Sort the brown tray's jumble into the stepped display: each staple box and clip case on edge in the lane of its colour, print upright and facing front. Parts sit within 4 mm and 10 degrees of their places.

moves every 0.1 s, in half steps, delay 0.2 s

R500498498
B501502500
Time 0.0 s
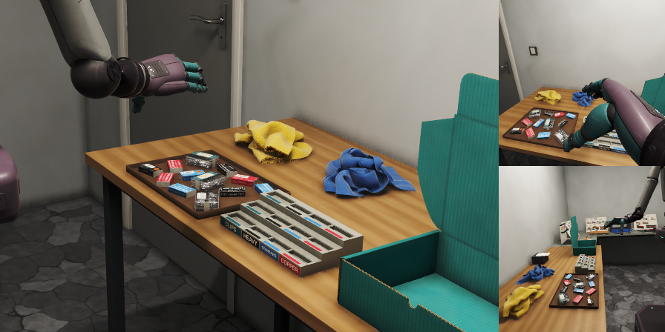C520 R466600613500566575582457538096t515488623i521606624m504606625r487607622l472604602e415498553

B505508500
B511516501
B517524501
R499502504 B521531501
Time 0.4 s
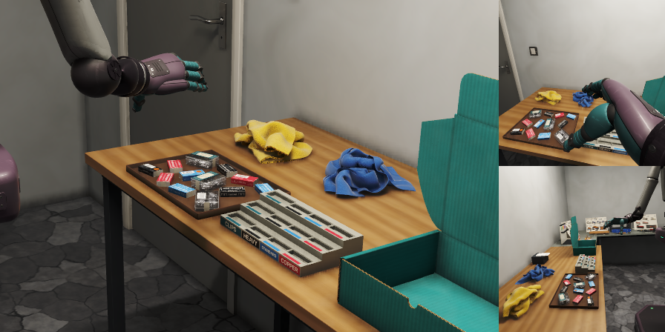C520 R466600615500566575582457537096t515488623i521606624m504606625r487607622l472604602e415498554

B525537501
B529543502
B532548502
B535551502
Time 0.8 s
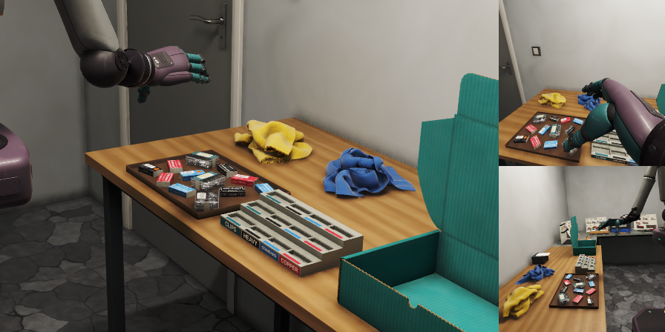C520 R466600633500566575582457538096t515488623i521606624m504606625r487607622l472604602e416498570

B537554502
B539557503
B539558503
B539557502
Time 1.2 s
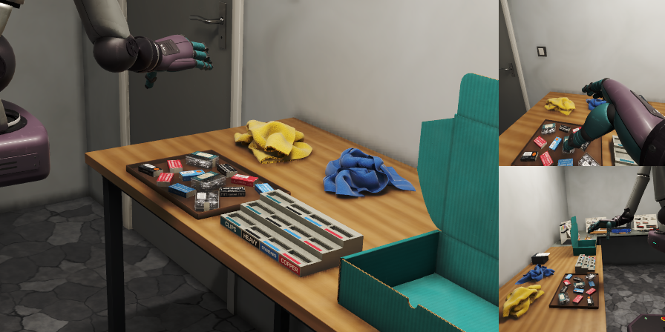C520 R466600661500566575582457538096t515488623i521606624m504606625r487607622l472604602e416498597

B538555502
B536553502
B533550502
B531546502
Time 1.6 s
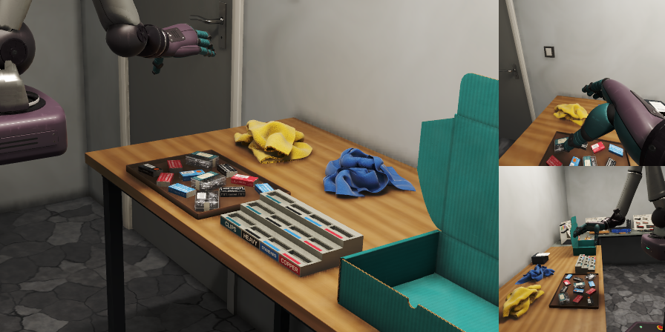C520 R466600692499567575582457539096t515488623i521606624m504606625r487607622l472604602e417498627

B527540502
B523534501
B519527501
B514520501
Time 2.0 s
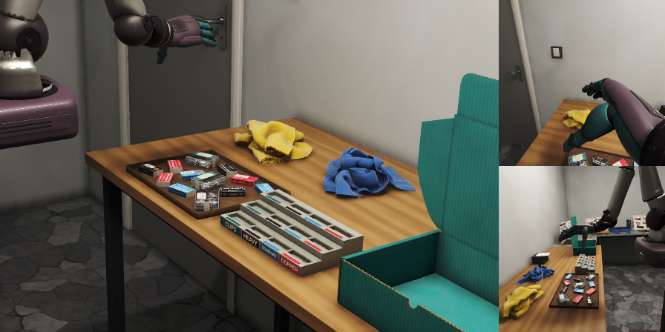C520 R466600716499567575581457540096t515488623i521606624m504606625r487607622l472604602e417498651

B508513501
B503505500
hold
hold
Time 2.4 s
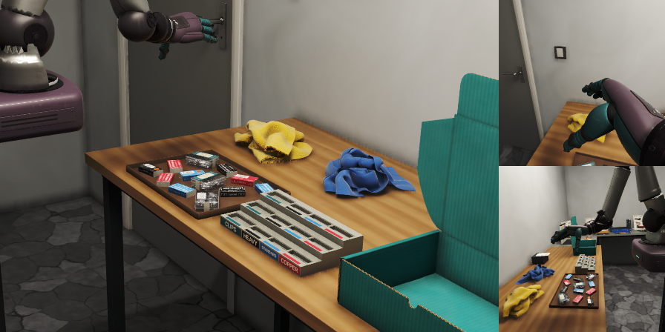C520 R466600725498567575581457540096t515488623i521606624m504606625r487607622l472604602e417498663

hold
hold
hold
hold
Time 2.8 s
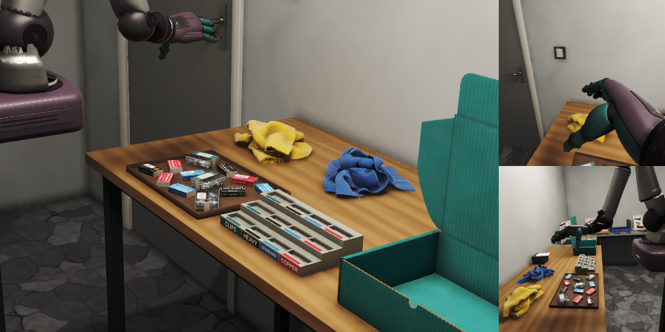C520 R466600724499566575581457540096t515488623i521606624m504606625r487607622l472604602e417498663

hold
Rm500499500
Ri498500500m500485500r500492501l500499501
Ri496500500m500453485r500462496l502480507
Ri495500500m501445465r502437471l505448498
Rm502457453r502446450l507437471
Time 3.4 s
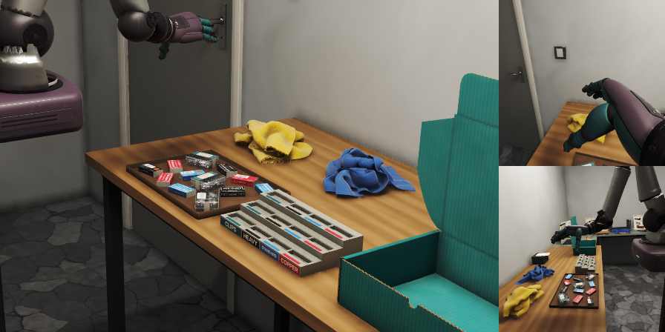C520 R466600725499566575581457540096t515488623i521606624m504603625r487605622l472604602e417498663

Ri498500500m502481463r502472451l505458452
Rr501495472
Rl500500481
Rr500501497l501500496
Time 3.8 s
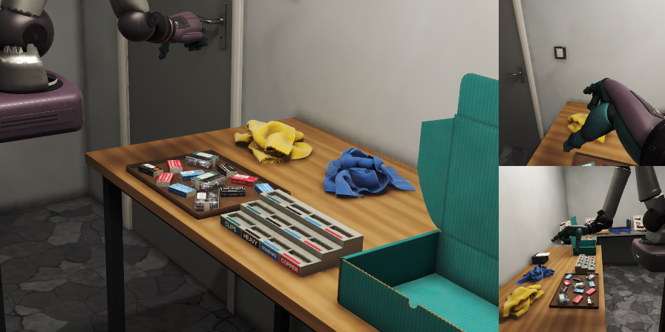C520 R466600725499566575581457540071t515488623i516604624m506545580r489540577l479538579e417498663

R499506494498496500500t500511501i499489501r500500498l501500498
R497520486495490503500
R498540476491480506500t500514501i500486501
R498558466487472507500t500503501i500497501
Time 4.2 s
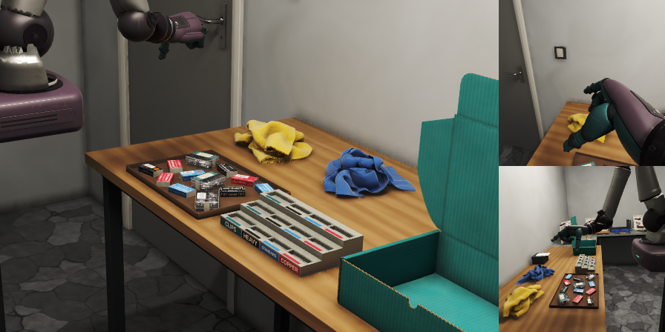C520 R466600725498567575581457540068t515490624i515603625m506543574r490540567l479539561e417498663

R496576458482462509500t500513501i501486501m500500498r500500498l500500498
R494588452477456508500t500503500i500497500m500501500r501500500l500500499
R491596449475452508500t501514500i501487500m500500498r500500498l500500499
R490600445475450506500t500498499i500503499m500500501r500500501l500500501
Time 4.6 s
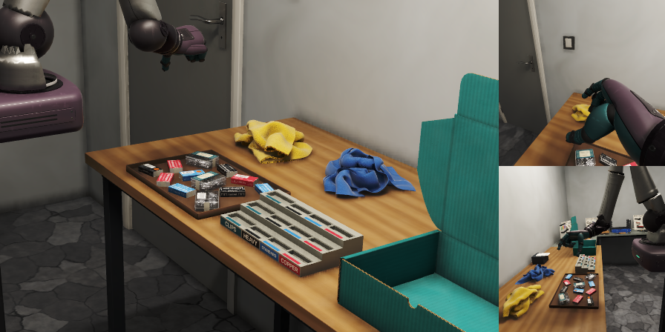C520 R465609720485571568575464555049t515502625i515590626m506543574r490540566l479539559e426502666

R488604445472448505500t500504500i500494500m500500499r499500500
R488606445471446501500t499495499i499506499m500500501r500500501
R486606446471444499500
R486608446470444495500m500500501e557572548
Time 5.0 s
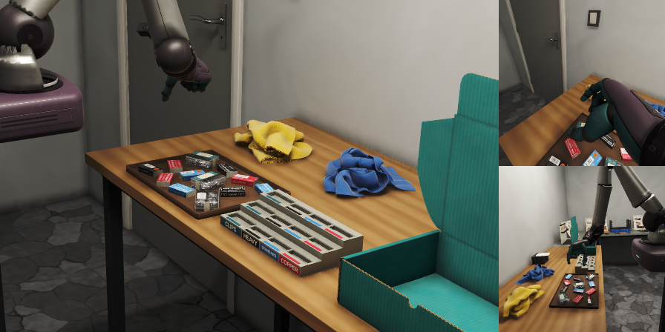C520 R463627710464579549557476579039t516509625i516583626m506543573r490540565l479539559e442511670

R485604448471446493500i500502500
R486598454475452492500
R489584464482462492500
R491570473488472495500
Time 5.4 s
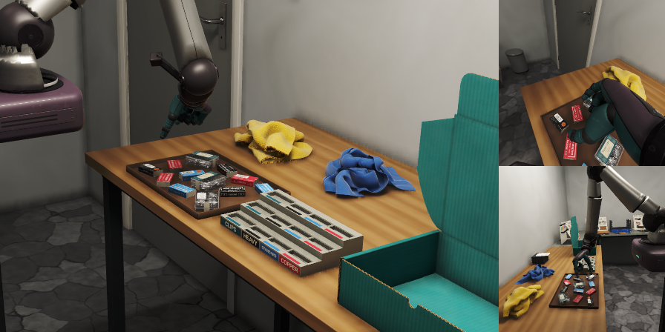C520 R460646700454586521527491596044t515506624i515587625m506543574r490540566l479539559e453523677

R494550485493484496500
R496526493496492499500
hold
R500500498
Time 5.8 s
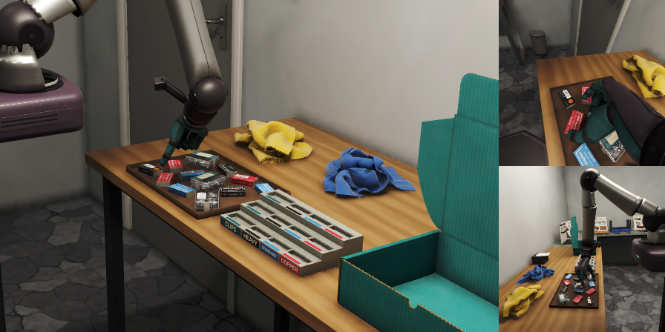C520 R459659694455589505509499600044t515506624i515588625m506543574r490540566l479539559e458533682

hold
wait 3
R497498497
hold
hold
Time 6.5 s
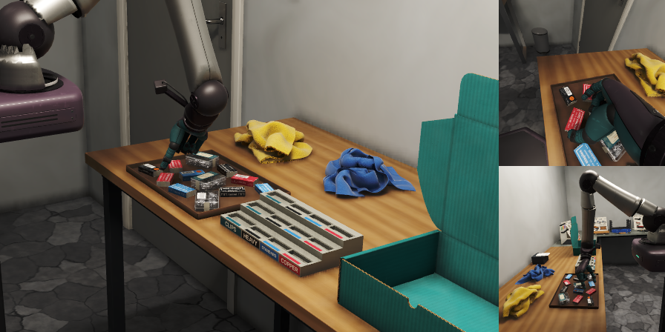C520 R459660694454589503507500600044t515506624i515588625m506543574r490540566l479539559e458534683

hold
R502512500
R504528499501500498500
R502542500
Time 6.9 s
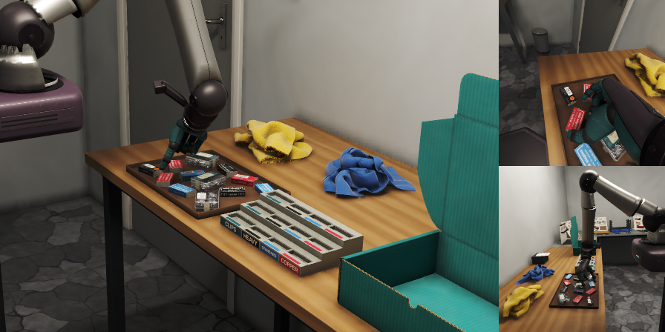C520 R458660694454589503507500600044t515506624i515588625m506543574r490540566l479539559e458534683

R500546500
R500542498500500500500
R500536498
R500524498
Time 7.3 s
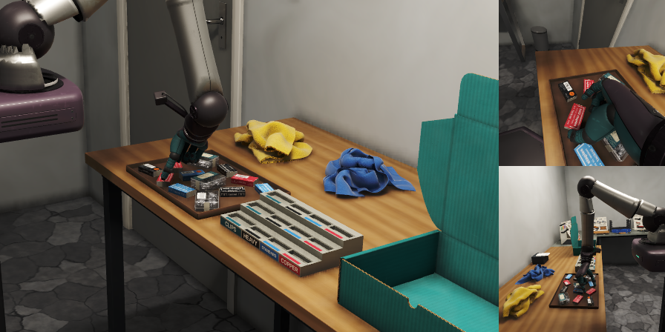C520 R459667694455589504507500600044t515506624i515588625m506543574r490540566l479539559e462539683

R500514498t500506500i500495500
R500506500
Ri500495500
Rt500505500i500495500
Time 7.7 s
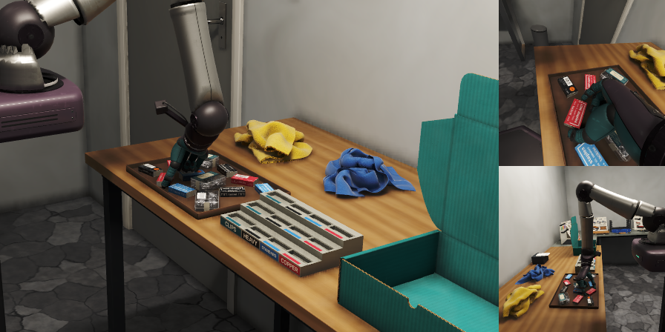C520 R459671694455589504507500600042t515507624i515585625m506543574r490540566l479539559e464544683

Ri500495500
Rt499505500i500495500
Rt499504500i500495500
Rt499505500i500495500
Rt499503500i500497500
Rt500508500i501493500m500500498r500500499l500500499
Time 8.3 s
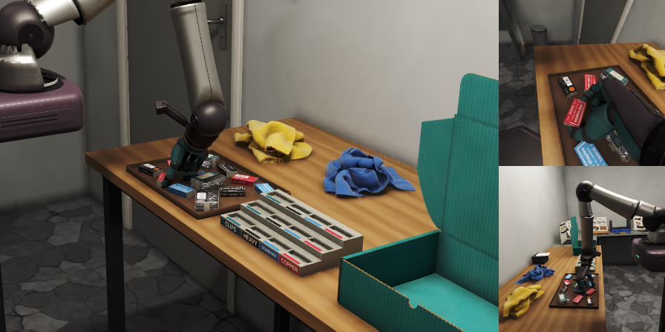C520 R459671694455589504507500600035t516511624i515579626m506543574r490540566l479539559e464544684

Rt500512499i501489498m500500497r500500497l501500497
Rm500500497
R497496497t500514498i501488498m500500497r500500497
R499474494500500498500t499513499m500500497r500500497l501501497
R507450488501498496500m500500497
R529434466500492484500m500500497r500500497
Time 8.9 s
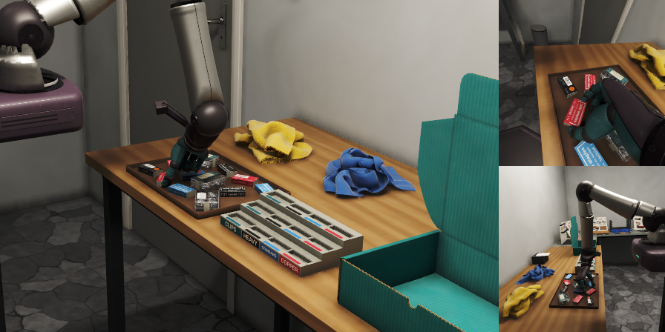C520 R459671694455589503507500600033t516512624i515578625m506544570r490540562l479539556e464544684

R553434439499488469500t501513499m500500497r500500497l500500498
R574446416500482459500
R583458405500480452500m500500497r500501498l500500498
R588472400502480450500
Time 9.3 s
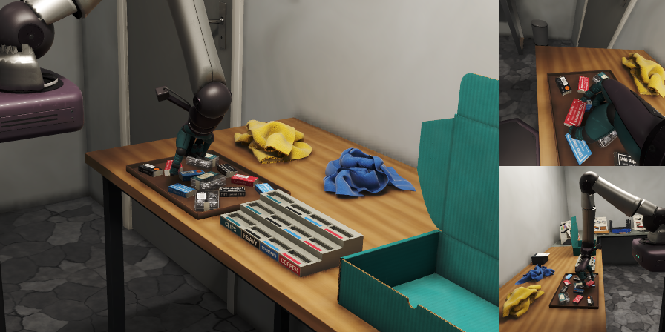C520 R465661688466594501503500600033t515512624i515578625m506544566r490540559l479540553e460535681

R588480400502480450500
R588486398504480451500m500501498r499501499l500501499
R588486398504478451500
R588488398506478451500
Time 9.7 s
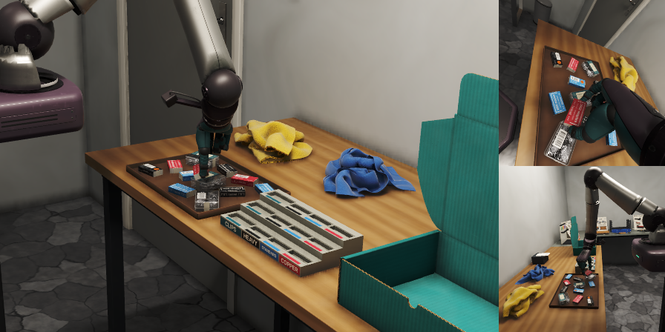C520 R482657671494600500490499600033t515512624i515578625m506544564r491541558l479540552e460529672

R588490398508478451500r500501499l500501499
R587490396510480450500
R589490395512480450500
R589492395515480451500
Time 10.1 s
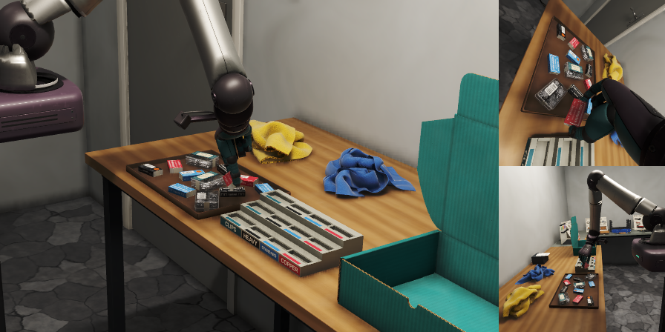C520 R498655654523597506477500597034t515512624i515578625m506545562r490542556l478541551e464529661

R591492395516478451500
R591492395516478451500
R591492393519478452500
R589494395519480454500
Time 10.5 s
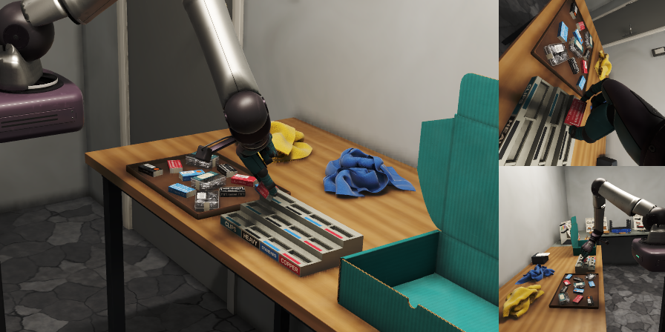C520 R515653636548586519465499594034t515512624i515578625m506545562r490542556l478542551e470535645

R588496398522480455500
R583500405522482457500t502513499r500501500
R579504410521482460500
R567508423518486467500
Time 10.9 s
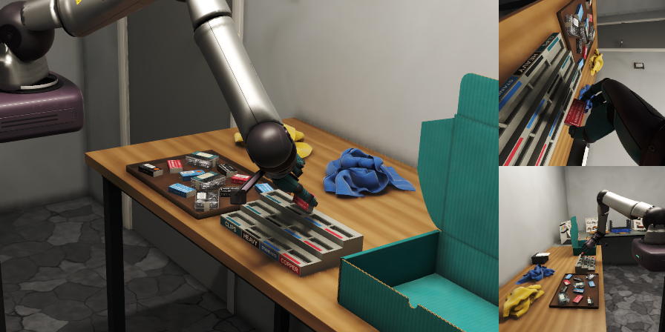C520 R532651619566567535453499588034t515512624i515578625m506545562r490542556l478542551e474549625

R554512437516488471500
R537520458512492481500
R520526474507496486500
R510520489
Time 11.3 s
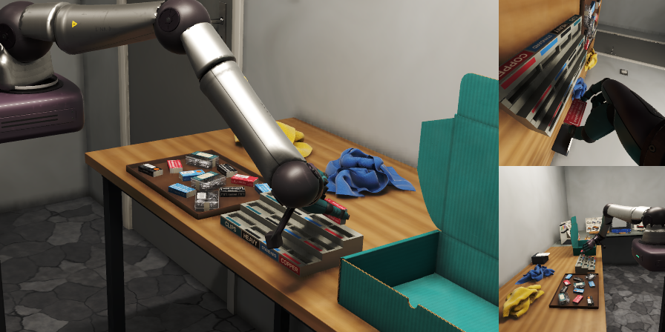C520 R544653606573549548445499584034t517513624i515578625m506545562r490543556l478542551e473569609

hold
hold
hold
hold
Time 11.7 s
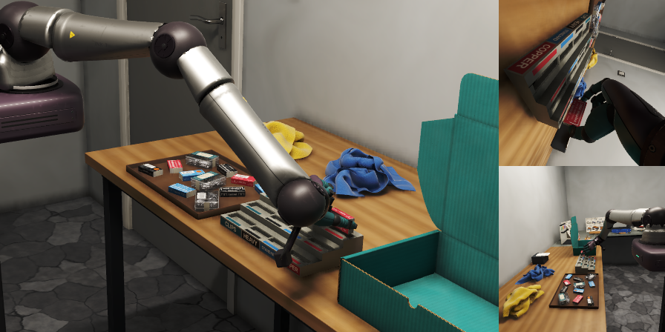C520 R546656604574545550444500583034t517513624i515578625m506545562r490543556l478542551e472579604

hold
hold
R497498503
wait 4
R498498500498498500500
R500500500
R500502500498498499500
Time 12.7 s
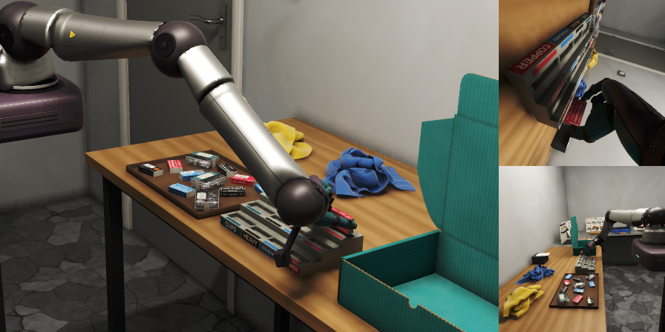C520 R546656604574545550445500583034t517513624i515578625m506545562r490543556l478542551e472578604

R498504499498498499500
R498506499
R498508500
R498508500
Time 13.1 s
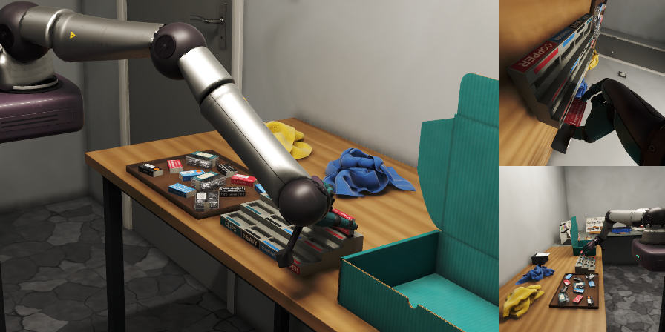C520 R547656604574545550444501583034t517513624i515578625m506545562r490543556l478542551e472579604

R498510500
R496510501
R496510501t499513499
hold
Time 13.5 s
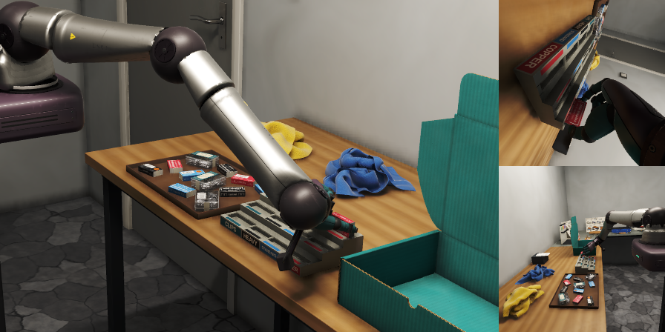C520 R547658604574545550443502582034t517513624i515578625m506545562r490543556l478542551e472581604

R498502500
hold
hold
hold
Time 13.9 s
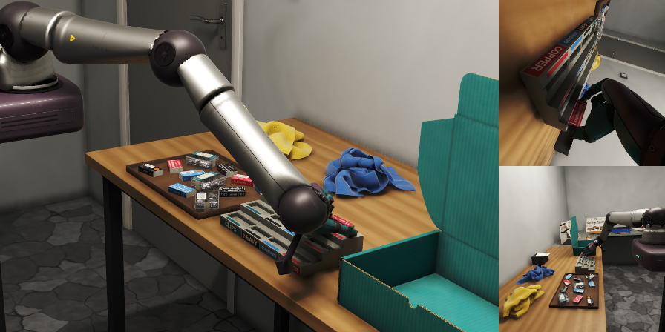C520 R547660604574545550443501582034t516513625i515578625m506545562r490543556l478542551e472582604

R498496500t501510499i500491499
R498494500t500503500i500497500
Rt500499500i500501500
R496490501
R496472501t500497500i500502500
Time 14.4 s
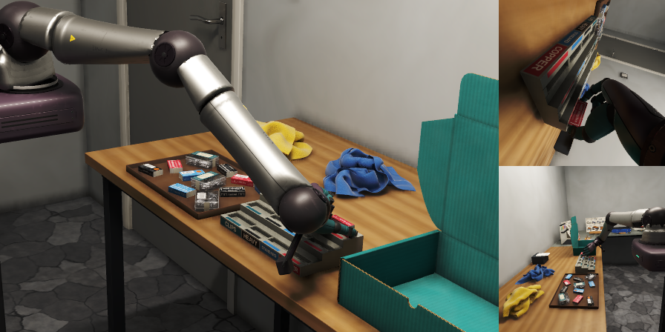C520 R547660604574545550443501582034t516512625i515579625m506545562r490543556l478542551e472582604

R495450503500502500500t500496500i500505500m500500501
R488450519500512502500t500487500i500515500m500499505r500498504l500499501
R478464536499522502500t500490500i500512500m500498507r500499504l500498505
R468482555497532505500t500494500m500499509r500498507l500498504e503388547
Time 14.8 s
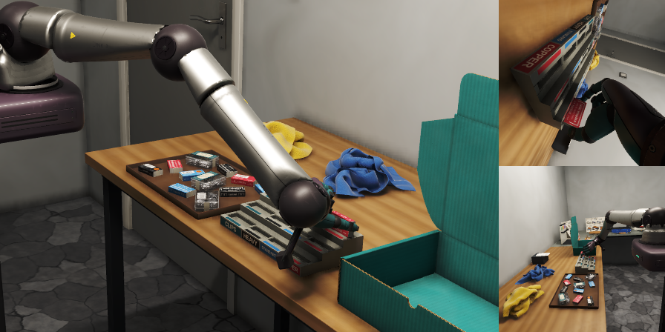C520 R547656604574545550444501583039t516509625i515581625m506545563r490543556l478542551e472578605

R462492569498538507500l501499506
R454496580498544509500m500501504r500499505
R450500587498548509500r500500502l501500504
R447504592497554511500m500500501r500500502l500500502
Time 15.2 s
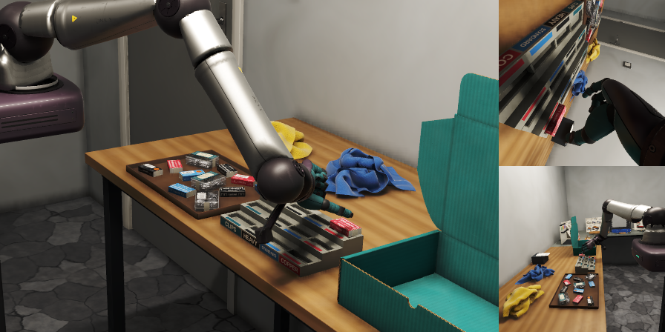C520 R543652611580548536458501591053t515500625i515593625m506543572r490540563l478539555e473560612

R446506596499556511500m500500501
R444506597499556513500
R445506594501554512500
R448506589500550510500
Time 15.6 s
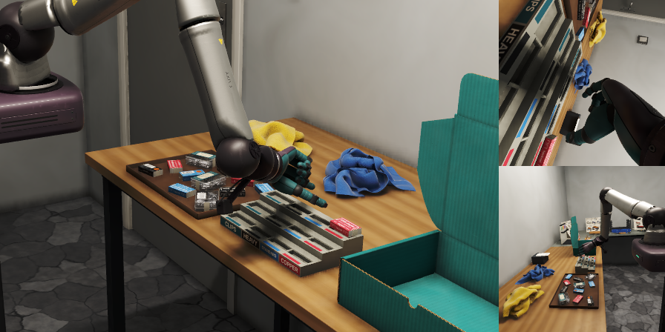C520 R535652626585552510488501599053t515500625i515593625m506543574r490540566l479539559e471543623

R453506584502548510500
R458506579502546508500
R461504576502544508500
R460504572502544508500
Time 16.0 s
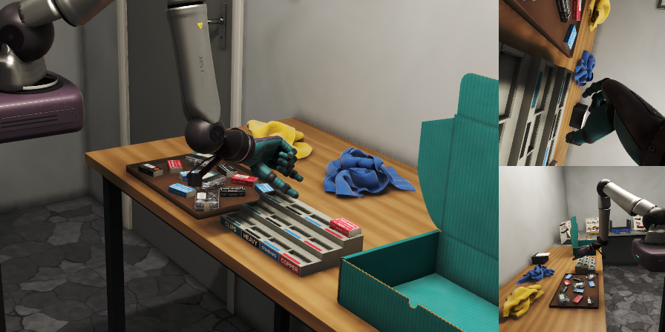C520 R527654641580557484519501598053t515500625i515593625m506544574r490540566l478539559e468535634

R462502569504544507500
R463504567504544507500
R465504566504542507500
R466504568503542505500e486496584
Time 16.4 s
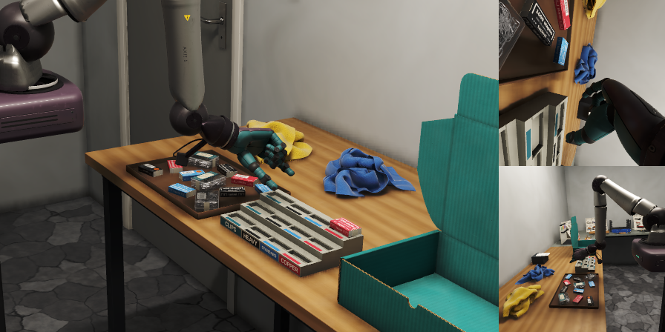C520 R520655653571562465544501590053t515500625i515593625m506544574r490540566l478539559e467532647

R466504568505542505500
R464504569505544505500
R464504569505544505500
R464504569505544505500
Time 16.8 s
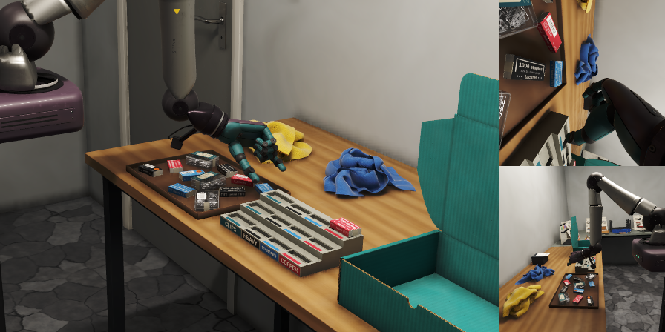C520 R514656664558565451564501576053t515500625i515593625m506544574r490540566l478539559e465531661

R464504569505546505500
R463504573507548504500e480510559
R461504576507550504500
R458506579509552504500
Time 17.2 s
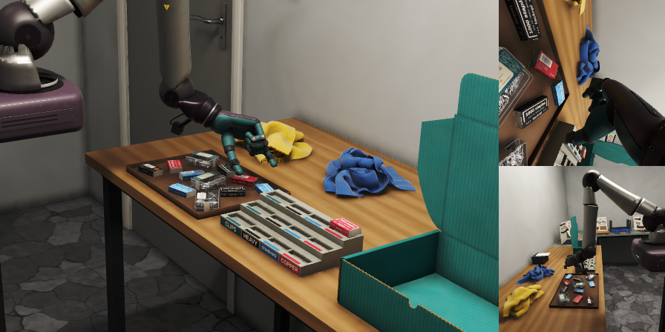C520 R508657676542568440582500557053t515500625i515593625m506544574r490540566l478539559e461532675

R457506583509554504500
R454506588511556503500
R451508593511560503500
R450508595511562501500
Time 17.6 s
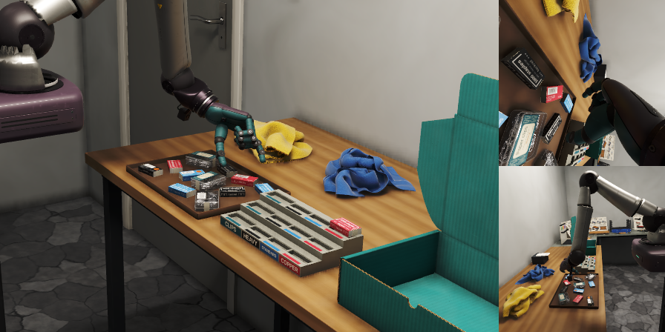C520 R500658690521572434595500530053t515500625i515593625m506544574r490540566l478539559e458535684

R448510596511564501500
R446510596510566500500
R447512594512564499500
R450512587510560498500
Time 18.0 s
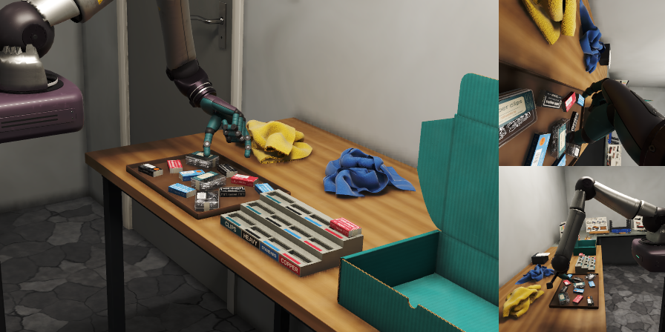C520 R491659706497577436600500494053t515500625i515593625m506544574r490540566l478539559e458542692

R457512577510552498500
R467516558508542498500
R477516541506530499500
R487514522
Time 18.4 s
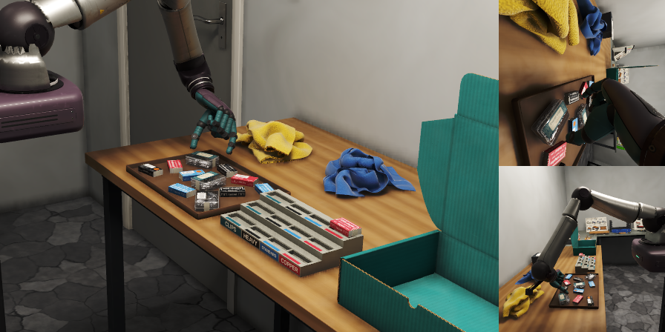C520 R482662722476580446591500459053t515500625i515593625m506544574r490540566l478539559e456553700

hold
R498502500500502500500
R500498498
hold
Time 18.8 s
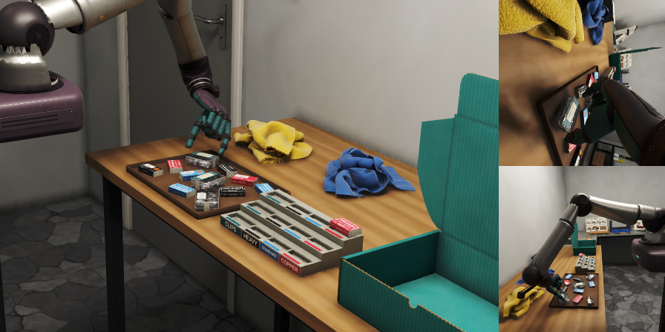C520 R478664728470582451585500448053t515500625i515593625m506544574r490540566l478539559e456559703

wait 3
R501498496
hold
hold
R501498496
hold
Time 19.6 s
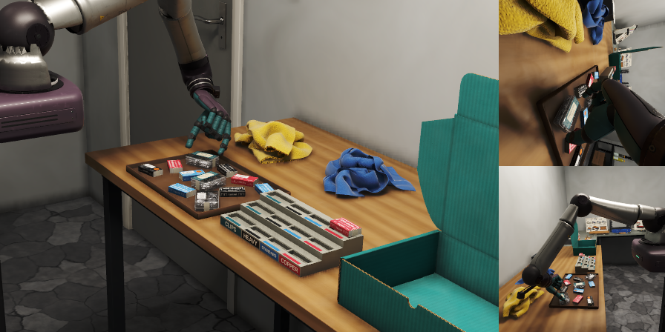C520 R478664728469582451585500447053t515500625i515593625m506544574r490540566l478539559e456559703

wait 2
R499512496
R499524494
R499532496
R499530496502500500500
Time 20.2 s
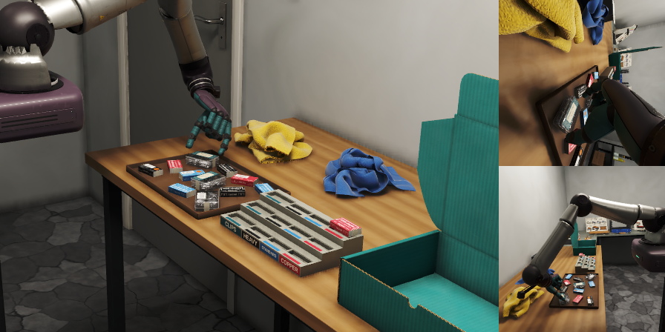C520 R479665728469582451585500447053t515500625i515593625m506544574r490540566l478539559e456559703

R500522498
R499512496t500503500i500494500
hold
Rt500503500
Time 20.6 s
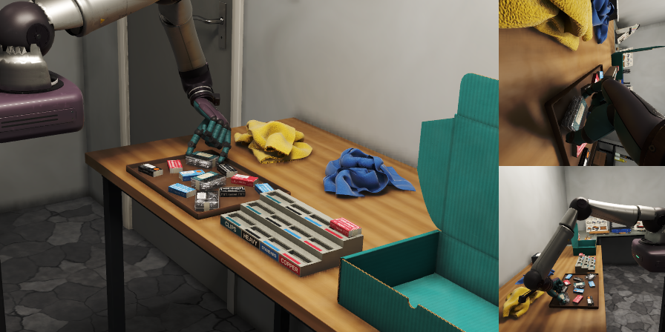C520 R479670728469582452585500447053t515500625i515593625m506544574r490540566l478539559e457563704

R500500498t500503500i500494500
Rt500503500i500494500
Rt500503500
hold
Rt500509500i501491500m500500498r500500498l500500499
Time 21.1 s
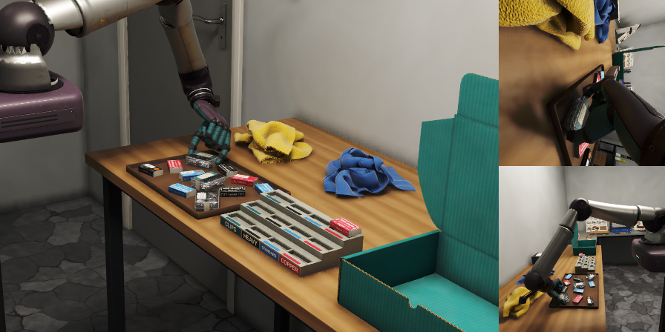C520 R479671728470582452585500447045t515503625i515585625m506544574r490540566l478539559e457563704

Rt500515500i501485499m500500497r500500497l501500497
Rt500516500i501484499m500500497
R501494496t500517499i501483498m500500497r500500497
R502476491501502498500t501517499m500500497r500500497l501500498
R505456480507502494500m500500497l500500498
R514444455518506489500m500500497r500500497l500500498
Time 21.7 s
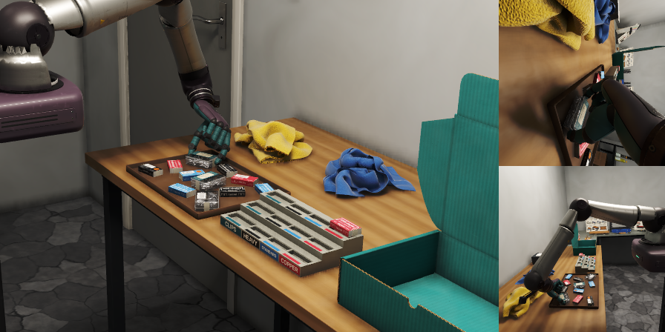C520 R479671728470582452585500447044t515505625i515583625m506544571r490540563l479539556e457563704

R521444429527508483500m500500497l500500498
R528452404535512477500m500500497r500501497l500501498
R530462389540514471500
R532468383544514468500m500500497l500501498
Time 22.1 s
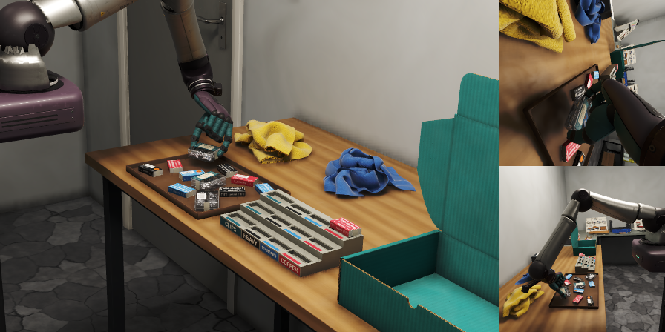C520 R481663722473587460583500445044t515505624i515583625m506544567r490540559l479539554e459551697

R532472381543516467500m500501498r499501498
R531476383543516467500
R529478386541514467500
R527482392537514468500r500502499l500501499
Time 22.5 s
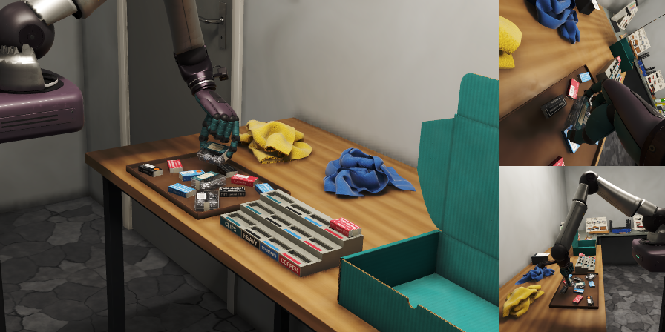C520 R487658704488598485579500438044t515505624i515583625m506544563r490541557l479541552e459533680

R524482399533512469500
R524484407532512471500
R521486412530512472500
R522486414528512472500
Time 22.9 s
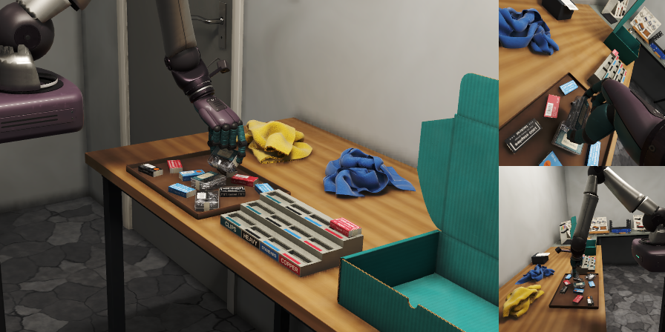C520 R493655686507599508573500432044t515505624i515583625m506545563r490543556l478542551e455522669

R520488417526512471500
R522488416528510470500
R524488414529510468500
R525488409531512466500
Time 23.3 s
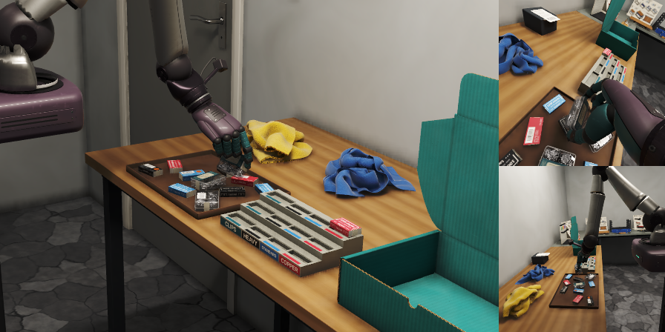C520 R498652672525594523568500427044t515505624i515583625m506545563r490543556l478542550e455519660

R526488407530512464500
R525492403532512461500e536550380
R527498401531512459500e535562376
R526510405530512462500
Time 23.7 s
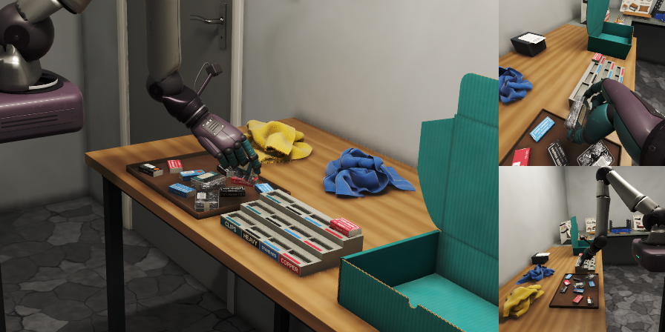C520 R503650657544582536563500422044t515505624i515583625m506545563r490543556l478542550e461523644

R522522416524512465500
R515536443516508475500
R507542469511504485500
R501532487
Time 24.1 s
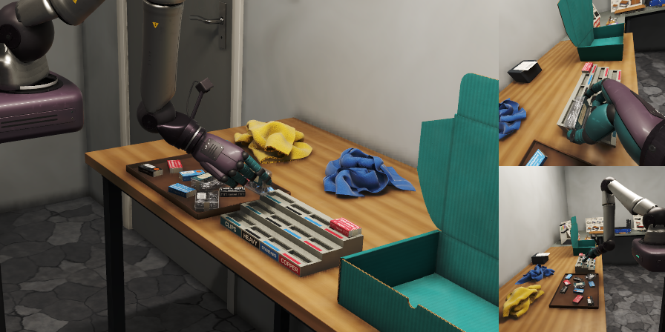C520 R509651641563563544557500418044t515505624i515583625m506545563r490543556l478542550e466535624

R499516496
hold
hold
hold
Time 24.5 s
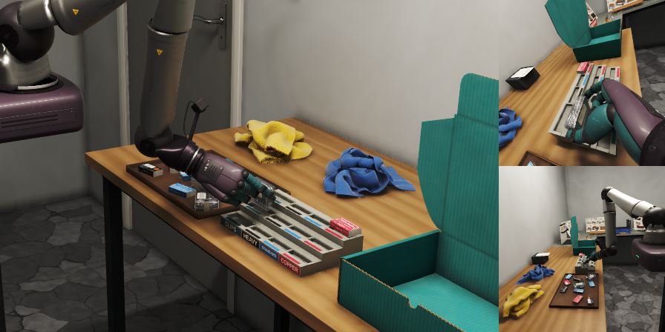C520 R510656637568557546556501417044t515505624i515583625m506545563r490543556l478542550e470544619

hold
hold
R497498503
hold
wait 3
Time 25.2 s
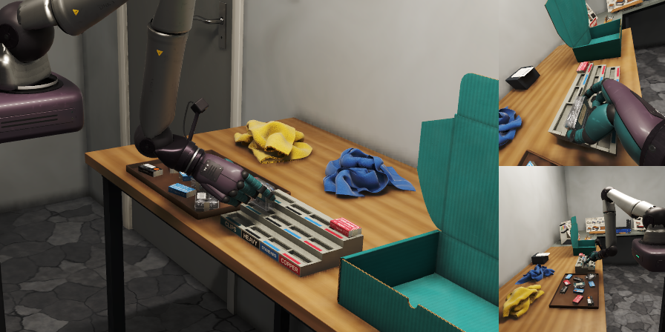C520 R510656637568557546556500417044t515505624i515583625m506545563r490543556l478542550e470545619

R500500500
R502502500498500499500
R502504500
R500504500
R498506500
R498508500
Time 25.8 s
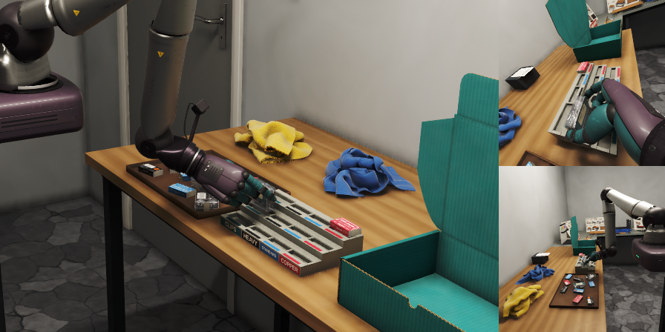C520 R511657637568557545556499417044t515505624i515583625m506545563r490543556l478542550e471545620

R498510499
R498512499
R498512499
R498510500t500518500i502484499
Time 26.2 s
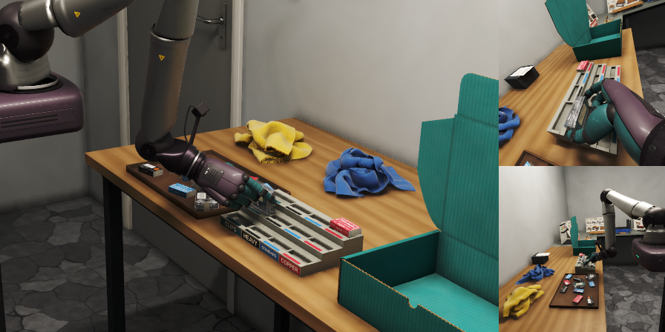C520 R511659637568557545556499417044t515505624i515583625m506545563r490543556l478542550e471547620

R498506500
hold
hold
hold
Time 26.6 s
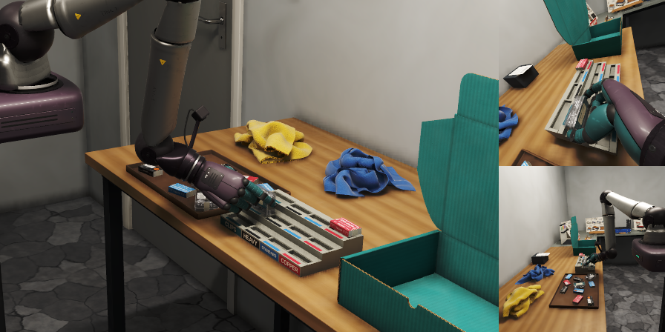C520 R511660637568557545556499417044t516505625i516584625m506545563r490543556l478542550e472549619

R498498499t499508500i500491500
Rt499500500i499500500
R498496500t500498500i500502500
Rt500496500i500504500
Rt500495500i500508500m500499503r500499502l500499501
R500492500t500495500i500508500m500500506r500496503l501498505
R500472498t499500500i500505500m500498507r500499505l500499504
R498448500499498502500t500502500i500501500m500500506r500499504l501498504
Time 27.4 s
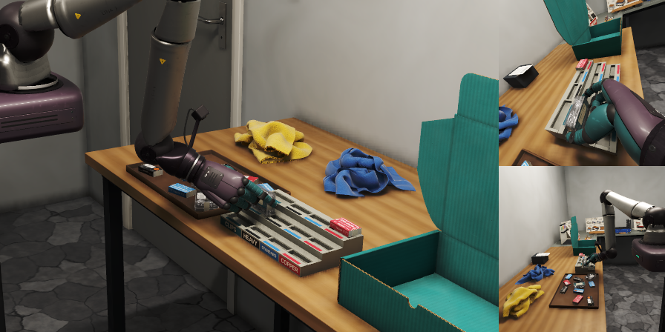C520 R510660638568557545556499417052t515500625i515590626m506544565r490542556l478541551e472549619

R497436511496484507500m500500505r500500506l500499504
R494440526491468513500r500499505l501499504
R491460537484452518500m500500502r500500504l500501503
R489480546477442522500t500504500i500496500m500500501r500500502l501500502
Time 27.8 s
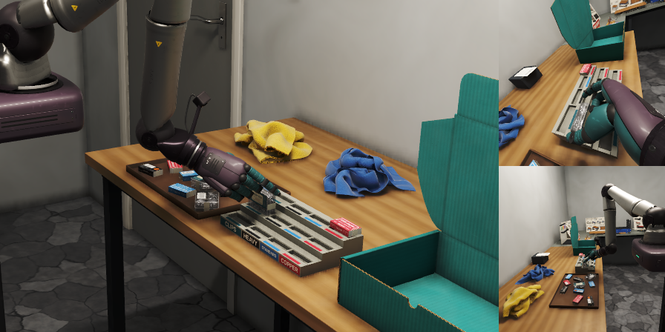C520 R511652639565560548560500420052t515501625i515593626m506544572r490540563l478539557e469540620

R488496552472436521500m500500501
R489502554470432520500t500504500i500496500
R489506556469432516500t500504500i500496500
R490506558467432515500t500501500i500498500
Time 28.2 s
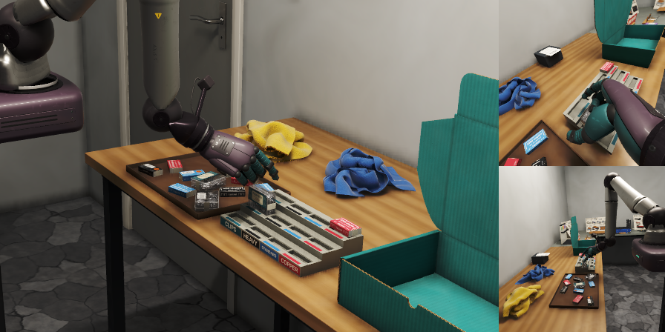C520 R508649647538573557583499444047t515504625i515590626m506544574r490540566l479539559e461528624

R488508559466432511500t500507500i500493500m500500498r500500499l500500499
R488506561465432507500t500502500i500498500m500499500r499500500l500501500
R486508561464432503500t500508500i500492500m500500498r500500499l500500499
R487506563465432499500t500498500i500502500m500500501r500500501l500500501
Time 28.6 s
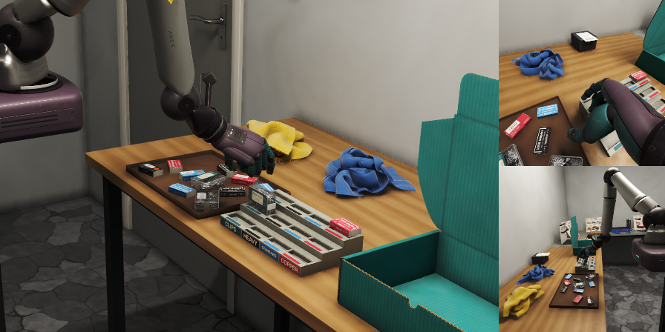C520 R505651657509586550598500483040t515508625i515585626m506544573r490540565l479539559e458523629

R485508564464432497500
R483508562465432492500
R483508564466432488500
R481508565467432485500
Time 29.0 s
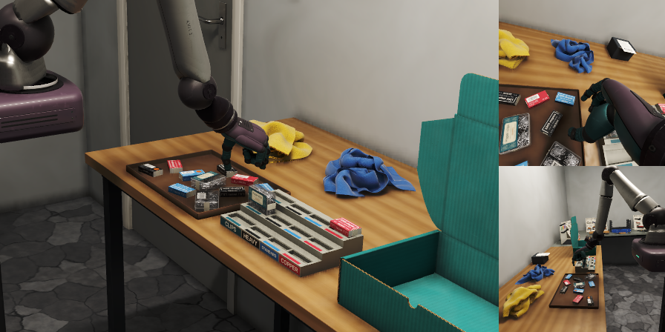C520 R502653667493595531597500523040t515509625i515585626m506543574r490540566l479539560e458521636

R481510563471432483500
R478510561472432478500
R478510561475432475500
R476510562477432473500
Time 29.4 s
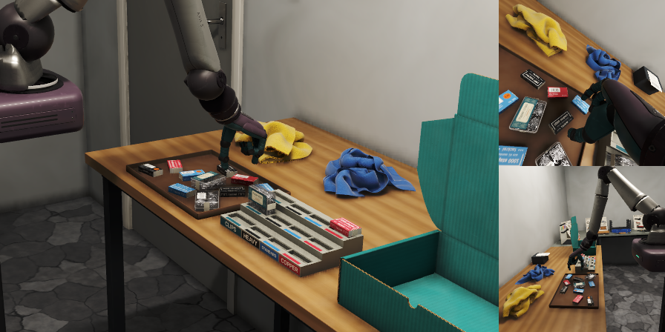C520 R500655677494599509580500560042t515508625i515586626m506544574r490540566l479539560e458520644

R476510560481434472500
R477512557483434471500
R477512555486434468500
R476512553488434468500
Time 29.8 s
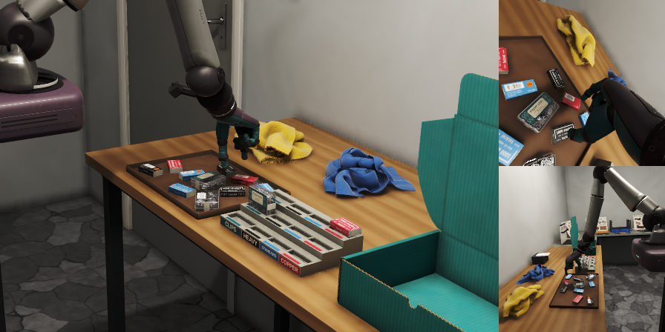C520 R496657687509599495549500587042t515508625i515586626m506544574r490540566l479539560e458521655

R476514553494434467500
R476514551496434466500
R478516551500434465500
R479516549503436464500
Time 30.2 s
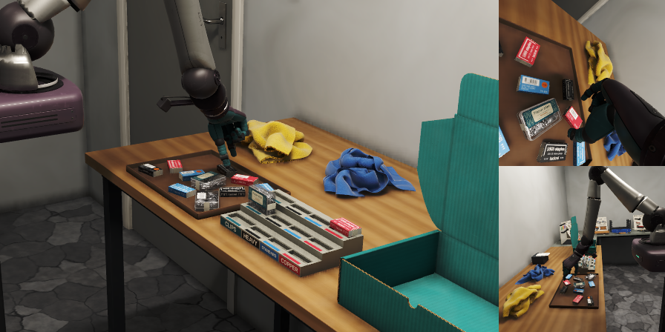C520 R493659697530595497511500599042t515508625i515586626m506544574r490540566l479539560e458523665

R481516546506440467500
R481518540507446471500
R487520530507458480500
R491520521506468484500
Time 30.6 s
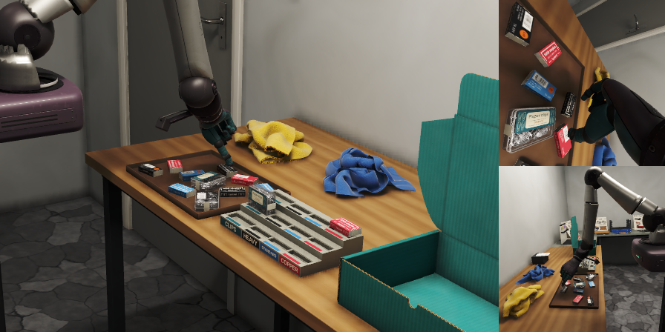C520 R491662706547587513474500597042t515508625i515586626m506544574r490540566l479539560e460528671

R495514512
hold
hold
hold
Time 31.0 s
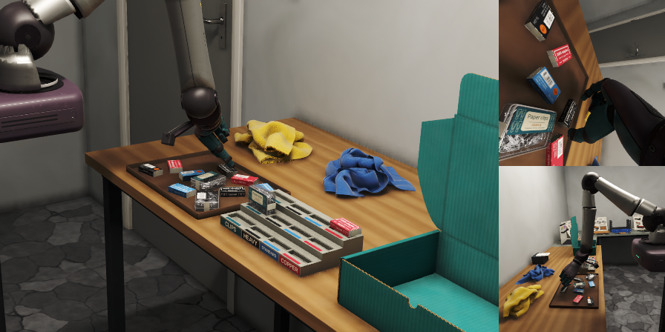C520 R489665711552582524457500590042t515508625i515586626m506544574r490540566l479539560e463534673

hold
hold
hold
R499500496
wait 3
R498510499500498500500
R498522500
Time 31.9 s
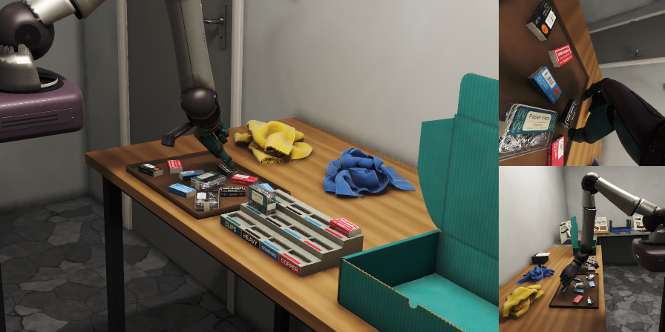C520 R489665710552582524457500590042t515508625i515586626m506544574r490540566l479539560e463534673

R498530500
R498528500
R498522499
Rt500504500i500496500
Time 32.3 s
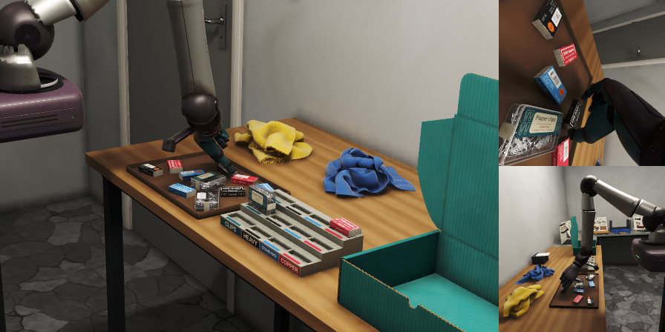C520 R489669711551582525456500590042t515508625i515586626m506544574r490540566l479539560e465537674

R500506498
Ri500496500
Rt500503500i500495500
Rt500503500i500495500
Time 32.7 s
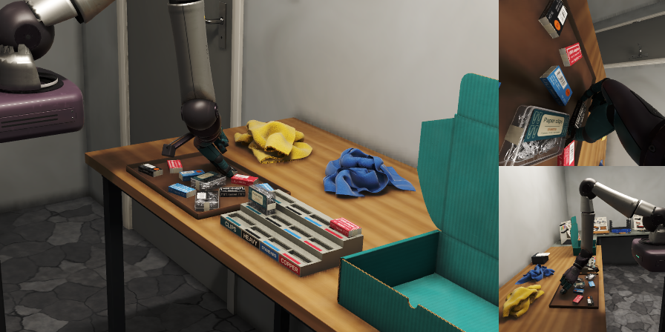C520 R489671711551582525456500590037t515511625i515582626m506544574r490540566l479539560e466540675

Rt500503500i500499500
Ri500497500r500500499l500500499
Rt501507499i501493499m500500498r500500497l500500498
R500494498t501511499i501488499m500500497l501500497
R500474498m500500497r500500497
R500450494500504502500t500512499i501487499m500500497r500500497l501501497
R505442478498520509500t500513499i501488498m500500497r500500497
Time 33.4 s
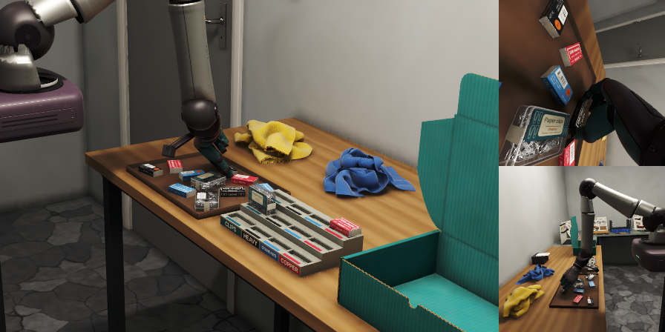C520 R489671711551582525456500590034t515512624i515579625m506544572r490540564l479539558e466540675

R508446459495540520500m500500497r500500497l500500498
R515458445492554527500m500500497r500500497l500500498
R517466436494562533500
R518474434496564534500m500500497r500501497l500501498
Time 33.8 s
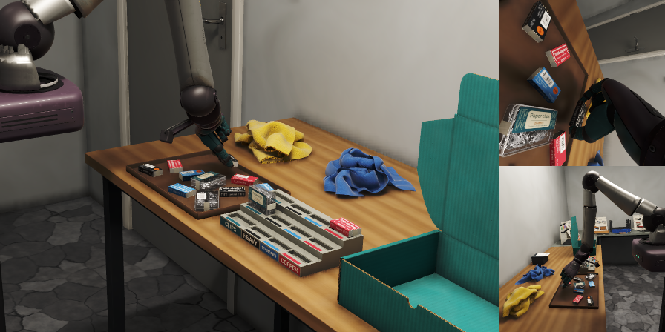C520 R490663707550585519465499594033t515512625i515578625m506544569r490540561l479540555e462531672

R518476432499566535500
R520478431500564535500t501513499m500500497l500501498
R520478431504564532500
R520478431508564531500m500501498r499501499l500501499
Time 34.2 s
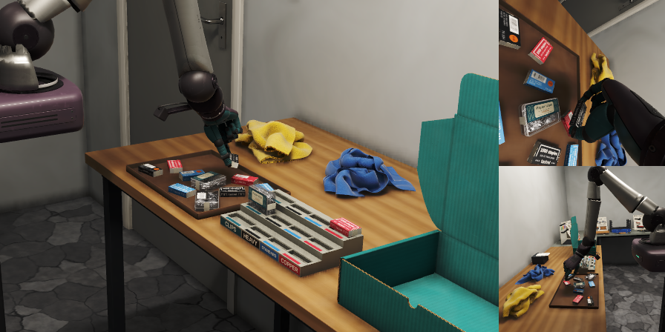C520 R493659696535594500503499600033t515513625i515578625m506544565r490541558l479540553e458524666

R520478431512564530500
R519478429514562530500
R519480427517562529500r500502499
R519480427521564526500
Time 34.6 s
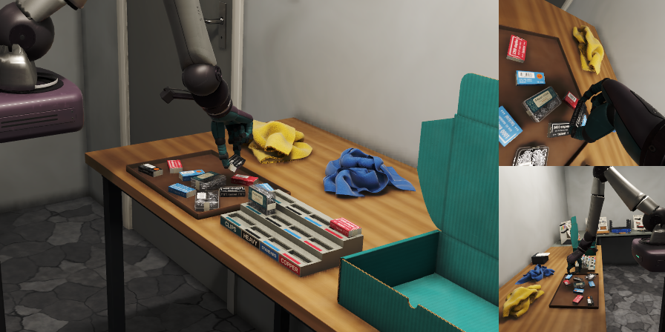C520 R496655684515599494540500592033t515513625i515578625m506544563r490542556l478541551e456519657

R518480425523564525500
R516480424524564523500
R516480422528566522500
R516480422529566517500
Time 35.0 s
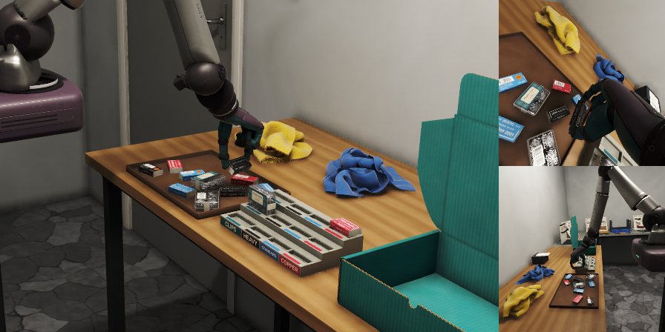C520 R498652672497600503571499570033t515513625i515578625m506545563r490543556l478542551e455517646

R516480422533566515500
R513480420533566510500
R511480419535568508500
R511480419534568506500
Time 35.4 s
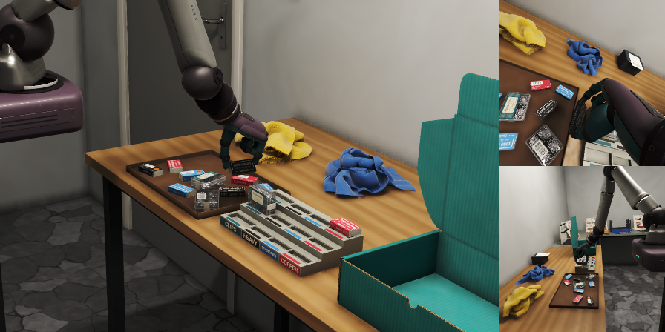C520 R501649659491597523593500537033t515513625i515578625m506545563r490543556l478542551e453516636

R511482421535568501500
R509484421534566498500
R507488422533566494500
R508492424532566490500
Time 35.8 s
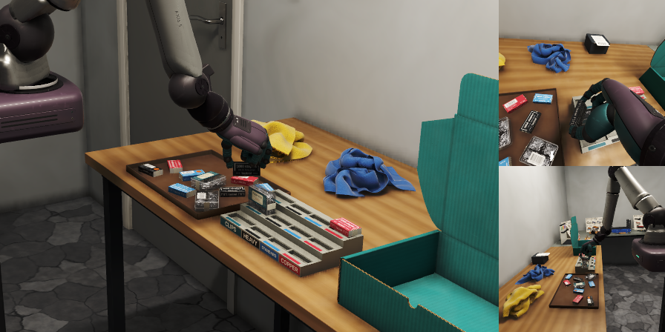C520 R504645646501589545600500497033t515513625i515578625m506545563r490543556l478542551e452516627

R506496426532566488500
R504504427531566484500e521534468
R505512429528566481500
R503528431526566479500
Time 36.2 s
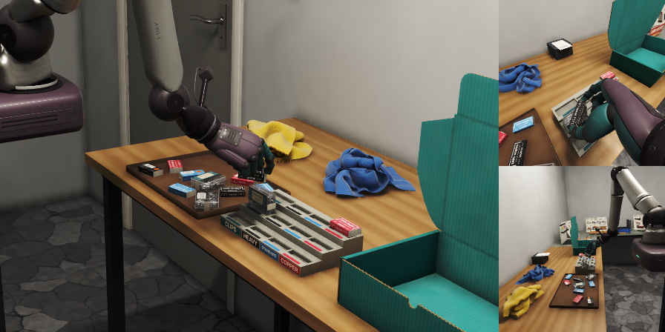C520 R507643634526578557591500459033t515513625i515578625m506545563r490543556l478542551e452519620

R505542437523562478500
R503564448518550481500
R501582465511536485500
R500582482506520492500
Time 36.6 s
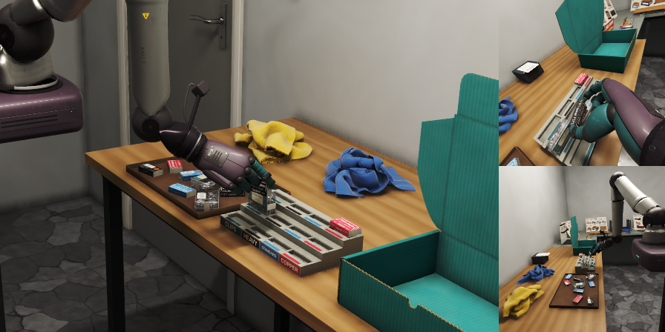C520 R509646621556564553569500427033t515513625i515578625m506545563r490543556l478542551e458528614

R499570494
R498542499
R498520500
hold
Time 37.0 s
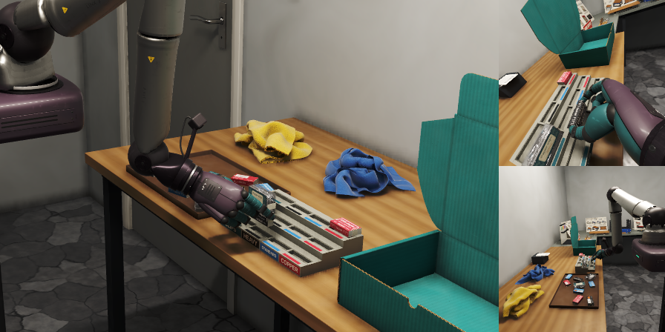C520 R510660616568557546556500417033t515513625i515578625m506545563r490543556l478542551e466546608

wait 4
R496498501
hold
hold
R498498500t502513499
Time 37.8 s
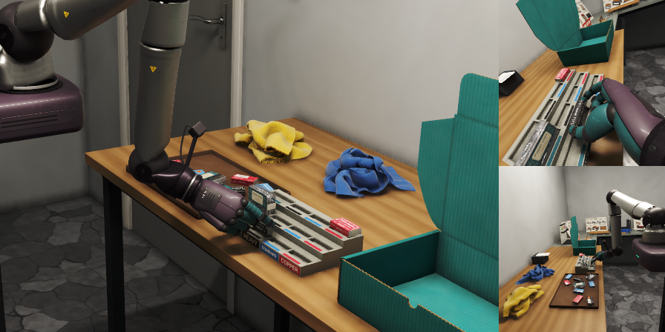C520 R510662617568558546556501417033t515513625i515578625m506545563r490543556l478542551e467549608

hold
hold
R498500500500500498500
R496500499499502496500
R496502499
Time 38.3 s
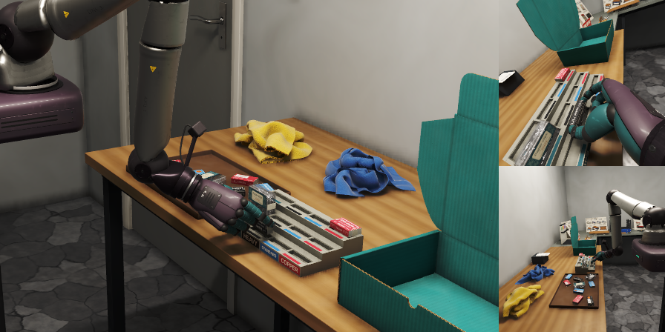C520 R510662617568558546556501417033t516513625i515578625m506545563r490543556l478542551e467548608

R496504499
R496506501
R498508500
R498510500
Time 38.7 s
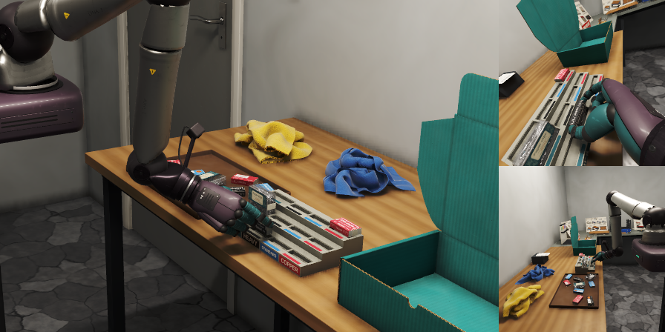C520 R510663616569557545555499417033t516513625i515578625m506545563r490543556l478542551e468550608

R498510500
R498512500
R498512500
hold
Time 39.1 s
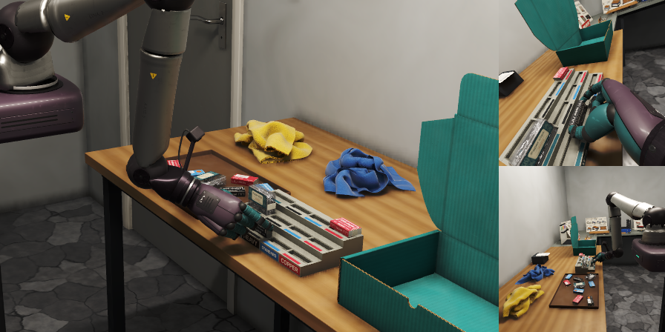C520 R510664616569557545555499417033t516513625i515578625m506545563r490543556l478542551e468552607

R498504500
Rt500512499
hold
hold
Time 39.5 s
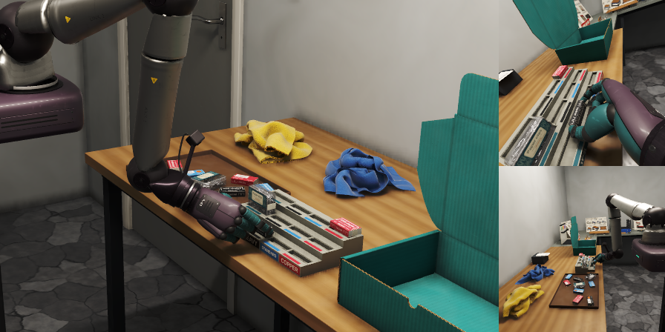C520 R510666616569557545555499417033t516513625i515578625m506545563r490543556l478542551e469554607

R498498500t500506500i500494500
R498496500t500501500i500500501
Rt500498500i500502500
Rt500496500i500504500
Rt500494500i500506500m500499503r500499502l500499501
Ri500506500m500500506r500496503l500500503
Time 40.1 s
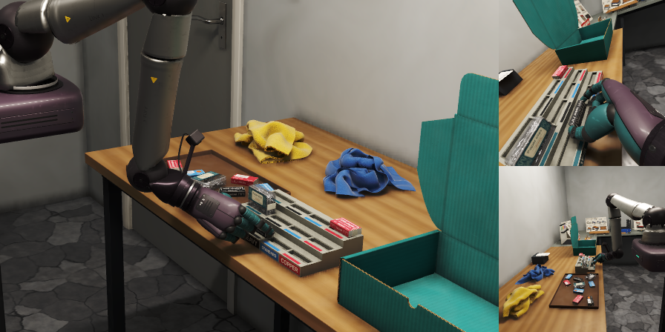C520 R510666616569557545555499417036t516511625i515581626m506545563r490543556l478542551e469553607

Rt499498500m500500506r500499505l500499503
R500494500t499499500m500500506r500499503l501497504
R502474500497500503500m500499505r500501505l501498505
R508454500494500510500m500499504r500499505l500500503
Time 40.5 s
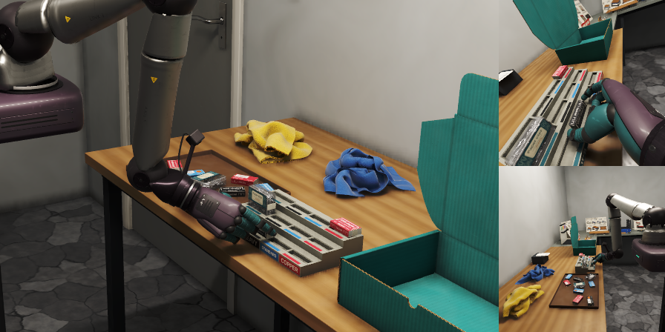C520 R510666616569557545555499417044t515506625i515587626m506544569r490541560l478541554e469553607

R524446496485500522500m500500503r500499505l500501503
R540450494478502534500r500500502l501500502
R552460493471502542500r500500501l501500501
R558470494468502547500l501500501
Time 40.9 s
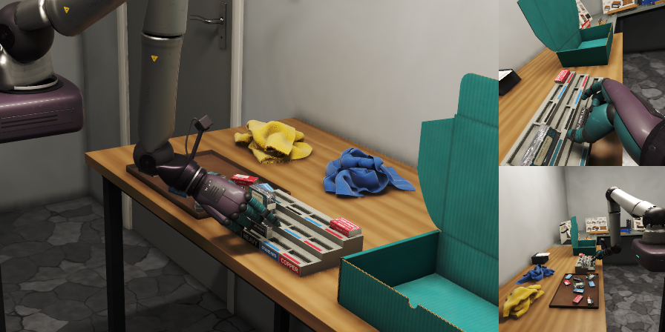C520 R512659616564564542555499417044t515506625i515587626m506543574r490540565l478540558e467544611

R560478493467502549500
R560484493468502551500
R559486496469502551500
R557488496469500549500
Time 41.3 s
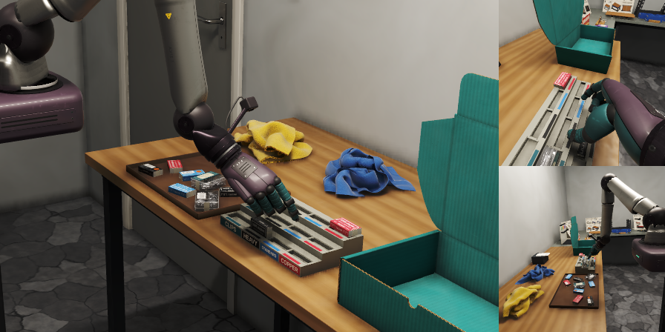C520 R521656613543586527555499416044t515506625i515587626m506544574r490540566l479539560e464529629

R559488498470500547500
R559486498470500547500
R561484497468500547500e516628671
R563486495467500548500
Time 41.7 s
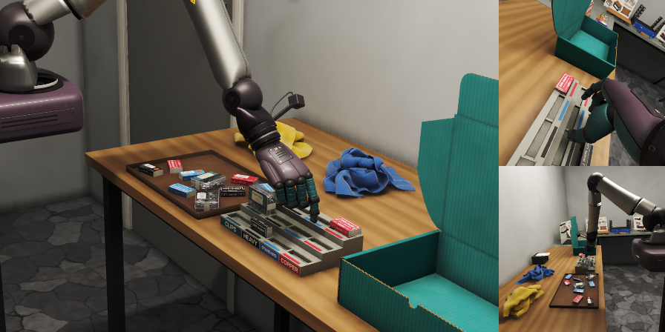C520 R530655611516598511554500416044t515506625i515587626m506544574r490540566l479540560e466531658

R562488493467502548500
R560492491465502550500
R560496491465502550500
R558498492467500549500
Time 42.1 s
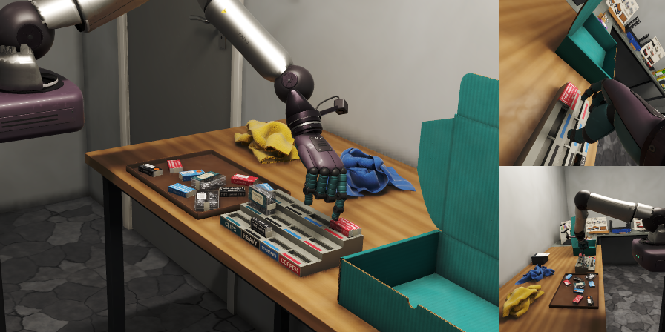C520 R541653610488599493554500416044t515506625i515587626m506544574r490540566l479540560e469553682

R549502492472500544500
R539504492478502536500
R528510495484502527500
R518514498490500517500
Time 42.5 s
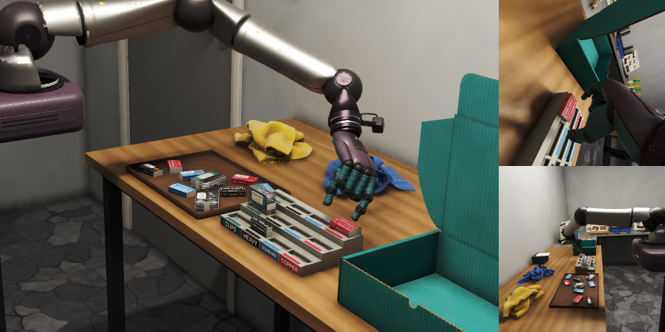C520 R549652608461589475554500416044t515506625i515587626m506544574r490540566l479540560e475572678

R508512500
hold
R500500500498500500500
hold
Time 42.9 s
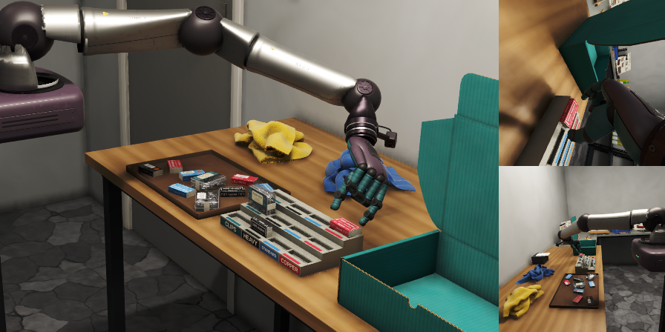C520 R552654607452582470554500416044t515506625i515587626m506544574r490540566l479540560e479582669

R498498500
hold
R496504499
R496514499
R495522497
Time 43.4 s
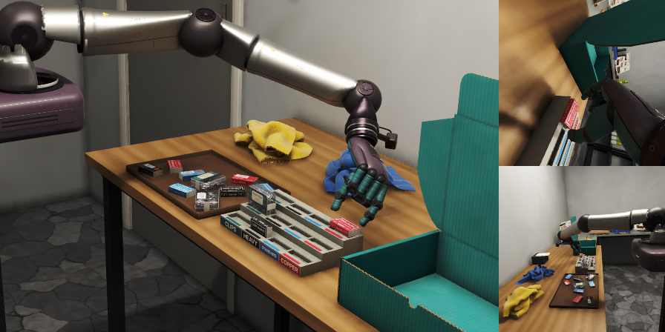C520 R553654607452582469554500416044t515506625i515587626m506544574r490540566l479540560e479583668

R497524497
R498520499
R498514500
R498508500t500503500i500496500
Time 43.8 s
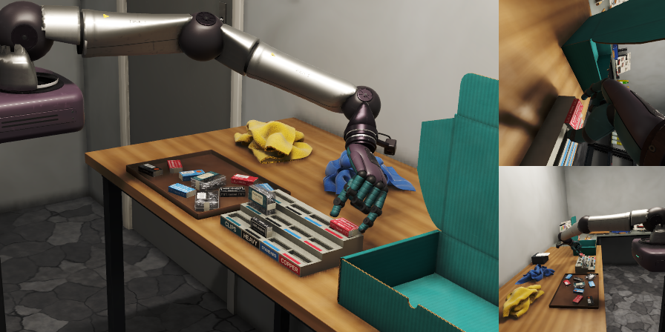C520 R552658607452582469554500416044t515506625i515587626m506544574r490540566l479540560e479585668

hold
Ri500496500
Rt500502500i500496500
Rt500502500i500496500
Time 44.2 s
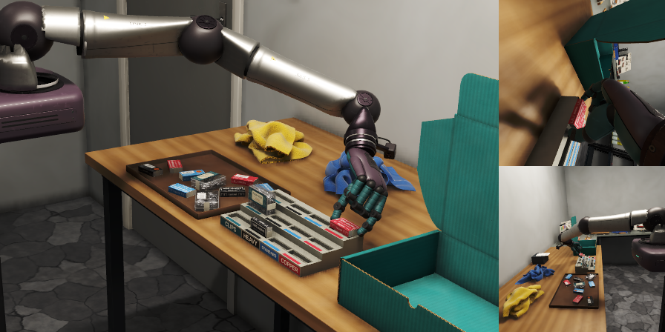C520 R552660607452582469554500416040t515508625i515583626m506544574r490540566l479540560e479586667

Rt500502500i500496500
Rt500502500i499495500
Rt500503500i499495500
Rt501500500i500498500
Rt501505499i501495499m500500499r500500499l500500499
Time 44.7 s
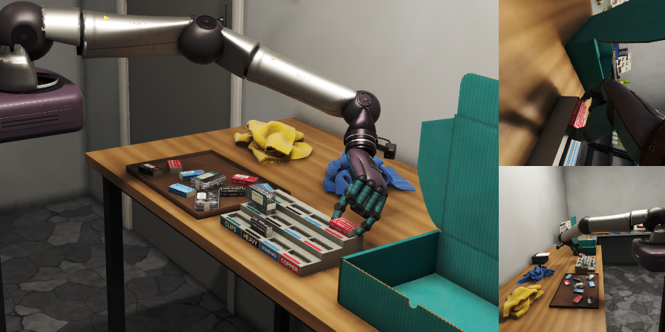C520 R552660607452582469554500416036t515510625i515579626m506544574r490540566l479540560e479586667

Rt501510499i502491498m500500497r500500497l500500497
Rt500512499i501490498
R498490499501500498500t500513499i501488498m500500497r500500497
R496478499507500494500i501488499m500500497r500500497l501500498
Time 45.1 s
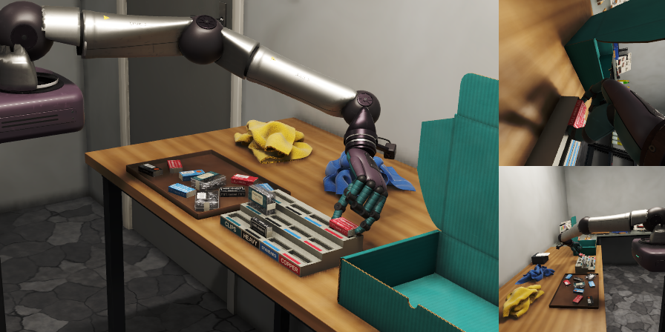C520 R552660607452582469554500416035t515510624i515577625m506544573r490540565l479540559e479586667

R493468498512500483500m500500497l501501498
R491468496519500470500m500500497r500500497l501501498
R486474493525500459500m500500497r500500497l500500498
R484480492530498453500
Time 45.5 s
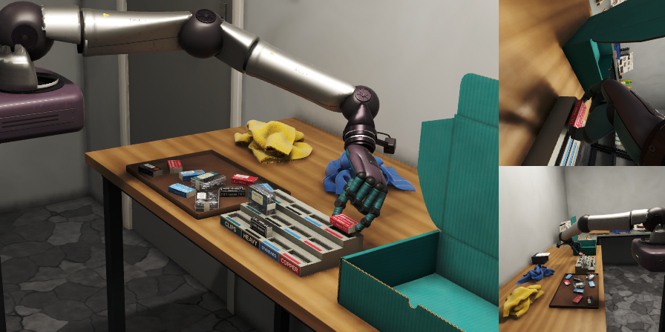C520 R552657607455585472554501416034t515511624i515577625m506544569r490540561l479540555e479582669

R481486490532498449500m500500497r500501497l500500498
R481490490534500446500
R481492490534500446500
R483494488534500446500m500501498r499501499l500501499
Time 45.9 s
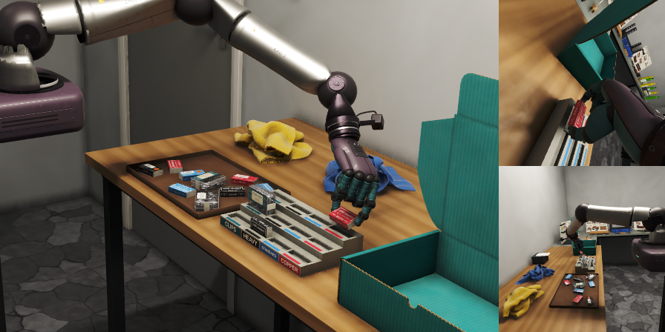C520 R551654606479597487554501416034t515511624i515577626m506544566r490540558l479540553e475566676

R483494488532500449500
R485496489530500453500
R485496491526500456500r500502499l500501499
R488496493525500461500
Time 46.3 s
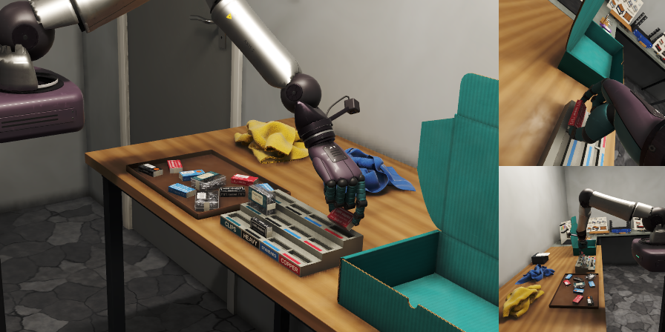C520 R549654605510599507555501416034t515511624i515577626m506545563r490541557l478541552e473547666

R488496493525500461500
R490494494527498458500
R490496494528498456500
R490496492531498451500
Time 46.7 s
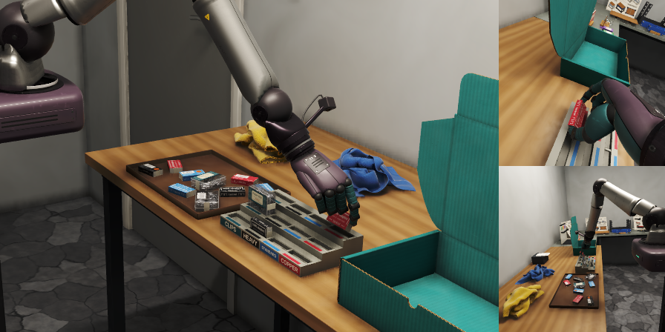C520 R548654604533592522554501416035t515511624i515577626m506545563r490543556l478542551e469535636

R490498494531498451500
R490500494532498453500
R491506496528498462500
R491518496520498472500e467576416
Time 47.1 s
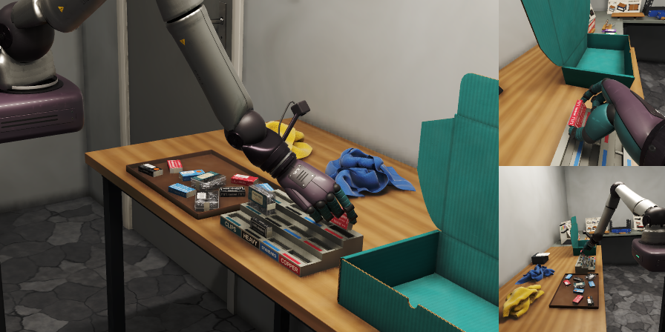C520 R547653603555575536555500416035t515511624i515577626m506545563r490543556l478542551e460539603

R494520500512500483500e478558446
Re491536473
hold
R498502500
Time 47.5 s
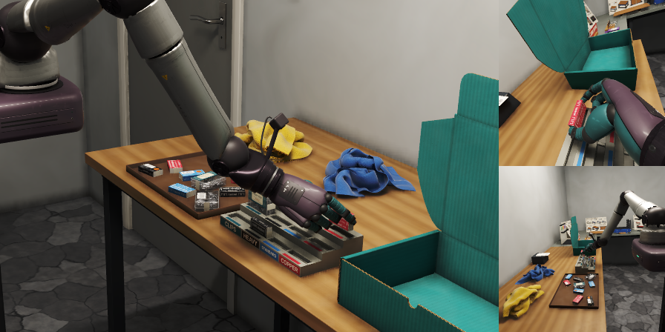C520 R547655603567559545555500417035t515511624i515577626m506545563r490543556l478542551e453551586

hold
hold
hold
hold
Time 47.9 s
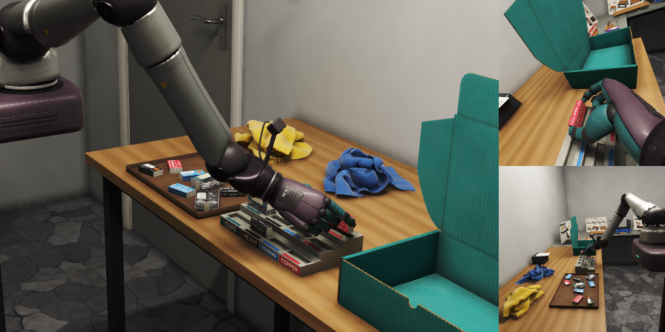C520 R547655603568557545555500417034t515511624i515577626m506545563r490543556l478542551e453553585

R498500500
R499504502500502498500
R499508502
R499510502
R498512500
R498512500
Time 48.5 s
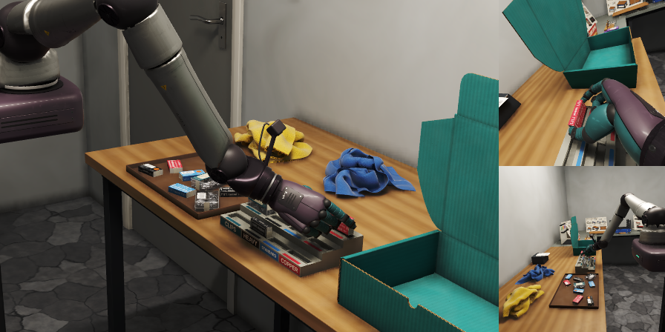C520 R547656603569557545555500416034t515511624i515577626m506545563r490543556l478542551e453554585

R498512500
R498510500
R498508500
hold
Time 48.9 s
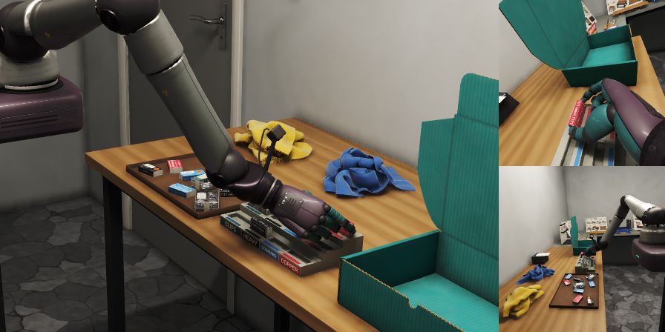C520 R547659603569557545554500416034t515511624i515577626m506545563r490543556l478542551e454556585

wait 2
Rt500506500i500494499
R498496500t499500500i499500500
Rt500498500i500502500
Rt500496500i500504500
Rt500494500i500509500m500499503r500499502l500499501
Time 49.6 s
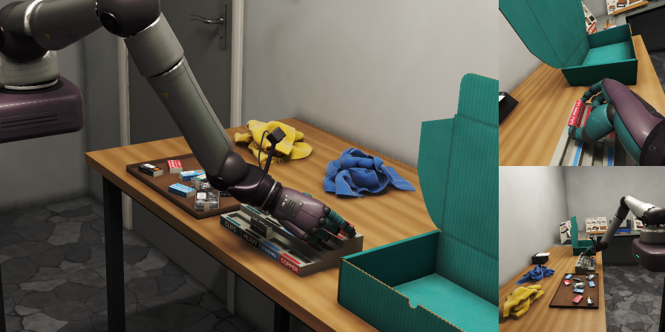C520 R547660603569557545554500416035t515510624i515577625m506545563r490543556l478542551e454557585

Ri500508500m500499507r500497503l501498505
Rt500499500i500505500m500498507r500499505l500499503
R497494503t500502500m500500506r500499503l501498506
R497472503m500500505r500501505
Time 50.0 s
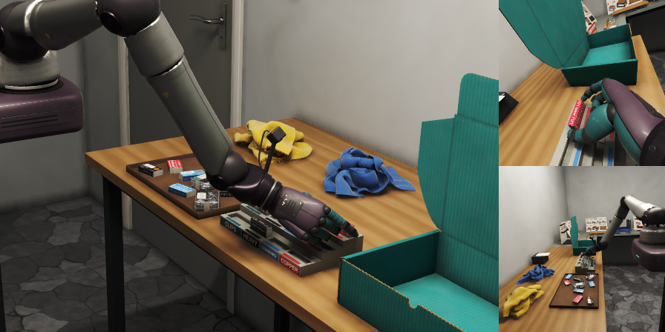C520 R547659603569557545554500416045t515505624i515585626m506544566r490542557l478541552e454557585

R493446506500496502500t500502500r500499505
R481428523494482508500r500499505l500500502
R464428546489466515500m500500501
R449444568481452521500t500505500i500495500m500500499r499500500
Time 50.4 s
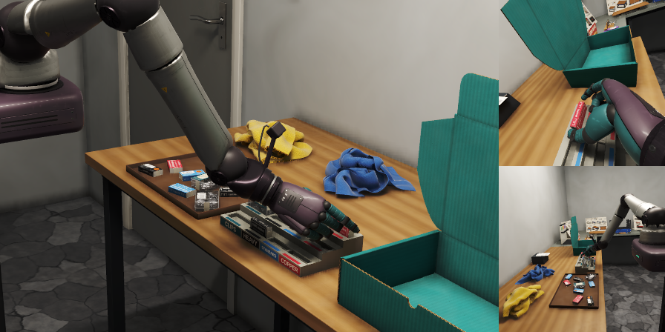C520 R547656603569557545555500416043t515507624i515586626m506543573r490541563l479539558e453554585

R441464579477444522500t500499500i500501500m500500501r500500501
R436482584473438523500t500504500i500496500m500500499r500500499
R437494588472438521500t500499500i500502500m500500501r500500501
R436500590469436518500t500499500
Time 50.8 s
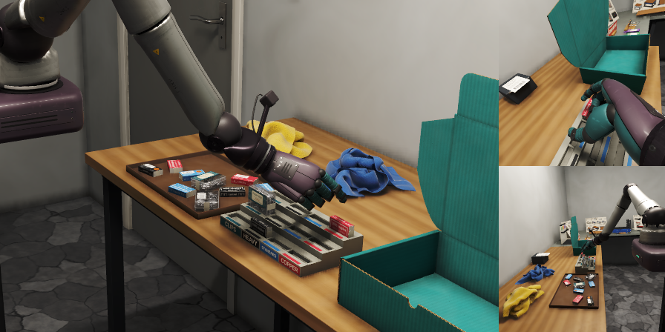C520 R539646614550568554573499432039t515509624i515584626m506543573r490540566l478539559e447539588

R435506593467436515500
R434508591466436511500
R435510593465436509500
R433512595464436505500
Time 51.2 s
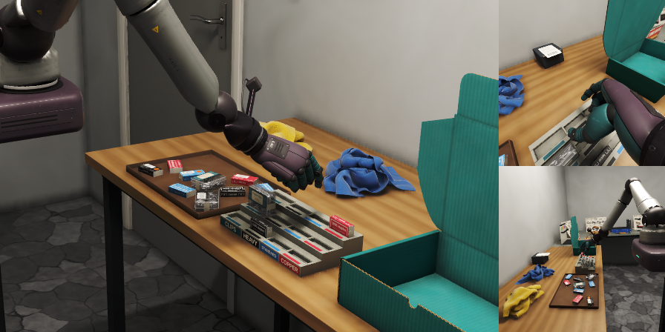C520 R527646629521582553593499464041t515508624i515586626m506543574r490540566l478539559e444533590

R433512595464436503500
R431512596465438499500
R431512596466438496500
R431512594467438492500
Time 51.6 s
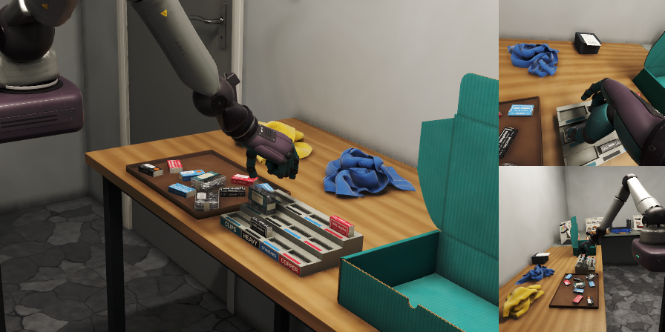C520 R515649644500592538600499502042t515508624i515586626m506543574r490540566l478539559e447528598

R431514594467438490500
R428514592467440485500
R428512592471440483500
R428512590472440480500
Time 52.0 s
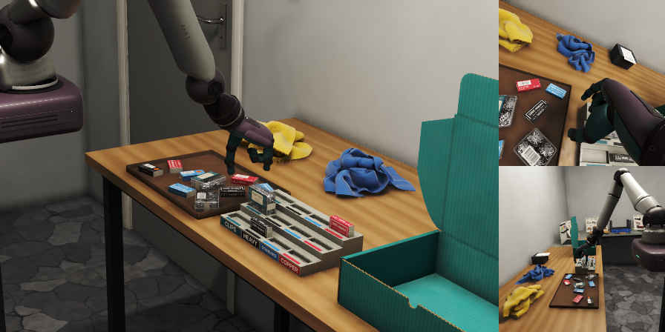C520 R503652660493598517592500538042t515508624i515586626m506543574r490540566l478539559e452522615

R429512588474440478500
R427514586475440475500
R425514587479440472500
R425516587481440472500
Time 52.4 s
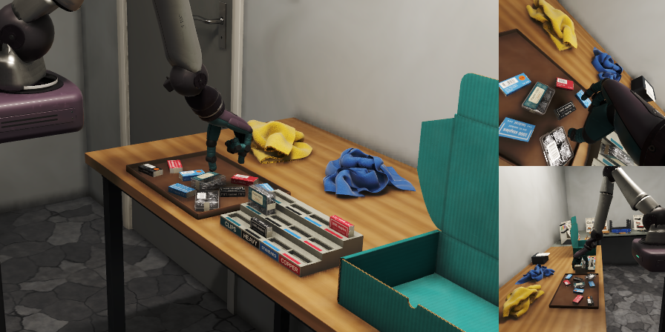C520 R492654675502600499573500568042t515508624i515586626m506543574r490540566l478539559e455518640

R425516587482440469500
R424518585486440468500
R424518585489440466500
R424520583493440465500
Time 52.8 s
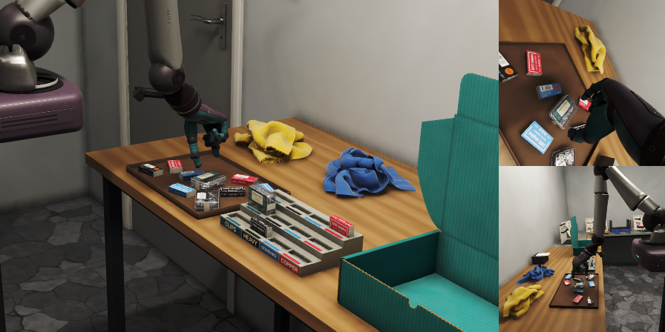C520 R480657690521597490544500590042t515508624i515586626m506543574r490540566l478539559e454518662

R427520580496440466500
R430520575498444468500
R438520565499450471500
R452522549500460477500
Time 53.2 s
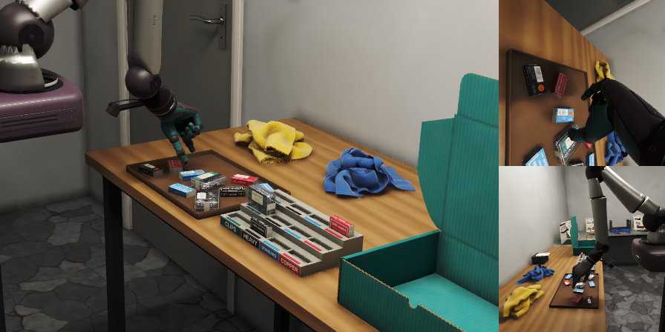C520 R468660705543590497509499600042t515508624i515586626m506543574r490540566l478539559e452524681

R468524535502470485500
R482518519502484491500
hold
hold
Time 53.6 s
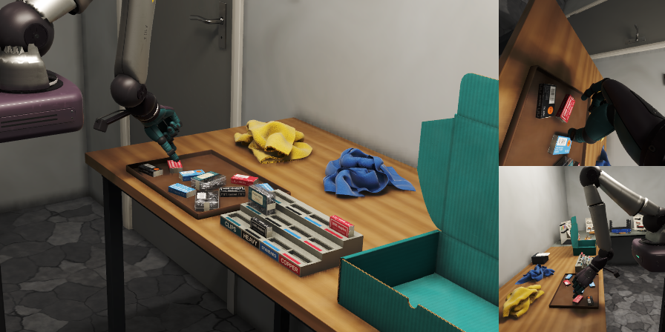C520 R459664715555583509483500599042t515508624i515586626m506543574r490540566l478539559e450532693

hold
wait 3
R501500496
hold
hold
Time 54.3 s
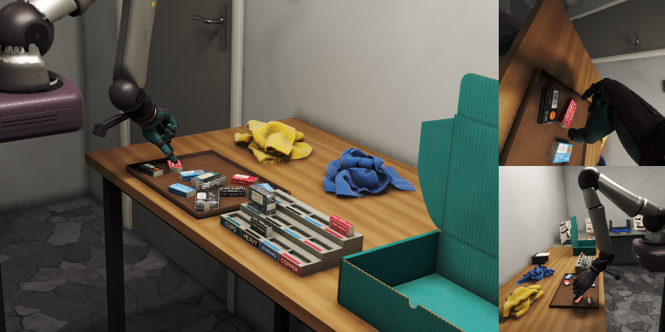C520 R458665716556582511480500598042t515508624i515586626m506543574r490540566l478539559e450534694

hold
R499510496502498500500
R499522494
R499532494
R500530498
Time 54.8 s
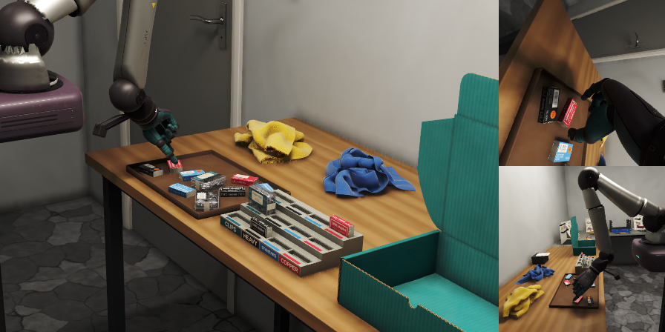C520 R459665716556582511480500598042t515508624i515586626m506543574r490540566l478539559e451535694

R498522499
R498514499t500504500i500496500
hold
Rt500504500i500496500
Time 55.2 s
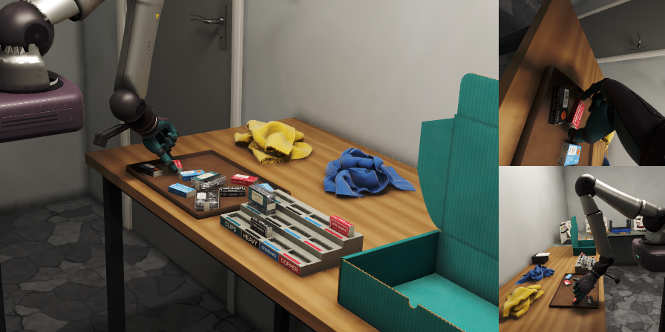C520 R459670716556582512480500598042t515508624i515586626m506543574r490540566l478539559e453541696

Rt500504500i500496500
Ri500496500
Rt500503500i500499500
Ri500497500r500500499
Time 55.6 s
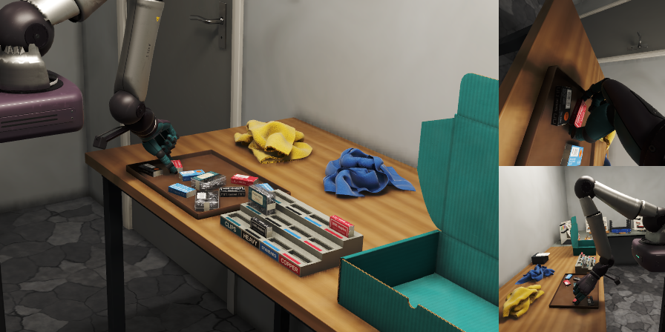C520 R458671716556582512479499598035t515512624i515581626m506543574r490540566l478539559e454542697

Rt501507499i501492499m500500497r500500497l501500498
R500494498t501511499i501488499
R500474498m500500497r500500497l501501497
R504452493500502502500t501512499i501487499m500500497r500500497
R520442472499518511500m500500497r500500497l501500498
R538446445497536521500m500500497r500500497l500500498
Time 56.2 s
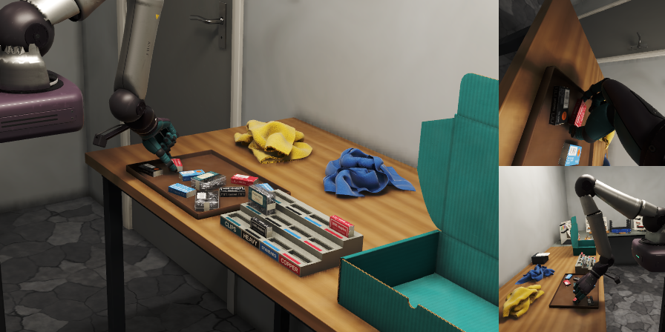C520 R458669716556582512479500598033t515513624i515579626m506543571r490540563l479540557e453541696

R554456427499550529500m500500497r500500497l500500498
R561464415500556533500
R565470412502560534500t500513498m500500497r500501497l500501498e511444394
R566472409506560533500e510452390
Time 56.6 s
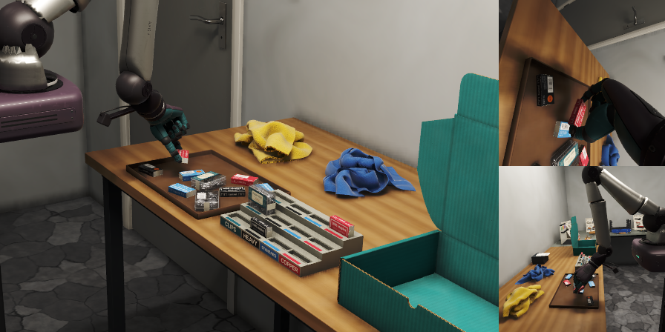C520 R465661707547588501500499600033t515513624i515579626m506544567r490540560l479540554e451528686

R566474409508560533500m500500497l500501498e507460389
R566474409512560532500
R564476410514560532500t501512499i501488498m500501498r500501499l500501499
R564476408517560529500
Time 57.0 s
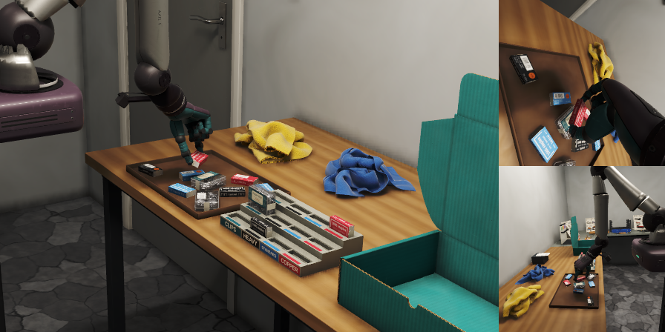C520 R475657691526596491536499593032t515514624i515579626m506544564r490541557l478541552e453519668

R564478408519558526500
R564478408521558526500m500501500r500501499
R561478406524558523500
R561478406526558520500
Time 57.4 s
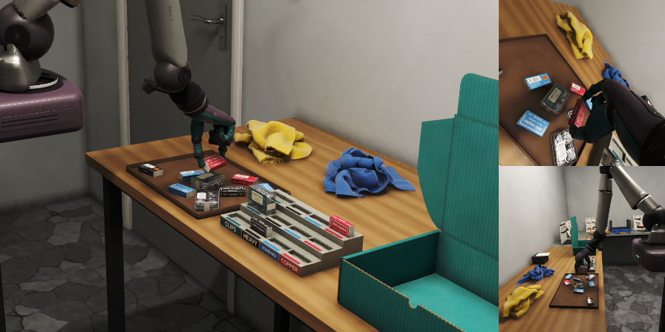C520 R486653676506600495566499575033t515513624i515579625m506545563r490542557l478542551e453515648

R559478405527558518500
R559478405529558516500
R557478405532560513500
R556478403533560510500
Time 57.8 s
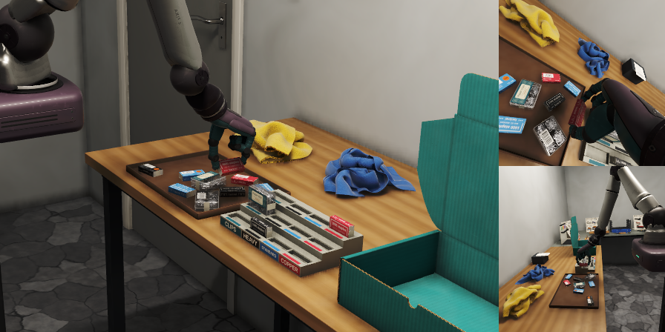C520 R496649661494599511588500548034t515513624i515579625m506545563r490542556l478542551e451516625

R556478403535562508500
R558478401534562506500
R556478402535562501500
R556480402534562498500
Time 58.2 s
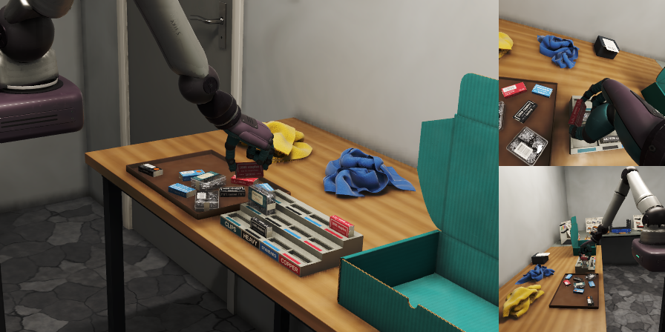C520 R506646645496595532599500514034t515513624i515579625m506545563r490542556l478542551e444521604

R554482402535562493500
R554484404535562491500
R552488404534562489500
R553492406532560486500
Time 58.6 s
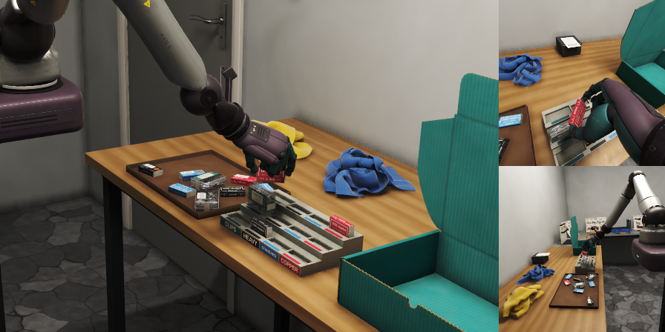C520 R517642629512586550597500477034t515513624i515579625m506545563r490542556l478542551e438526592

R551500409529560483500
R550508411528560481500
R550524413526560479500
R548540418523558478500
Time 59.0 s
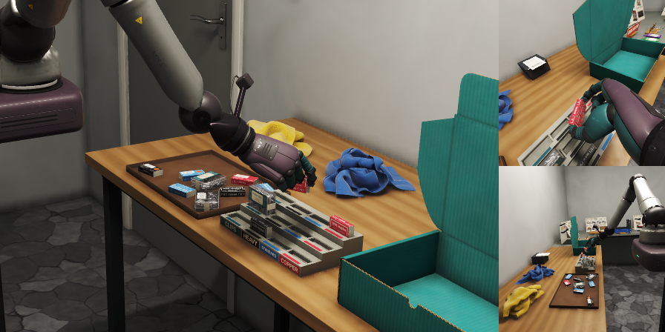C520 R527641613539573557583500444034t515513624i515579625m506545563r490542556l478542551e438530588

R538564437518548481500
R526580456511534485500
R513582476504520491500
R504570491
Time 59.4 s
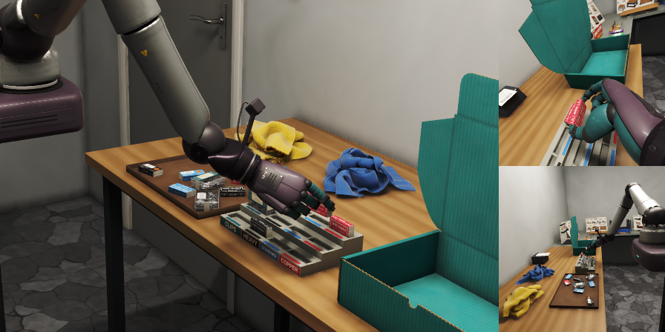C520 R536648599564559549561501421034t515513624i515579625m506545563r490542556l478542551e445540586

R500544498
R499520502500500500500
hold
hold
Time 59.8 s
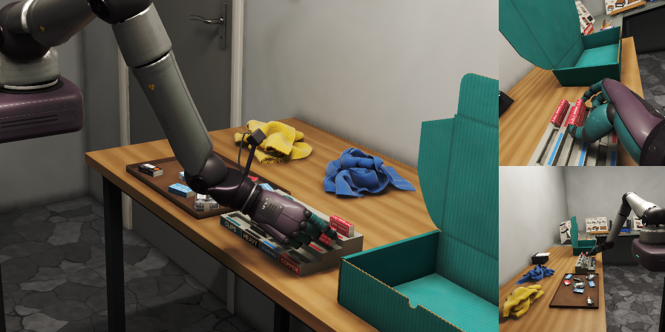C520 R538659597568557546556500417034t515513624i515579625m506545563r490542556l478542551e451552584

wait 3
R497498503
hold
R497498503
hold
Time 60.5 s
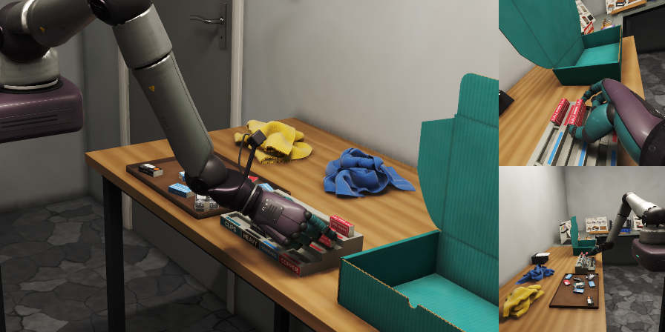C520 R538659597568557546556500417034t515513624i515579625m506545563r490542556l478542551e451553584

hold
R496498501500502500500
R492498500
R491500498500504500500
R493502498
R496504499
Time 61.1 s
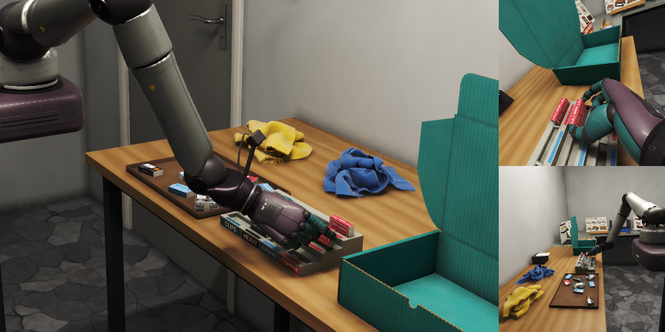C520 R537659597568557546556501417034t515513624i515579625m506545563r490542556l478542551e451553584

R498508500
R498508500
R499510502
R499512502
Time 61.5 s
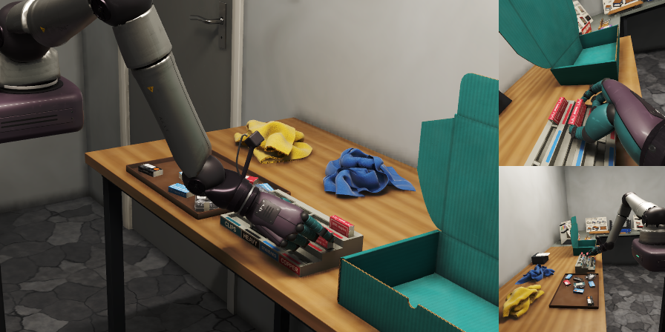C520 R537660597569557545554501416034t515513624i515579625m506545563r490542556l478542551e451553584

R499512502
R498510500
hold
hold
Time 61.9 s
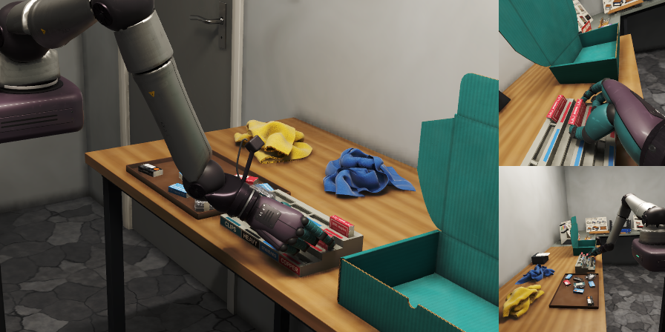C520 R537663597569557545555501416034t515513624i515579625m506545563r490542556l478542551e452555584

hold
R498498500t500510499i500492499
R498496500t500503500i500497500
Rt500499500i500501500
Rt500497500i500503500
Rt500495500i500505500
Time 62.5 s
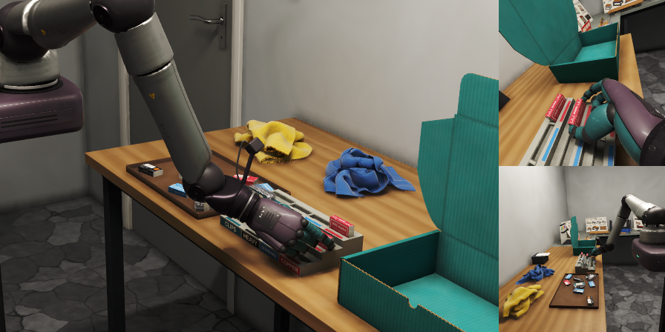C520 R537663597569557545555501416034t516513624i515579625m506545563r490542556l478542551e452556584

Rt500494500i500507500m500499505r500500503l501498502
Rt500497500i500505500m500500506r500499504l500499503
Ri500502500m500500506r500498507l500499504
Rm500500506l500499503
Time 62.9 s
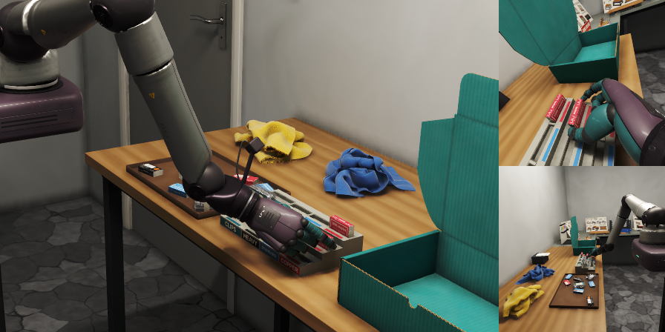C520 R537663597569557545554501416041t516508624i515584625m506545564r490542557l478542551e452556584

R498494500m500499505r500500504l501498504
R498472500m500499504r500500502
R497446503r500500502l501499503
R487416516498498500500r500500502
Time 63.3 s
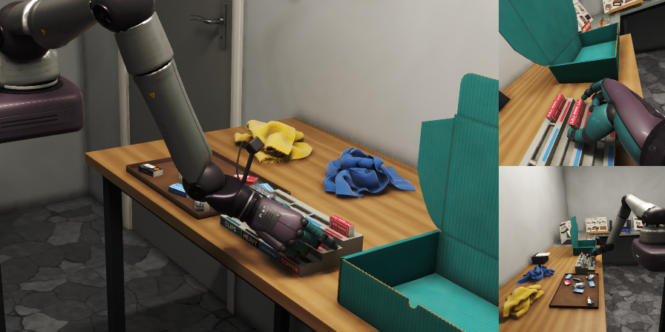C520 R537663597569557545554501416043t516507624i515586625m506544572r490540563l478540556e452555584

R473400532497498503500t500504500i500496500
R451410562495496505500t500505500
R431432587494496510500t500503500
R417464605493494512500t500504500i500496500
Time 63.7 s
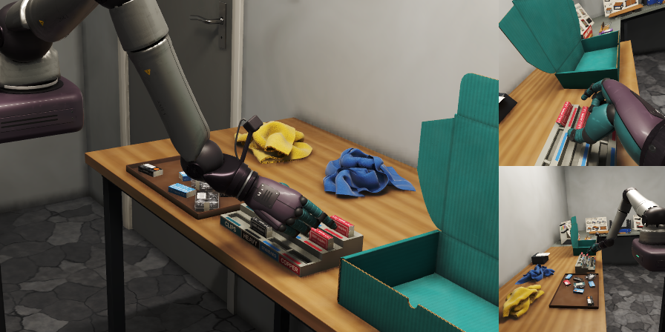C520 R535651599568558545555500416042t516507624i515586625m506544574r490541566l479539559e449544587

R411486613493494512500t499500500i499500500
R407506614492492510500i500501500
R407514614490492511500i500502500
R407520614491492513500
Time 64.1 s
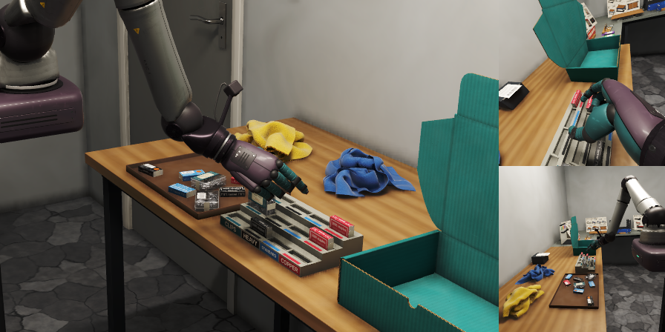C520 R522643615563564544557500418035t515512624i515581625m506544574r490541566l479539559e448530597

R409522615491494513500
R407524616491494513500e553524557
R407524614490492511500
R407524614492492510500
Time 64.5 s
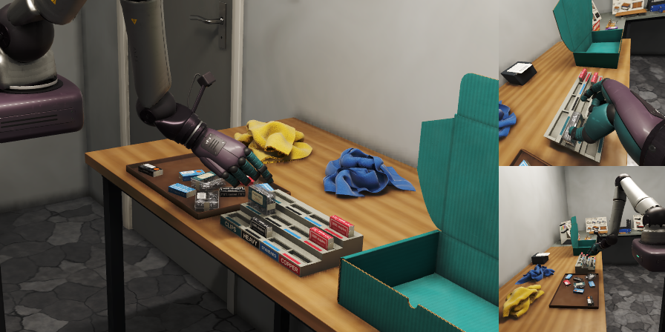C520 R506646635557570543561500420037t515511624i515583625m506544574r490541566l479539559e454529607

R409522614492492510500
R409524614490494511500
R409524614490494511500
R408524612490494511500
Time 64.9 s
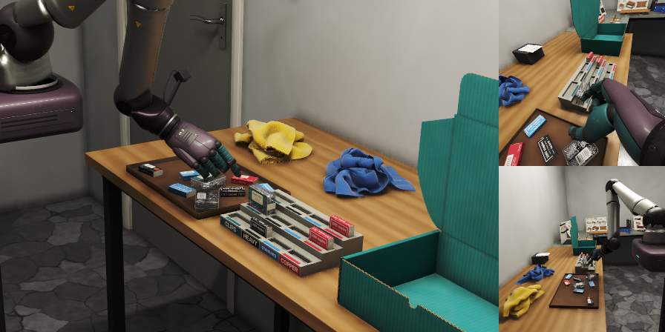C520 R490650655550576541564500423037t515511624i515583625m506544574r490541566l479539559e465536619

R410522611490492511500e548578618
R410522611490492511500
R408524612490494511500
R408526612490494511500
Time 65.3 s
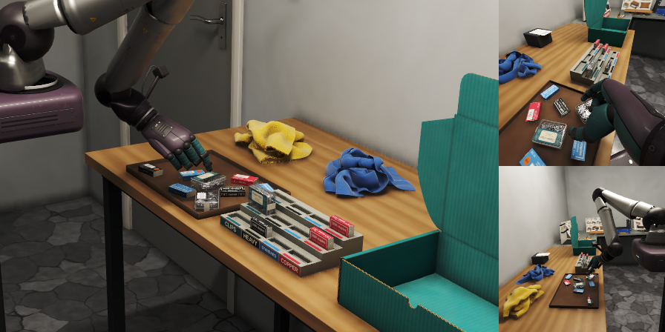C520 R475655674544581538567499425037t515511624i515583625m506544574r490541566l479539559e476548639

R410526611490494511500e498578632
R416526601492494510500e483550630
R427524588494494510500e468528621
R443526568496496507500
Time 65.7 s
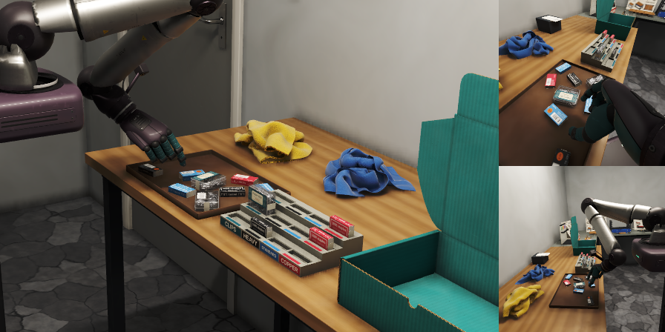C520 R459659693537586535569499428037t515511624i515583625m506544574r490541566l479539559e478562662

R460526547495496505500
R477518524
R490508511
hold
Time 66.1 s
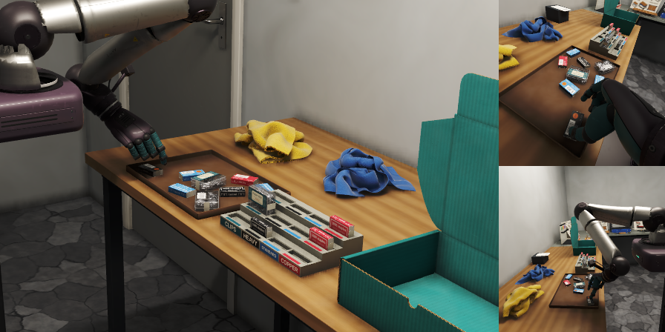C520 R448664707532589532571500430037t515511624i515583625m506544574r490541566l479539559e474567680

hold
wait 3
R501500496
R500500494
hold
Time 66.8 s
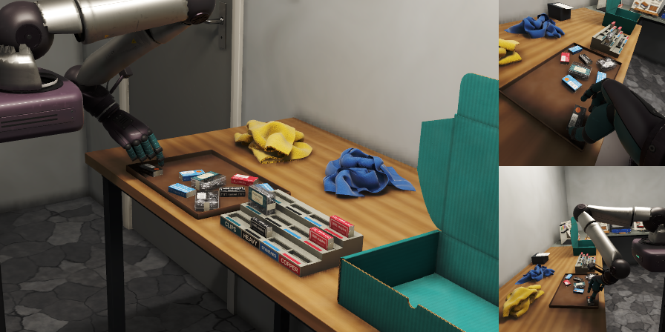C520 R447665708531589532572500430037t515511624i515583625m506544574r490541566l479539559e473568682

hold
hold
R498508500
R497516503502502500500
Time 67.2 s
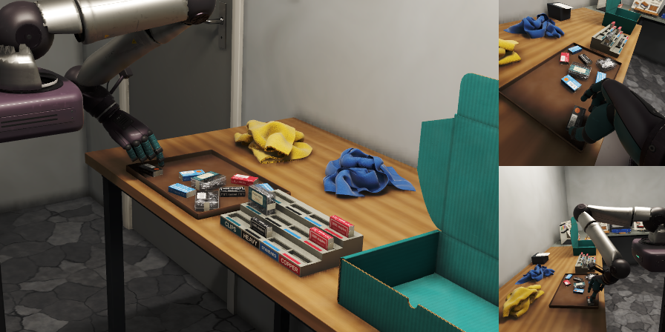C520 R447665708531589532572500430037t515511624i515583625m506544574r490541566l479539559e473568682

R497522503
R498520500
R500516498
R500510498
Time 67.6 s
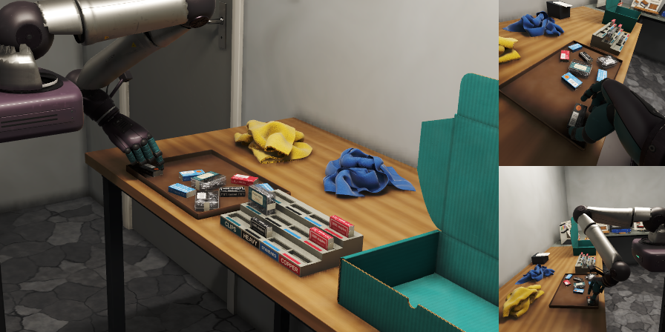C520 R447668708532589532571500430037t515511624i515583625m506544574r490541566l479539559e473570683

R503504495
R504500493
R508500490
R508498490
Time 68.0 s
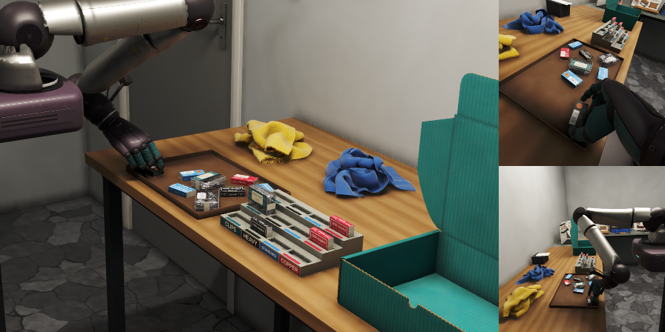C520 R447670708532589532571500430037t515511624i515583625m506544574r490541566l479539559e473572684

hold
R503496495t500496500i500504500
R499490496
R499484496
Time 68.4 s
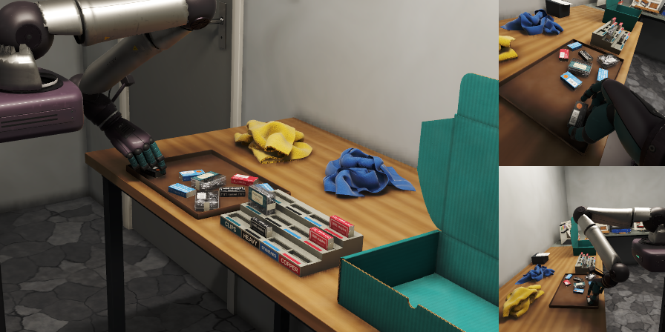C520 R448670707532589532571500430038t515510624i515583625m506544574r490541566l479539559e473571682

R495482495
R492486494i500501500
R490490492
R490494492
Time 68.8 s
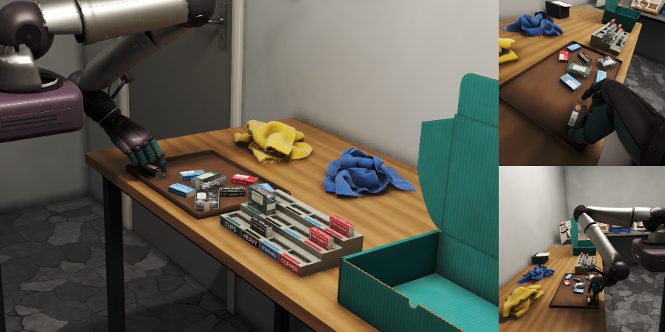C520 R448667707532589532571500430043t515507624i515587625m506544574r490541566l479539559e473570682

R492496494
hold
hold
hold
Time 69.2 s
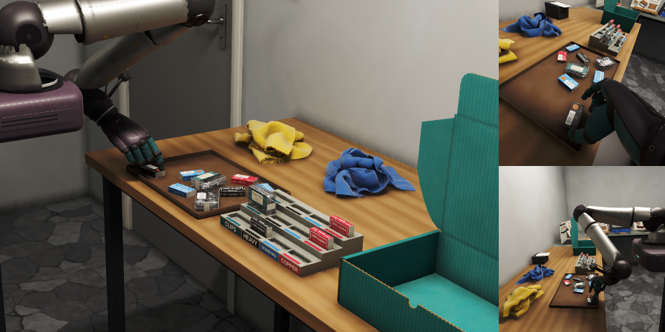C520 R446667706532589532571500430044t515506624i515587625m506544574r490541566l479539559e473569682

R499508496
R499518496
R499522496
R500522498e500526502
R500516498e499520502
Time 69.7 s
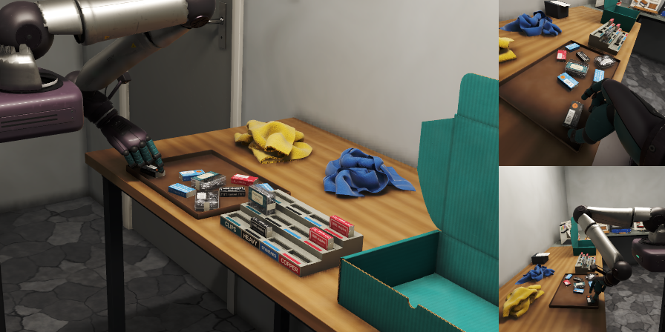C520 R446668705532589532571500430044t515506624i515587625m506544574r490541566l479539559e473570682

R500510498t500505500i500495500e500514500
hold
R500502498t500505500
Rt500504500i500495500
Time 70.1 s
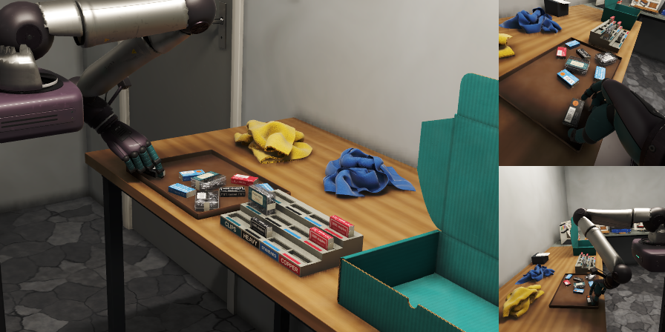C520 R446671705532589532571500430041t515508624i515585625m506544574r490541566l479539559e473574683

Rt500504500i500495500
Ri500495500
Rt500501500i500499500
Rt500505500i500495500m500500499r500500499l500501500
Rt500510499i501491499m500500497r500500497l500501498
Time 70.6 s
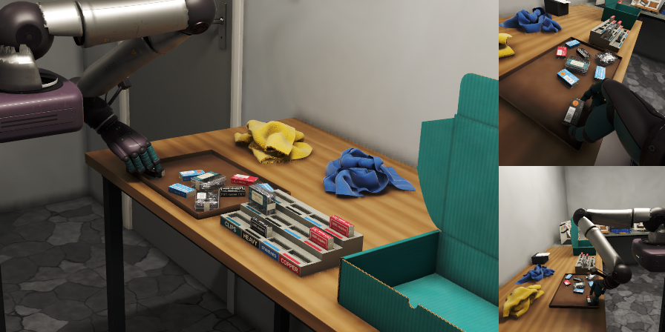C520 R446671705532589532571500430035t515511624i515580626m506544574r490541566l479539559e473574683

Rt500512499i501489499
R500496498m500500497r500500497l501500497
R503478495498498500500t500513499i501487498m500500497r500500497l501500498
R510456491493494506500m500500497l501500498
R527448485485488514500m500500497r500500497l500500498
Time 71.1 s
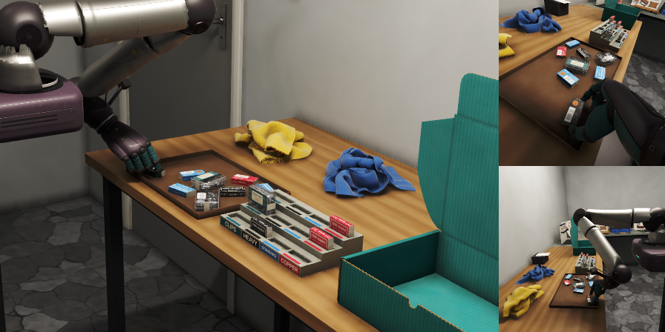C520 R446671705532589532571500430033t515513624i515579626m506544570r490541563l479539556e473574683

R544450477476484520500
R555462472471480524500m500500497r499500497l500500498
R560470468468476527500
R563478470464476528500t501513499m500500497r500501498l500501498e499428412
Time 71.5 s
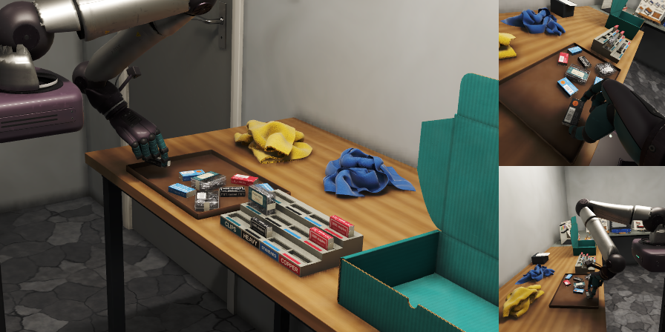C520 R451663703522594525576500435033t515512624i515578625m506544567r491540560l479539554e475562675

R563482470461474526500e496442425
R563484470461474524500
R563486470459474525500m500501498r499501499l500501499
R565486469456474523500
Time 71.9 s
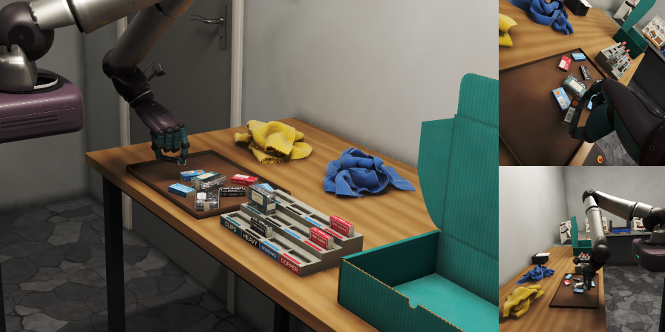C520 R461660697504600506585500447033t515513624i515578625m506544564r490541557l479540552e475549660

R565486469454474522500
R566488469451472520500r500501499l500501499
R568488468449470519500
R570488466447470517500e500506518
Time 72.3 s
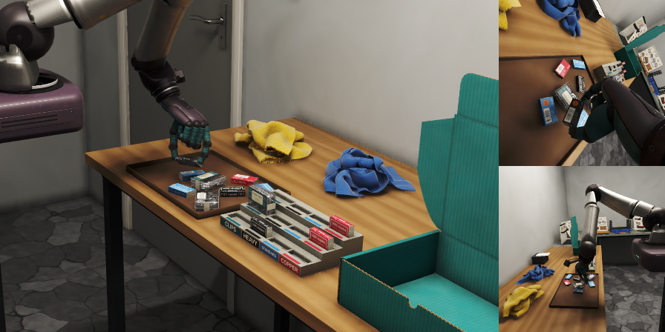C520 R472658691491598480592500460034t515513624i515578625m506545562r490542557l478541551e473543654

R571488464444470514500
R573490461441468513500
R573492463439466511500
R575500461438466507500
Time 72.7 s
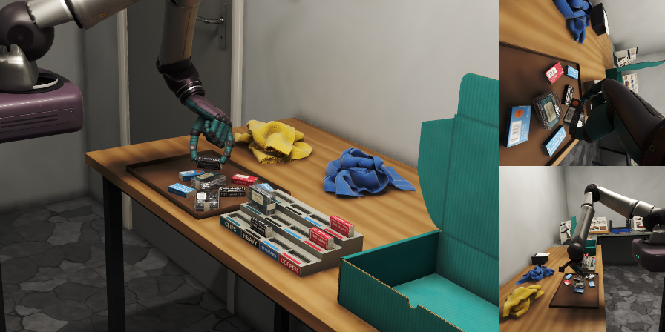C520 R484655684488585448597500478034t515513624i515578625m506545562r490543556l478542551e473543657

R573514461437466505500
R565536463445470501500
R552556470454476499500
R532564482473484499500e513578536
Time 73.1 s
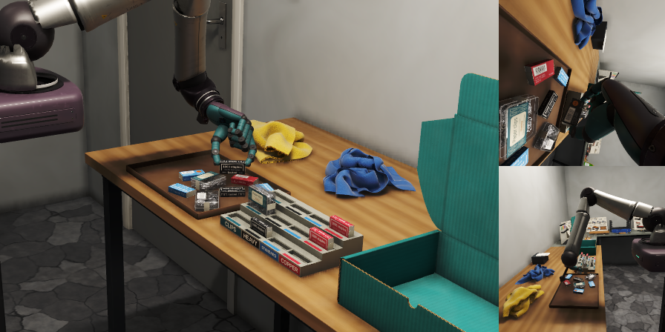C520 R498655676498560420600500498034t515513624i515578625m506545562r490543556l478542551e473548665

R514560490
R503540495496496499500
R499520496500498498500
hold
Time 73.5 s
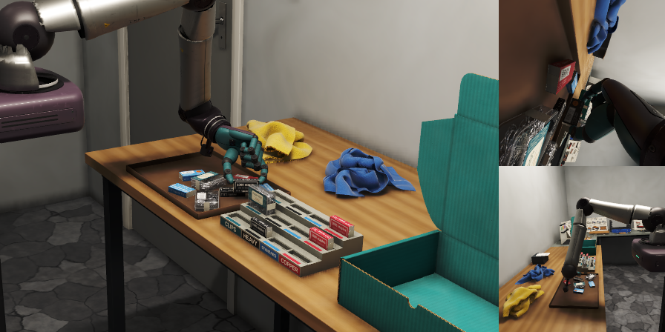C520 R504665673505546411600500506034t515513624i515578625m506545562r490543556l478542551e475560672

hold
hold
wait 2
R498500500
hold
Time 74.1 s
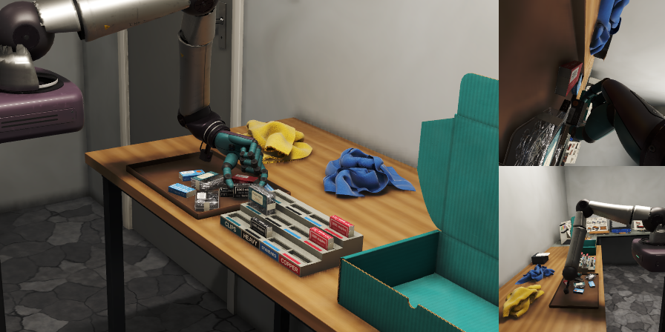C520 R504667673506545411600500507034t515513624i515578625m506545562r490543556l478542551e475563673

hold
R498502499
R498506499500500502500
R500510498
R500508498t501510499i500491499
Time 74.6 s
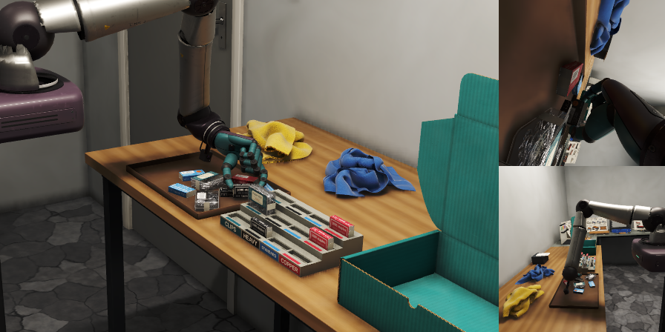C520 R503667673506546411600500507034t515513624i515578625m506545562r490543556l478542551e475563673

Rt500503500i500497500
Rt500499500i500501500
Rt500497500i500503500
R500500498t500495500i500505500
Rt500493500i500508500m500499505r500500503l500498503
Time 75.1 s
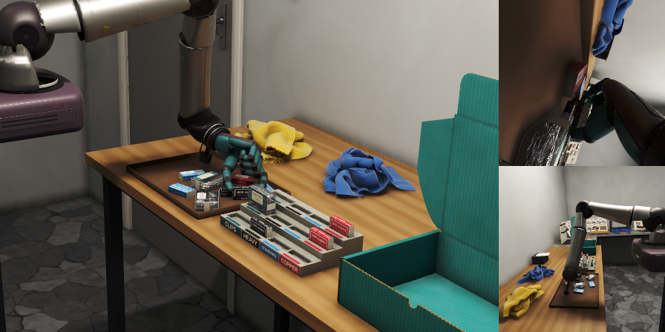C520 R503668673506546411600500507036t515511624i515580625m506545562r490543556l478542551e476564674

Rt500497500i500506500m500498507r500499504l500499503
Rm500498508r500498507l501498506
Rm500500506r500499504l501499503
Rm500501505r500501504l501498504
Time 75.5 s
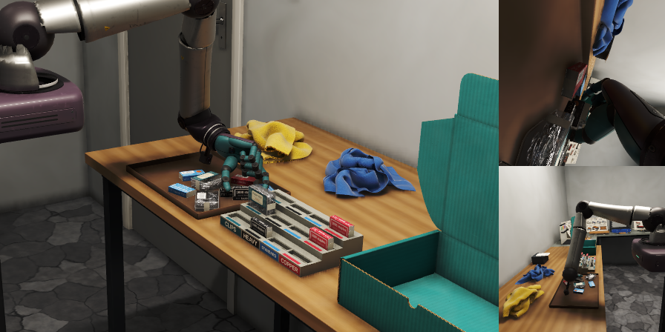C520 R504669673506546411600500507044t515506625i515587625m506543568r490542559l478541553e476564674

R498494500r500500502l501499503
R498480499502492500500r500500502
R497468497506484499500m500500501
R495466495510468500500r500499501l500500501
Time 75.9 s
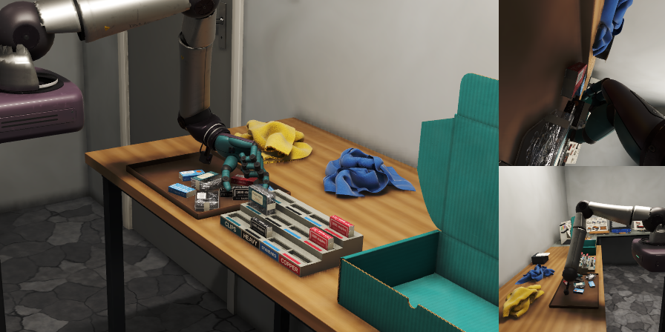C520 R504668673506546411600500507044t515506624i515587625m506544573r490541564l479539558e476564674

R492472494514454499500r500499501
R490480492518442500500e493442465
R489486490519438501500t500505500i500494500r500500501e495448456
R489492490520438505500t500511500i500488500
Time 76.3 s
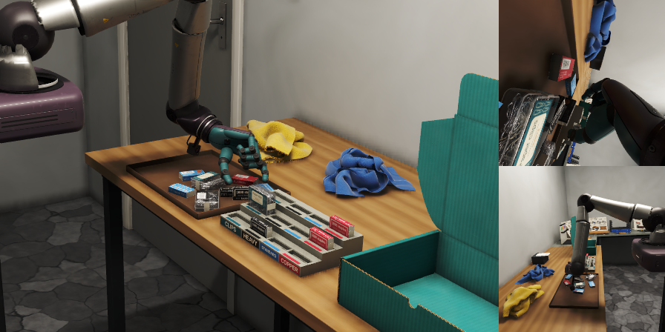C520 R504663673524551417596499527044t515506624i515587625m506544574r490540565l479539559e474556671

R491494490518440506500t500511500i500488500
R491494490516444508500t500510500i500488500
R492494492516446508500t500509500i500489500
R494494491515448509500t500509500i500495500
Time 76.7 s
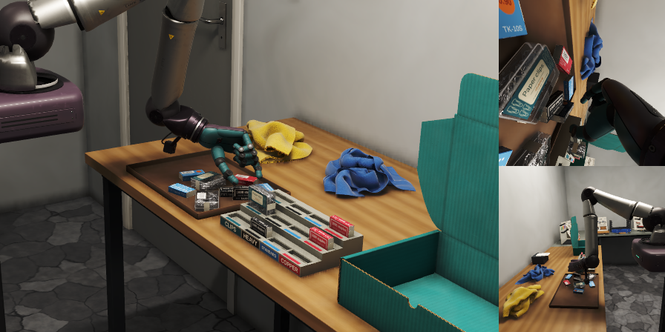C520 R503662672550560437580496560028t515516625i515576625m506544574r490540566l479539559e473547663

R496494491515448509500t500501500e496472427
R496494491513448509500t501503499i501493499m500500499r500500499l500500499
R496494491513450511500t500503500i500497500m499500500r500499500l500501500
R496494491511450512500t500504499i500497499r500500499
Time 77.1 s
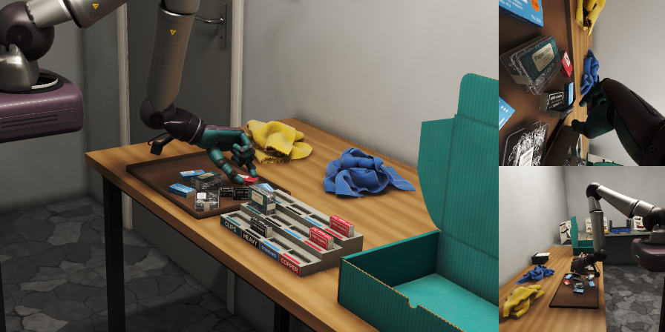C520 R503661672562568460559494581018t515523625i515569625m506544574r490540566l479539559e472541654

R498494490509452512500t500502500i500501500m500500501r500500501l500500501
R498496492509452512500t500502499i500497499r500501500
R498496492507454513500t501506499i501493499m500500497r500500498l500500498
R500498492507454513500t500499500i500502500m500501500r499500500l501500500
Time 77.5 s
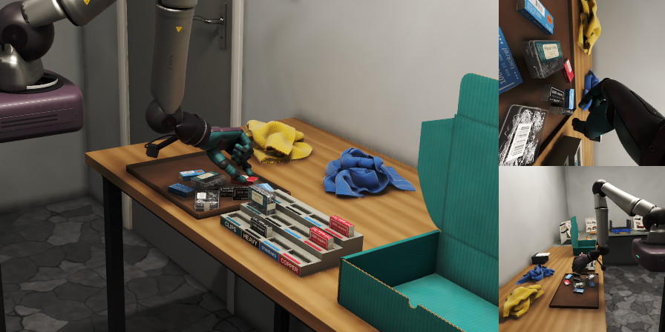C520 R503661671566574484533491594012t515527624i515565625m506544574r490540566l478539560e470537641

R500498492505456511500t500502500i500499500m500500499r500499500l501500500
R500500492505460511500t499497501i499505501m500500502r500500501e487498450
R499502494502466510500e493502463
R499508496502472508500
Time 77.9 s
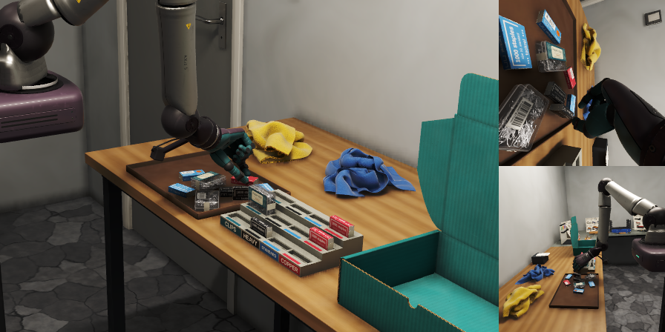C520 R503661671562579504508489599010t515529624i516563625m506544573r490540566l479539559e468534631

R498514499501480506500
R498512499501488504500
hold
hold
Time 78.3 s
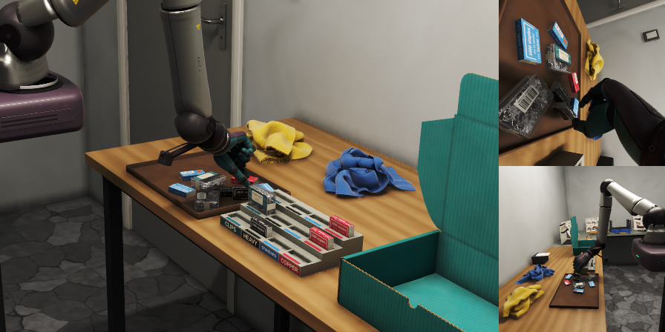C520 R503663671557581514493488599012t515527624i515566625m506544574r490540566l479539559e467535626

hold
R498508500
R499518502
R499524502
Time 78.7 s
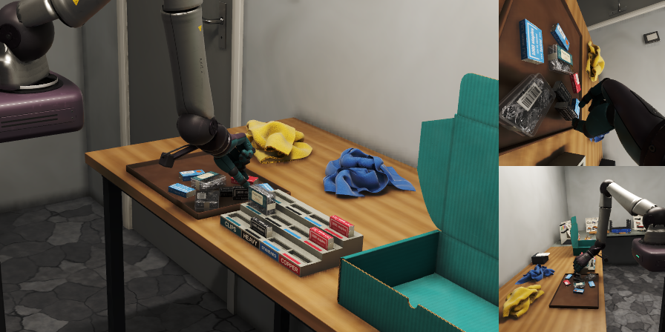C520 R503663671556581515492488599012t515527624i515566625m506544574r490540566l479539559e468536626

R499522502
R498516500
Rt500505500i500496500
R498504499
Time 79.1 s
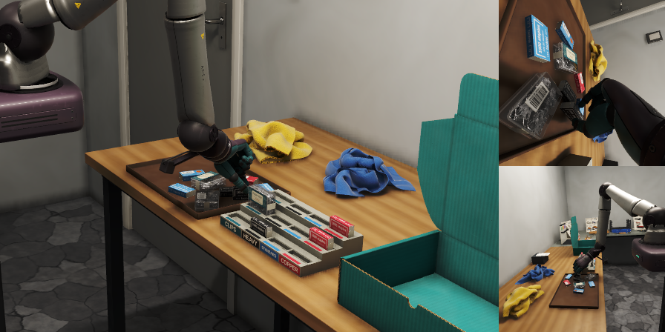C520 R503667671556581515492488599012t515527624i515566625m506544574r490540566l479539559e469539626

Rt500505500i500496500
Rt500504500i500495500
Rt500504500
Rt500504500i500495500
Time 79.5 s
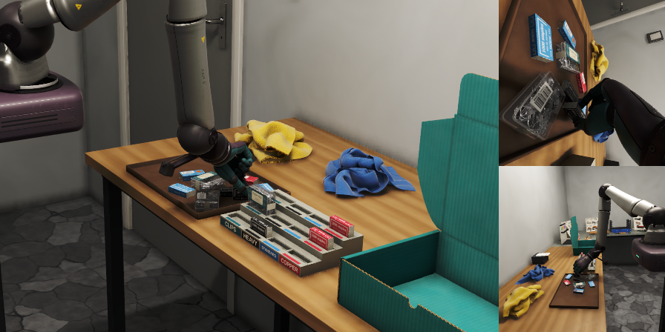C520 R503668671556581515492488599005t515532624i515562625m506544574r490540566l479539559e470541625

Rt500500499i500498500
Rt501504498i501495498m500500499
Rt501509497i502491497m500500497r500500497l500500498
Rt501512497i502490496
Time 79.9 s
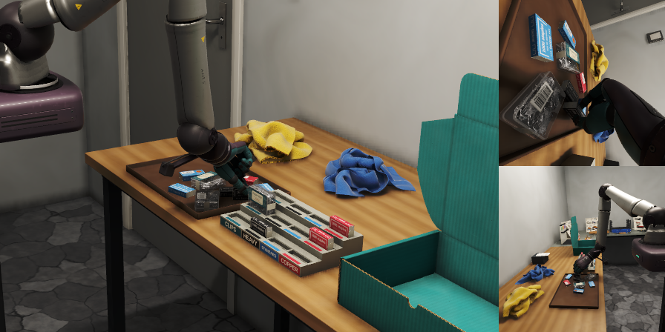C520 R503668671556581515492488599003t515533624i516559626m506544574r490540566l479539559e470541625

R498494500m500500497r500500497l501500497
R498474499m500500497r500500497l501501497
R500448494500504500500i501490497m500500497
R508424473500518502500m500500497r500500497l500500498
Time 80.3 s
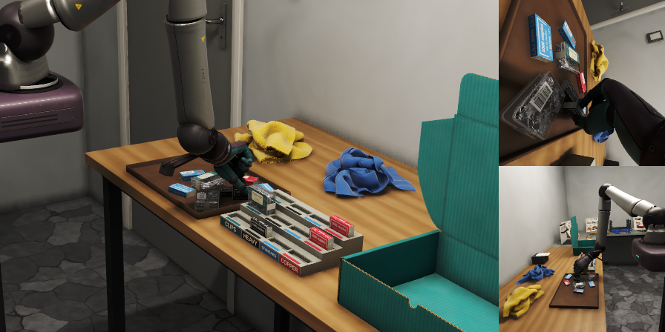C520 R503668671556581515492488599001t515535624i516558625m506544571r490540563l479539557e470540625

R517412452501534504500m500500497r500500497l500500498
R528416429501550504500
R532426416501560506500m500500497r500501497l500501498
R536438406501564506500
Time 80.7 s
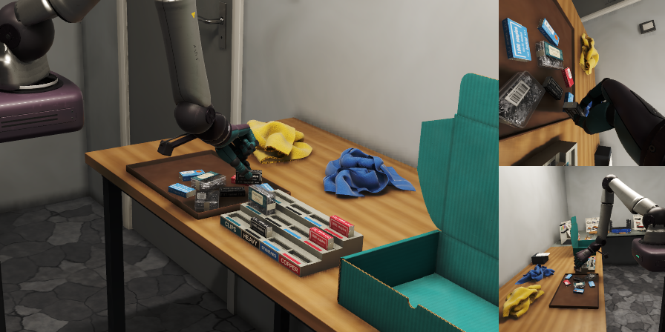C520 R505655666556582508504487599001t515535624i516558625m506544567r490540559l479540554e464530626

R538444406501566506500
R540448403501566506500m500500497r500501499l500501499
R540448403503566505500e455460509
R540450403503566505500e460464514
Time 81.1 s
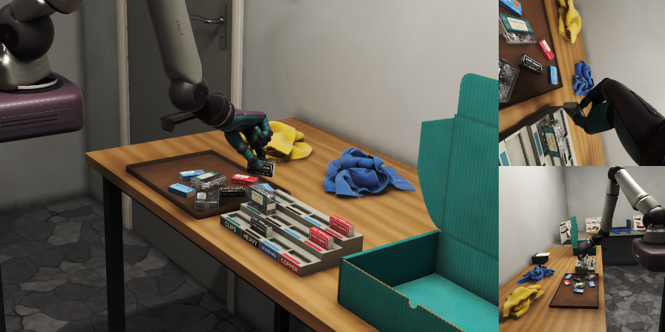C520 R511645649552584488541488590001t515535624i516558625m506544565r490541557l479541552e454519625

R538458406503566503500m500501499r499501499l500501499e470472520
R533494418503556503500e506500523
R527540435502544501500e544532518
R517580461502528501500e572560509
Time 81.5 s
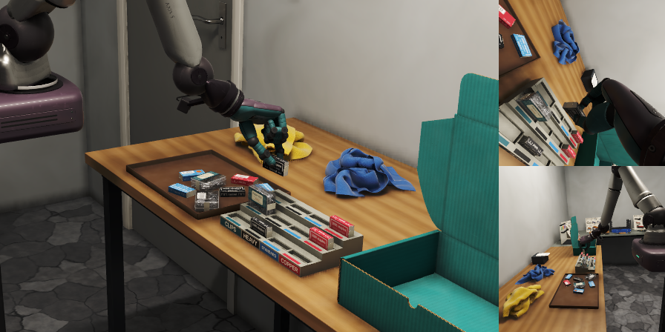C520 R518637632541586471573488567001t515535624i516558625m506545562r490542556l478542551e447513627

R508598482e579576503
R500592494e570574499
R496574499e553562499
R498544500e532538498
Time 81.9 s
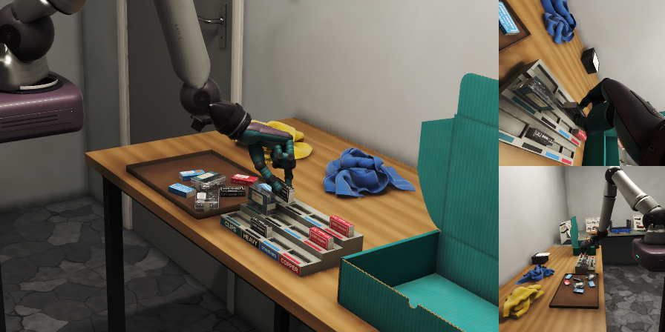C520 R521650625535587466583488554001t515535624i516558625m507545562r490542556l478542551e456520629

Re514518499
hold
hold
hold
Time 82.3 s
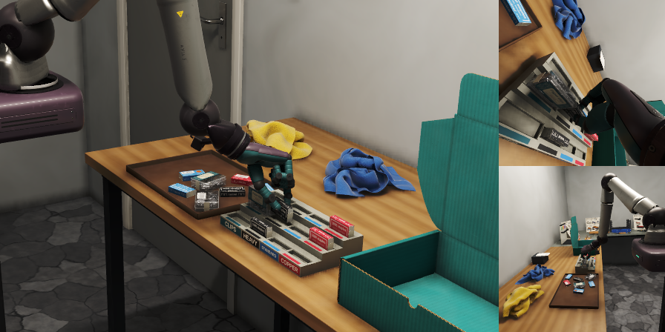C520 R521658625535587466583488554001t515535624i516558625m506545562r490542556l478542551e463529628

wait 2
R496498499498500500500
hold
R496500499497500503500
R498502499499500502500
R498506499
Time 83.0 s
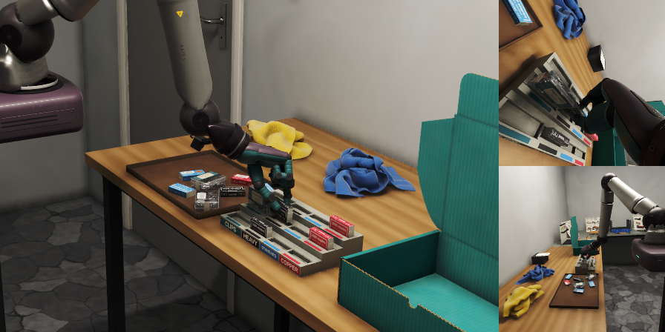C520 R521658625535587465583488554001t515535624i516558625m507545562r490542556l478542551e463529629

R498508499
R499508496
R500506494
R500504494
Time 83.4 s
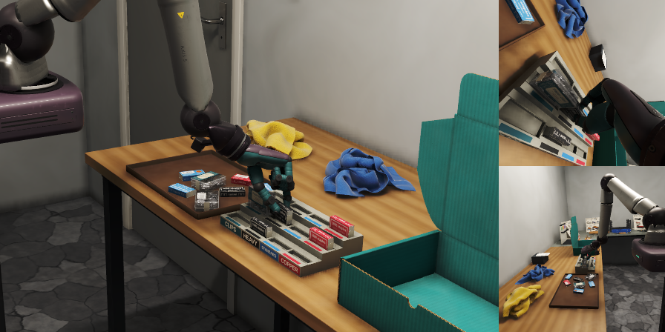C520 R521659625534587465583489554001t515535624i516558625m507545562r490542556l478542551e464529629

R499504496498500499500
R498504500495500495500
R497508505490500492500
R495508505487500491500
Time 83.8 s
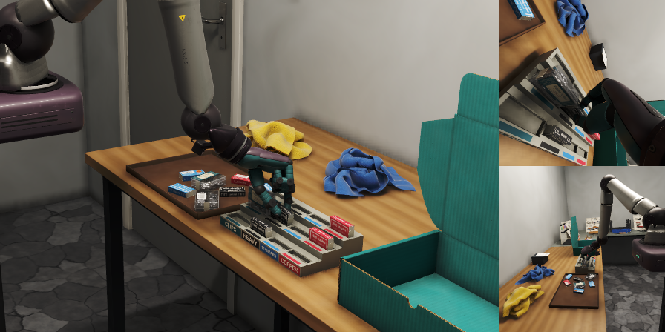C520 R521660624534587464583489554001t515535624i516558625m507545562r490542556l478542551e464530629

R493510506488500493500
R493508504490500494500
R495506503
hold
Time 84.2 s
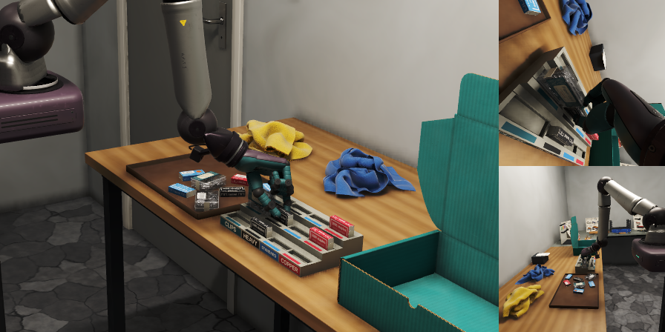C520 R521662625538583459583489555001t515535624i516558625m507545562r490542556l478542551e467533633

R498502500
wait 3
R498498499t501505498i501495498
Rt501500500i500500501
Rt500498500i500502500
Rt500496500i500504500
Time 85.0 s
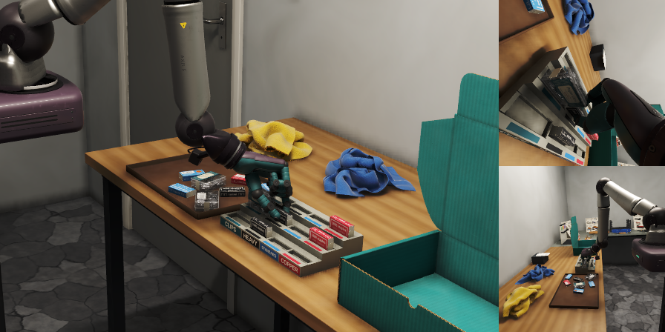C520 R520662625539582457583489555002t515535624i516558625m507545562r490542556l478542551e468534635

hold
hold
Rm500499505r500500503l501498503
R498492500i499501500m500499504r500499503l501497504
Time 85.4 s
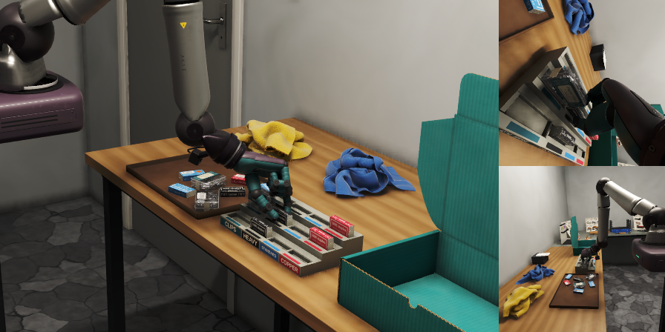C520 R520662625539582457583489555008t515531624i516562626m506545562r490542556l478542551e468534635

R498472500m500499508r500498507l500499504
R495448505t500494501i499506500m500500504r500500504l501498504
R482428525498498499500t500482501i500517500m500500502r500500503
R466424552493496498500t500471500i499528499m500500502r500500502l501499503
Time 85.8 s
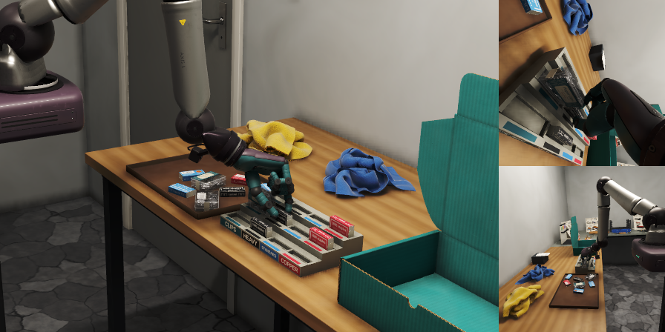C520 R521660625539582457583489555008t515530624i515564626m507544569r490541561l478540555e467533635

R447446583489492497500t500475500i500524500r500500502
R434478607487490497500m500500505r500500502e482478585
R426506617487490497500r500500502l500500501e500506593
R423522620486490495500l500500501e511524600
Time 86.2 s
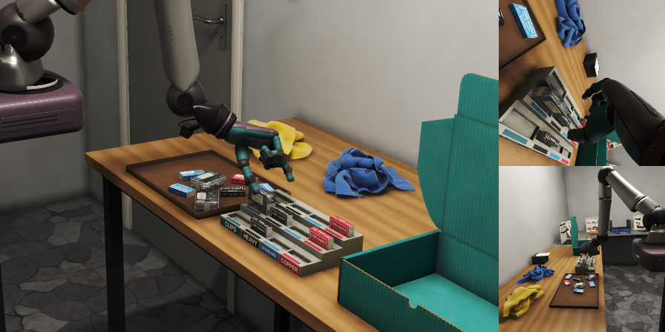C520 R515649634542579455581490558049t515503625i514591626m507544571r490541564l479539558e460522642

R420530619484488496500e513538608
R420532619484488496500
R422532618484488496500
R422532618486488495500
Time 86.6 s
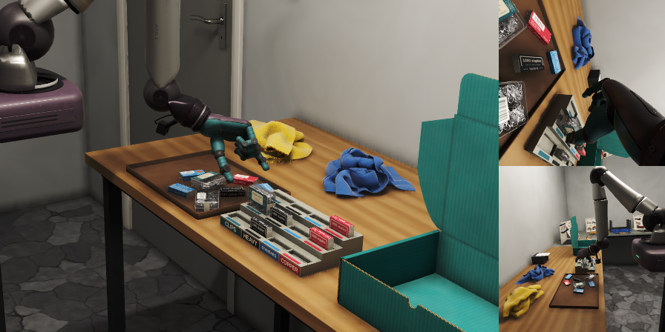C520 R502652655546574452576494564054t515500625i515594626m507544575r490541565l478539559e461525659

R422532618486488493500e484554615
R424532616486488493500e478554609
R430532608488490495500
R439532594488492495500
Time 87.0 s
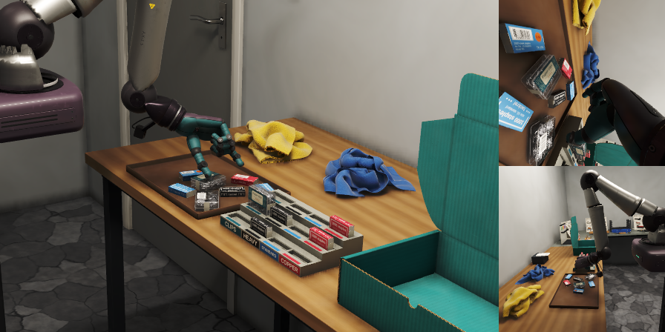C520 R489658676553568449571497570054t515500625i515594626m507544575r490541565l478539559e460533679

R454532571493494496500
R467532549495494497500
R482522525
hold
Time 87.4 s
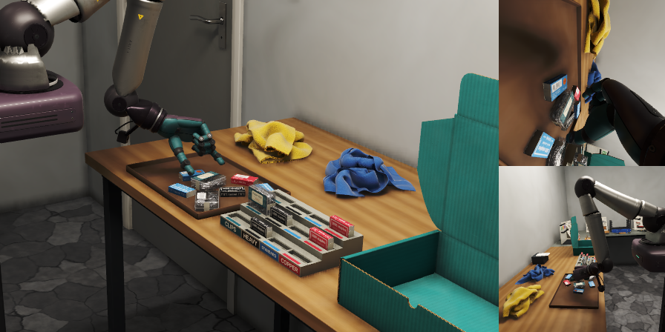C520 R479663692557563448568499573054t515500625i515594626m507544575r490541565l478539559e455542695

R498502500500500500500
hold
hold
hold
R501510498
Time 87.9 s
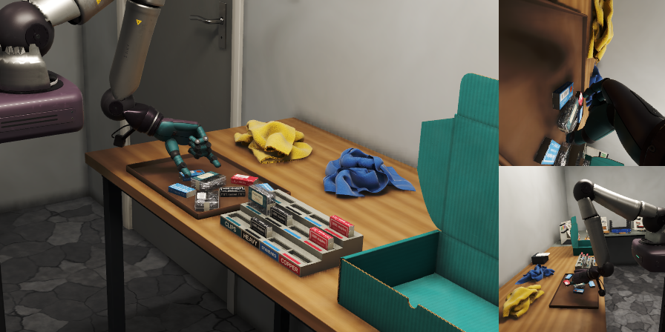C520 R478665694558563448567500574054t515500625i515594626m507544575r490541565l478539559e454545699

R501520498
R501526496
R501526496
R500518498
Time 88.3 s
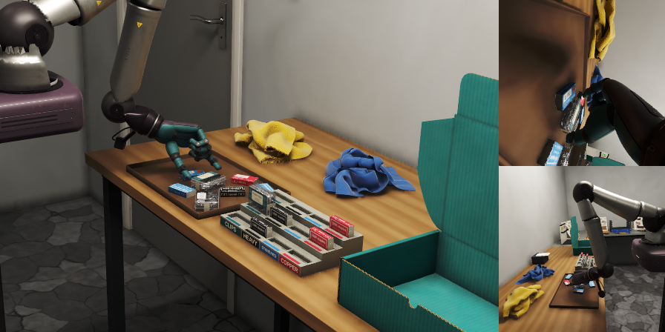C520 R478667694558563448567500574054t515500625i515594626m507544575r490541565l478539559e454547699

R500512498t500503500i500497500
hold
Ri500497500
R500500498t500503500i500497500
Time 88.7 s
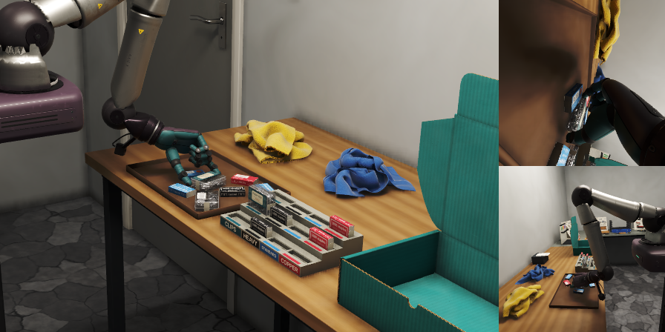C520 R478671694558563448567500574052t515501625i515592626m507544575r490541565l478539559e455551701

Ri500497500
Rt500503500i500497500
Rt500503500i500497500
Ri500497500
Rt500498500i500501500
Rt500504500i500496500m500500499
Rt501510500i501489500m500500497r500500497l501501498
Rt501516499i501484499
R500494498m500500497r500500497l501500497
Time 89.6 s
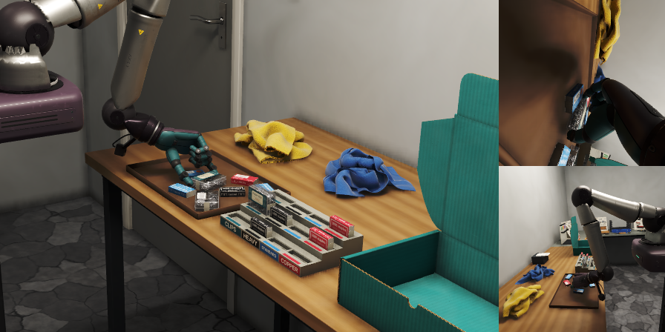C520 R478671694558563448567500574045t515505625i515587626m507544574r490541565l479539559e455551701

R500472498500500502500t500516499i501484499m500500497r500500497l501500498
R500444494503502503500m500500497l500500498e494438468
R507418480509514510500m500500497r500500497l500500498e494398434
R517408463518528516500m500500497l500500498
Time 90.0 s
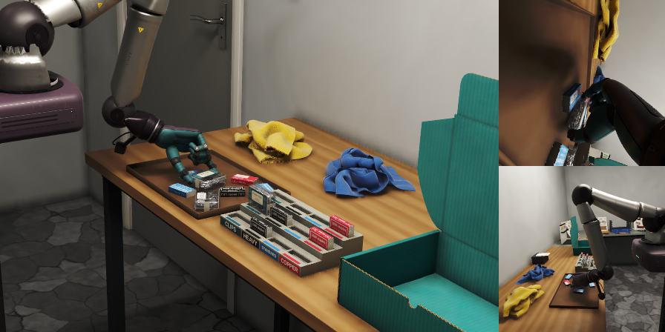C520 R478669694557563448567500574043t515506625i515585626m507544570r490541562l479539556e455550700

R526418446529542524500m500500497r500501497l500501498
R531434435535552526500
R532454428542558527500t501516499m500500497r500501498l500501498
R532466424545560524500
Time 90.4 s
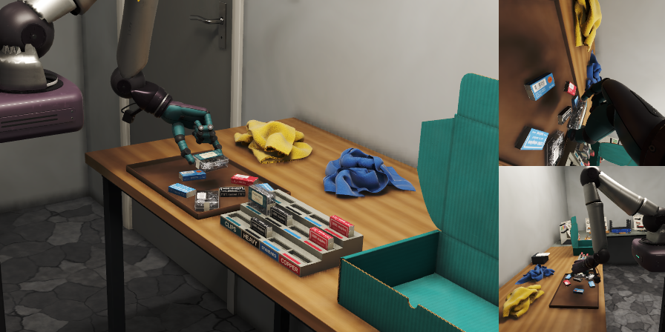C520 R481655688541574447579500561043t515507624i515585626m507544566r490541559l479540553e454531686

R532476422549560521500m500501497r500501498l500501498
R532480420549560516500
R530482420550558512500
R528482421551558506500e488474394
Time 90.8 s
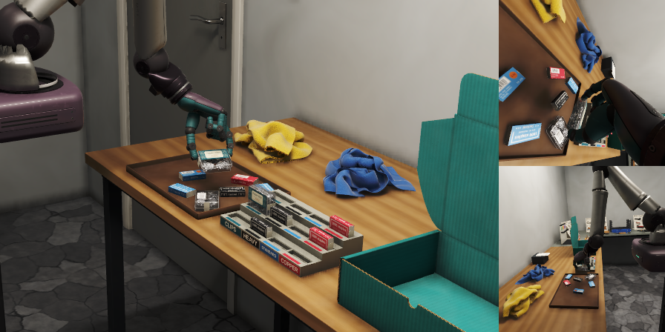C520 R485650675512591460596500530043t515507624i515585626m507545563r490542557l478541551e451517666

R526484421552558501500
R525484419551558498500
R524486422550558494500
R522486422547556490500
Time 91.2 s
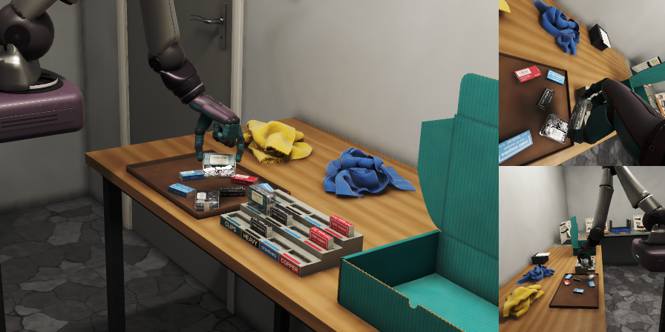C520 R490648663500599488600500495043t515507624i515585626m507545563r490542556l478542551e449512647

R518488425546556484500
R516488426545556481500e485520384
R516492426544558477500
R516494426543558473500
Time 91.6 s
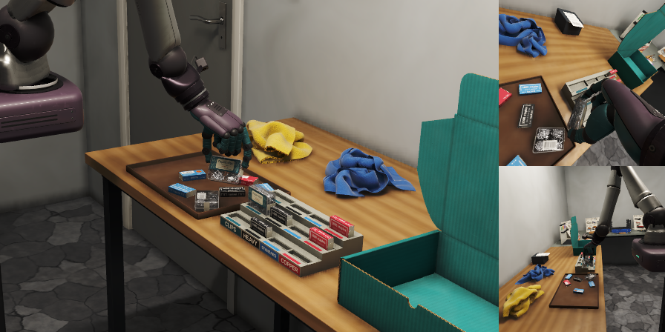C520 R494645651507599516592500462043t515507624i515585626m507545563r490542556l478542551e447512630

R516504426542558469500
R516514430537556466500
R514534439531550467500
R510550450524542471500
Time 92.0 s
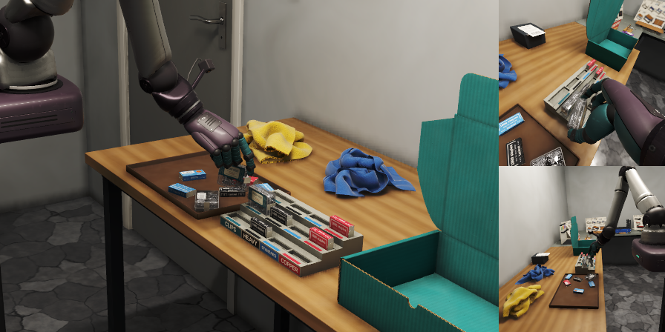C520 R498645639531589533574500432043t515507624i515585626m507545563r490542556l478542551e445518610

R505560470516528482500e534612430
R500560485e532592457
R499542496
hold
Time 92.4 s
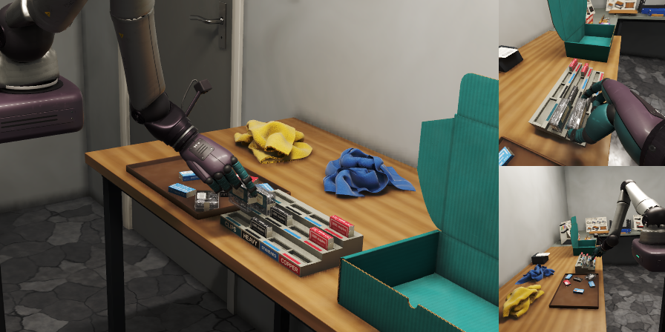C520 R501653631551578536556501417043t515507624i515585626m507545563r490542556l478542551e450536594

hold
hold
hold
R496500501
R494502501498500499500
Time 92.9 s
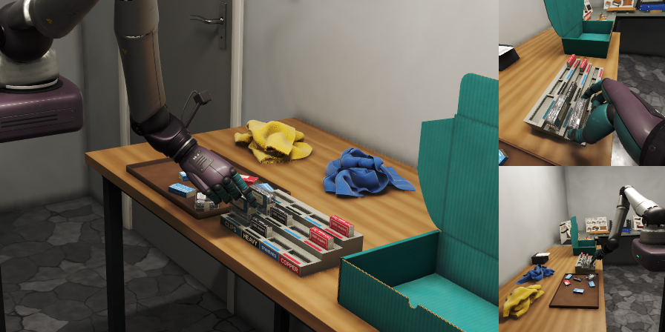C520 R501657631552578535556501417043t515507624i515585626m507545563r490542556l478542551e453543591

hold
R496504501
R498506500
R498508500
R498510500
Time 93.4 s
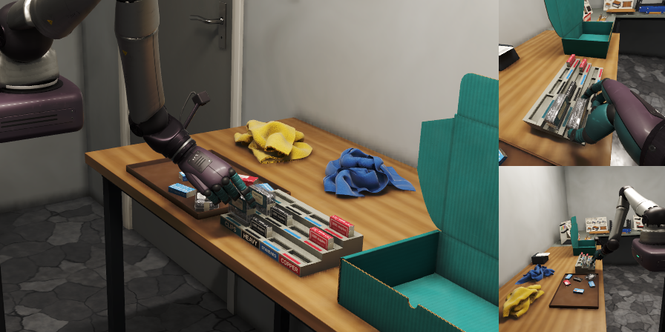C520 R500657631552578535556500417043t515507624i515585626m507545563r490542556l478542551e453544591

R498512500
R498512500
R498510500
R498508500
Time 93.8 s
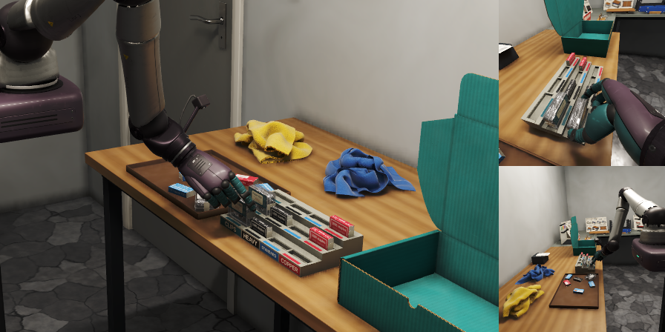C520 R500659631552578535556500417043t515507624i515585626m507545563r490542556l478542551e454546591

hold
hold
hold
R498500500t500508500i500492500
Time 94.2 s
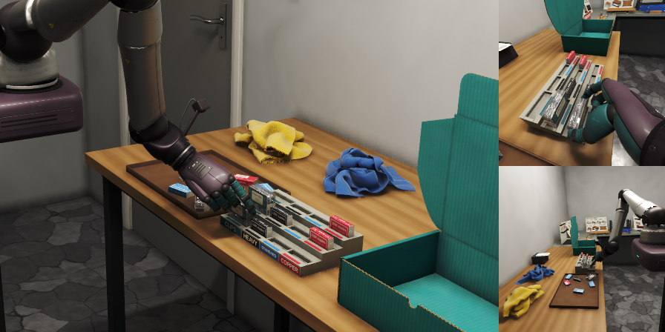C520 R500661631552578535556499417044t515506624i515585626m507545563r490542556l478542551e455548591

R498498500t499500500i499500500
Rt500498500i500502500
Rt500496500i500504500
Rt500495500i500506500m500499503r500499502l500499501
Rt500495500i500506500m500499506r500497503l501497503
Rt500498500i500503500r500498506l501498505
R498494500m500500506
R498470500m500500506r500500503l500500502
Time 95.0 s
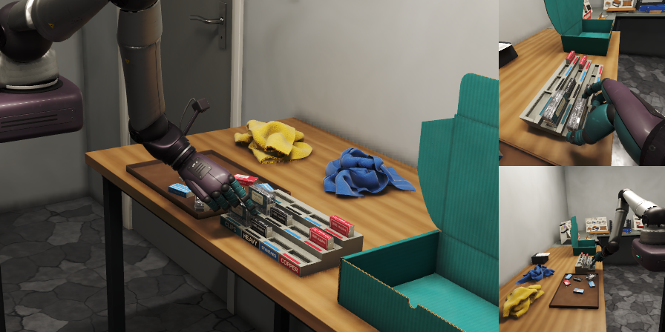C520 R500661631552578535556500417052t515501624i515592626m507544565r490541558l478540552e455547591

R499444504499498502500r500500502l500500502
R499426519491488513500r500500502
R500426535480478526500t500505500i500496500m500500502r500500504l500500504
R499444554470468536500e477376613
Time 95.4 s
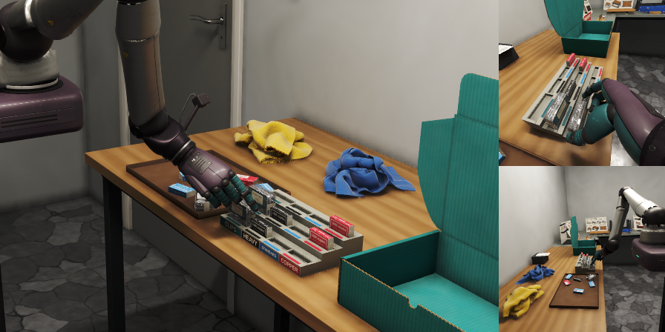C520 R500657631552578535556500417053t515500624i515593626m507544573r490540562l478539556e453543592

R500468564463462540500i500496500
R500490568461460541500i500499500l501500500
R500502568458462539500t500507500i500493500m500500498r500500499l501500499
R500508566457462535500t500502500i500498500m500500499r499500500
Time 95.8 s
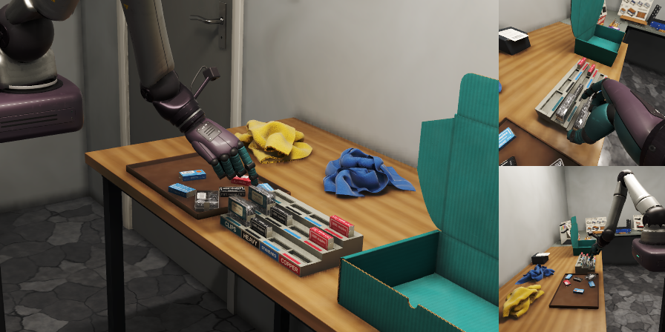C520 R500647638531591528569499427046t515505624i515589626m507544575r490540566l478539560e449522609

R498512566456462532500t500508500i500493500m500500498r500501498l500500499
R498516565453462528500t500497500i500503500m500500501r500500501l500500501e526504603
R496518567451462527500t500497500r500500501l500500501e531518597
R493520570447460526500r500500501e534530597
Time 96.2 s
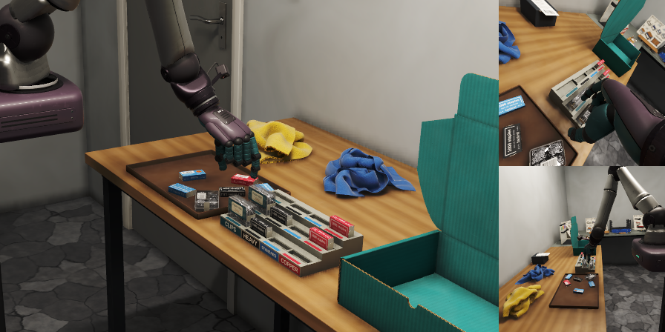C520 R499649649506599508584499445040t515509625i515585626m507544573r490540565l479539559e453516631

R491522572444458524500
R490524575439456519500
R490526577438456516500
R489528579435456512500
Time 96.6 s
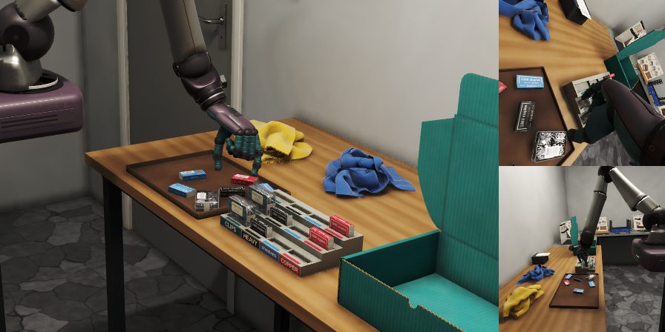C520 R498652660493597478594499467044t515506625i515587626m507544574r490540566l479539560e458520648

R486528578436456508500
R487530571439458503500
R487534563446462499500
R492544541463474499500
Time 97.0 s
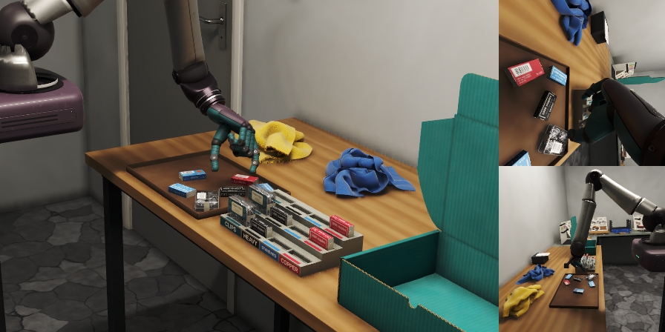C520 R497656672496581442600500493044t515506625i515588626m507544574r490540566l479539560e463531668

R495548522479486499500
R498538507
hold
hold
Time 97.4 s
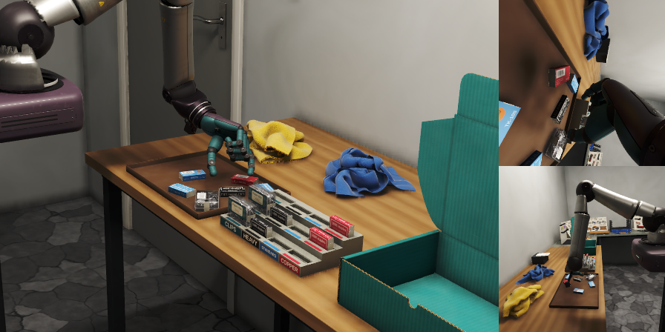C520 R495663680508564423599501511044t515506625i515588626m507544574r490540566l479539560e464544684

R499500496
hold
hold
hold
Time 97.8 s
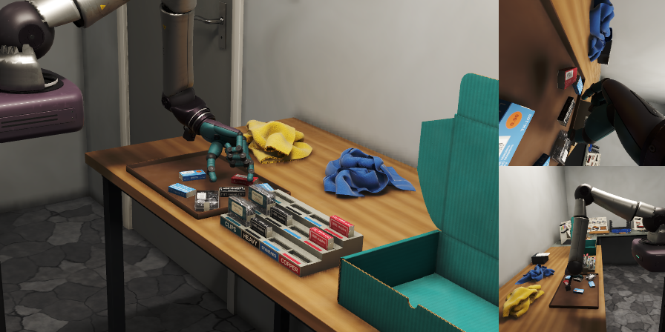C520 R495665680508563423599500511044t515506625i515588626m507544574r490540566l479539560e464547686

R500510498500498500500
R500522498
R500530498
R500530498
R500522498
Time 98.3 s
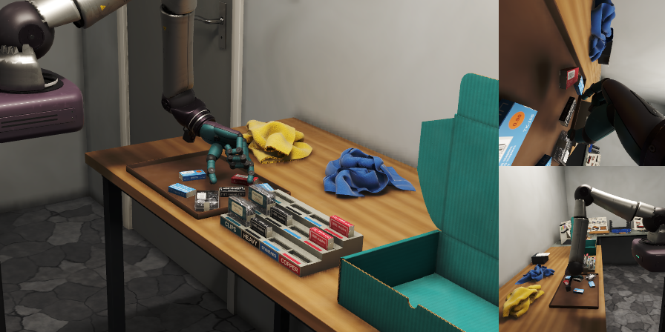C520 R495667680509563423599501512044t515506625i515588626m507544574r490540566l479539560e465548686

R500514498t500505500i500496500
hold
hold
Rt500504500i500496500
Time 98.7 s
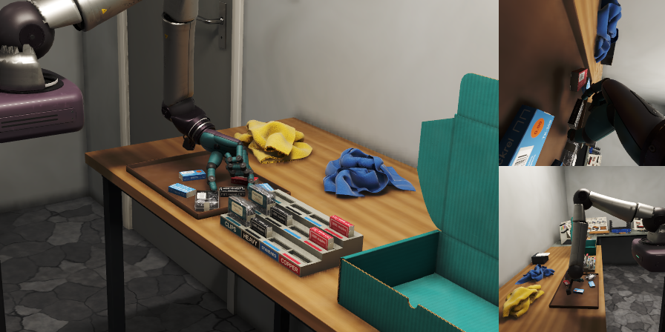C520 R496671680509563423599500512043t515507625i515587626m507544574r490540566l479539560e466552687

Ri500496500
Rt500503500i500496500
Rt500498500i500501500
Rt500503500i500496500m500500499l500500499
Rt501508499i501492499m500500497r500500497l500500498
Rt501512499i501488499l501500497
R499494496502500500500m500500497r500500497
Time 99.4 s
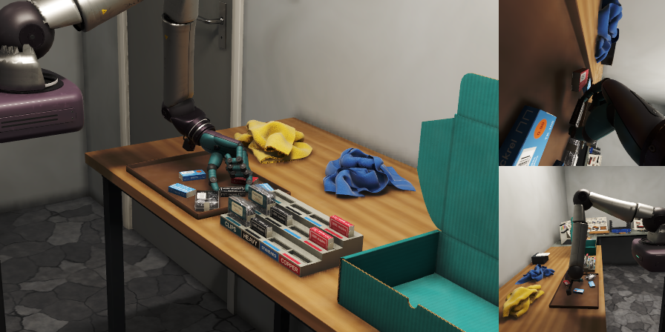C520 R496672680509563423599500512035t515512625i515581626m507544574r490540566l479539559e466552687

R502474493506502499500t501512499i501487499m500500497r500500497l501501497
R509450485512508499500m500500497r500500497
R522436466527518501500m500500497r500500497l500500498e501420423
R534434446542530502500t500513498m500500497r500500497l500500498e503408388
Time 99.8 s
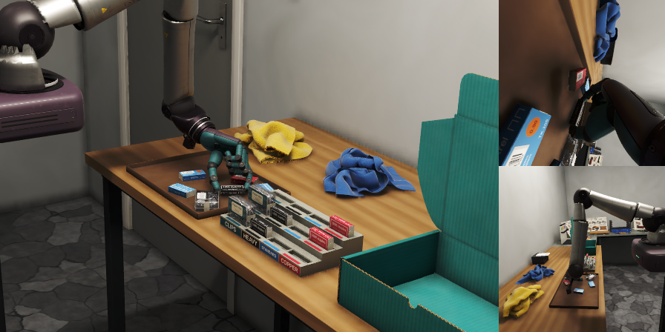C520 R496670680509564424599500511033t515513624i515579626m507544570r490540562l479540556e466551687

R546440429553538499500
R549448424561542497500m500500497r500501497l500501498
R550454419564542492500
R548460420563544488500i501488498m500500497l500501498
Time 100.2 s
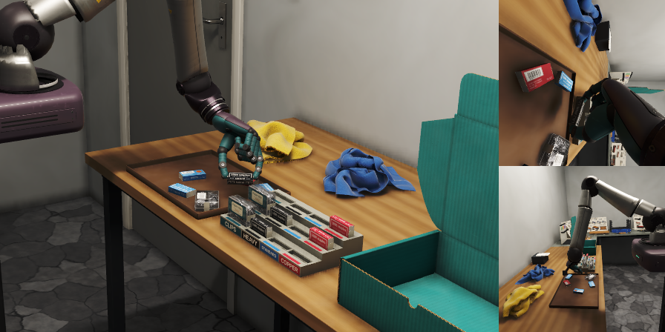C520 R501660672497581441600499494033t515513624i515579626m507544566r490540559l479540554e466537671

R548462420562544483500
R546464420559544481500t501512499m500501498r499501499l500501499
R544466421558542477500e468468399
R541468424553540474500e471478402
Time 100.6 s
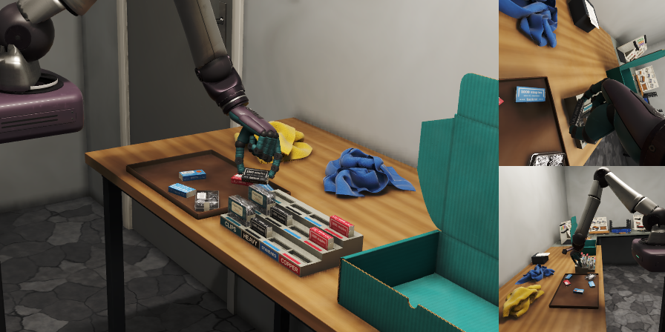C520 R510654659493597477595499468033t515513624i515579625m507544563r491541557l478541552e462525649

R535470427550540471500r500502499
R534472432546538470500
R533474434546538468500
R533478434543538465500
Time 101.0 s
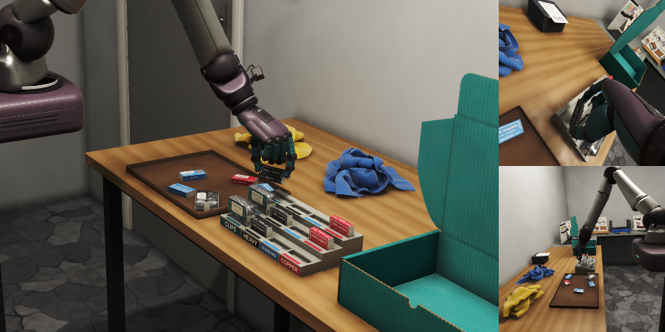C520 R518648648506599509584500445033t515513624i515579625m507545562r490543556l478542551e457520632

R533486434542538463500
R533496434539538459500e489562375
R531518441533536461500e500586378
R525540452528530464500
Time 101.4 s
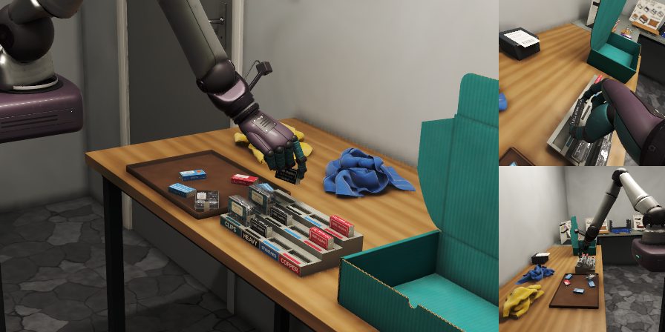C520 R525645637530591529569500428033t515513624i515579625m507545562r490543556l478542551e453522615

R516556471519520477500
R507558486509510487500
R500540498
hold
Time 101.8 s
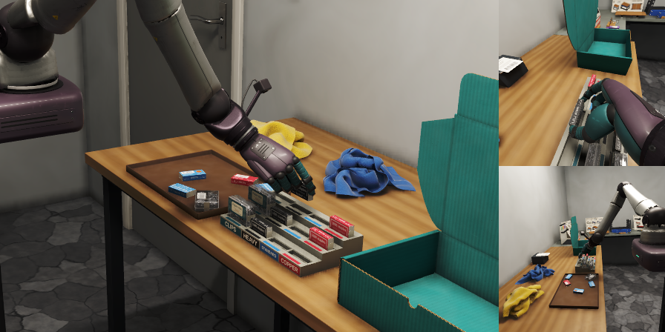C520 R530651630551578536557501418033t515513624i515579625m507545562r490543556l478542551e454538597

hold
hold
hold
hold
hold
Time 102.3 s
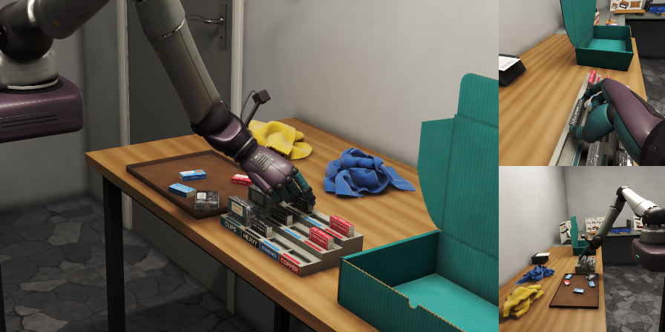C520 R530655630552578536556500417033t515513624i515579625m507545562r490543556l478542551e456544595

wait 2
R496500501
R494502501500502498500
R494504501
R495504503500502498500
R497506503
R498508500
R498510500
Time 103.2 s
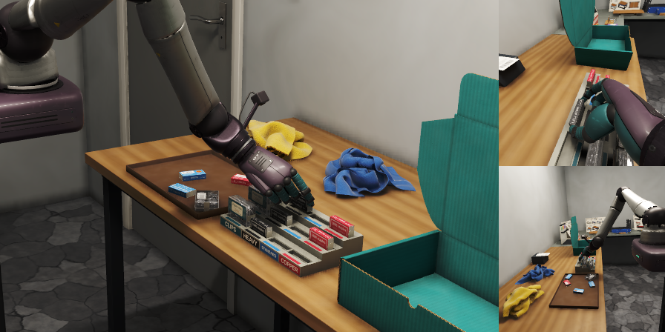C520 R530656630553577535555500417033t515513624i515579625m507545562r490543556l478542551e457545595

R498510500
R498510500
R498510500
R498508500
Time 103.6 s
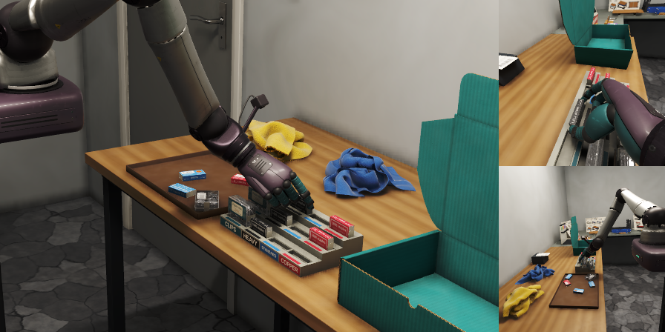C520 R530658630553577535555499417033t515513624i515579625m507545562r490543556l478542551e458547595

hold
hold
Rt500510499i500491499
R498498500t500503500i500497500
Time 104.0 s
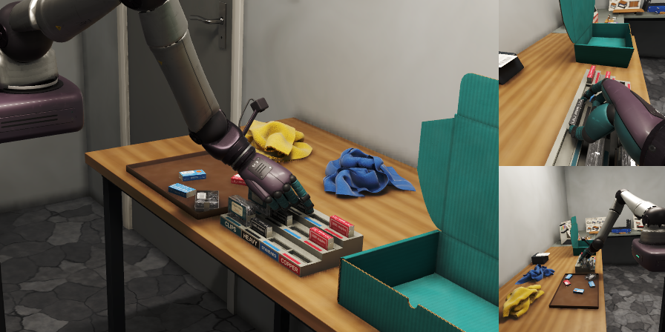C520 R530659630553577535555499417034t515513624i515579625m507545562r490543556l478542551e458548594

Rt500499500i500501500
Rt500497500i500503500
Rt500495500i500505500
Rt500494500i500507500m500499505r500498504l500499501
Rt500496500i500505500m500499506r500499503l501498505
Rt500499500i500502500m500500506r500498507l500499504
Rm500500506r500500504l500499503
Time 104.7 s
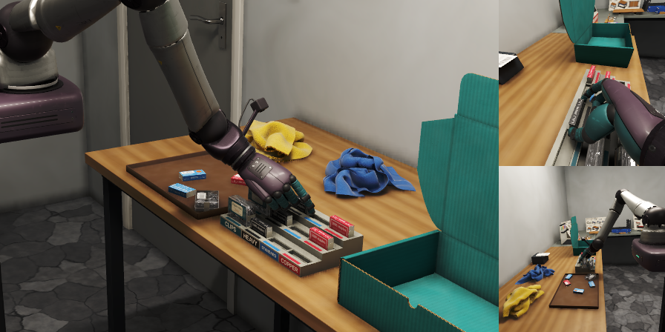C520 R530659630553577535555499417041t515508624i515584626m507545563r490543556l478541551e458548594

R498492500t499500500i500501500m500500505r500499503l500500502
R498472500m500499504r500500502
R495446505t500499500r500500502l500500502
R484426529500492500500m500500501r500500502e471434516
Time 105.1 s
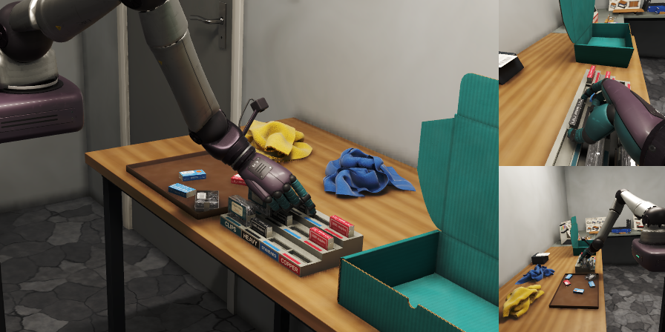C520 R530659630553577535555499417043t515507624i515587625m507544572r490541562l478540556e458548595

R473422556500484500500r500500502l500500502e470430522
R459448591500476500500e487458522
R449484616500470500500r500499501l501500501
R442516630500466500500
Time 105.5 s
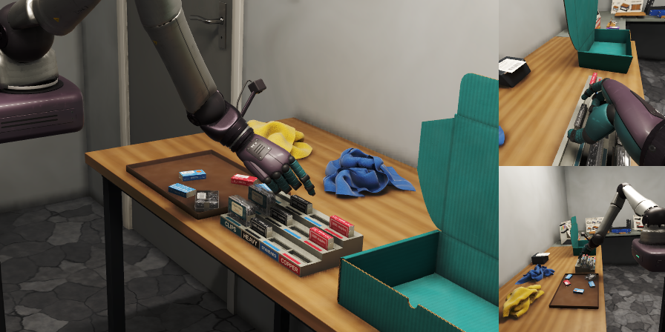C520 R528649634552577537558499419044t515506624i515588625m507544574r490541565l478540558e454538597

R440530632502464500500
R440534632502464500500l500499501e550550529
R442534632502464500500e552554536
R442536632502464500500e554556544
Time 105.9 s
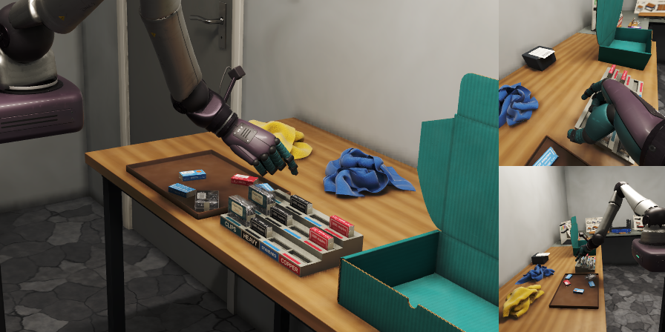C520 R518649655544577546572499431044t515506624i515588625m507544574r490540566l479540559e458539602

R442538630502466500500e554558552
R445540619500468500500e551560555
R453544600500474500500
R468546570500480500500
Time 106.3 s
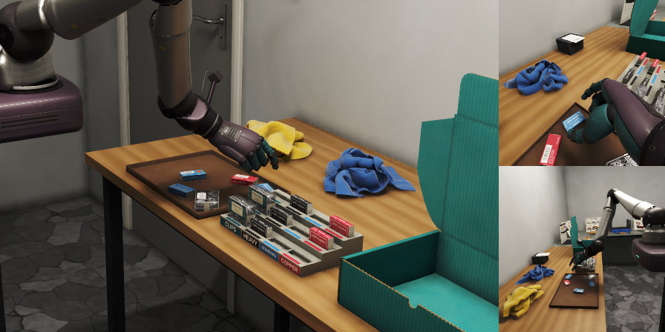C520 R508655678534577555585500448044t515506624i515588625m507544574r490540566l478539560e468548609

R480546542
R490532519
R494516508
hold
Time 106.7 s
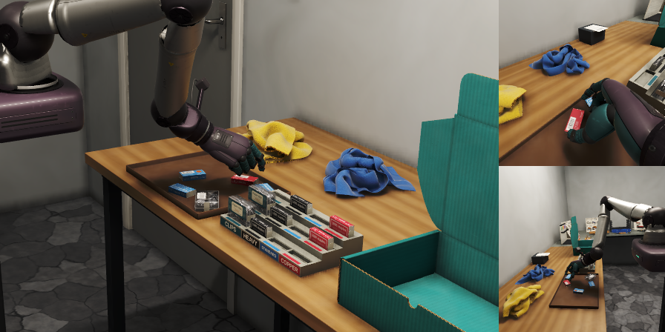C520 R502663693526577558591500459044t515506624i515588625m507544574r490540566l478539560e474558617

R498500500
hold
hold
hold
R498512499500498500500
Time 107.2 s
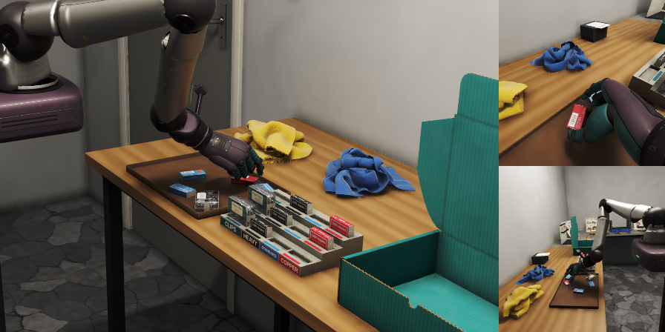C520 R501665694526577559591500460044t515506624i515588625m507544574r490540566l478539560e475561618

R498522499502496500500
R498530499
R500528498
R500522498
R498514499t500505500i500495500
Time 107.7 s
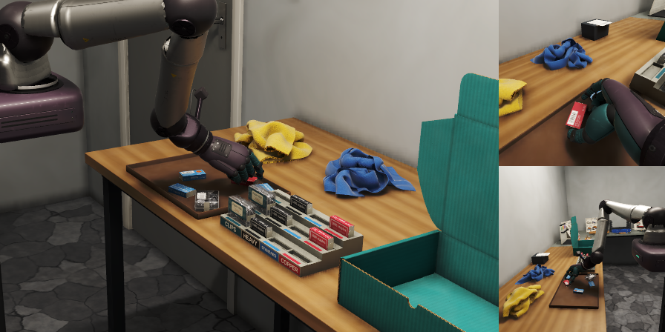C520 R501668694525576560592500461044t515506624i515588625m507544574r490540566l478539560e476564617

R498506500
hold
Rt500504500i500495500
Rt500504500i500495500
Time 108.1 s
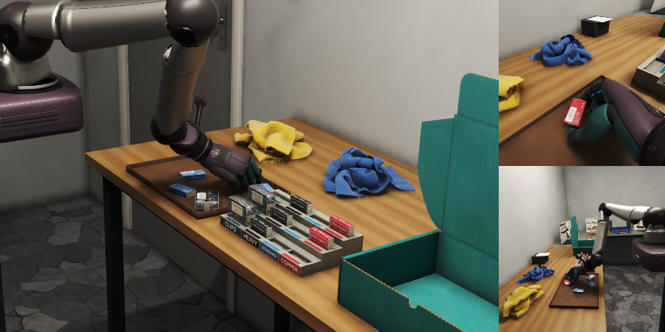C520 R501671694525576560592500461040t515509624i515584625m507544574r490540566l478539560e477567618

Ri500495500
Rt499500500i500499500
Rt500504500i500495500l501500499
Rt500509499i501491499m500500497r500500497l501500497
Rt500512499i501489499
R498496499m500500497r500500497
R498474499t500513499i500488499m500500497r500500497l501501497
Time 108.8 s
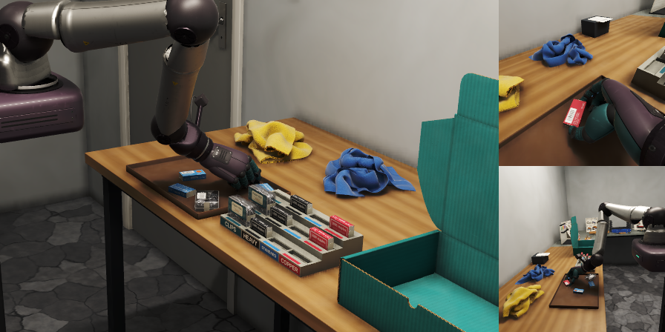C520 R502671694525576560592500461034t515512624i515579626m507544572r490540564l479539558e477567618

R499446496498502500500m500500497e487448491
R505420478491504504500m500500497r500500497
R512410456482508509500t501512499i502487498m500500497r500500497l500500498
R520418431470512514500
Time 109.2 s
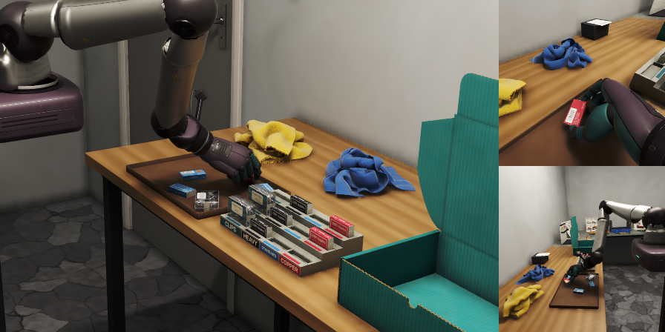C520 R502666693525577559592500461033t515513624i514579626m507544568r490540561l479540555e476563617

R524432416463514517500m500500497r500501497l500500498
R528450406460516520500
R529462402458516523500e442394548
R529470402460516522500i501488499m500501498r499501499l500501499
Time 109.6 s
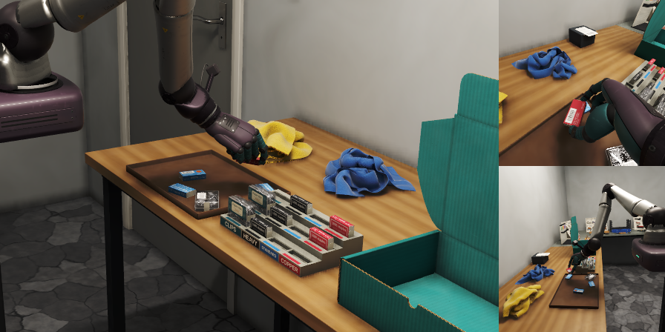C520 R505654681522588543589500454033t515513625i515578625m507544565r491540558l479540553e468540619

R531474402461518524500
R530476404463518524500
R530478406463516526500i501488498r500502499l500501499e481468538
R530480406463516526500e491484521
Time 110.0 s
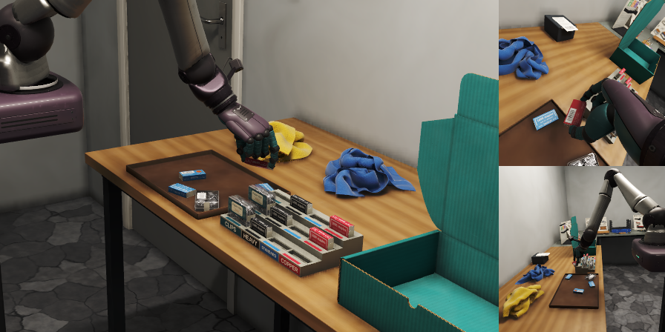C520 R510649663512597519584500446034t515513625i515578626m507545563r490541557l479541552e459524627

R530482404464516528500
R531484402464518530500
R532484397463518532500
R533482393461518534500
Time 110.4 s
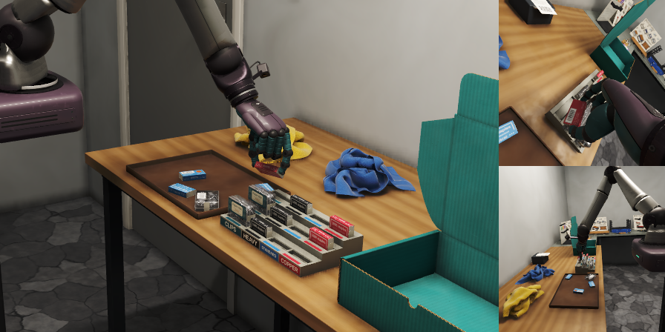C520 R516646646498600497578500438034t515513625i515578625m507545563r490543556l478542551e456519632

R534482388462518536500
R535484386462518538500
R537486384463520540500
R538494381463520540500
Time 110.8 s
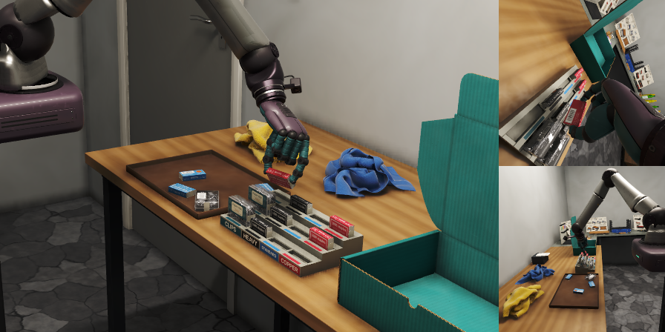C520 R521643626476594477571500429034t515513625i515578625m507545563r490543556l478542551e460524631

R537506384465518542500
R534530390468518539500
R531554400472516536500
R522578424478512526500
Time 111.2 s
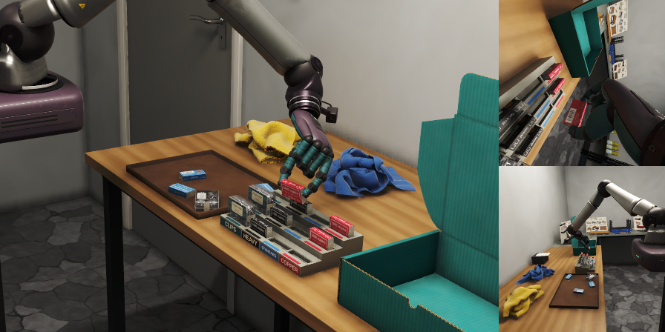C520 R527642605451579462562501421034t515513625i515578625m507545563r490543556l478542551e469536630

R515590451486506518500
R504586476
R500572492
R498544499
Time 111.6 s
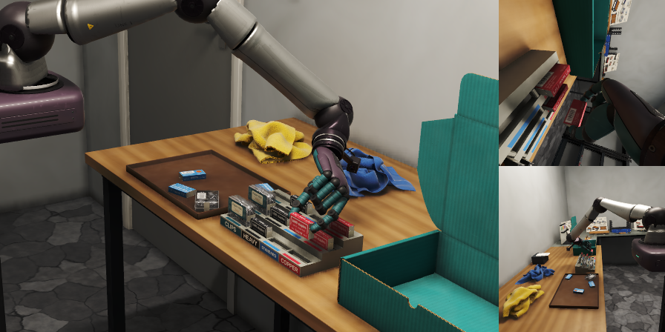C520 R531655593436565458556501417034t515513625i515578625m507545563r490543556l478542551e478559630

hold
hold
Rt502513499
hold
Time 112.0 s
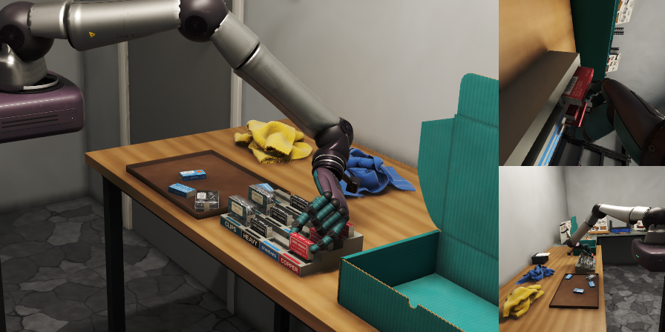C520 R531663592436564457556501417034t515513625i515578625m507545563r490543556l478542551e480568630

R498498500
hold
R496500501500502500500
R494500500
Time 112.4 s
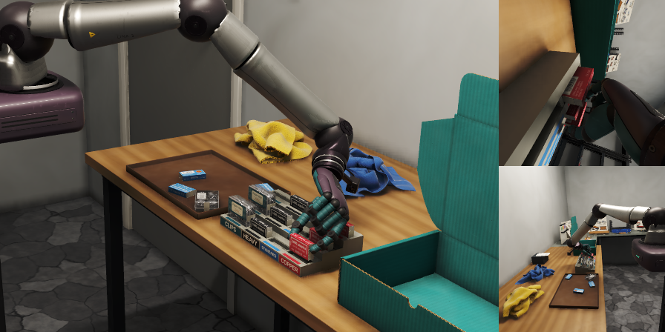C520 R531663592437564457556501417033t516513625i515578625m507545563r490543556l478542551e480568630

R494502500
R496504499
R498506500
R498508500
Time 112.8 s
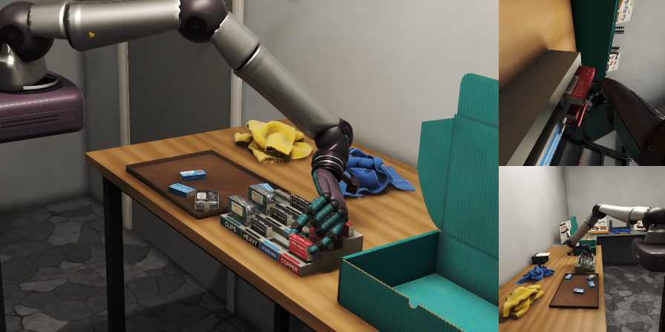C520 R530663592436564458555501417033t516513625i515578625m507545563r490543556l478542551e480568630

R498510500
R498512500
R498512500
hold
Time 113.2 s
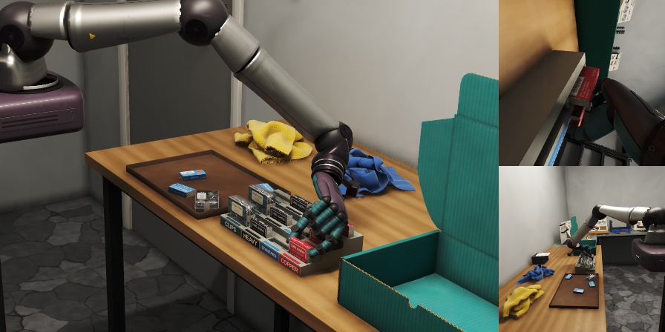C520 R530665592436564458555501417033t516513625i515578625m507545563r490543556l478542551e480569630

hold
R496502501
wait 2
R496498501t501506500i501494500
Rt501500500i500499500
Rt500498500i500502500
Rt500496500i500504500
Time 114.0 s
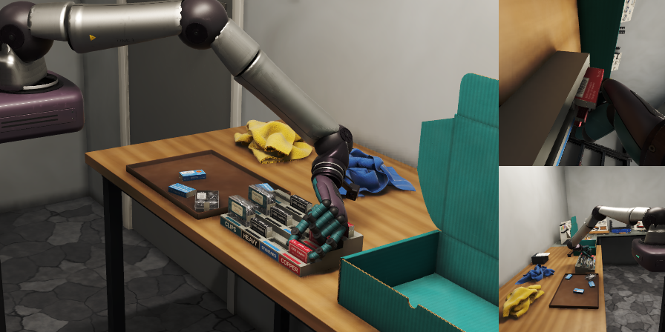C520 R530666592436564458555501417034t515513625i515579625m507545563r490543556l478542551e480571631

Rt500494500i500507500m500499503r500499502l500499501
Rm500499507r500497503l501497503
Rt500498500i500503500m500498507r500498506l501498505
R498492500t500494500i500506500m500500506r500499504
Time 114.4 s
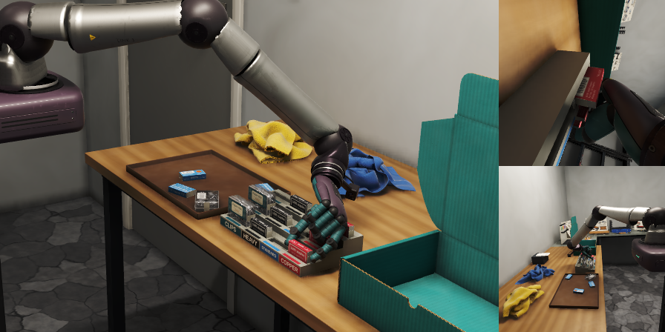C520 R530666592436564458555501417041t515508625i515585626m507544564r490542557l478541551e480571631

R497470503500502498500t500493500i500507500m500500505r500500503
R490446509503502495500r500500502l500501503
R474432529508508484500r500500502
R455432550517512471500r500500502l500500503
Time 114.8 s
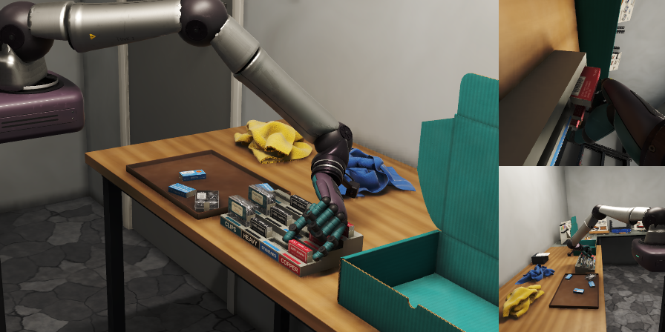C520 R530664592436565458555500417051t515501625i515592626m507543572r490541562l479539556e480570630

R437446571523518461500r500500502
R427462580526520454500r500500502
R423478587525522452500r500500502
R423486587525522451500
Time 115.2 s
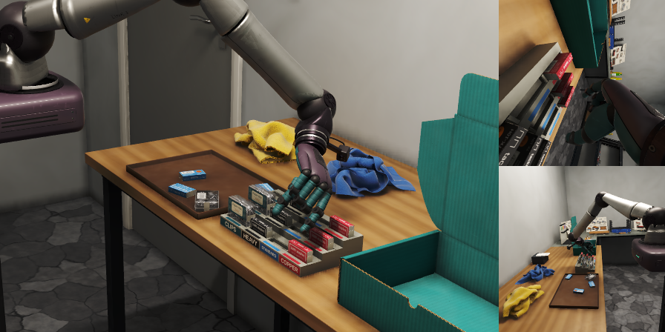C520 R523654602446579469549500413053t515500625i515594626m507543574r490540564l478539559e475551628

R422490585523522451500
R424490583521520451500
R427492580519520454500
R431494577517518454500
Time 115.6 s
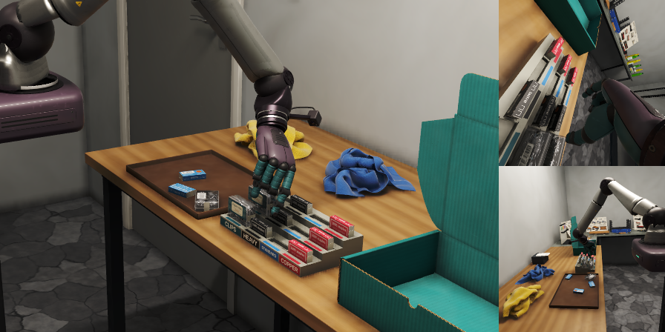C520 R511652617469594487538499407053t515500625i515594626m507543574r490540566l479539559e466533628

R434496572514518457500
R436496567512518458500
R440496566511518460500
R442496564511516460500
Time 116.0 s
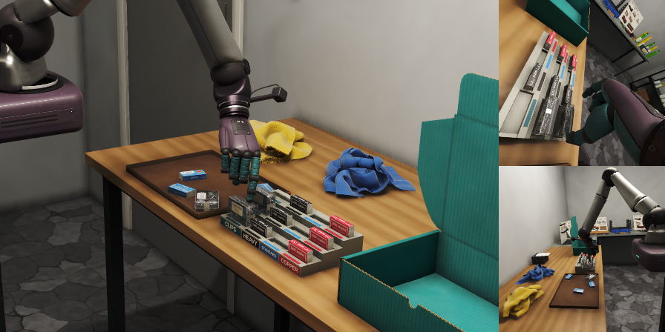C520 R501652631495600498528499404053t515500625i515594626m507543574r490540566l479539559e459523633

R444498564509516461500
R443498562509516461500
R446502563507514461500
R444506564507514461500
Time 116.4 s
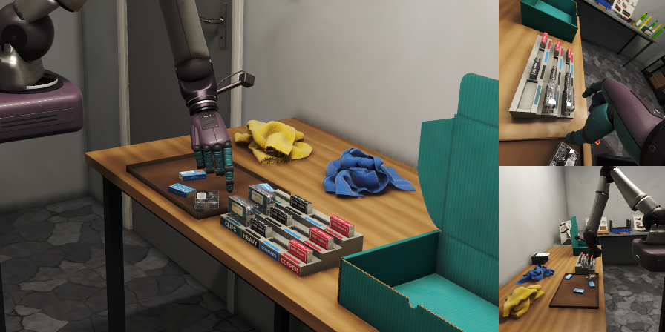C520 R492651642519598503518499402053t515500625i515594626m507543574r490540566l479539559e457519641

R444514564505514462500
R445524561505516462500e539560581
R450540556503514464500e549582587
R458556548503512470500
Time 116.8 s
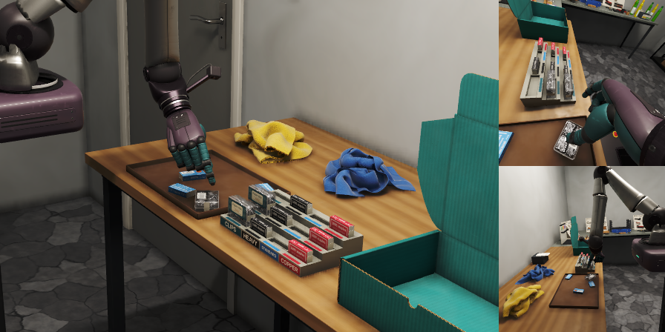C520 R483652653541591503510499400053t515500625i515594626m507543574r490540566l479539559e459522653

R472564530501508479500
R487560514501504489500
R494540501
R498520499
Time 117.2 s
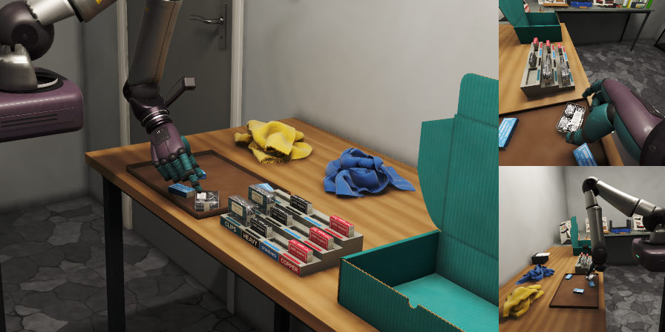C520 R477662661556583501503499400053t515500625i515594626m507543574r490540566l479539559e467537667

hold
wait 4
R501498498
hold
hold
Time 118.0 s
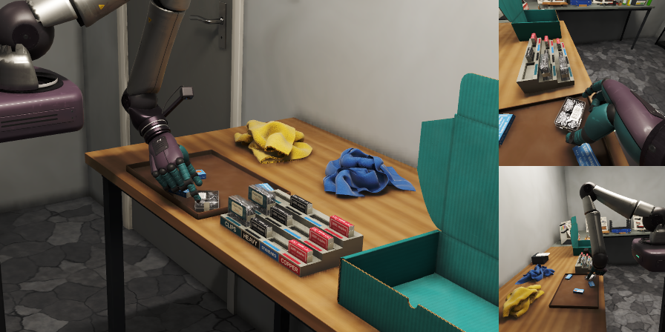C520 R477665661556583501503500400053t515500625i515594626m507543574r490540566l479539559e470543670

R500500498
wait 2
R499510496
R499520496
R499526496
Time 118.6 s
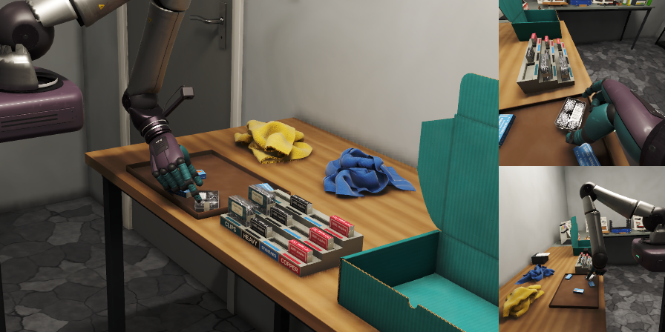C520 R477666661556583501503500400053t515500625i515594626m507543574r490540566l479539559e470543670

R498524499
R498516500
R498510499t500504500i500496500
R500506498
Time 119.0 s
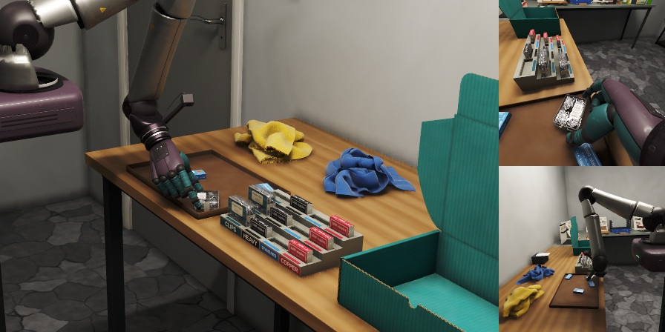C520 R477670661556583501503500400053t515500625i515594626m507543574r490540566l479539559e471547671

R500502498i500496500
Rt500503500i500496500
Rt500503500i500496500
Rt500503500i500496500
Rt500503500i500496500
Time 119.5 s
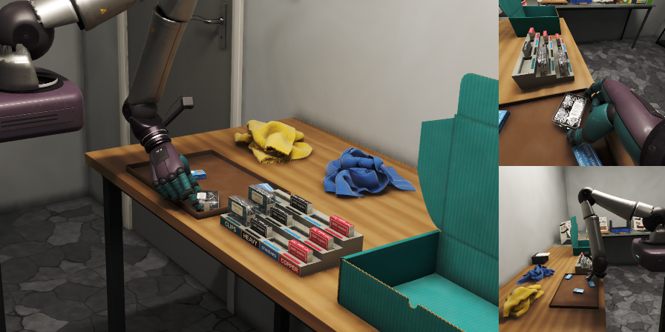C520 R477671661556583501503500400046t515504625i515588626m507543574r490540566l479539559e472548672

Rt500504500i500495500
Rt500510500i500490500m500500497r500500497l500500498
Rt500516499i501485499l501500497
R500494498m500500497r500500497
R500472498t501517499i501483499m500500497r500500497l501501498
R500442498m500500497r500500497l501500498
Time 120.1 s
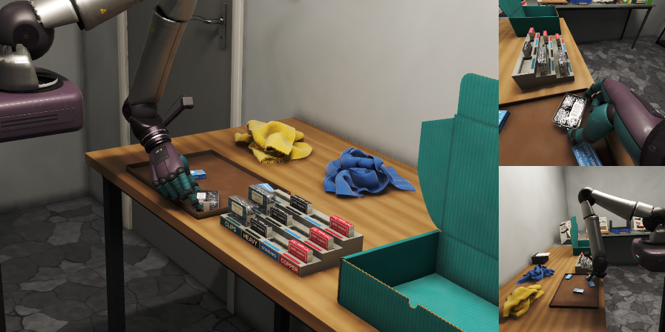C520 R477671661556583501503500400043t515506625i515585625m507543571r490540563l479539557e472548672

R500406498500500502500m500500497l500500498
R503382497501500506500m500500497r500500497l500500498e438374443
R513376493501496512500e421362423
R522386490499492521500m500500497r500501497l500501498e413372415
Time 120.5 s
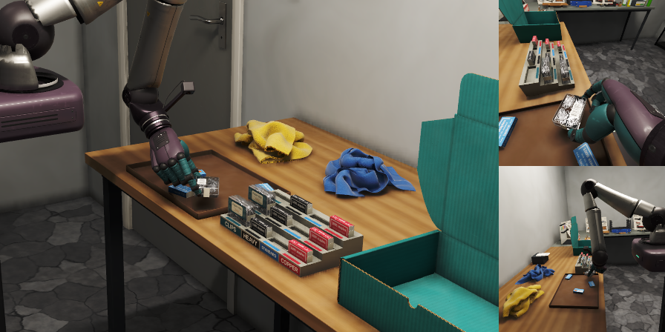C520 R478660661555583502503500400042t515507624i514585625m507543568r490540560l479540555e468540669

R530410488499490527500
R538432486498488533500
R542456485497486536500m500501498r499501499l500501498
R546472484496484540500
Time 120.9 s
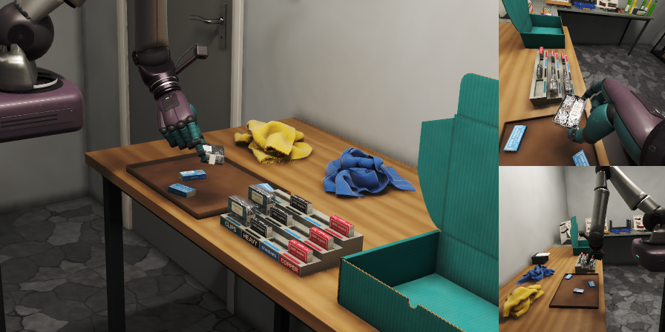C520 R481642659544590503507500400042t515507624i514585625m507544564r491541557l479541552e454517655

R550488485494484543500
R552498485493484545500r500501499
R556504484491482548500
R555506482490480550500
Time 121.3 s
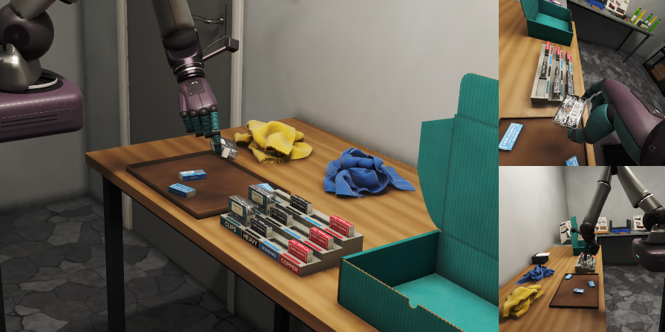C520 R488638657521598503516500401043t515507624i514585625m507545563r490542557l478542551e448511646

R559508481488480552500
R562510483484480553500
R565512482481478556500
R566512484479476557500
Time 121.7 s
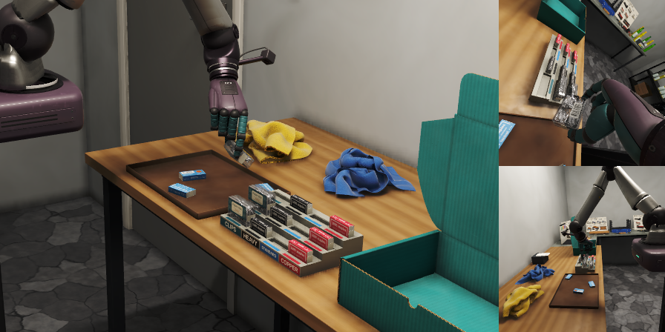C520 R497639654491600498526500404043t515507624i514585625m507545563r490542556l478542551e455517641

R566514484477476557500
R568516483475478558500
R568518483473478558500
R566522484473478556500
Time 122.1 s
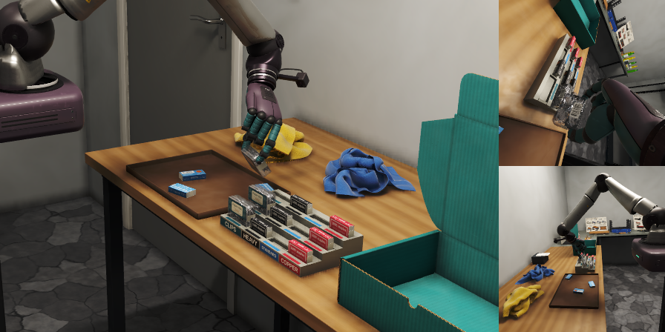C520 R508641651460590482539499408043t515507624i514585625m507545563r490542556l478542551e466530642

R558526485472478552500
R550530487474480544500
R536536489479486532500
R523540492486490520500
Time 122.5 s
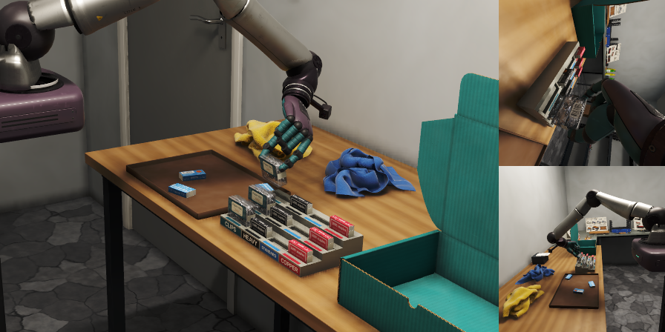C520 R519644647436568463551500414043t515507624i514585625m507545563r490542556l478542551e476549650

R509530496
hold
hold
hold
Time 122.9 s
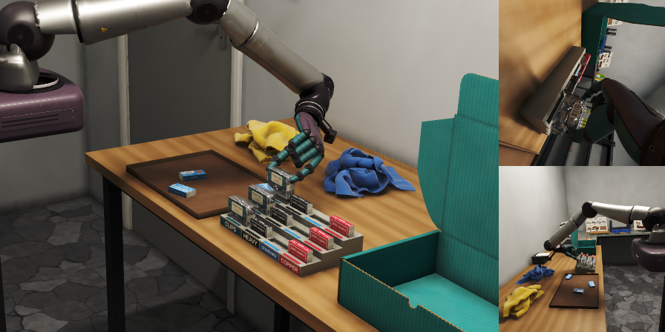C520 R523650646431556454555500417043t515507624i514585625m507545563r490542556l478542551e480564656

R500500500500500500500
hold
hold
R498504500500500502500
R499508502
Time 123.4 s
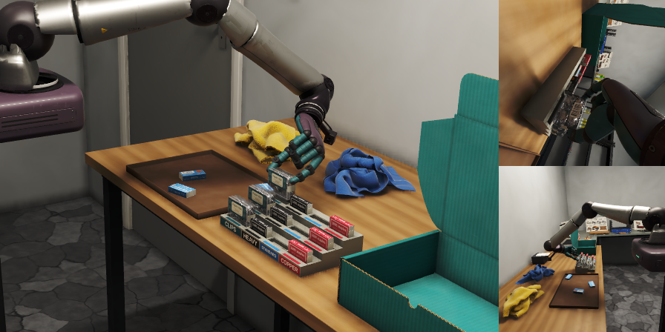C520 R523650646431556454555500417043t515507624i514585625m507545563r490542556l478542551e480565657

R499510502
R498510500
R498510499
R498512499
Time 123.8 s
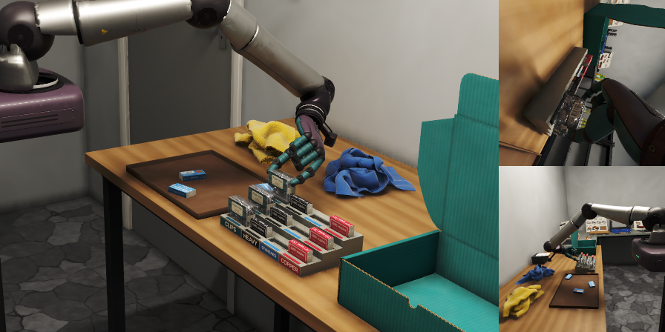C520 R523652646431555454555501417043t515507624i514585625m507545563r490542556l478542551e480567657

R498512499
R498510500
hold
hold
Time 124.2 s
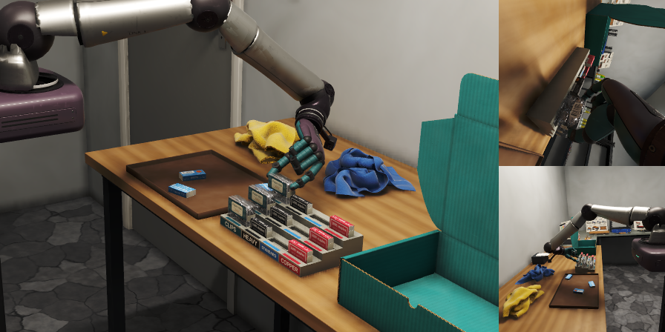C520 R523654646431555454555500417043t515507624i514585625m507545563r490542556l478542551e480568657

hold
R498498500t500508500i501491500
Rt501500500i501500500
R498496499t500498500i500502500
Rt500496500i500504500
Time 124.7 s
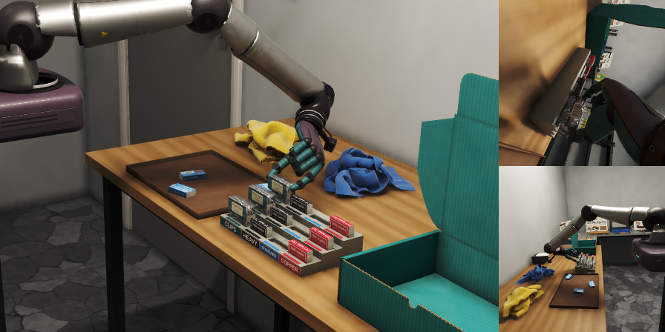C520 R523654646431555454555500417043t514506624i514586625m507545563r490542556l478542551e480569657

Rt500494500i500506500m500499503r500499502l500499501
Rt501495500m500499506r500497503l500498505
Rt501498500i501503500m500500507r500498506l500499504
R498494500m500500506r500499504l501498504
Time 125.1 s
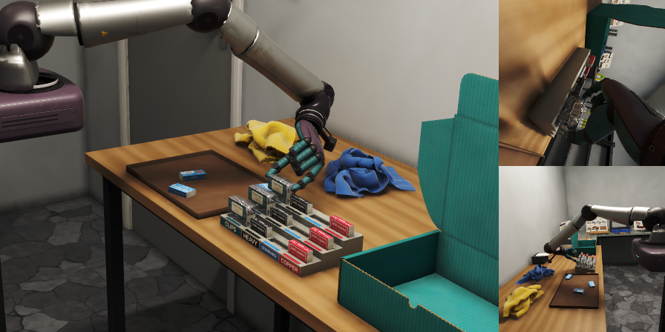C520 R523654646431556454556501417051t514501624i514591625m507544564r490542557l478541551e480568657

R498472500m499500506r500500503l501499504
R499446502r500500502l501499504
R496422516503504497500r500500502l500501503
R488422536505508495500t500506500i500494500m500500501r500500504l500500502
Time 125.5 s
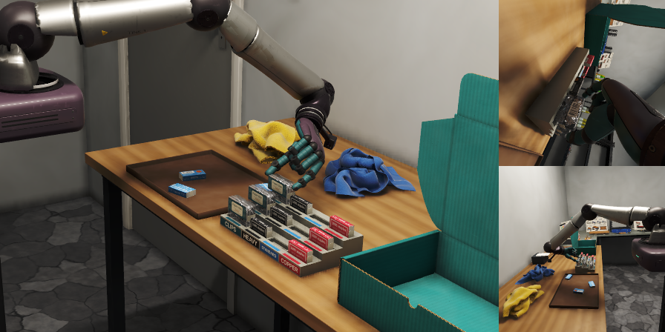C520 R523652646431555454556501417052t515501624i515593625m506543572r490540562l479539557e480568657

R480464569507514488500t500502500i500498500r500500503
R473518598510520483500t500507500i500493500m500500499r500500501l501500499
R471558614511524479500m500500501r500500501l501500500
R470574619511524479500
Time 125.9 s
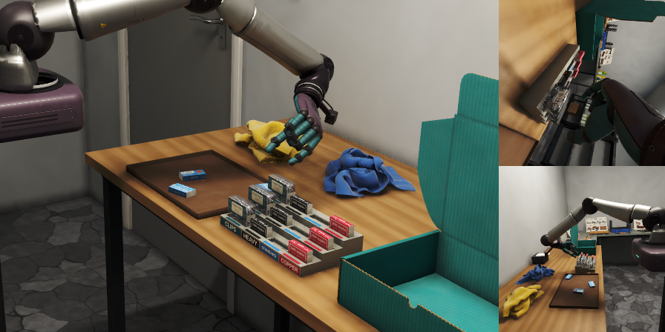C520 R521642654431560460551501414047t515504624i515589626m506543574r490540566l478539560e479559657

R471574608509522479500t500504500i500497500m500500501l500500501
R473574591508520482500t500504500i500495500m500500499r500501499
R481568563505514486500t500502500i500498500m500500499r500501500
R486560536t500504500i500495500r500500499l500500499
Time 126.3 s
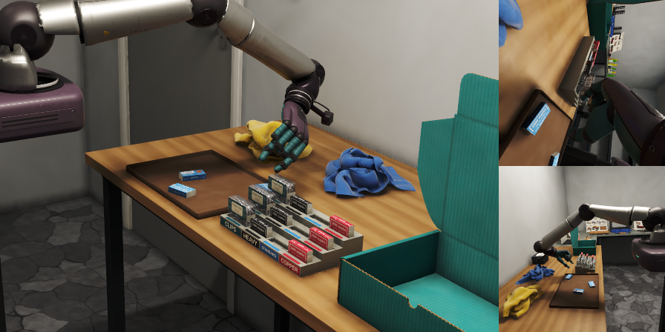C520 R517655674435571472539500408039t515509624i515584625m506543575r490540566l479539560e479567666

R494538516501504498500t500499500i500501500r500500501l500500499
Rt500499500l501500500
R498504500l500500501
hold
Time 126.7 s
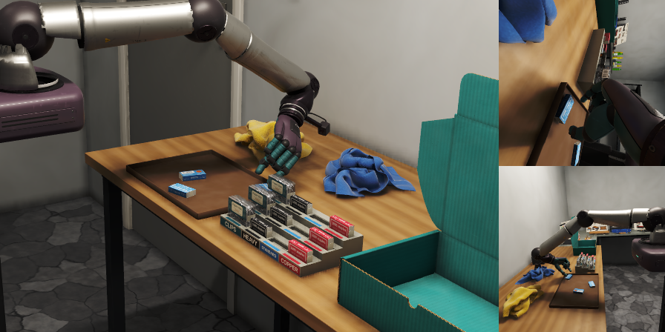C520 R515664681437574477534500406035t515512625i515581626m506543574r490540566l479539559e478576671

Rr500500499
hold
R501498496
R502498493501500498500
R502504493
R501514496
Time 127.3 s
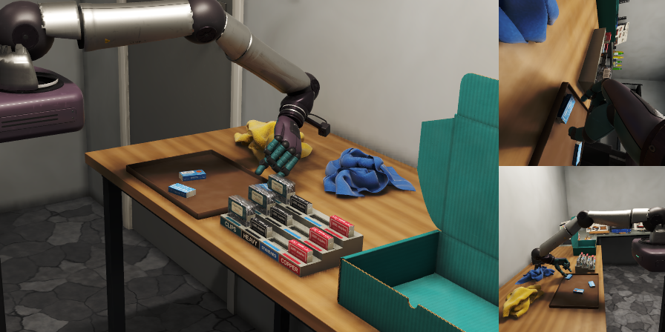C520 R515665681436574477534500406037t515510624i515582625m506543574r490540566l478539560e478577671

R499522496
R500524498
R500520498
R498516499
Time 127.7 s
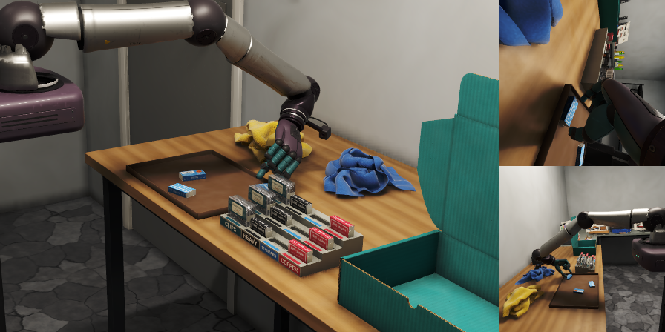C520 R515667680437574478534500406037t515510624i515582625m506543574r490540566l478539560e478578670

R498508500
R497502505
R494500510
R492500516
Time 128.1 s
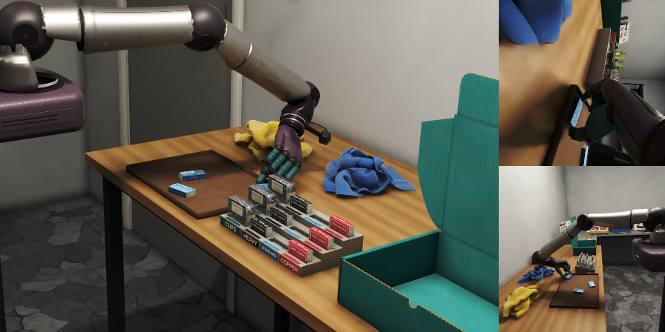C520 R515670681437574478534500406037t515510624i515582625m506543574r490540566l478539560e478581671

R490498517
R492498516
R494498510
R497498505
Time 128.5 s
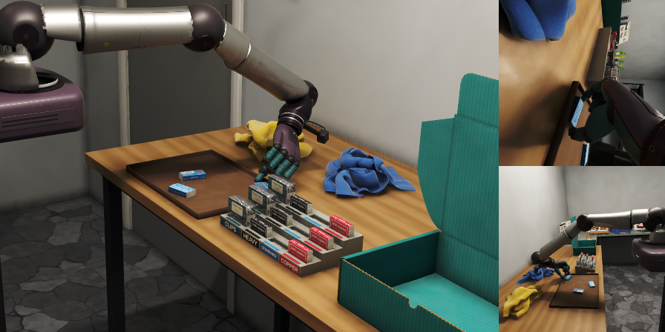C520 R514670683437575478534500406038t515510624i515583625m506543574r490540566l478539560e478581673

R498494500t500496500i500505500
R498488499
R498482499i500504500
R499482496
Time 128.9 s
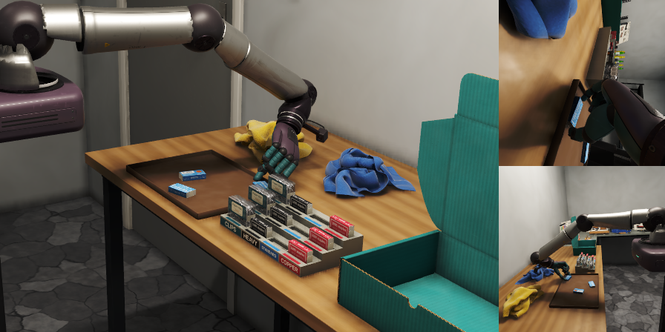C520 R514670684437574478534500406040t515509625i515585626m506543574r490540566l478539560e477581673

R501484496
hold
R501494496
hold
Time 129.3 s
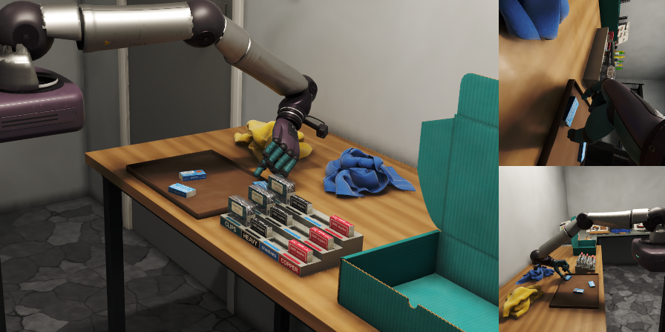C520 R514667684437575478534500406044t515507625i515587626m506543574r490540566l478539560e478579673

hold
hold
R498508499
R498518499498502500500
R498524499
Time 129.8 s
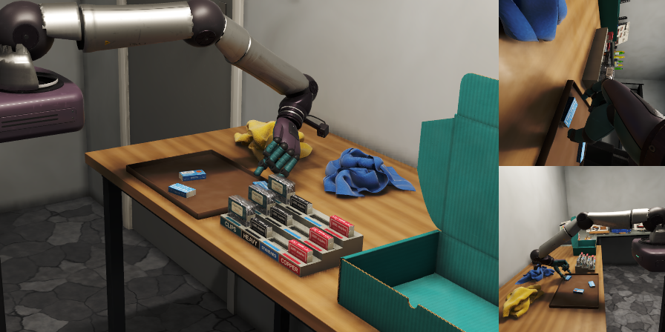C520 R514667684437575478534500406044t515507625i515587626m506543574r490540566l478539560e478579672

R498522500
R498516500
R498510499t500505500i500496500
hold
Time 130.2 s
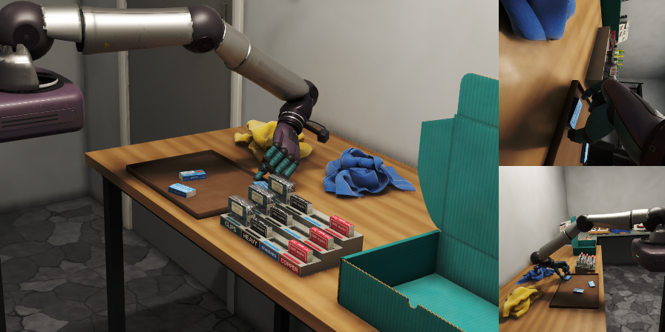C520 R514670684437574478533500406044t515507625i515587626m506543574r490540566l478539560e477583674

Ri500496500
Rt500504500i500496500
Ri500495500
Rt500503500i500495500
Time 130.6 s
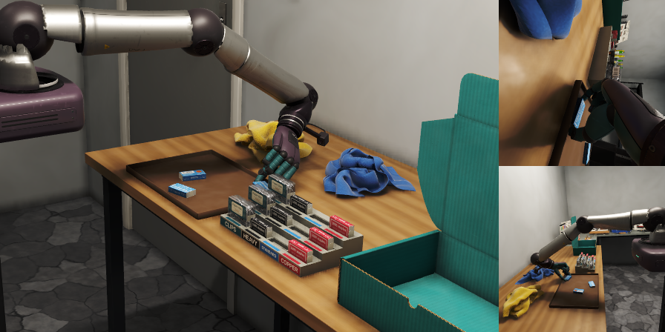C520 R514671684437574477533500406038t515511625i515584626m506543574r490540566l478539560e477584674

Rt500499500i500499500
Rt500504500i500495500m500500499r500500499l500500499
Rt501509499i501491499m500500497r500500497l501500497
Rt501512499i501489499
R498496499m500500497r500500497l501501497
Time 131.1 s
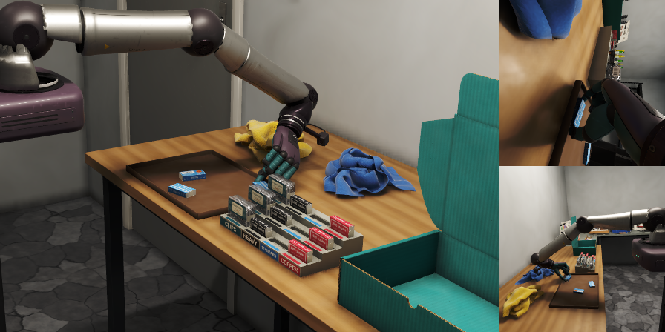C520 R514671684437574477533500406034t515512625i515580626m506543573r490540565l478539560e477584674

R498484499502500493500t501513499i501488499m500500497r500500497l501500497
R495472497505502486500m500500497
R490468494508504475500m500500497r500500497l500500498e507416471
R485472491511508462500
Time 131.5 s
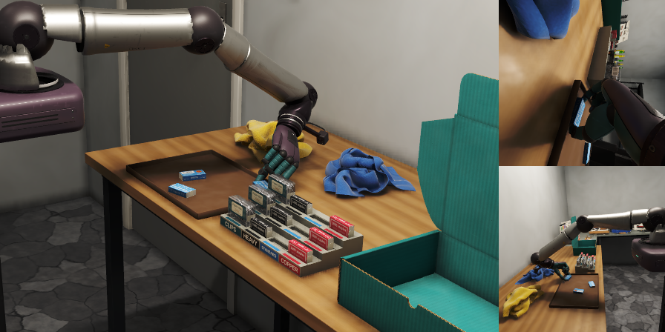C520 R514670684438575478533500406033t515513625i515579626m506544569r490540561l479539556e477583673

R481478490516510451500i501488498m501500497r500500497l500500498
R477484489517510444500
R475488490518510440500m500500497r499501498l500501498
R473492490516510440500
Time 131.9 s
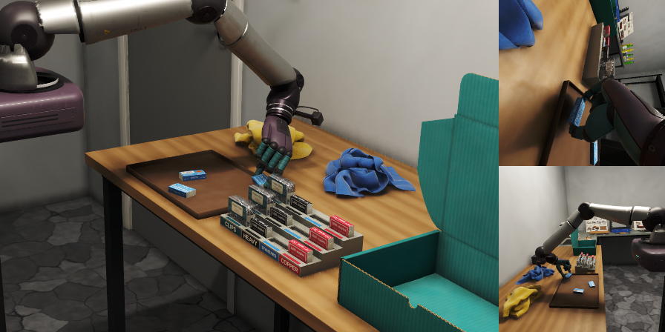C520 R513667683457589486529499404033t515513625i515579626m506544566r491540559l479539553e478566667

R475492490516512440500
R473494492515512443500m500501499r500501499l500501499
R476496494515510443500
R476498494513510445500
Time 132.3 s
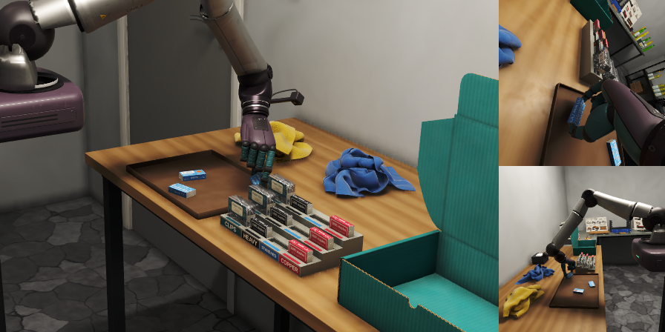C520 R510666682491599497523499403033t515513625i515579625m506544564r490541557l478541552e475549662

R478498493512510448500m500501499r500502499l500501499
R480498493510510448500
R480500493508510449500
R480500495508510449500
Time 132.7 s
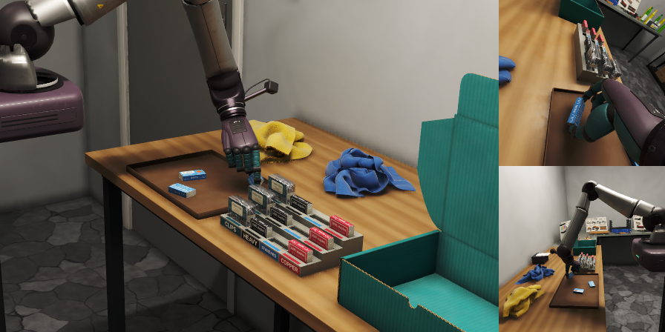C520 R507666681523597504517500401033t515513625i515579625m506545563r490542556l478542551e470541665

R480502495506510449500
R480504495506508449500
R482506494506508451500
R482508494505508455500
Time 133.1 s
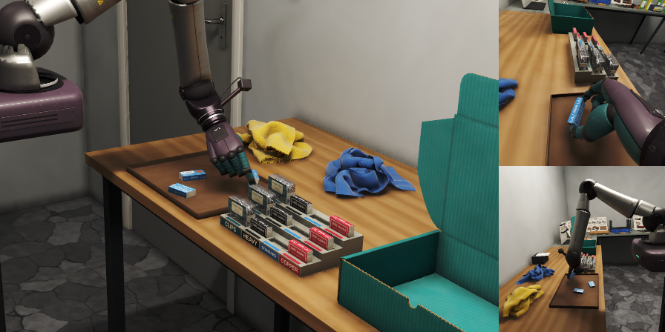C520 R505666681551586505512499401033t515513625i515579625m506545562r490543556l478542551e467540674

R488512495503506464500
R491518496501506473500
R495514497
hold
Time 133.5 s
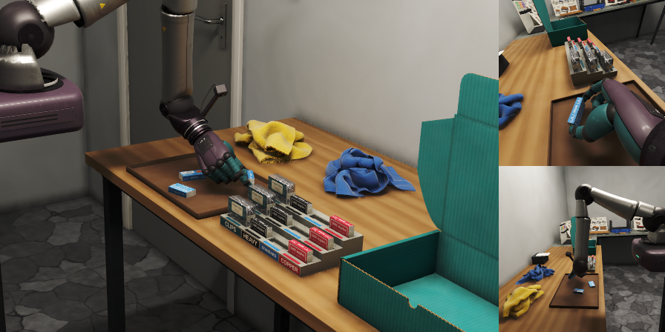C520 R504667680571570505508499400033t515513625i515579625m506545562r490543556l478542551e465547684

R497500497501500498500
hold
hold
hold
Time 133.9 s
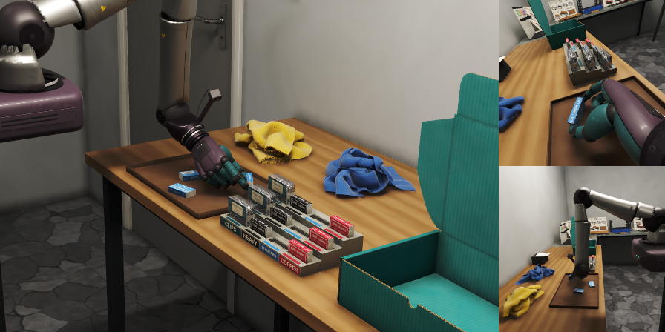C520 R503668680574567504506500400033t515513625i515579625m506545562r490543556l478542551e465551687

R500506498
R500512498
R500514498
R500510498t500509499i501491499
Rt500503500i500497500
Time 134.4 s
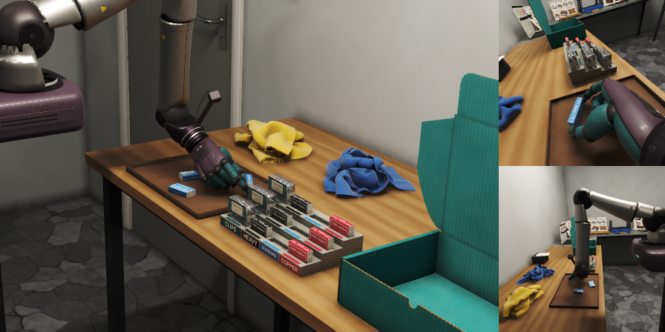C520 R503669680574567505507500400033t515513625i515579625m506545562r490543556l478542551e466552687

R500502498t500499500i500501500
Rt500497500i500503500
Rt500495500i500505500
Rt500493500i500507500m500499505r500498504l500498503
Rt500496500i500505500m500498507l500499503
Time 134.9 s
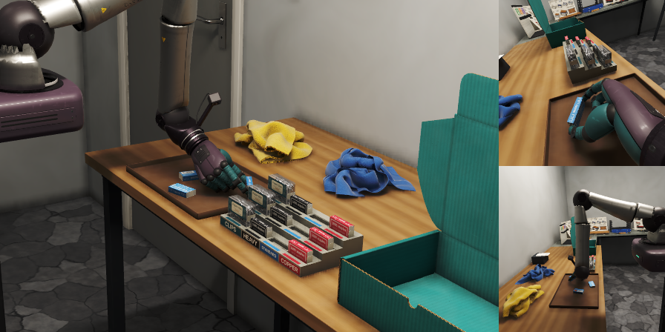C520 R503670680574567505507500400036t515512625i515581625m506545562r490543556l478542551e466553688

Ri500502500m500499508r500498507l501498506
Rm500500506r500500504l501499503
R500496498m500500505r500500503l501498504
R500492498r500500502l501499503
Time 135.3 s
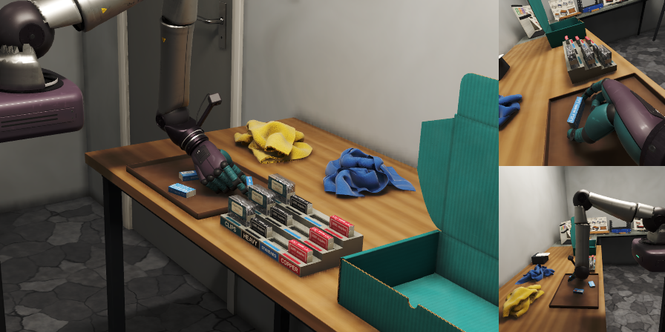C520 R503671680574567505507500400044t515506625i515587625m506543569r490541560l478541554e466553688

R500474498500496502500r500500502
R500456498500492508500m500500501r500500502
R503450497497478519500r500500502l500500501
R505454495491466531500
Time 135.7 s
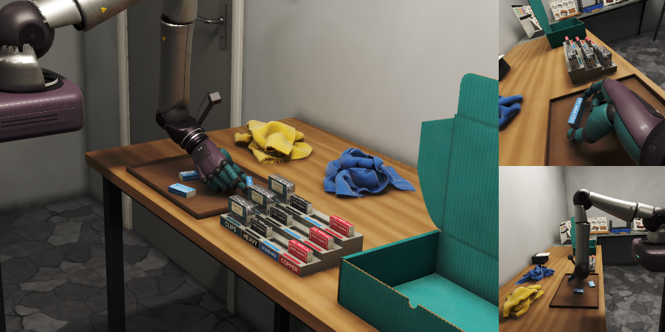C520 R503669680574567505507500400044t515506625i515587625m506543574r490541564l479539558e466552687

R507468494487456540500r500499501
R507478494484452543500t500504500i500494500
R508486498482452542500t500510500i500488500
R508490500479452540500t500510500i500488500
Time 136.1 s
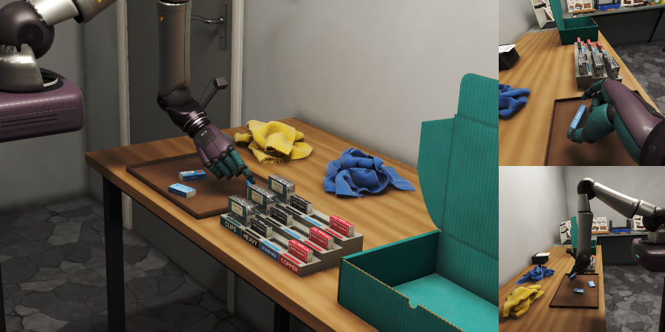C520 R504662680561578514524498403044t515506625i515587625m506543574r490541566l479539559e463539680

R506494500476454537500t500510500i500488500
R506494500474454535500t500509500i500489500
R506496500471454532500t500509500i500495500
R507496502470456530500t500502500
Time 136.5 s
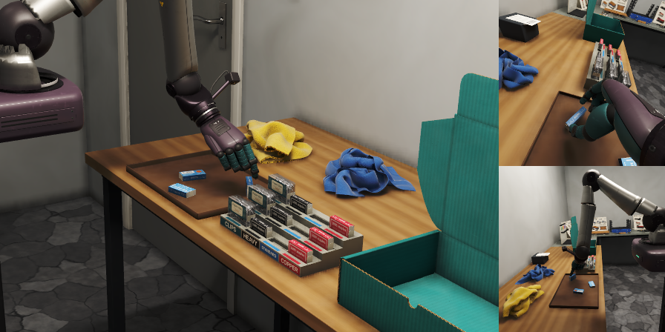C520 R504661680535592517551496414027t515516625i515574625m506543574r490540566l479539559e461531674

R505496503468456529500t500504499i500493499m500500499r500500499
R505496505465456525500t500504500i500498500m499500500r499500500
R503498505463454524500t500504499i500497499m500500499
R503498505458454523500t500503500i500502500m500500501r500500501
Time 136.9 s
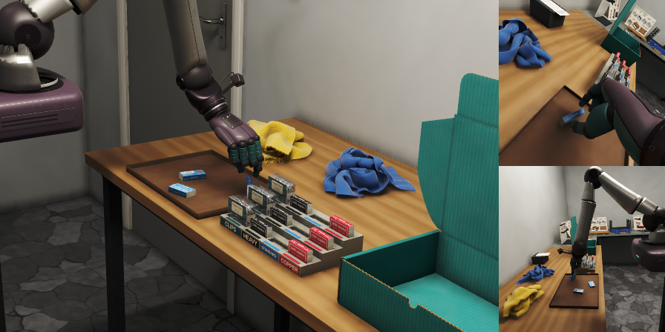C520 R505661680514599507572494431017t515523625i515568625m506543574r490540566l479539559e459528672

R503498505455452519500
R502500508452450516500
R500500508450448513500
R500502508449450509500
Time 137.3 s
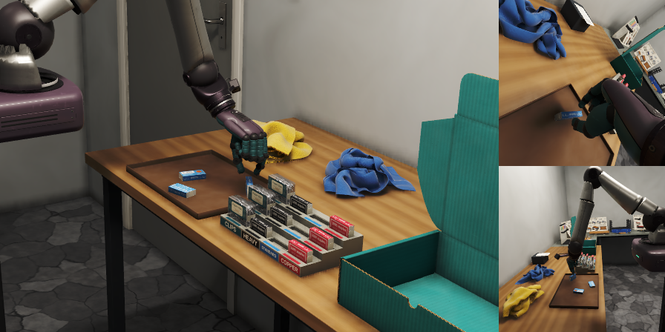C520 R505660680502599485589492456012t515527624i515566625m506543574r490540566l479539559e458528675

R498504507452452506500
R497508505457458500500
R497514503467466498500
R496518501475476498500
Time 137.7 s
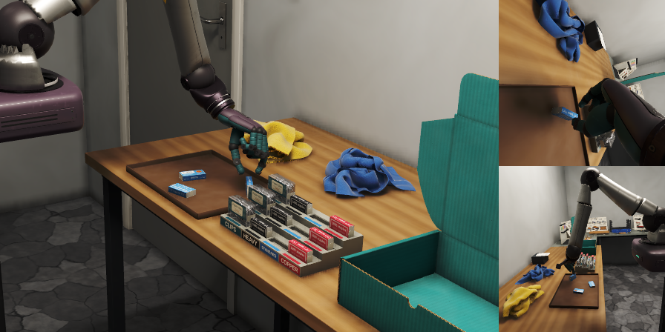C520 R505661681504590457599489487012t515528624i515566625m506543575r490540566l479539559e457532682

R500514498
hold
R500502498
hold
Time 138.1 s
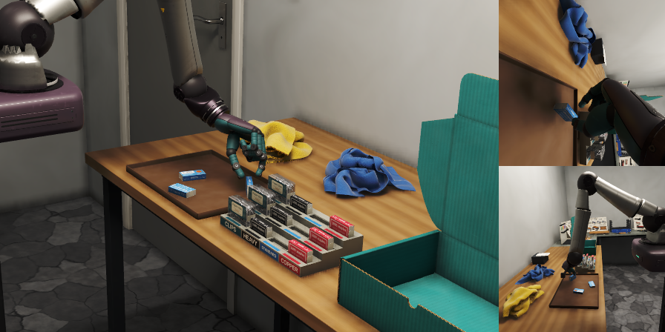C520 R505663681513582444599488505012t515528624i515566625m506543575r490540566l479539559e457537688

hold
R498508499500498500500
R498516499
R498522499
R500520498
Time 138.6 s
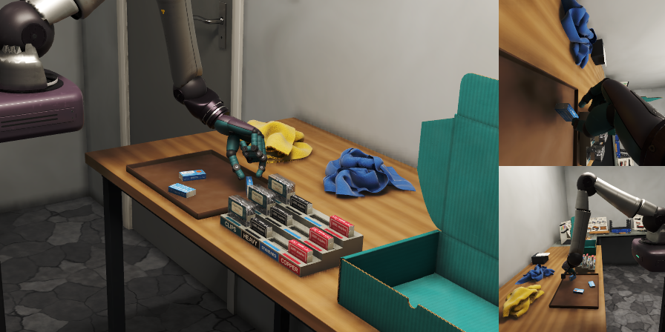C520 R505663681513581443599488506012t515528624i515566625m506543575r490540566l479539559e457537689

R500516498
R500510498
hold
hold
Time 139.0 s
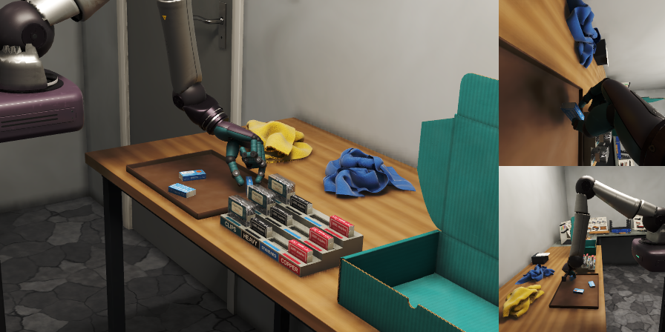C520 R505667681514581443599488507012t515528624i515566625m506543575r490540566l479539559e458541690

hold
Rt500504500i500497500
hold
Rt500504500i500496500
Rt500504500i500496500
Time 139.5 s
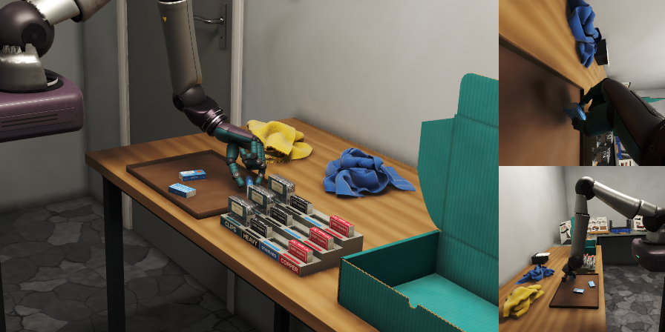C520 R505668681514581443599488507010t515529624i516565625m506543575r490540566l479539559e458541690

Rt499504500i500496500
Rt499504500i500496500
Rt499504500i500496500
Rt500501500i500499500
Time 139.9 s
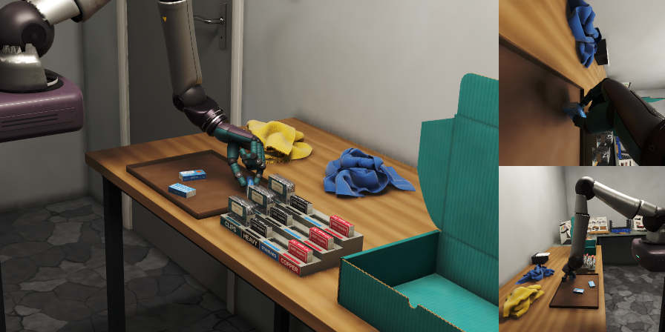C520 R505668681514581443599488507003t515534624i516561625m506543575r490540566l479539559e458541690

Rt501505498i501495498m500500498r500500499l500501499
Rt502510496i502491496m500500497r500500497l501500497
R500486498t502511496i502490496
R500462498t501511497m500500497r500500497l501500497
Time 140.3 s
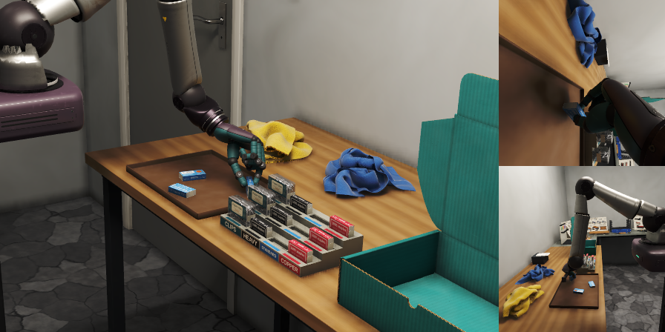C520 R505668681514581443599488507001t515535624i516559625m506544574r490540566l479539559e458541690

R502430493m500500497r500500497l501500497e480440470
R506402484502496500500m500500497r500500497e467416452
R517390463502492500500m500500497r500500497l500500498e462406437
R531396435504484499500e463408425
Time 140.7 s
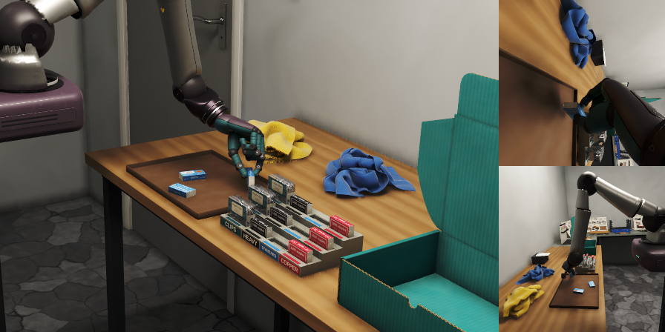C520 R506660681514581443599488507001t516536624i516559625m506544570r490540562l480539555e457536688

R542418413504480499500m500500497r500501497l500501498e475426418
R549446399504478501500
R550470397504476501500m500500497
R550484397504476501500m500500497r499501498l500501499
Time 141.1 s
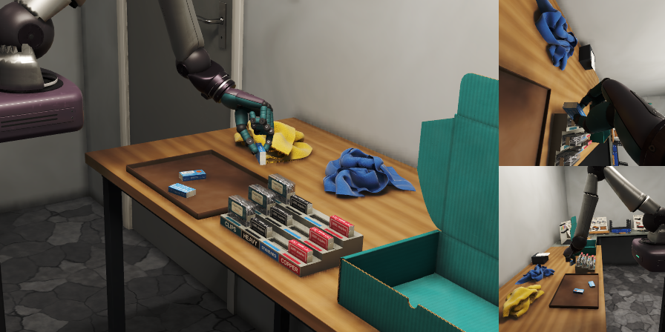C520 R511644670519582447598487516001t516536624i516559625m506544567r491540559l479540553e451521676

R551490399504476501500
R549492401504478501500
R549492401504476501500m500501499r500501499l500501499e518498390
R548492403504476501500e513502379
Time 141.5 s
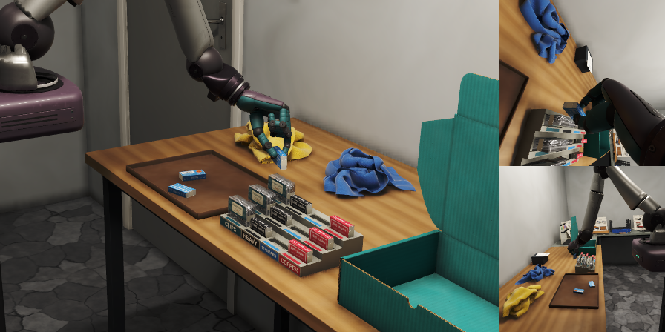C520 R521641653525584452595488529001t516536624i516559625m507544564r490541557l479541552e452517662

R549492401504476501500
R549492401505476503500
R550496403505476503500
R548502403505476503500
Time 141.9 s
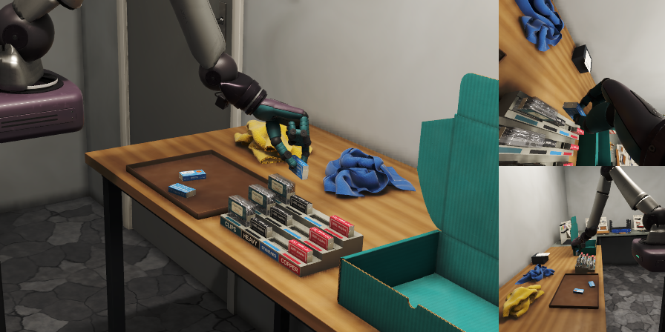C520 R530640636531585458590488542001t516536624i516559625m507545563r490542556l478542551e455517643

R541522416504480501500
R528550439502486500500
R515570467
R505572488
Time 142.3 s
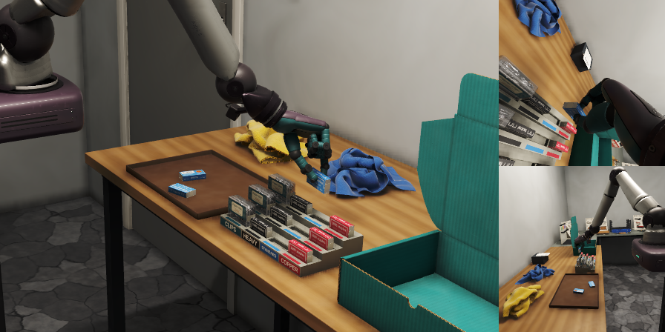C520 R538642621534587464584488552001t516536624i516559625m507545563r490542556l478542551e454521620

R500552498
R498528500
hold
hold
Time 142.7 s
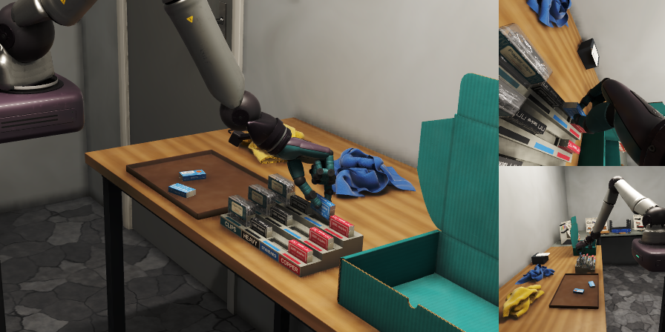C520 R540654618535587465583488554001t516536624i516559625m507545563r490542556l478542551e460531613

hold
R496498501
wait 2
R494500501499504502500
R494502501497506503500
R494502501497504503500
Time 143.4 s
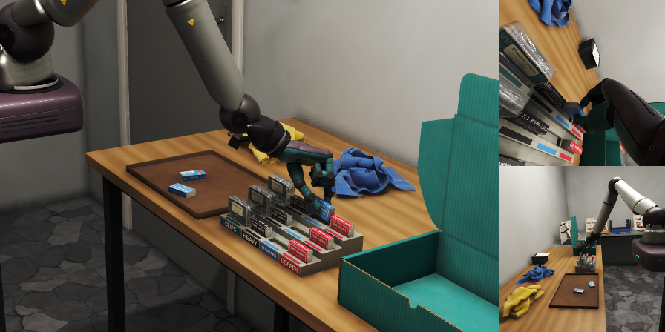C520 R540654618535587465583488554001t516536624i516559625m507545563r490542556l478542551e460532613

R496504501
R498506499
R499508496
R501506496
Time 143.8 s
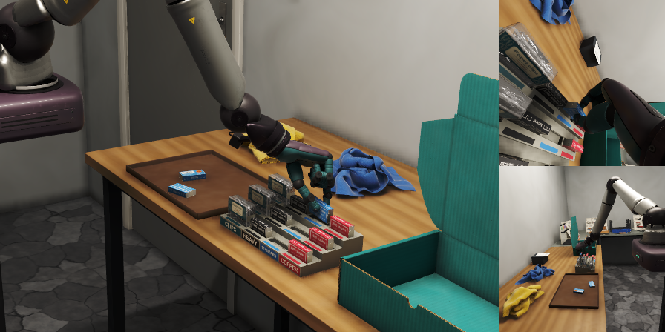C520 R539655618533587463585490553001t516536624i516559625m507545563r490542556l478542551e461532616

R500504494
R499502496498500499500
R498504500495500495500
R497506505490500492500e514506521
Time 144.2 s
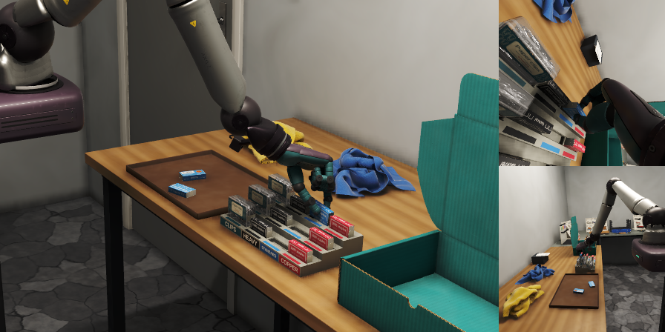C520 R539656618533587463585490553001t516536624i516559625m507545563r490542556l478542551e462533616

R495508505487500491500
R493508506488500493500
R493508506490500494500
R495506503
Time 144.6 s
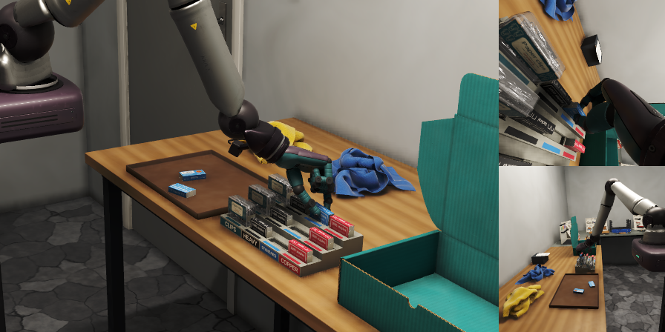C520 R540657618536584459584490553001t516536624i516559625m507545563r490542556l478542551e464534619

R496504501
hold
hold
Rt501505498i501495499r500501500
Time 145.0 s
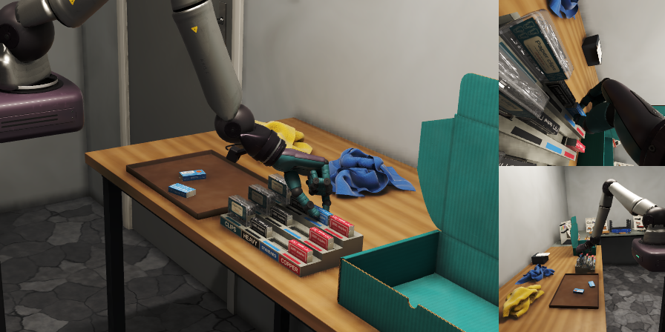C520 R539659618538581455584490553001t515536624i516559625m507545563r490542556l478542551e466535622

R496498501t501500500i500499500r500500499
Rt500498500i500502500r500499500
Rt500497500i500503500r500499500
R498498499
Ri500501500r500501500
Rt500497500i499499500m500499504r500500503l500499501
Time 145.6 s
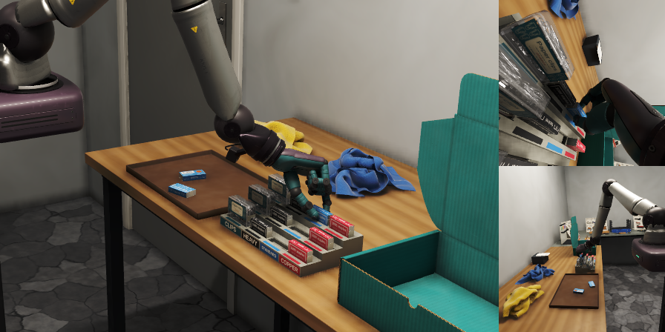C520 R539659618538581455584490553005t515533624i516562625m507545563r490541556l478542551e466535622

R498492500t500492500i499505500m500499506r500499503l500498505
R498470500t500481500i499518500m500497506r500499507l500499504
R493444504500498500500t500476500i499524500m500500506l501498504
R475426516500484498500i500519500m500500505r500499504l501499504
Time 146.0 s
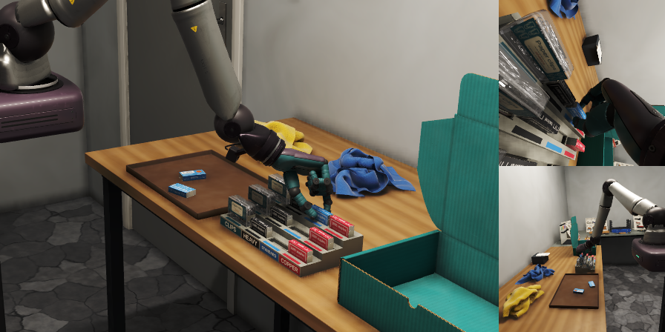C520 R539658618538581455584490553011t515528624i515565625m507544567r490541559l478540553e466535622

R452424533498468499500m500501504r500500502l501499504
R431444546496454499500r500500502
R421468555496446501500
R414490561496442501500m500500501r500500502l500500501
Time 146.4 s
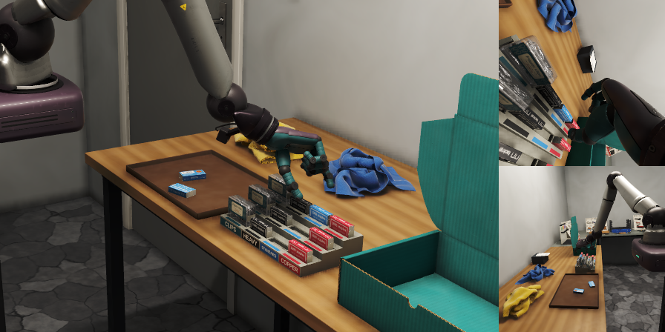C520 R534646622543580459577490563043t515507624i515587625m507543573r490540564l479539558e459526620

R415504563496438499500e462498439
R411512564496438499500e471506443
R411516564496438499500
R411518564496436499500
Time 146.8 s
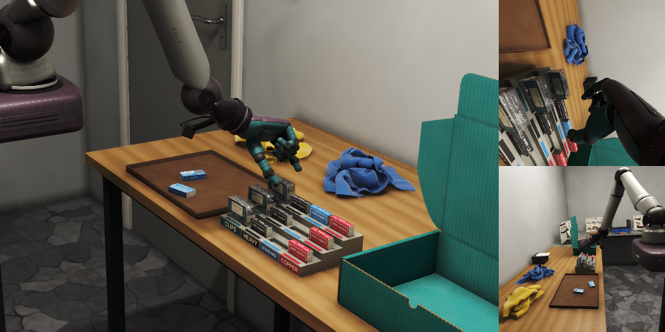C520 R521644633555579474552493585044t515506624i515587625m507543574r490540566l479539560e450521612

R411518564497436497500
R411518564497434497500
R409520566497434497500
R407520566497432497500
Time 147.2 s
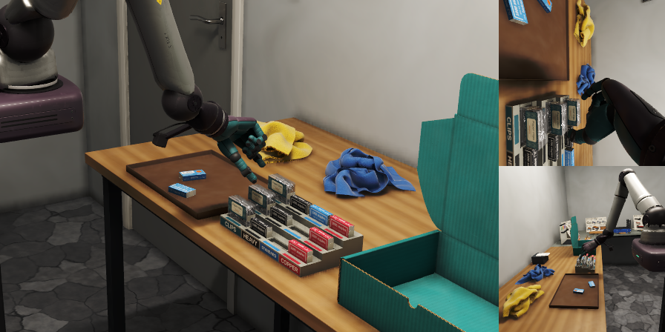C520 R506647644562578493517495598044t515506624i515587625m507543574r490540566l479539560e447523605

R406520569497432497500
R406520569497430497500e524514515
R406522569499430496500
R408526568499430496500
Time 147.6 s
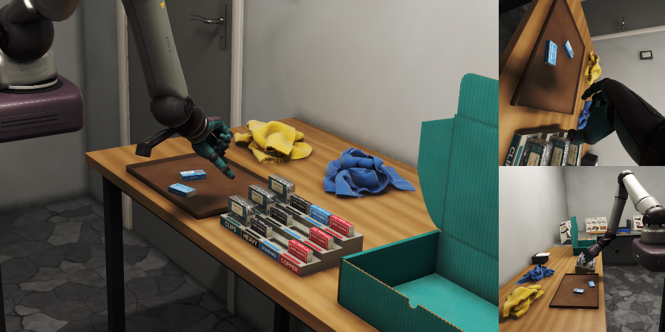C520 R491650656562576517477497597044t515506624i515587625m507543574r490540566l479539560e449525605

R410530568499432496500
R417540562499436496500
R429548555499446496500
R451554537500462498500
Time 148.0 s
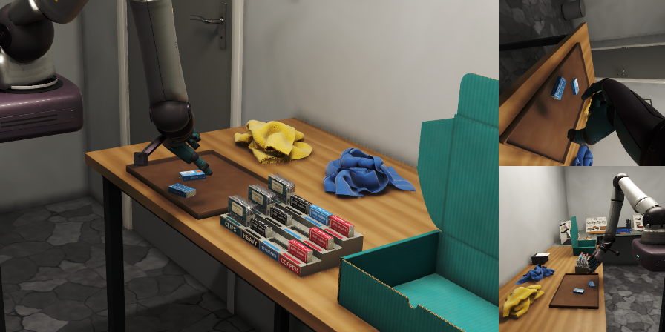C520 R475655669553575540440499580044t515506624i515587625m507543574r490540566l479539560e455528609

R472554521500478500500e537558501
R487538507e523542494
Re511522493
hold
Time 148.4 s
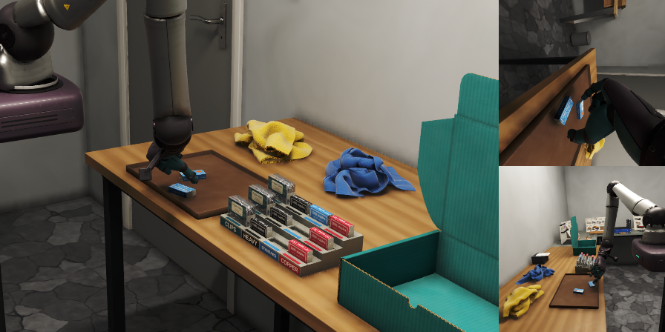C520 R466664676544574551424500565044t515506624i515587625m507543574r490540566l479539560e463537613

hold
hold
R498512500
R498522500
R498530500
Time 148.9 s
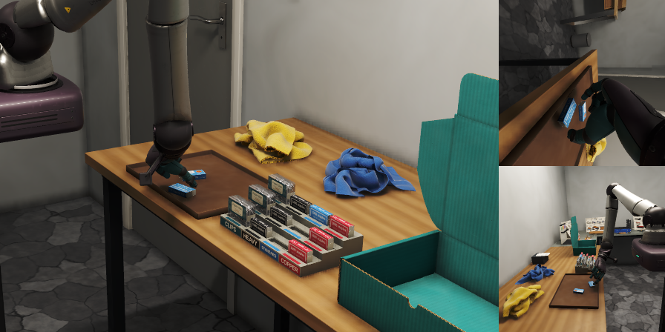C520 R466665676543574551424500565044t515506624i515587625m507543574r490540566l479539560e465539612

R498528500
R500520500
R500512500t500506500i500494500
hold
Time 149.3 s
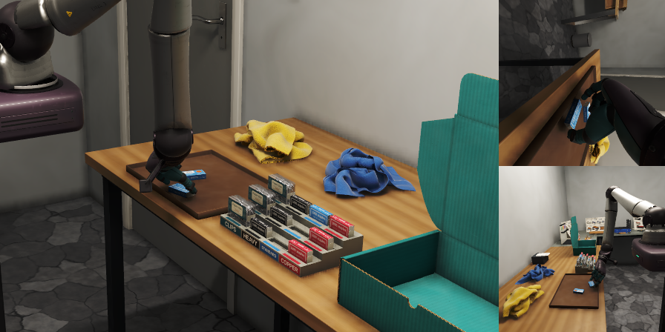C520 R466670676543574551424500565044t515506624i515587625m507543574r490540566l479539560e467544611

R498502499
Rt500504500i500495500
Rt500504500i500495500
Rt500499500i499500500
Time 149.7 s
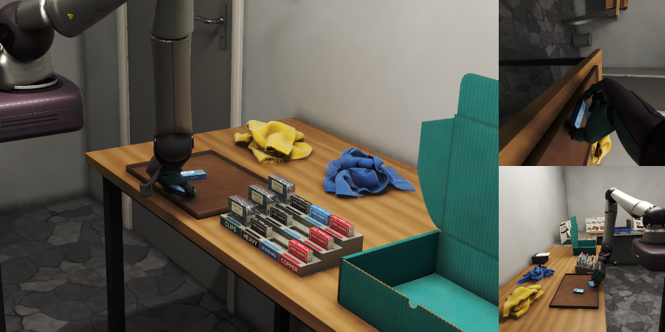C520 R466671676543574551424500565036t515511624i515582625m507543574r490540566l479539560e467546611

Rt500503500i500496500m500500499r500500499
Rt501508500i501492500m500500497r500500497l500501498
R498496500500502500500t501512499i501488499l501500497
R499484502497508503500m500500497r500500497l501500497
R499472504492516508500t501513499i501488499m500500497r500500497l501500497
R502468508484528516500i501488498m500500497
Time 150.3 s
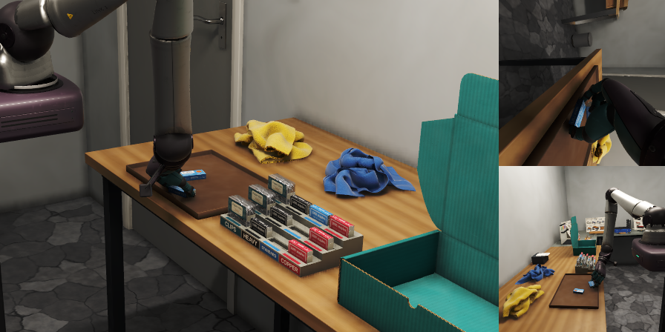C520 R466671676543575551424500565033t515513624i515579626m507543572r490540564l479539557e467546611

R504472509476542527500m500500497r500500497l500500498
R507480513473550533500m500500497r500500497l500500498
R507484513474554537500
R509488512477554539500t500513499m500500497r500501497l500501498
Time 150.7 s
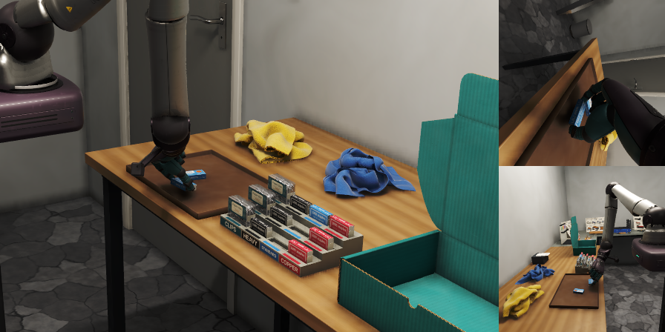C520 R467667676542584534437500578033t515513624i515579625m507543568r491540560l479539555e465538614

R511490510481552540500
R511494510485550539500
R510496508489550540500m500501498r499501499l500501499
R510496506491548539500
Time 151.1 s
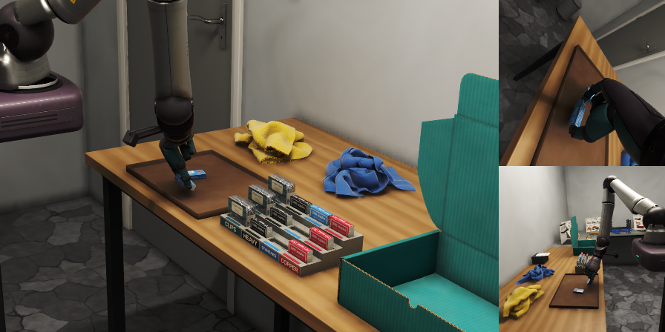C520 R468666678528595511465500594033t515513625i515579625m507543565r491541557l479540552e464531623

R511496503493546539500
R512494505498546540500m500501499r500501499l500501499
R511496503500548541500
R511496503504550542500e507506521
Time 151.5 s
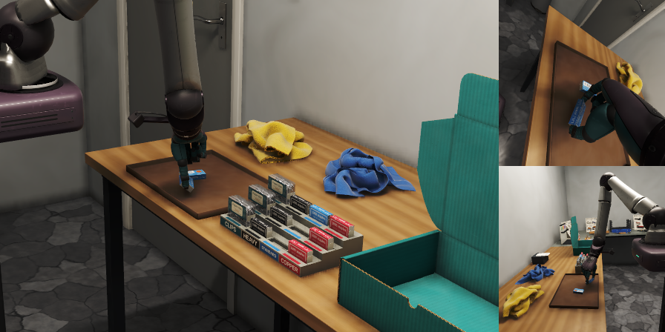C520 R470665678506600501493500600033t515513625i515579625m507544563r490541557l478541552e464528632

R513498501507552544500e509512510
R513498501511554545500e512518499
R512498499514556546500e514524490
R512498499519556545500
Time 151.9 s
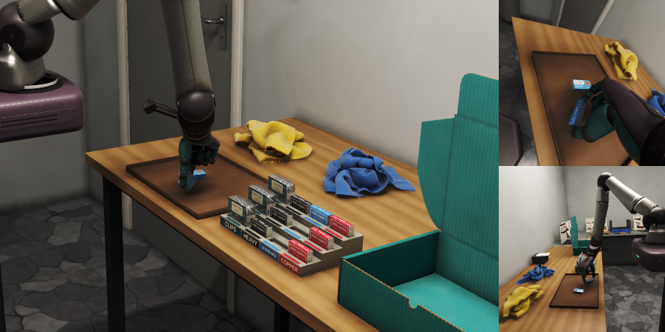C520 R471665679481598505523499597034t515513625i515579625m507545562r490542556l478542551e465529637

R512500497523558544500
R509502496527558541500
R509504496531558540500
R507506496531554533500
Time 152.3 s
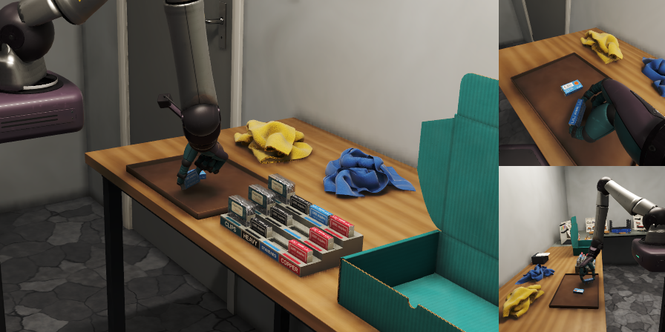C520 R472664680461588526554499584034t515513625i515579625m507545562r490542556l478542551e467533633

R505508497530548528500
R501512498524538521500
R501516498518528514500
R500514500512516507500
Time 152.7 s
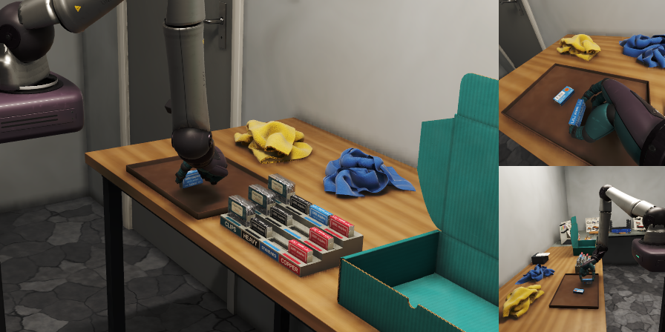C520 R474665680457573553578500563034t515513625i515579625m507545562r490542556l478542551e470542624

hold
hold
hold
hold
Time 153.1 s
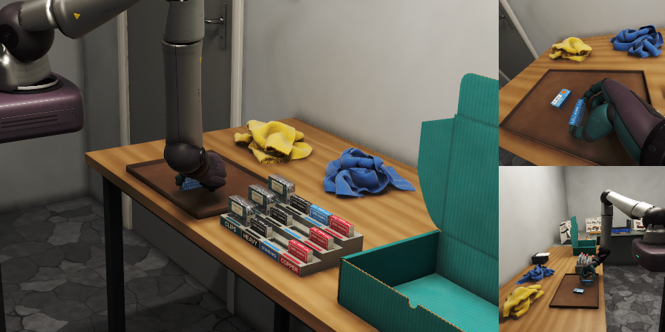C520 R474667681459567562583499555034t515513625i515579625m507545562r490542556l478542551e472549618

hold
hold
R496498501
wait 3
R498504499500500502500
R498508499
R498510499499500502500
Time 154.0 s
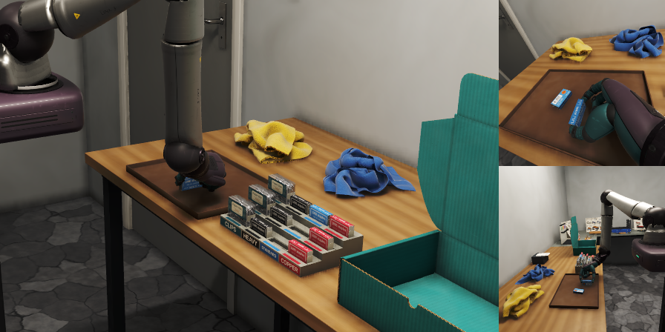C520 R474667681459567562583499555034t515513625i515579625m507545562r490542556l478542551e472549618

R498508500t500509499i501491499r500501500
Rt500503500i500497500
R498502500t500499500i500501500r500499500
Rt500497500i500503500r500499500
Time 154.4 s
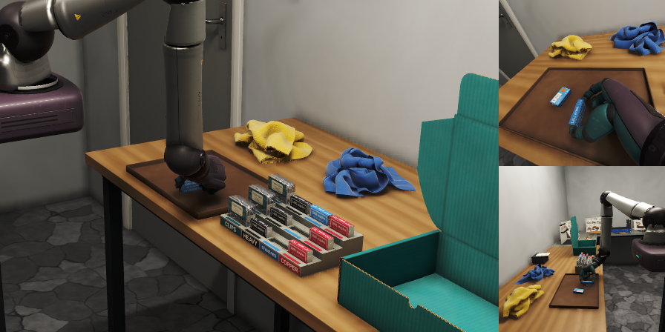C520 R474669681458567562583501555034t515513625i515579625m507545562r490543556l478542551e472550619

Rt500495500i500505500
Rt500494500i500507500m500499505r500499504l500498504
Rt500496500m500498507l500499503
Ri500503500m500499508r500499507l501498506
Rm500500506l500500503
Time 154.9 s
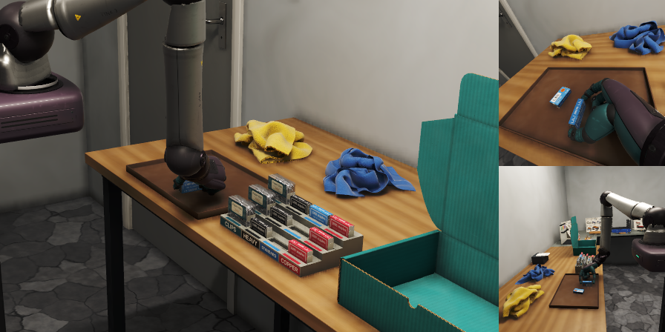C520 R474669681458567562583501555043t515507625i515586625m507544565r490541558l478541553e472550619

R498496499m500500505r500500504l500500503
R498492499500498500500t500501500l500500502
R498480500495492495500r500500502e491474506
R499468502489484490500
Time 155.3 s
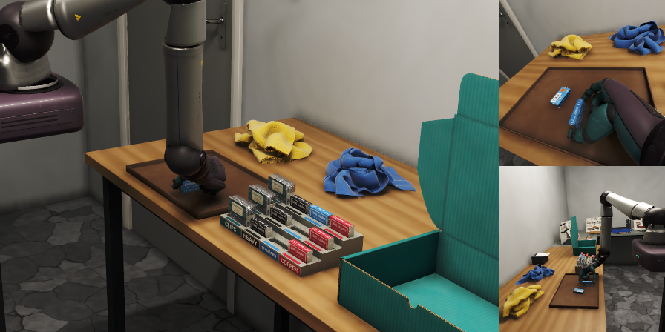C520 R474669681458567562583501555044t515506625i515587625m507544573r490540564l478540557e472550619

R498464507481470480500l500500501
R496470507472458470500
R494478510468448463500
R494482510468444456500r500500501l501499501
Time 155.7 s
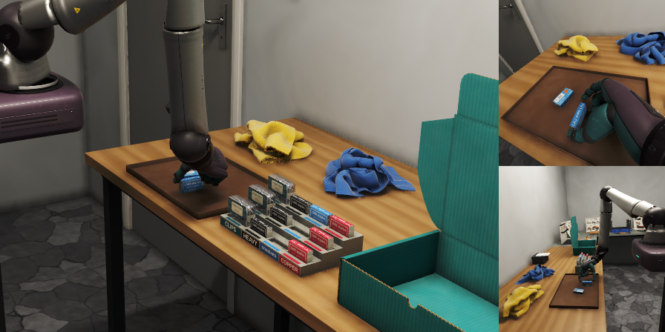C520 R474664681457574552576500565043t515507625i515587625m507543574r490540565l478540559e471543622

R494486508472442453500
R491488506477442450500
R491492506481444449500e480466517
R491492504485446450500
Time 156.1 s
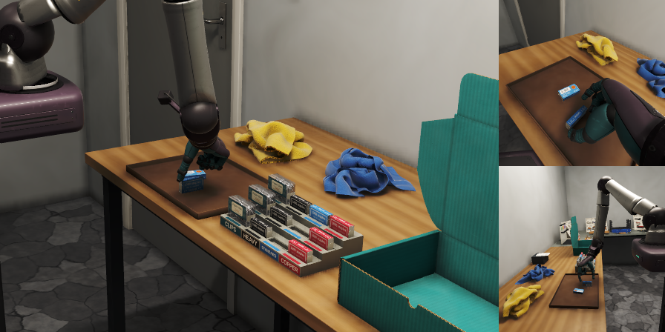C520 R473662681466591523551497586043t515507625i515587625m507543574r490540566l479539560e467532633

R490494502490450451500
R490494500494452452500t500504500i500494500
R490496500499452453500t500510500i500488500
R489496499501454454500t500510500i500488500
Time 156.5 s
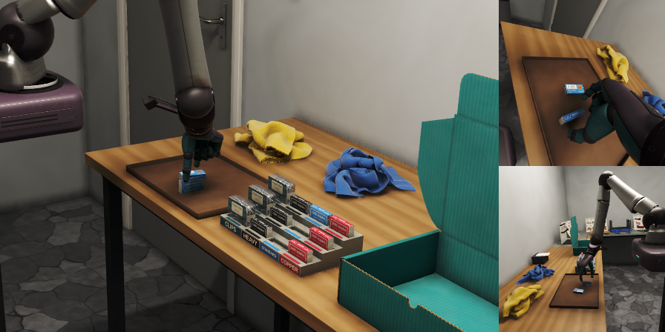C520 R473662681490599508519494598043t515507625i515587625m507543574r490540566l479539560e463527635

R491496498505454453500t500510500i500488500
R491496498509454454500t500509500i500489500e500512457
R491498498513452453500t500509500i500495500e502520452
R491500496517452452500t500505500i500498500e506526451
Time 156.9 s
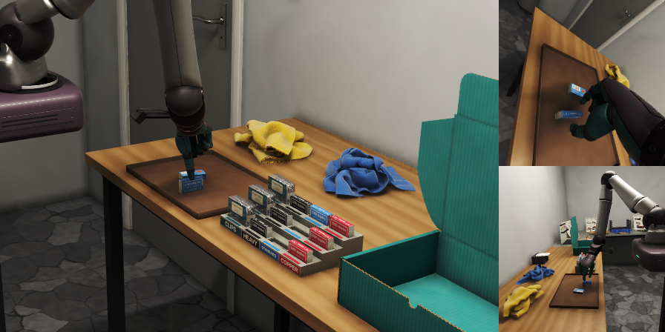C520 R473661681516598510490492599025t515518625i515573625m507543574r490540566l479539560e462526631

R490502494520454456500t501503499i501494499r500500499l500500499e509532454
R492504494521458460500t500503500i500497500l500501500
R495512495519466468500t500504499i500496499
R497516497515474478500t500502500i499501500l500500501
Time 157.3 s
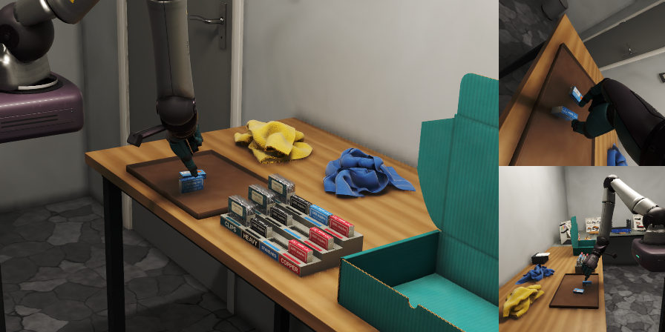C520 R472661682536589527460489591015t515525624i515566625m507543574r490540566l479539559e463530623

R497514497i500501500
R498508499l500499500
Rr500500501
hold
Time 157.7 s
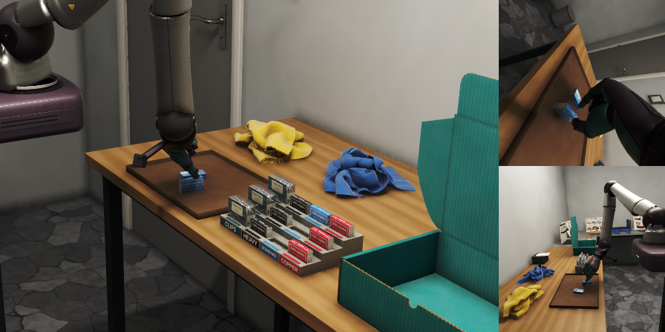C520 R472663682542582539446488583012t515527624i515566625m507543574r490540566l479539560e465537618

hold
R498508500500498500500
R498518500
R500522500500498498500
R500520500
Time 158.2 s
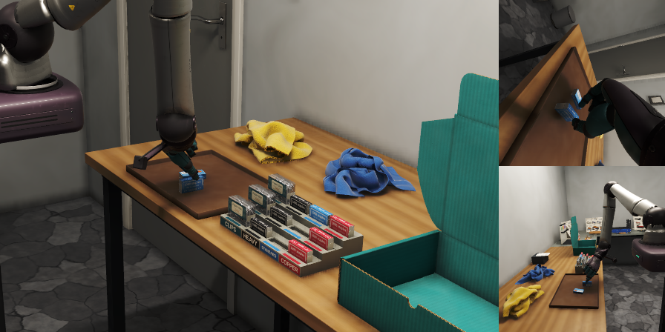C520 R472664682542582540446488583012t515527624i515566625m507543574r490540566l479539560e466537618

R498516500
R498510499t500504500i500496500
hold
Rt500504500
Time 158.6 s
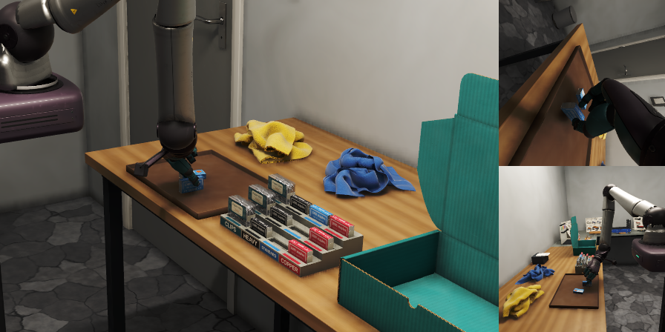C520 R472667682542581540445488583012t515527624i515566625m507543574r490540566l479539560e468541617

R498500500t500504500i500496500
Rt500504500i500496500
Ri500496500
Rt500504500i501496500
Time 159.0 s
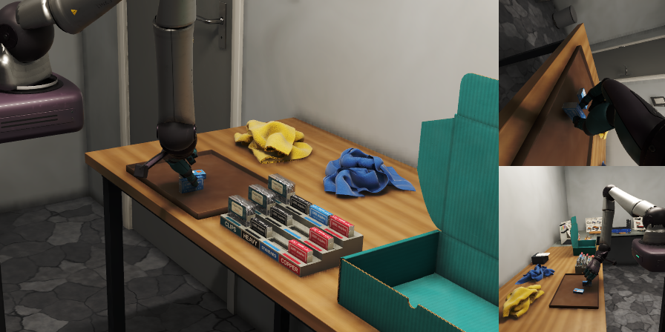C520 R472668682542581540445488583005t515532624i515561625m507543574r490540566l479539560e468542617

Rt500502499i500498499
Rt501506498i501494498m500500499r500500498l500501498
Rt501510496i501490496m500500497r500500497l501500497
R498494499t501511497i502490497
R499472496500502500500m500500497r500500497l501501497
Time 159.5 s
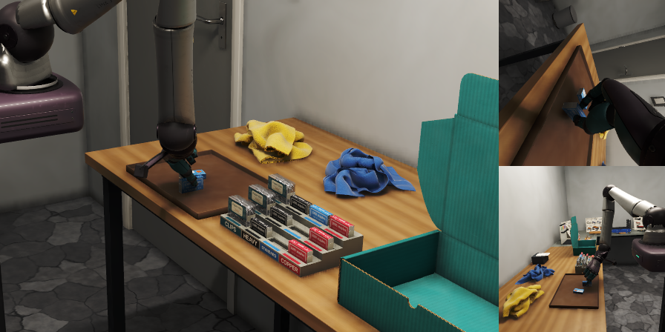C520 R472668682542581540445488583002t515534624i516559625m507543574r490540566l479539559e468542617

R506446490500506500500m500500497r500500497l501500497
R523426469500520502500m500500497
R542420446500536502500m500500497r499500497l500500498e435420479
R561430423499552502500e432430468
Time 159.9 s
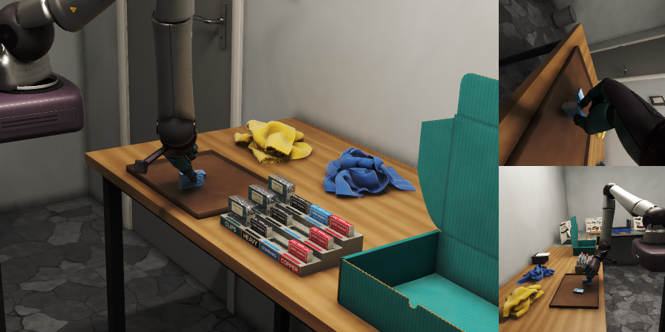C520 R473664681543581539446488583001t515535624i516558625m507544570r491540562l479540556e466538618

R572442410499560502500m500500497r500500497l500500498e436442468
R577454404499564504500e444454475
R581460403501566504500m500500497r500501498l500501498e450464480
R583464403501566504500e457468486
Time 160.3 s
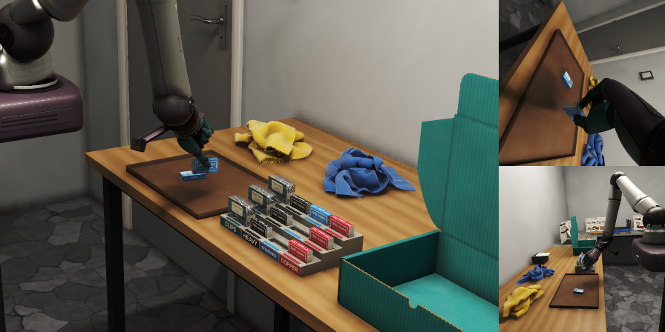C520 R482652670550582526470488595001t515535624i516558625m507544567r490540559l479540553e455525614

R582464401501566504500e463472491
R582464401499566504500m500501498r500501499l500501499e467472498
R583464403500566502500
R583464405500566502500
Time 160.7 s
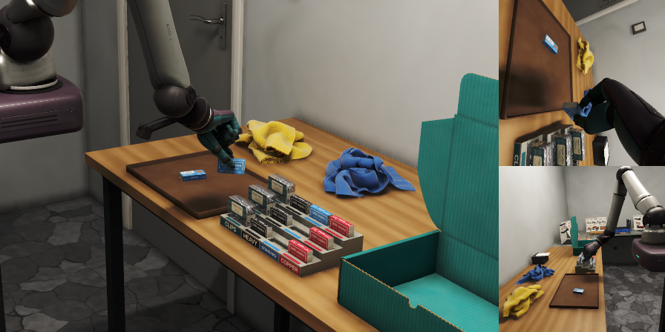C520 R497646652554584506509487599001t515535624i516558625m507544564r490541557l479541552e447519611

R581466403501566504500r499501499l500501500
R583470403501566504500
R581480405503564503500
R579504410502562501500
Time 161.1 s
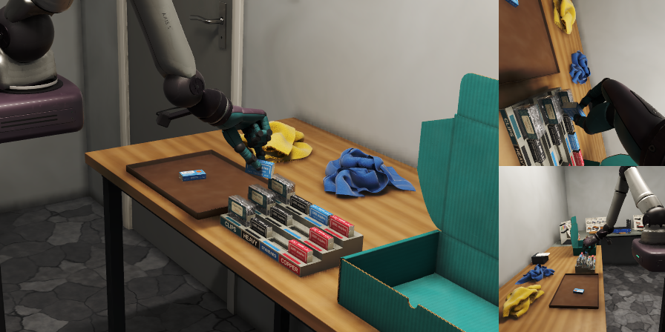C520 R511640634550585486546488588001t515535624i516558625m507545563r490542556l478541551e443515612

R572532418502556501500
R555568439500542502500
R537590460500528500500
R517592479
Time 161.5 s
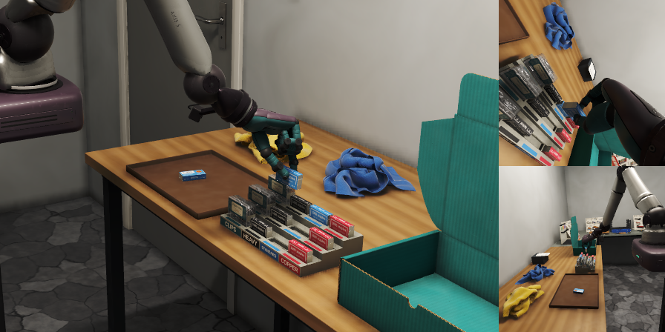C520 R525640618540587471575487564001t515535624i516558625m507545563r490542556l478542551e447517615

R504578493498506499500
R498548499
R497524503
hold
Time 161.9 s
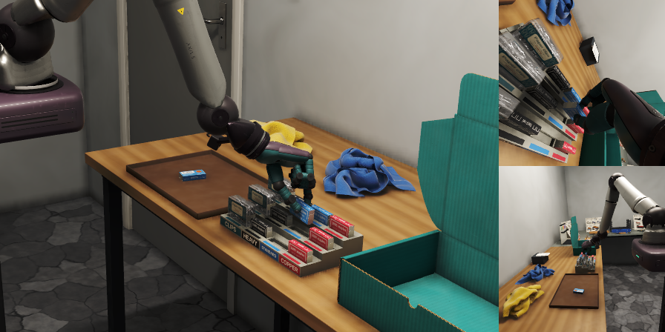C520 R530654612535587466583488554001t515535624i516558625m507545563r490542556l478542551e459529616

R498500500
hold
hold
R498498499
R497500497502502500500
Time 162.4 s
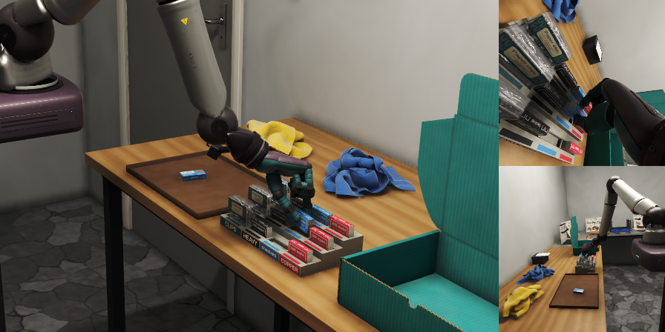C520 R530658612535587465583488554001t515535624i516558625m507545563r490542556l478542551e461531617

R497500495
R495502497t502510497r500501500
R496504499
R498508499
R500508498
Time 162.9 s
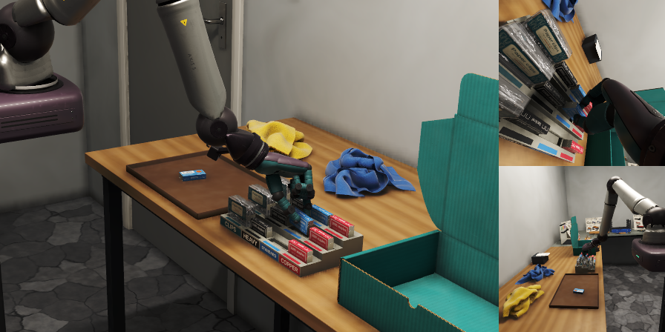C520 R529658611535587466583487554001t516535624i516558625m507545563r490543556l478542551e461532616

R501508496
R501504496
R499502496498500499500
R498502500495500495500
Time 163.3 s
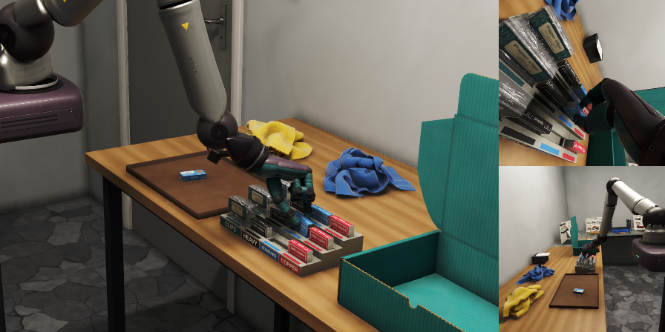C520 R530660611535587466583487554001t516535624i516558625m507545563r490543556l478542551e462533616

R495506503490500494500
R495508505488500493500
R493510506488500493500
R495508505490500492500e514514513
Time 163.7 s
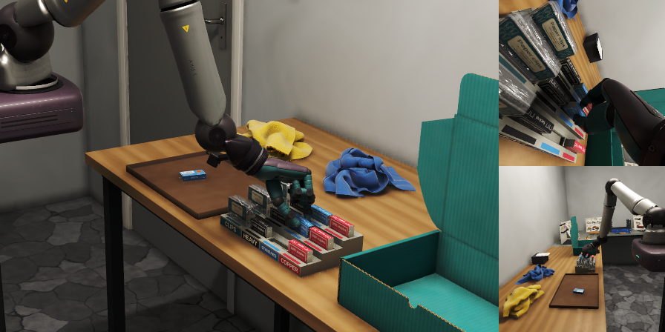C520 R530660611537585463583487554001t516535624i516558625m507545563r490543556l478542551e463534617

R495506503e507510504
R496504501e504506499
R496502501
hold
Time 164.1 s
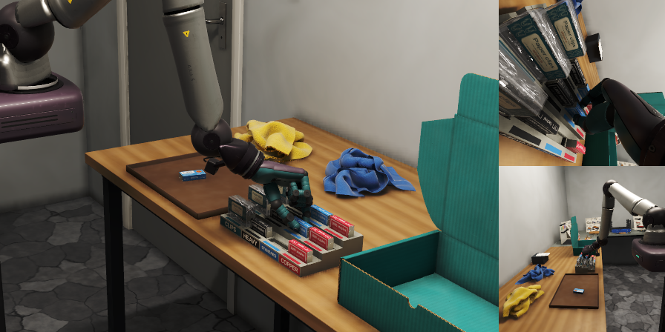C520 R529662611540582458583487555001t516535624i516558625m507545563r490543556l478542551e466536620

hold
R496498501t502507498i501492498
R496498499t500502499i500497499
Rt500499500i500501500
R498498499t500497500i500503500
Rt500497500i500503500
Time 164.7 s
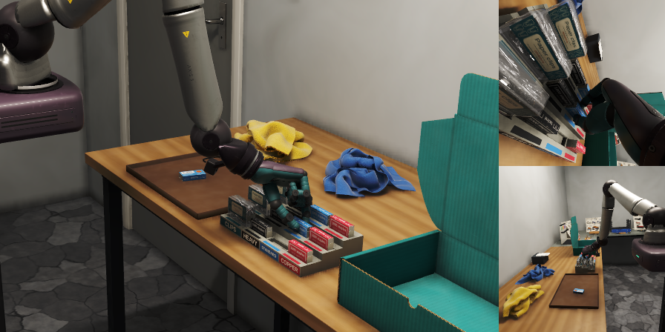C520 R529662612540581458583487555002t515534624i516559625m507545563r490543556l478542551e466536620

hold
Rm500500501r500500501l500500501
R498492500t500499500i499501500m500499505r500499502l501498503
R496470501i499501500m500499504r500498506l501497504
R493444506502500501500t500499500m499499507r500499504l500499504
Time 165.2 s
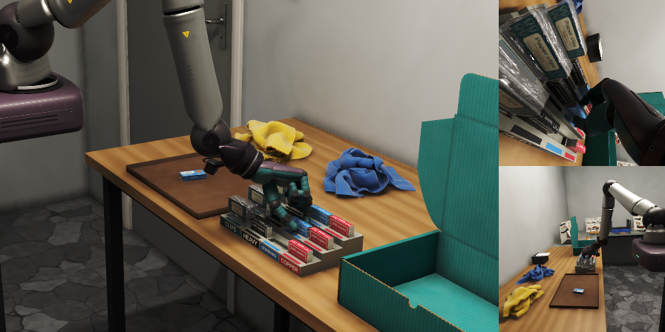C520 R529662611540582458583487555007t515531624i516562625m507545563r490543556l478542551e466536620

R480420528510500508500m499500505l500499502
R465414556520500516500r500498503l500500502
R445430586529502524500m500501503r500498504
R432456606536502528500t500493501i500506500m500500502l501500502
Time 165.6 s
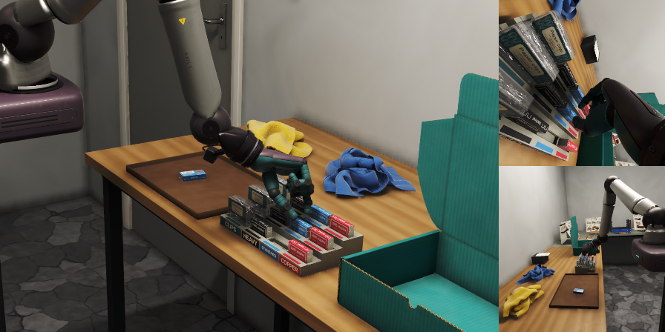C520 R528655613539583460583487555007t515531624i515563626m506543570r490541561l478540556e461529621

R426480615541502531500t500482501i500518500m500500502r500500502
R424494616543502532500t500477500i500523500m500500502r500501501l500500502
R424500618543504532500r500501501l500500502
R422504618545504530500
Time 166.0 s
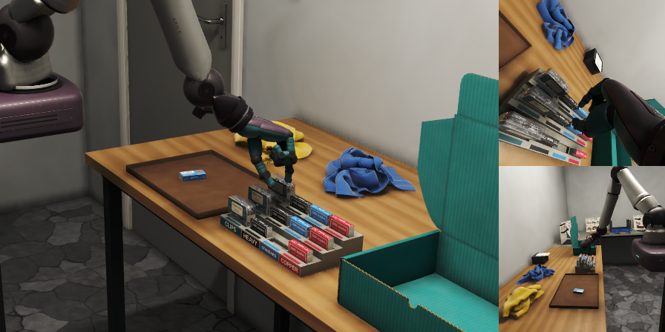C520 R518646630525594477585490551017t515524625i515570626m506544573r490539565l479540558e450517621

R423506620545504530500e490520443
R422508618547504530500
R424506618547504530500
R422508618547506530500
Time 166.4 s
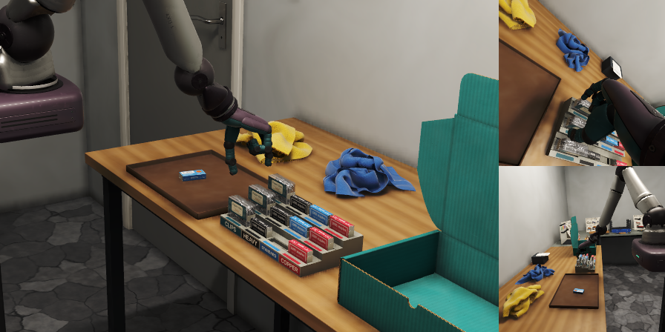C520 R504647651507600502588493547043t515507624i515587626m506544574r490540566l478539559e447517615

R423510620546506528500
R421514621546506528500
R422524618548506525500
R427534611546508526500
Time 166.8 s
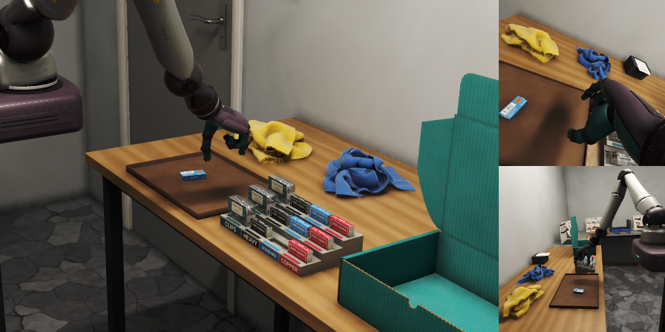C520 R490648673490595529590496543044t515506624i515587626m506544574r490540566l478539559e449525606

R435552597540506521500
R449566575531506515500
R468570545519504510500
R483564521
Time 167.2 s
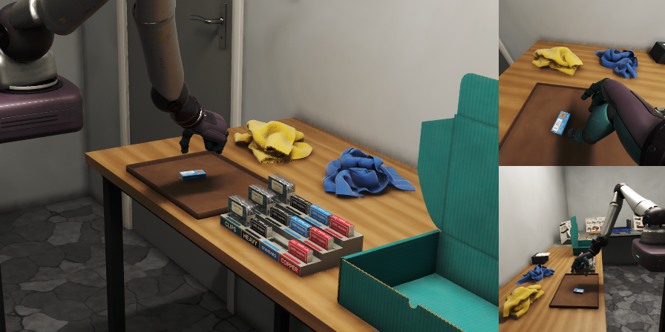C520 R477653693479582553592499538044t515506624i515587626m506544574r490540566l478539559e460543600

R493542506502500501500
R496522501
hold
hold
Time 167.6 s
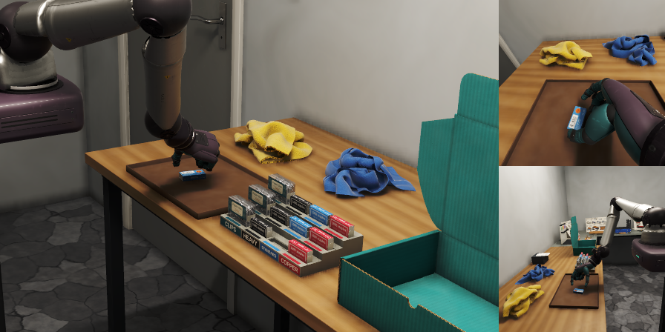C520 R473664700476576560593500537044t515506624i515587626m506544574r490540566l478539559e466560599

hold
R500512500
R500524500
R500532500
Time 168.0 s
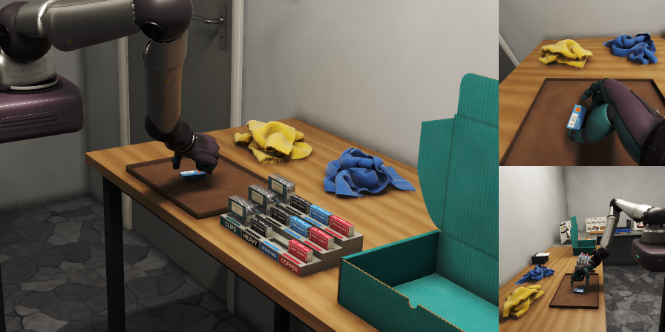C520 R473665700476576560593500537044t515506624i515587626m506544574r490540566l478539559e466561599

R498530500
R498522500500500498500
R498514500t500506500i500496500
hold
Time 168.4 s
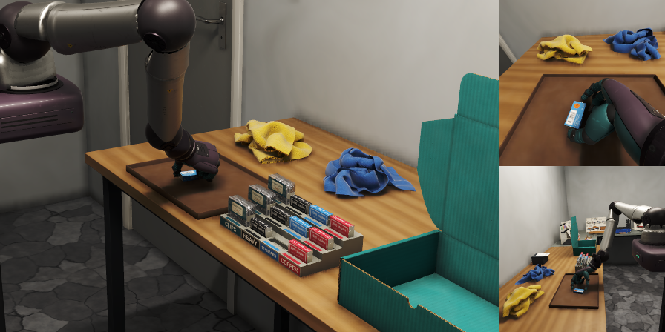C520 R473670700476576560593500537044t515506624i515587626m506544574r490540566l478540559e468566599

Rt500506500i500496500
Rt500504500i500496500
Rt500504500i500495500
hold
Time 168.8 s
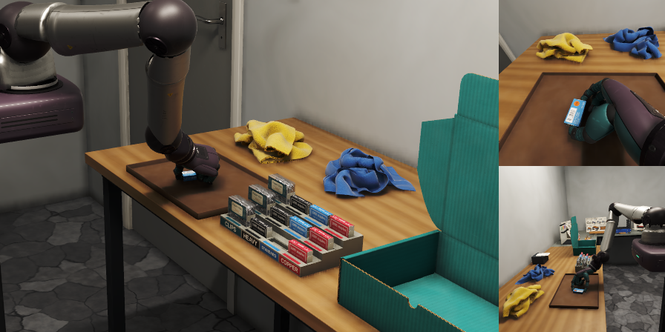C520 R473671700476577560593500537036t515512624i515583626m506544574r490540566l478539559e468568599

Rt500501500i500498500
Rt500506500i500494500m500500499r500500498l501500499
Rt500511499i501490499m500500497r500500497l501500497
Rt500512499i501490499
R498498499t500513499i501488499m500500497r500500497
R501484498493500498500m500500497r500500497l501500498
R504470493484498494500m500500497l501500498
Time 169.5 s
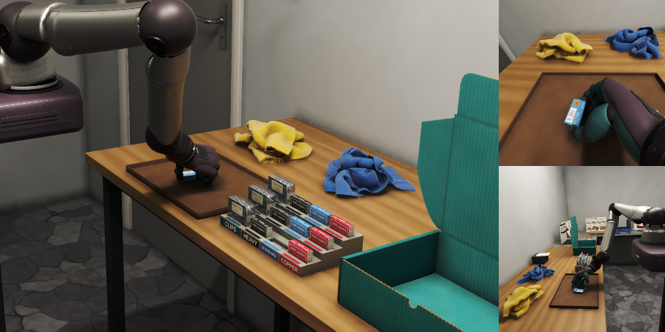C520 R473671700476577560593500537033t515514624i515580626m506544572r490540564l479540557e468568599

R510464489468494487500i501488498m500500497r500500497l500500498
R513470484454492481500m500500497l500500498
R518478483444492475500
R520484481439492472500m500500497r500501497l500501498
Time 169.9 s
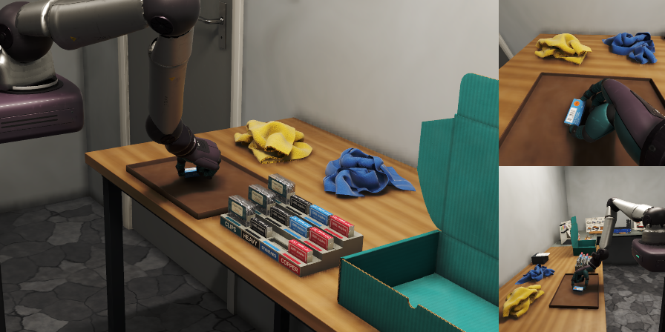C520 R474668698478582553592500538032t515514625i515580626m506544568r490540561l479540555e470557606

R522488480437492470500
R521490478436490468500e455418699
R521490478436490467500t501513498m500501498r500501499l500501499e446442689
R521492478436490467500
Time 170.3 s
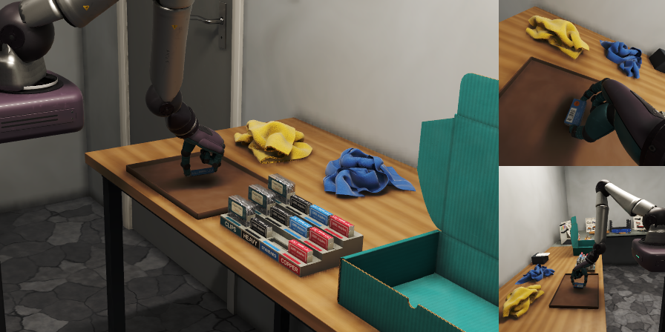C520 R478666694490597521590500543032t515514625i515580625m506544565r490541558l479540552e469534638

R521494476436492467500
R519496477435492465500t501512499r499501499l500501499
R520498474435492463500
R520502474435490463500e446544637
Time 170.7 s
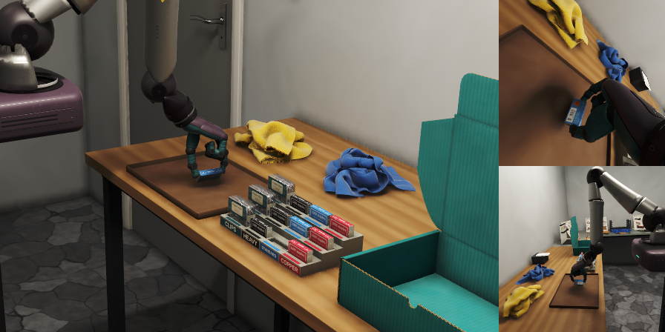C520 R483665689509598484588500548033t515515624i515580625m506545563r490541557l478541552e459527669

R518506475439490464500
R516508475444492467500
R513514478456494472500
R510520483468496479500
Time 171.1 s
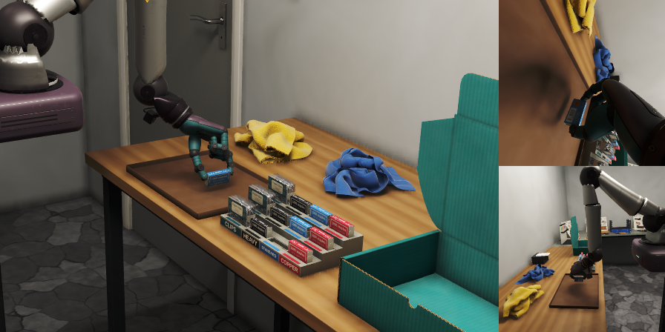C520 R487664684530582452585500553033t515514625i515580625m506545563r490542556l478542551e450532693

hold
R502510493492498494500
hold
R500500498
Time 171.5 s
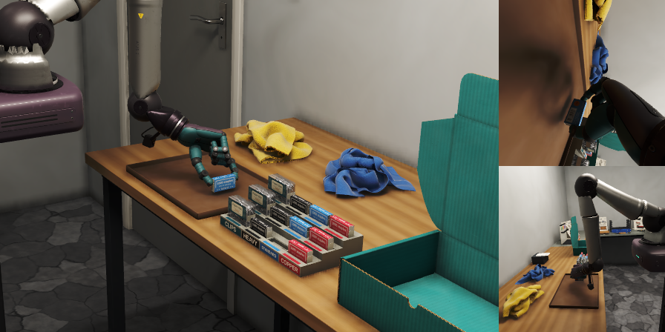C520 R490667680542565437583500555033t515514625i515580625m506545563r490542556l478542551e447543704

hold
hold
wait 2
R501500498
hold
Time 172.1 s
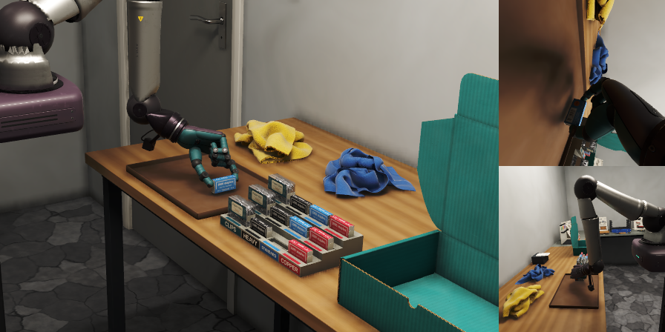C520 R490667680543564436583500556033t515514625i515580625m506545563r490542556l478542551e446544705

R501500496
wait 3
R500504498
R500508498
R500510498
R500508498t501509499i500491500r500501500
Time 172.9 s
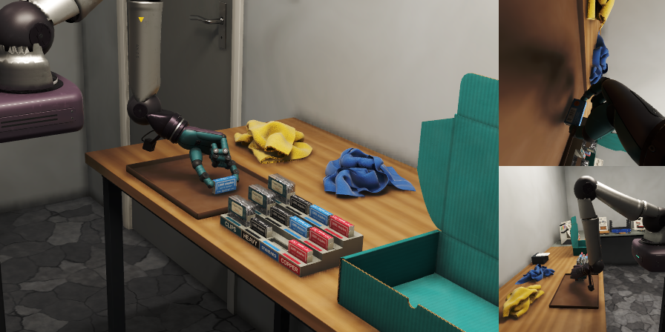C520 R490667680543564436583500556033t515514625i515580625m506545563r490542556l478542551e447544705

Rt500503500i500497500
R500502498t500499500i500501500r500499500
Rt500497500i500503500r500499500
Rt500495500i500505500
Rt500493500i500507500m500499505r500499504l500498503
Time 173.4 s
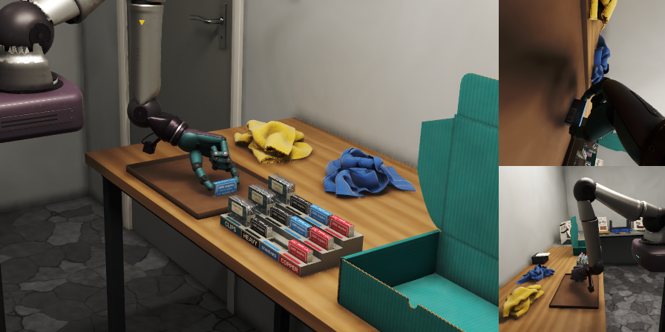C520 R490669680543564436583500556035t515513625i515582625m506545563r490542556l478542551e447546706

Ri500504500m500499506l501497505
Rt500497500i500501500m500500506r500499507l500499503
Rm500500506l501499505
R500496498m500500505r500500504
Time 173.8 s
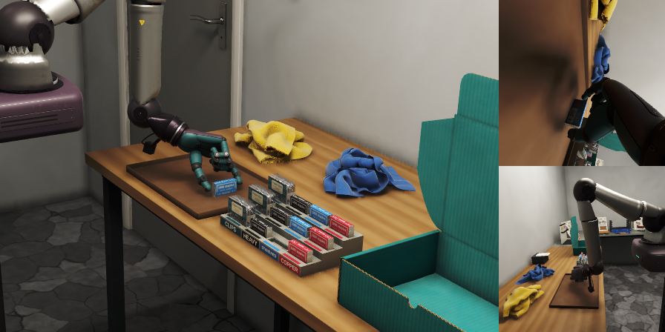C520 R490669680543564436583500556044t515506625i515588625m506544568r490541560l478540554e447546706

R500494498t500501500m500499504l501499504
R499482496500494500500r500500502
R499470496502486501500m500500501
R499466494504474501500
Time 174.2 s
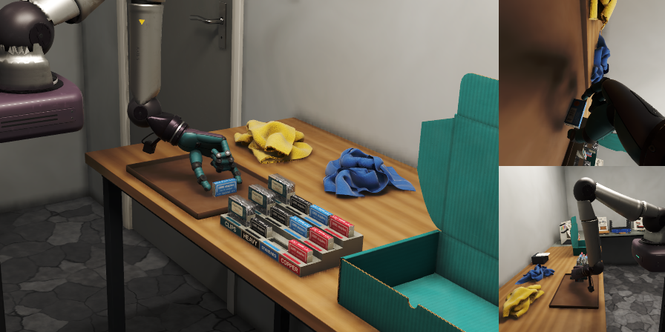C520 R490668680543564436583500556044t515506625i515587625m506544573r490540564l479539559e447546706

R496474493507462502500
R496482491509454502500
R496488491509450504500
R497492488510450506500
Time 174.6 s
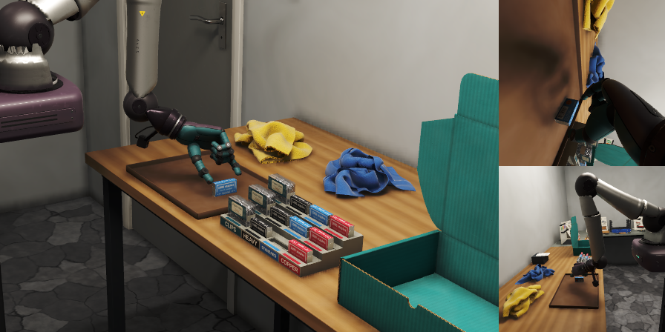C520 R490664680552566446573499569043t515507625i515587625m506544574r490540566l479539559e447541703

R496494491510448506500
R496494491510448506500e546506451
R498494490508448506500
R498496490508448506500
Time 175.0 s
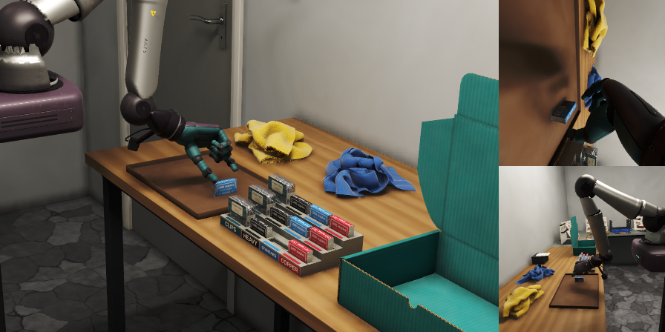C520 R491662679564570467549496587043t515507625i515587625m506544574r490540566l479539559e453541697

R498496490506446509500t500504500i500494500
R498496490506446509500t500510500i500488500
R500494490506444509500t500510500i500488500
R500494490504442509500t500510500i500488500
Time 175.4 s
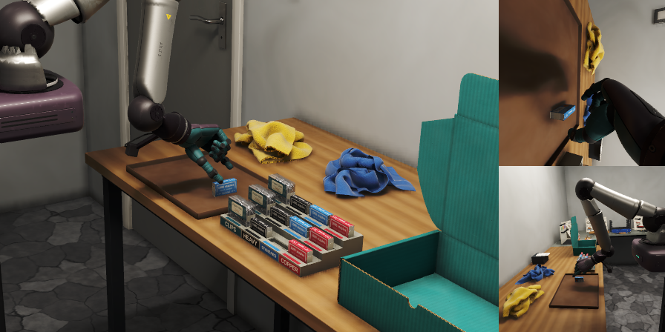C520 R490662679567573491520494598040t515509625i515584625m506544574r490540566l479539559e460542689

R502494491505440511500t500509500i500489500
R502494491503438512500t500509500i500494500
R501496489503438512500t500499500
R501498489501440512500t501504499i501493499m500500499r500500499l500500499
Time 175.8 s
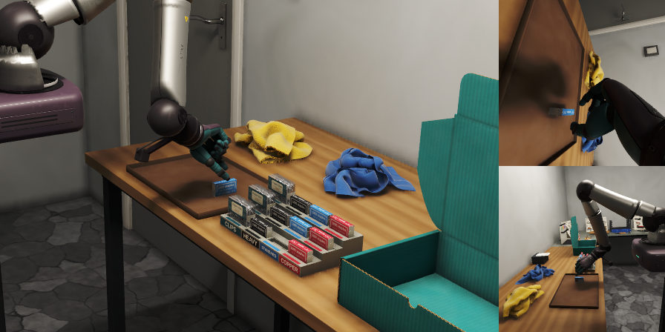C520 R491661679562577515486491599020t515521625i515569626m506544574r490540566l479539559e464543683

R501502489501444512500t500504500i500498500m500500501r500500501l500500501
R500508494500456508500t500505499i500496499m500499500r500500501l501500500
R501514496500468506500t500503500i499502500m500500501r500500501l500500501
R500512498499482504500
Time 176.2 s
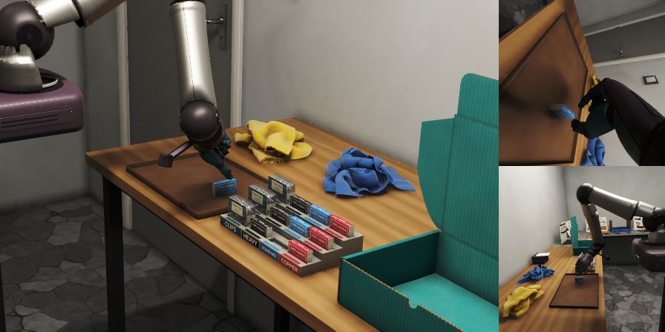C520 R491661678548580536454488588013t515525624i516565625m506544574r490540566l479539559e467546680

hold
hold
hold
R498510500500498498500
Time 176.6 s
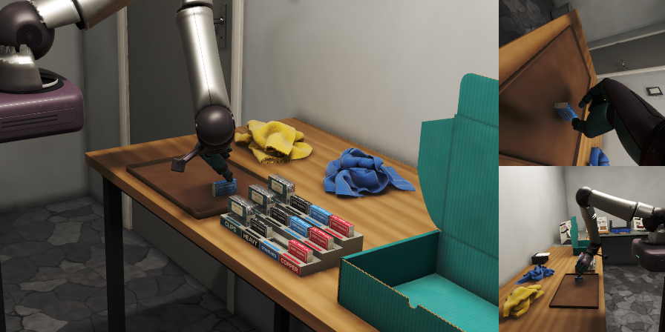C520 R491663678542582540445488583012t515527624i515566625m506544575r490540566l478539560e468549680

R498520500
R498524500
R498522500
R500516500
R498512499t500504500i500496500
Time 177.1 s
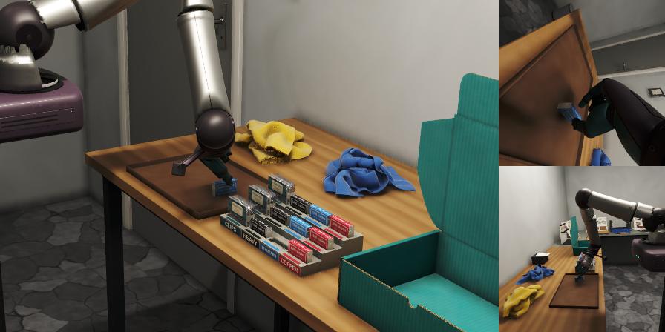C520 R491665678542581540444488582012t515527624i515566625m506544575r490540566l478539560e469551680

hold
Rt500504500i501496500
Rt500504500i501495500
Rt500504500
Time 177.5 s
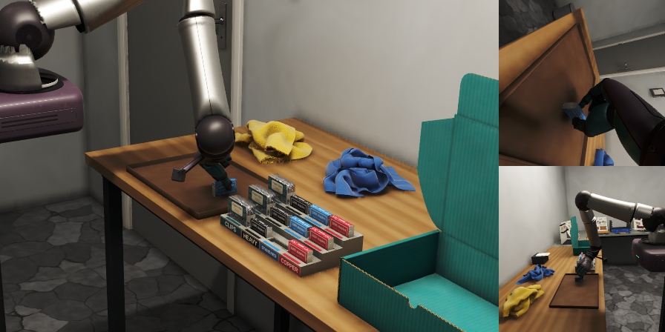C520 R491668678542581540444488582008t515530624i515563625m506544575r490540566l478539560e470553680

R500498500t500504500i500496500
Rt500499500i500495500
Rt500503499i500496499m500500499l501500499
Rt500508497i501493497m500500497r500500497l501500498
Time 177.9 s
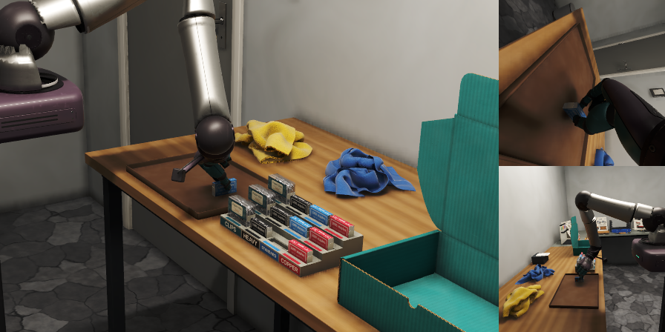C520 R491668678542581540444488582003t515533625i516560626m506544575r490540566l478539560e470553680

Rt501513496i502491496l501500497
R498494499m500500497r500500497
R498472499i502490497m500500497r500500497l501500497e491484504
R499446494502502500500m500500497r500500497e481460507
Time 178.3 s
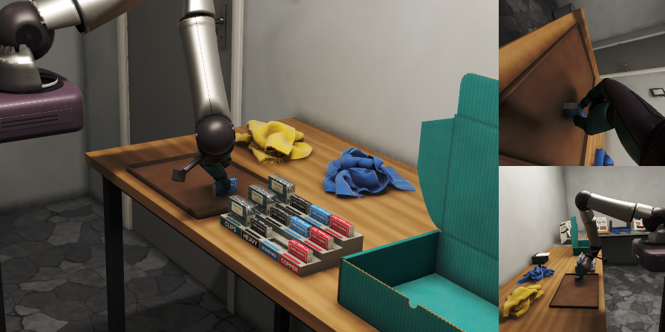C520 R491668678542581540444488582001t515534624i516558625m506544572r490540564l479539558e470553680

R507418478500514500500m500500497r500500497l501500498
R516406455500528502500m500500497r500500497l500500498
R525414428499546502500
R533432409499558504500m500500497r500501497l500500498
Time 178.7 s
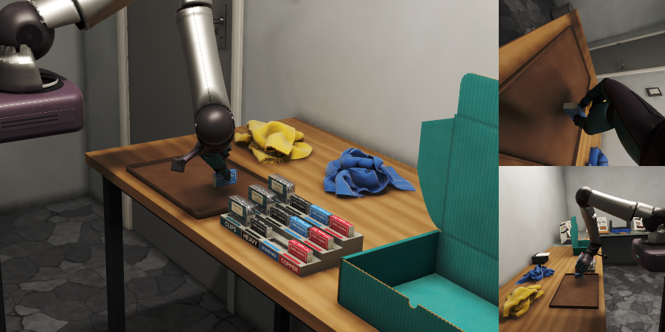C520 R491661677543581540446488583001t515534624i517558625m506544569r490540561l479539555e468547680

R536452398499564504500
R540466395499568504500m500500497l500501498
R539474393499568504500e501478463
R541476393501570504500m500501498r500501499l500501499e502484467
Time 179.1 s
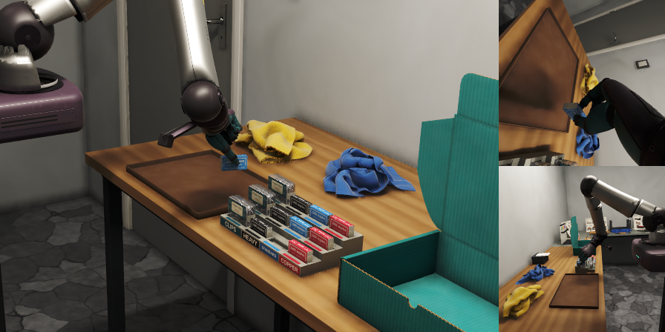C520 R497648663551583524474488596001t515534624i517558625m506544566r490541558l479539553e465536673

R541476393501570504500
R543476392501570504500
R543478392501568504500r499501499l500501500
R543478392501568504500
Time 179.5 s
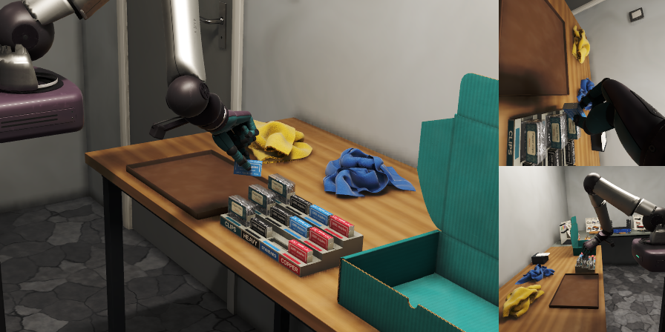C520 R504644644554584502515487598001t515534624i517558625m507545563r490541557l479540551e465533667

R544482394501570504500
R544492394503570503500
R541520399503566503500
R539548408502560501500e534550489
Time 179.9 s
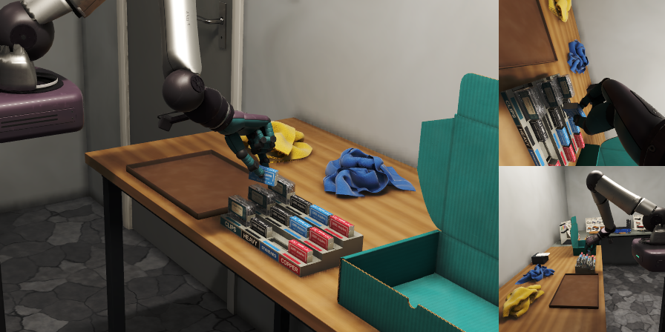C520 R512640624548586482553488584002t515534624i517558625m507545563r490542556l478541551e464530662

R528578431500544502500
R518594458500528500500
R508592482
R500576494
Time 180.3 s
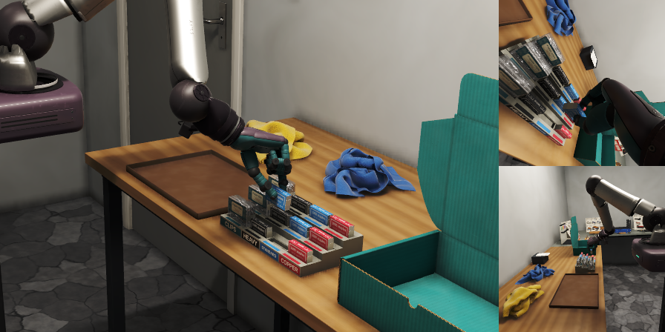C520 R519647608537587468580488559002t515534624i517558625m507545563r490542556l478541551e468536660

R498546499
R496522501
hold
Rt503511497r500501500
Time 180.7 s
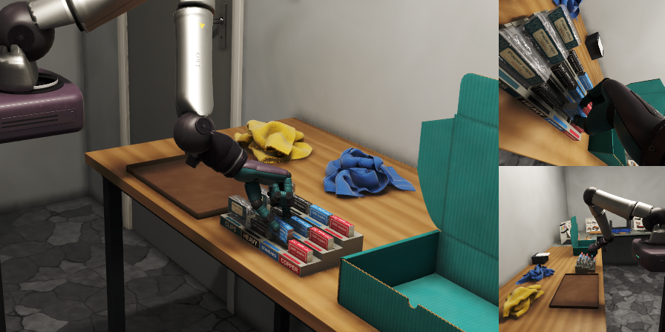C520 R520660605535587466583488554002t515534624i517558625m507545563r490542556l478541551e475548658

hold
hold
hold
hold
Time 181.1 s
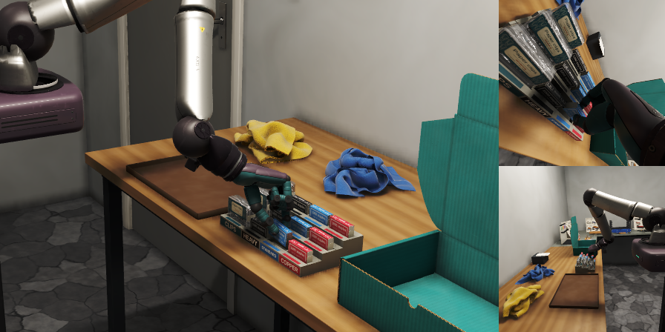C520 R519661605536587466583487554001t516535624i517558625m507545563r490543556l478541551e475549658

R498496500t500510497
hold
hold
hold
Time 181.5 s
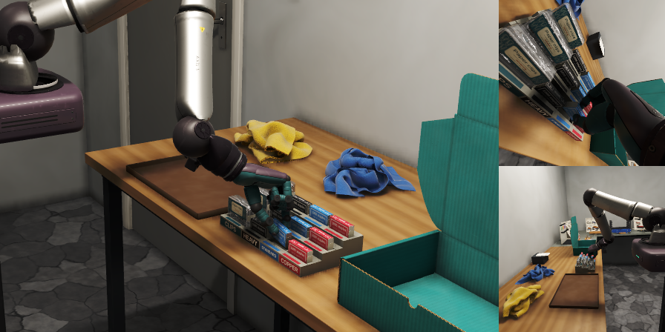C520 R519661605536587466583488555001t517535624i517558625m507545563r490543556l478541551e475548658

hold
R498500499498498500500
R498502499494496501500
R498504499
R498504499498496500500
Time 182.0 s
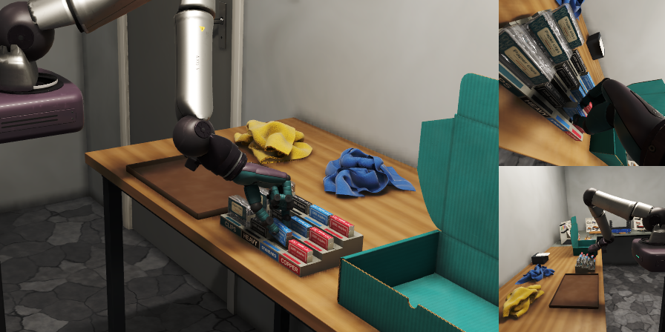C520 R519661605536587465583488555001t516535624i517558625m507545563r490543556l478541551e475548658

R498506499
R498510499
R500510498500500500500
R501506496
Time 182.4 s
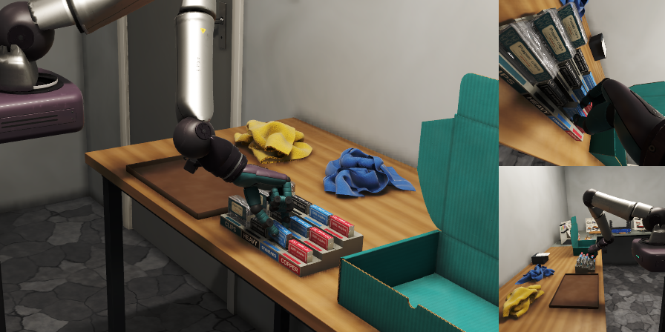C520 R519662605536586465582489557001t516535624i517558625m507545563r490543556l478541551e475549658

R501502496498500499500
R499502496496500499500
R498504500493500496500
R495508503490500492500
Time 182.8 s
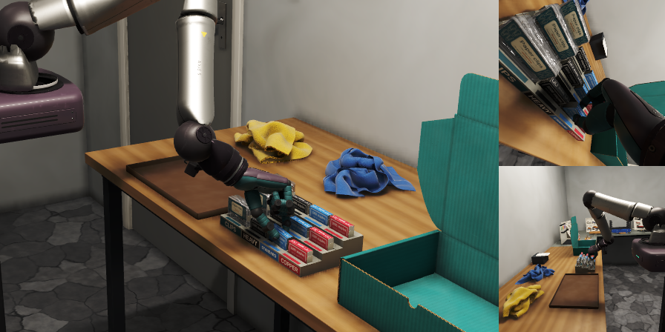C520 R520664604536586464582489557001t516535624i517558625m507545563r490543556l478541551e476551657

R495510505487500491500
R493510506488500493500
R495508505
hold
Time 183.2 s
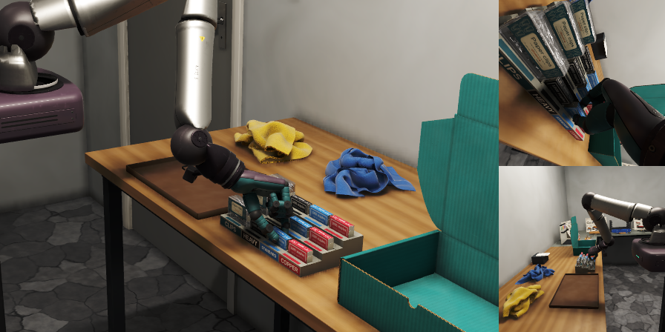C520 R519665605539582459581490558001t516535624i517558625m507545563r490543556l478541551e476553660

R498502500500500498500
R498502500
hold
hold
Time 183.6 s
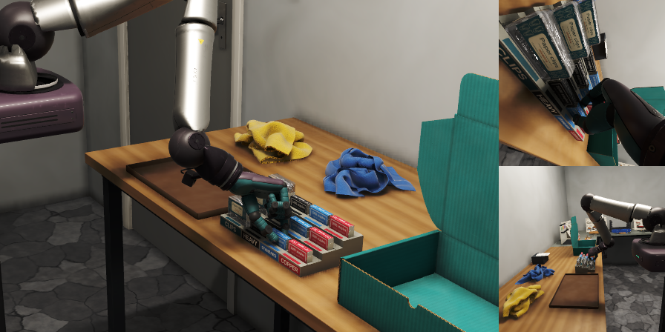C520 R519666605541581457581490558001t516535624i517558625m507545563r490543556l478541551e477555662

R498500499t501508498i501492497
R498498499t500503499i500497499
Rt500499500i500501500
R498498499t500497500i500503500
Rt500496500i500503500
Rt500497500
Rt500499500i499502500m500500502r500499501l500499501
R498494499i499502500m500501504r500498504l500499504
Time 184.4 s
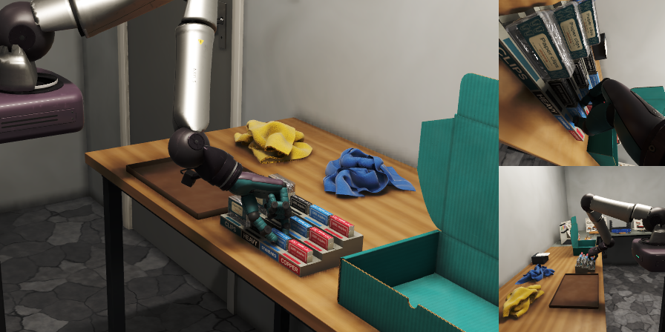C520 R519666605541581457581490558006t516532624i516561625m507545563r490543556l478541551e477555661

R493472498m500499506r500499503l500499503
R485446491t500499500m500499503r500497504l501499506
R463418476m500498505r500499505e477436498
R438404460t499493500i499506500m500499505l501499504
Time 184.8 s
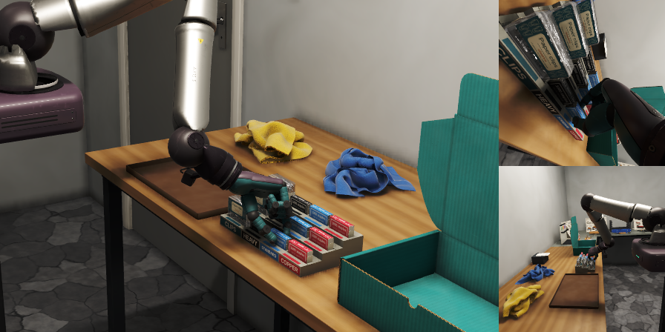C520 R519664605541581457581490558008t516531624i516563625m507545567r490541559l478540554e476554661

R416398445t499482500i499518500m500500505r500501503
R406400439t500480500i500520500r500500502
R408408438502500501500r500500502
R416418445
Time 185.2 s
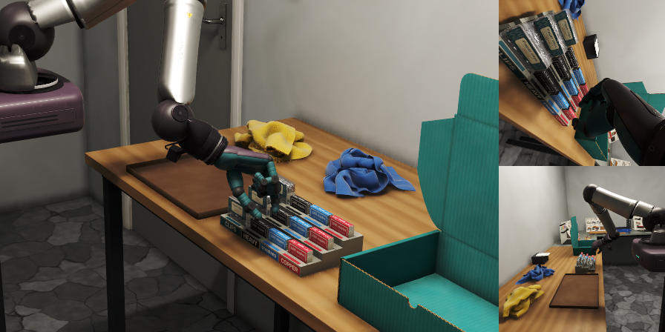C520 R510649599541581457581490558017t515524624i515570626m507543573r490540564l479539559e472542659

R431434455t500498500
R446448466e481468480
R468468481m500500501
hold
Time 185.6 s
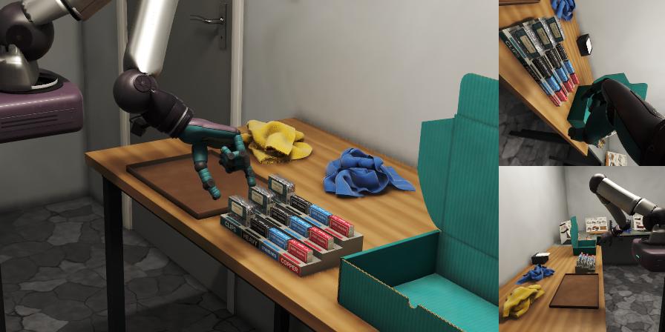C520 R496635590540581458581490558040t515509624i515584625m507544574r490540566l479539559e466531652

R495496497
hold
hold
hold
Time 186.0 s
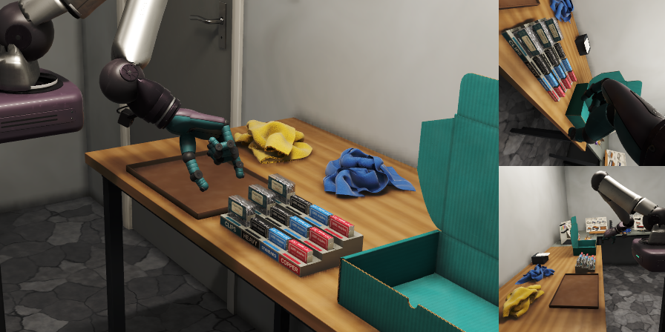C520 R492631587540581458581490558040t515509624i515584625m507544574r490540566l479539559e465529651

hold
hold
hold
hold
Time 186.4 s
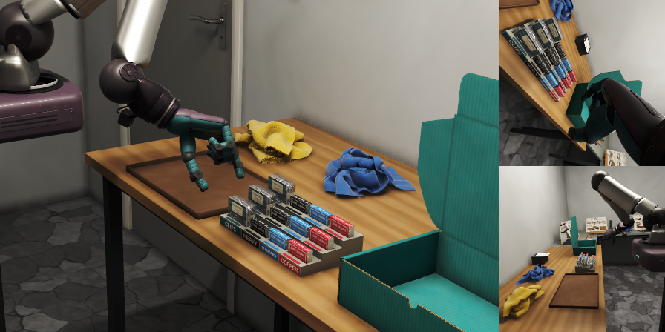C520 R492631587540581458581490558040t515509624i515584625m507544574r490540566l479539559e465529651

hold
hold
hold
hold
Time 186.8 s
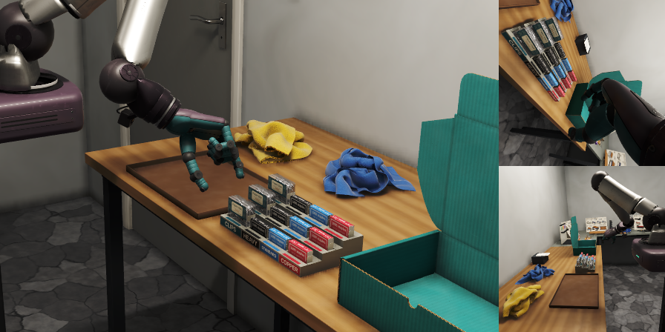C520 R492631587540581458581490558040t515509624i515584625m507544574r490540566l479539559e465529651

done
